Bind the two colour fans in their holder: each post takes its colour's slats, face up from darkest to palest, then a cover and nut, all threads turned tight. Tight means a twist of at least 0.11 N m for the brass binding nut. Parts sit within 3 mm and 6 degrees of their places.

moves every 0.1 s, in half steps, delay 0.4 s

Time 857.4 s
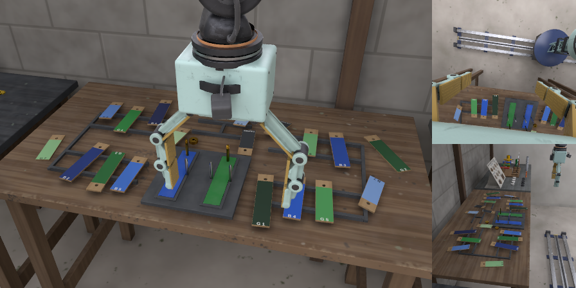C536 R501618375500600500403500525176e414455366

hold
R500504500
R500514500e500514500
R500530500e498530500
R500542500e500542500
R500552500e504546500
R500550500e504546500
R500548500e502544500
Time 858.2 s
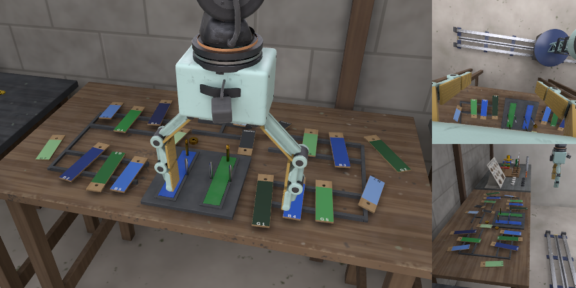C536 R501620375500600500403500525176e414456366

R500542500e500542500
R500542500e498542500
R500542500e500542500
R500540500e500540500
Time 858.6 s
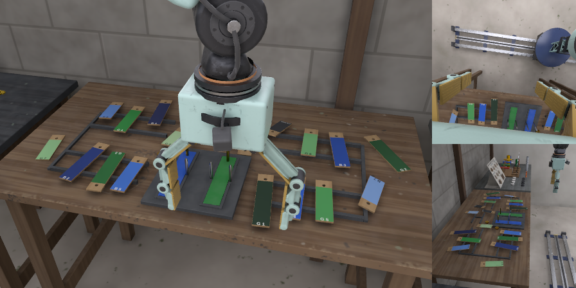C536 R501631375500600500403500525176e415466366

R500538500e498538500
R500538500e498540500
R500540500e498542500
R500536500e496540500
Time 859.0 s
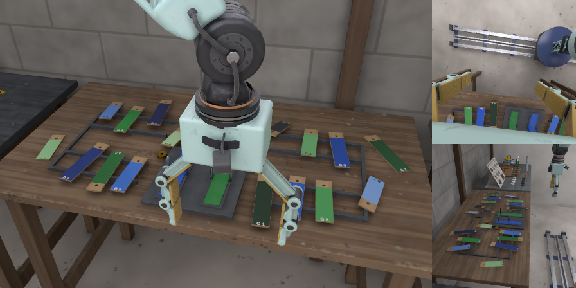C536 R501640375500600500403500525176e415475366

R500524500e492532499
hold
hold
hold
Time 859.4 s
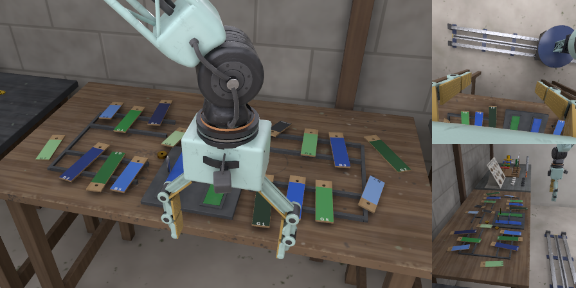C536 R501649375500600500403500525176e415483366

hold
hold
B500499500
B500494500
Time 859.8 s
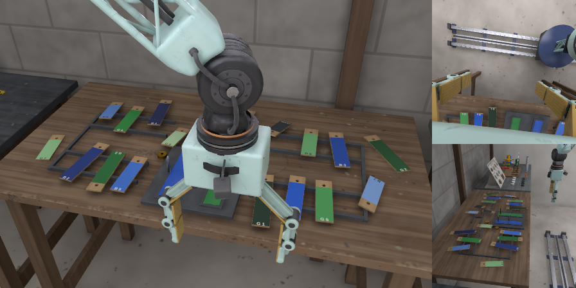C536 R501650375500600500403500525176e413487366

B500485500
B500475500
B500465500
B500457500
B500449499
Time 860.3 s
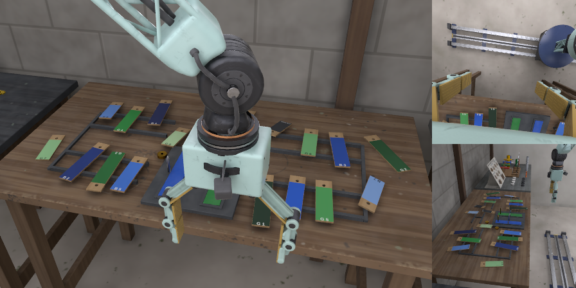C536 R502651375500600500403500525176e414487366

B500443499
B501439500
B501437500
B500436500
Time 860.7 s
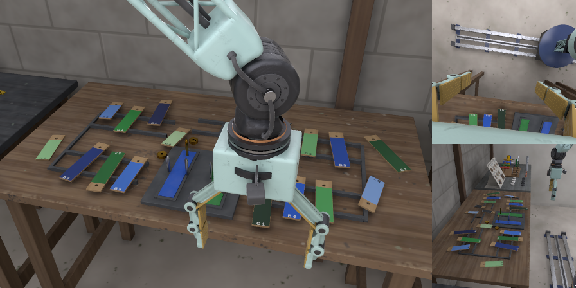C536 R515651372501600500403501525176e427487362

B500435499
B500437499
B500441500
B500447500
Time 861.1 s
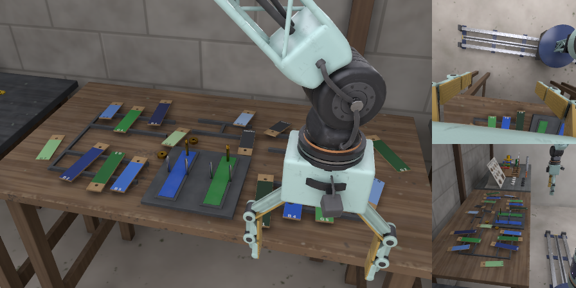C536 R540651365500600500403500525176e452487356

B500454500
B501461500
B501470500
B500480500
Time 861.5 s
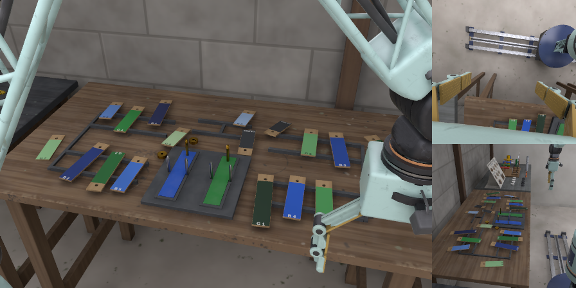C536 R566651358500600500403500526176e479487349

B499490499
hold
hold
hold
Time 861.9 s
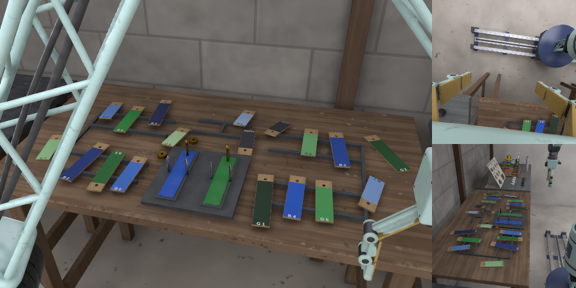C536 R583651354500600500403500526176e496487345

hold
hold
hold
R500500502500500500460
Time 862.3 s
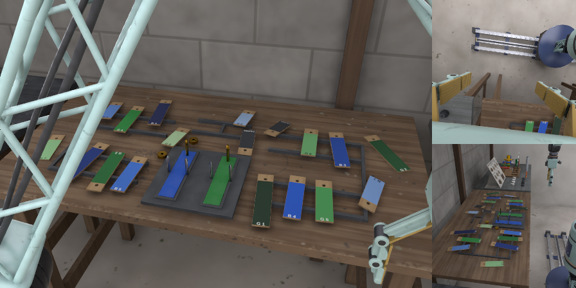C536 R585651353500600500403500526176e498487344

R493500509500500500460
R485500522500500500460
R468500548500498500460
R453500575498498500460
R440500595498498500460
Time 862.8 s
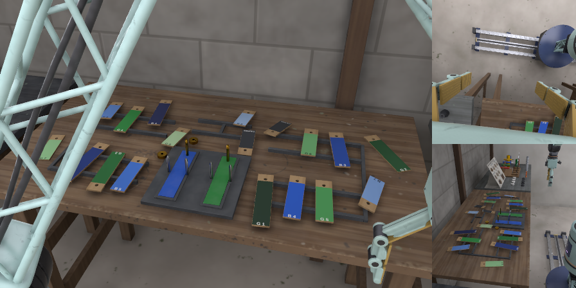C536 R585651353500600500403500526176e498487344

R433500607500498502460
R428500610502498502460
R430500610502498502462
R430500610502498504500
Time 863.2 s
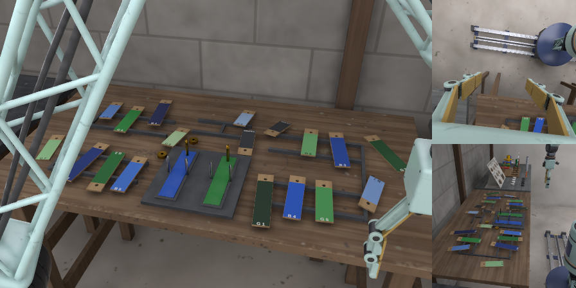C536 R579651362500600499403500525123e494485348

R428500610502498504500
R428500610
R428500610503498504500
R430500610503496504500
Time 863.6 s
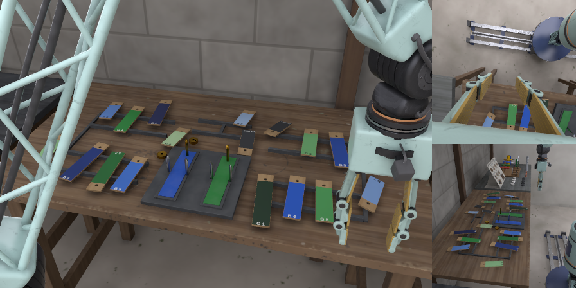C536 R564651385501600497403502524065e485483359

R430500610
R430500610503498504500
R430502610503498504500
R430502610503498504500
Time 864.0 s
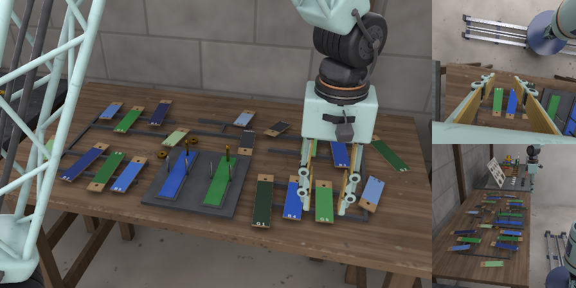C536 R549651409501600496403502523056e478482370

R428500610503498504500
R428500612503498504500
R430500612503498504500
R430502610503498504500
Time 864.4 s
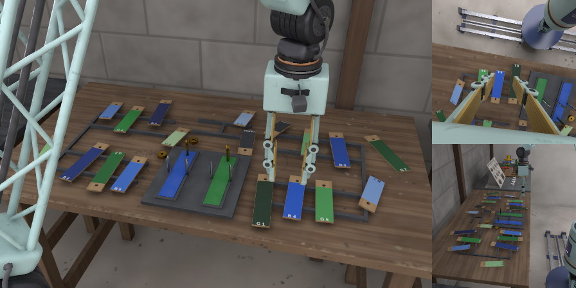C536 R534651432500600495402501521056e471482382

R430500612503498504500
R430500612503498504500
R430502610503496504500
R430502610
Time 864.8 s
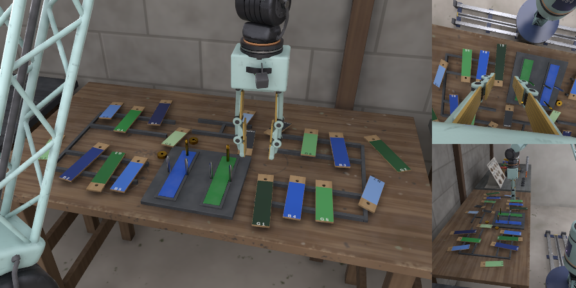C536 R519651455500600494402501519056e465485394

R430502612503498504500
R430502612502498504500
R430502612
R430504612504498502500
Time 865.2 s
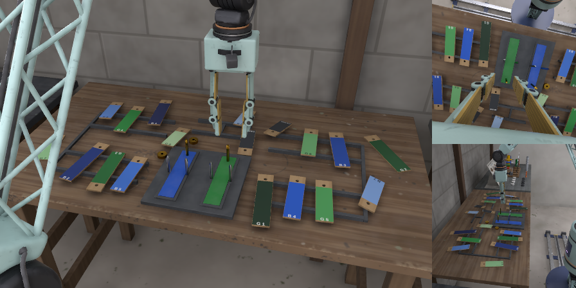C536 R504651479499600493402500517056e460489407

R430508610504498502500
R430520612502498502500
R430532612502498502500
R430546612
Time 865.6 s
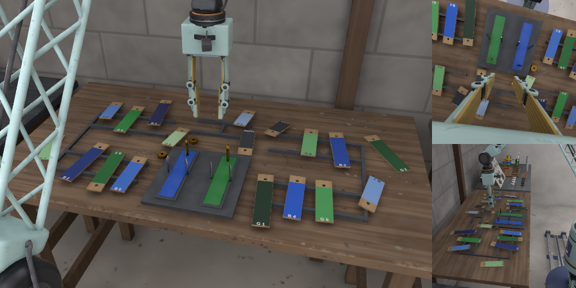C536 R489651502499600492401500516056e454496421

R432556611504498502500
R432562613504496502500
R432562611
R435552603504498502500
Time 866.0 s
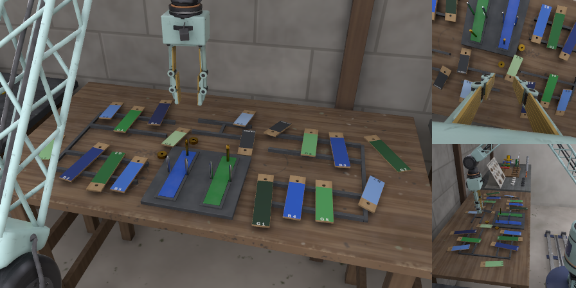C536 R473654526498600491401500515056e448506438

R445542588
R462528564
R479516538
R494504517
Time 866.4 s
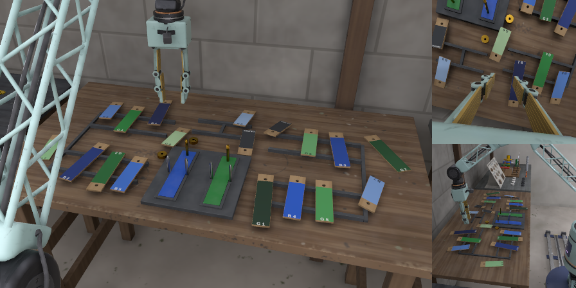C536 R458666549498599490401500513056e441523457

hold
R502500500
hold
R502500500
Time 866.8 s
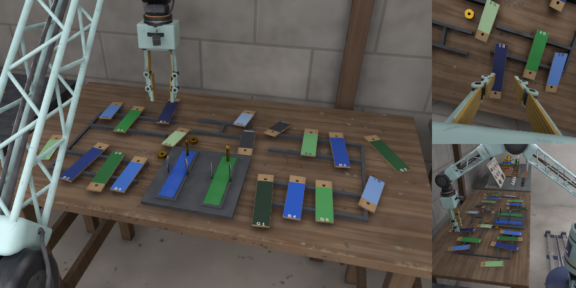C536 R449672563498599489401499512056e437535467

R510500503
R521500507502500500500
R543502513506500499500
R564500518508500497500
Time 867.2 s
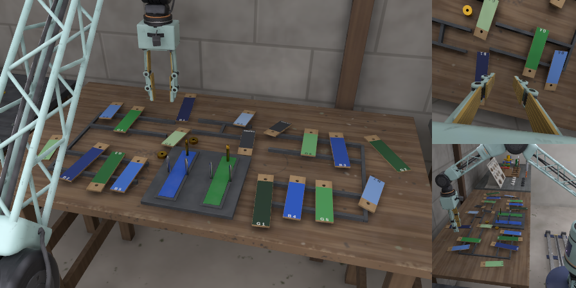C536 R449673563497600491401498512056e437535467

R576502521510500497500
R572502523510498497500
R552502516508500497500
R529502510
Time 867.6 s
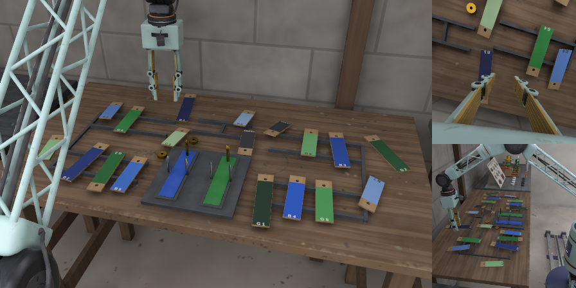C536 R454673565498600493401499512056e439535467

R512502503
hold
hold
hold
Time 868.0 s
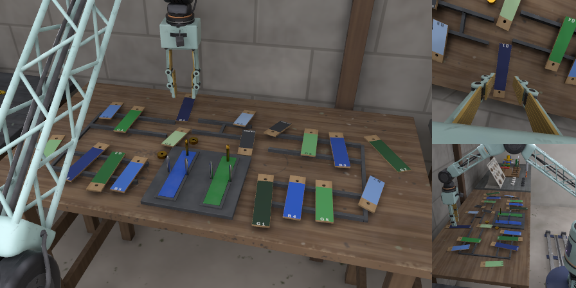C536 R468673569499600499401499512056e447537466

R498508498502500498500
R498518498
R500526500502500498500
R500532500
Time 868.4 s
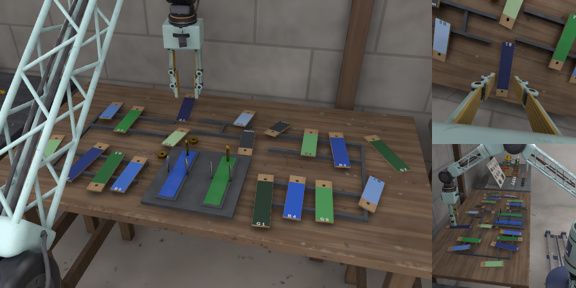C536 R470673570500600500401500512056e447537466

R500528500
R500522500
R500512500
hold
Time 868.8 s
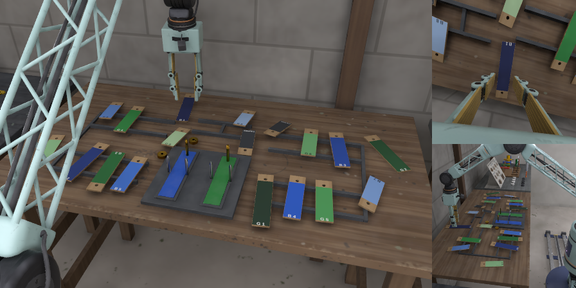C536 R470676569500600501401500512056e447537466

hold
R500498500502498500475
R500500500
R500500500500500500500
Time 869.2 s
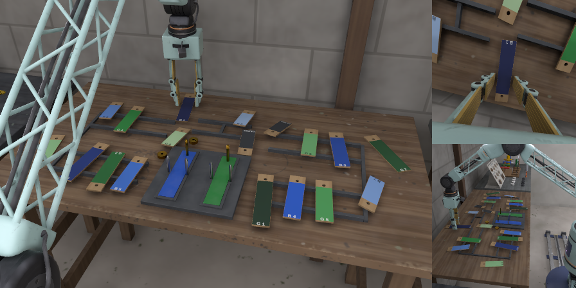C536 R470681569501600501401501512056e447539468

R500502500
R500506500500500500497
hold
hold
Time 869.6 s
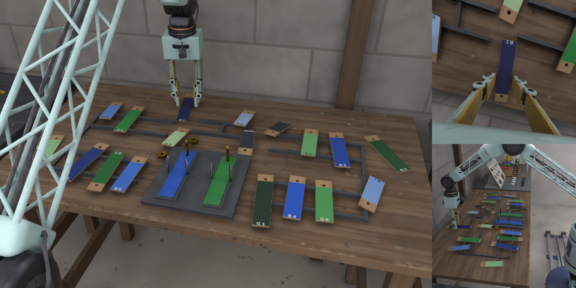C536 R470681569501600502401500511044e447538467

hold
R500504500500500500527
hold
hold
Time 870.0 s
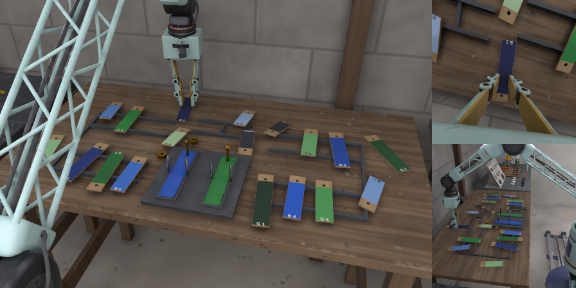C536 R470681569500600502401500511029e447538467

hold
hold
hold
R500494500
R500486500
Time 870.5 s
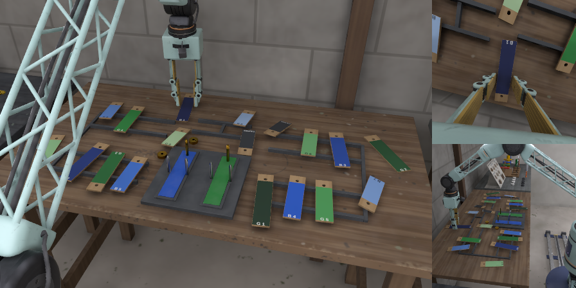C536 R470682569500600501401500511055e447539467

R500472500
R500464500
R500466500
R500476500
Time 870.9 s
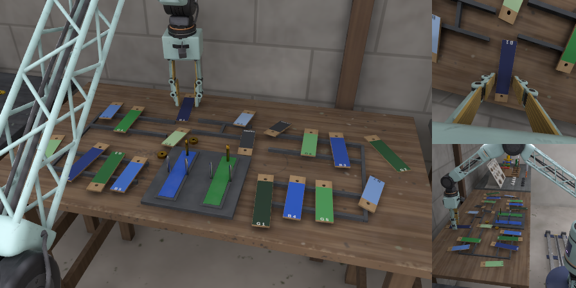C536 R470681569500600502401500511055e447538467

R500488500
R500494500
hold
hold
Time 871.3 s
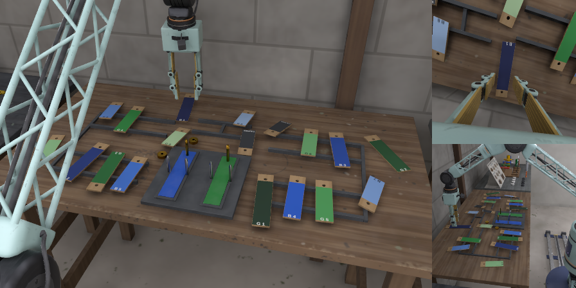C536 R470674569501600502401500511055e447535465

R500510500
R500520502498500500500
R500530502
R500534502498500502500
R502532500
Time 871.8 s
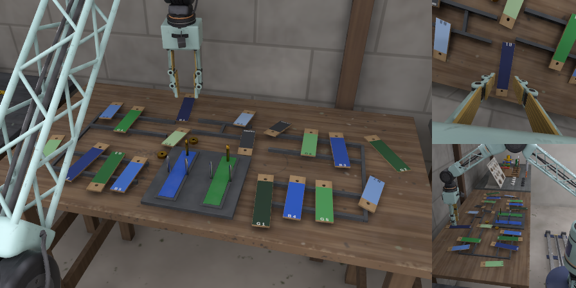C536 R470673569501600502401500511055e447535465

R502526502500500500475
R500512500
R500506500
hold
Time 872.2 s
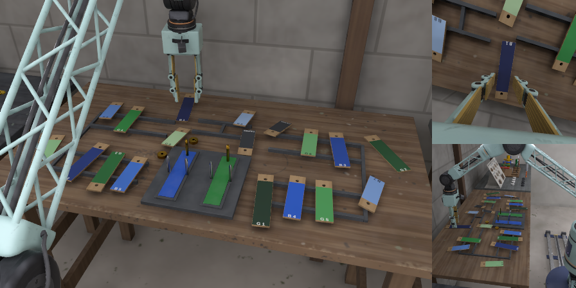C536 R469678569500600500401500511055e447538467

hold
hold
hold
hold
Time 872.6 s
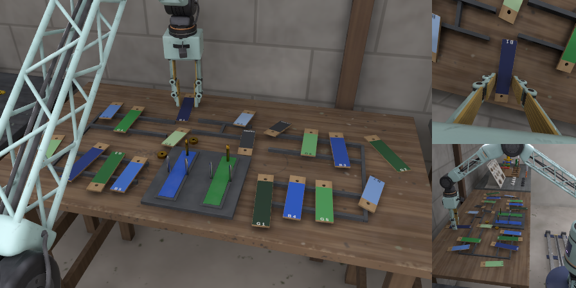C536 R470682570500600500401500511045e448540469

R500488500
R499470494
R499438474500502500500
R500416450
R502410418502504502500
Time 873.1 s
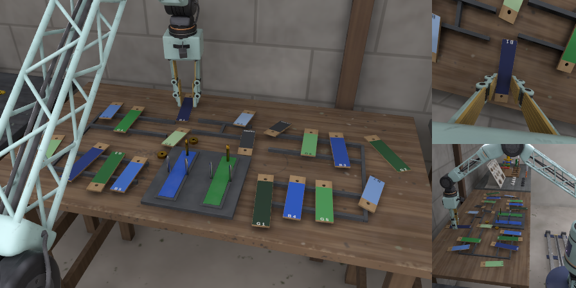C536 R470682570500600500401500511040e448540468

R503422396500504504500
R503446375500506504500
R502472367498506504500
R503490361498506504500
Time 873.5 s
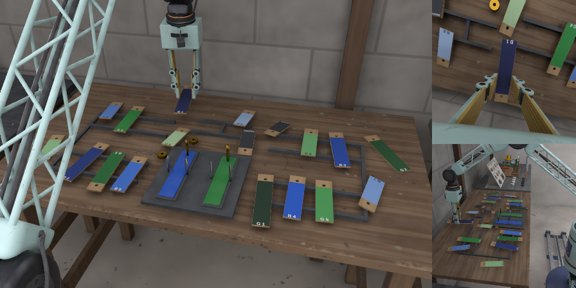C536 R470668562501600502401500512040e447530461

R503496359497504506500
R503500361497504506500
R503502361498506504500
R501500361498506504500
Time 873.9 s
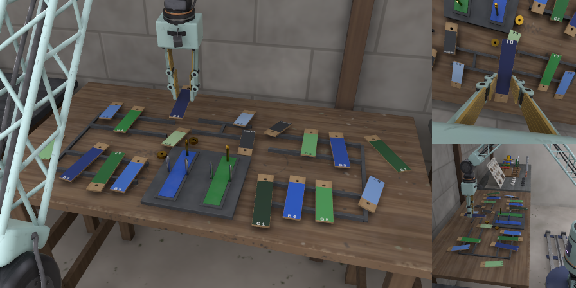C536 R470659536499600506401498517040e446508440

R503500363498504504500
R502506369496504503500
R502514381496504502500
R500520413496504502500
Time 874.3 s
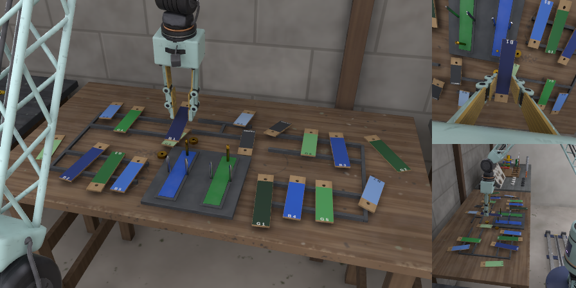C536 R471658506496600509402495520040e447494421

R500520448
R501516476
hold
R500502500
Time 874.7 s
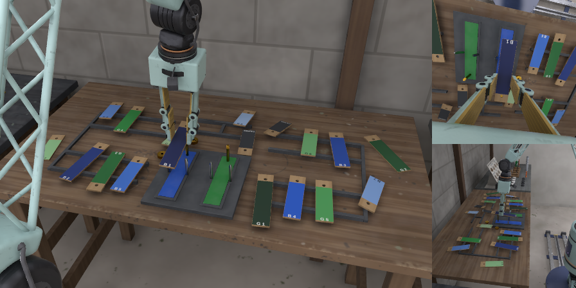C536 R471660480495599511403493524040e447484404

hold
hold
R500506500
R498510500
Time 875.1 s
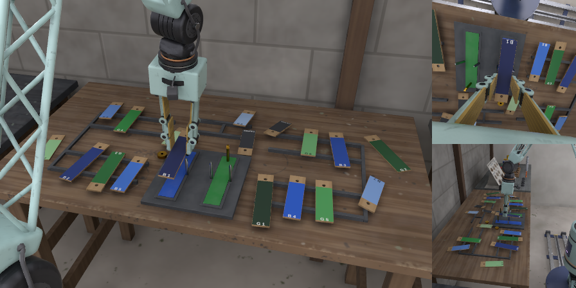C536 R472663475495599509403493524040e448484403

R498514500
R498514500
R500514500500502500500
R500514498
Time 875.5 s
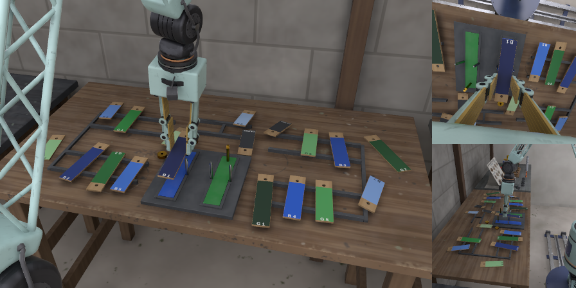C536 R471663475495599509403493524040e448484403

R500514498
R500514498498500500500
R500518502494500497500
R500526504489500495500
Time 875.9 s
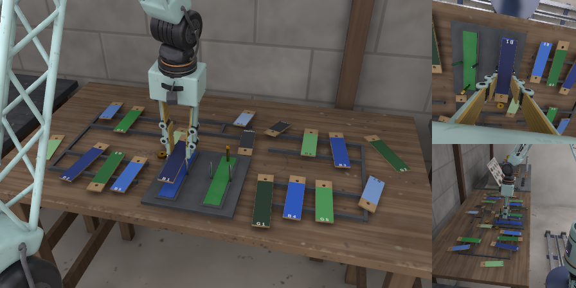C536 R471666475495600508403493525040e449485405

R498534504489500493500
R498536502491500495500
R500530502495500495500
R500520502
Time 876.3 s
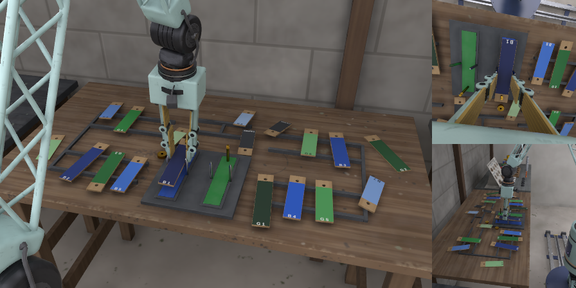C536 R471670475496600506403495525040e449487408

R498508500
hold
hold
hold
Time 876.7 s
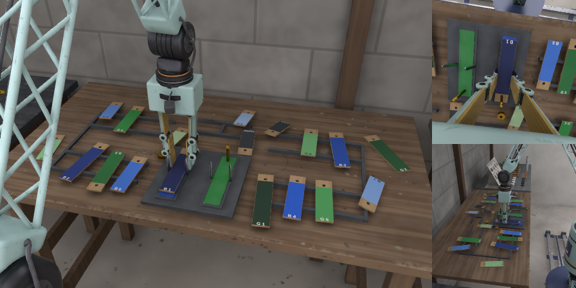C536 R471677476500600499403500525040e449492417

hold
R500500500498500500516
hold
hold
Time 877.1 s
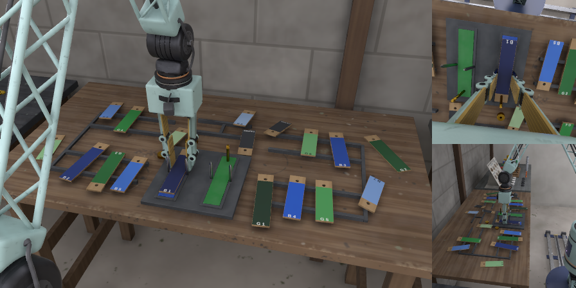C536 R471677476500600500403500525040e449492418

hold
hold
hold
hold
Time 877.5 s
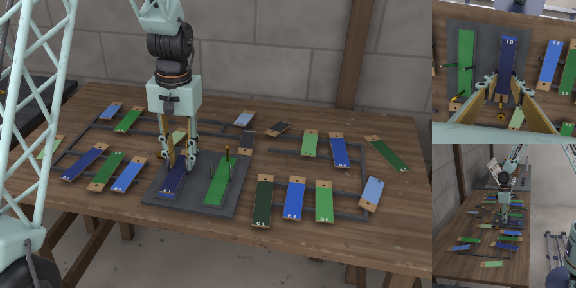C536 R471677476500600499403500525048e449492418

hold
R500488500
R500472500
R498442502
R489426505
R464430514500502500500
R436452526500504500500
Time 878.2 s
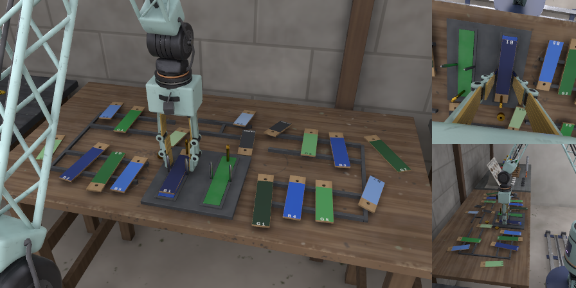C536 R471677476500600499403500525057e449492418

R407482539500506502500
R386504546500508502500
R375522553500508502500
R373528553502508502500
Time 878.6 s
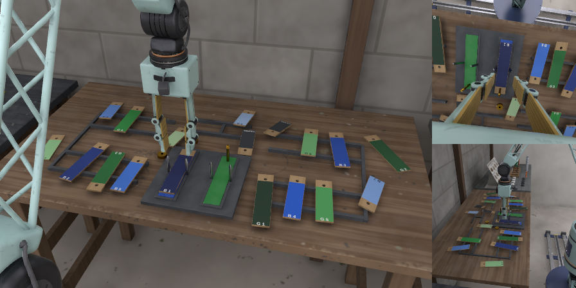C536 R468663477500600499403500526057e443486408

R373534551502508502500
R373534551503508504500
R381532548503508504500
R396524542503506504500
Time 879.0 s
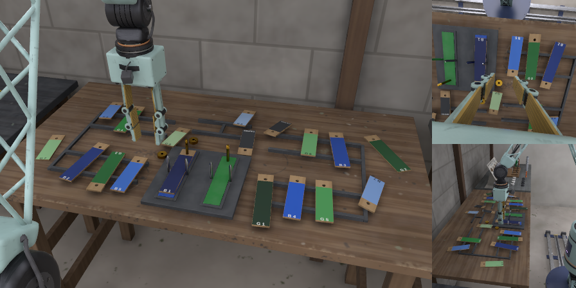C536 R445662486501600499405502531057e431487413

R424516531503504504500
R456510517
R481504508501502506500
hold
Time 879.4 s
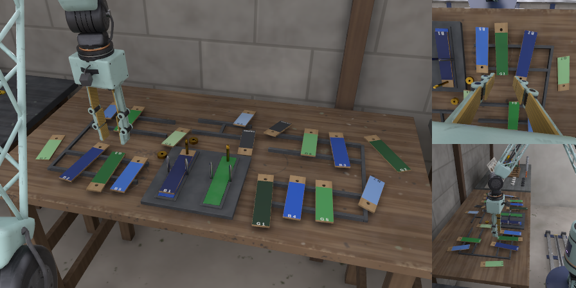C536 R419668497502600499407503537057e418492423

hold
hold
R500510500
R502520498
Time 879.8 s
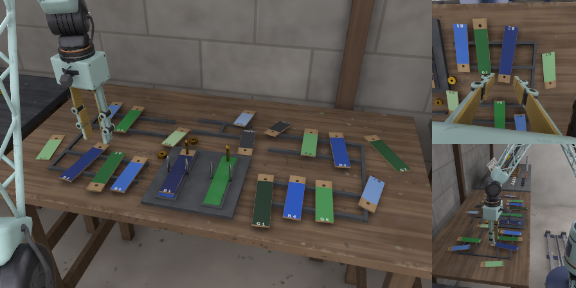C536 R408671501502600500408502539057e412495427

R502530500
R500532500
R500530500
R500522500
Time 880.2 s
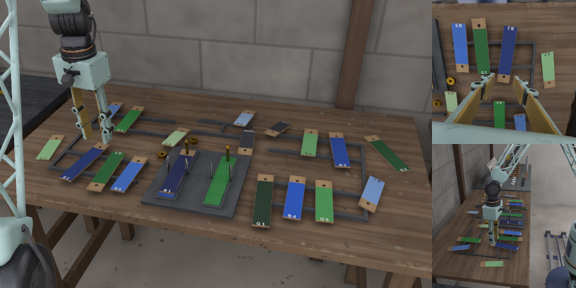C536 R408671501500600500408500539057e413495427

R500512500
R500506500502500500474
hold
R500500500500500500500
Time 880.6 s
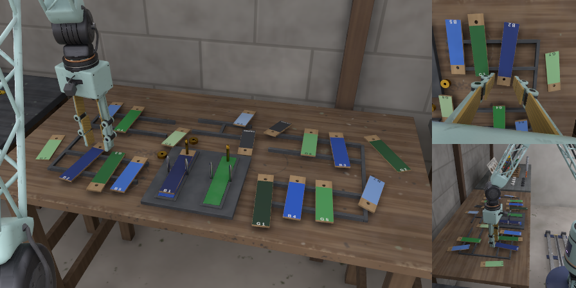C536 R408678501500600500408500539057e413498431

hold
hold
hold
R500498498500500500490
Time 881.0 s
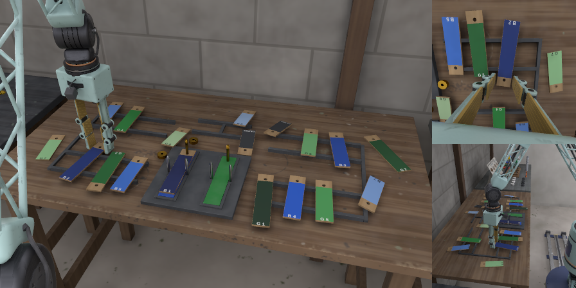C536 R408679501500600500408500539045e413499432

R504488498
R514472498500498500500
R539444493500496502500
R568422486498496504500
R601420482495496505500
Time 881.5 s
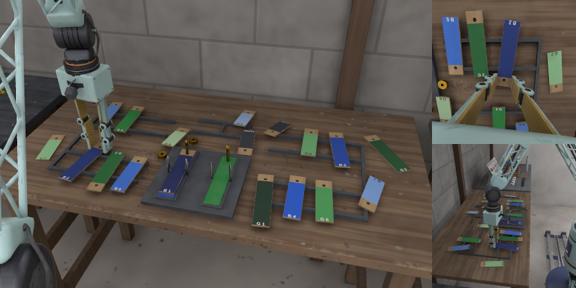C536 R408679501500600500408500539040e413499432

R621438481495494505500
R632466478496492503500
R634486476496492502500
R636500476496492502500
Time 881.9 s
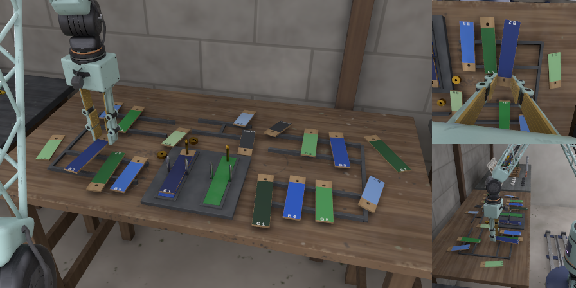C536 R416668499499600501407499537040e418493424

R632502476494492501500
R625506479496492500500
R609510483496494498500
R576514485496496498500
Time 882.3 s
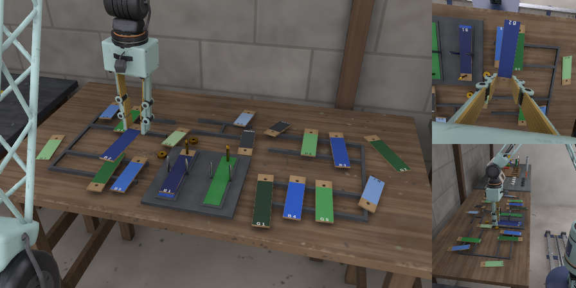C536 R443659495493600499405494532040e434489416

R543514491
R518508498498498496500
R506504501
hold
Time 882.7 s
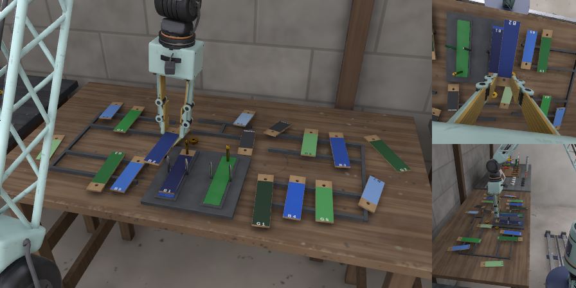C536 R469660490490599496404491527040e449491417

hold
R500506500
R500512500
R500516502
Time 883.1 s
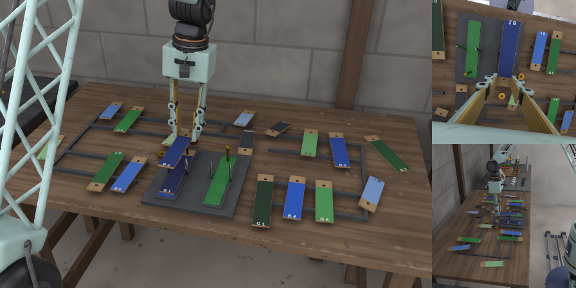C536 R475662489491599495404492525040e452493418

R500516502
R502516500502500500500
R504514500502502500500
R502512502
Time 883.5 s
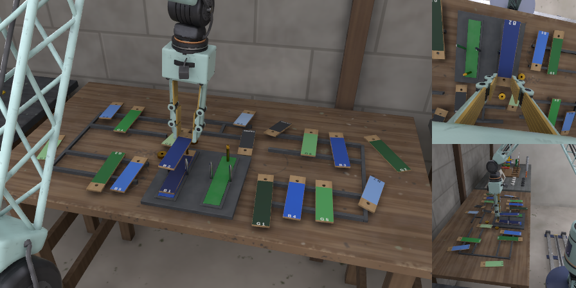C536 R475663489491599495404493525040e452493418

R502514502500500498500
R500522500503498492500
R498526500507498489500
R496532500507498489500
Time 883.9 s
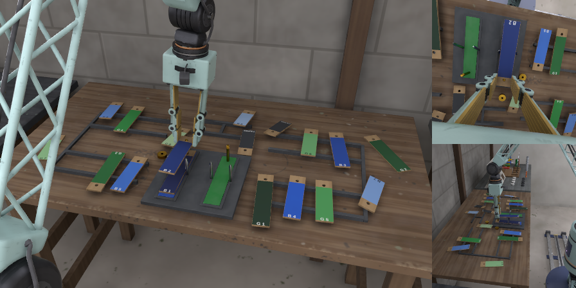C536 R475666489491599496404492526040e453495420

R498532500503500490500
R498526500
R500516500500500498500
hold
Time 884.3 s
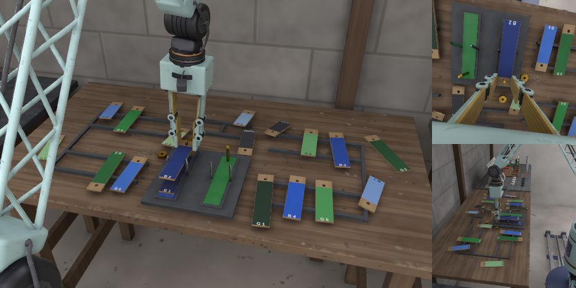C536 R475671489495600499403496525040e452495421

hold
R500500500
hold
R500500500500500500516
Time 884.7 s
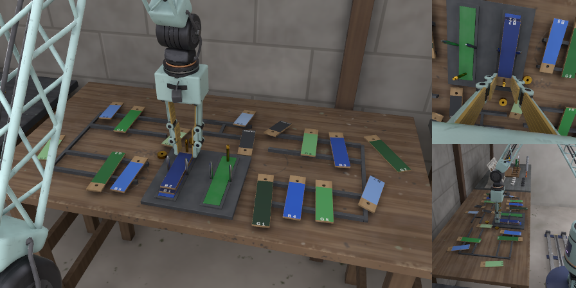C536 R474676489500600500403499525040e451496423

hold
hold
hold
hold
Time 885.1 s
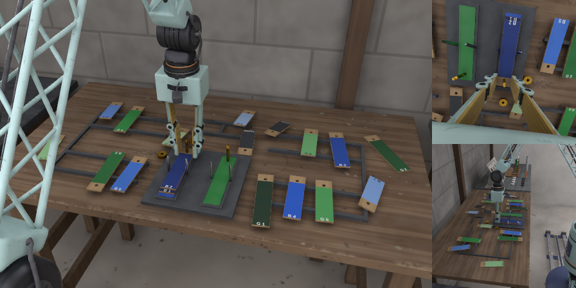C536 R474676489499600501403499525040e451496423

hold
hold
hold
R500488500
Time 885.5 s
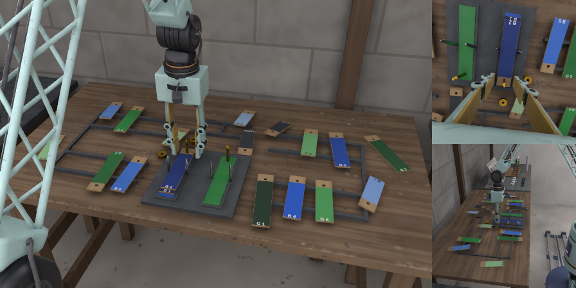C536 R474676489500600501403499525057e451496423

R502472500
R510444501
R526422505
R555418509498498500500
R587430515498496500500
R614458520498496500500
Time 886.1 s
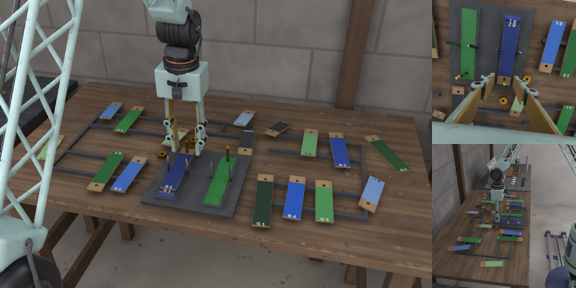C536 R475672489500600501403499525057e450495422

R626480521498496500500
R634500524500496500500
R636504523500496498500
R636508521500496496500
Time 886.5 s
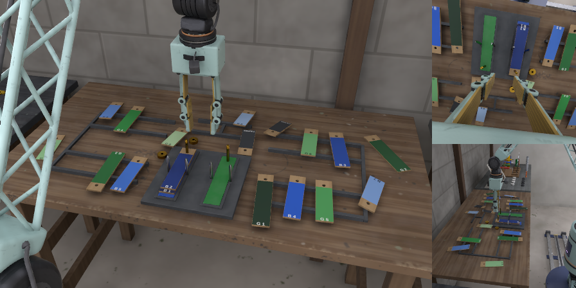C536 R488656492500600501403499523057e452490413

R634514524500496496500
R634522524501496494500
R634530522501494494500
R634536522
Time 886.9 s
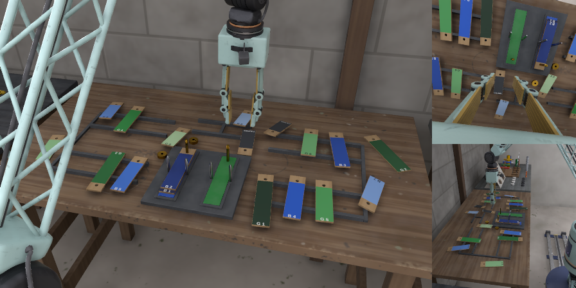C536 R516655496498600500402498520057e467497416

R636542523502496496500
R634542524503496494500
R634538522503496494500
R624530521503496494500
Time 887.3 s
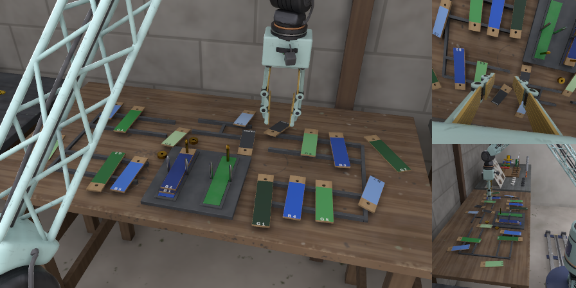C536 R544659501498600499401498516057e484508423

R611524518503496494500
R575516513
R545512508503498494500
R520506504
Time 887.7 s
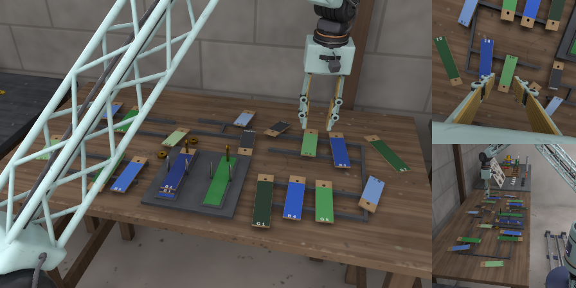C536 R572667506498600499401498513057e502525429

hold
hold
hold
R498510500
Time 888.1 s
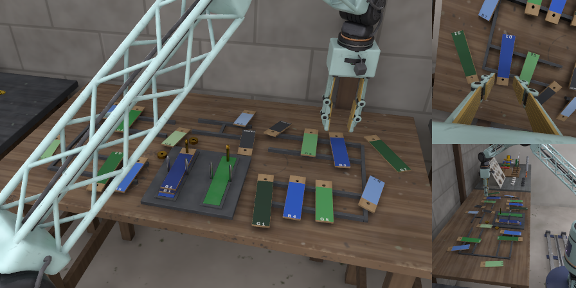C536 R586669508499600500401499511057e512537431

R498520500
R498530500
R498534500
R500530500
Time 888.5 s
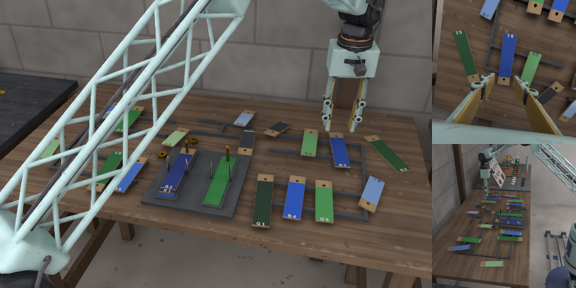C536 R587670509500600500401500511057e512536431

R500522502
R500510500
R500506500500502500474
hold
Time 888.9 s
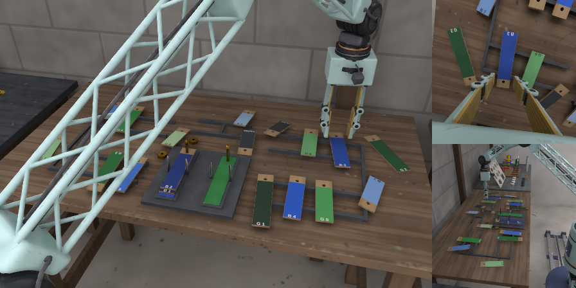C536 R586676508500600500401500511057e512538432

R500502500500500500500
hold
hold
hold
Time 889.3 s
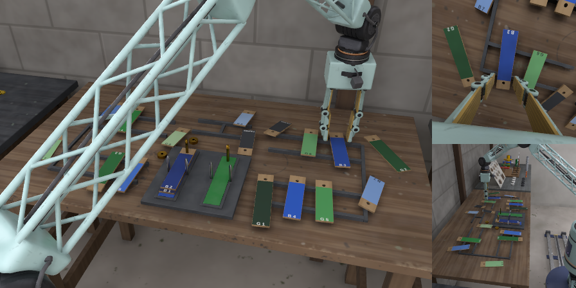C536 R586679509500600500401500512055e513540433

R500498500500500500490
R496486500
R486470496
R457440491
R425420487498502502500
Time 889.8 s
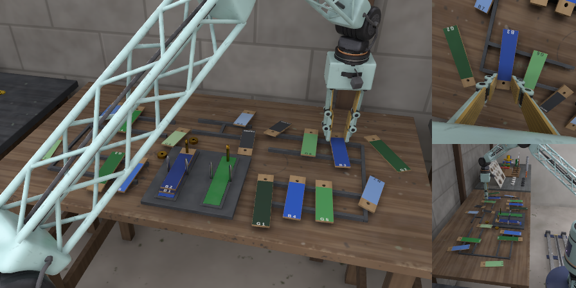C536 R586679509500600500401500512040e513540433

R394420481496504503500
R376442477495506505500
R366470474495506507500
R364488471495504507500
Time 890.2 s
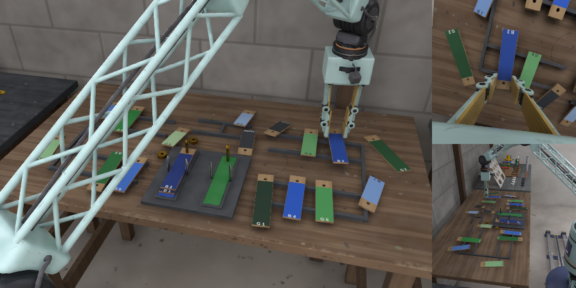C536 R582673508500600501401500512040e509534431

R364500473493504509500
R362500473495504509500
R362502473495506507500
R364500473495506507500
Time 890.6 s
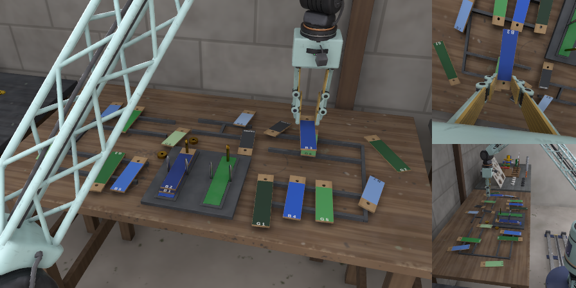C536 R557660503500600500401500516040e492515425

R364500475495504507500
R364500473495504509500
R364500473495504509500
R366500476497504508500
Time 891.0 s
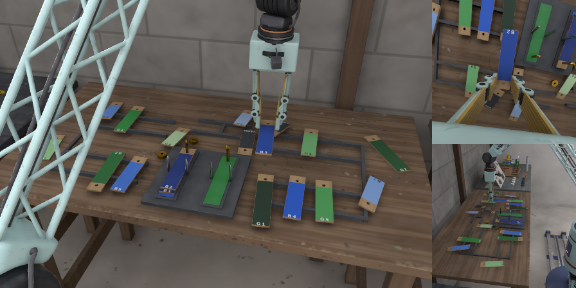C536 R528660497498600498402498519040e477504421

R372504476497504508500
R388506478497504508500
R423508485497504508500
R455506490
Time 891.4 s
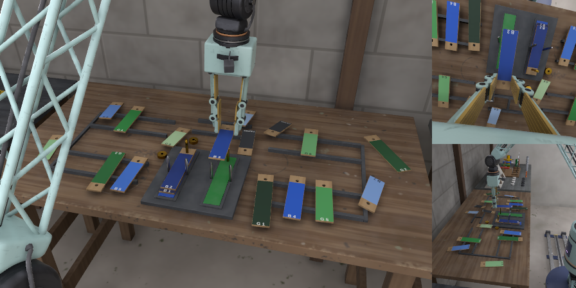C536 R500660492495600497403496522040e462496417

R480506498
hold
hold
hold
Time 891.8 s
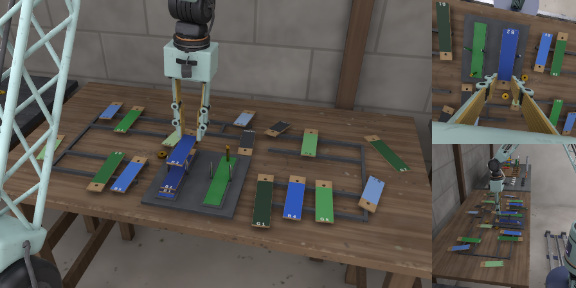C536 R477660487494600496403495525040e451491415

R500506500
R500512500500502500500
R500516500
R502514500
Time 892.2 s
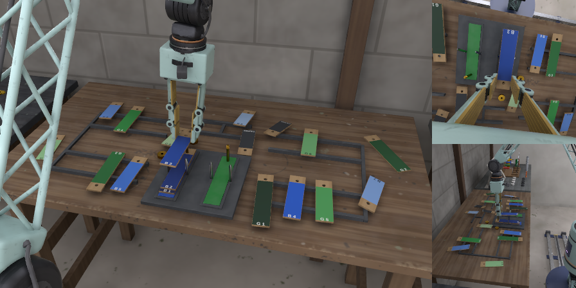C536 R474661487491599495404493525040e451491416

R502514502500500500500
R502514502
R502514502
R502516500500500498500
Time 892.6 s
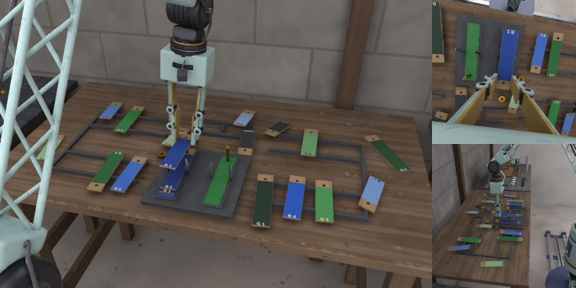C536 R474663487491599495404493526040e452492417

R500528500505500491500
R496540498510500483500
R496536498508500485500
R498524500
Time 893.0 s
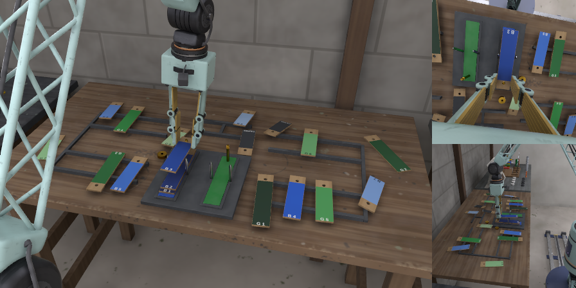C536 R474666487491599495404492526040e453494419

R500514500
R500504500500500500500
hold
hold
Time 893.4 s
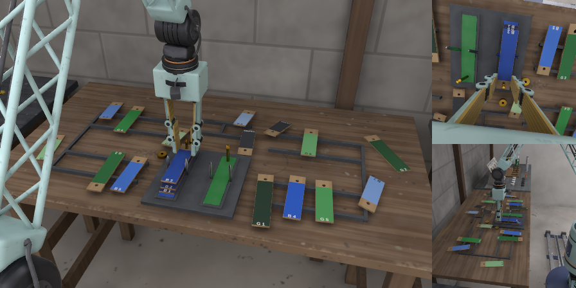C536 R474673486500600501403500526040e450494420

R500500500500500500516
hold
hold
hold
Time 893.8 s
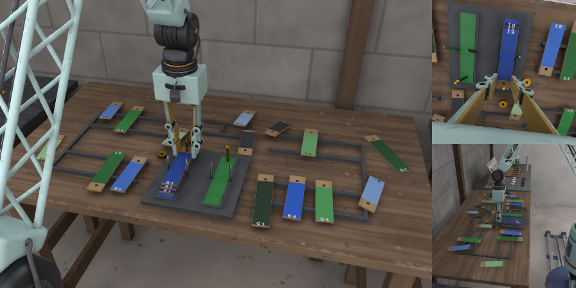C536 R474675487500600500403500526040e450495421

hold
hold
hold
hold
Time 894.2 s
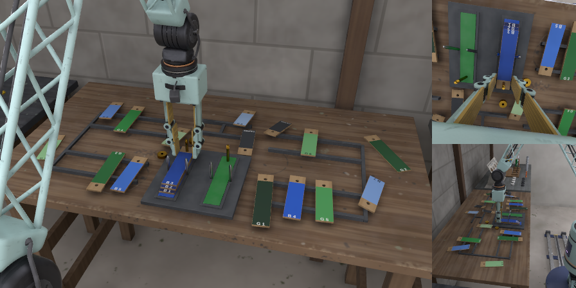C536 R474675487500600500403500526054e450495421

R500490500
R502474498
R509448495
R519430492
R545432481
R572450469
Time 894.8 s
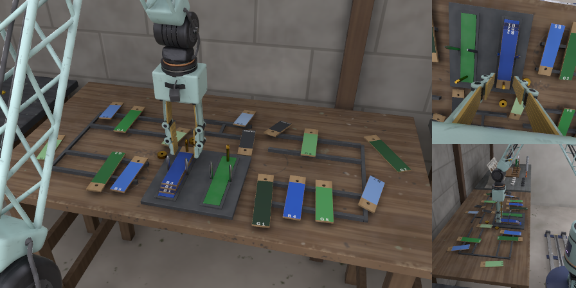C536 R474673487500600500403500526057e450494421

R600474458
R613490451
R619502450
R619504450
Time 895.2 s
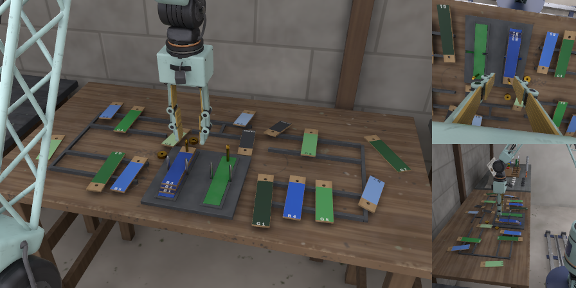C536 R480660484500600501403500526057e449488411

R619512450
R621522448
R621536448
R619542450498498496500
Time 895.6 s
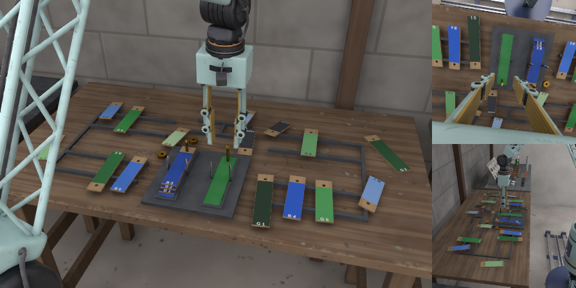C536 R504658473498600501403498526057e460488404

R609546453
R594538459
R566526472
R538516485
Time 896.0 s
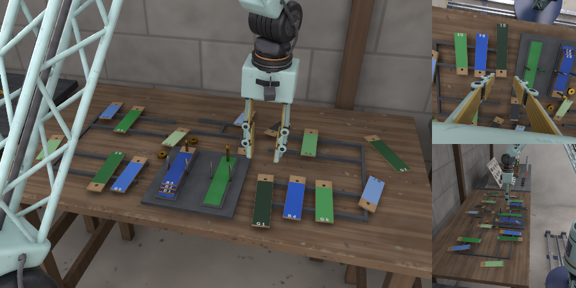C536 R529663463498600501403498526057e475492401

R517508494
hold
hold
hold
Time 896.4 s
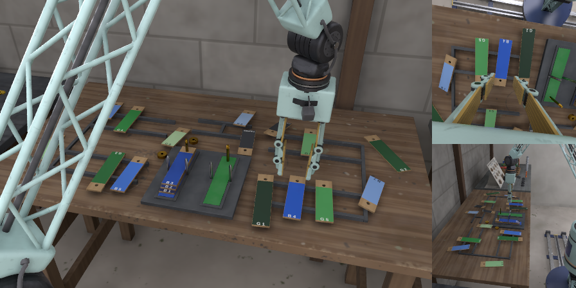C536 R546669455498600501403497525057e489498401

R500510500
R500520500
R500530500
R500532500
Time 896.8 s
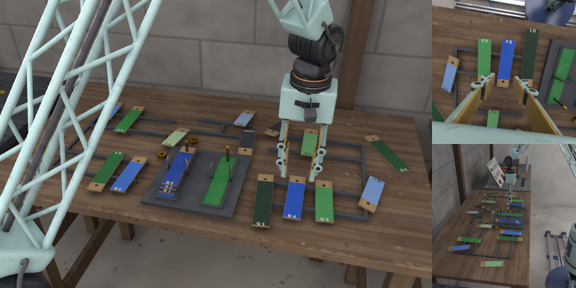C536 R547670455499600500403499525057e490498401

R500530500
R500522500
R500510500
R500506500500502500474
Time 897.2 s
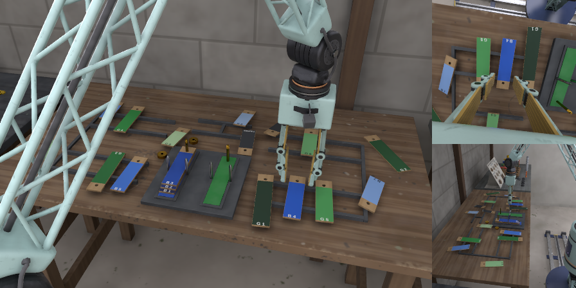C536 R547675455500600500403500525057e491500402

hold
hold
hold
hold
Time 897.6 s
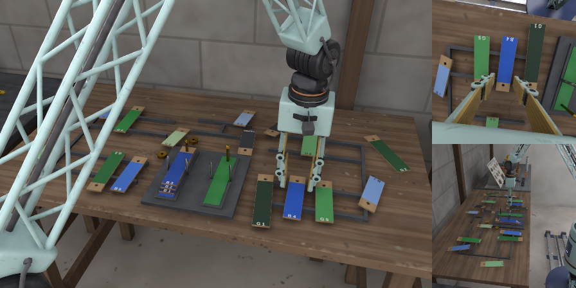C536 R548679455500600500403500525057e493502404

hold
R500498500500500500490
R496488502
R487472505
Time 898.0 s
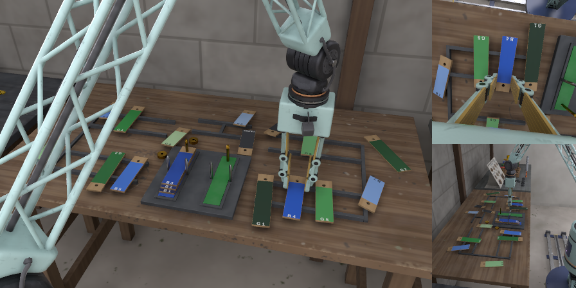C536 R547679455500600500403500526040e493502405

R464444514
R439424525498498502500
R409422537498498504500
R389438547495500505500
R379462550495500507500
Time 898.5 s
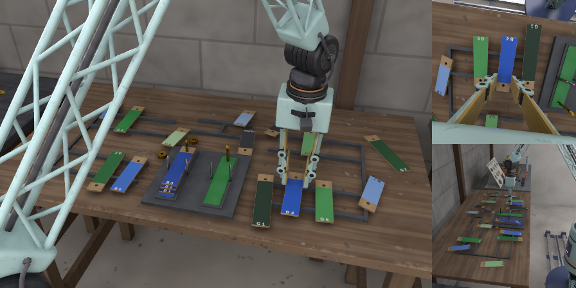C536 R546675456500600500403500526040e491501404

R377484551497500510500
R377500551499500510500
R377502549499500510500
R377502549499500510500
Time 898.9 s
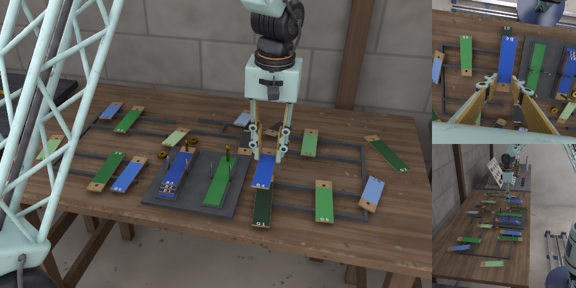C536 R526660464500600498403500526040e475492401

R379502550499500510500
R388506547499500510500
R400510542
R430510530501500508500
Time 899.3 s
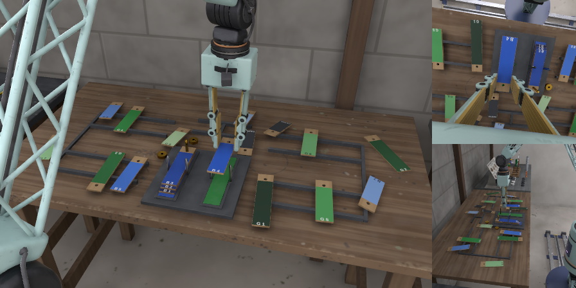C536 R500659474497600496403498526040e462490407

R460508517
R485504508
hold
hold
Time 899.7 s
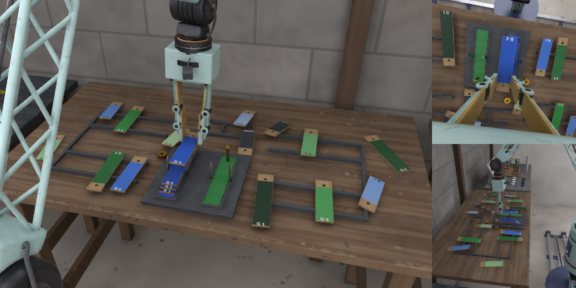C536 R477660483494600494403495526040e452490413

R500502500
hold
hold
hold
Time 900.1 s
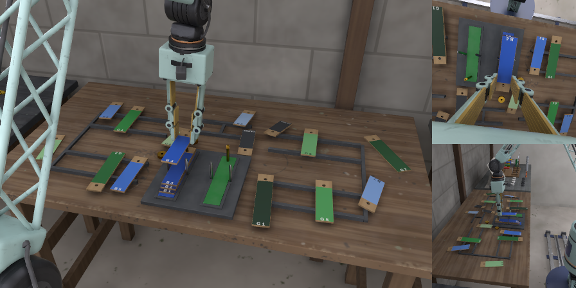C536 R474661485491599495404493526040e451491414

R498500502
hold
hold
hold
R502506500
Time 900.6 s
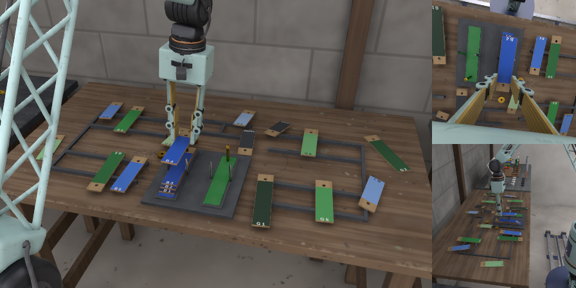C536 R474661485491599495404493526040e451491415

R502514500500500502500
R500518500
R500516500
R502512502
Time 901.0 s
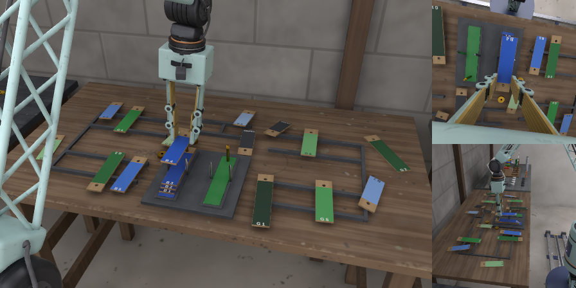C536 R473661485491599495404493526040e451491415

R502512502500502500500
R502512502500502498500
R502516502502500496500
R498526500505498491500
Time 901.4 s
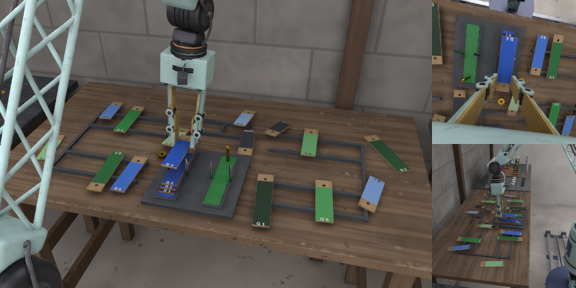C536 R474665485490599495404492526040e452492417

R496536498510498485500
R496532500508500487500
R498518500
R498510500500500498500
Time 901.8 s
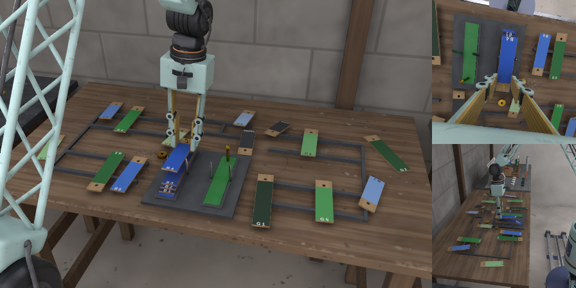C536 R474668485492600495404493526040e452493418

hold
hold
hold
R500500500500500500516
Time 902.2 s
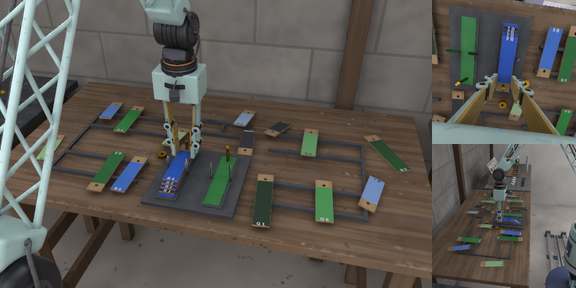C536 R473674485499600500403499526040e450493419

hold
hold
hold
hold
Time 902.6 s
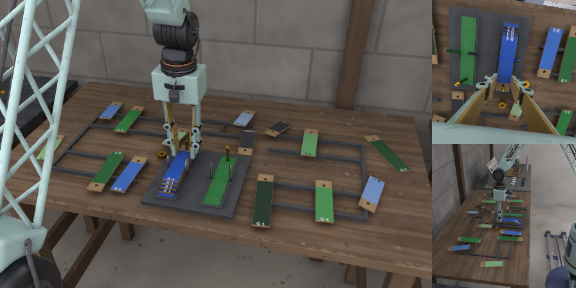C536 R473674485499600500403499525040e450494420

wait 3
R500490500
R498474500
R490446499
R476430495
R447436488500502500500
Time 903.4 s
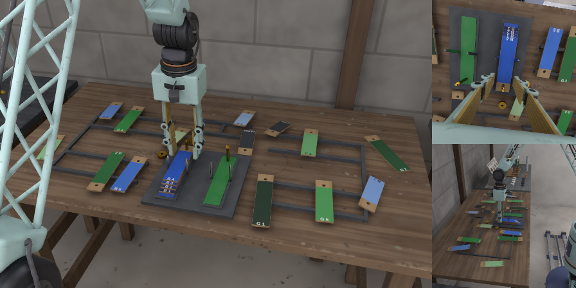C536 R473674485499600500403499525057e450494420

R418462482
R392498479498502500500
R382528476498502500500
R394548479500502502500
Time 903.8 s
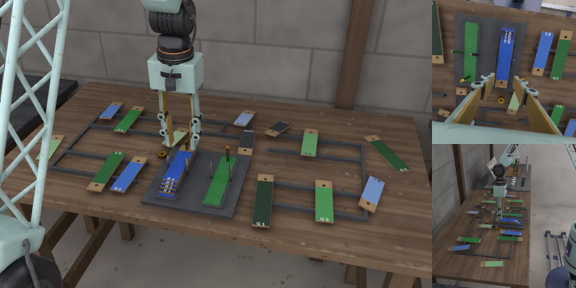C536 R471664484500600500403499525057e446489413

R416552480500502504500
R451544488
R477528493
R494512497
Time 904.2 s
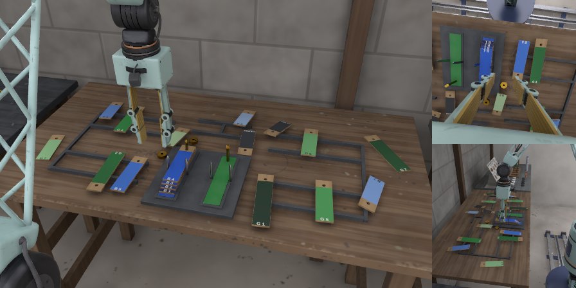C536 R450662480501600500404501527057e434484408

hold
hold
hold
R500510500
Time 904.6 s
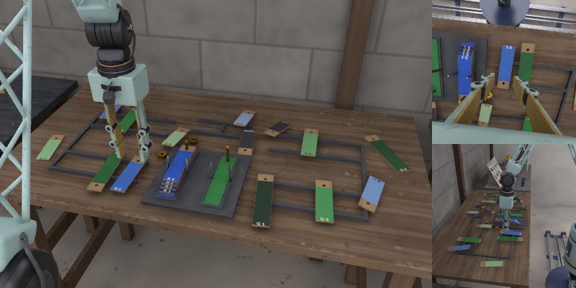C536 R438670477501600500404501528057e429487413

R500520500
R500530502
R498532500
R500530500
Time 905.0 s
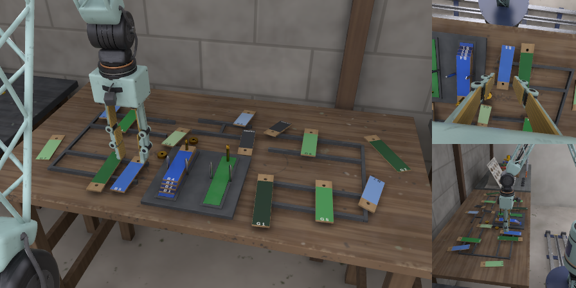C536 R438671477500600500404500528057e429487414

R500522498
R500512500
R500506500500500500474
hold
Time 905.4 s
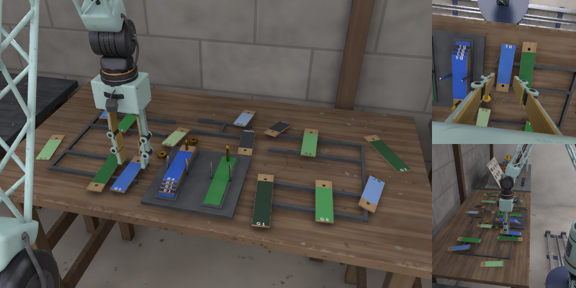C536 R438676477500600500404500528057e430490418

R500500500
hold
hold
hold
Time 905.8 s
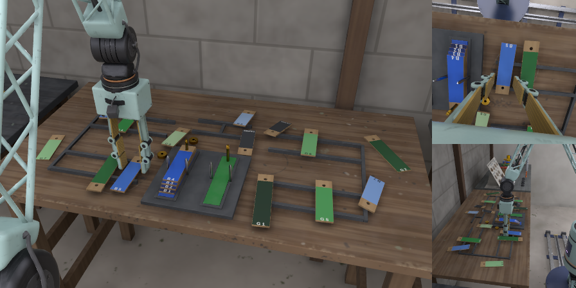C536 R438679477500600500404500528057e430491421

R500498500500500500490
R500486500500500500490
R506470501
R526440505
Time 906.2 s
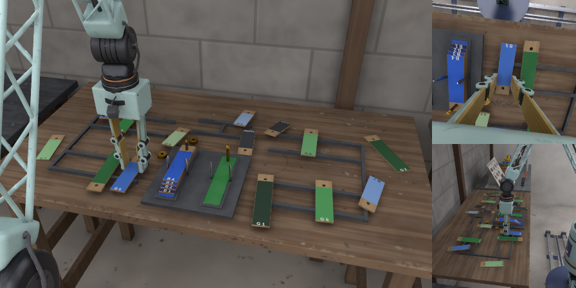C536 R438679477500600500404500528041e430491421

R551420508498500504500
R585420512495498507500
R612440520493498509500
R622472521493498509500
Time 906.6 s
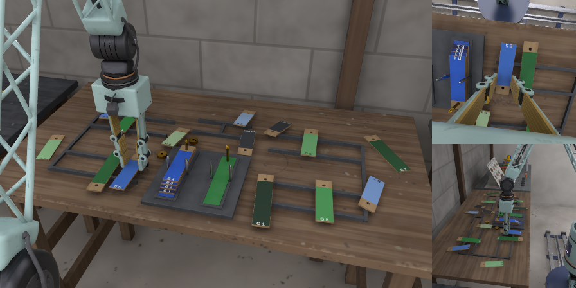C536 R438676477500600500404500528040e430490418

R615500518495498505500
R583514514498498502500
R547510508498498498500
R520506504
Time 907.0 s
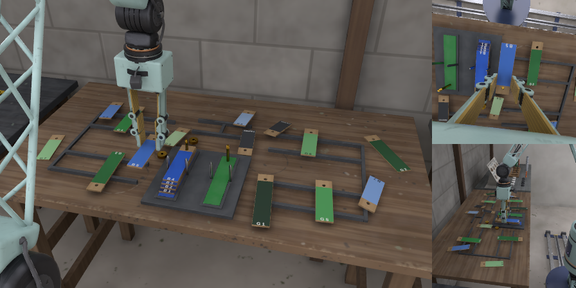C536 R454661480494600498404495527040e439486409

hold
hold
R500500500
hold
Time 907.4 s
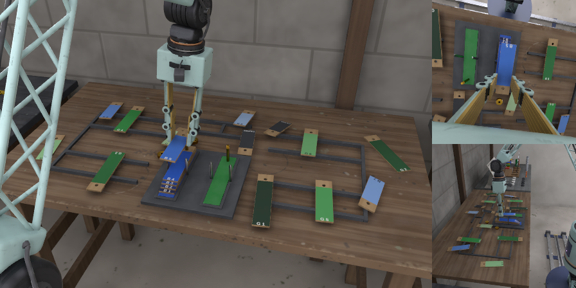C536 R472661483489599495404491526040e451490413

hold
R502500500
hold
hold
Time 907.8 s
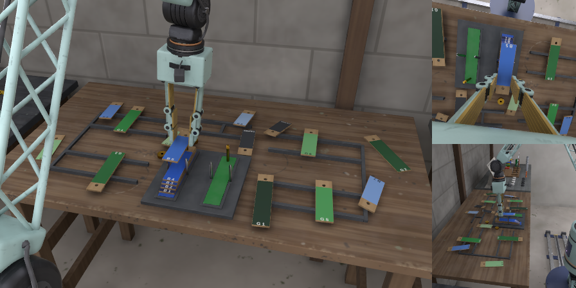C536 R473662483491600495404493525040e450490414

hold
R500506500
R500512500498500502500
R500516500
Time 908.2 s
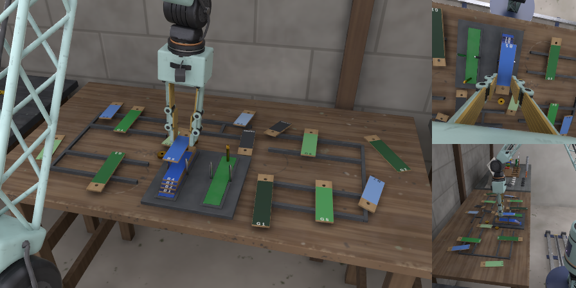C536 R473661483491599495404493526040e451490414

R500516500
R502516500
R502514500502502500500
R502512500
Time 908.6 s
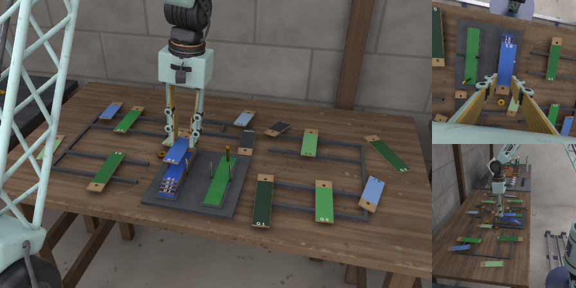C536 R473663483491599494404492526040e451491415

R502514500502500496500
R500522500503500488500
R496528498508500483500
R496524500507500489500
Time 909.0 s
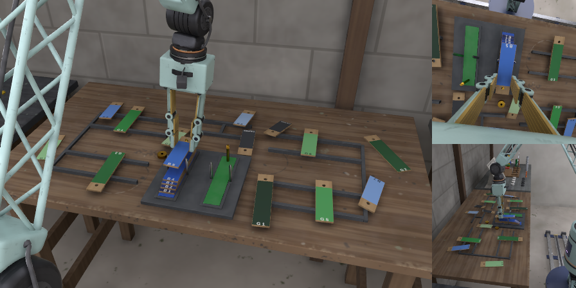C536 R473666483490599495404491526040e452493417

R498516498505500495500
R500506500
hold
hold
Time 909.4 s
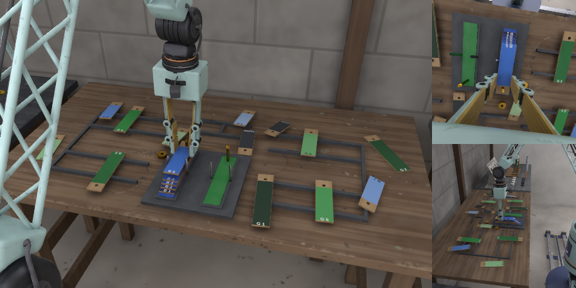C536 R473671483498600499403498526040e450492418

hold
R500500500498500500516
hold
hold
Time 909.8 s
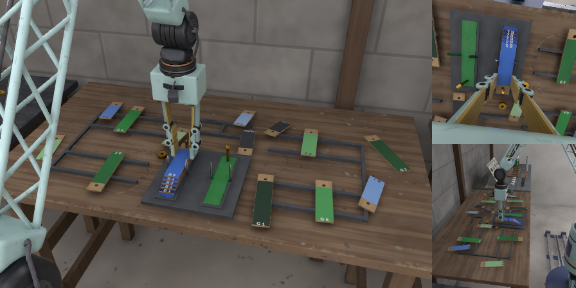C536 R473673483499600500403499526040e449492418

hold
hold
hold
hold
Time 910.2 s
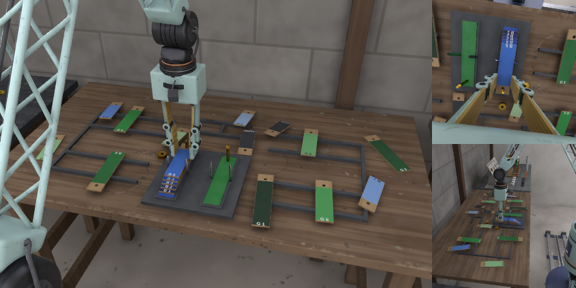C536 R473673483499600499403500526044e449493418

hold
R500490500
R498474500
R495450505
R488438517500498500500
R469448541498496502500
R450468564496496502500
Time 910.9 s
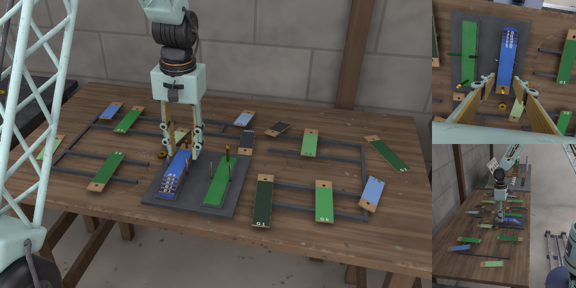C536 R473672483499600499403500526057e449492418

R435488587496496502500
R426498598496496502500
R421502603496494503500
R421506605496494503500
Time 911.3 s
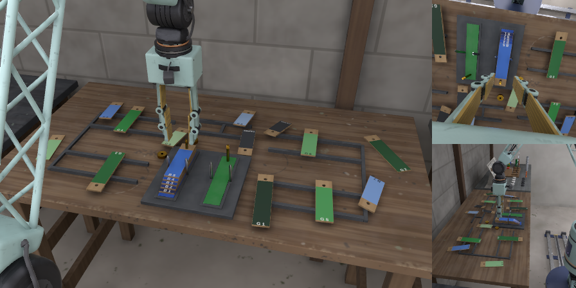C536 R470661487499600500403499525057e445488413

R421508603498494504500
R419514605500494504500
R421520603500494504500
R421526605499496506500
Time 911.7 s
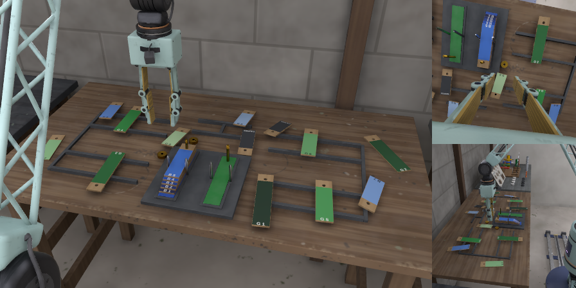C536 R455659506499600495402500521057e437495425

R419534605499496506500
R421538603500494504500
R419538605500494504500
R421536603500494504500
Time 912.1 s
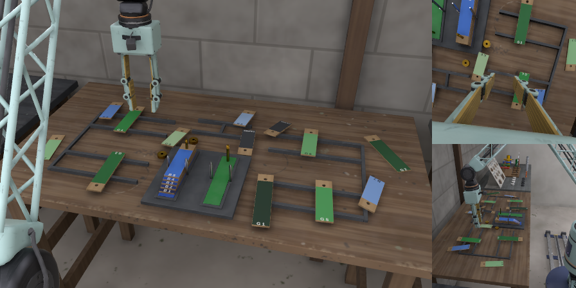C536 R438661528499600491401500517057e429506441

R428530594
R438524581502496502500
R457516557
R474512533502498502500
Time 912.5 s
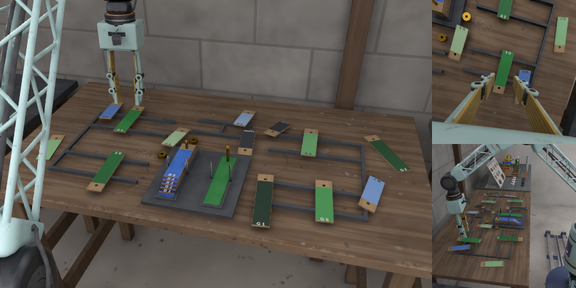C536 R421667550497599487401499513057e421524459

R490504513
hold
R500500500
hold
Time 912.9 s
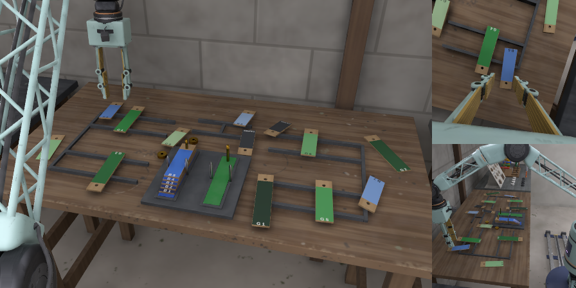C536 R408672567497599484401499510057e414541472

R500502500
R500510500
R500520498502500500500
R498530496
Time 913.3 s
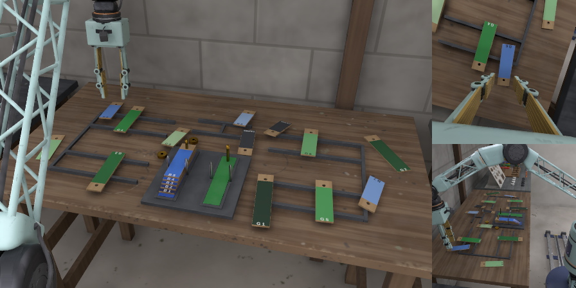C536 R407672569497599485401498510057e414542473

R498532496
R498530498
R498522498
R500510498
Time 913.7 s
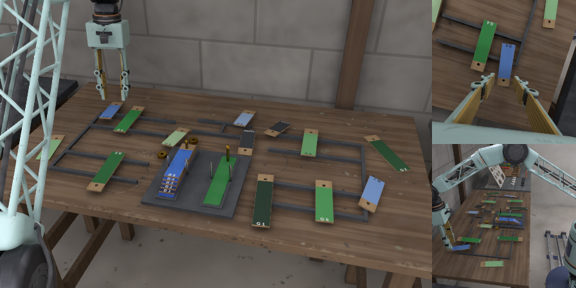C536 R407675568496599486401498510057e414542473

R500506498502502500474
hold
R500500500500500500500
hold
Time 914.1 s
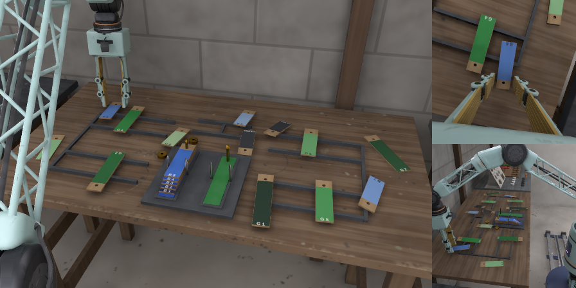C536 R406680568496599486401498510057e413544474

R500500500
hold
R500498500500500500490
R502488496
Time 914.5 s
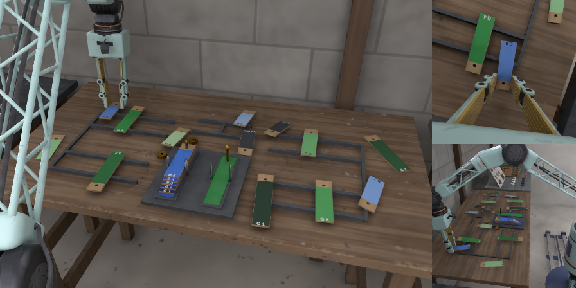C536 R406681567496599487401498511041e414543474

R507474491
R523446473502502500500
R542424451
R562412425500504502500
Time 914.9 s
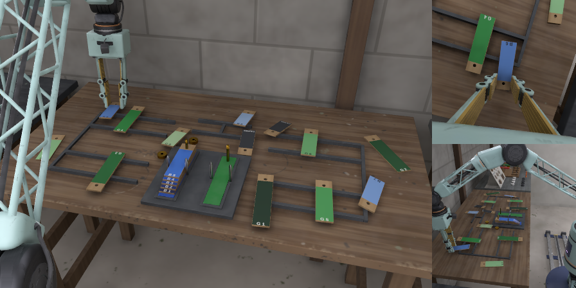C536 R407681567496599486401498511040e413544474

R575422410500506502500
R583446401498506502500
R583470401498506502500
R583492401
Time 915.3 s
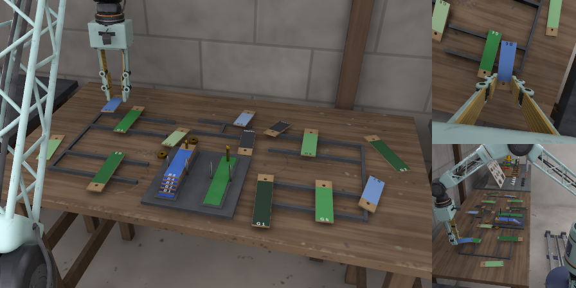C536 R413669560496599489401497512040e416533467

R585498400498504500500
R585500402498506500500
R583498399498506500500
R583500399498506500500
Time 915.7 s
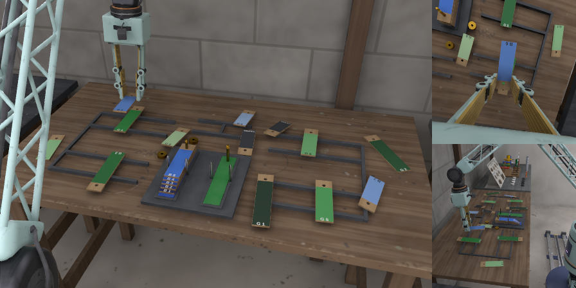C536 R430659539493599491401495516040e426513449

R583500399498504500500
R583504399498504500500
R583506401498506500500
R577510411
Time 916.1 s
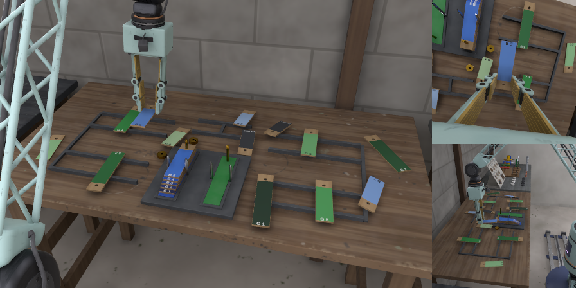C536 R448659518492599493402493520040e436502435

R566514421498504498500
R545514445
R526508469
R511504489
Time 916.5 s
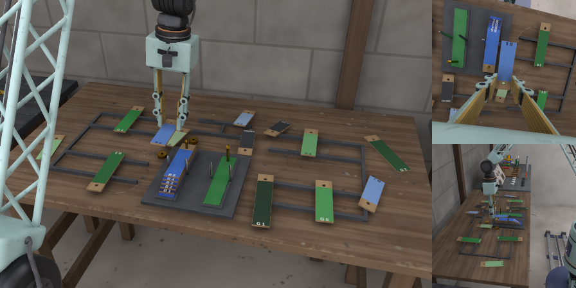C536 R466660497490599496403491524040e446494422

hold
hold
hold
R498506498
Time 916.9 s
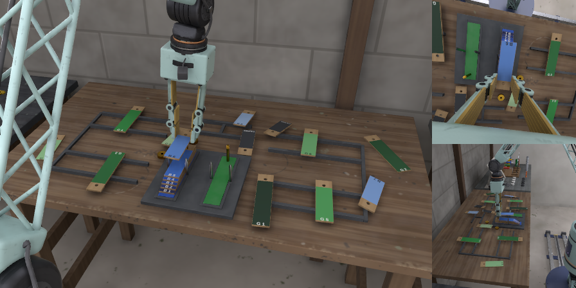C536 R474662487490599496404492525040e451491415

R498512498502502502500
R500516500
R502514502
R502514502
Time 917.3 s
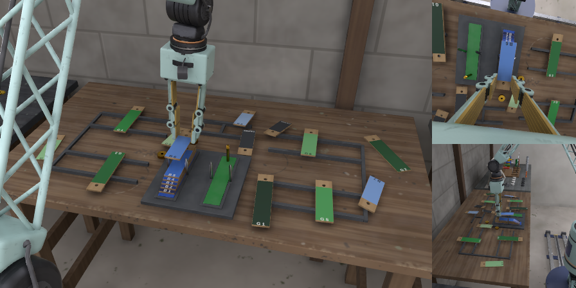C536 R474662487491599495403493525040e451492416

R502514500500502498500
R502514500
R502514500502500496500
R500518500505500491500
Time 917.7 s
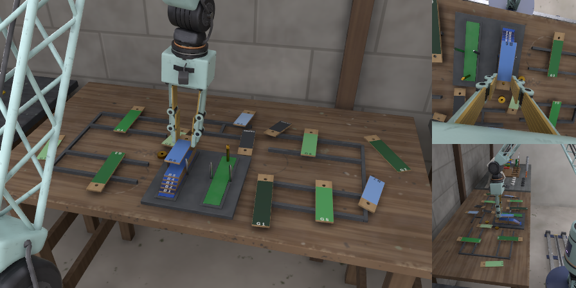C536 R474665487490599495404492526040e452493417

R496522498508498485500
R496522498506498487500
R498512498503500494500
R500504500
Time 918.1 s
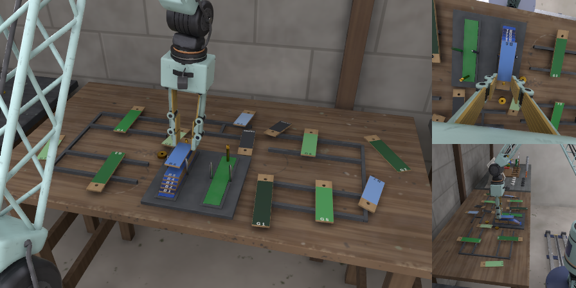C536 R474668487492600497404493526040e453494419

hold
R500500500
hold
hold
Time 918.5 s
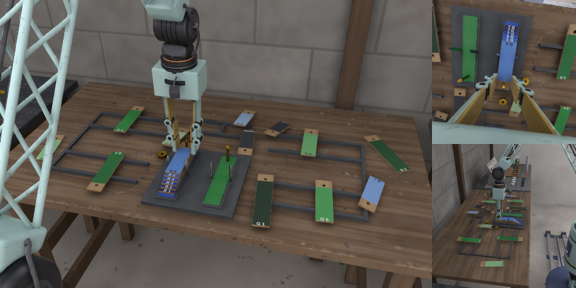C536 R474671486500600501403500526040e449493418

hold
R500500500500500500516
hold
hold
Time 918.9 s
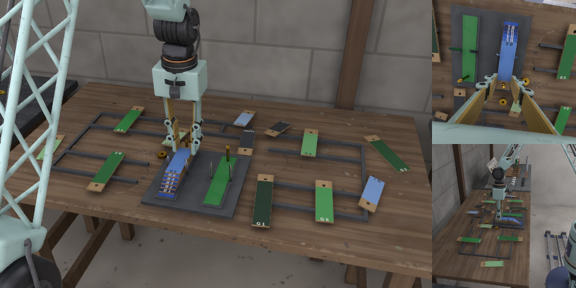C536 R474671486500600501403499526040e449493419

hold
hold
hold
hold
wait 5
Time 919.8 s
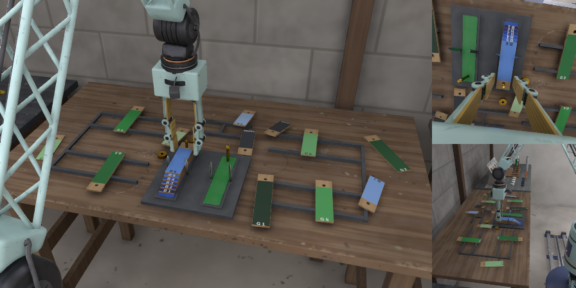C536 R474671486500600501403499526057e449493419

R500488500
R502472500
R508450497500508500500
R521442491498518500494
R549456480498540498500
R578478471498562496500
R600496460497578496500
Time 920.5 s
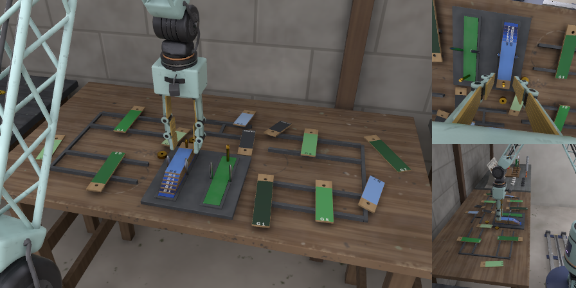C536 R474669486500600501403499526057e449492417

R608498455495586493500
R612502455493590493500
R614502456493592493500
R614502454491592495500
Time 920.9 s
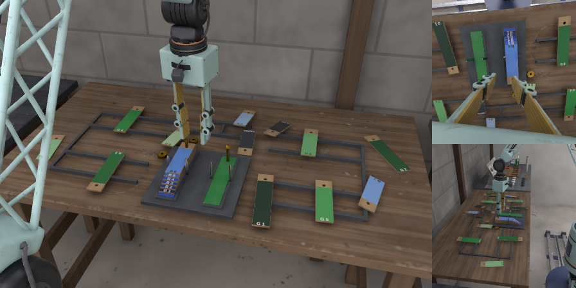C536 R483660482501600501415501552051e451488409

R612500453491590495500
R612502453490590497500
R612504453490592497500
R612504455490590497500
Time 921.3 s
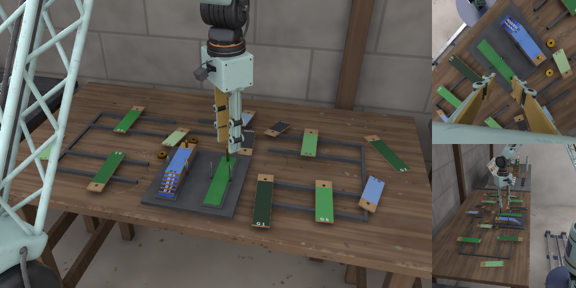C536 R507659473502600496464505593051e462490407

R612508455490590499500
R612512453492590501500
R614520456494590501500
R612526455494590501500
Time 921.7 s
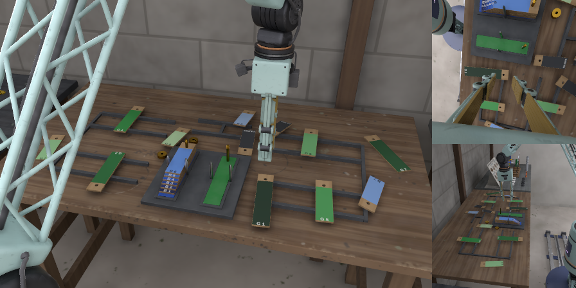C536 R531659463497599490530511595051e478495406

R612532455496590503500
R612536455498590504500
R610536455498588504500
R602530460500582502500
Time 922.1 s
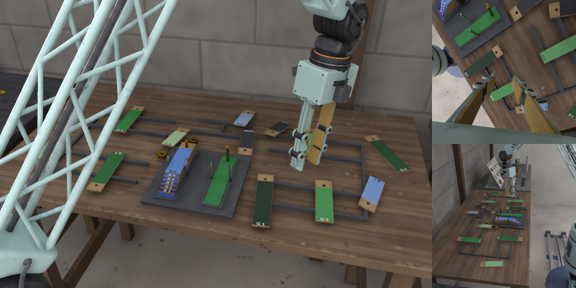C536 R554661454486599489582517554051e497503403

R591522465502572500500
R566514474502552498500
R538510486500530498500
R515504496500512496500
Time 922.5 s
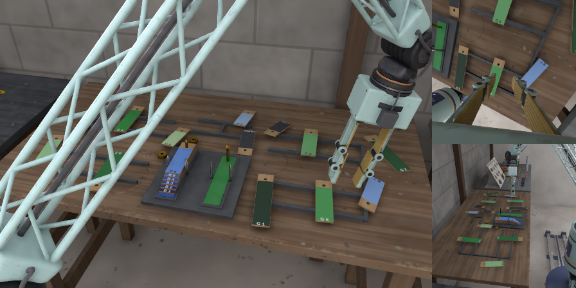C536 R578668444477597498597523491051e517515396

R504500500500504496500
hold
R500500502
hold
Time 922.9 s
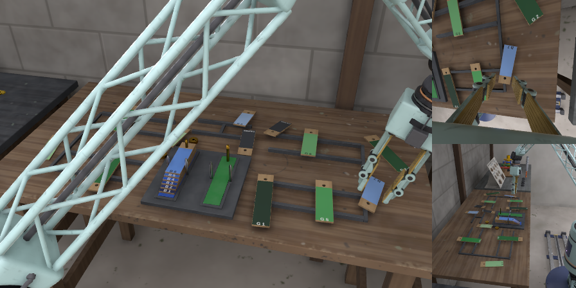C536 R593671438476597508585525453051e527521389

hold
R496508498
R491518495
R489528495
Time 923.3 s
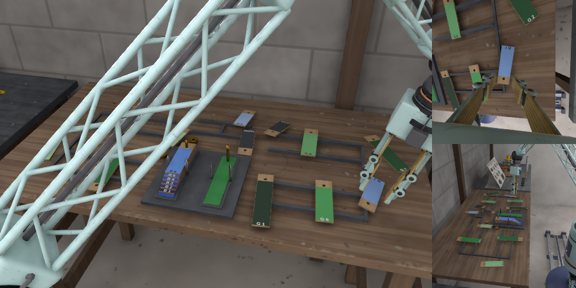C536 R593672438477597509584524452051e527520389

R489532495
R492530499
R494522501
R496512502
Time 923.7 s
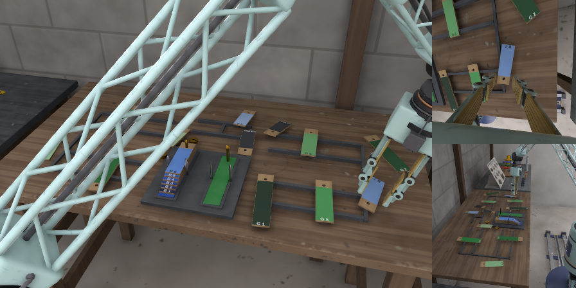C536 R592674438477597509584524452051e527520389

R498504500500500500480
hold
hold
hold
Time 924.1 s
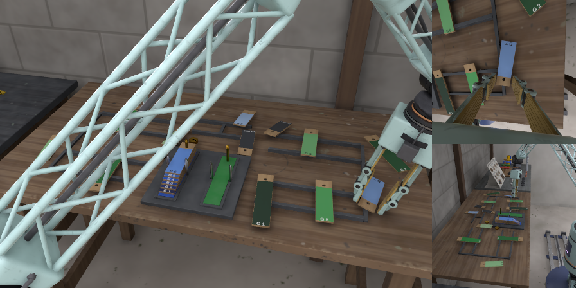C536 R590680437477597509584524452051e528522390

hold
hold
R500498500500500500490
R496488502500496500500
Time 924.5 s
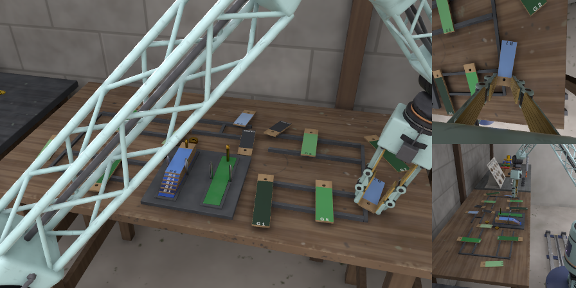C536 R590680437477597509584524452041e528522390

R489470507500490498500
R466440516500470496500
R438418527498448496500
R413418538499428494500
R398436546499414492500
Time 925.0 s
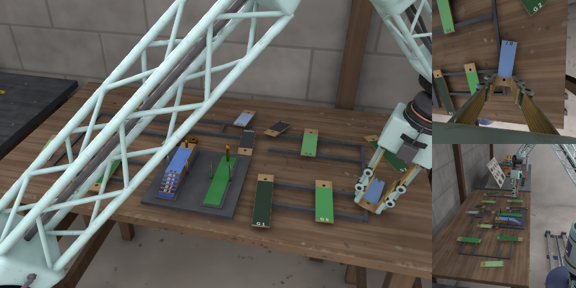C536 R590679437477597509585524453040e528522390

R389464549501408494500
R389484551503408494500
R389500551504408497500
R389500549506408499500
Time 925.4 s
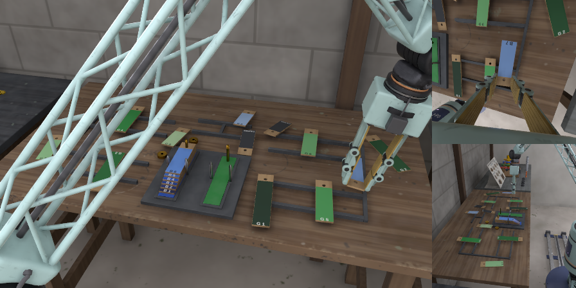C536 R578664443480598502597520485040e514511393

R391500551508408499500
R389498551510408499500
R389498549510408501500
R389500549510408503500
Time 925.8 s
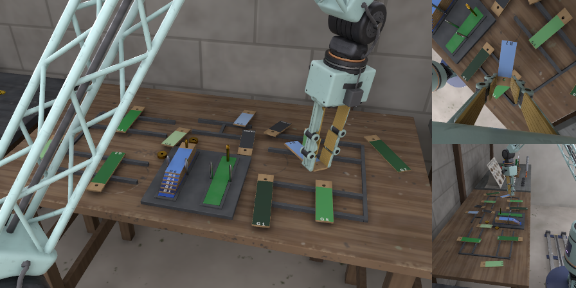C536 R555660453489599493585514551040e495501400

R391500549509408507500
R389500549509408509500
R391500551509410509500
R389500551509410511500
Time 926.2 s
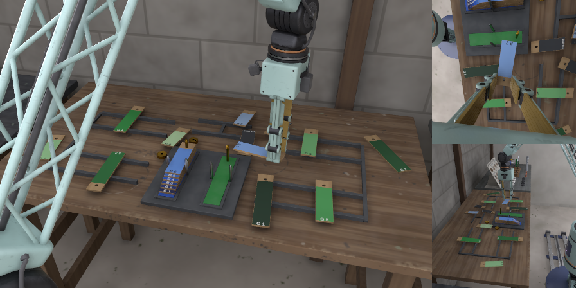C536 R531660464497600493533508594040e478495405

R389500551506408513500
R391502549505408513500
R398506546505414513500
R408510541503426512500
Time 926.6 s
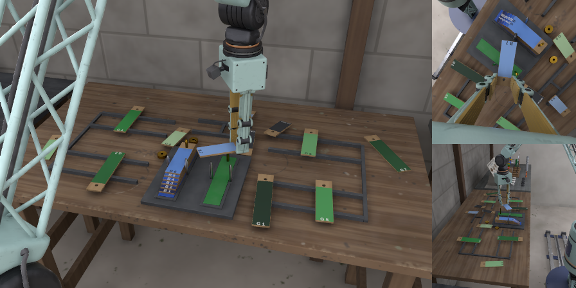C536 R508660475498600496465503594040e465491408

R436510530503448512500
R464508518501470508500
R485504508501486506500
hold
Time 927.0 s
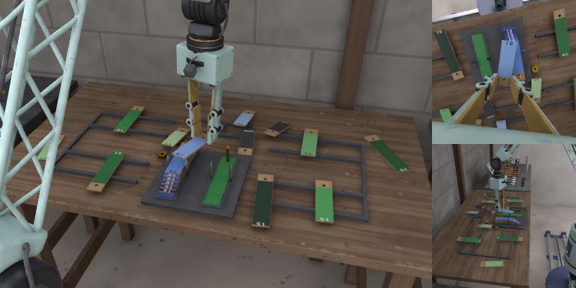C536 R485660485495600496414498551040e454491413

R502500500
hold
hold
R500506500
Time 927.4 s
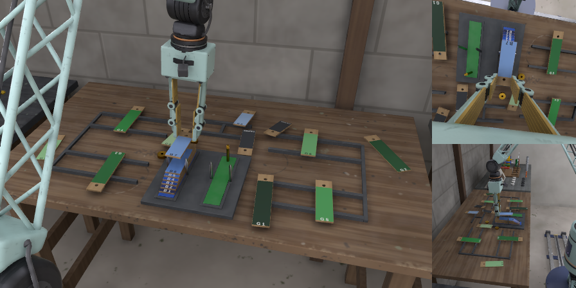C536 R475662489492599494403493525040e451493418

R502512502502502500500
R502516502
R500514500
R502514500
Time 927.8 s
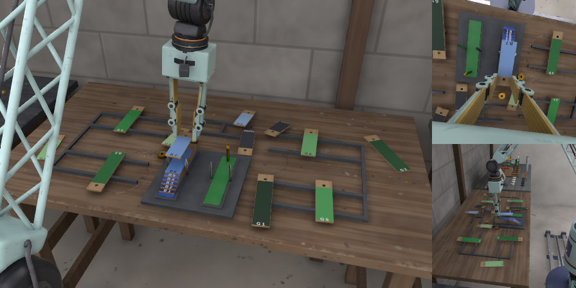C536 R475662489491599495403492525040e452493418

R504514502
R504514502
R502516500500500496500
R498520498506500487500
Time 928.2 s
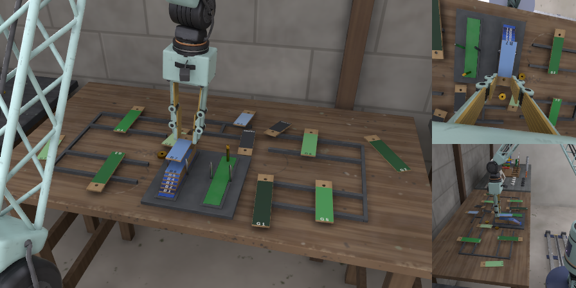C536 R475664489490599496404492526040e453494419

R496522498510500481500
R496514498508498487500
hold
R500500500500500500500
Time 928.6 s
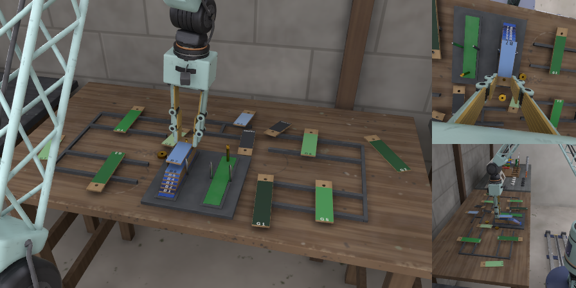C536 R475667490491599496404492526040e453495420

hold
hold
R500500500500500500516
hold
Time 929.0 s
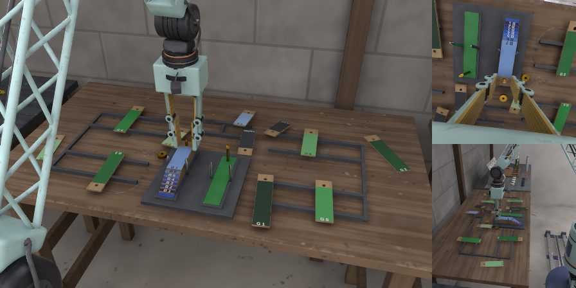C536 R474670489500600501403500525040e449493419

hold
hold
hold
hold
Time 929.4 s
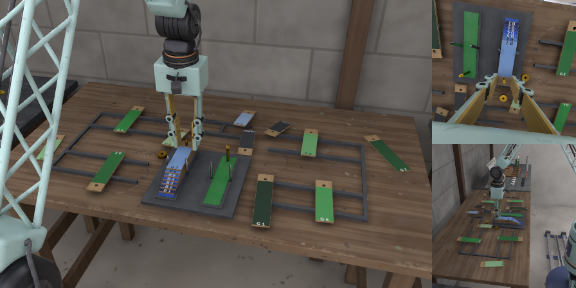C536 R474670489500600501403499526040e449493419

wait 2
R504486502
R511470511
R528456534498502500500
R549456560496504500500
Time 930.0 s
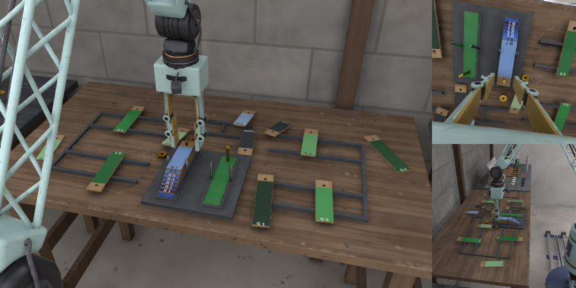C536 R474670489500600501403499526057e449493419

R568476585494506501500
R582500603492506501500
R589524612492506501500
R587532609494506499500
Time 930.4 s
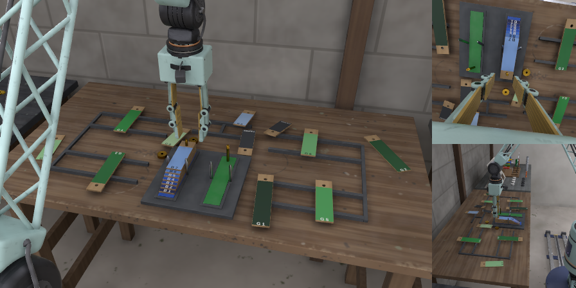C536 R479663494500600500404500526057e449492418

R588536607498506498500
R586538605498506498500
R582534601498506498500
R575528594498506498500
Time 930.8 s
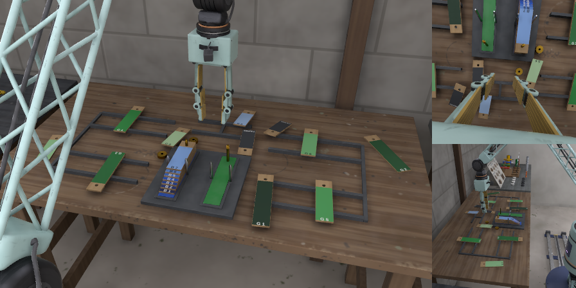C536 R496663515498600493405500531057e459505432

R554518567
R533512540502502496500
R516506518
hold
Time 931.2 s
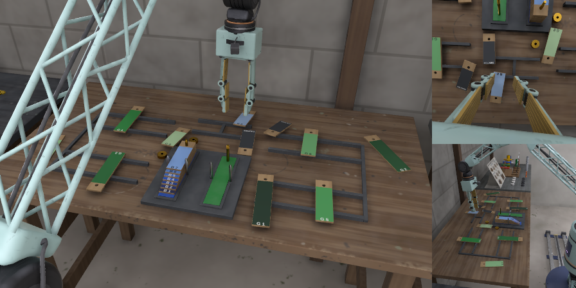C536 R513670537496599488406501535057e471527450

hold
hold
R500510500
R500518498
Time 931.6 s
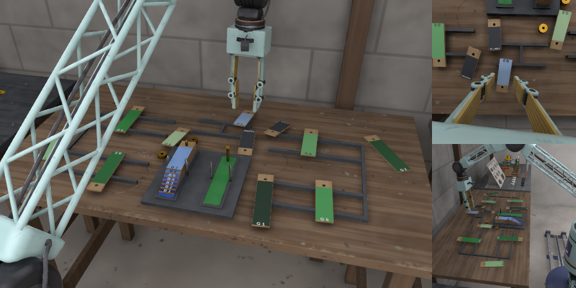C536 R519672545497599487407502536057e476539458

R500530498
R498532496
R498530498
R500520498
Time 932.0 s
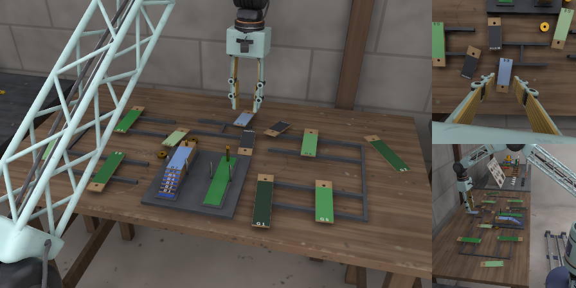C536 R519673544497599488407502536057e476538458

R500512500
R500508498502500502474
hold
R500500498500500500500
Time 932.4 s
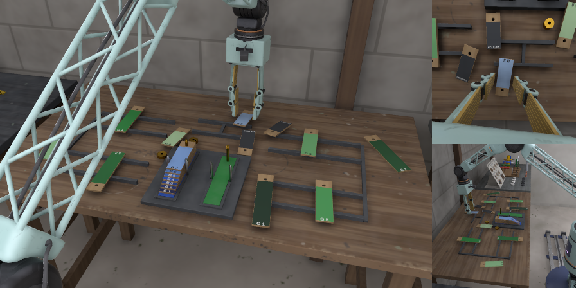C536 R519679544497599488407502536057e477540459

hold
R500500500
hold
R500498500500500500490
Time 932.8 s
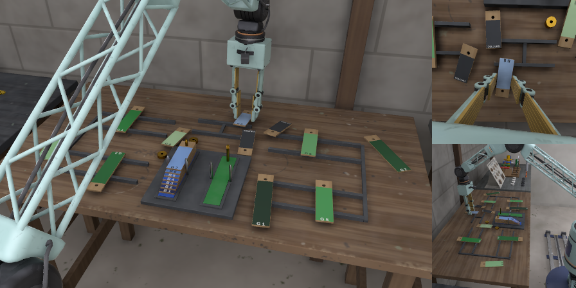C536 R519681544497599489407501536041e477541459

R496488498
R491474491
R478446469502498500500
R462422447506498501500
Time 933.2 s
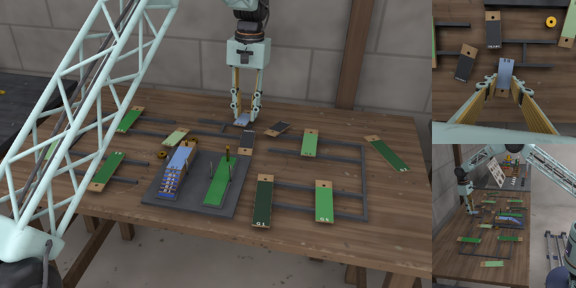C536 R519681544497599489407501536040e477541459

R448418427508496501500
R439434418506496503500
R433458407503496504500
R428476400503496504500
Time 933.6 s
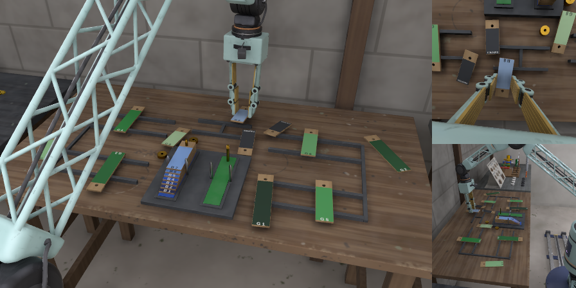C536 R516673539497599490406501535040e475535455

R424492396505494505500
R420498394505494505500
R420498394505494505500
R422500394505494505500
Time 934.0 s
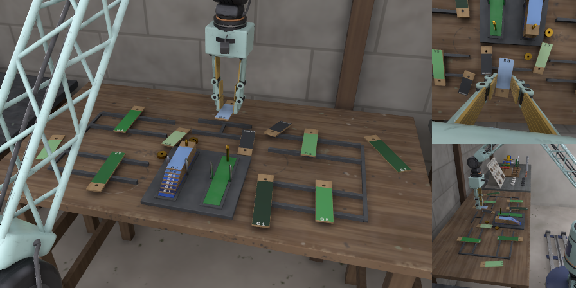C536 R503661521498600498405499533040e465511437

R426502400503496504500
R433504409503496504500
R448508429502496504500
R469514456
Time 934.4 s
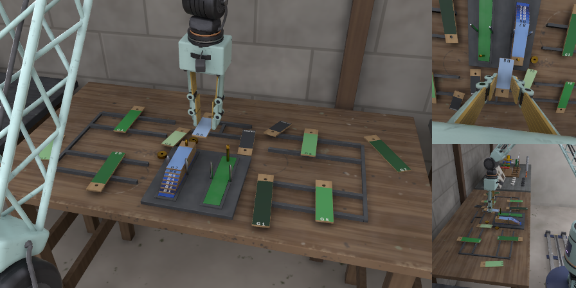C536 R486660499497600505404496528040e456495419

R486514482498498504500
R495508495
hold
hold
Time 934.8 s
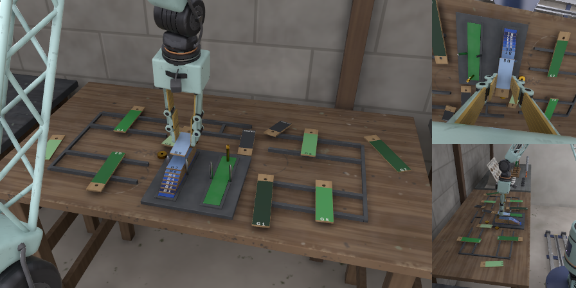C536 R473661481496599511404494525040e448485405

hold
R502506502502500500500
R502514502504500500500
R500516502
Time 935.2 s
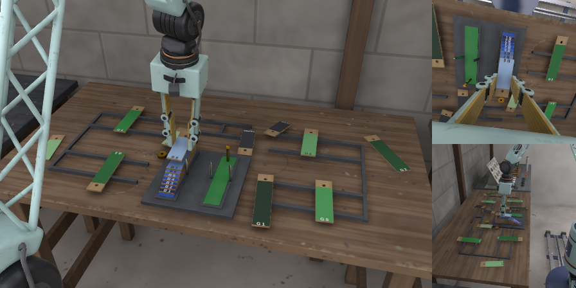C536 R472663479495599509403493525040e448485405

R500516500
R500514498
R500518498498502500500
R500516500
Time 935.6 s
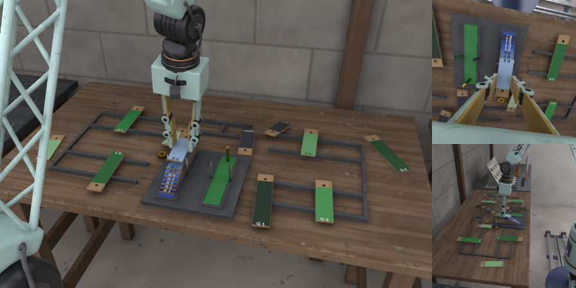C536 R472664480494599510403492525040e449486406

R500512500498500498500
R500510502491500495500
R497508506483500490500
hold
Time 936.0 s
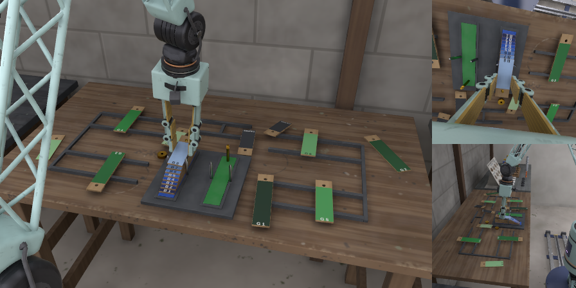C536 R472668480494599510404492525040e450487408

R500502502498500496500
hold
R500500500
R500500500500500500516
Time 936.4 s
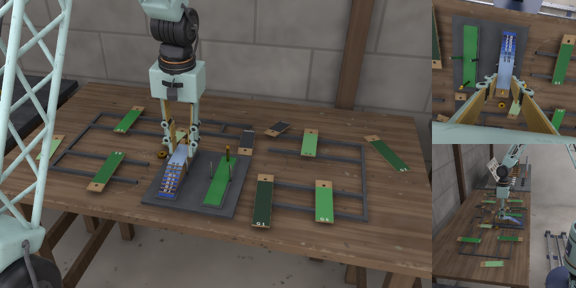C536 R472669480499600501403499525040e448489413

hold
hold
hold
hold
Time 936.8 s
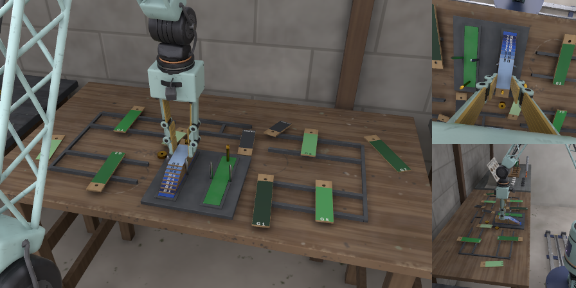C536 R472669480500600501403499525040e448489413

hold
hold
hold
R502488500500502500500
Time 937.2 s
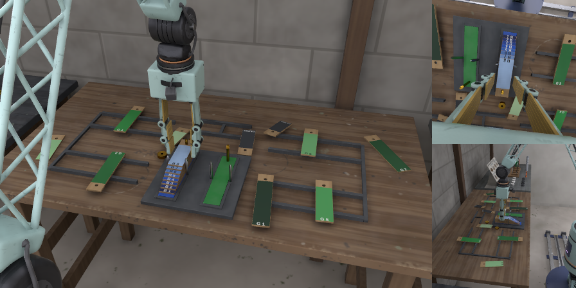C536 R472669480500600501403499525057e448490414

R504474502500508500500
R511458505500524500500
R523454509498542502500
R533466512496562502500
R540484515496578503500
R542498517496584503500
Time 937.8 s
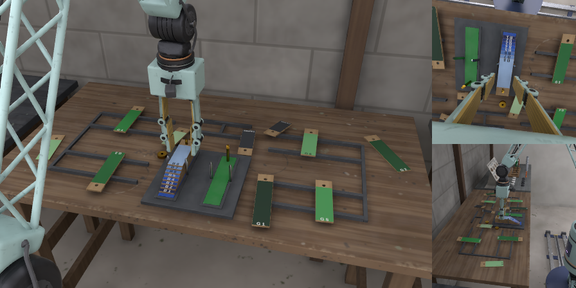C536 R472666480500600501404499528057e447488412

R544500517496586503500
R542502519498586504500
R544502517498586504500
R542500515500584502500
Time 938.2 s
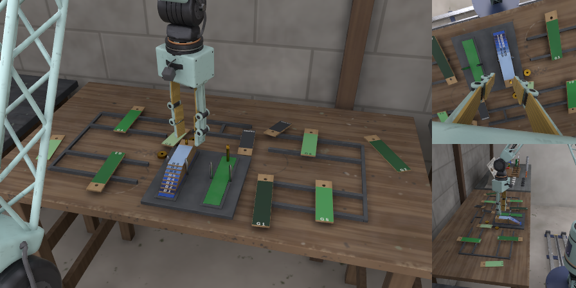C536 R479659483499600500424499566057e449488409

R542502517500584502500
R542506517502586502500
R544512517504586502500
R542518517504584502500
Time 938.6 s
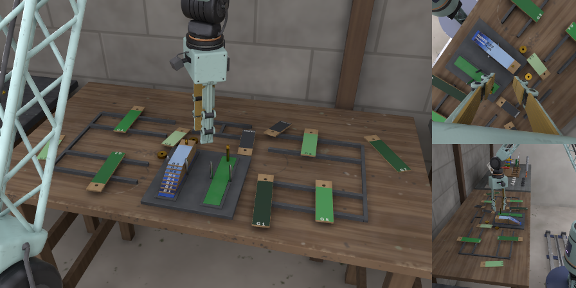C536 R488659487495600499479500598057e456491413

R542524517504584502500
R542530517504584502500
R544532517506586501500
R544532517506584501500
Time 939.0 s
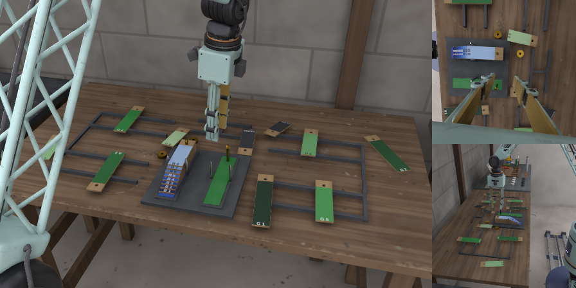C536 R497660490492600503542500591057e462494414

R540530517506580501500
R538524515506576499500
R533518514504568497500
R523512509502550496500
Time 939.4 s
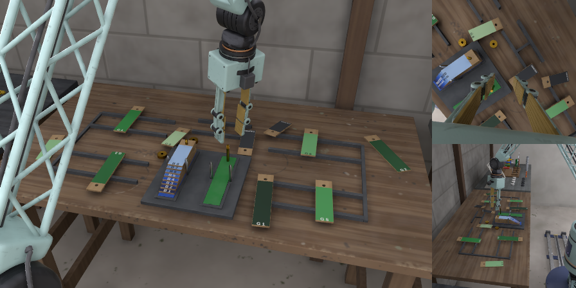C536 R506666494494599510588501548057e469497416

R513506506502528498500
R508502503502512498500
hold
R498500500500500498500
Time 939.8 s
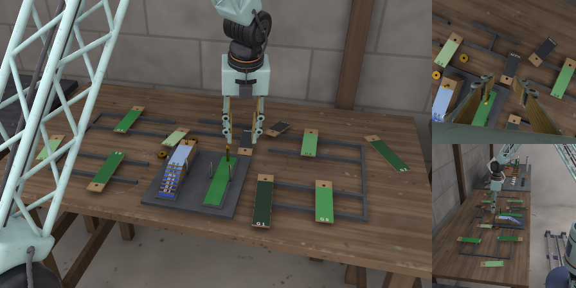C536 R515672498500599514600501494057e472500419

hold
R500500500
hold
R502508500
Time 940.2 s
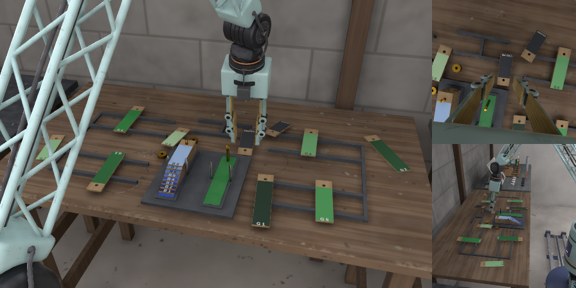C536 R517673498502599515598501480057e472501420

R502518502
R502528504498500502500
R499530506
R500528504
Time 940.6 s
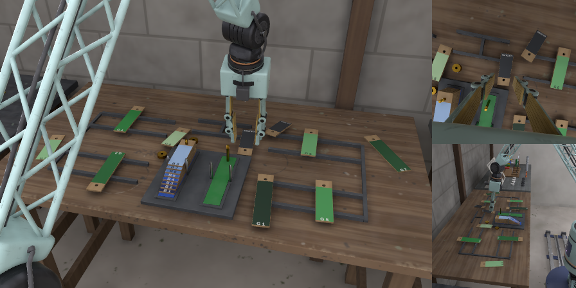C536 R516673498503599515598500480057e472501420

R500522502
R502512502
R500506502500500500474
R500502500
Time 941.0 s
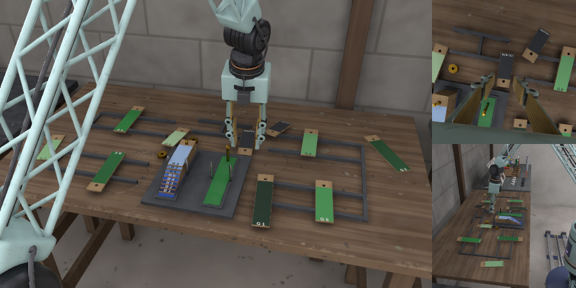C536 R517678499502599514598501480057e474504423

hold
hold
hold
hold
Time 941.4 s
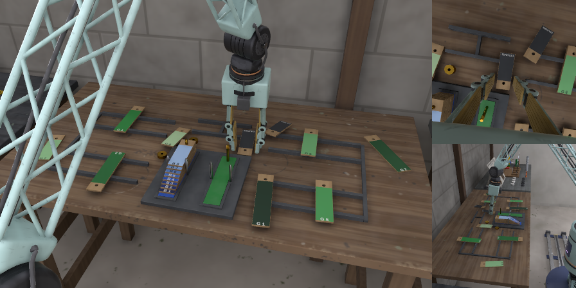C536 R517681500502599514598501480055e475506425

R500500500500500500490
R498490500500498500500
R496478500500494500500
R490450497500478498500
R481428494500458498500
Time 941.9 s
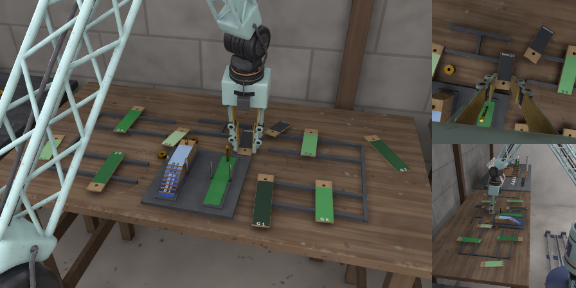C536 R517681500502599514598501480040e475506425

R471420490498440500500
R465430490496428500500
R461454489496422500500
R459474489498418500500
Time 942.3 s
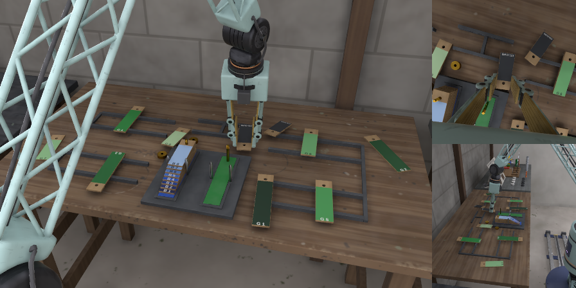C536 R515674499502599515600500492040e473503422

R461494491498416500500
R459498489498416500500
R459500489500416498500
R459500487500416498500
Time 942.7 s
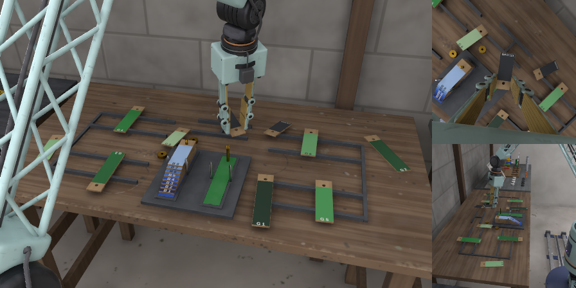C536 R508661497497599513590497544040e467495414

R457500487500414498500
R457502487500414500500
R459502487500414500500
R461500489502414500500
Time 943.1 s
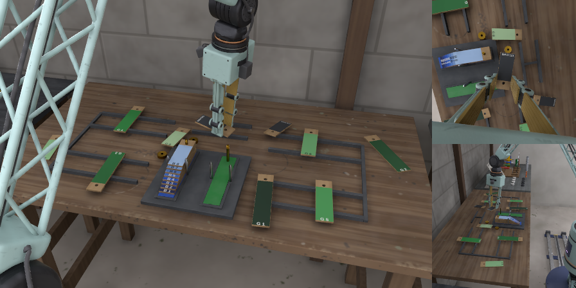C536 R499660494492599509546496589040e464494414

R459500489502416500500
R459500487502416500500
R459500487502414500500
R459500489502416500500
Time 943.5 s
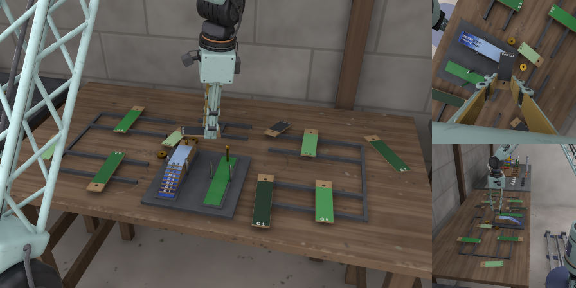C536 R490660491490599503483495598040e460493414

R461502489502422502500
R465504490502428502500
R475506491502446502500
R485506494500468502500
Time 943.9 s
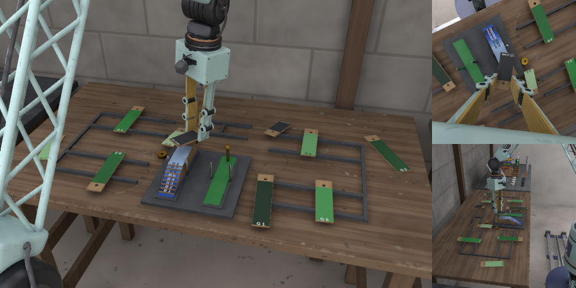C536 R481660489490599499428494569040e456492415

R492504499500486502500
R498502500
hold
R500500500
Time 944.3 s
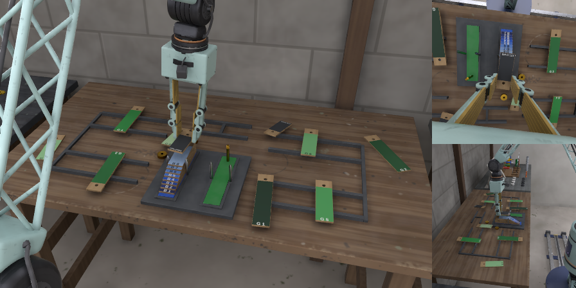C536 R475661487491600495405493529040e452492415

hold
hold
R500506500498498500500
R500510502496498500500
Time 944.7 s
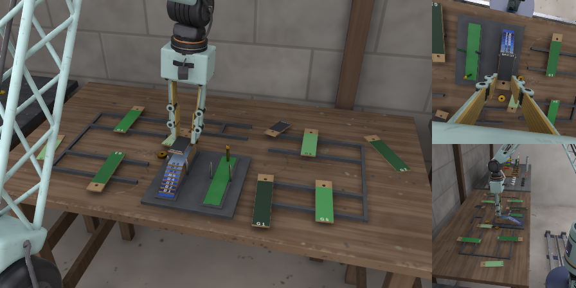C536 R474662487490599495404492526040e452492416

R500514502
R500514500
R502514500
R502514502502502498500
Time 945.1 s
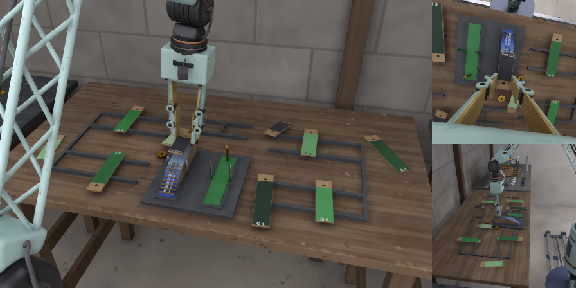C536 R474662487491599494403492525040e452492416

R502512502
R502510502
R500508500505500491500
R496508500510500481500
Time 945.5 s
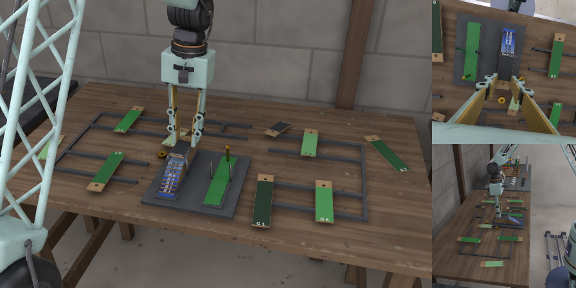C536 R474665487491599493403493525040e452494419

R496504500508498485500
hold
hold
R500500500
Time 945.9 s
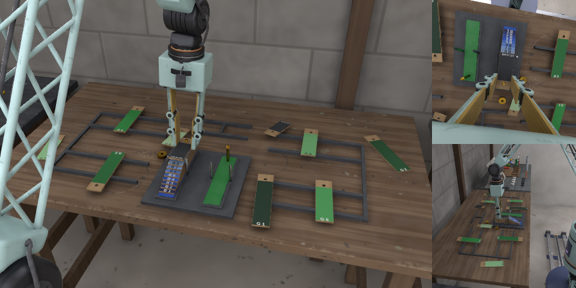C536 R474667487496600497403497526040e451493419

R500500500502500500516
hold
hold
hold
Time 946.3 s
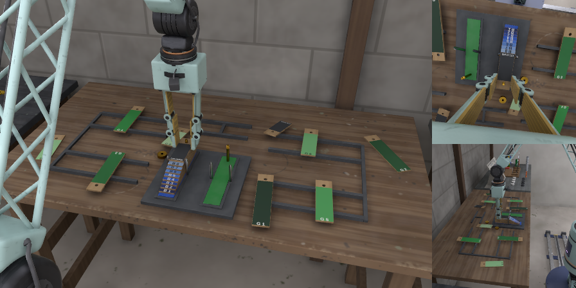C536 R474668487500600498403500525040e448492418

hold
hold
R500488502500498500500
R502476504500492500500
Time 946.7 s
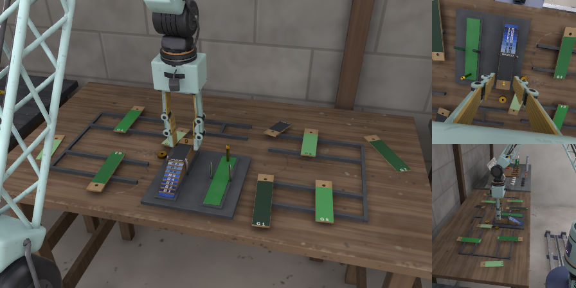C536 R474668487500600499403500525057e448492417

R503464512500476500500
R503466523500458500487
R506478533500438500500
R507492541500424500500
R509500545500418500500
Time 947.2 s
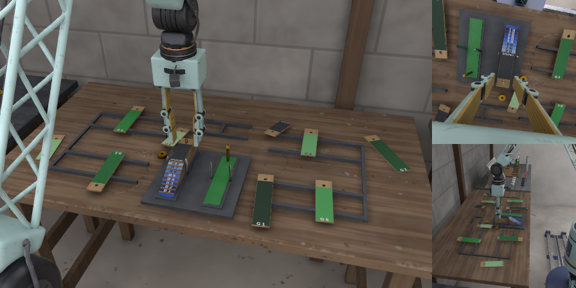C536 R474664487500600499402500520057e447491416

R507502543500418500500
R507502545502418500500
R507504545502418500500
R507516541502420500500
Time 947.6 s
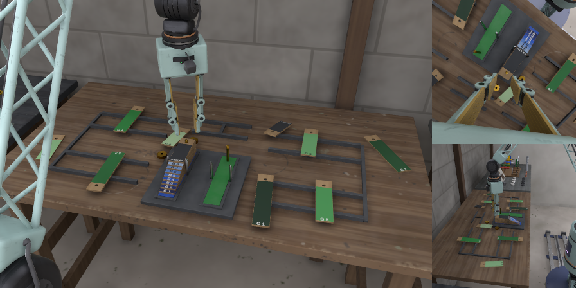C536 R475660495500600499404500472044e447491416

R507534541502424500500
R506546533504440500500
R503552523504458500500
R501542510502478500500
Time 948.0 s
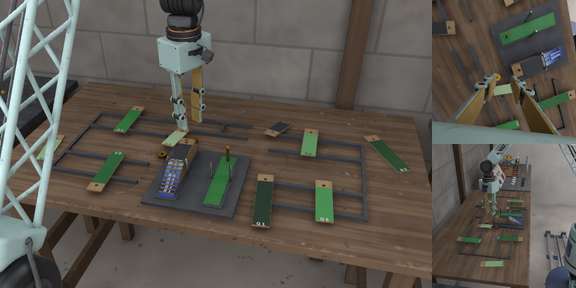C536 R477661504500600499438499422044e448495423

R500528504
R500510500
hold
R500500500502500500500
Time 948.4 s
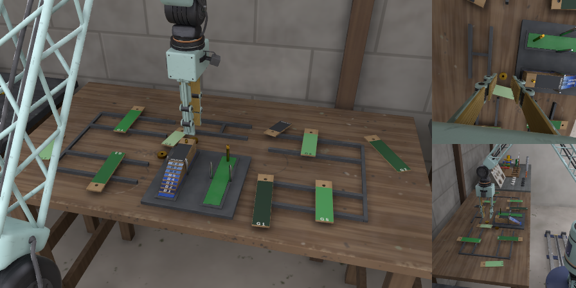C536 R478670510500600499473499404044e451502431

hold
hold
R500510500
R500520500
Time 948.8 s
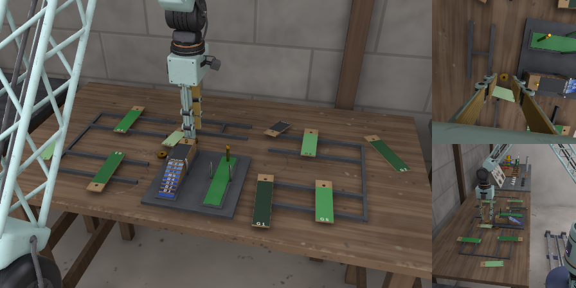C536 R478673511500600500474500403044e451503433

R500530500
R500532500
R500528500
R500522500
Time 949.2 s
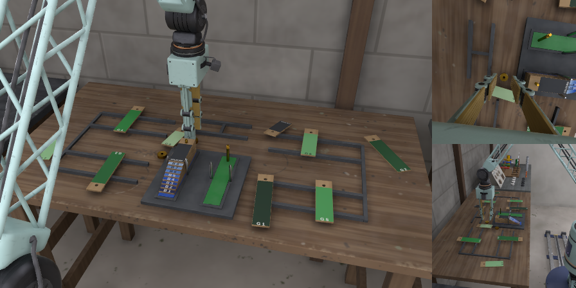C536 R478674511500600500474500403044e452503433

R500512500
R500506500500500498473
hold
hold
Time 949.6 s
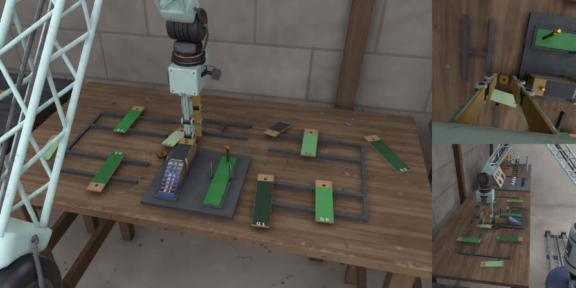C536 R478680511500600500474500403044e453507437

R500500500
hold
hold
R500498500500500500490
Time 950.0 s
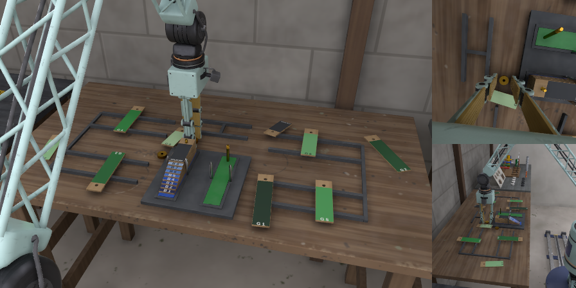C536 R477682511500600500474500403036e453507438

R500486500500498500490
R500468498500496500500
R497438488500482500500
R497418477500464502500
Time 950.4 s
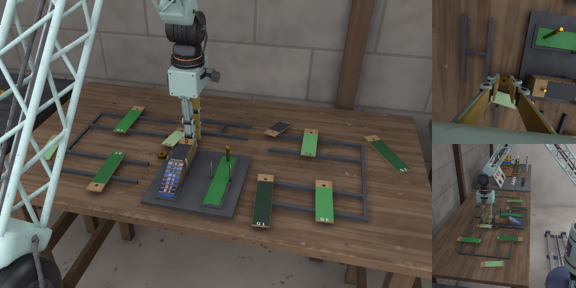C536 R477682511500600500474500403026e453507438

R494416465500442502500
R493432455498426500500
R492458449496420500500
R492480449496420500500
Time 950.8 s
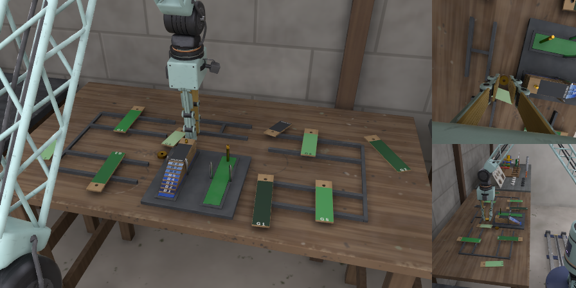C536 R477672509501600501484501401026e451503433

R492500451496418502500
R492504451498418502500
R495508459498434500500
R497508471498456500500
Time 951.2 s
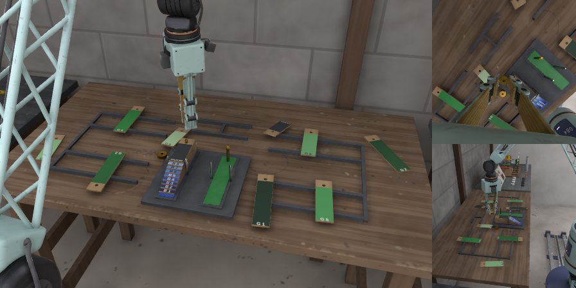C536 R476660499501600501537501407026e448493420

R500504486498476500500
R500502496
hold
hold
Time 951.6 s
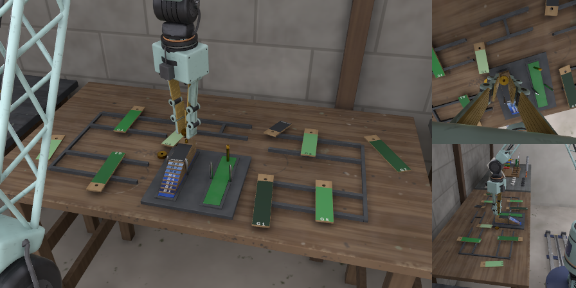C536 R474661490500600501579500439026e447490414

hold
R498504500
R498510498
R500512500
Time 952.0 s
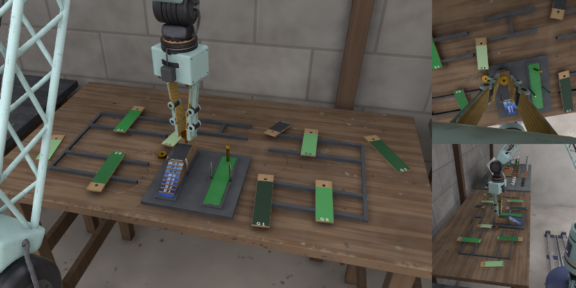C536 R474661489500600500583500445026e447490414

R500512500
R500512500
R500510500
R500506500
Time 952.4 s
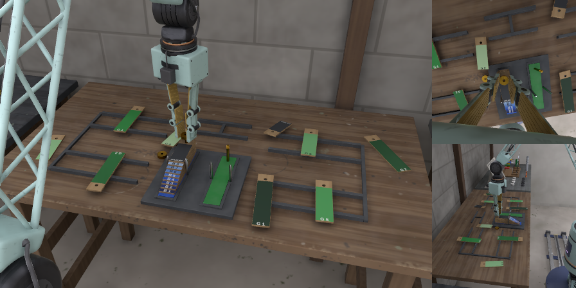C536 R474663489500600500583500445026e447490414

hold
hold
R500502500500532500500
R500502500500566500500
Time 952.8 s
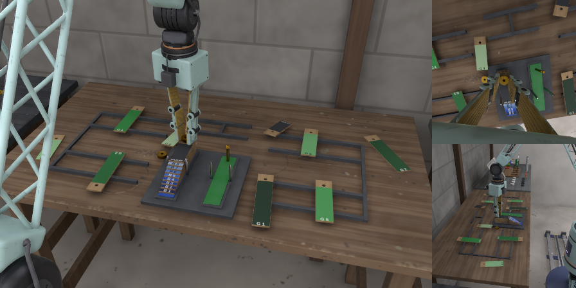C536 R474665489500600500583500445026e448491416

R500502500500580500500
R500502500500582500500
R500502500500582500500
R500502500500582500500
R500502500500582500500
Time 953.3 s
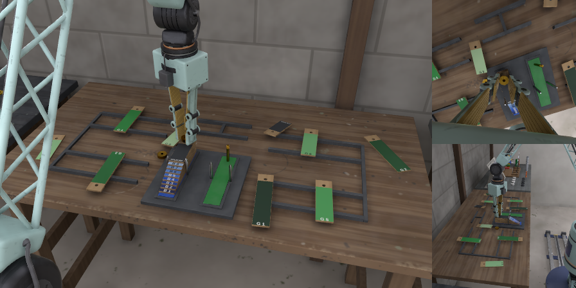C536 R474665489500600500568500427026e448491416

R500502500500582500500
R500502500500582502500
R500502500500582502500
R500502500500582500500
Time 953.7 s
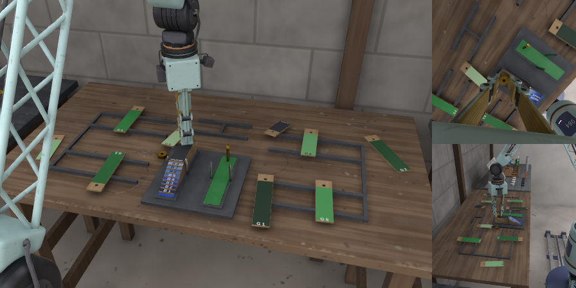C536 R474665489500600500513500401026e448491416

R500502500500582500500
R500502502500584500500
R500502502500584500500
R500502502500582500500
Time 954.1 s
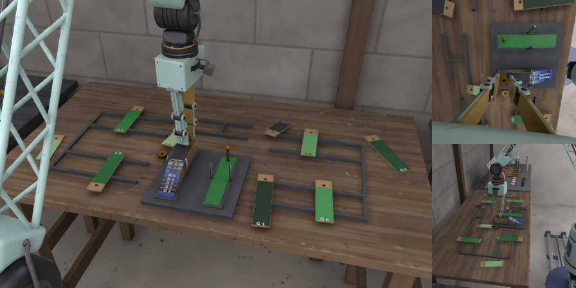C536 R474665489500600500454500411026e448491416

R500504500500582500500
R500504500500582500500
R500504502500582500500
R500504502500582500500
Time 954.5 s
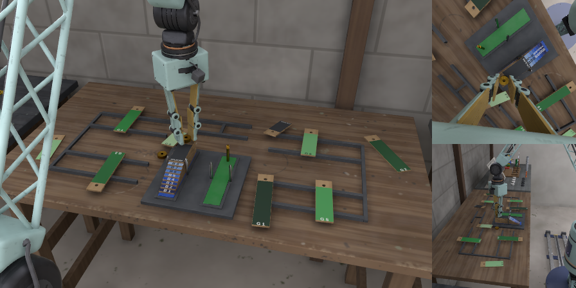C536 R474665489500600500411500455026e448491416

R500504500500582500500
R500504500502582500500
R500504500502582500500
R500504500500584500500
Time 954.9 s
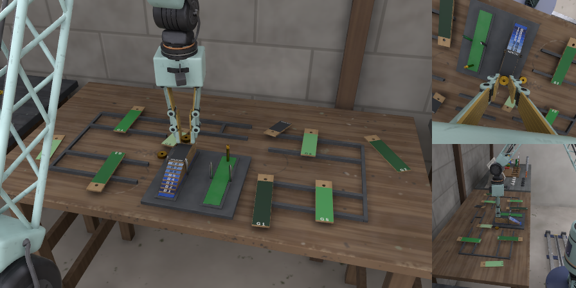C536 R474665489500600500401500515026e448491416

R502504500500582502500
R502504500500582502500
R500504500500582500500
R500504500500582498500
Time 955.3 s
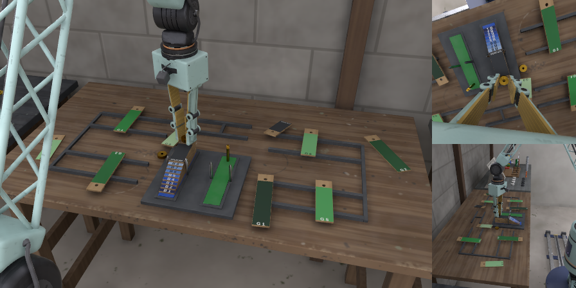C536 R474665489500600500428500569026e448491416

R500504500500582500500
R502504500500582500500
R502504500500582500500
R500504500500584500500
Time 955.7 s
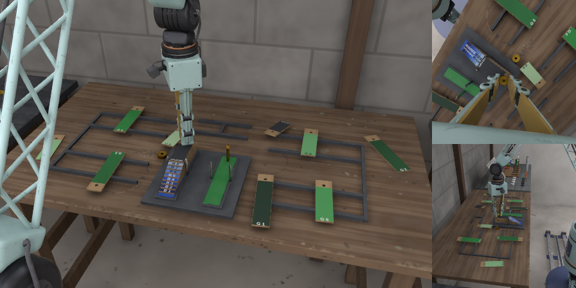C536 R474665489500600500481500598026e448491416

R500504500500582500500
R500504500500582500500
R500504500500582500500
R500504500500582500500
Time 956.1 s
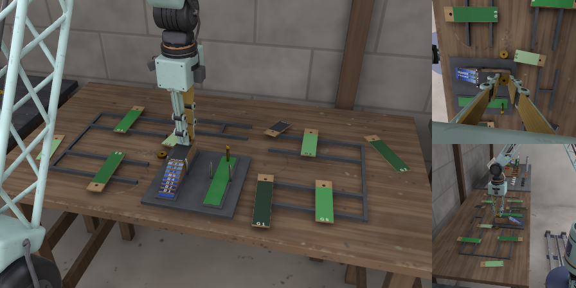C536 R474665489500600500541500591026e448491416

R500504500500582500500
R500504500500580500500
R500504500500570500500
R500504500500540500500
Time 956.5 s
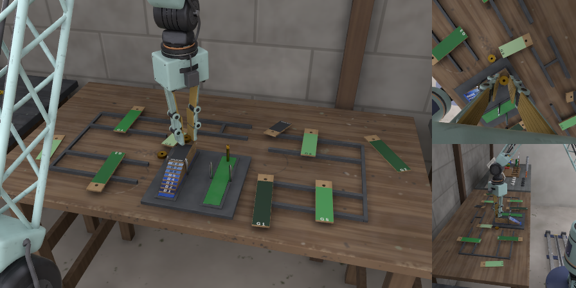C536 R474665489500600500586500550026e448491416

hold
hold
R500504500500498500512
hold
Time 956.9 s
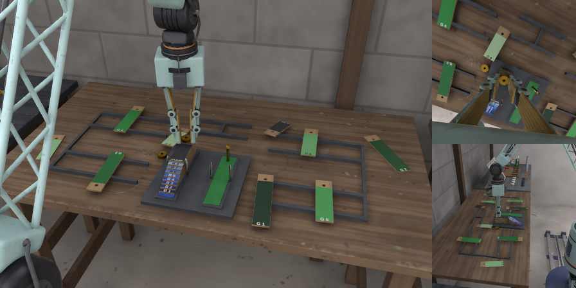C536 R474665489500600500600500495026e448491416

hold
hold
hold
R500498500500478500500
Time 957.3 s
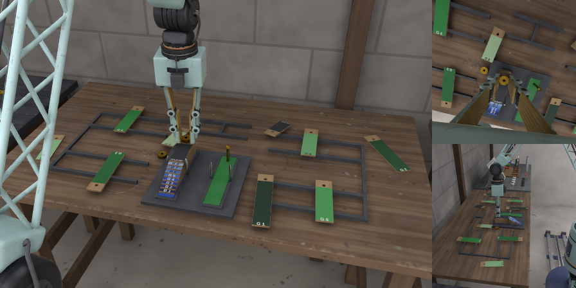C536 R474665489500600500599500489027e448491416

R500500500500446500500
R500500500500426500500
R500500500500420500500
R500498500500418500500
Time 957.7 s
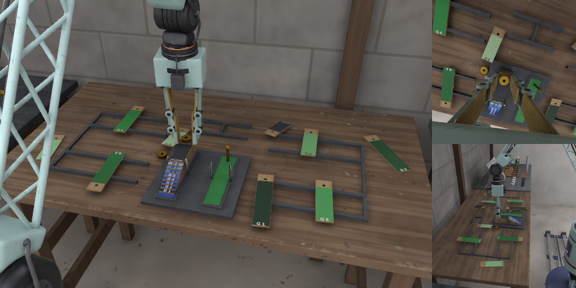C536 R474665489500600500600500491039e448491417

R500500500500416500500
R500500500500418500500
R500500500500418500500
R500500500500418500500
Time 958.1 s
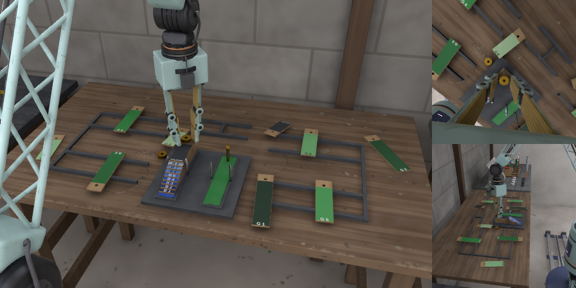C536 R474665489500600500590500544039e448491417

R500500500500418500500
R500500500500418500500
R500500500500418500500
R500500500500420500500
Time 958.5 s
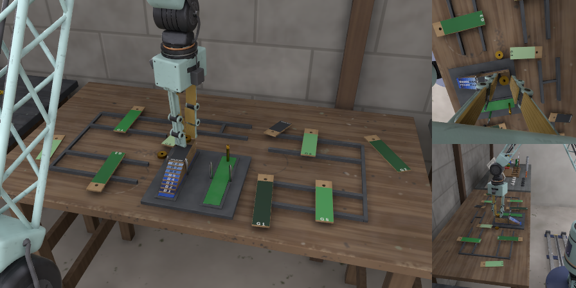C536 R474665489500600500547500588039e448491416

R500500500500420500500
R500500500500418500500
R500500500500418500500
R500500500500418500500
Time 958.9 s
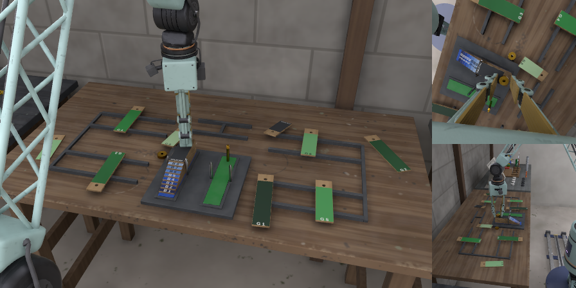C536 R474665489500600500488500599039e448491416

R500500500500418500500
R500500500500418500500
R500500500500418500500
R500500500500418500500
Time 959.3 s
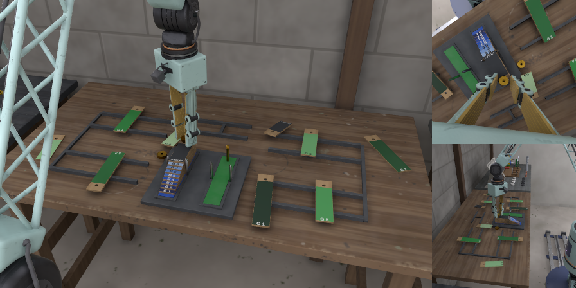C536 R474665489500600500433500574039e448491416

R500500500500418500500
R500500500500418500500
R500500500500420500500
R500500500500418498500
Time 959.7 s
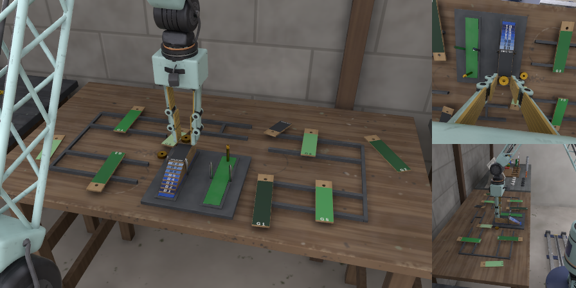C536 R474665489500600500402500522039e448491416

R500500500500418498500
R500500500500418500500
R502500500500418500500
R500500500500418500500
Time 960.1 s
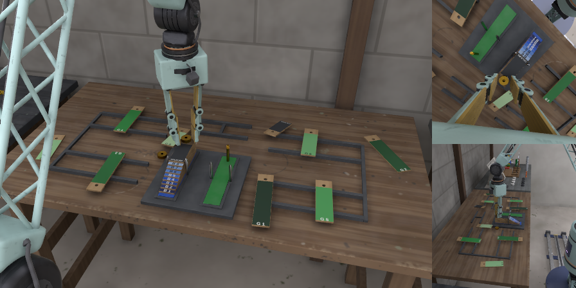C536 R474665489500600500407500462039e448491416

R500500500500420500500
R500500500500420500500
R500500500500420500500
R500500500500430500474
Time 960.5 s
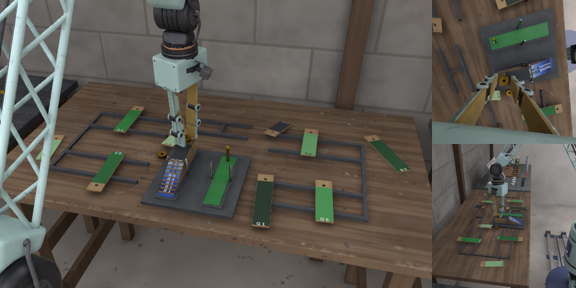C536 R474665489500600500447500415039e448491416

R500500500500458500500
hold
hold
hold
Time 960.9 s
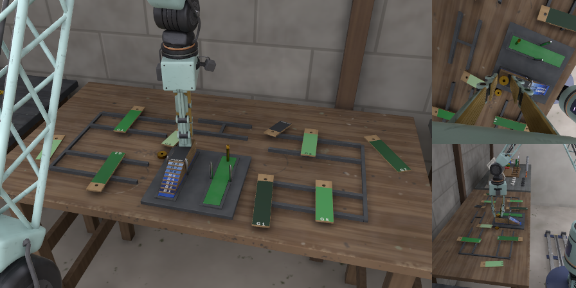C536 R474665489500600500503500400039e448491416

hold
R500500500500508500500
R500500500500534500500
R500500500500564500500
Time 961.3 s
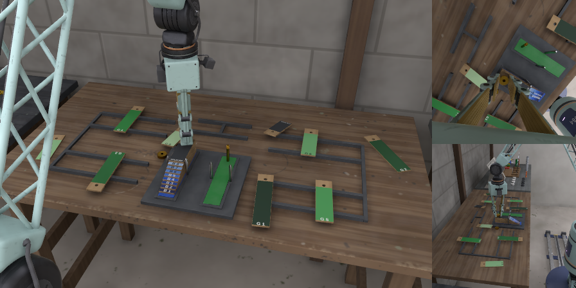C536 R474665489500600500515500401026e448491416

R500500500500578500500
R500500500500580500500
R500500500500580500500
R500500500500582500500
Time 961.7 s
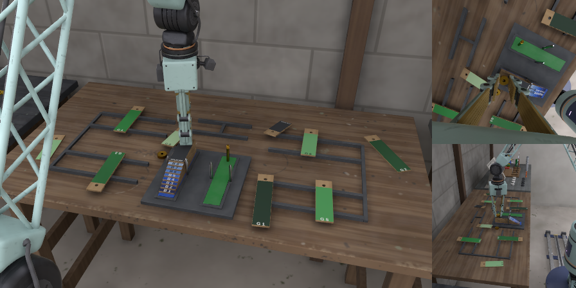C536 R474665489500600500498500400026e448491416

R500500500500582500500
R500500500500582500500
R500500500500582500500
R500500500500582500500
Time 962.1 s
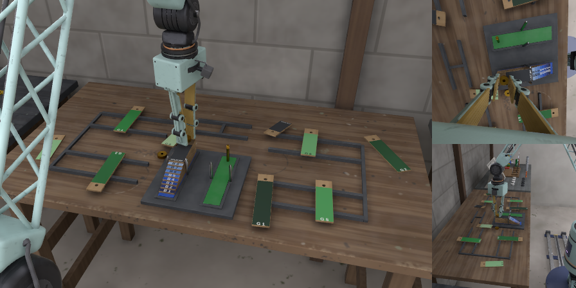C536 R474665489500600500441500419026e448491416

R500500500500582500500
R500500500500582500500
R500500500500582500500
R500500500500582500500
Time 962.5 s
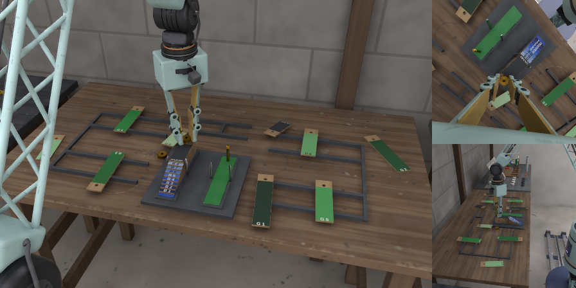C536 R474665489500600500405500468026e448491416

R500500500500582500500
R500500500500582500500
R500500500500582500500
R500500500500580500500
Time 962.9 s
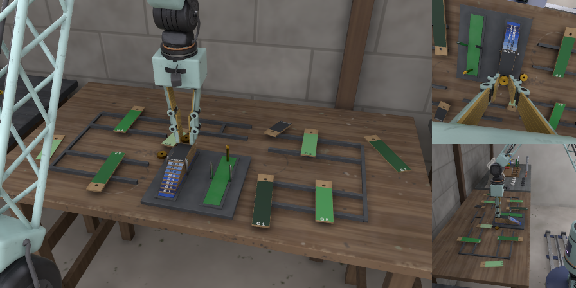C536 R474665489500600500404500528026e448491416

R500500500500582500500
R500500500500582500500
R500500500500582500500
R500500500500582500500
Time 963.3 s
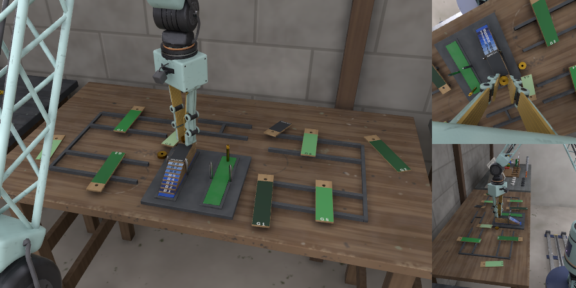C536 R474665489500600500438500578026e448491416

R500500500500582500500
R500500500500582500500
R500500500500582500500
R500500500500582500500
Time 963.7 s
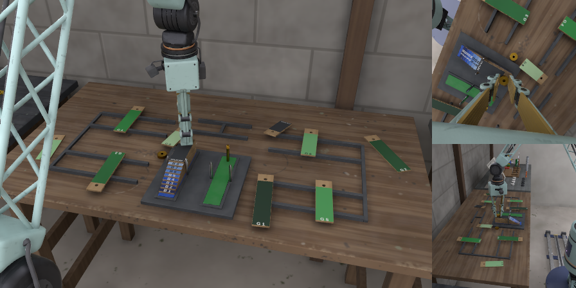C536 R474665489500600500494500600026e448491417

R500500500500582500500
R500500500500580500500
R500500500500578500500
R500500500500570500500
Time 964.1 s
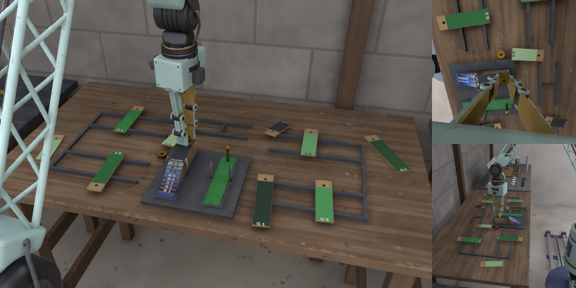C536 R474665489500600500553500585026e448491417

R500500500500542500500
hold
R500500500500502500500
hold
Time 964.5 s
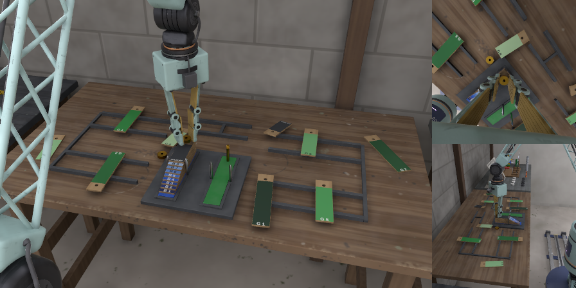C536 R474665489500600500591500541026e448491417

hold
R500500500500500500513
hold
hold
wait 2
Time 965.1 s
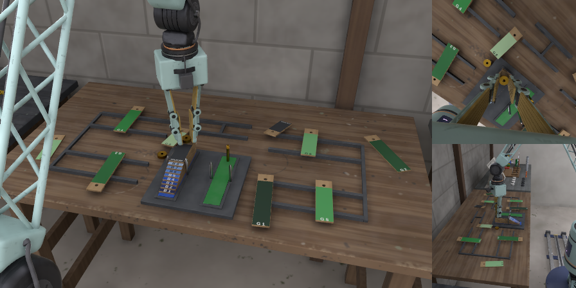C536 R474665489500600500596500529026e448491417

hold
R500500500500492500500
R500500500500464500500
R500500500500436500500
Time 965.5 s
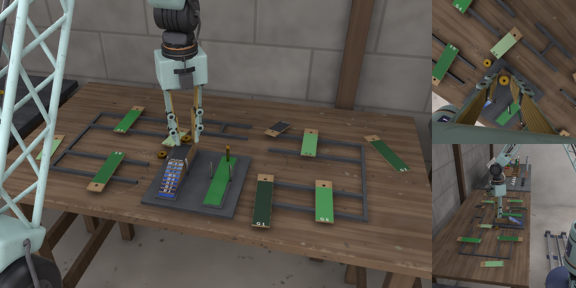C536 R474665489500600500596500529039e448491417

R500500500500424500500
R500500500500420500500
R500500500500418500500
R500500500500418500500
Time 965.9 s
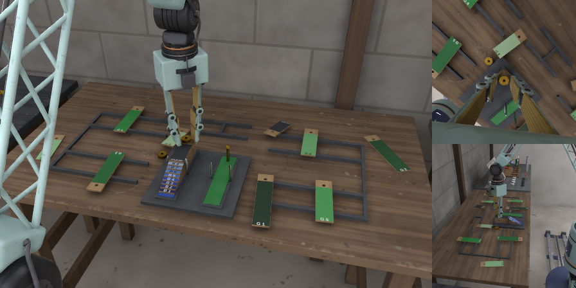C536 R474665489500600500589500546039e448491417

R500500500500418500500
R500500500500418500500
R500500500500418500500
R500500500500418500500
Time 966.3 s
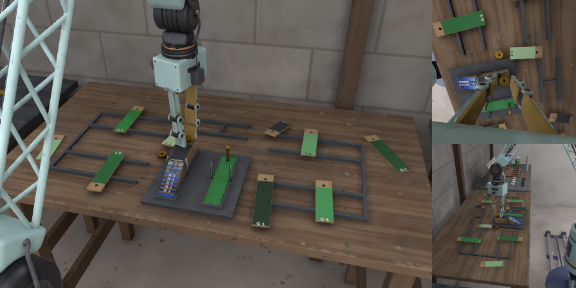C536 R474665489500600500547500588039e448491417

R500500500500418500500
R500500500500420500500
R500500500500420500500
R500500500500418500500
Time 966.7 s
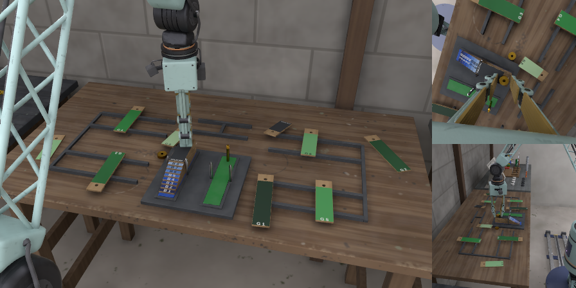C536 R474665489500600500488500599039e448491416

R500500500500418500500
R500500500500418500500
R500500500500418500500
R500500500500418500500
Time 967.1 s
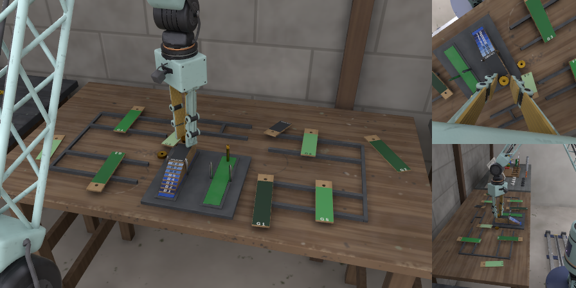C536 R474665489500600500433500574039e448491416

R500500500500418500500
R500500500500418500500
R500500500500420500500
R500500500500420500500
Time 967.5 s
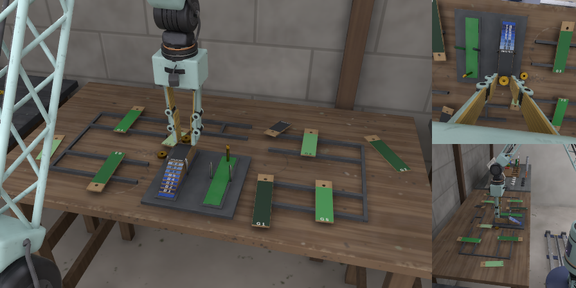C536 R474665489500600500402500522039e448491416

R500500500500418500500
R500500500500418500500
R500500500500418500500
R500500500500418500500
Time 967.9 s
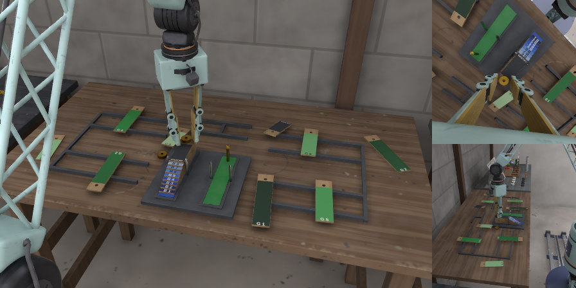C536 R474665489500600500407500462039e448491416

R500500500500418500500
R500500500500418500500
R500500500500420500500
R500500500500430500474
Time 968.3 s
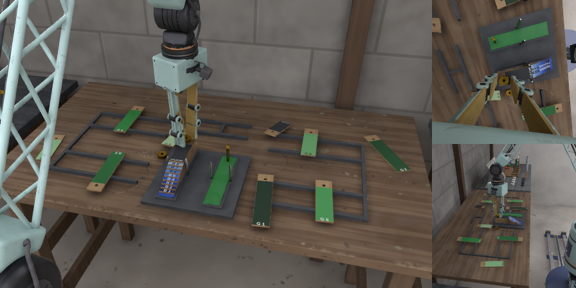C536 R474665489500600500446500416039e448491417

R500500500500458500500
hold
hold
hold
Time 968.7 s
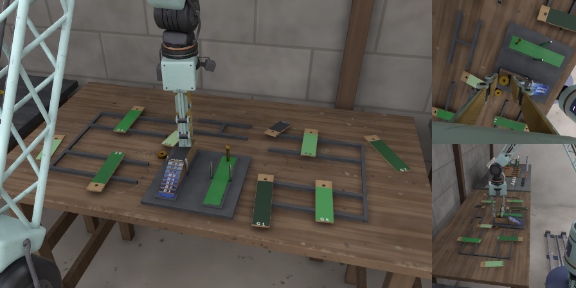C536 R474665489500600500503500400039e448491417

hold
R500500500502508500500
R500500500502536500500
R500500500500564500500
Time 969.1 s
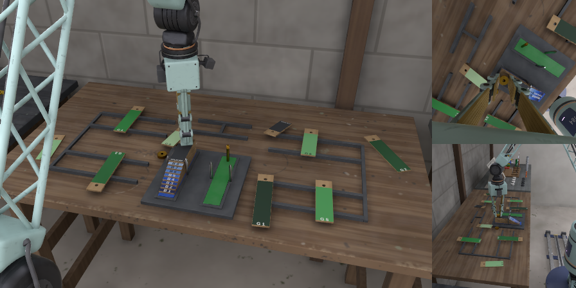C536 R474665489500600500515500401026e448491417

R500500500500576500500
R500500500500580500500
R500500500500582500500
R500500500500582500500
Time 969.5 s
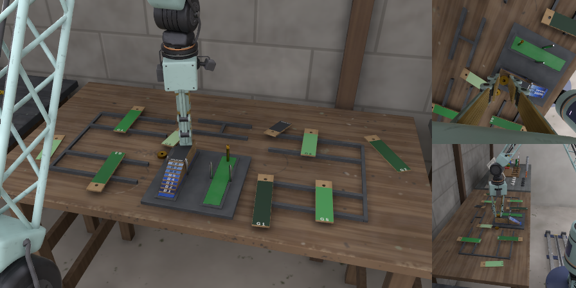C536 R474665489500600500497500400026e448491416

R500500500500582500500
R500500500500582500500
R500500500500582500500
R500500500500582500500
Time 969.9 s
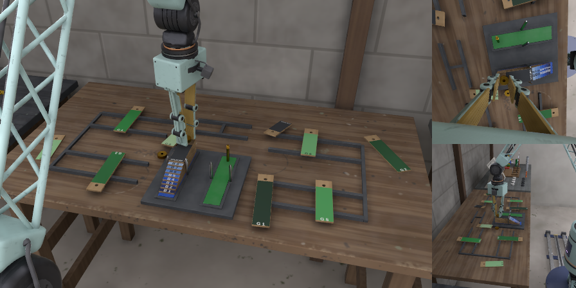C536 R474665489500600500441500419026e448491417

R500500500500582500500
R500500500500582500500
R500500500500582500500
R500500500500582500500
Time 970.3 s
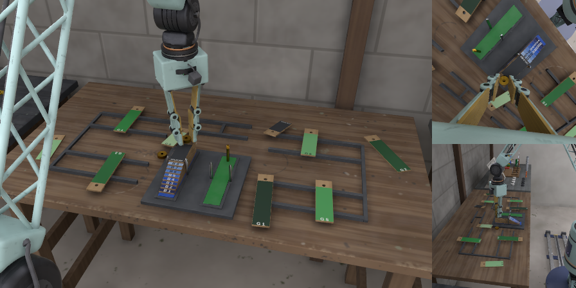C536 R474665489500600500405500468026e448491416

R500500500500580500500
R500500500500582500500
R500500500500582500500
R500500500500582500500
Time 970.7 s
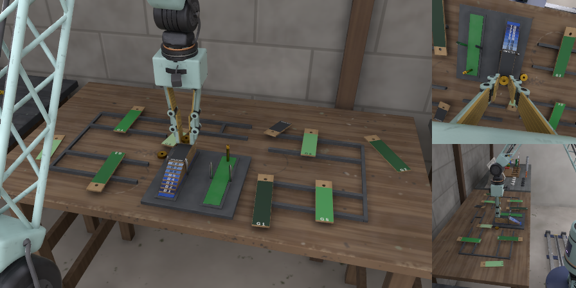C536 R474665489500600500404500529026e448491416

R500500500500582502500
R500500500500582500500
R500500500500582500500
R500500500500582500500
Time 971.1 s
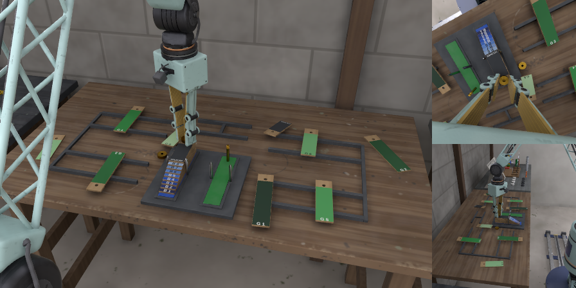C536 R474665489500600500438500578026e448491416

R500500500500582502500
R500500500500582500500
R500500500500582500500
R500500500500582500500
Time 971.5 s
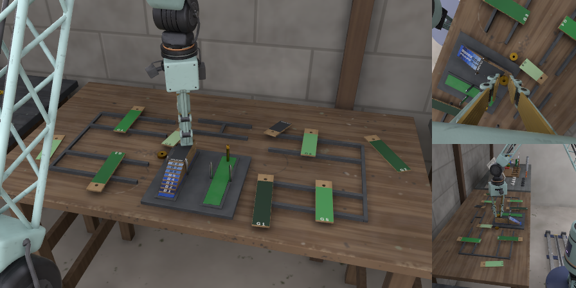C536 R474665489500600500494500600026e448491417

R500500500500582500500
R500500500500580500500
R500500500500580500500
R500500500500572500500
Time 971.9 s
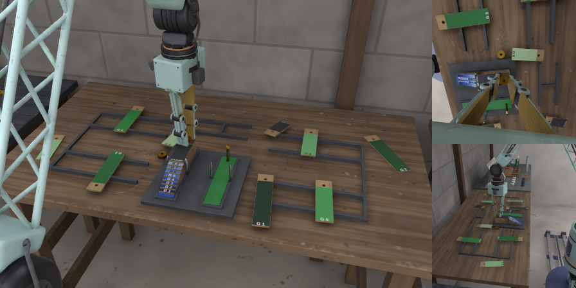C536 R474665489500600500553500585026e448491417

R500500500500542500500
hold
hold
R500500500500500500512
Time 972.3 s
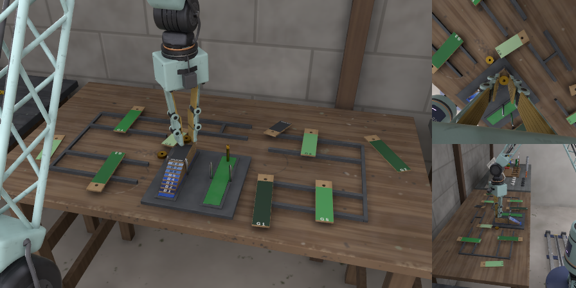C536 R474665489500600500592500540026e448491417

hold
hold
hold
hold
R500500500500480500500
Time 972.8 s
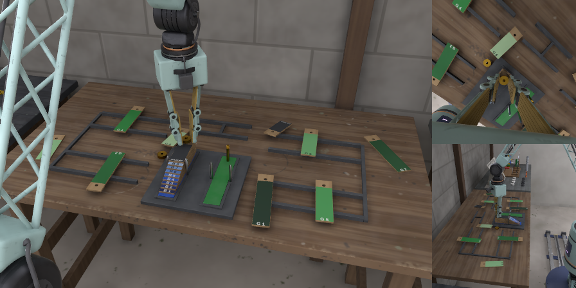C536 R474665489500600500596500529026e448491417

R500500500500450500500
R500500500500428500500
R500500500500420500500
R500500500500418500500
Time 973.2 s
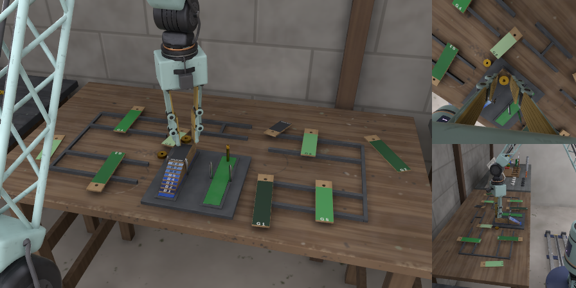C536 R474665489500600500596500529038e448491417

R500500500500418500500
R500500500500418500500
R500500500500418500500
R500500500500418500500
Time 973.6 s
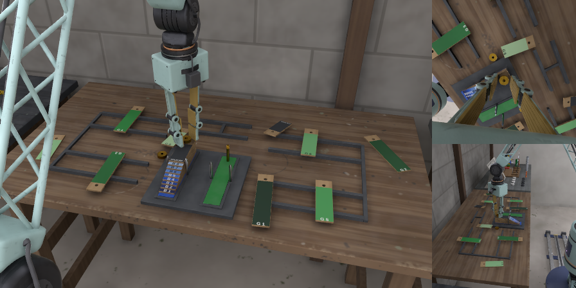C536 R474665489500600500572500569038e448491417

R500500500500418500500
R500500500500418500500
R500502500500418500500
R500502500500420500500
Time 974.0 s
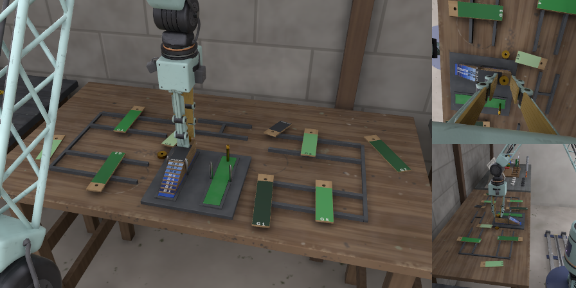C536 R474665489500600500518500598038e448491417

R500500500500420500500
R500498500500418500500
R500500500500418500500
R500500500500418500500
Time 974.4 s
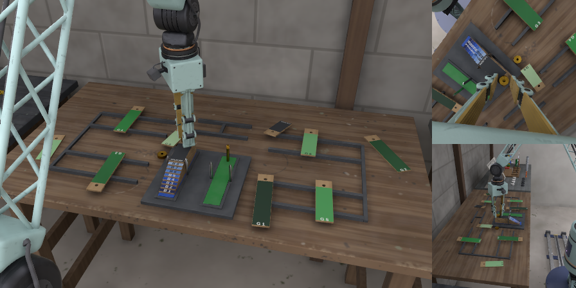C536 R474666489500600500458500591038e448491417

R500500500500418500500
R500500500500420500500
R500500500500420498500
R500500500500418498500
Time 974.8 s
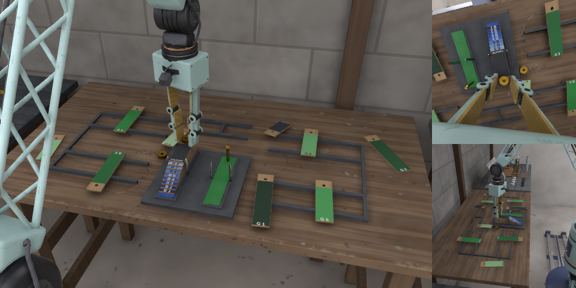C536 R474666489500600500414500551038e448491417

R500500500500418500500
R500502502500418500500
R500500500500418500500
R500498500500420500500
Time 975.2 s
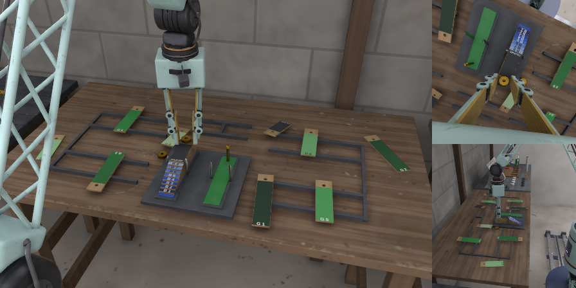C536 R474666489500600500400500492038e448491417

R500500500500420500500
R500500500500418500500
R500500500500418500500
R500500500500420500500
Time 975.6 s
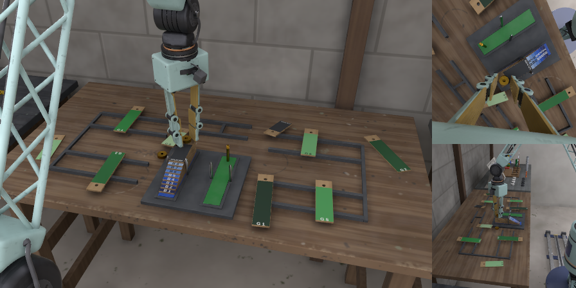C536 R474666489500600500423500436038e448491417

R500500500500422500474
R500500500500442500500
R500500500500474500500
hold
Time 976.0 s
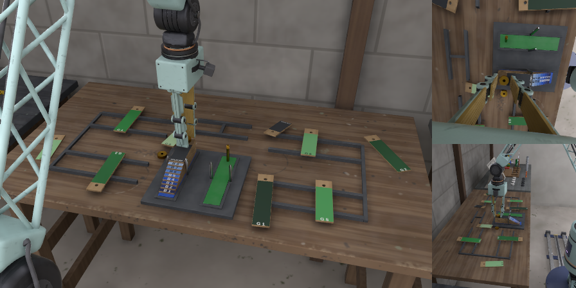C536 R474666489500600500474500403038e448491417

hold
hold
hold
R500500500500522500500
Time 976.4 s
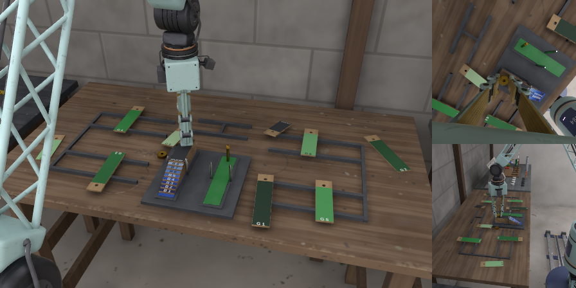C536 R474666489500600500515500401027e448491417

R500500500500554500500
R500500500500576500500
R500500500500582500500
R500500500500582500500
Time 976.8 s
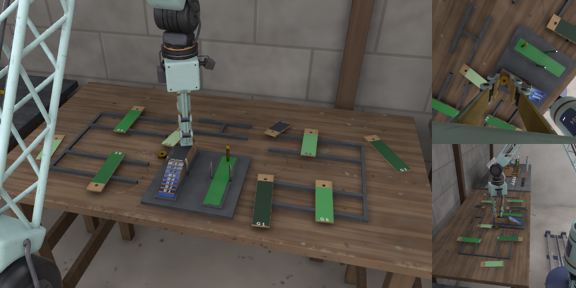C536 R474666489500600500513500401026e448491417

R500500500500582500500
R500500500500582500500
R500500500500582500500
R500500500500582500500
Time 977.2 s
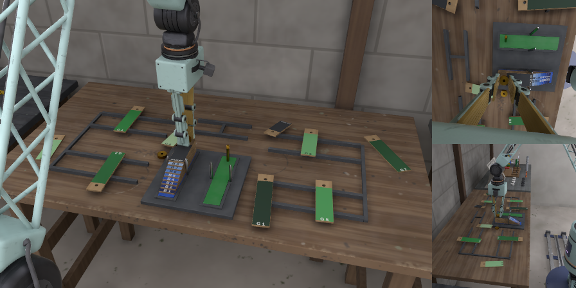C536 R474666489500600500459500409026e448491417

R500500500500582500500
R500500500500582500500
R500500500500582500500
R500500500500582500500
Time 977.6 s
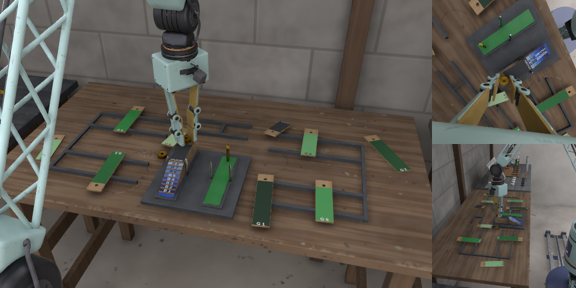C536 R474666489500600500414500449026e448491417

R500500500500582500500
R500500500500582500500
R500500500500580500500
R500500500500580500500
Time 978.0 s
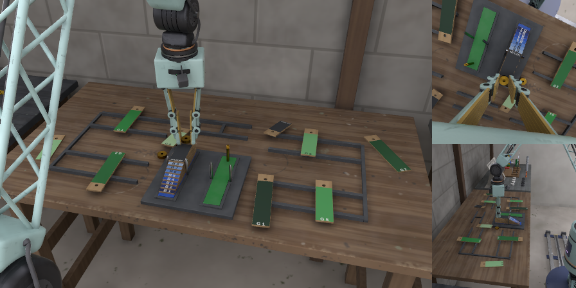C536 R474666489500600500400500508026e448491417

R500500500500582502500
R500500500500582500500
R500500500500582500500
R500500500500582500500
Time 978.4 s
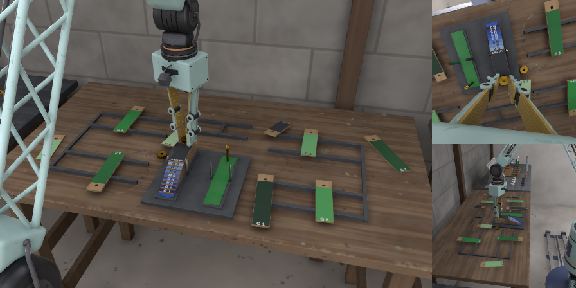C536 R474666489500600500423500564026e448491417

R500500500500582502500
R500500500500582500500
R500500500500582500500
R500500500500582500500
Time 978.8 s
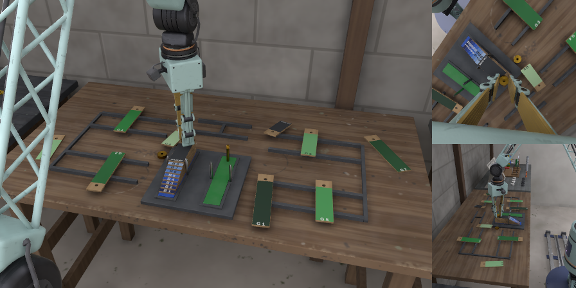C536 R474666489500600500474500597026e448491417

R500500500500582500500
R500500500500582500500
R500500500500572500500
R500500500500558500500
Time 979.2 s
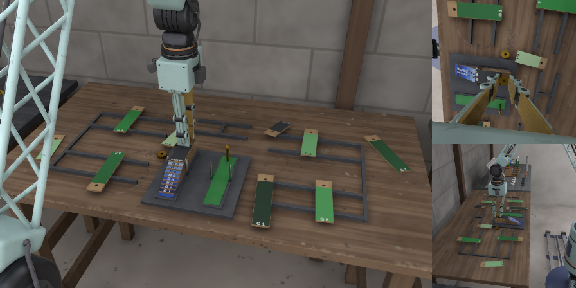C536 R474666489500600500534500594026e448491417

R500500500500544500500
R500500500500538500500
R500500500500534500500
R500500500500530500500
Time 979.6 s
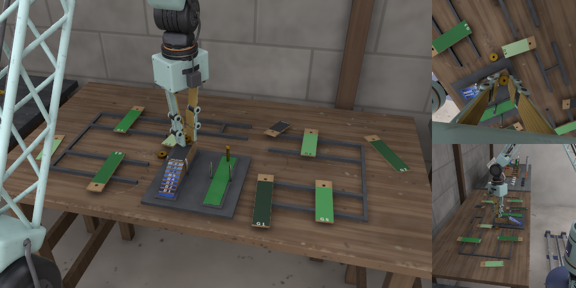C536 R474666489500600500578500562026e448492417

R500500500500524500500
R500500500500518500500
R500500500500512500500
hold
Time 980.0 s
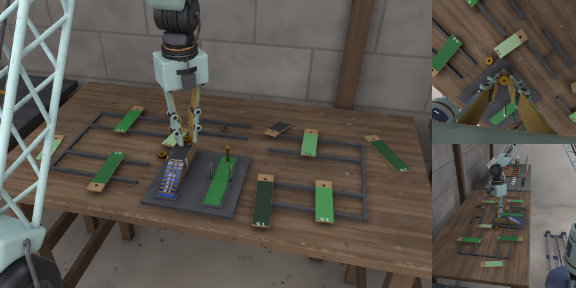C536 R474666489500600500592500540027e448492417

hold
R500500500500500500516
hold
hold
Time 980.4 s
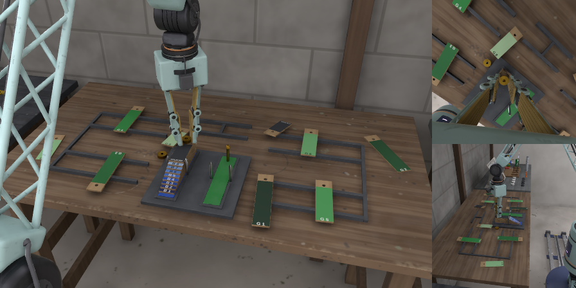C536 R474666489500600500596500529026e448492417

hold
hold
hold
hold
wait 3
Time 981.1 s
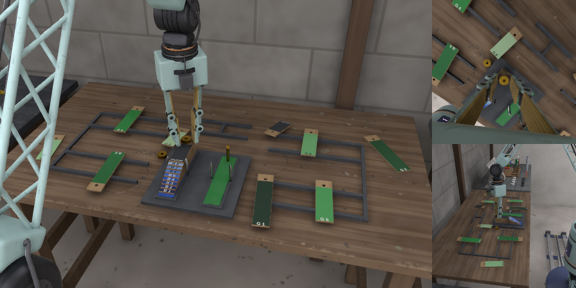C536 R474666489500600500596500529043e448492417

R502488500500498500500
R506474497500492500500
R516454488500474500500
R529446479500456500513
R540456473500442500500
R546478469500434500500
R548494468500430500500
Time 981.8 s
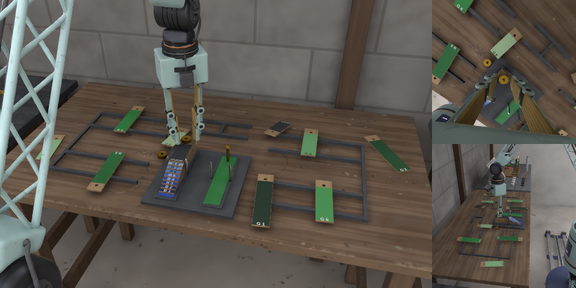C536 R475663489500600500595500532042e448490415

R549498466498430500500
R550502468498428498500
R550502468498428498500
R549500466498428498500
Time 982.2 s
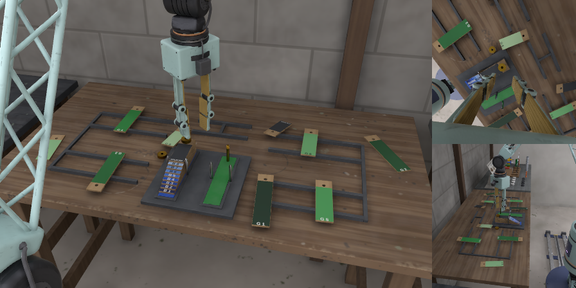C536 R482655483500600501575500566056e449486407

R549500466498428498500
R549500466498428498500
R551500466500428498500
R549500466500428498500
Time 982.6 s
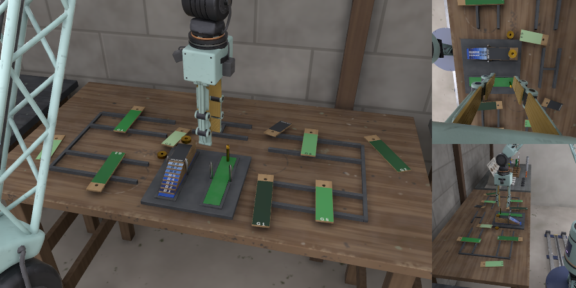C536 R493654476499600501531499595055e455486403

R549500466498428498500
R548506468498428498500
R550512468498428498500
R549524466498428498500
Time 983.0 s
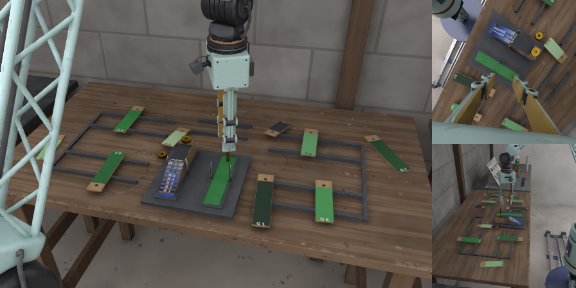C536 R504654469499600501478499597055e460485399

R548538468498428496500
R546550469500432496500
R542554473500440498500
R533554478498452498500
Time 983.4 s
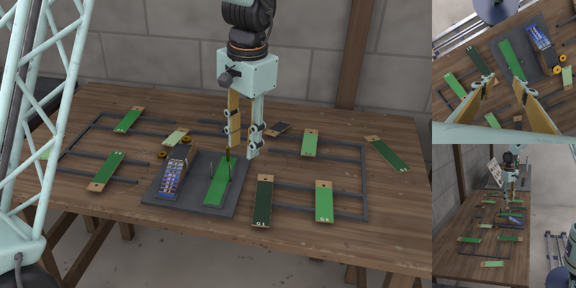C536 R514656462499600501431499572055e465486396

R520538488498472498500
R507520493500488498500
hold
hold
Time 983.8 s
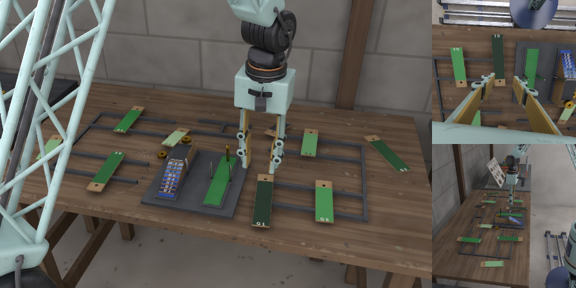C536 R524665455499600501404499529055e475490398

hold
hold
R500510500
R500518500
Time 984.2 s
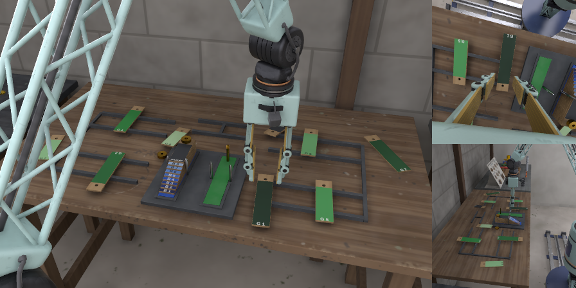C536 R527671453499600501401499516055e479493400

R500530500
R500532500
R500530500
R500520500500500498500
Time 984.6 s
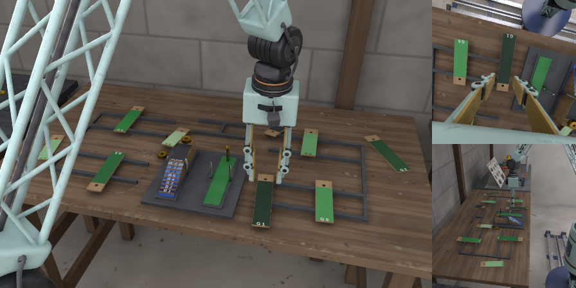C536 R527671453500600500401499516055e479493401

R500510500
R500506500500500500475
R500502500
hold
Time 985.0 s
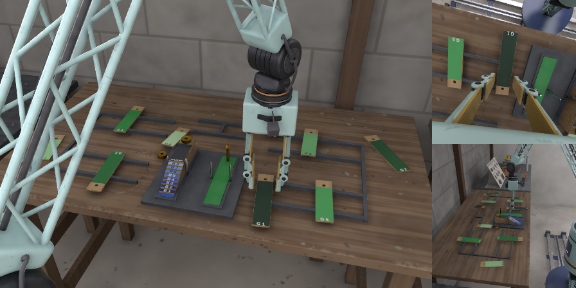C536 R527678453499600500401499516055e482496404

hold
hold
hold
R500498500500500500490
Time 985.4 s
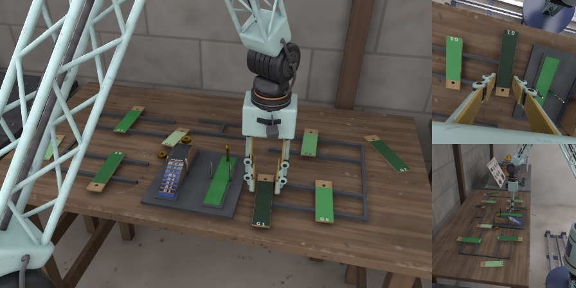C536 R527679453500600500401500516045e482497405

R500488500
R496474503
R482446512502502500500
R467424526502504502500
R440414547505506505500
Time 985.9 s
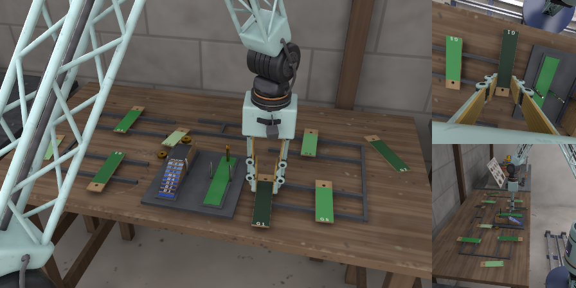C536 R527679453500600500401500516040e482497405

R420426565507508507500
R411462570509508509500
R418502564509508509500
R444522546509506509500
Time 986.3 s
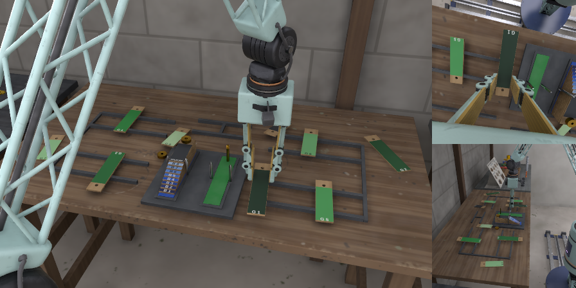C536 R523669456500600502402500518040e475491400

R467520524
R487512508
R496506503
hold
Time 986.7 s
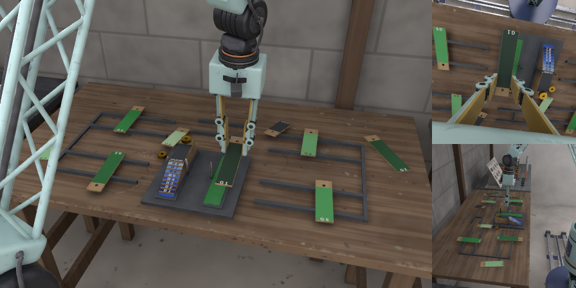C536 R506660470497600506403496524040e464487400

hold
R500508502
R500514502
R502516502
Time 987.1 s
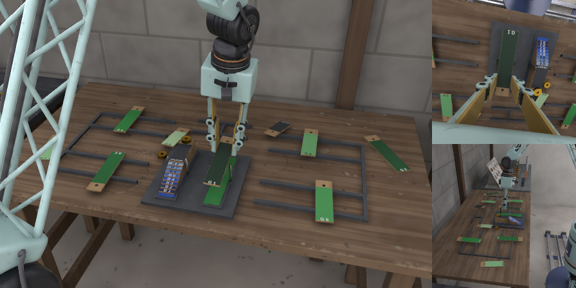C536 R501663473495599509403493525040e464488402

R502514500
R500514500
R500514498502502500500
R500512498
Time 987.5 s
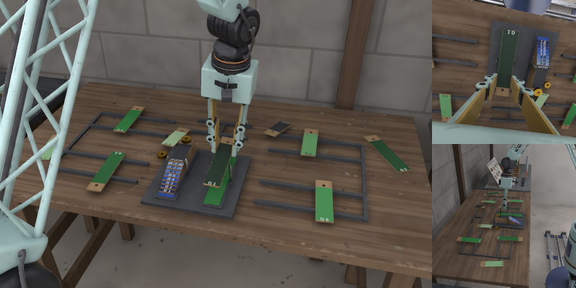C536 R501664473495599509403492525040e464489403

R500514498498500500500
R500520502492500497500
R500528504489500495500
R500536504489500493500
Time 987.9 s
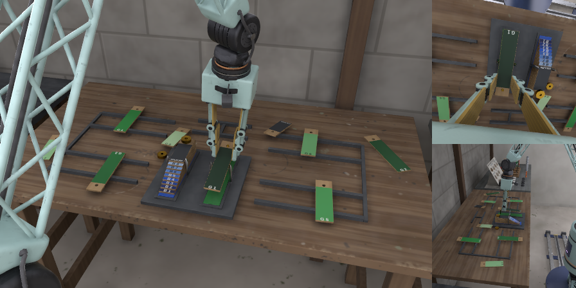C536 R502667473494599509403492525040e466490405

R498536504491498493500
R500530502
R500518502498500498500
R500506500
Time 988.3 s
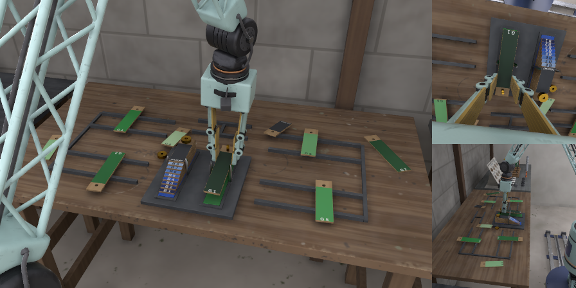C536 R501671473496600505403495525040e466493410

hold
hold
hold
R500500500500500500516
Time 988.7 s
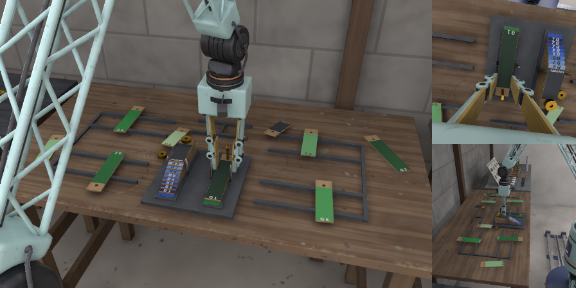C536 R501678474500600500403500525040e467496416

hold
hold
hold
hold
hold
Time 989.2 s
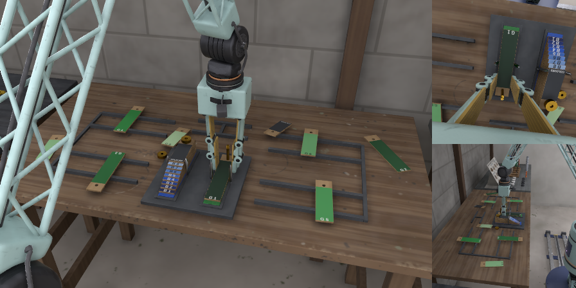C536 R501678474500600500403500525040e467496416

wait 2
R500488500
R502474500
R504446500
R510426503
R529424510500496502500
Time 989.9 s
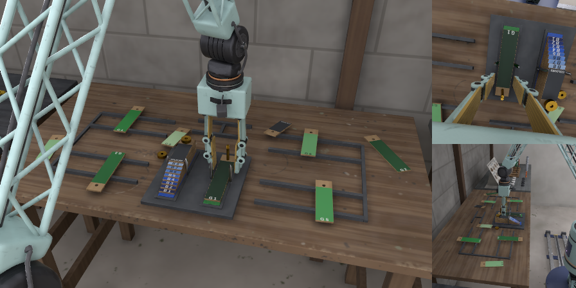C536 R501678474500600500403500525057e467496416

R558442521500492502500
R589472529498488502500
R611490534498486500500
R624502539500486498500
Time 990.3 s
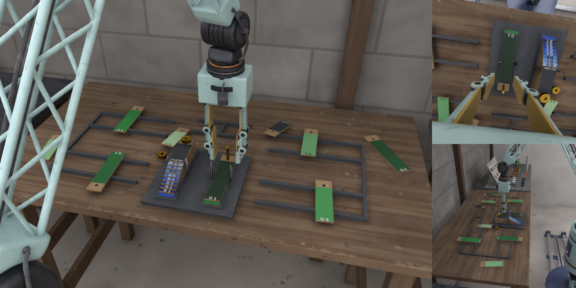C536 R502667474500600500403500525057e463492410

R626502540500486498500
R628502540500484496500
R630506542500484496500
R628508540502484496500
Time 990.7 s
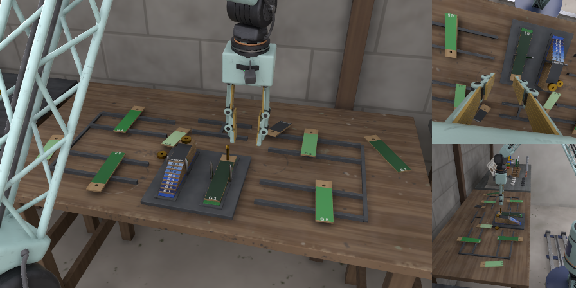C536 R519659480499600500402499517057e470494409

R628516540502484496500
R626522540503484494500
R628528540503484494500
R628536540503484494500
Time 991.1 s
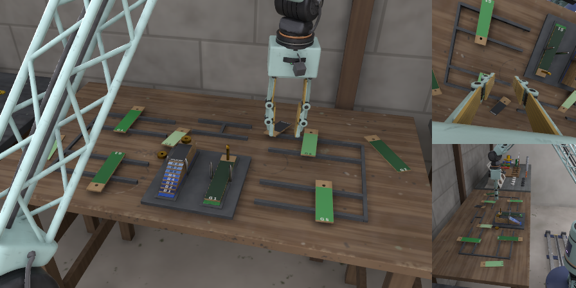C536 R545659488498600499400498506057e486505416

R630542540503486494500
R628542542503486494500
R626536540503484494500
R616532536505486495500
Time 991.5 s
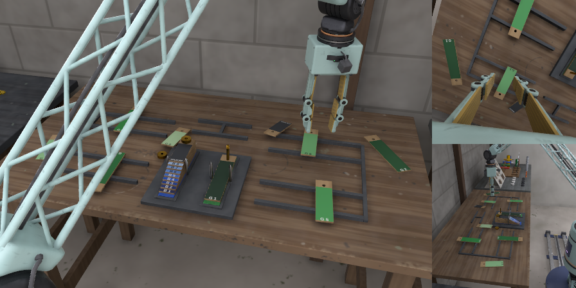C536 R572662496497600499400497494057e502521423

R603526533505488495500
R572518523503492494500
R542512515503494494500
R519504506
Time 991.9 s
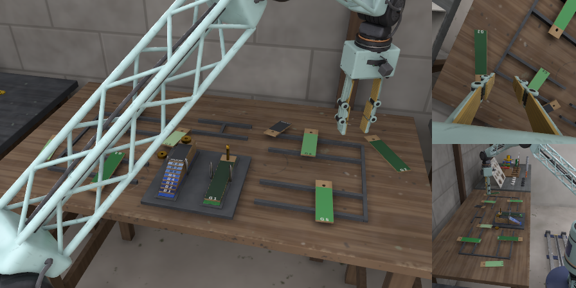C536 R599669505498600498401497483057e520544430

hold
hold
hold
R500510500
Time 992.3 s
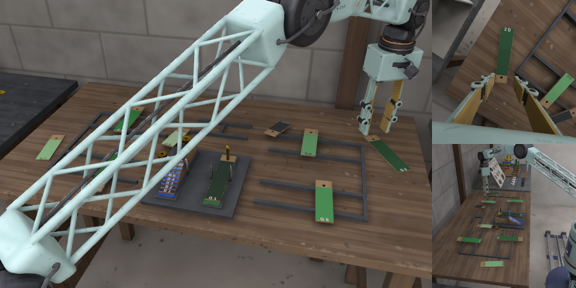C536 R614673510498600499403498476057e529562434

R502520500
R502530500
R502534500
R500530500
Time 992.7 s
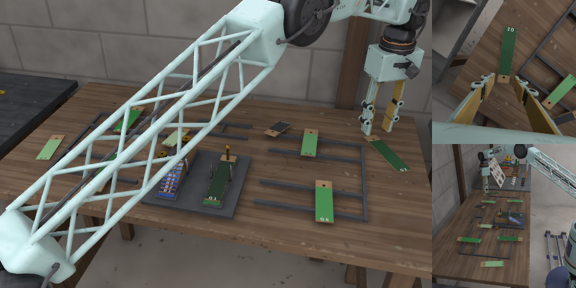C536 R615673510500600500403500476057e529562434

R500524500
R500512500
R500506500500500500474
hold
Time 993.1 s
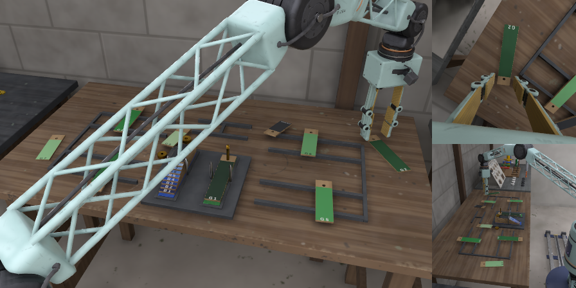C536 R615679510500600500403500476057e530564434

hold
hold
hold
hold
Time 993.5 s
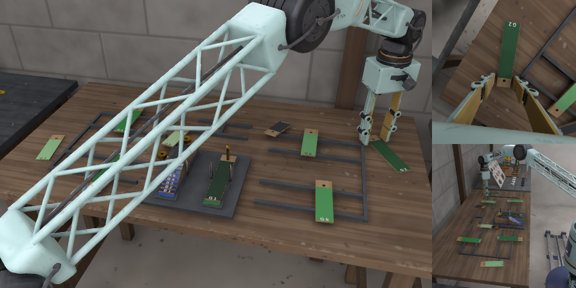C536 R615682510500600500403500476057e530565435

R500498500500502500490
R496490500
R488476499
R467448492500504500500
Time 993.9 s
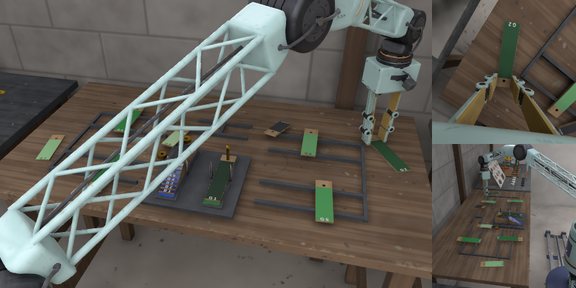C536 R615682510500600500403500476040e530565435

R443426485498508500500
R414416477498510502500
R394426473496512503500
R383450470493514505500
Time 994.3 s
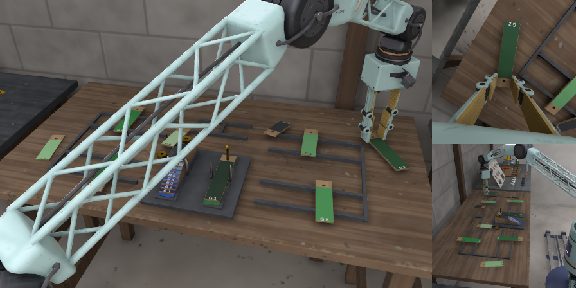C536 R614679510500600500403500477040e529563434

R379470469493516507500
R377490469493516507500
R377496469495514507500
R377500469495514507500
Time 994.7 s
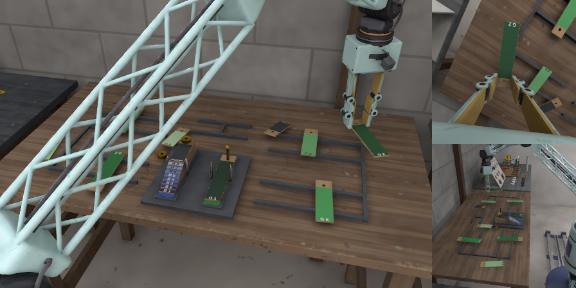C536 R595663505501600500401501486040e517539429

R377500469495516507500
R377500469495516507500
R377500469495516507500
R377502471495516507500
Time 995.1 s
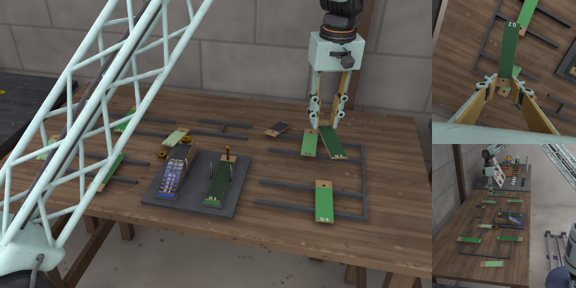C536 R569661498499600498400499497040e501521424

R377500469495514507500
R377500469495514507500
R379500469495516509500
R387500472495514507500
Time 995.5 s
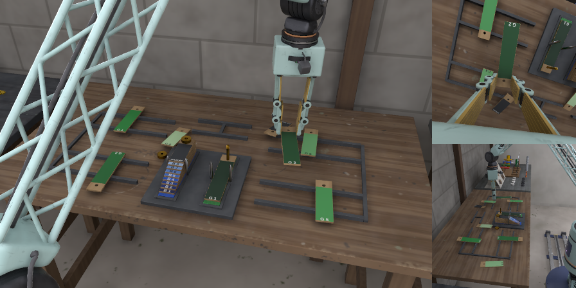C536 R542661491497600497400497509040e487508420

R402502476497512508500
R431504484497508508500
R461506491497504506500
R484504498497502506500
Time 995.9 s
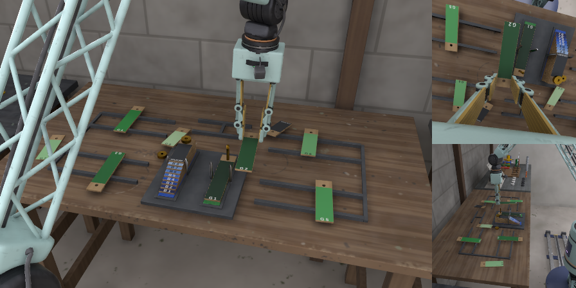C536 R517661484494600496402495520040e474499415

hold
hold
hold
R500506502
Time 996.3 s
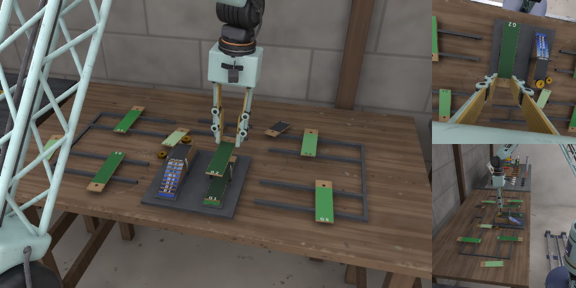C536 R504661481492600495403494525040e466495413

R500512502
R500516502
R500514500
R502514500
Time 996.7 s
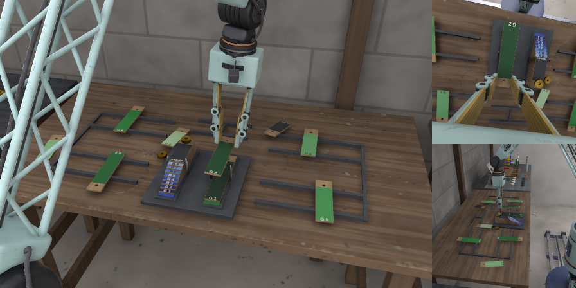C536 R504662481491599495404492526040e467495414

R504516502
R504516502
R502516502502502498500
R500522502505500493500
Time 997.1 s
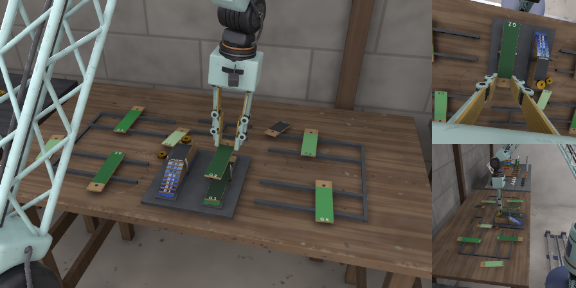C536 R504664481491599495404492525040e468496415

R498528500507498489500
R498534500505498489500
R498534500503500492500
R498528502501500494500
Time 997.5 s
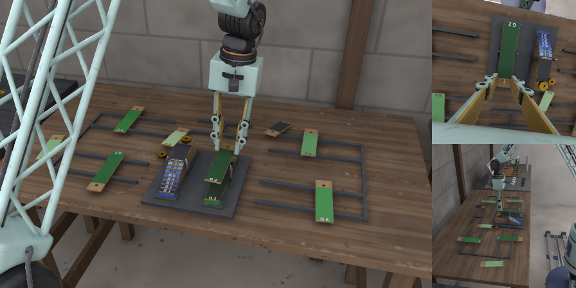C536 R504668481491599495404493526040e469498417

R500516500
hold
hold
R500500500
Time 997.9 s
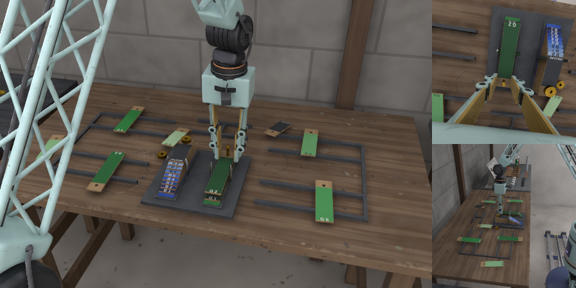C536 R503675481499600500403499525040e467497418

hold
R500500500500500500516
hold
hold
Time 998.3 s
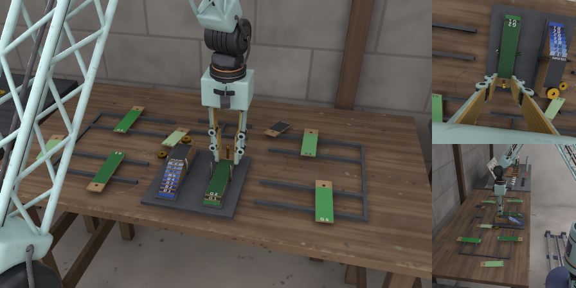C536 R503676481500600500403500525040e467498419

hold
hold
hold
hold
hold
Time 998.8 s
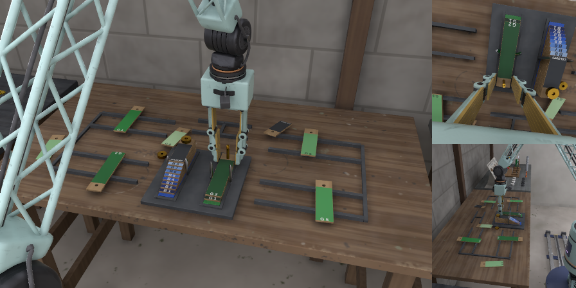C536 R503676481500600500403500525055e467498419

R500490500
R500474500
R494446499500494500500
R486428498500486500500
R467424492500466500500
R449436488500446500500
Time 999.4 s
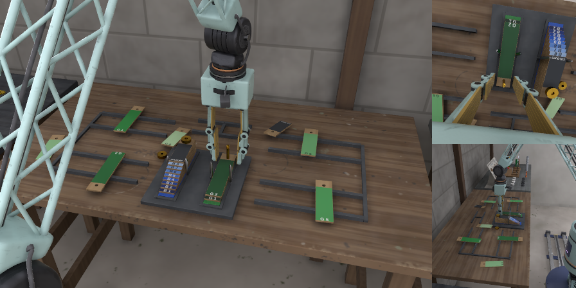C536 R503675481500600500403500525057e467498418

R431460486500428500500
R422482482498418502500
R418498482498414502500
R416500480498414502500
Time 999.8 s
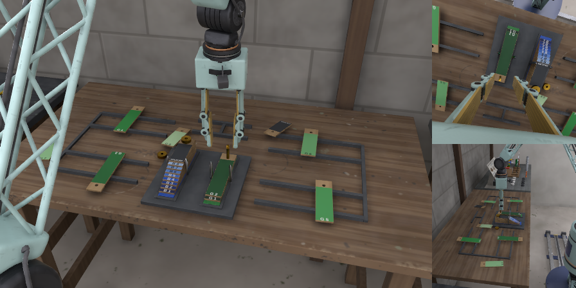C536 R498660480500600501400500507057e460491410

R418502480498414502500
R418500480498414502500
R418502480498414504500
R418504480500414504500
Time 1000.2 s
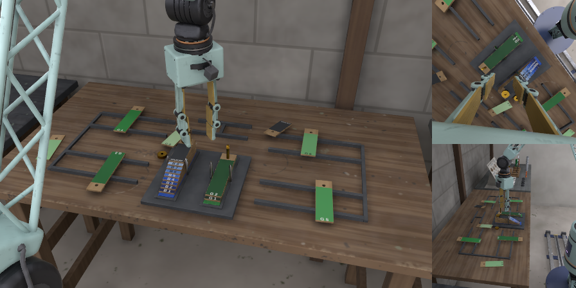C536 R482657476501600500414501449057e450485404

R418508482500414504500
R416512480498414504500
R418520480498414504500
R418526480500416504500
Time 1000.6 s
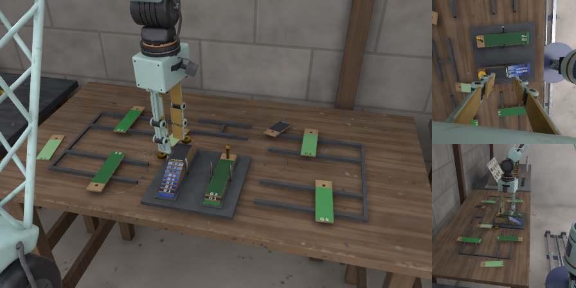C536 R464657472502600500462501408057e440482400

R418532482500414504500
R418536480498414504500
R418536480498414504500
R418532480500416504500
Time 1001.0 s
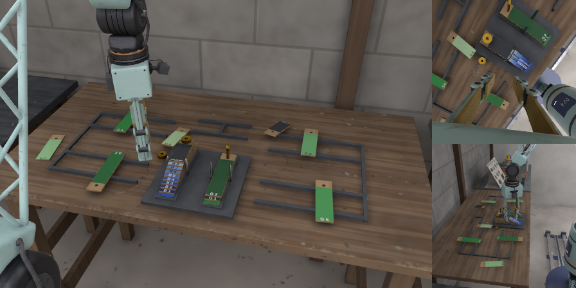C536 R447660467502600500525499403057e432480399

R424526483500422504500
R435522486499432506500
R455514488499452506500
R475508493500472504500
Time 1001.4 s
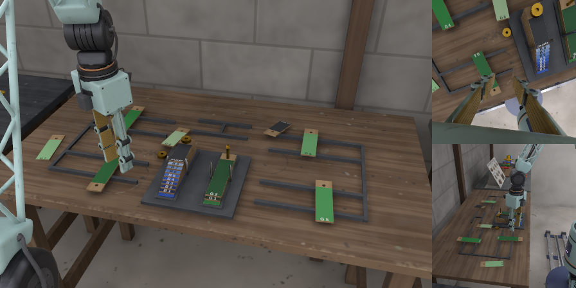C536 R429667463502600500578498437057e424481402

R488502497
R496502500
hold
R500500502500500502500
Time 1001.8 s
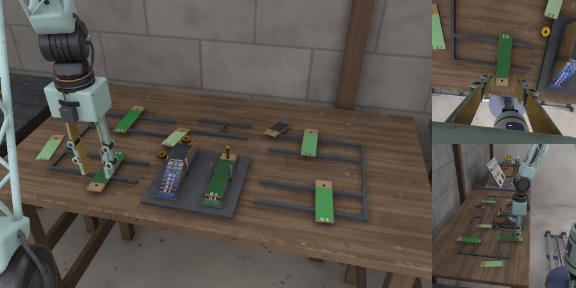C536 R417671460501600500597499477057e417482404

hold
R500500500
R500502500
R500510500
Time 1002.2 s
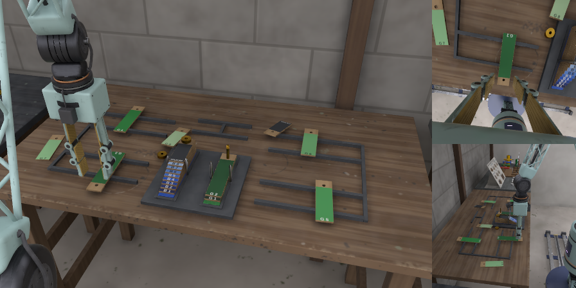C536 R416671460500600500598500479057e417482404

R500518500
R500528500
R500532500
R500530500
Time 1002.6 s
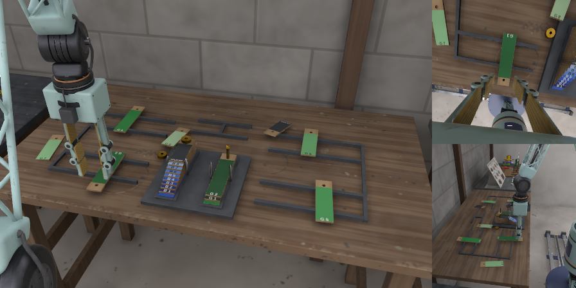C536 R416671460500600500598500479057e417482405

R500522498
R500512498
R500506500500500500474
hold
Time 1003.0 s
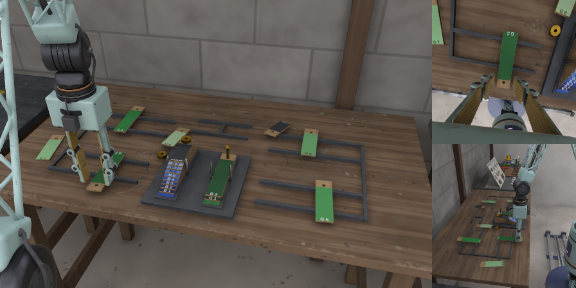C536 R416677461500600500598500479057e417485410

hold
hold
hold
hold
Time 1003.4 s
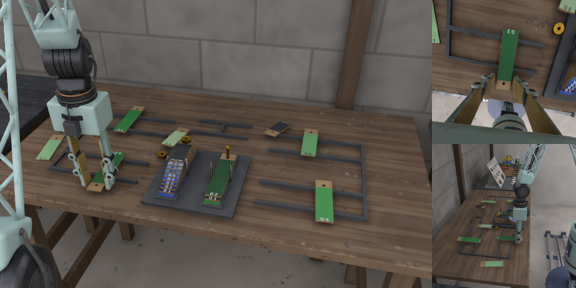C536 R416679460500600500598500479050e417486413

R500498500500500500490
R502488500500502500500
R508474503500508500500
R526446505500526500500
R545426510500546498500
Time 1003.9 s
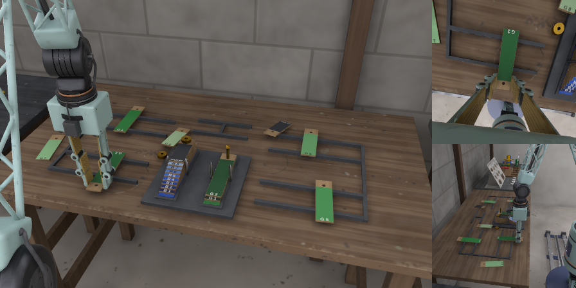C536 R416679460500600500598500479040e417486413

R565418514500566498500
R576432519498580496500
R584458518499586494500
R584484518499588494500
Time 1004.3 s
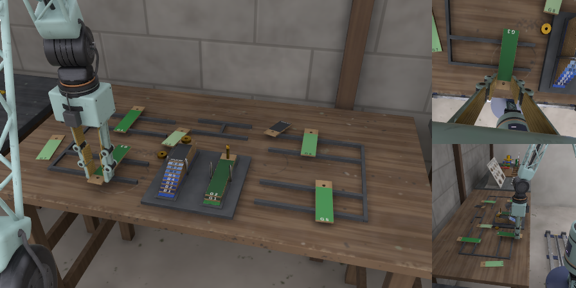C536 R420671461500600500594500466040e419483407

R586498519499590494500
R586500519497588494500
R586502519497588492500
R586502521497588492500
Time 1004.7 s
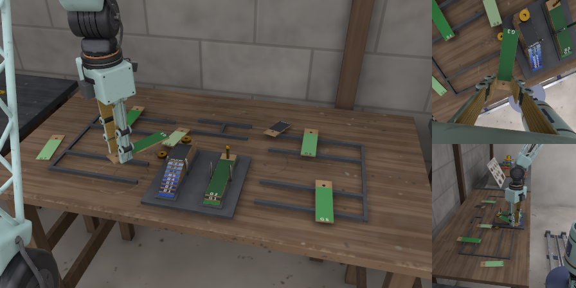C536 R436659465500600500560500420040e426478396

R584502518497588494500
R584502518497588494500
R586502519497590496500
R586502519497588496500
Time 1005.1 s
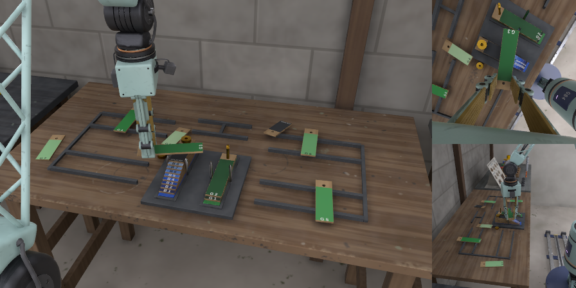C536 R454659468501600496497497400040e434481400

R586504519497588496500
R584502518497588496500
R584502518496588498500
R582502518498586498500
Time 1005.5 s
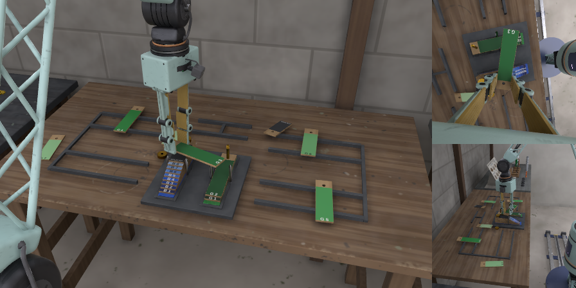C536 R472658472499600493437494423040e444484405

R576510517498580498500
R567514514498570498500
R549516512500548498500
R528512505500528498500
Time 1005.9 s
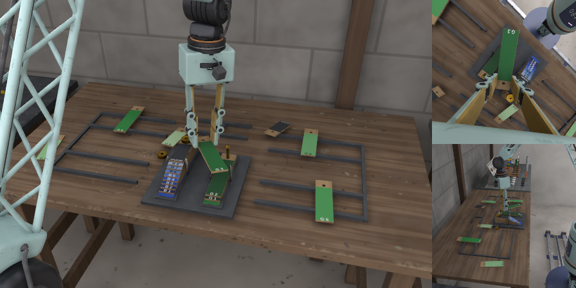C536 R490659476494599492403492478040e456489410

R510508501502512498500
hold
R500498500500500498500
hold
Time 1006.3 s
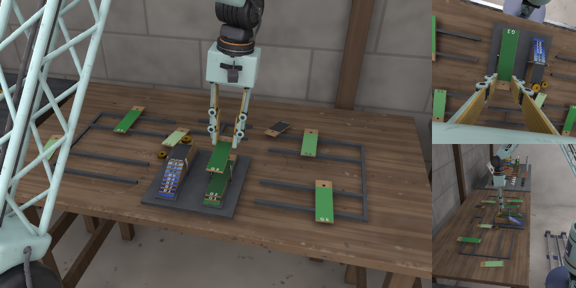C536 R503661479490599494403492523040e466494413

hold
R500508500
R500514502
R500516502500500502500
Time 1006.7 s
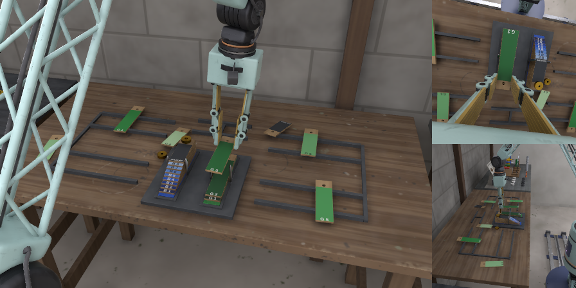C536 R503662479491599495404493526040e467494413

R500514500
R502514500
R502516502
R502514502
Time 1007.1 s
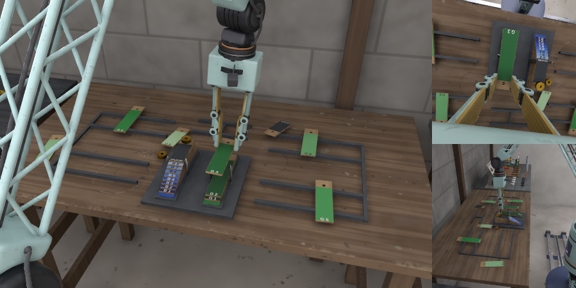C536 R503664480491599494404492526040e467495414

R502516502502500496500
R500530500507500489500
R496538500510500483500
R496534500505500489500
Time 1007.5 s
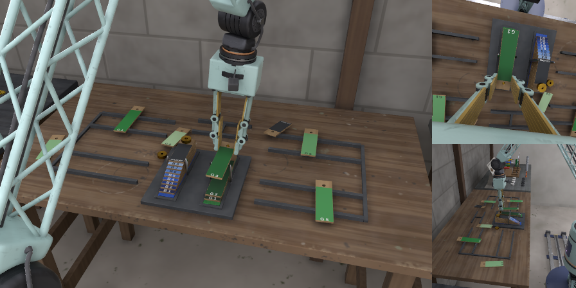C536 R503666479490599494404492526040e468497415

R498524500500500496500
R500512502500500500500
hold
R500502500
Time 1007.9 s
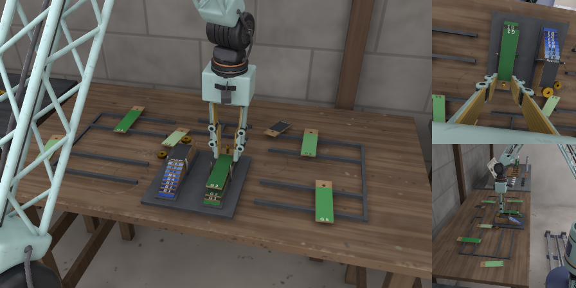C536 R503673479499600500403499526040e467496416

hold
R502502500498500500516
hold
hold
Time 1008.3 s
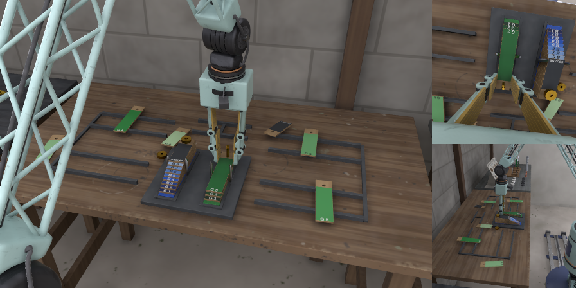C536 R503675479500600501403500526040e466497417

hold
hold
hold
R500488500
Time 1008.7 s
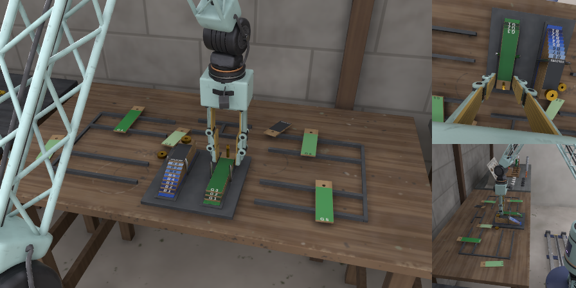C536 R503676479500600499403500526057e467497418

R498474502
R493448505
R486430514
R466426534
R443440557
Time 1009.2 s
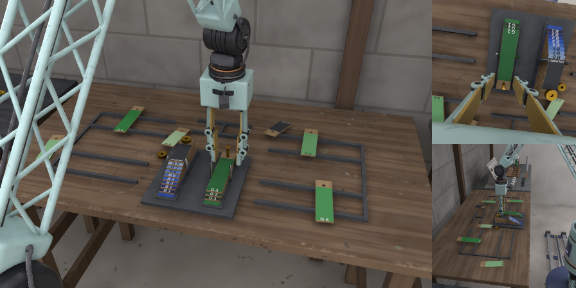C536 R503675479500600500403500526057e466497417

R424466575
R415486586
R410502592
R406504591
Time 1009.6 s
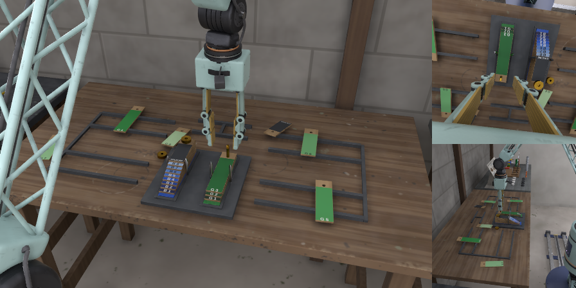C536 R499661483500600500403500526057e460491411

R406508591
R408514594
R408522592
R408528592
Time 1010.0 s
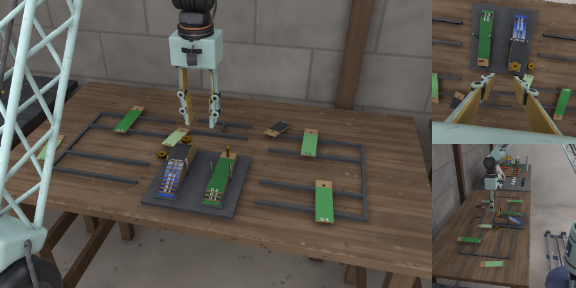C536 R482657500501600499403501526057e450493419

R408534592
R408538594
R408538592506500503500
R410534590
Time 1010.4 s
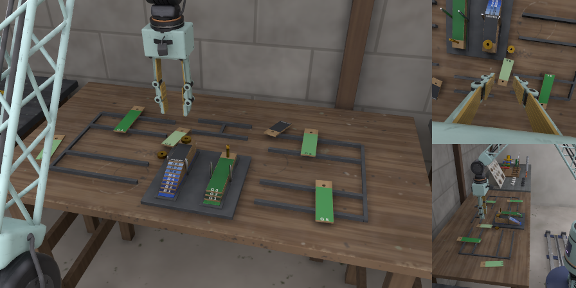C536 R463659519501600498403502526057e441500432

R417526583
R429522574
R450514550
R472510529
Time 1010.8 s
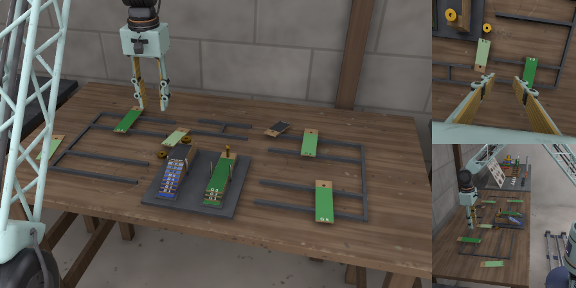C536 R443666539501600498403501526057e431511446

R489504511
hold
hold
hold
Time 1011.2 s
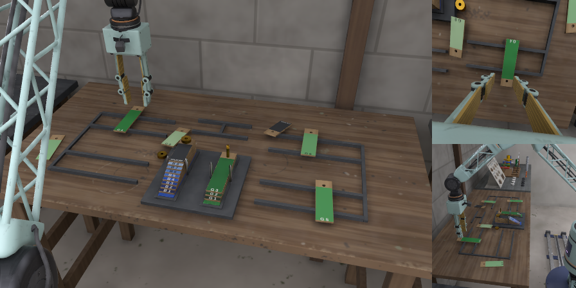C536 R428670553501600498403501526057e424520456

R500510502
R500520502
R500532500
R500534500
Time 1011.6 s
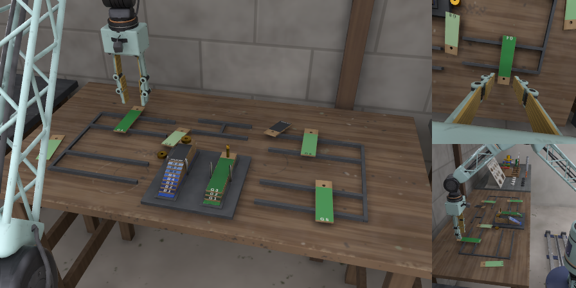C536 R427671555500600500403500526057e423521457

R500528500
R500520500
R500512500
R500506500500500500474
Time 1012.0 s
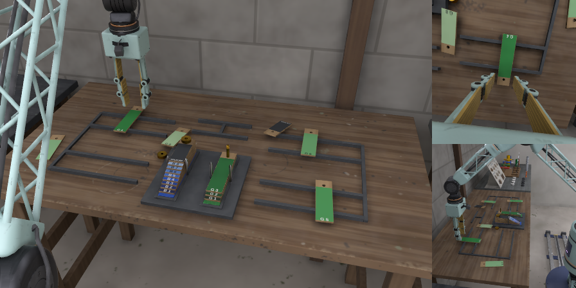C536 R427675555500600500403500526057e423522458

R500502500
hold
hold
hold
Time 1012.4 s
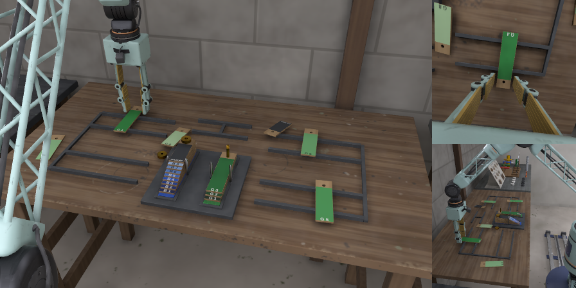C536 R427679555500600500403500526057e423525460

hold
R500498500500500500490
R502488498500500500490
R509474491
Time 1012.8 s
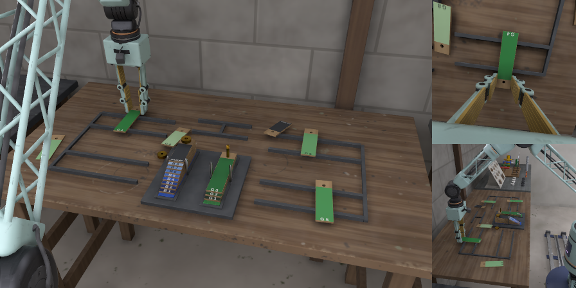C536 R427679555500600500403500526041e423525460

R527446473
R548424453498500502500
R569416430498500504500
R585430418496500503500
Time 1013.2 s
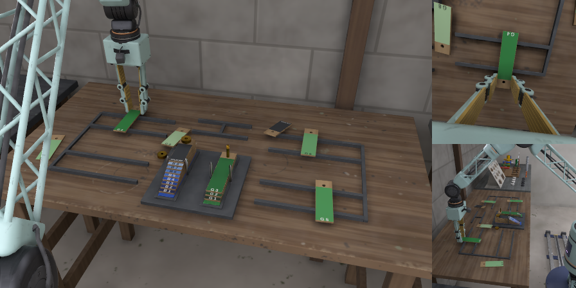C536 R427679555500600500403500526040e423524460

R594456409494500503500
R596480409494500503500
R596498407494500503500
R594500407494500501500
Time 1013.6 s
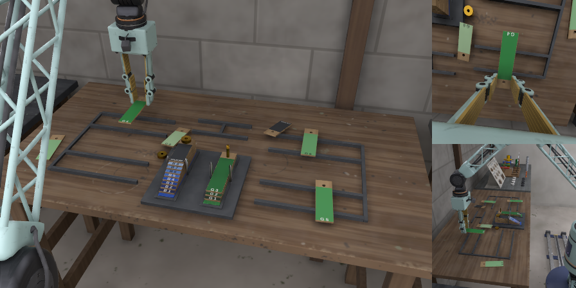C536 R436665546499600501403499526040e429513448

R594500407494500501500
R594500409494500501500
R596500407494500501500
R596502407494500501500
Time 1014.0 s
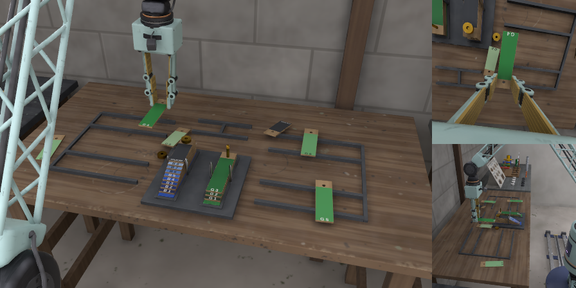C536 R456659526495600500403496526040e440502435

R596504407494500501500
R594508409
R587512416494500499500
R575514427494498499500
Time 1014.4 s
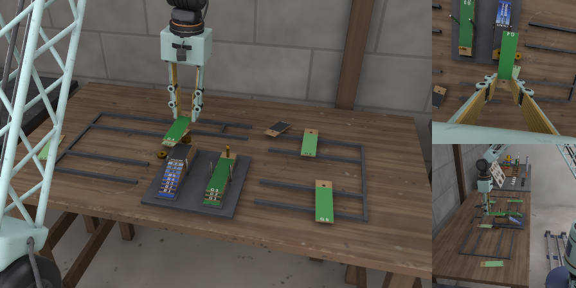C536 R476659507493600499404493526040e451497424

R555516448
R530510469494500497500
R512504487
R504502497
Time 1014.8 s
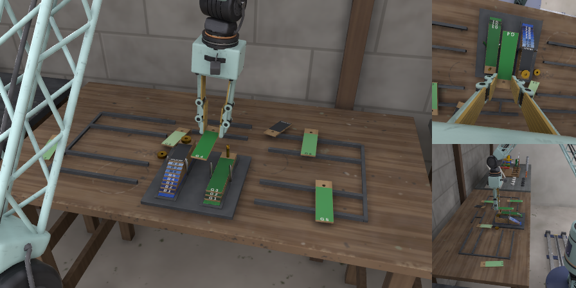C536 R495660488491600498404492526040e462494415

hold
hold
R500508502500500502500
R500514502
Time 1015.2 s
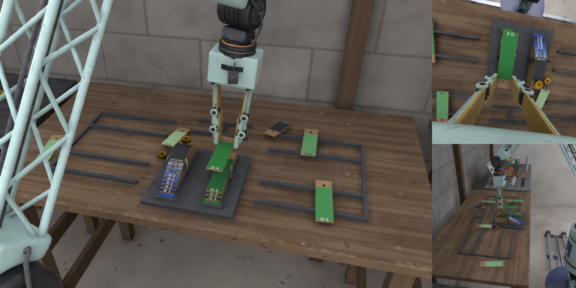C536 R503662480491599495404492526040e467495413

R500516502
R500514500
R502514500
R504516502
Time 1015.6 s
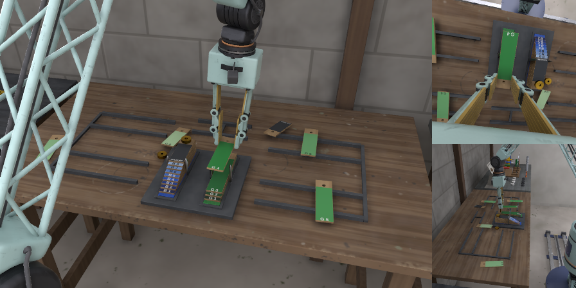C536 R503662480491599494404493526040e467495414

R502514502500502500500
R502516502502502498500
R500526500505500491500
R498532500510498483500
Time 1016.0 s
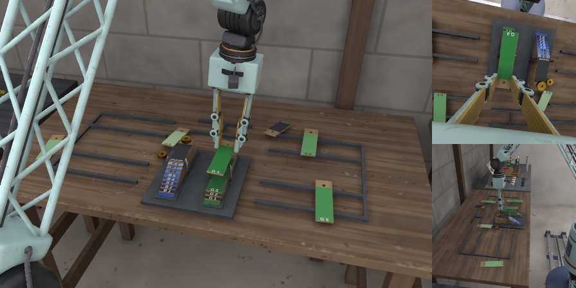C536 R504666480490599494404492526040e468497415

R496528500508498487500
R500520500503500494500
hold
hold
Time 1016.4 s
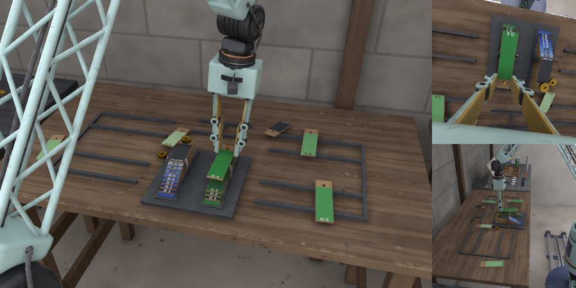C536 R503670480493600496404494526040e468497416

R500502500
hold
R500502500500500500516
hold
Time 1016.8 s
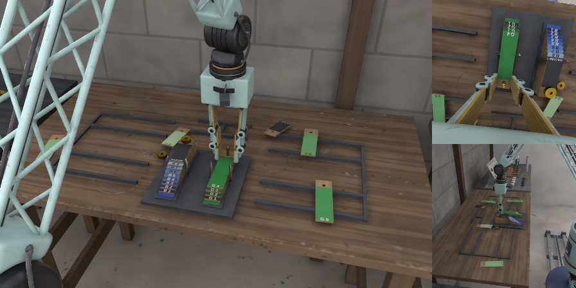C536 R503674480499600499403499526040e466497417

hold
hold
hold
hold
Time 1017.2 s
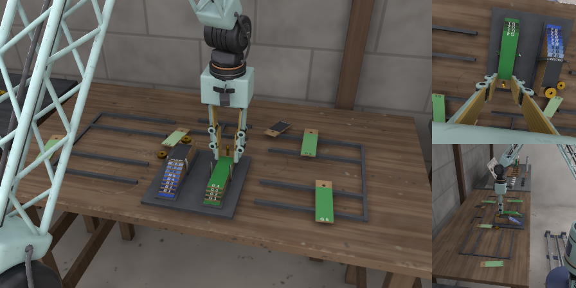C536 R503674480499600500403500526040e466497417

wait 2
R500488500
R500472500
R509446495
R522430489
R548436472500498500500
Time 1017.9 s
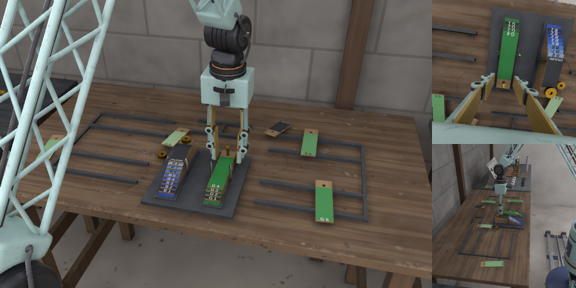C536 R503674480499600500403500526057e466497417

R574462457
R596494443498498500500
R608514437498496500500
R615528433
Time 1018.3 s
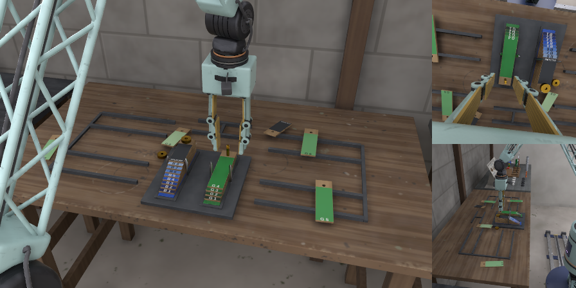C536 R505664479500600500403500526057e464492411

R617534430498496498500
R615536431
R613536431498498496500
R604528438498498496500
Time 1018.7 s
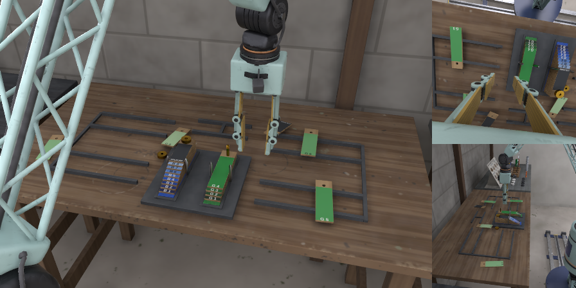C536 R524660468499600500403499523057e473492403

R591522445498498496500
R565514462
R539508479
R515504492
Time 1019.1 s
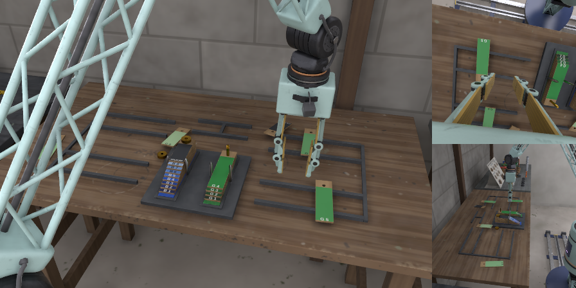C536 R548667454498600501402498521057e489497399

R504502498498498496500
hold
hold
R500510500
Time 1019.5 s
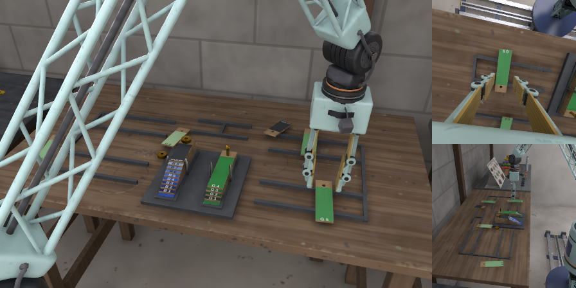C536 R563671445498600501402498520057e499501395

R500520500
R500530500
R500532500
R500530500
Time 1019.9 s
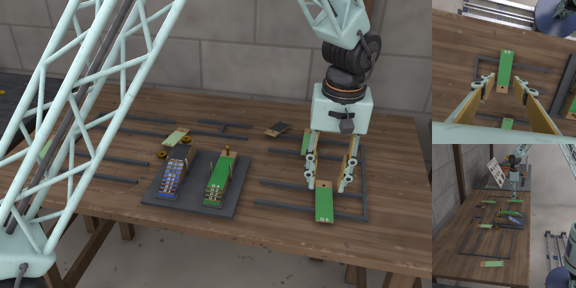C536 R563671445500600500402499519057e498501395

R500522500
R500512500
R500504500500500498474
R500502500
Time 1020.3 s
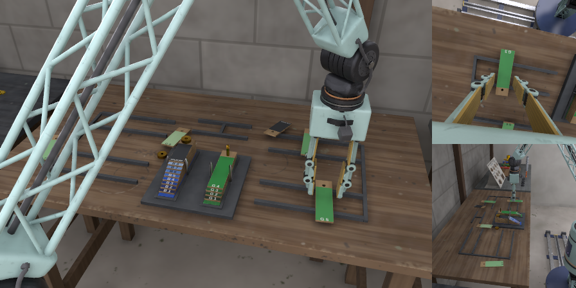C536 R563676445500600500402500519057e501503397

hold
hold
hold
hold
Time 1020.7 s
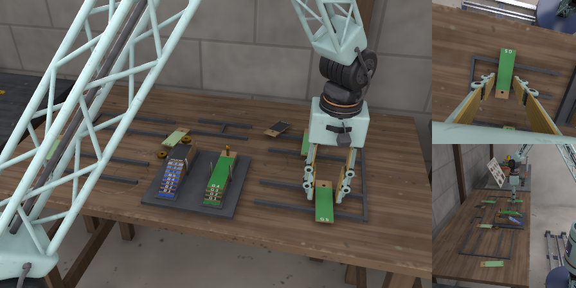C536 R563680445500600500402500519057e502505399

R500498502500500500490
R496488503
R487472505
R464442516502502502500
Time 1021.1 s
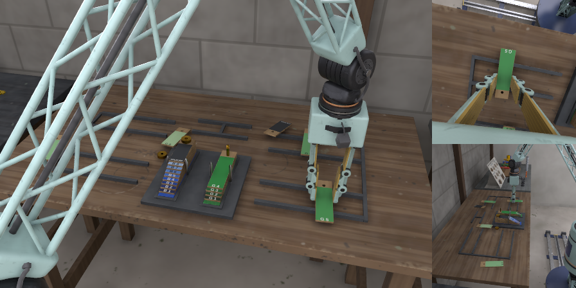C536 R563680445500600500402500519040e502505399

R436422528
R405422539503502504500
R385442548503502504500
R377468551505504507500
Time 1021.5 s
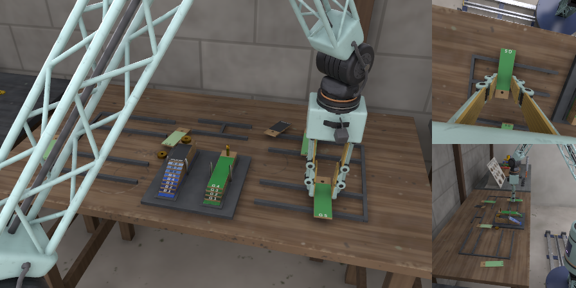C536 R561675445500600500402500519040e500503398

R375488553505504509500
R377500553507502509500
R377502553507502509500
R385504548507504509500
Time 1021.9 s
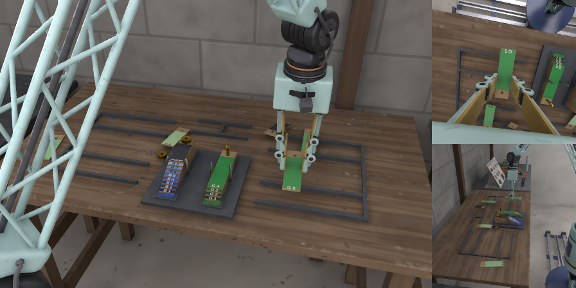C536 R540661455501600503402500522040e483492395

R400508542
R430512530505502509500
R460516517
R483512506
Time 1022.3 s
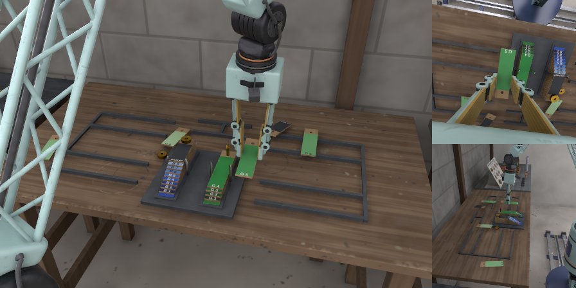C536 R514660466498600506403497524040e469488398

hold
hold
hold
R500508502
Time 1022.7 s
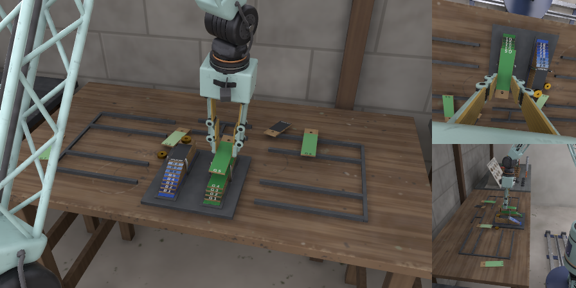C536 R501663471495600509403493525040e463487401

R500512502498500500500
R500516500
R500514500
R502516498
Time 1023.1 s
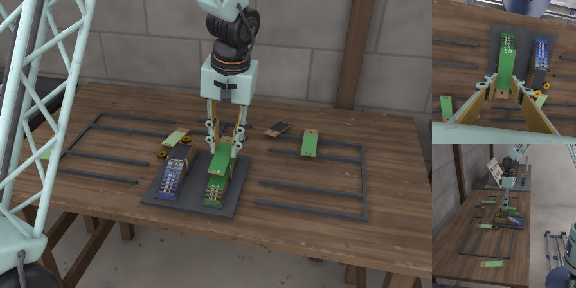C536 R501663471494599509404492525040e464487401

R502514498
R500512498
R500512500498502498500
R498518502491500495500
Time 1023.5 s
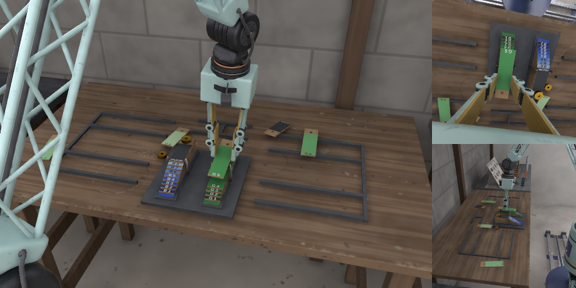C536 R501666471494599508404492525040e465489404

R498522504485498492500
R498522504487498492500
R500514502
R500506502
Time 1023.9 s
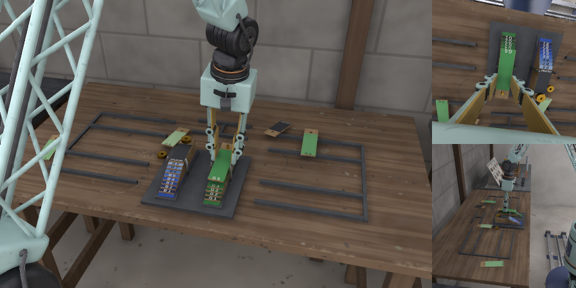C536 R501669471495600507404494526040e466490405

hold
hold
hold
R500500500498500500516
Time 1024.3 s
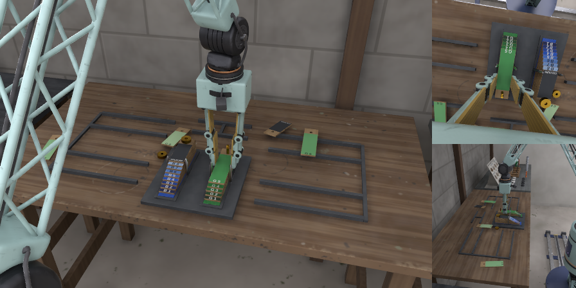C536 R501673472500600499403500525040e465493412

hold
hold
hold
hold
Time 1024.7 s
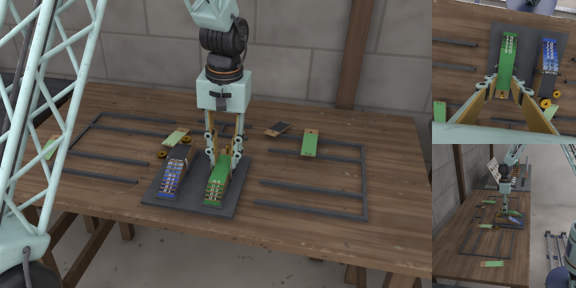C536 R501673472499600500403500525040e465493412

hold
hold
hold
R500490500
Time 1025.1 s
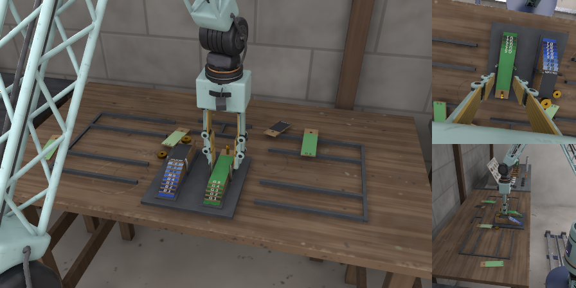C536 R501673472500600499403500525057e465493412

R504476502
R515450510
R530432522
R556432537
R578452554
R597482566
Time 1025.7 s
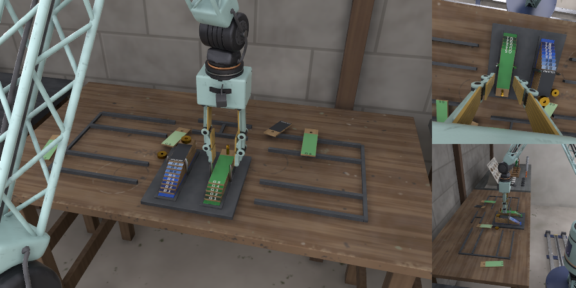C536 R501669472500600499403500525057e464492411

R602506569
R606526571502502498500
R606534571
R606538571
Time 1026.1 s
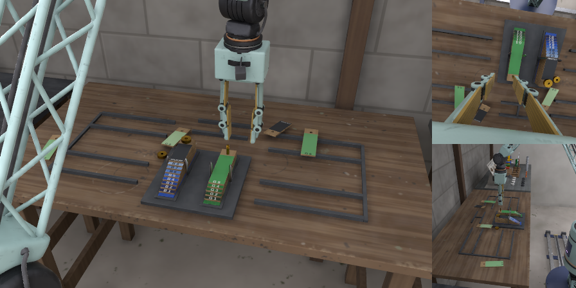C536 R514657481499600499403499525057e466492408

R606542571
R606538569
R604534571
R595526564505500495500
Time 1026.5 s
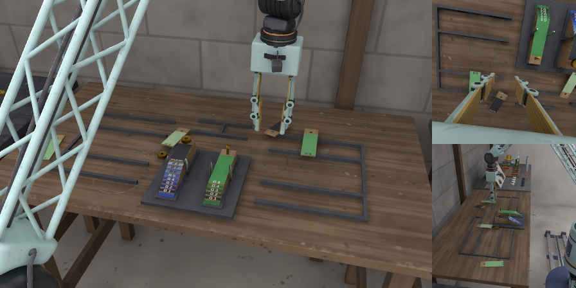C536 R536661496498600498403498526057e480504420

R582522554
R556514537
R534510522
R515504510
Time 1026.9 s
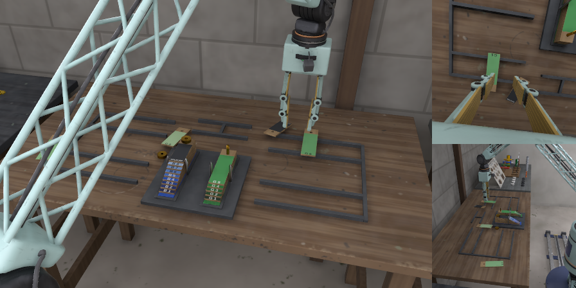C536 R558668511498600498403498526057e495522431

hold
hold
hold
R500510500
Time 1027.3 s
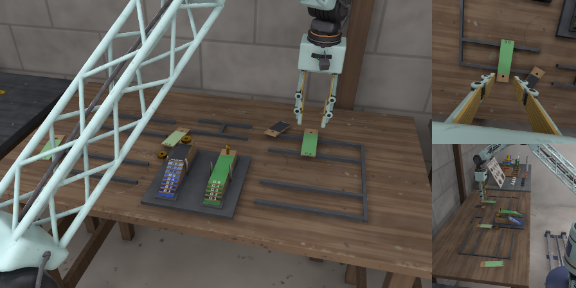C536 R568670518499600499403499526057e502533437

R500520500
R502530500
R502532500
R500528500
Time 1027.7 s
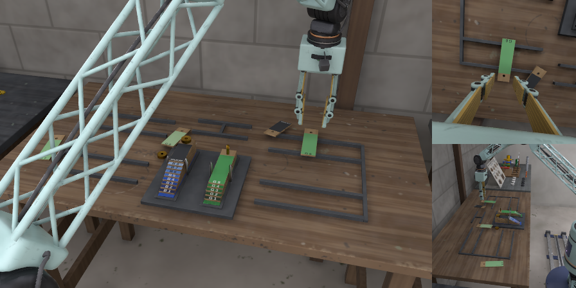C536 R569671518500600500403500526057e502533437

R500522502
R500512500
R500508500500500500474
hold
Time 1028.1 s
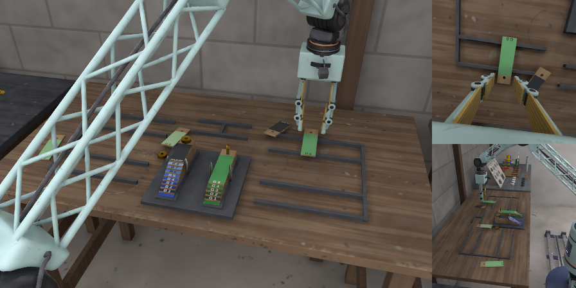C536 R569677518500600500403500526057e503535438

hold
hold
hold
hold
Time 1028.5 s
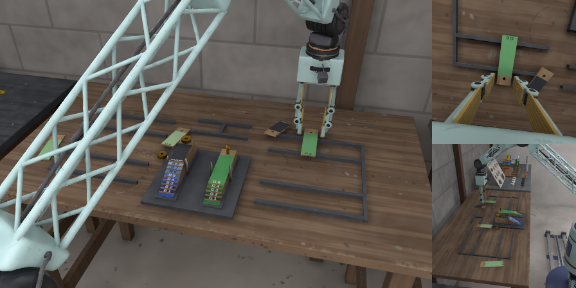C536 R569679518500600500403500526056e504537439

R500498500500500500490
R496490498
R491476495
R472450484
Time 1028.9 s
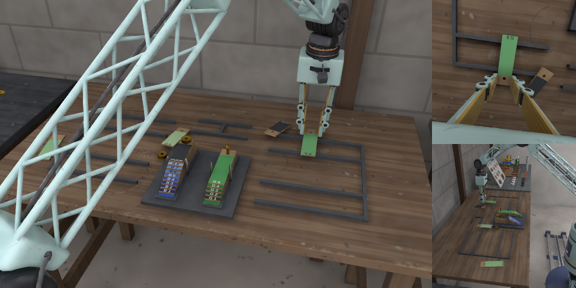C536 R569679518500600500403500526040e504537439

R449428472498500502500
R420422458498500504500
R403440450495500505500
R392464443493500507500
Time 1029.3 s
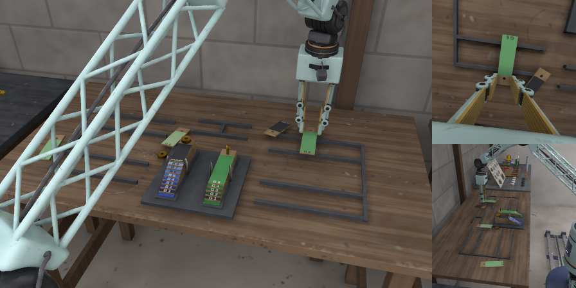C536 R567676517500600500403500526040e503535438

R390484440493500509500
R388496440493500511500
R388500440
R388500440495498509500
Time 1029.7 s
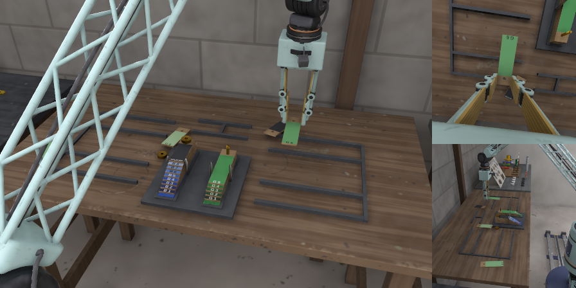C536 R550662508500600500403500526040e491518429

R390500442495498509500
R402500448493500509500
R415502453
R441504469495500507500
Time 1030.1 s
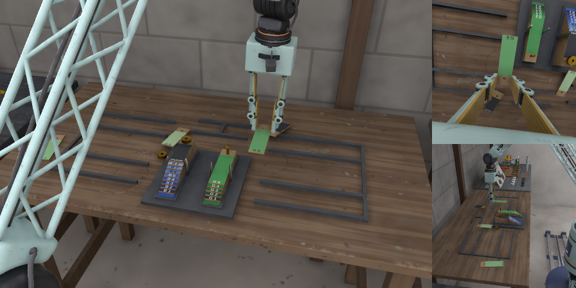C536 R526661495496600498403497526040e479505421

R468506482
R487506492
hold
hold
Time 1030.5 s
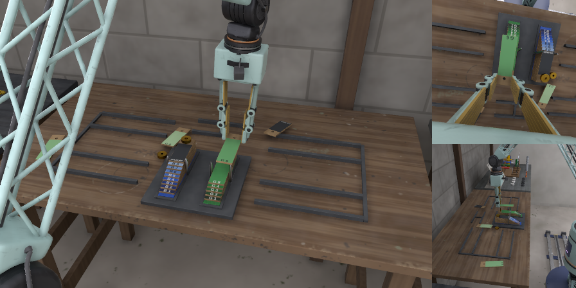C536 R507661484493600496404495526040e468496415

hold
R500508502
R500514502
R500516502
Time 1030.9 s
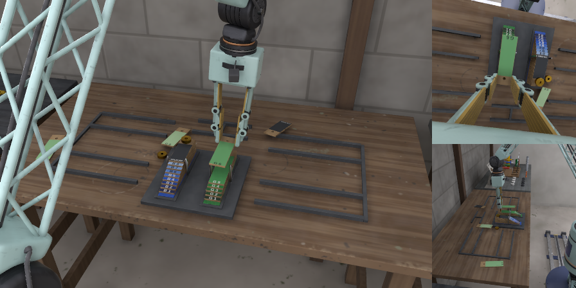C536 R504662483491599495404492526040e467496415

R500514500
R502514500500502500500
R502516502
R502514502
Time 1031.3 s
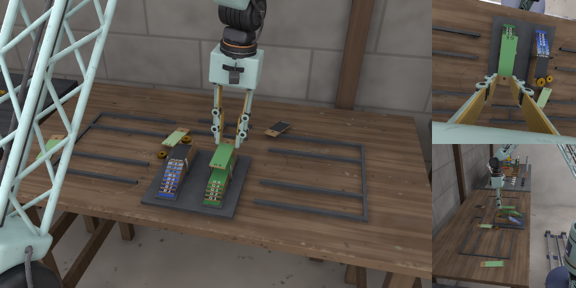C536 R504664483491599495404492526040e468497416

R502514502500500498500
R500518500505500491500
R496520500510498483500
R496516500508498487500
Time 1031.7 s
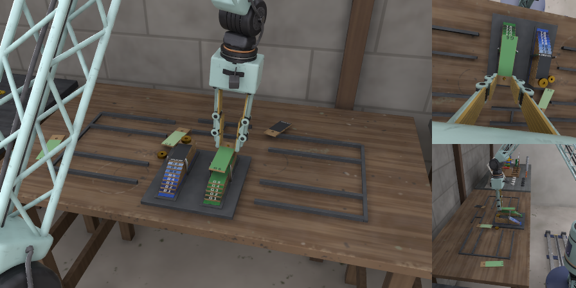C536 R504667483490599495404492527040e469498417

R498510500503500494500
R500506500500500498500
R500502500500500500500
hold
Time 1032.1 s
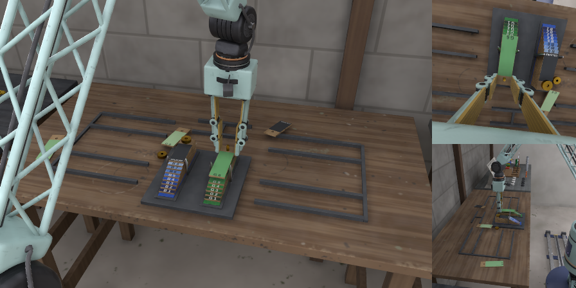C536 R504671483498600499403499526040e467497417

hold
R500500500500500500516
hold
hold
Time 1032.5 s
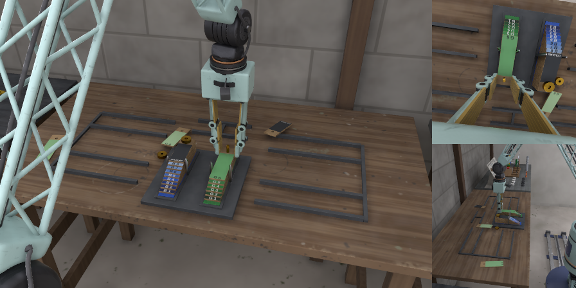C536 R504672483500600500403500526040e466497417

hold
hold
hold
R498488500
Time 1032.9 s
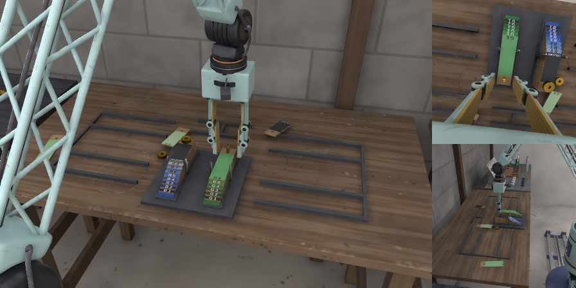C536 R504672483500600500403500526057e466497417

R494470501
R475448505
R452440512500498500500
R417454520500496500500
R390478527498494500500
R371494533498494500500
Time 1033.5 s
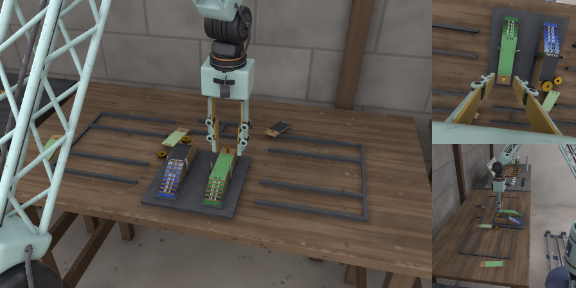C536 R503669483500600500403500526057e465495415

R367498534500494502500
R365500532500494504500
R365502532500494504500
R365502534502494504500
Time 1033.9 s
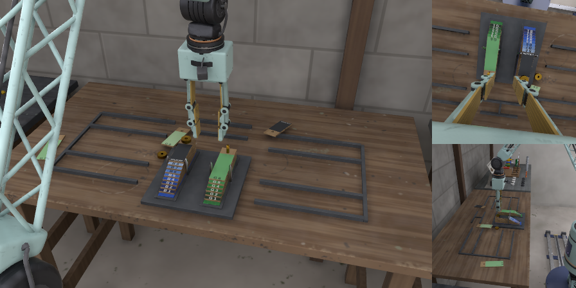C536 R487659487501600500403501523057e453490412

R365502534
R365506534501496506500
R365510532499494506500
R365516532501494506500
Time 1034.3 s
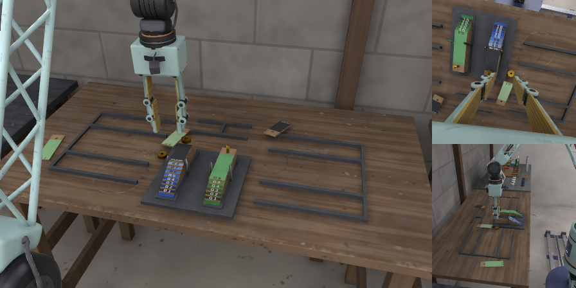C536 R459659494502600499402502519057e438489415

R365524534502494504500
R365532534502494504500
R365538534501494506500
R365538534501494506500
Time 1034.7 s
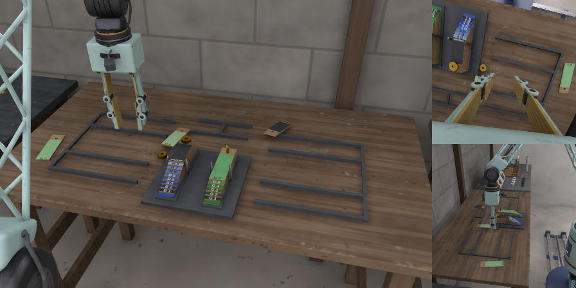C536 R430660501502600499401502516057e423490420

R365538534501494506500
R373532531502494504500
R390524529
R423516521
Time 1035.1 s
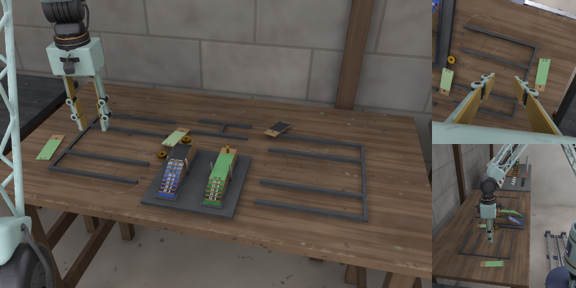C536 R402666507502600499401502512057e408495427

R454510511501498506500
R479504506
hold
hold
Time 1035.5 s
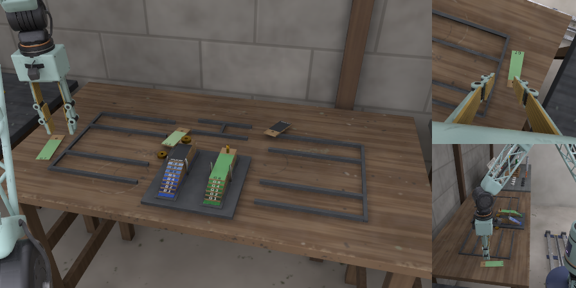C536 R375672514503600499400503508057e393503435

R502500500502500502500
hold
hold
R500510500
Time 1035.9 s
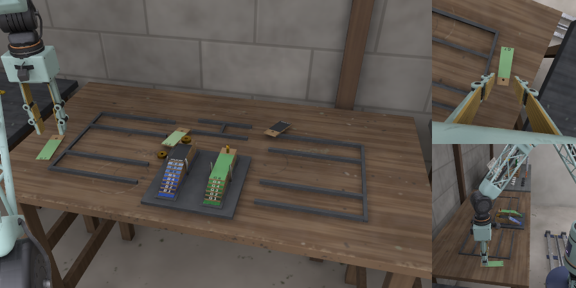C536 R369673515501600499400501507057e390505436

R500520500
R500530500
R500532500
R500528500
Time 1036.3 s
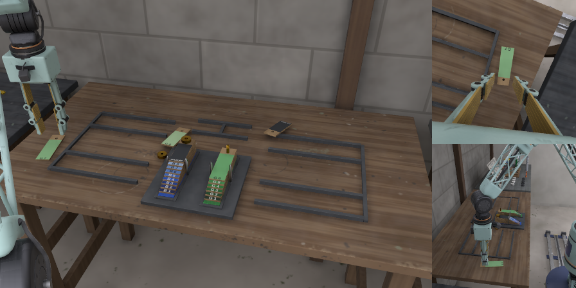C536 R369673515500600500400500507057e391504436

R500522500
R500512500
R500506500500500500474
hold
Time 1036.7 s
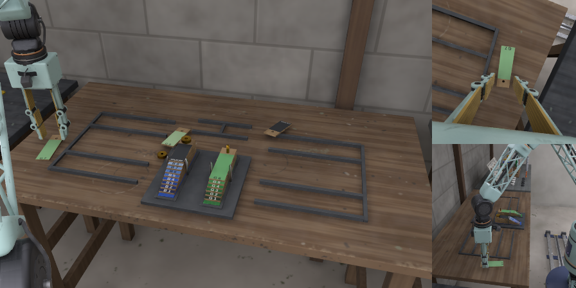C536 R369679515500600500400500507057e390507439

hold
hold
hold
hold
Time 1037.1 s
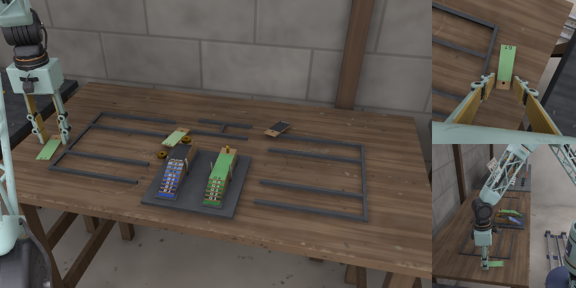C536 R369682515500600500400500507056e390509441

R500498500500500500490
R504490498
R510476497
R531450492
R554428484500502502500
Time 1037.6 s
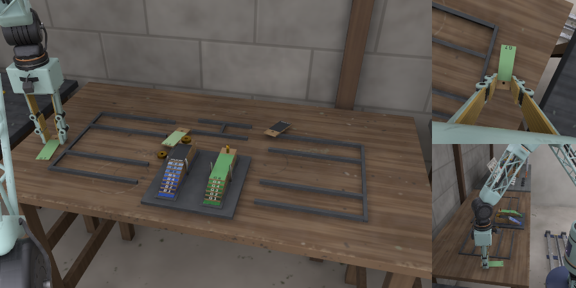C536 R369682515500600500400500507040e390509441

R586418476498504502500
R606420473496504502500
R617440470494504501500
R619460468494506499500
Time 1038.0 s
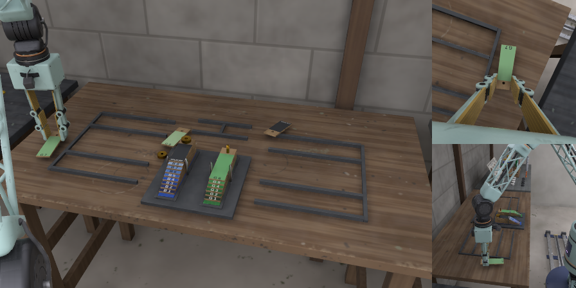C536 R372677515500600500400500507040e392505437

R621484468496506498500
R621496466496504498500
R621502468496504500500
R621502468496506500500
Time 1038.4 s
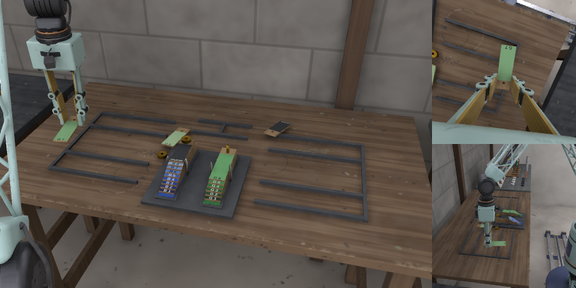C536 R393660509497600500401497510040e407494425

R621502468496506498500
R621502466496504498500
R621502468496504498500
R621500468496504498500
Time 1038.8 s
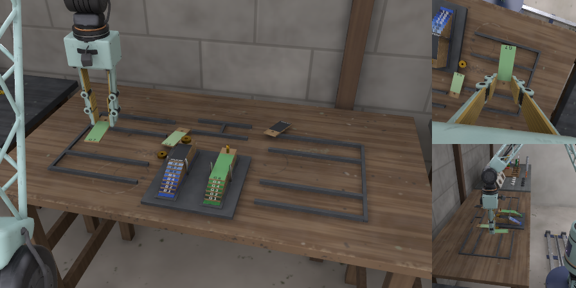C536 R418658502495600499401495514040e420490420

R621500468496504498500
R621502468496506498500
R623502469496506498500
R623504469496504498500
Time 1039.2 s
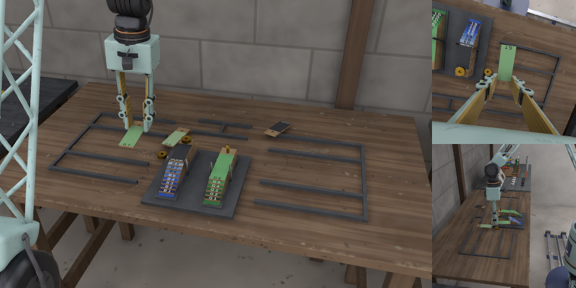C536 R444658495493600497402493517040e434489417

R621506466496504498500
R619510468496504498500
R608512473496504498500
R593516477
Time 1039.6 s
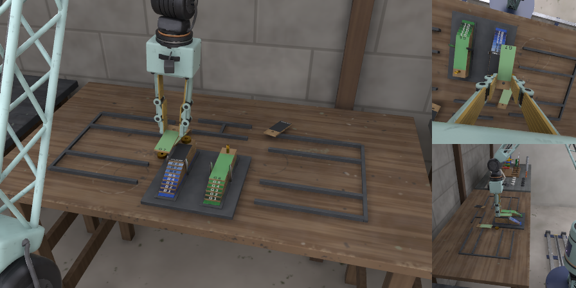C536 R469658488491600496403492521040e448490414

R564514484498502496500
R537508490
R515504496
hold
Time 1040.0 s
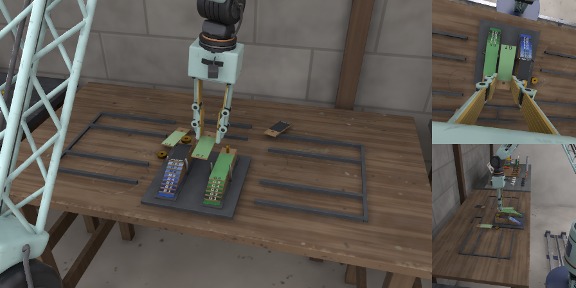C536 R494659482489599495403491524040e462493412

hold
hold
R500508502
R500514502502502500500
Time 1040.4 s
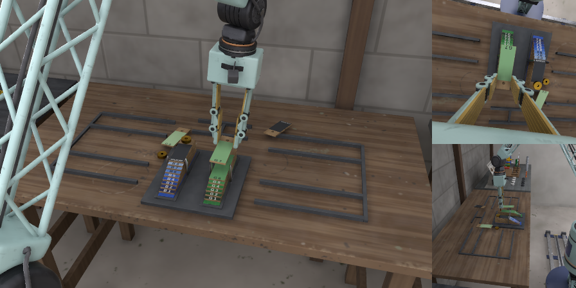C536 R503661479490599495404492525040e467494412

R500518500
R500514498
R502514502
R504514502
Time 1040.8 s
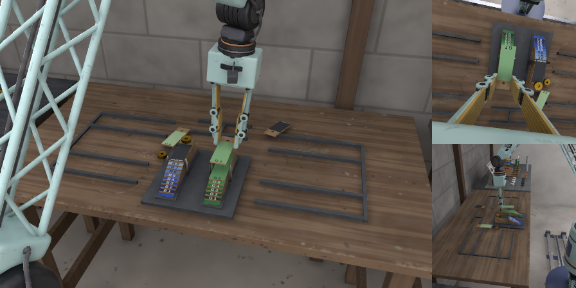C536 R503662479491599495404493525040e466494413

R504514502500502498500
R502514502502502496500
R498520500505500489500
R496522500510498481500
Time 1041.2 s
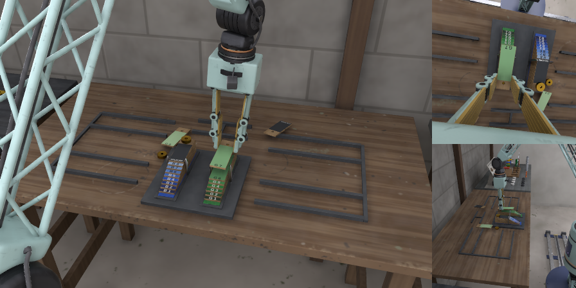C536 R503665479491599496404492526040e468495414

R496514500
hold
R500502500498500502500
R500500500500500500500
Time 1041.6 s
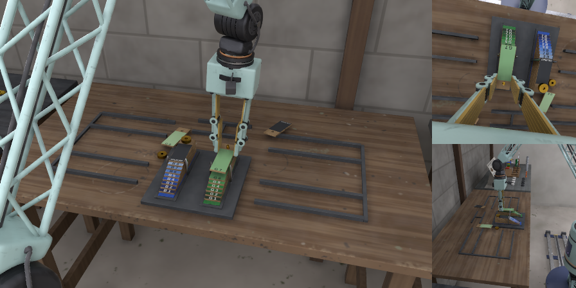C536 R503668479494600498404495527040e467495414

hold
hold
R500502500500500500516
hold
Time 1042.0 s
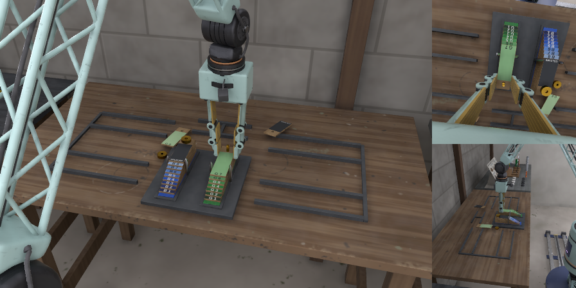C536 R503670479500600501403500526040e464494414

R500500500
hold
hold
hold
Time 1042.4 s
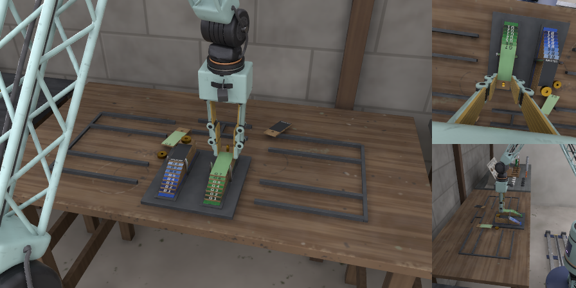C536 R503670479501600501403500526040e464494414

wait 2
R500488500
R498474502500502500500
R489452511500514500500
R477442523498528500540
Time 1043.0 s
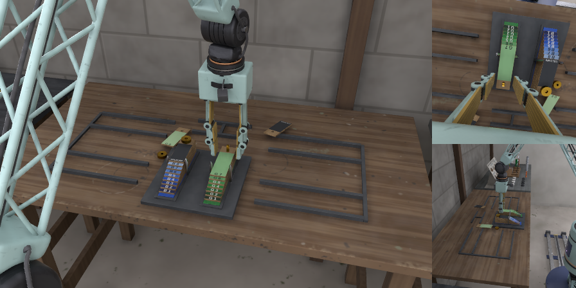C536 R502670479501600501403500526057e464494414

R463454536498544498540
R456478547498556496540
R452492551496562498540
R450496550496564498540
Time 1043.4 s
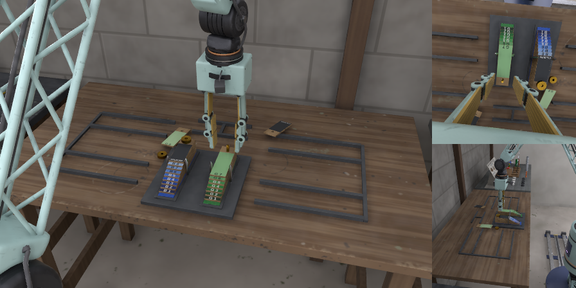C536 R501663481501600501405500533057e462492411

R449500552498566498540
R445502552498566498540
R445500554498568500500
R445502556498570500500
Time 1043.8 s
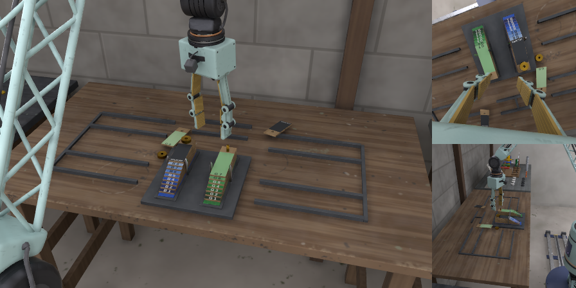C536 R492657490504600498427504568088e454491413

R443506557498572500500
R440514559498572500500
R443532555498570502500
R450548550498564502500
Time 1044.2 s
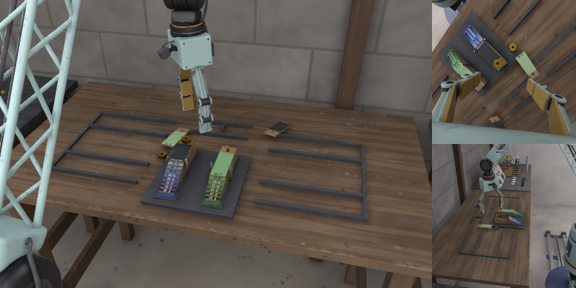C536 R480658502504600494469507595135e449495422

R465558536500546502500
R481558520502524502500
R493544505504510502500
R498526502504502502500
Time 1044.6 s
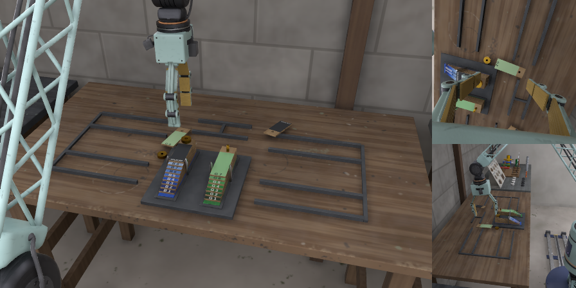C536 R468662513501599489522511597135e444502433

hold
hold
R500500498
hold
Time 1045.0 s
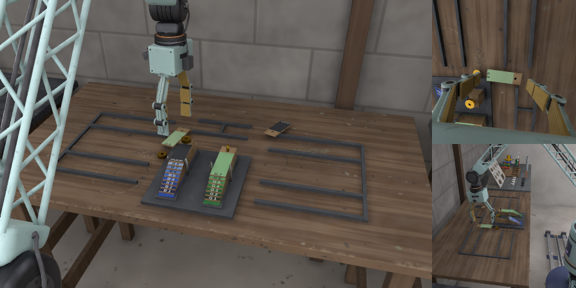C536 R464673518498599488538511592135e444509442

R502502500
R502510498
R500522496
R500532496502500502500
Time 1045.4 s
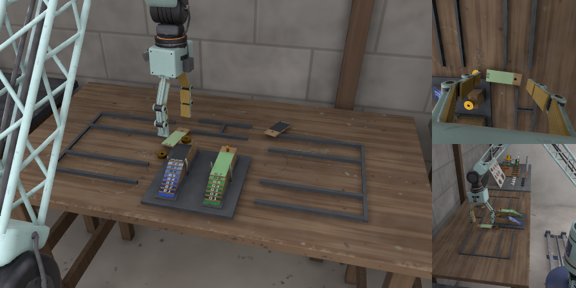C536 R464673517498599489538511592135e445509442

R500534496
R500530496
R498520498
R500510498
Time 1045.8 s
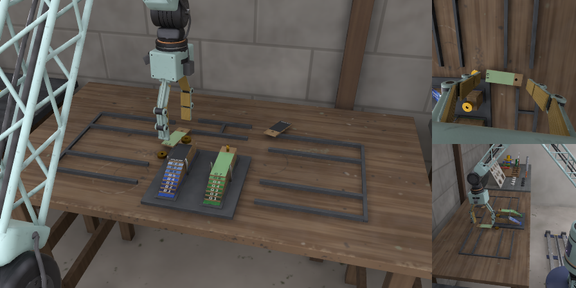C536 R464676517498599489538511592135e445510443

R500504500500500500474
hold
R500500500
hold
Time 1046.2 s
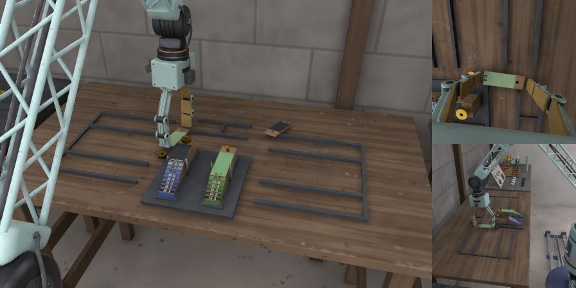C536 R464682516497599490538510592135e446513445

hold
hold
R500498500500500500490
R500488500
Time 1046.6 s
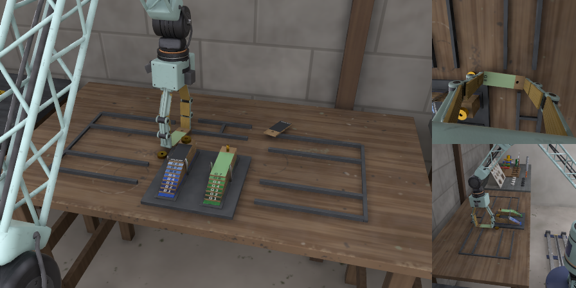C536 R464682516497599490538510592119e447513446

R500472498
R507444491
R517418480
R538406456502496502500
R559412431502494504500
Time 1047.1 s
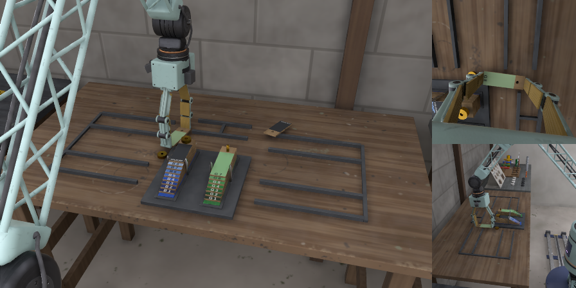C536 R464681516497599490538510592119e446512445

R575438410501492506500
R583470399499492506500
R587502396500492504500
R587518398500492504500
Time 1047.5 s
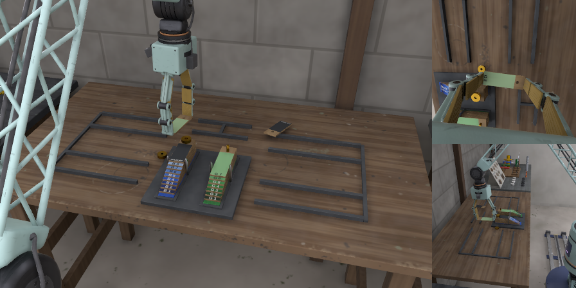C536 R468666512497600491536509593119e446503434

R580524405500492502500
R571522416498492502500
R550516440
R530510465496498498500
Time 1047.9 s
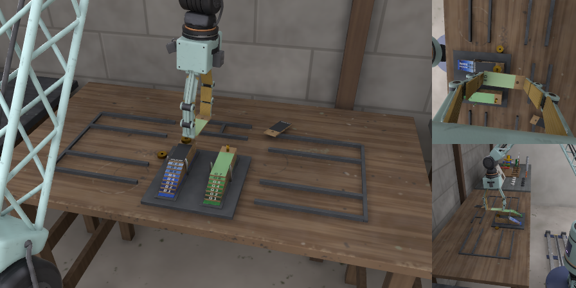C536 R485658491493600495530507595119e455493417

R512506485496498498500
hold
hold
hold
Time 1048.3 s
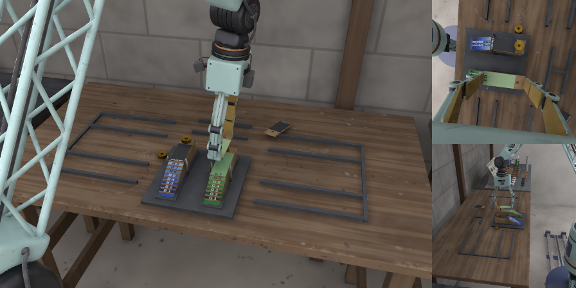C536 R500662474490599496526506596119e465492409

R500506500
R500512498502500502500
R500516498
R500514500502502500500
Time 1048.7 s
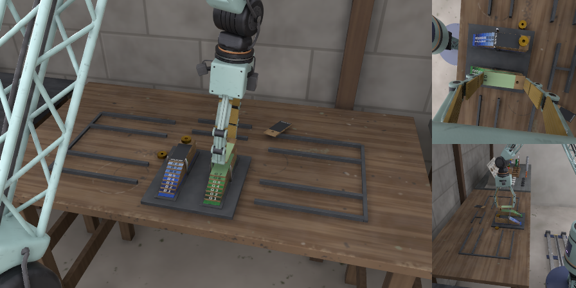C536 R501663472491599494525508597119e466492409

R502514502
R502514502
R502514502
R502516500500502496500
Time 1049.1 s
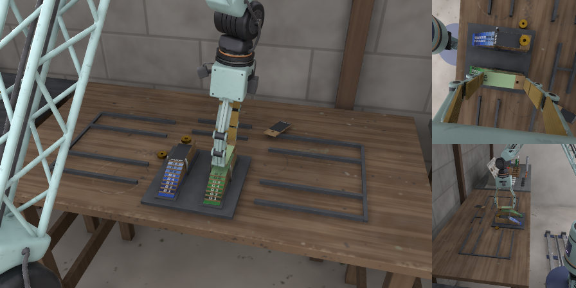C536 R501665472490599495525507597119e467493410

R500518500505500489500
R496518498510500483500
R496510498508500487500
hold
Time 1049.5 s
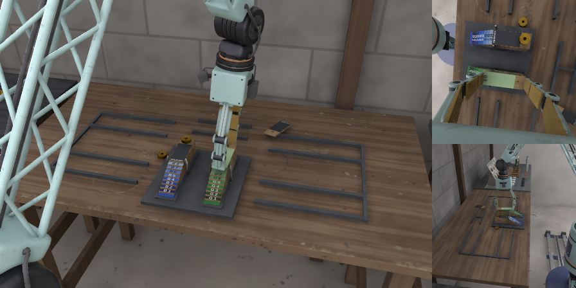C536 R501667472490599496525507596119e468494411

hold
hold
R500500500500500500516
hold
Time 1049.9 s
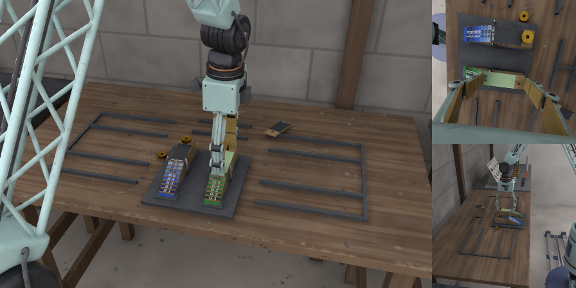C536 R501670472499600501526499597119e464492410

hold
hold
hold
hold
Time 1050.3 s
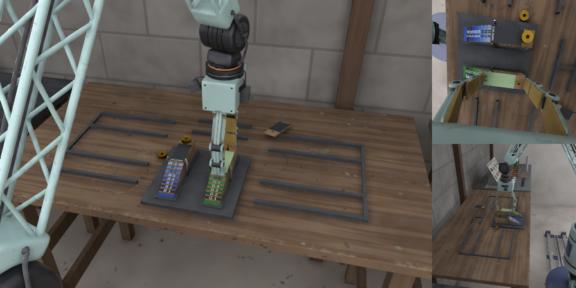C536 R501671472499600500526500597119e464492410

hold
hold
R502488502500496500500
R505474507502490500500
R512456516502476500500
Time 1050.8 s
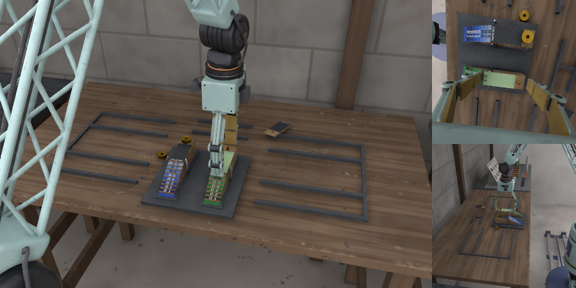C536 R501671472499600500526500597135e464492410

R523448529502458500491
R533460542502440502500
R540480551502430502500
R544496556502426502500
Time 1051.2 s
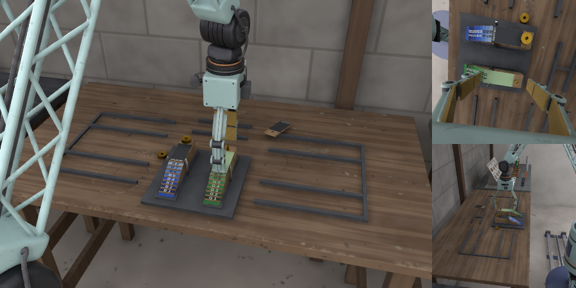C536 R502667473499600501520499598135e463491409

R542500553504426500500
R542502551506426501500
R542502553506424503500
R544504556504422502500
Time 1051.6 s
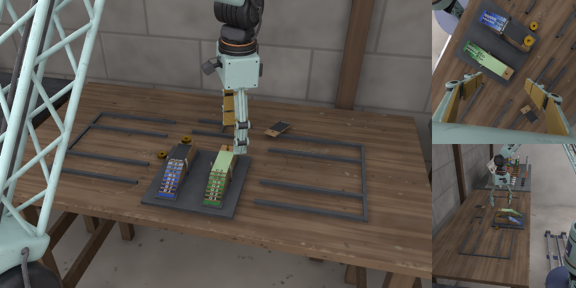C536 R509659482497600501475498597126e465491409

R546508556504420502500
R545512558504420502500
R547518558502418502500
R547524560502416502500
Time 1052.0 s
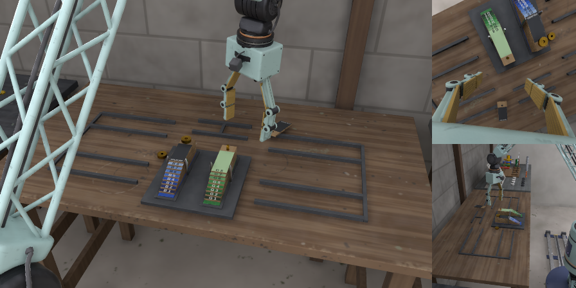C536 R518659493494600501427495568126e472498416

R547532560502416502500
R547536560502414502500
R547536558500414502500
R547532558500418500500
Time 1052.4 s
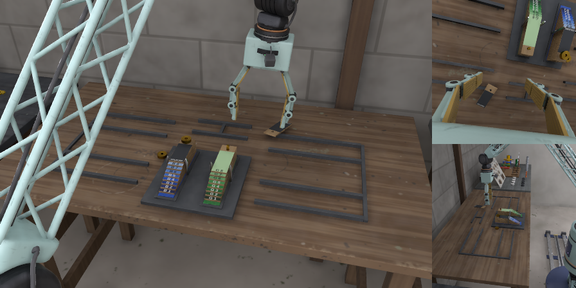C536 R527662506491600496401492513126e480509426

R542526553500426500500
R535520545500438498500
R522512531502458498500
R512506518502476496500
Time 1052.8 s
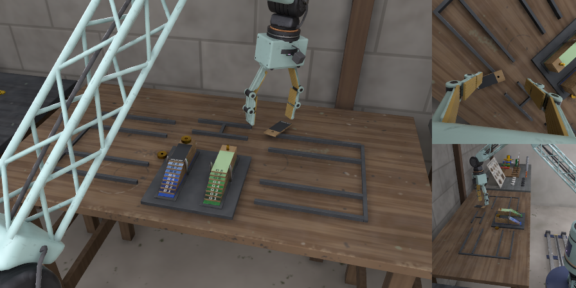C536 R538669518491599490414487451126e487525439

hold
R502500502
hold
R500500500500500500500
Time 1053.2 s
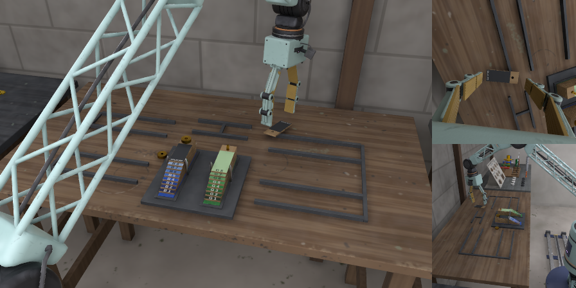C536 R544672526495599486440486421126e491537448

hold
hold
R505510495
R507522493
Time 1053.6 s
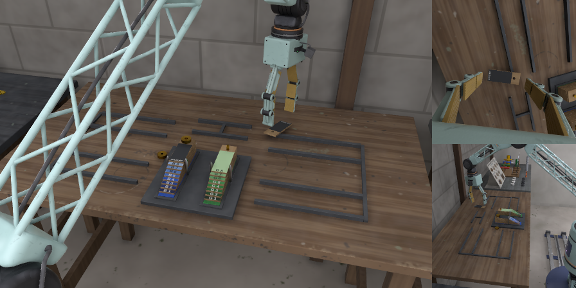C536 R544672527497599487441487420126e490537449

R507532491
R505534493
R503528494
R500520496
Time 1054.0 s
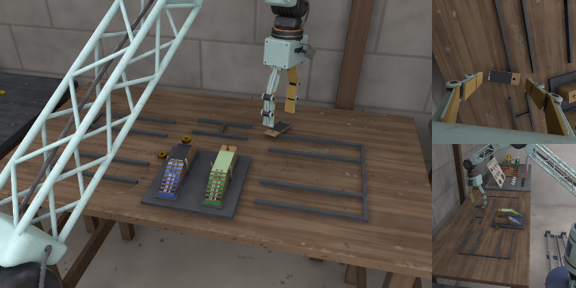C536 R545674526497599487441487420126e491537449

R500510498500500500500
R500504500500500500473
hold
hold
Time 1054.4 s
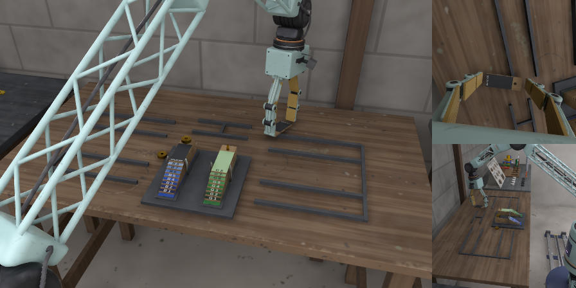C536 R546680525496599486441487420126e492540449

hold
hold
hold
R500498500500500500490
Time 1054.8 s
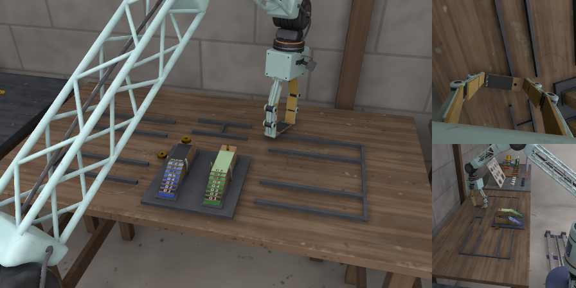C536 R546681525496599486441487420110e493540450

R498490498500502500500
R495474495500508500500
R486448484500524498500
R475426473502542498500
R463418459502562496500
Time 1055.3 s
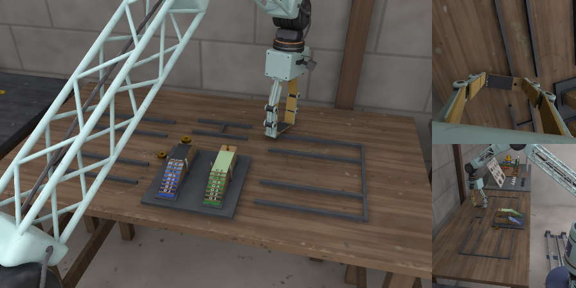C536 R546681525496599486441487420109e493540450

R456430450502576498500
R450456446500584498500
R450478444498586498500
R450494446496584498500
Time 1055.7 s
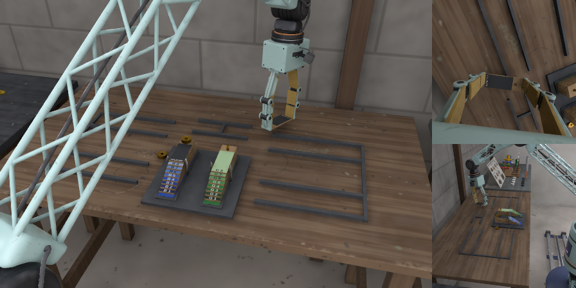C536 R543671522496599488428489432109e489531444

R450498446496582498500
R452500448497580496500
R452500448495580495500
R452500448494578497500
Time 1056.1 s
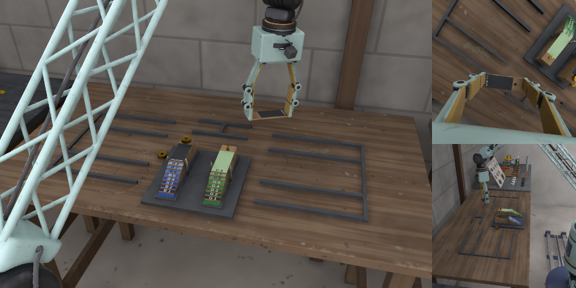C536 R533661511495600494401494484109e482514432

R454500450494578499500
R456498450494578499500
R454498448492580499500
R452500446492580501500
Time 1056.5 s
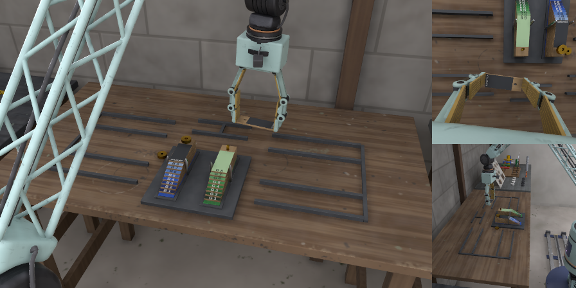C536 R523661499496600496410498544109e475505423

R452500448492580501500
R454500450492578501500
R457502452492574503500
R464506461494560503500
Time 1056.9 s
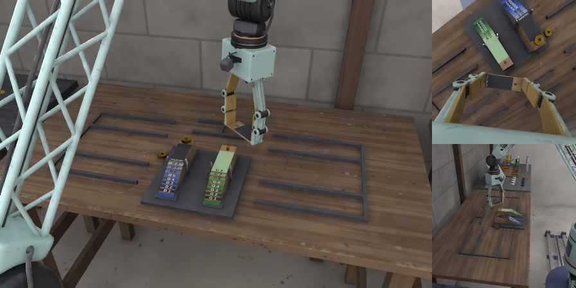C536 R513661488496600496450501587109e469498417

R477506475496538503500
R489504489498518504500
R497502496498506502500
hold
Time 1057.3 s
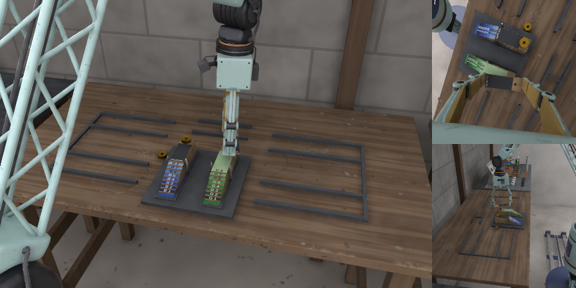C536 R503661477493600495507505600109e465493411

R500500500500500500500
hold
hold
R500504500
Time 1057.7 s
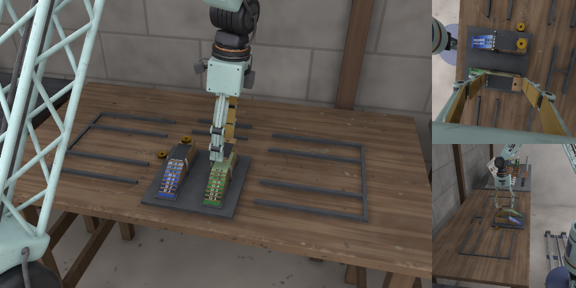C536 R500662474491599495525507597109e465492410

R502510500
R502516500
R500516500
R502514500502502498500
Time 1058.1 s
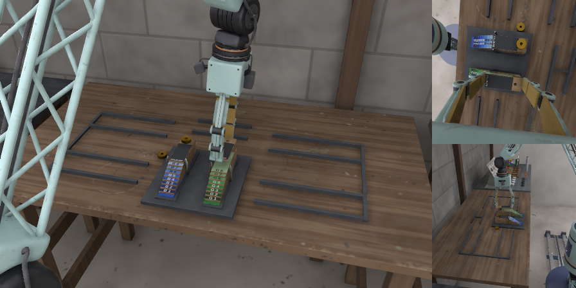C536 R500662474491599495525507597109e465492410

R502512500
R502510500
R502510500500500498500
R500512500505500489500
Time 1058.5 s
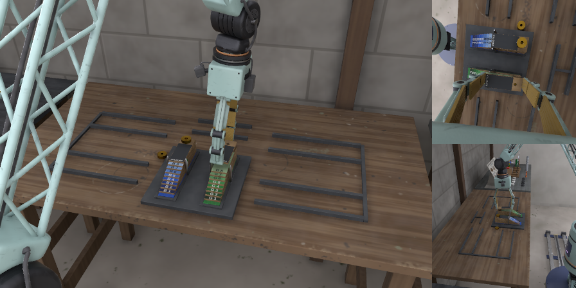C536 R500665474491599495525508597109e466493411

R496512498510500481500
R496506498508500487500
hold
hold
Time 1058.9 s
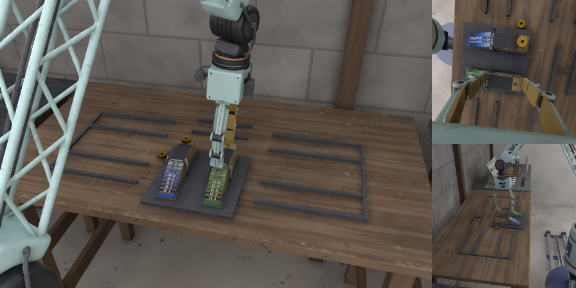C536 R500667474492600496525506597109e466494412

hold
R500500500500500500516
hold
hold
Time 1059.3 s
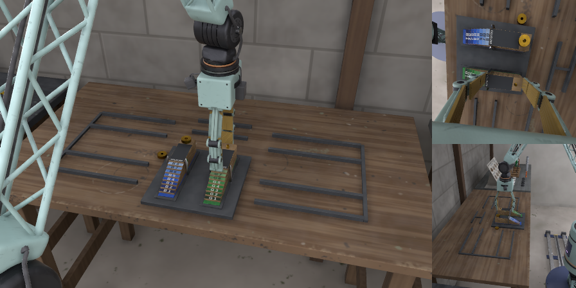C536 R499669473501600501526499597109e462491410

hold
hold
hold
hold
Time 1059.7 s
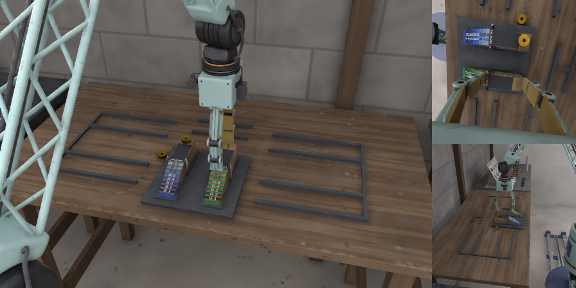C536 R499669473500600501526499597109e462491410

hold
R500488500
R498472500500496500500
R492446503500482500500
R483432508500466500460
R470442512498442500460
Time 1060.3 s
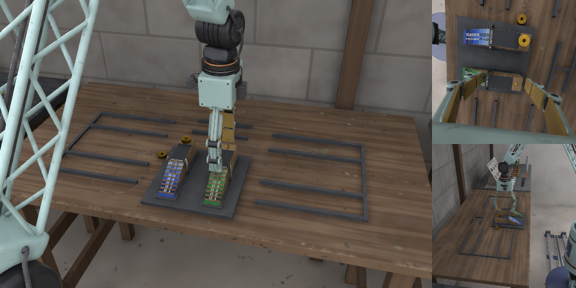C536 R499669473500600501526499597125e462491410

R461468519498422500460
R455490523498412502460
R453496520500410502460
R453500520500408502460
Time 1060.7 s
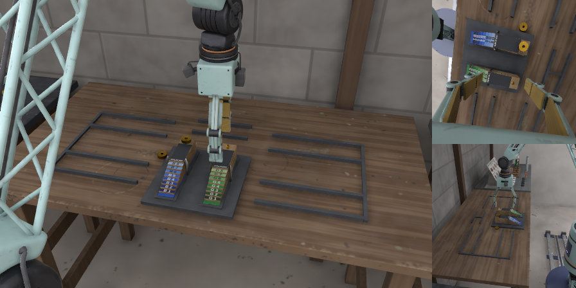C536 R498659474500600501513499599125e458487404

R453500520500408502460
R455502521500408502470
R453502518500408502500
R453500518502408502500
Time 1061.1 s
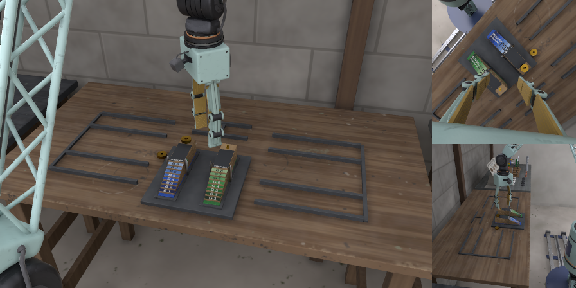C536 R489654478500600500453500588085e452485404

R453500520502410502500
R455500521500408502500
R453502520500408500500
R455508521502408502500
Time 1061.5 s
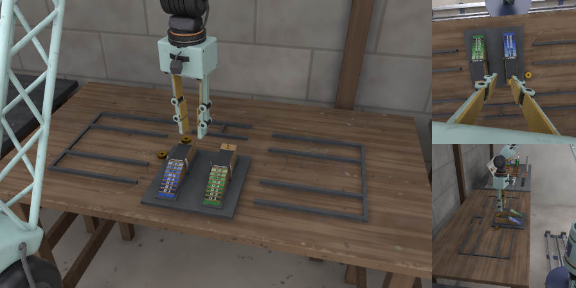C536 R479654482500600500407500537044e447486406

R455518521502408502500
R455540521500410502500
R453558518500412502500
R462568517502422502500
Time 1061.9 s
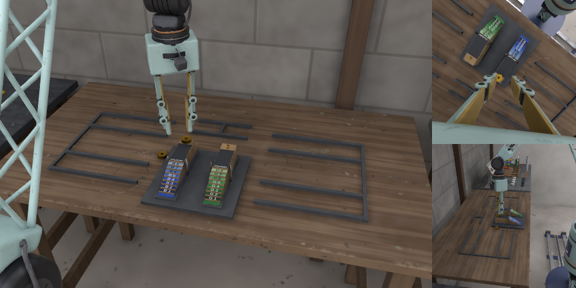C536 R469654487501600499405500470044e442486408

R470566512502438502500
R481546508502462500500
R491526505502482500500
R498508500
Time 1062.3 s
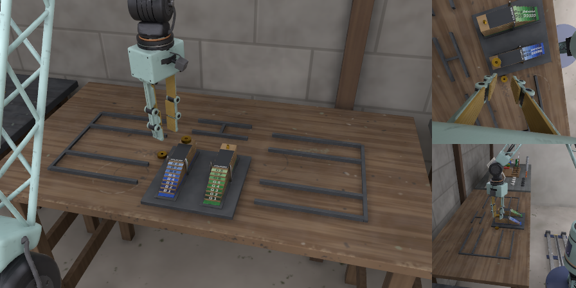C536 R459662491500600499445499417044e439489416

R500504500502500502500
hold
hold
R500510500
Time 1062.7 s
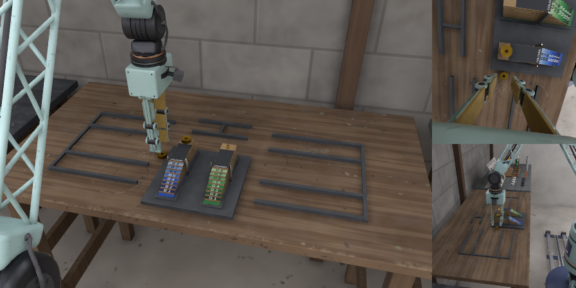C536 R454672493501600499474499403044e438494424

R500520500
R500530500
R500532500
R500528500
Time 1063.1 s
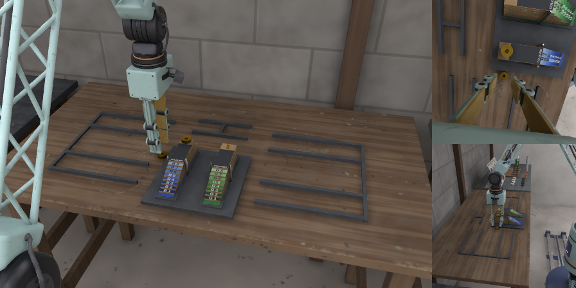C536 R454673493500600500474500403044e439494424

R500522500
R500512498
R500506500500500500473
hold
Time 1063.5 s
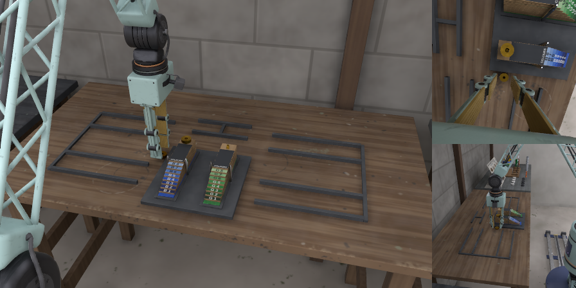C536 R454678493500600500474500403044e439497428

hold
hold
hold
hold
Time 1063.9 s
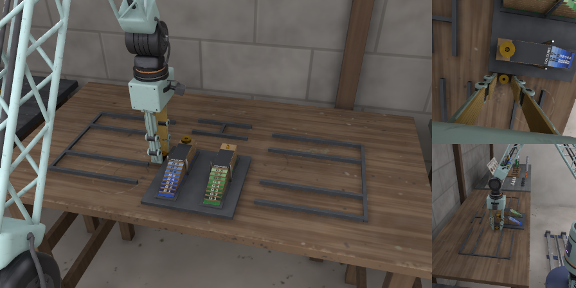C536 R454682493500600500474500403044e440499430

R500498500500500500490
R500488500
R502472500
R504446498500498500500
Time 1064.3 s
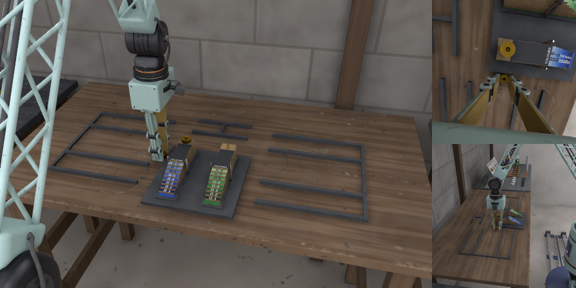C536 R454682493500600500474500403027e440499430

R510422497500494500500
R531410490500480500500
R556414485498464500500
R581440480498448500500
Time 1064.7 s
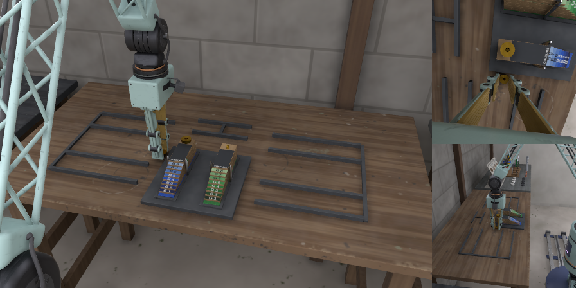C536 R454679493500600500474500403026e440497428

R598466476498440500500
R606490475498436500500
R604504474498436498500
R602516474500436496500
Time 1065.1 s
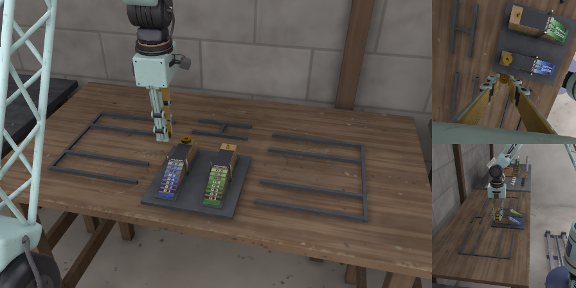C536 R461661491500600501489501401026e440489415

R602520474500438496500
R594518475500442496500
R568514484498458496500
R540508489499476494500
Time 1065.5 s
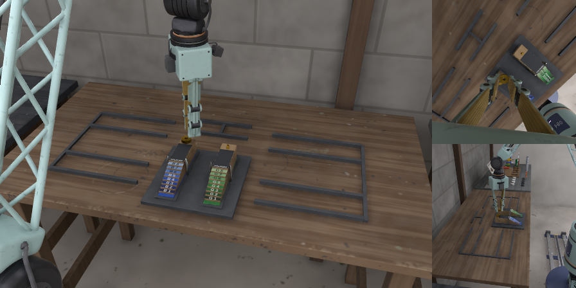C536 R482657486498600500535501406026e451488410

R515506496499490494500
hold
R500502500
R500500500
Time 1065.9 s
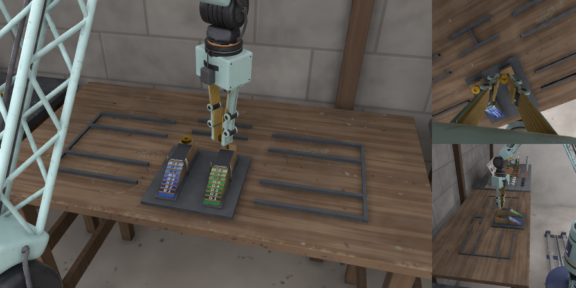C536 R501661481497600500569502427026e462491410

R500502500
R498506500
R498510498
R498512498
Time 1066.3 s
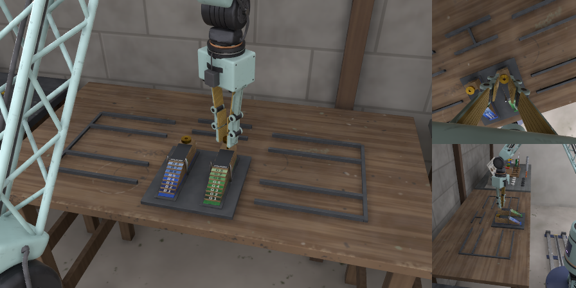C536 R503661481500600500572500430026e462491410

R500512500
R500512502
R500510500
hold
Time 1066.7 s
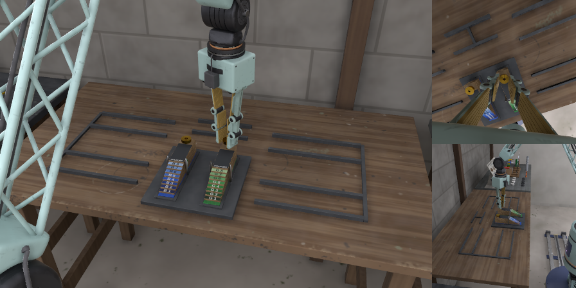C536 R502662481500600500572500430026e462492411

hold
R500502500500530500500
R498502502500564500500
R498502502500580500500
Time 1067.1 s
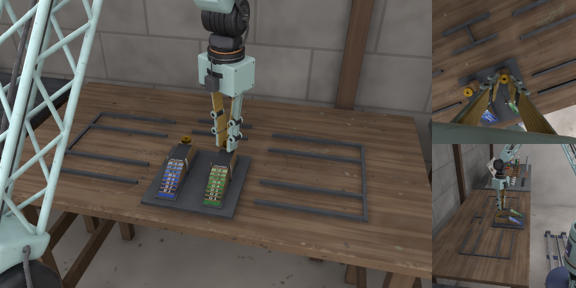C536 R502665481500600500572500430026e463493412

R498502502500582500500
R500502502500582500500
R500502504500582500500
R500502502500582500500
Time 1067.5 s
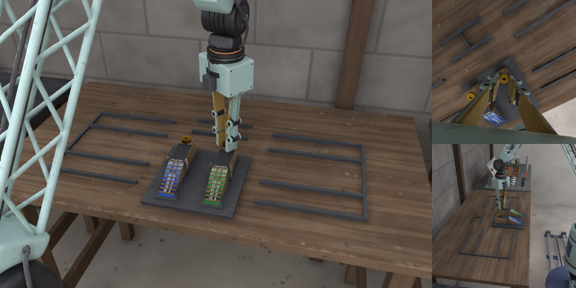C536 R502665481500600500555500416026e463493412

R500502502500584500500
R502502502500584500500
R502502502500584500500
R502502502500582500500
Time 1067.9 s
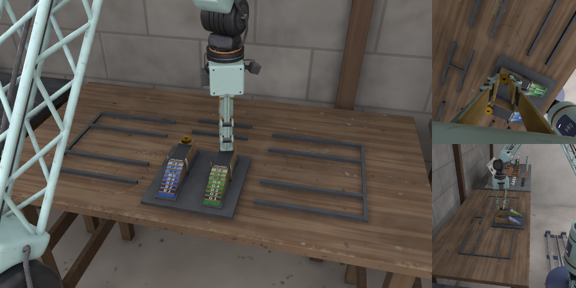C536 R502665481500600500497500400026e463493413

R502502502500582500500
R502502502500582500500
R504502500500584500500
R504502500500584500500
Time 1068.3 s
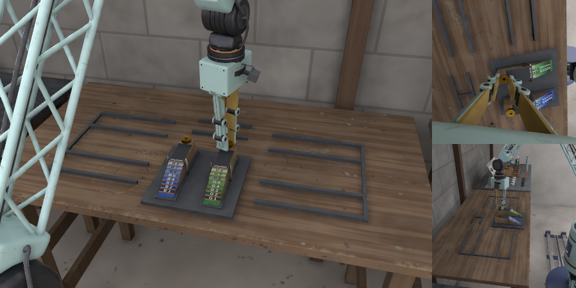C536 R502665482500600500439500421026e463493413

R504502500500584500500
R502502500500582500500
R504502498500582500500
R502502498500582500500
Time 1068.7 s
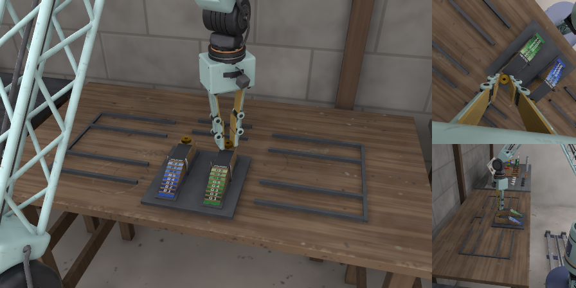C536 R503665483500600500404500471026e463494413

R502502498500584500500
R502502498500584500500
R502502496500584500500
R502502496500584500500
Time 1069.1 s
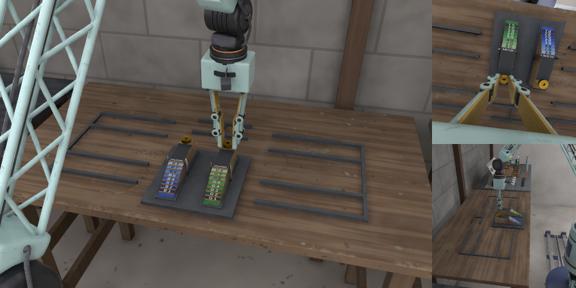C536 R504665483500600500405500532026e464494413

R502502496500582500500
R500502496500582500500
R500502496500582500500
R500502496500582500500
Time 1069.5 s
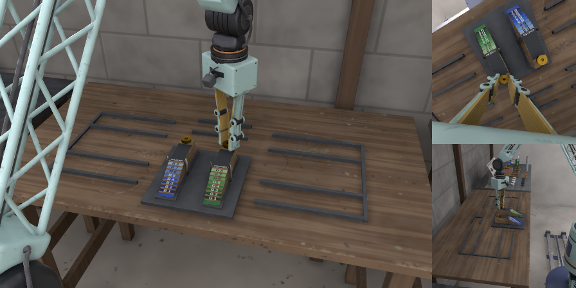C536 R504665482500600500442500581026e464494413

R500502496500582500500
R498502496500584500500
R498502498500584500500
R498502498500582502500
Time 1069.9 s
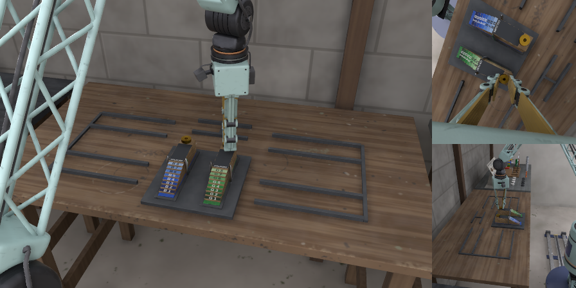C536 R504665481500600500500500600026e464493412

R498502498500580502500
R498502498500582500500
R496502498498582500500
R496502500500582500500
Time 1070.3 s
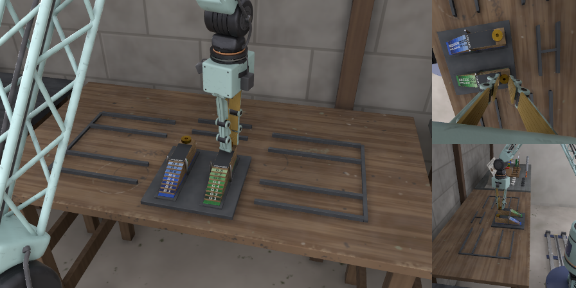C536 R504665481500600500558500581026e464493412

R496502500500582500500
R496502500500580500500
R498502500500568502500
R498502500500538502500
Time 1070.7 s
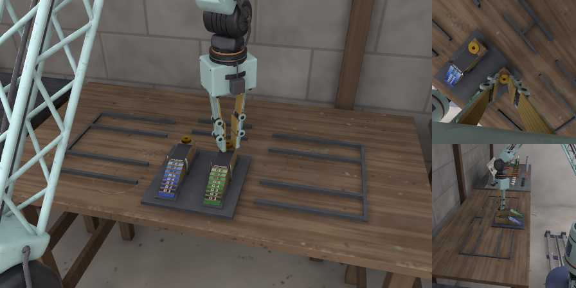C536 R504665480500600500594500533026e463493412

hold
R500502500500500500500
hold
hold
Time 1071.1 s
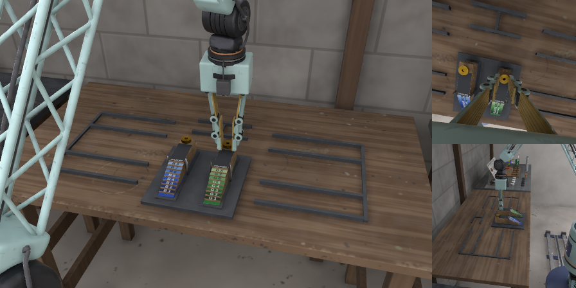C536 R503665480500600500597500477026e463493412

R500502500500500500512
hold
hold
R500500500
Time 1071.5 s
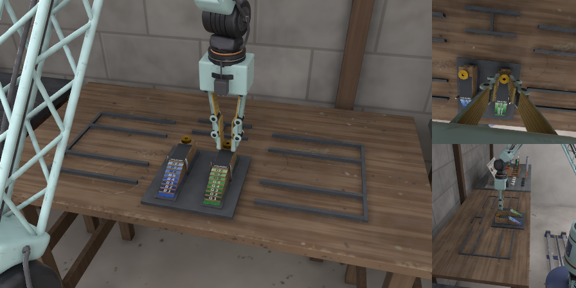C536 R503665480500600500596500472026e463493412

R500500502500490500500
R501500506500460500500
R503500508500434500500
R502500504500420500500
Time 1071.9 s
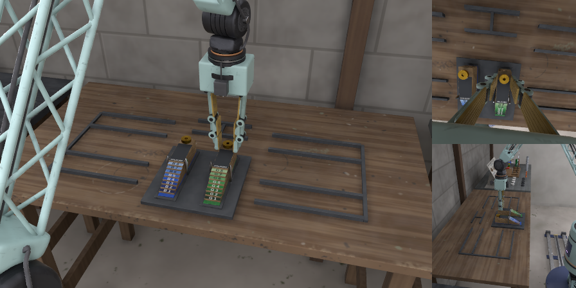C536 R503665480500600500596500471039e463493412

R500500502500418500500
R500500500500418500500
R500500500500418500500
R500500500500418500500
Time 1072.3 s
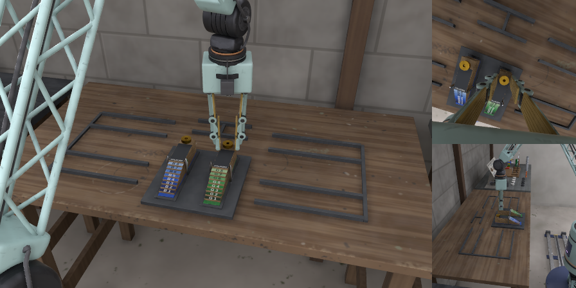C536 R503665481500600500600500505039e463493413

R500500500500418500500
R500500500500420500500
R500500500500420500500
R500500500500418500500
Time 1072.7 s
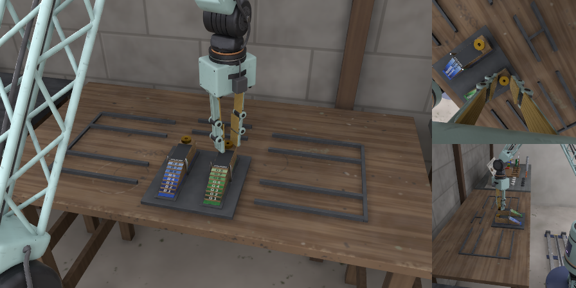C536 R503665481500600500578500562039e463493413

R500500500500418500500
R500500500500418500500
R500500500500418500500
R500500500500418500500
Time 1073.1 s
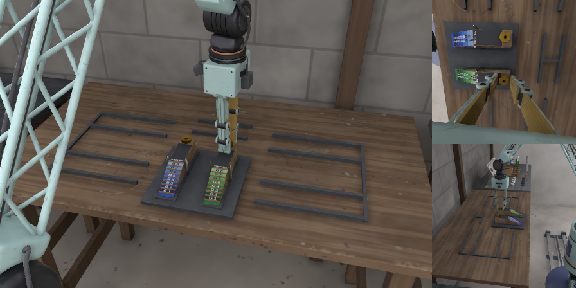C536 R503665481500600500529500596039e463493413

R500500500500418500500
R500500500500418500500
R500500500500418500500
R500500500500420500500
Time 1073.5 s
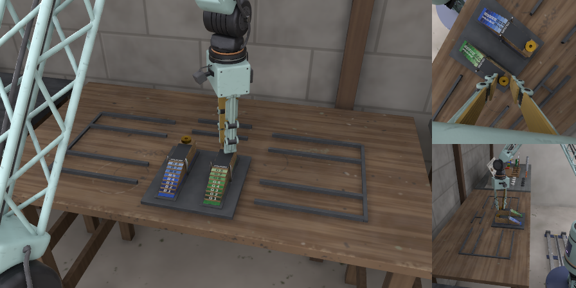C536 R503665481500600500468500595039e463493413

R500500500500418500500
R500500500500418500500
R500500500500418500500
R500500500500418500500
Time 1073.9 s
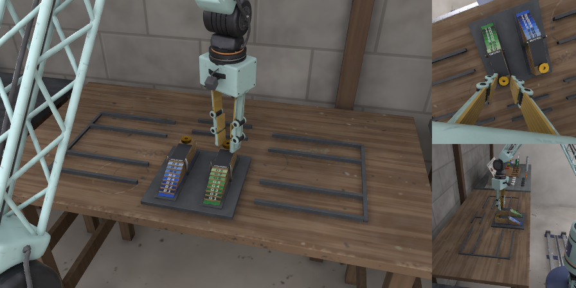C536 R503665481500600500419500559039e463493413

R500500500500418500500
R500500500500418500500
R500500500500420500500
R500500500500420500500
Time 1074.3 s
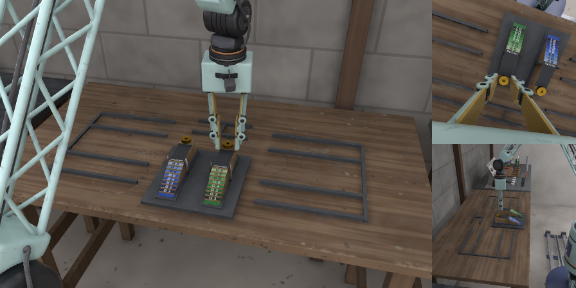C536 R503665482500600500400500502039e463493413

R500500500500418500500
R500500500500418500500
R500500498500418500500
R500500498500420500500
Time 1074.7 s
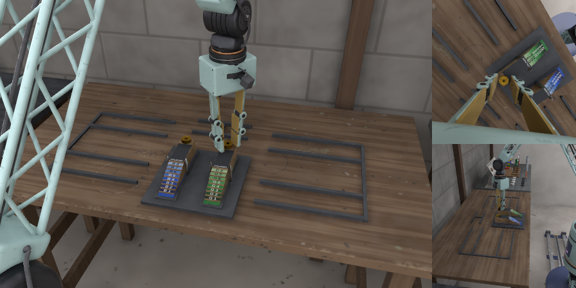C536 R503665482500600500417500444039e463493413

R500498500500422500474
R500498502500442500500
R500500500500474500500
hold
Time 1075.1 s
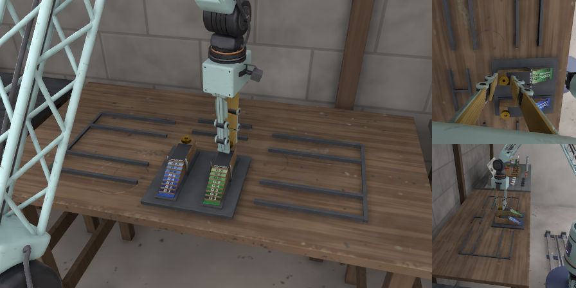C536 R503665481500600500465500406039e463493413

hold
R500502500500522500500
R500502500500552500500
R500502500500574500500
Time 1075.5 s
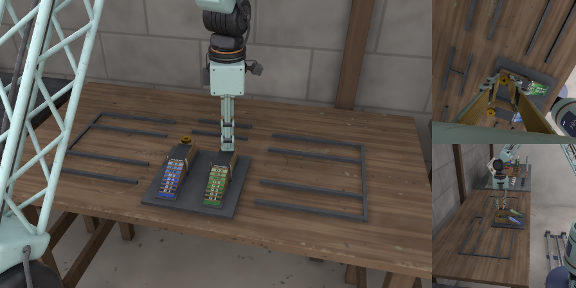C536 R503665481500600500498500400026e463493413

R500502500500580500500
R500502500500582500500
R500502500500582500500
R500502500500582500500
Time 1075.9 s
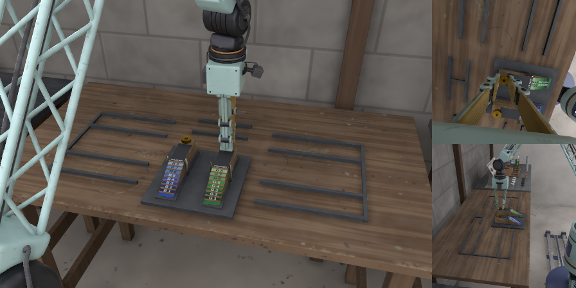C536 R503665481500600500473500404026e463493413

R500502500500582500500
R500502500500582500500
R500502498500582500500
R500502498500582500500
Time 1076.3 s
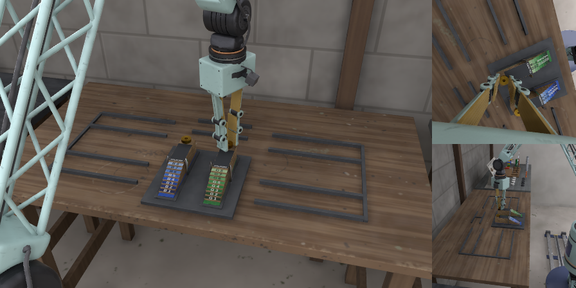C536 R503665482500600500423500437026e463493413

R500502500500582500500
R500502500500582500500
R500502500500582500500
R500502500500582500500
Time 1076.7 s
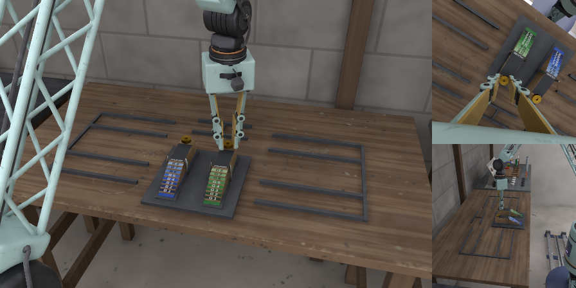C536 R503665482500600500400500492026e463493413

R500502500500582500500
R500502500500582500500
R500502500500582500500
R500502500500582500500
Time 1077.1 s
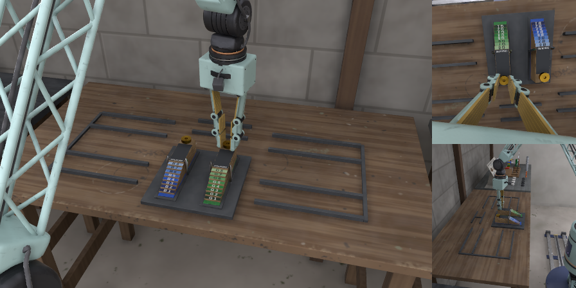C536 R503665482500600500414500551026e463493413

R500502500500582500500
R500502500500582500500
R500502500500582500500
R500502500500582500500
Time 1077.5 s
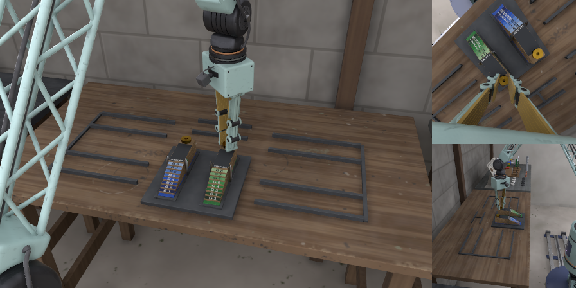C536 R503665481500600500459500591026e463493413

R500502500500582502500
R500502500500582500500
R500502500500582500500
R500502500500582500500
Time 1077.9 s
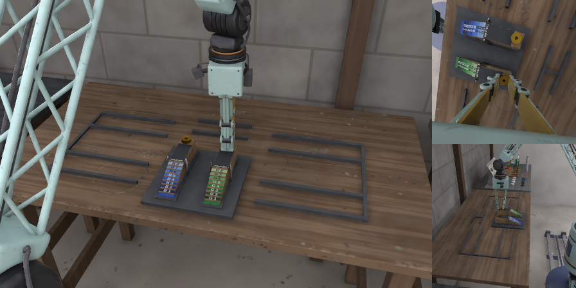C536 R503665481500600500520500598026e463493413

R500502500500582502500
R500502500500580500500
R500502500500578500500
R500502500500558500500
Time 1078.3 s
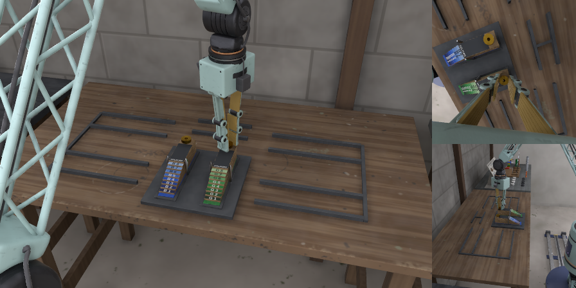C536 R503665481500600500573500569026e463493413

hold
R500502500500506500500
hold
R500502500500498500513
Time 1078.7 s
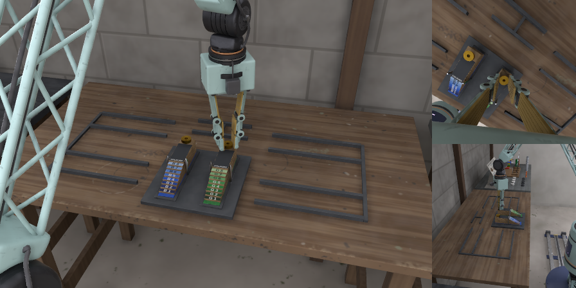C536 R503665481500600500598500517026e463493413

R500502500500498500500
hold
hold
hold
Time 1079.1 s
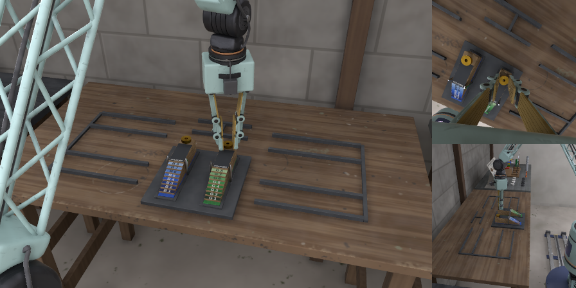C536 R503665481500600500599500511026e463493413

R500500500500480500500
R500500500500448500500
R500500500500426500500
R500500500500420500500
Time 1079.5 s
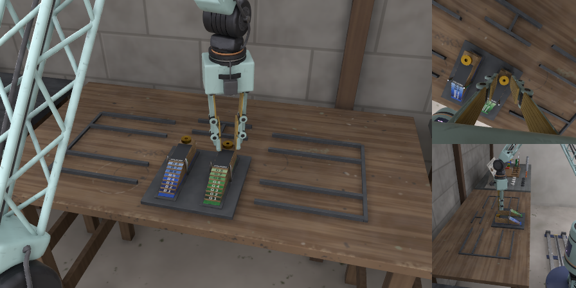C536 R503666481500600500599500512039e463493413

R500500500500420500500
R500500500500418500500
R500500500500418500500
R500500500500418500500
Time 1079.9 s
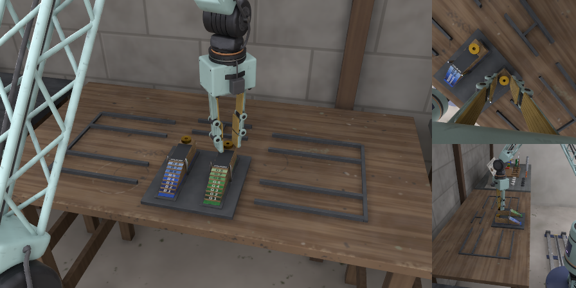C536 R503666481500600500587500550039e463493413

R500500500500418500500
R500500500500418500500
R500500500500418500500
R500500500500418500500
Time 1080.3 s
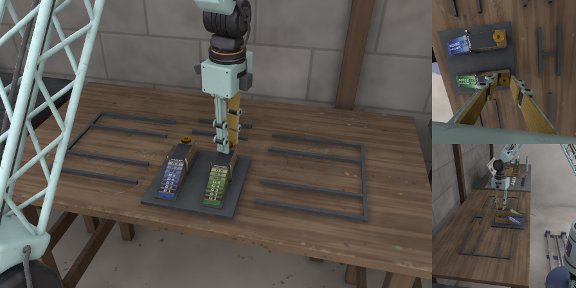C536 R503666481500600500543500590039e463493413

R500500500500418500500
R500500500500418500500
R500500500500418500500
R500500500500420500500
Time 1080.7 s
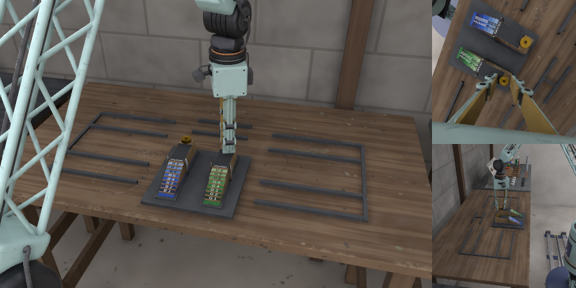C536 R503666481500600500483500598039e463493413

R500500500500420500500
R500500500500418500500
R500500500500418500500
R500500500500418500500
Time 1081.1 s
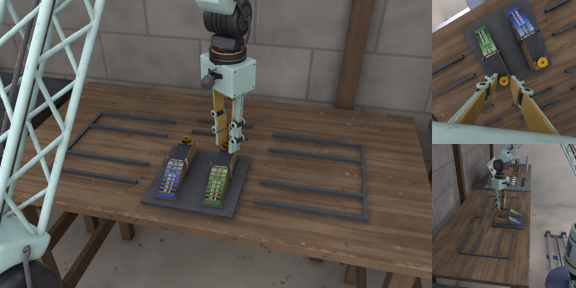C536 R503665481500600500429500570039e464493413

R500500500500418498500
R500500500500418498500
R500500500500418500500
R500500500500418500500
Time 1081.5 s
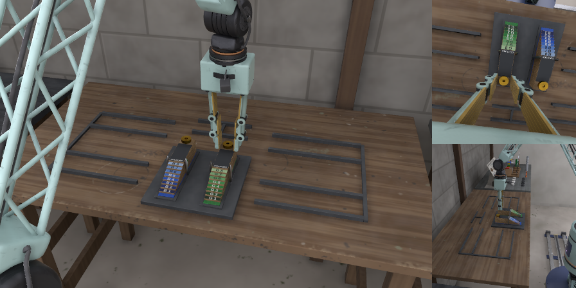C536 R503665481499600500401499517039e464493413

R500500500500420500500
R500500500500420500500
R502500500500418500500
R500500500500418500500
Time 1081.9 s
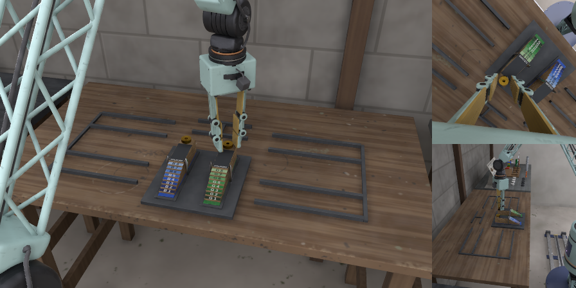C536 R503666481500600500410500457039e463493413

R500500500500420500500
R500500500500422500474
R500500500500442500500
R500500500500474500500
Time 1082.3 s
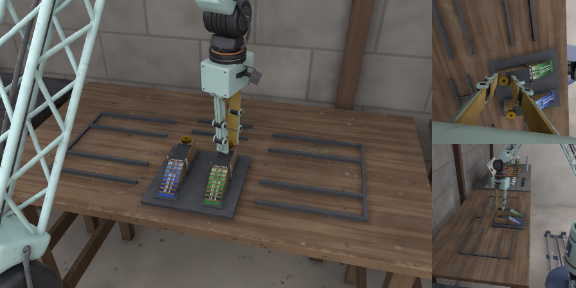C536 R503665481500600500451500413039e463493413

hold
hold
hold
hold
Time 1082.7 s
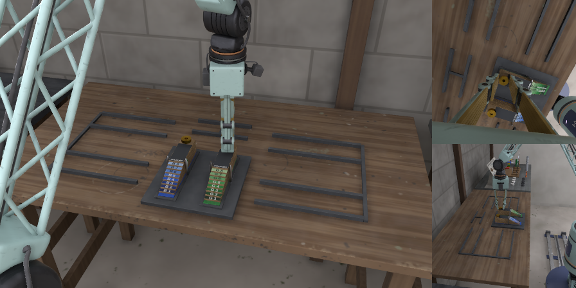C536 R503665481500600500497500400028e463493413

R500500500500520500500
R500500500500550500500
R500500500500572500500
R500500500500580500500
R500500500500582500500
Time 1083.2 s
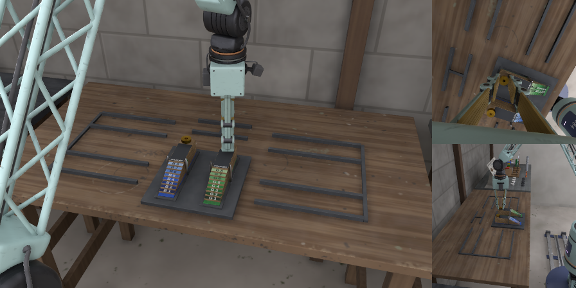C536 R503665481500600500497500400026e463493413

R500500500500582500500
R500500500500582500500
R500500500500582500500
R500500500500582500500
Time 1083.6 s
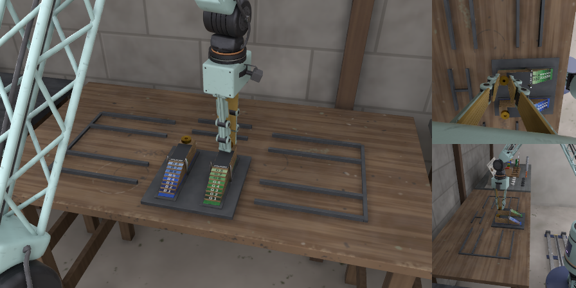C536 R503665481500600500452500412026e463493413

R500500500500582500500
R500500500500582500500
R500500500500582500500
R500500500500582500500
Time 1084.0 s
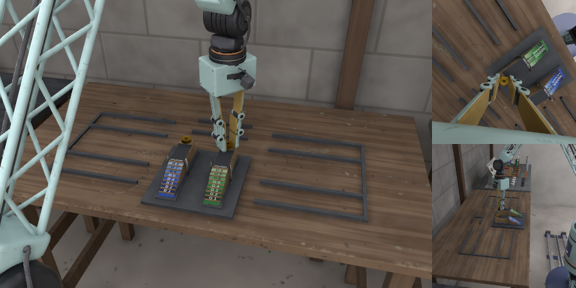C536 R503666481500600500410500456026e463493413

R500500500500582500500
R500500500500582500500
R500500500500582500500
R500500500500582500500
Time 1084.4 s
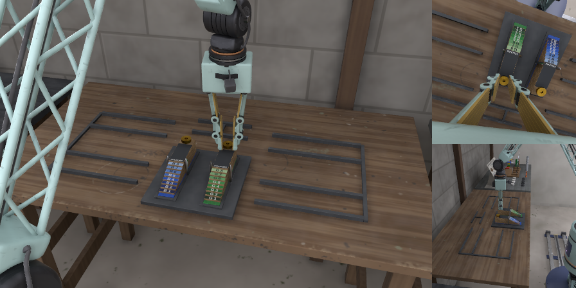C536 R503666481500600500401500516026e463493413

R500500500500582500500
R500500500500580500500
R500500500500582500500
R500500500500582500500
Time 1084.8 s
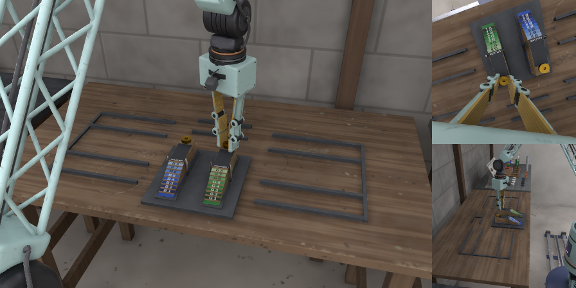C536 R503666481500600500429500570026e463493413

R500500500500582500500
R500500500500582500500
R500500500500582500500
R500500500500582500500
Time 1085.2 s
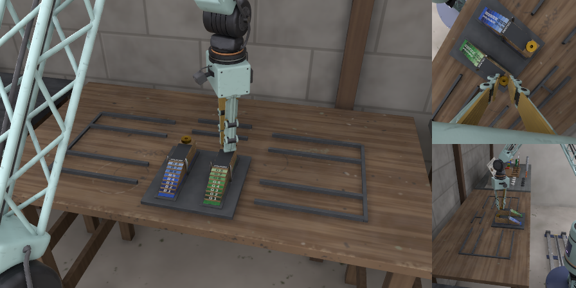C536 R503666481500600500482500598026e463493413

R500500500500582500500
R500500500500580500500
R500500500500580500500
R500500500500580500500
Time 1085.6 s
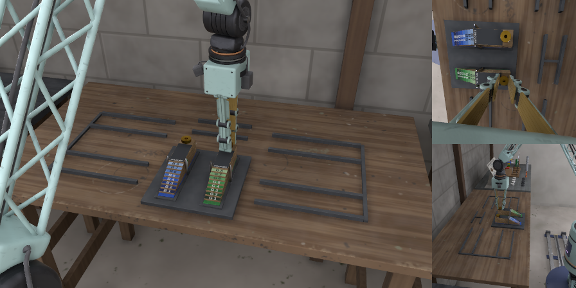C536 R503666481500600500542500591026e463493413

R500500500500580500500
R500500500500558500500
R500500500500526500500
hold
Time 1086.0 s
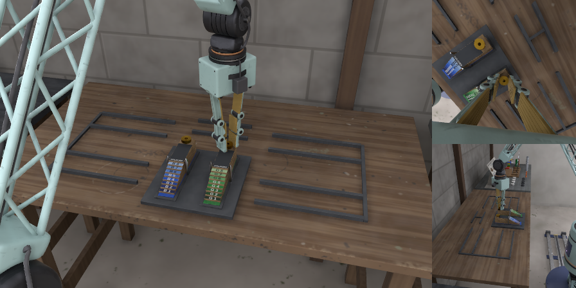C536 R503666481500600500586500551026e463493413

hold
R500500500500500500512
hold
hold
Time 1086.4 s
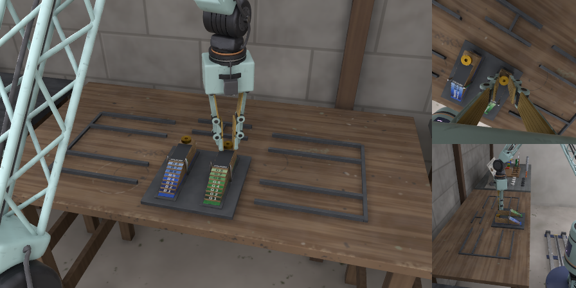C536 R503666481500600500599500512026e463494413

hold
hold
hold
R500500500500492500500
R500500500500464500500
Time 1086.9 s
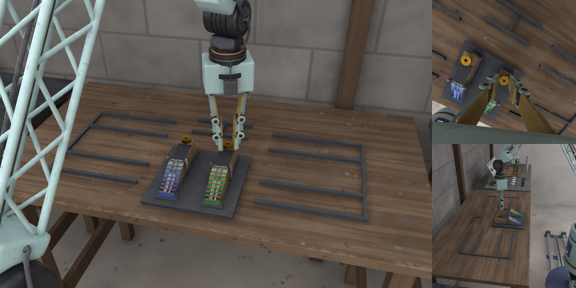C536 R503666481500600500599500511035e463494413

R500500500500436500500
R500500500500422500500
R500500500500420500500
R500500500500418500500
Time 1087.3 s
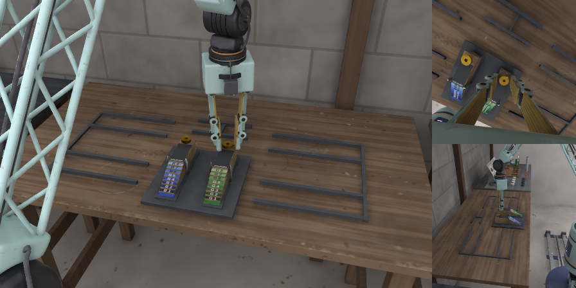C536 R503666481500600500599500514038e463493413

R500500500500418500500
R500500500500418500500
R500500500500418500500
R500500500500418500500
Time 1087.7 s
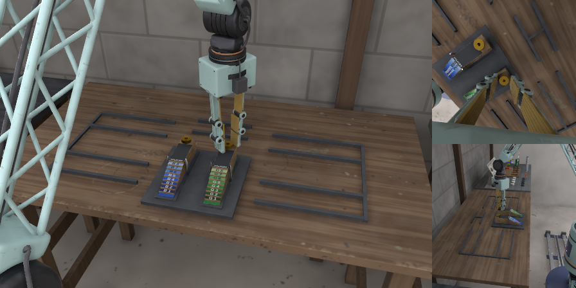C536 R503666481500600500579500562038e463493413

R500500500500418500500
R500500500500420500500
R500500500500420500500
R500500500500418500500
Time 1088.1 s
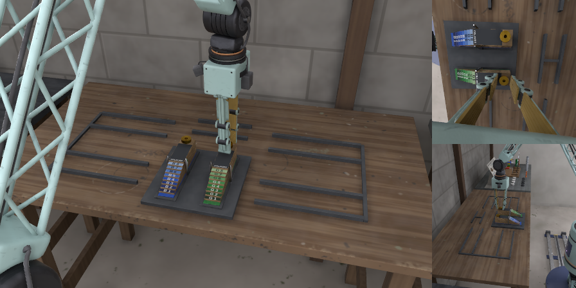C536 R503666481500600500528500596038e463493413

R500500500500418500500
R500500500500418500500
R500500500500418500500
R500500500500418500500
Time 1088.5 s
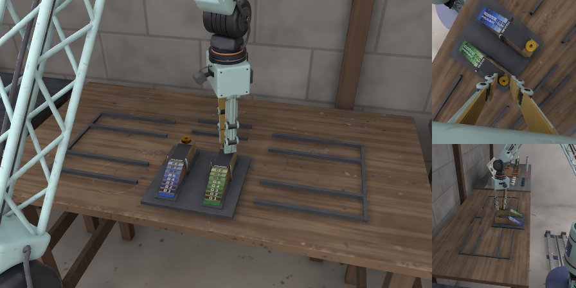C536 R503666481500600500468500595038e463493413

R500500500500418500500
R500500500500420500500
R500500500500420500500
R500502500500418500500
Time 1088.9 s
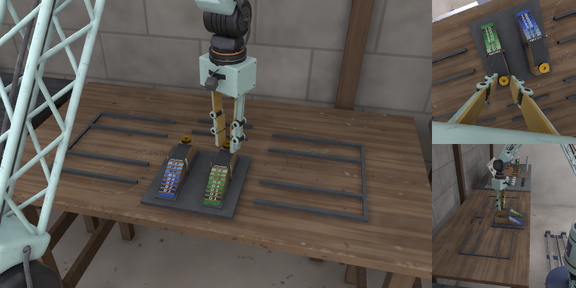C536 R503666481500600500419500559038e464493413

R500502500500418500500
R500500500500418500500
R500498498500418498500
R500500500500418498500
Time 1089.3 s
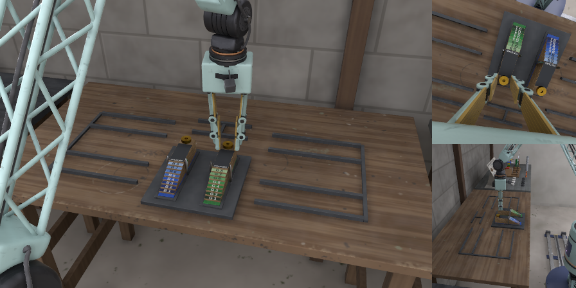C536 R503666482500600500400500502038e464494413

R500500500500420500500
R500500500500420500500
R500500500500418500500
R500500500500420500500
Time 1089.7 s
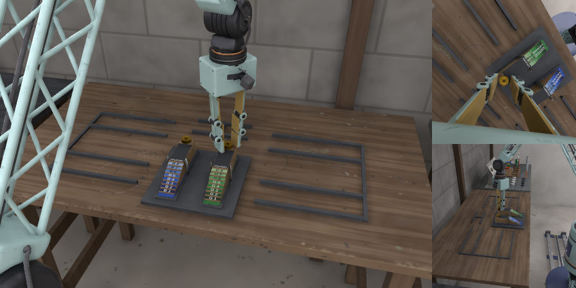C536 R503666481500600500417500444038e464494413

R500500500500430500474
R500500500500458500500
hold
hold
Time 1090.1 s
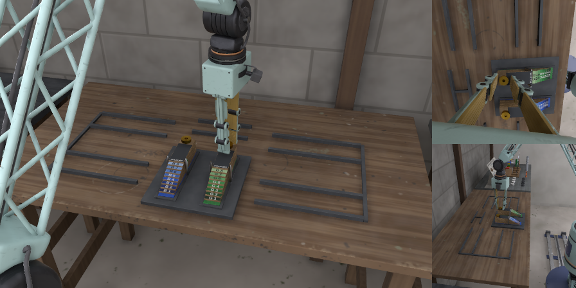C536 R503666481500600500464500407038e463493413

hold
hold
R500498500500508500500
R500498500500538500500
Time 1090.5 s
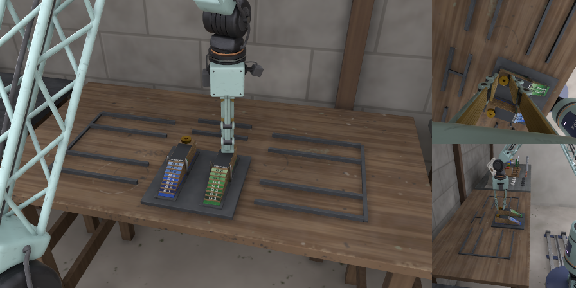C536 R503666482500600500497500400028e463494413

R500500500500568500500
R500500500500580500500
R500500500500580500500
R500500500500582500500
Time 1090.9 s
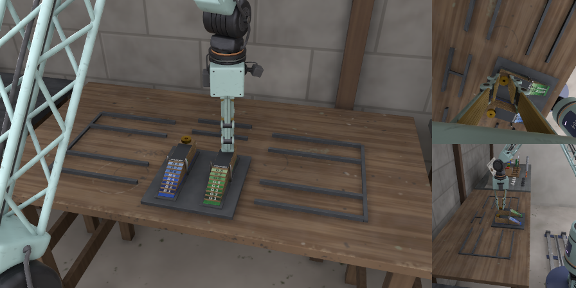C536 R503666481500600500495500400026e464494413

R500500500500582500500
R500500500500582500500
R500500500500582500500
R500500500500582500500
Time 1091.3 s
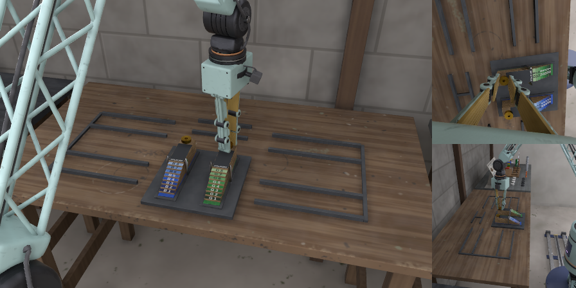C536 R503666481500600500444500417026e464494413

R500500500500582500500
R500500500500582500500
R500500500500582500500
R500500500500580500500
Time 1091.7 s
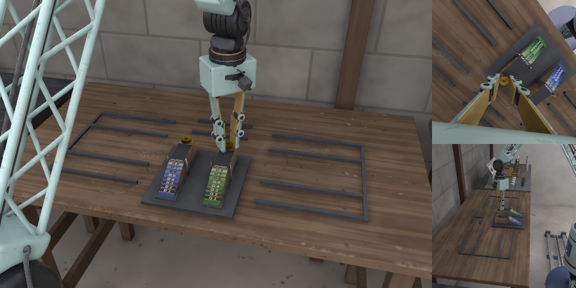C536 R503666481500600500406500465026e464494413

R500500500500580500500
R500500500500582500500
R500500500500582500500
R500500500500582500500
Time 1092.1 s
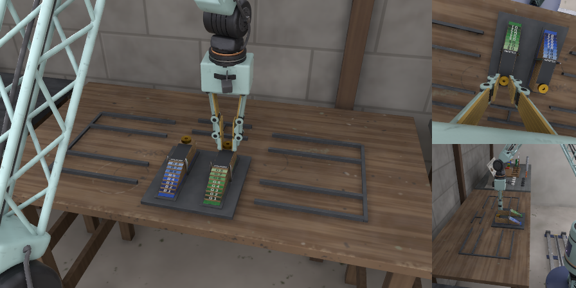C536 R503666481500600500403500526026e464494413

R500500500500582500500
R500500500500582500500
R500500500500582500500
R500500500500582500500
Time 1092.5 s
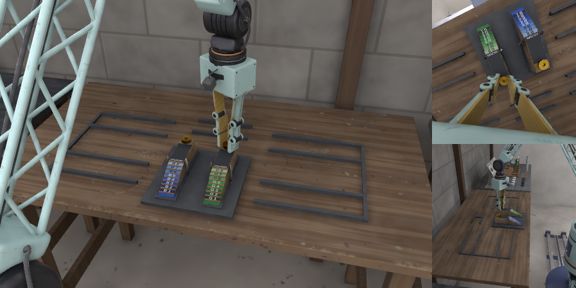C536 R503666481500600500435500576026e464494413

R500500500500582500500
R500500500500582500500
R500500500500582500500
R500500500500582500500
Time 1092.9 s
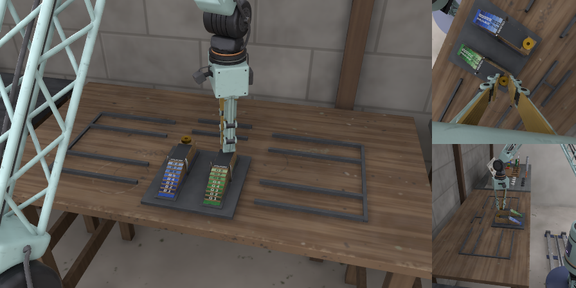C536 R503666481500600500491500600026e464494413

R500500500500582500500
R500500500500580500500
R500498500500566500500
R500498500500550500500
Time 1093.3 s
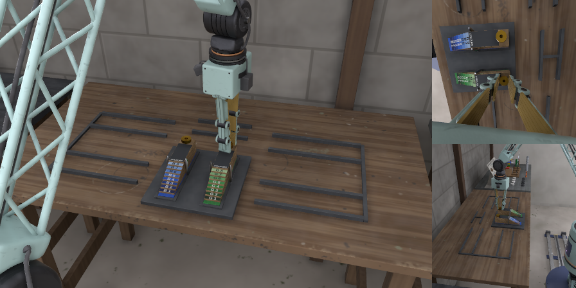C536 R503666481500600500550500586026e464494413

R500498500500542500500
R500498500500536500500
R500498500500530500500
R500498500500526500500
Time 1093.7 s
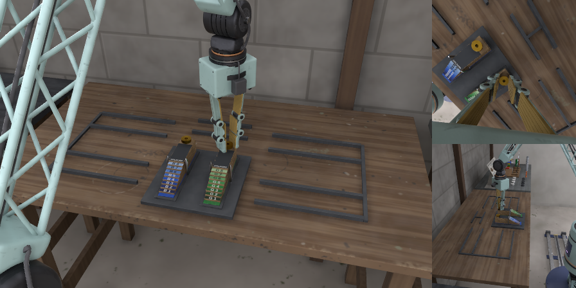C536 R503666481500600500588500548026e464494413

R500498500500520500500
R500498500500514500500
R500498500500508500500
hold
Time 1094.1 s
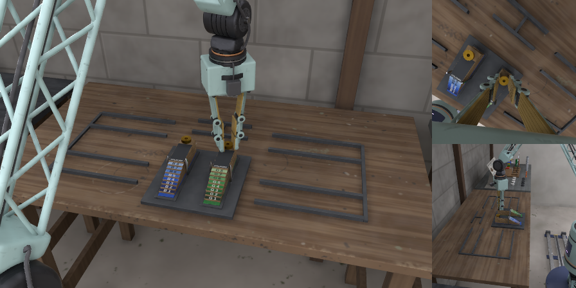C536 R503666481500600500597500523026e464494413

hold
hold
hold
hold
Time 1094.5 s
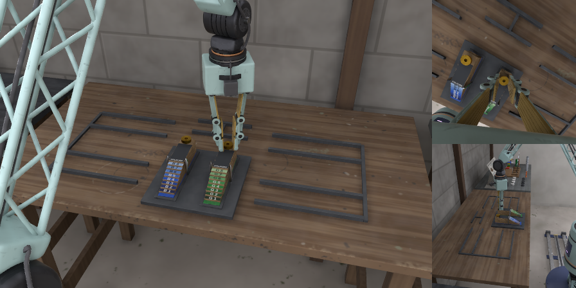C536 R503666481500600500599500512026e464494413

R498496500
hold
hold
R500496500500500500517
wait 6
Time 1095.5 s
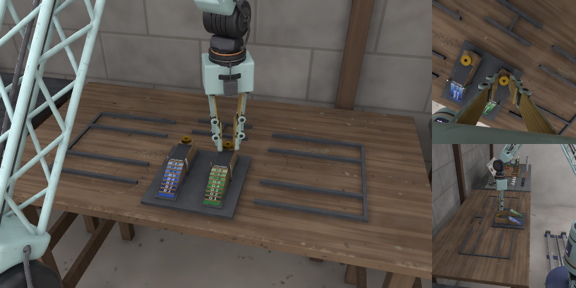C536 R503666482500600500599500512039e463494413

hold
hold
hold
R500502500
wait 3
R500492500
R500478500500500500540
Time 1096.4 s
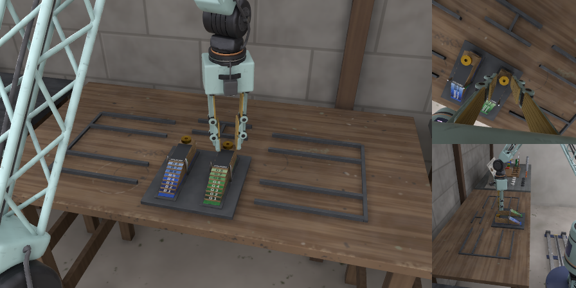C536 R503666481500600500599500512043e463494413

R500450500500500500540
R500426500500500500540
R500398498500500500534
R500386500
R500392500
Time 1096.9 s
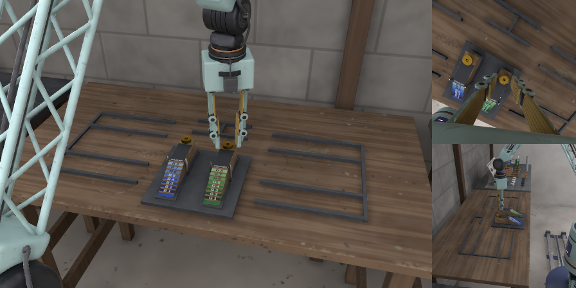C536 R503663481500600500599500512049e463493412

R500412500
R500444500
R500468500
R500488502
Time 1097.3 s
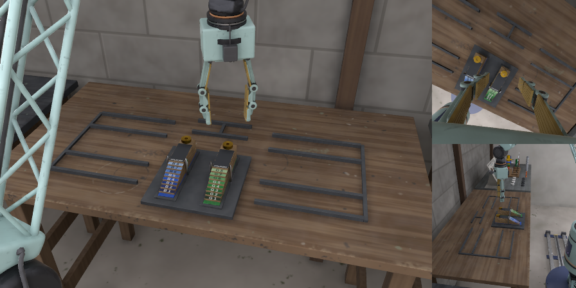C536 R503641481501600501599499512090e457485401

hold
hold
hold
hold
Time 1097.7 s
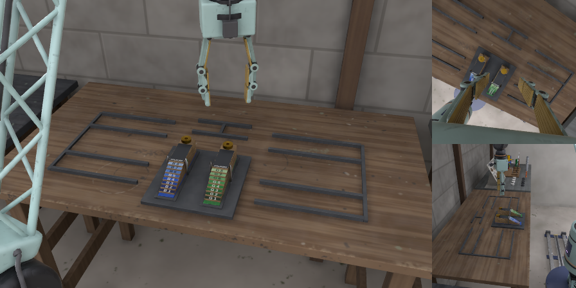C536 R503630481501600501599499512090e453482395

hold
hold
hold
hold
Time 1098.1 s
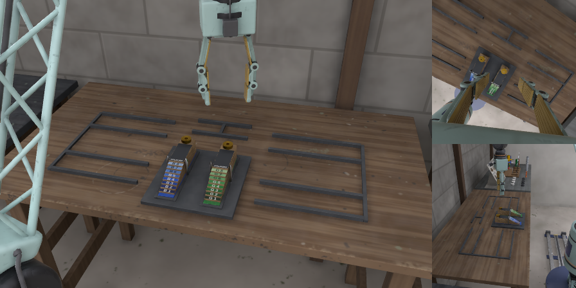C536 R503630481500600500599500512090e453482395

hold
hold
hold
hold
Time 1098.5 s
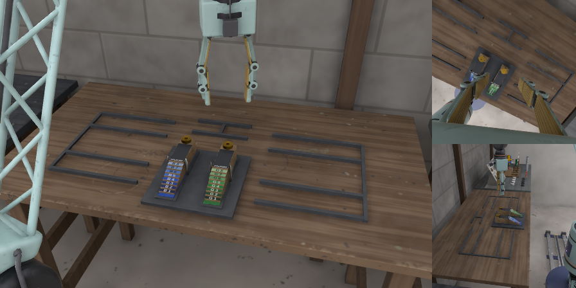C536 R503630481500600500599500512090e453482395

hold
hold
hold
hold
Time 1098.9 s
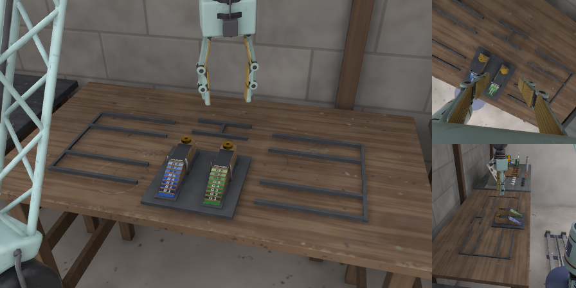C536 R503630481500600500599500512090e453482395

done
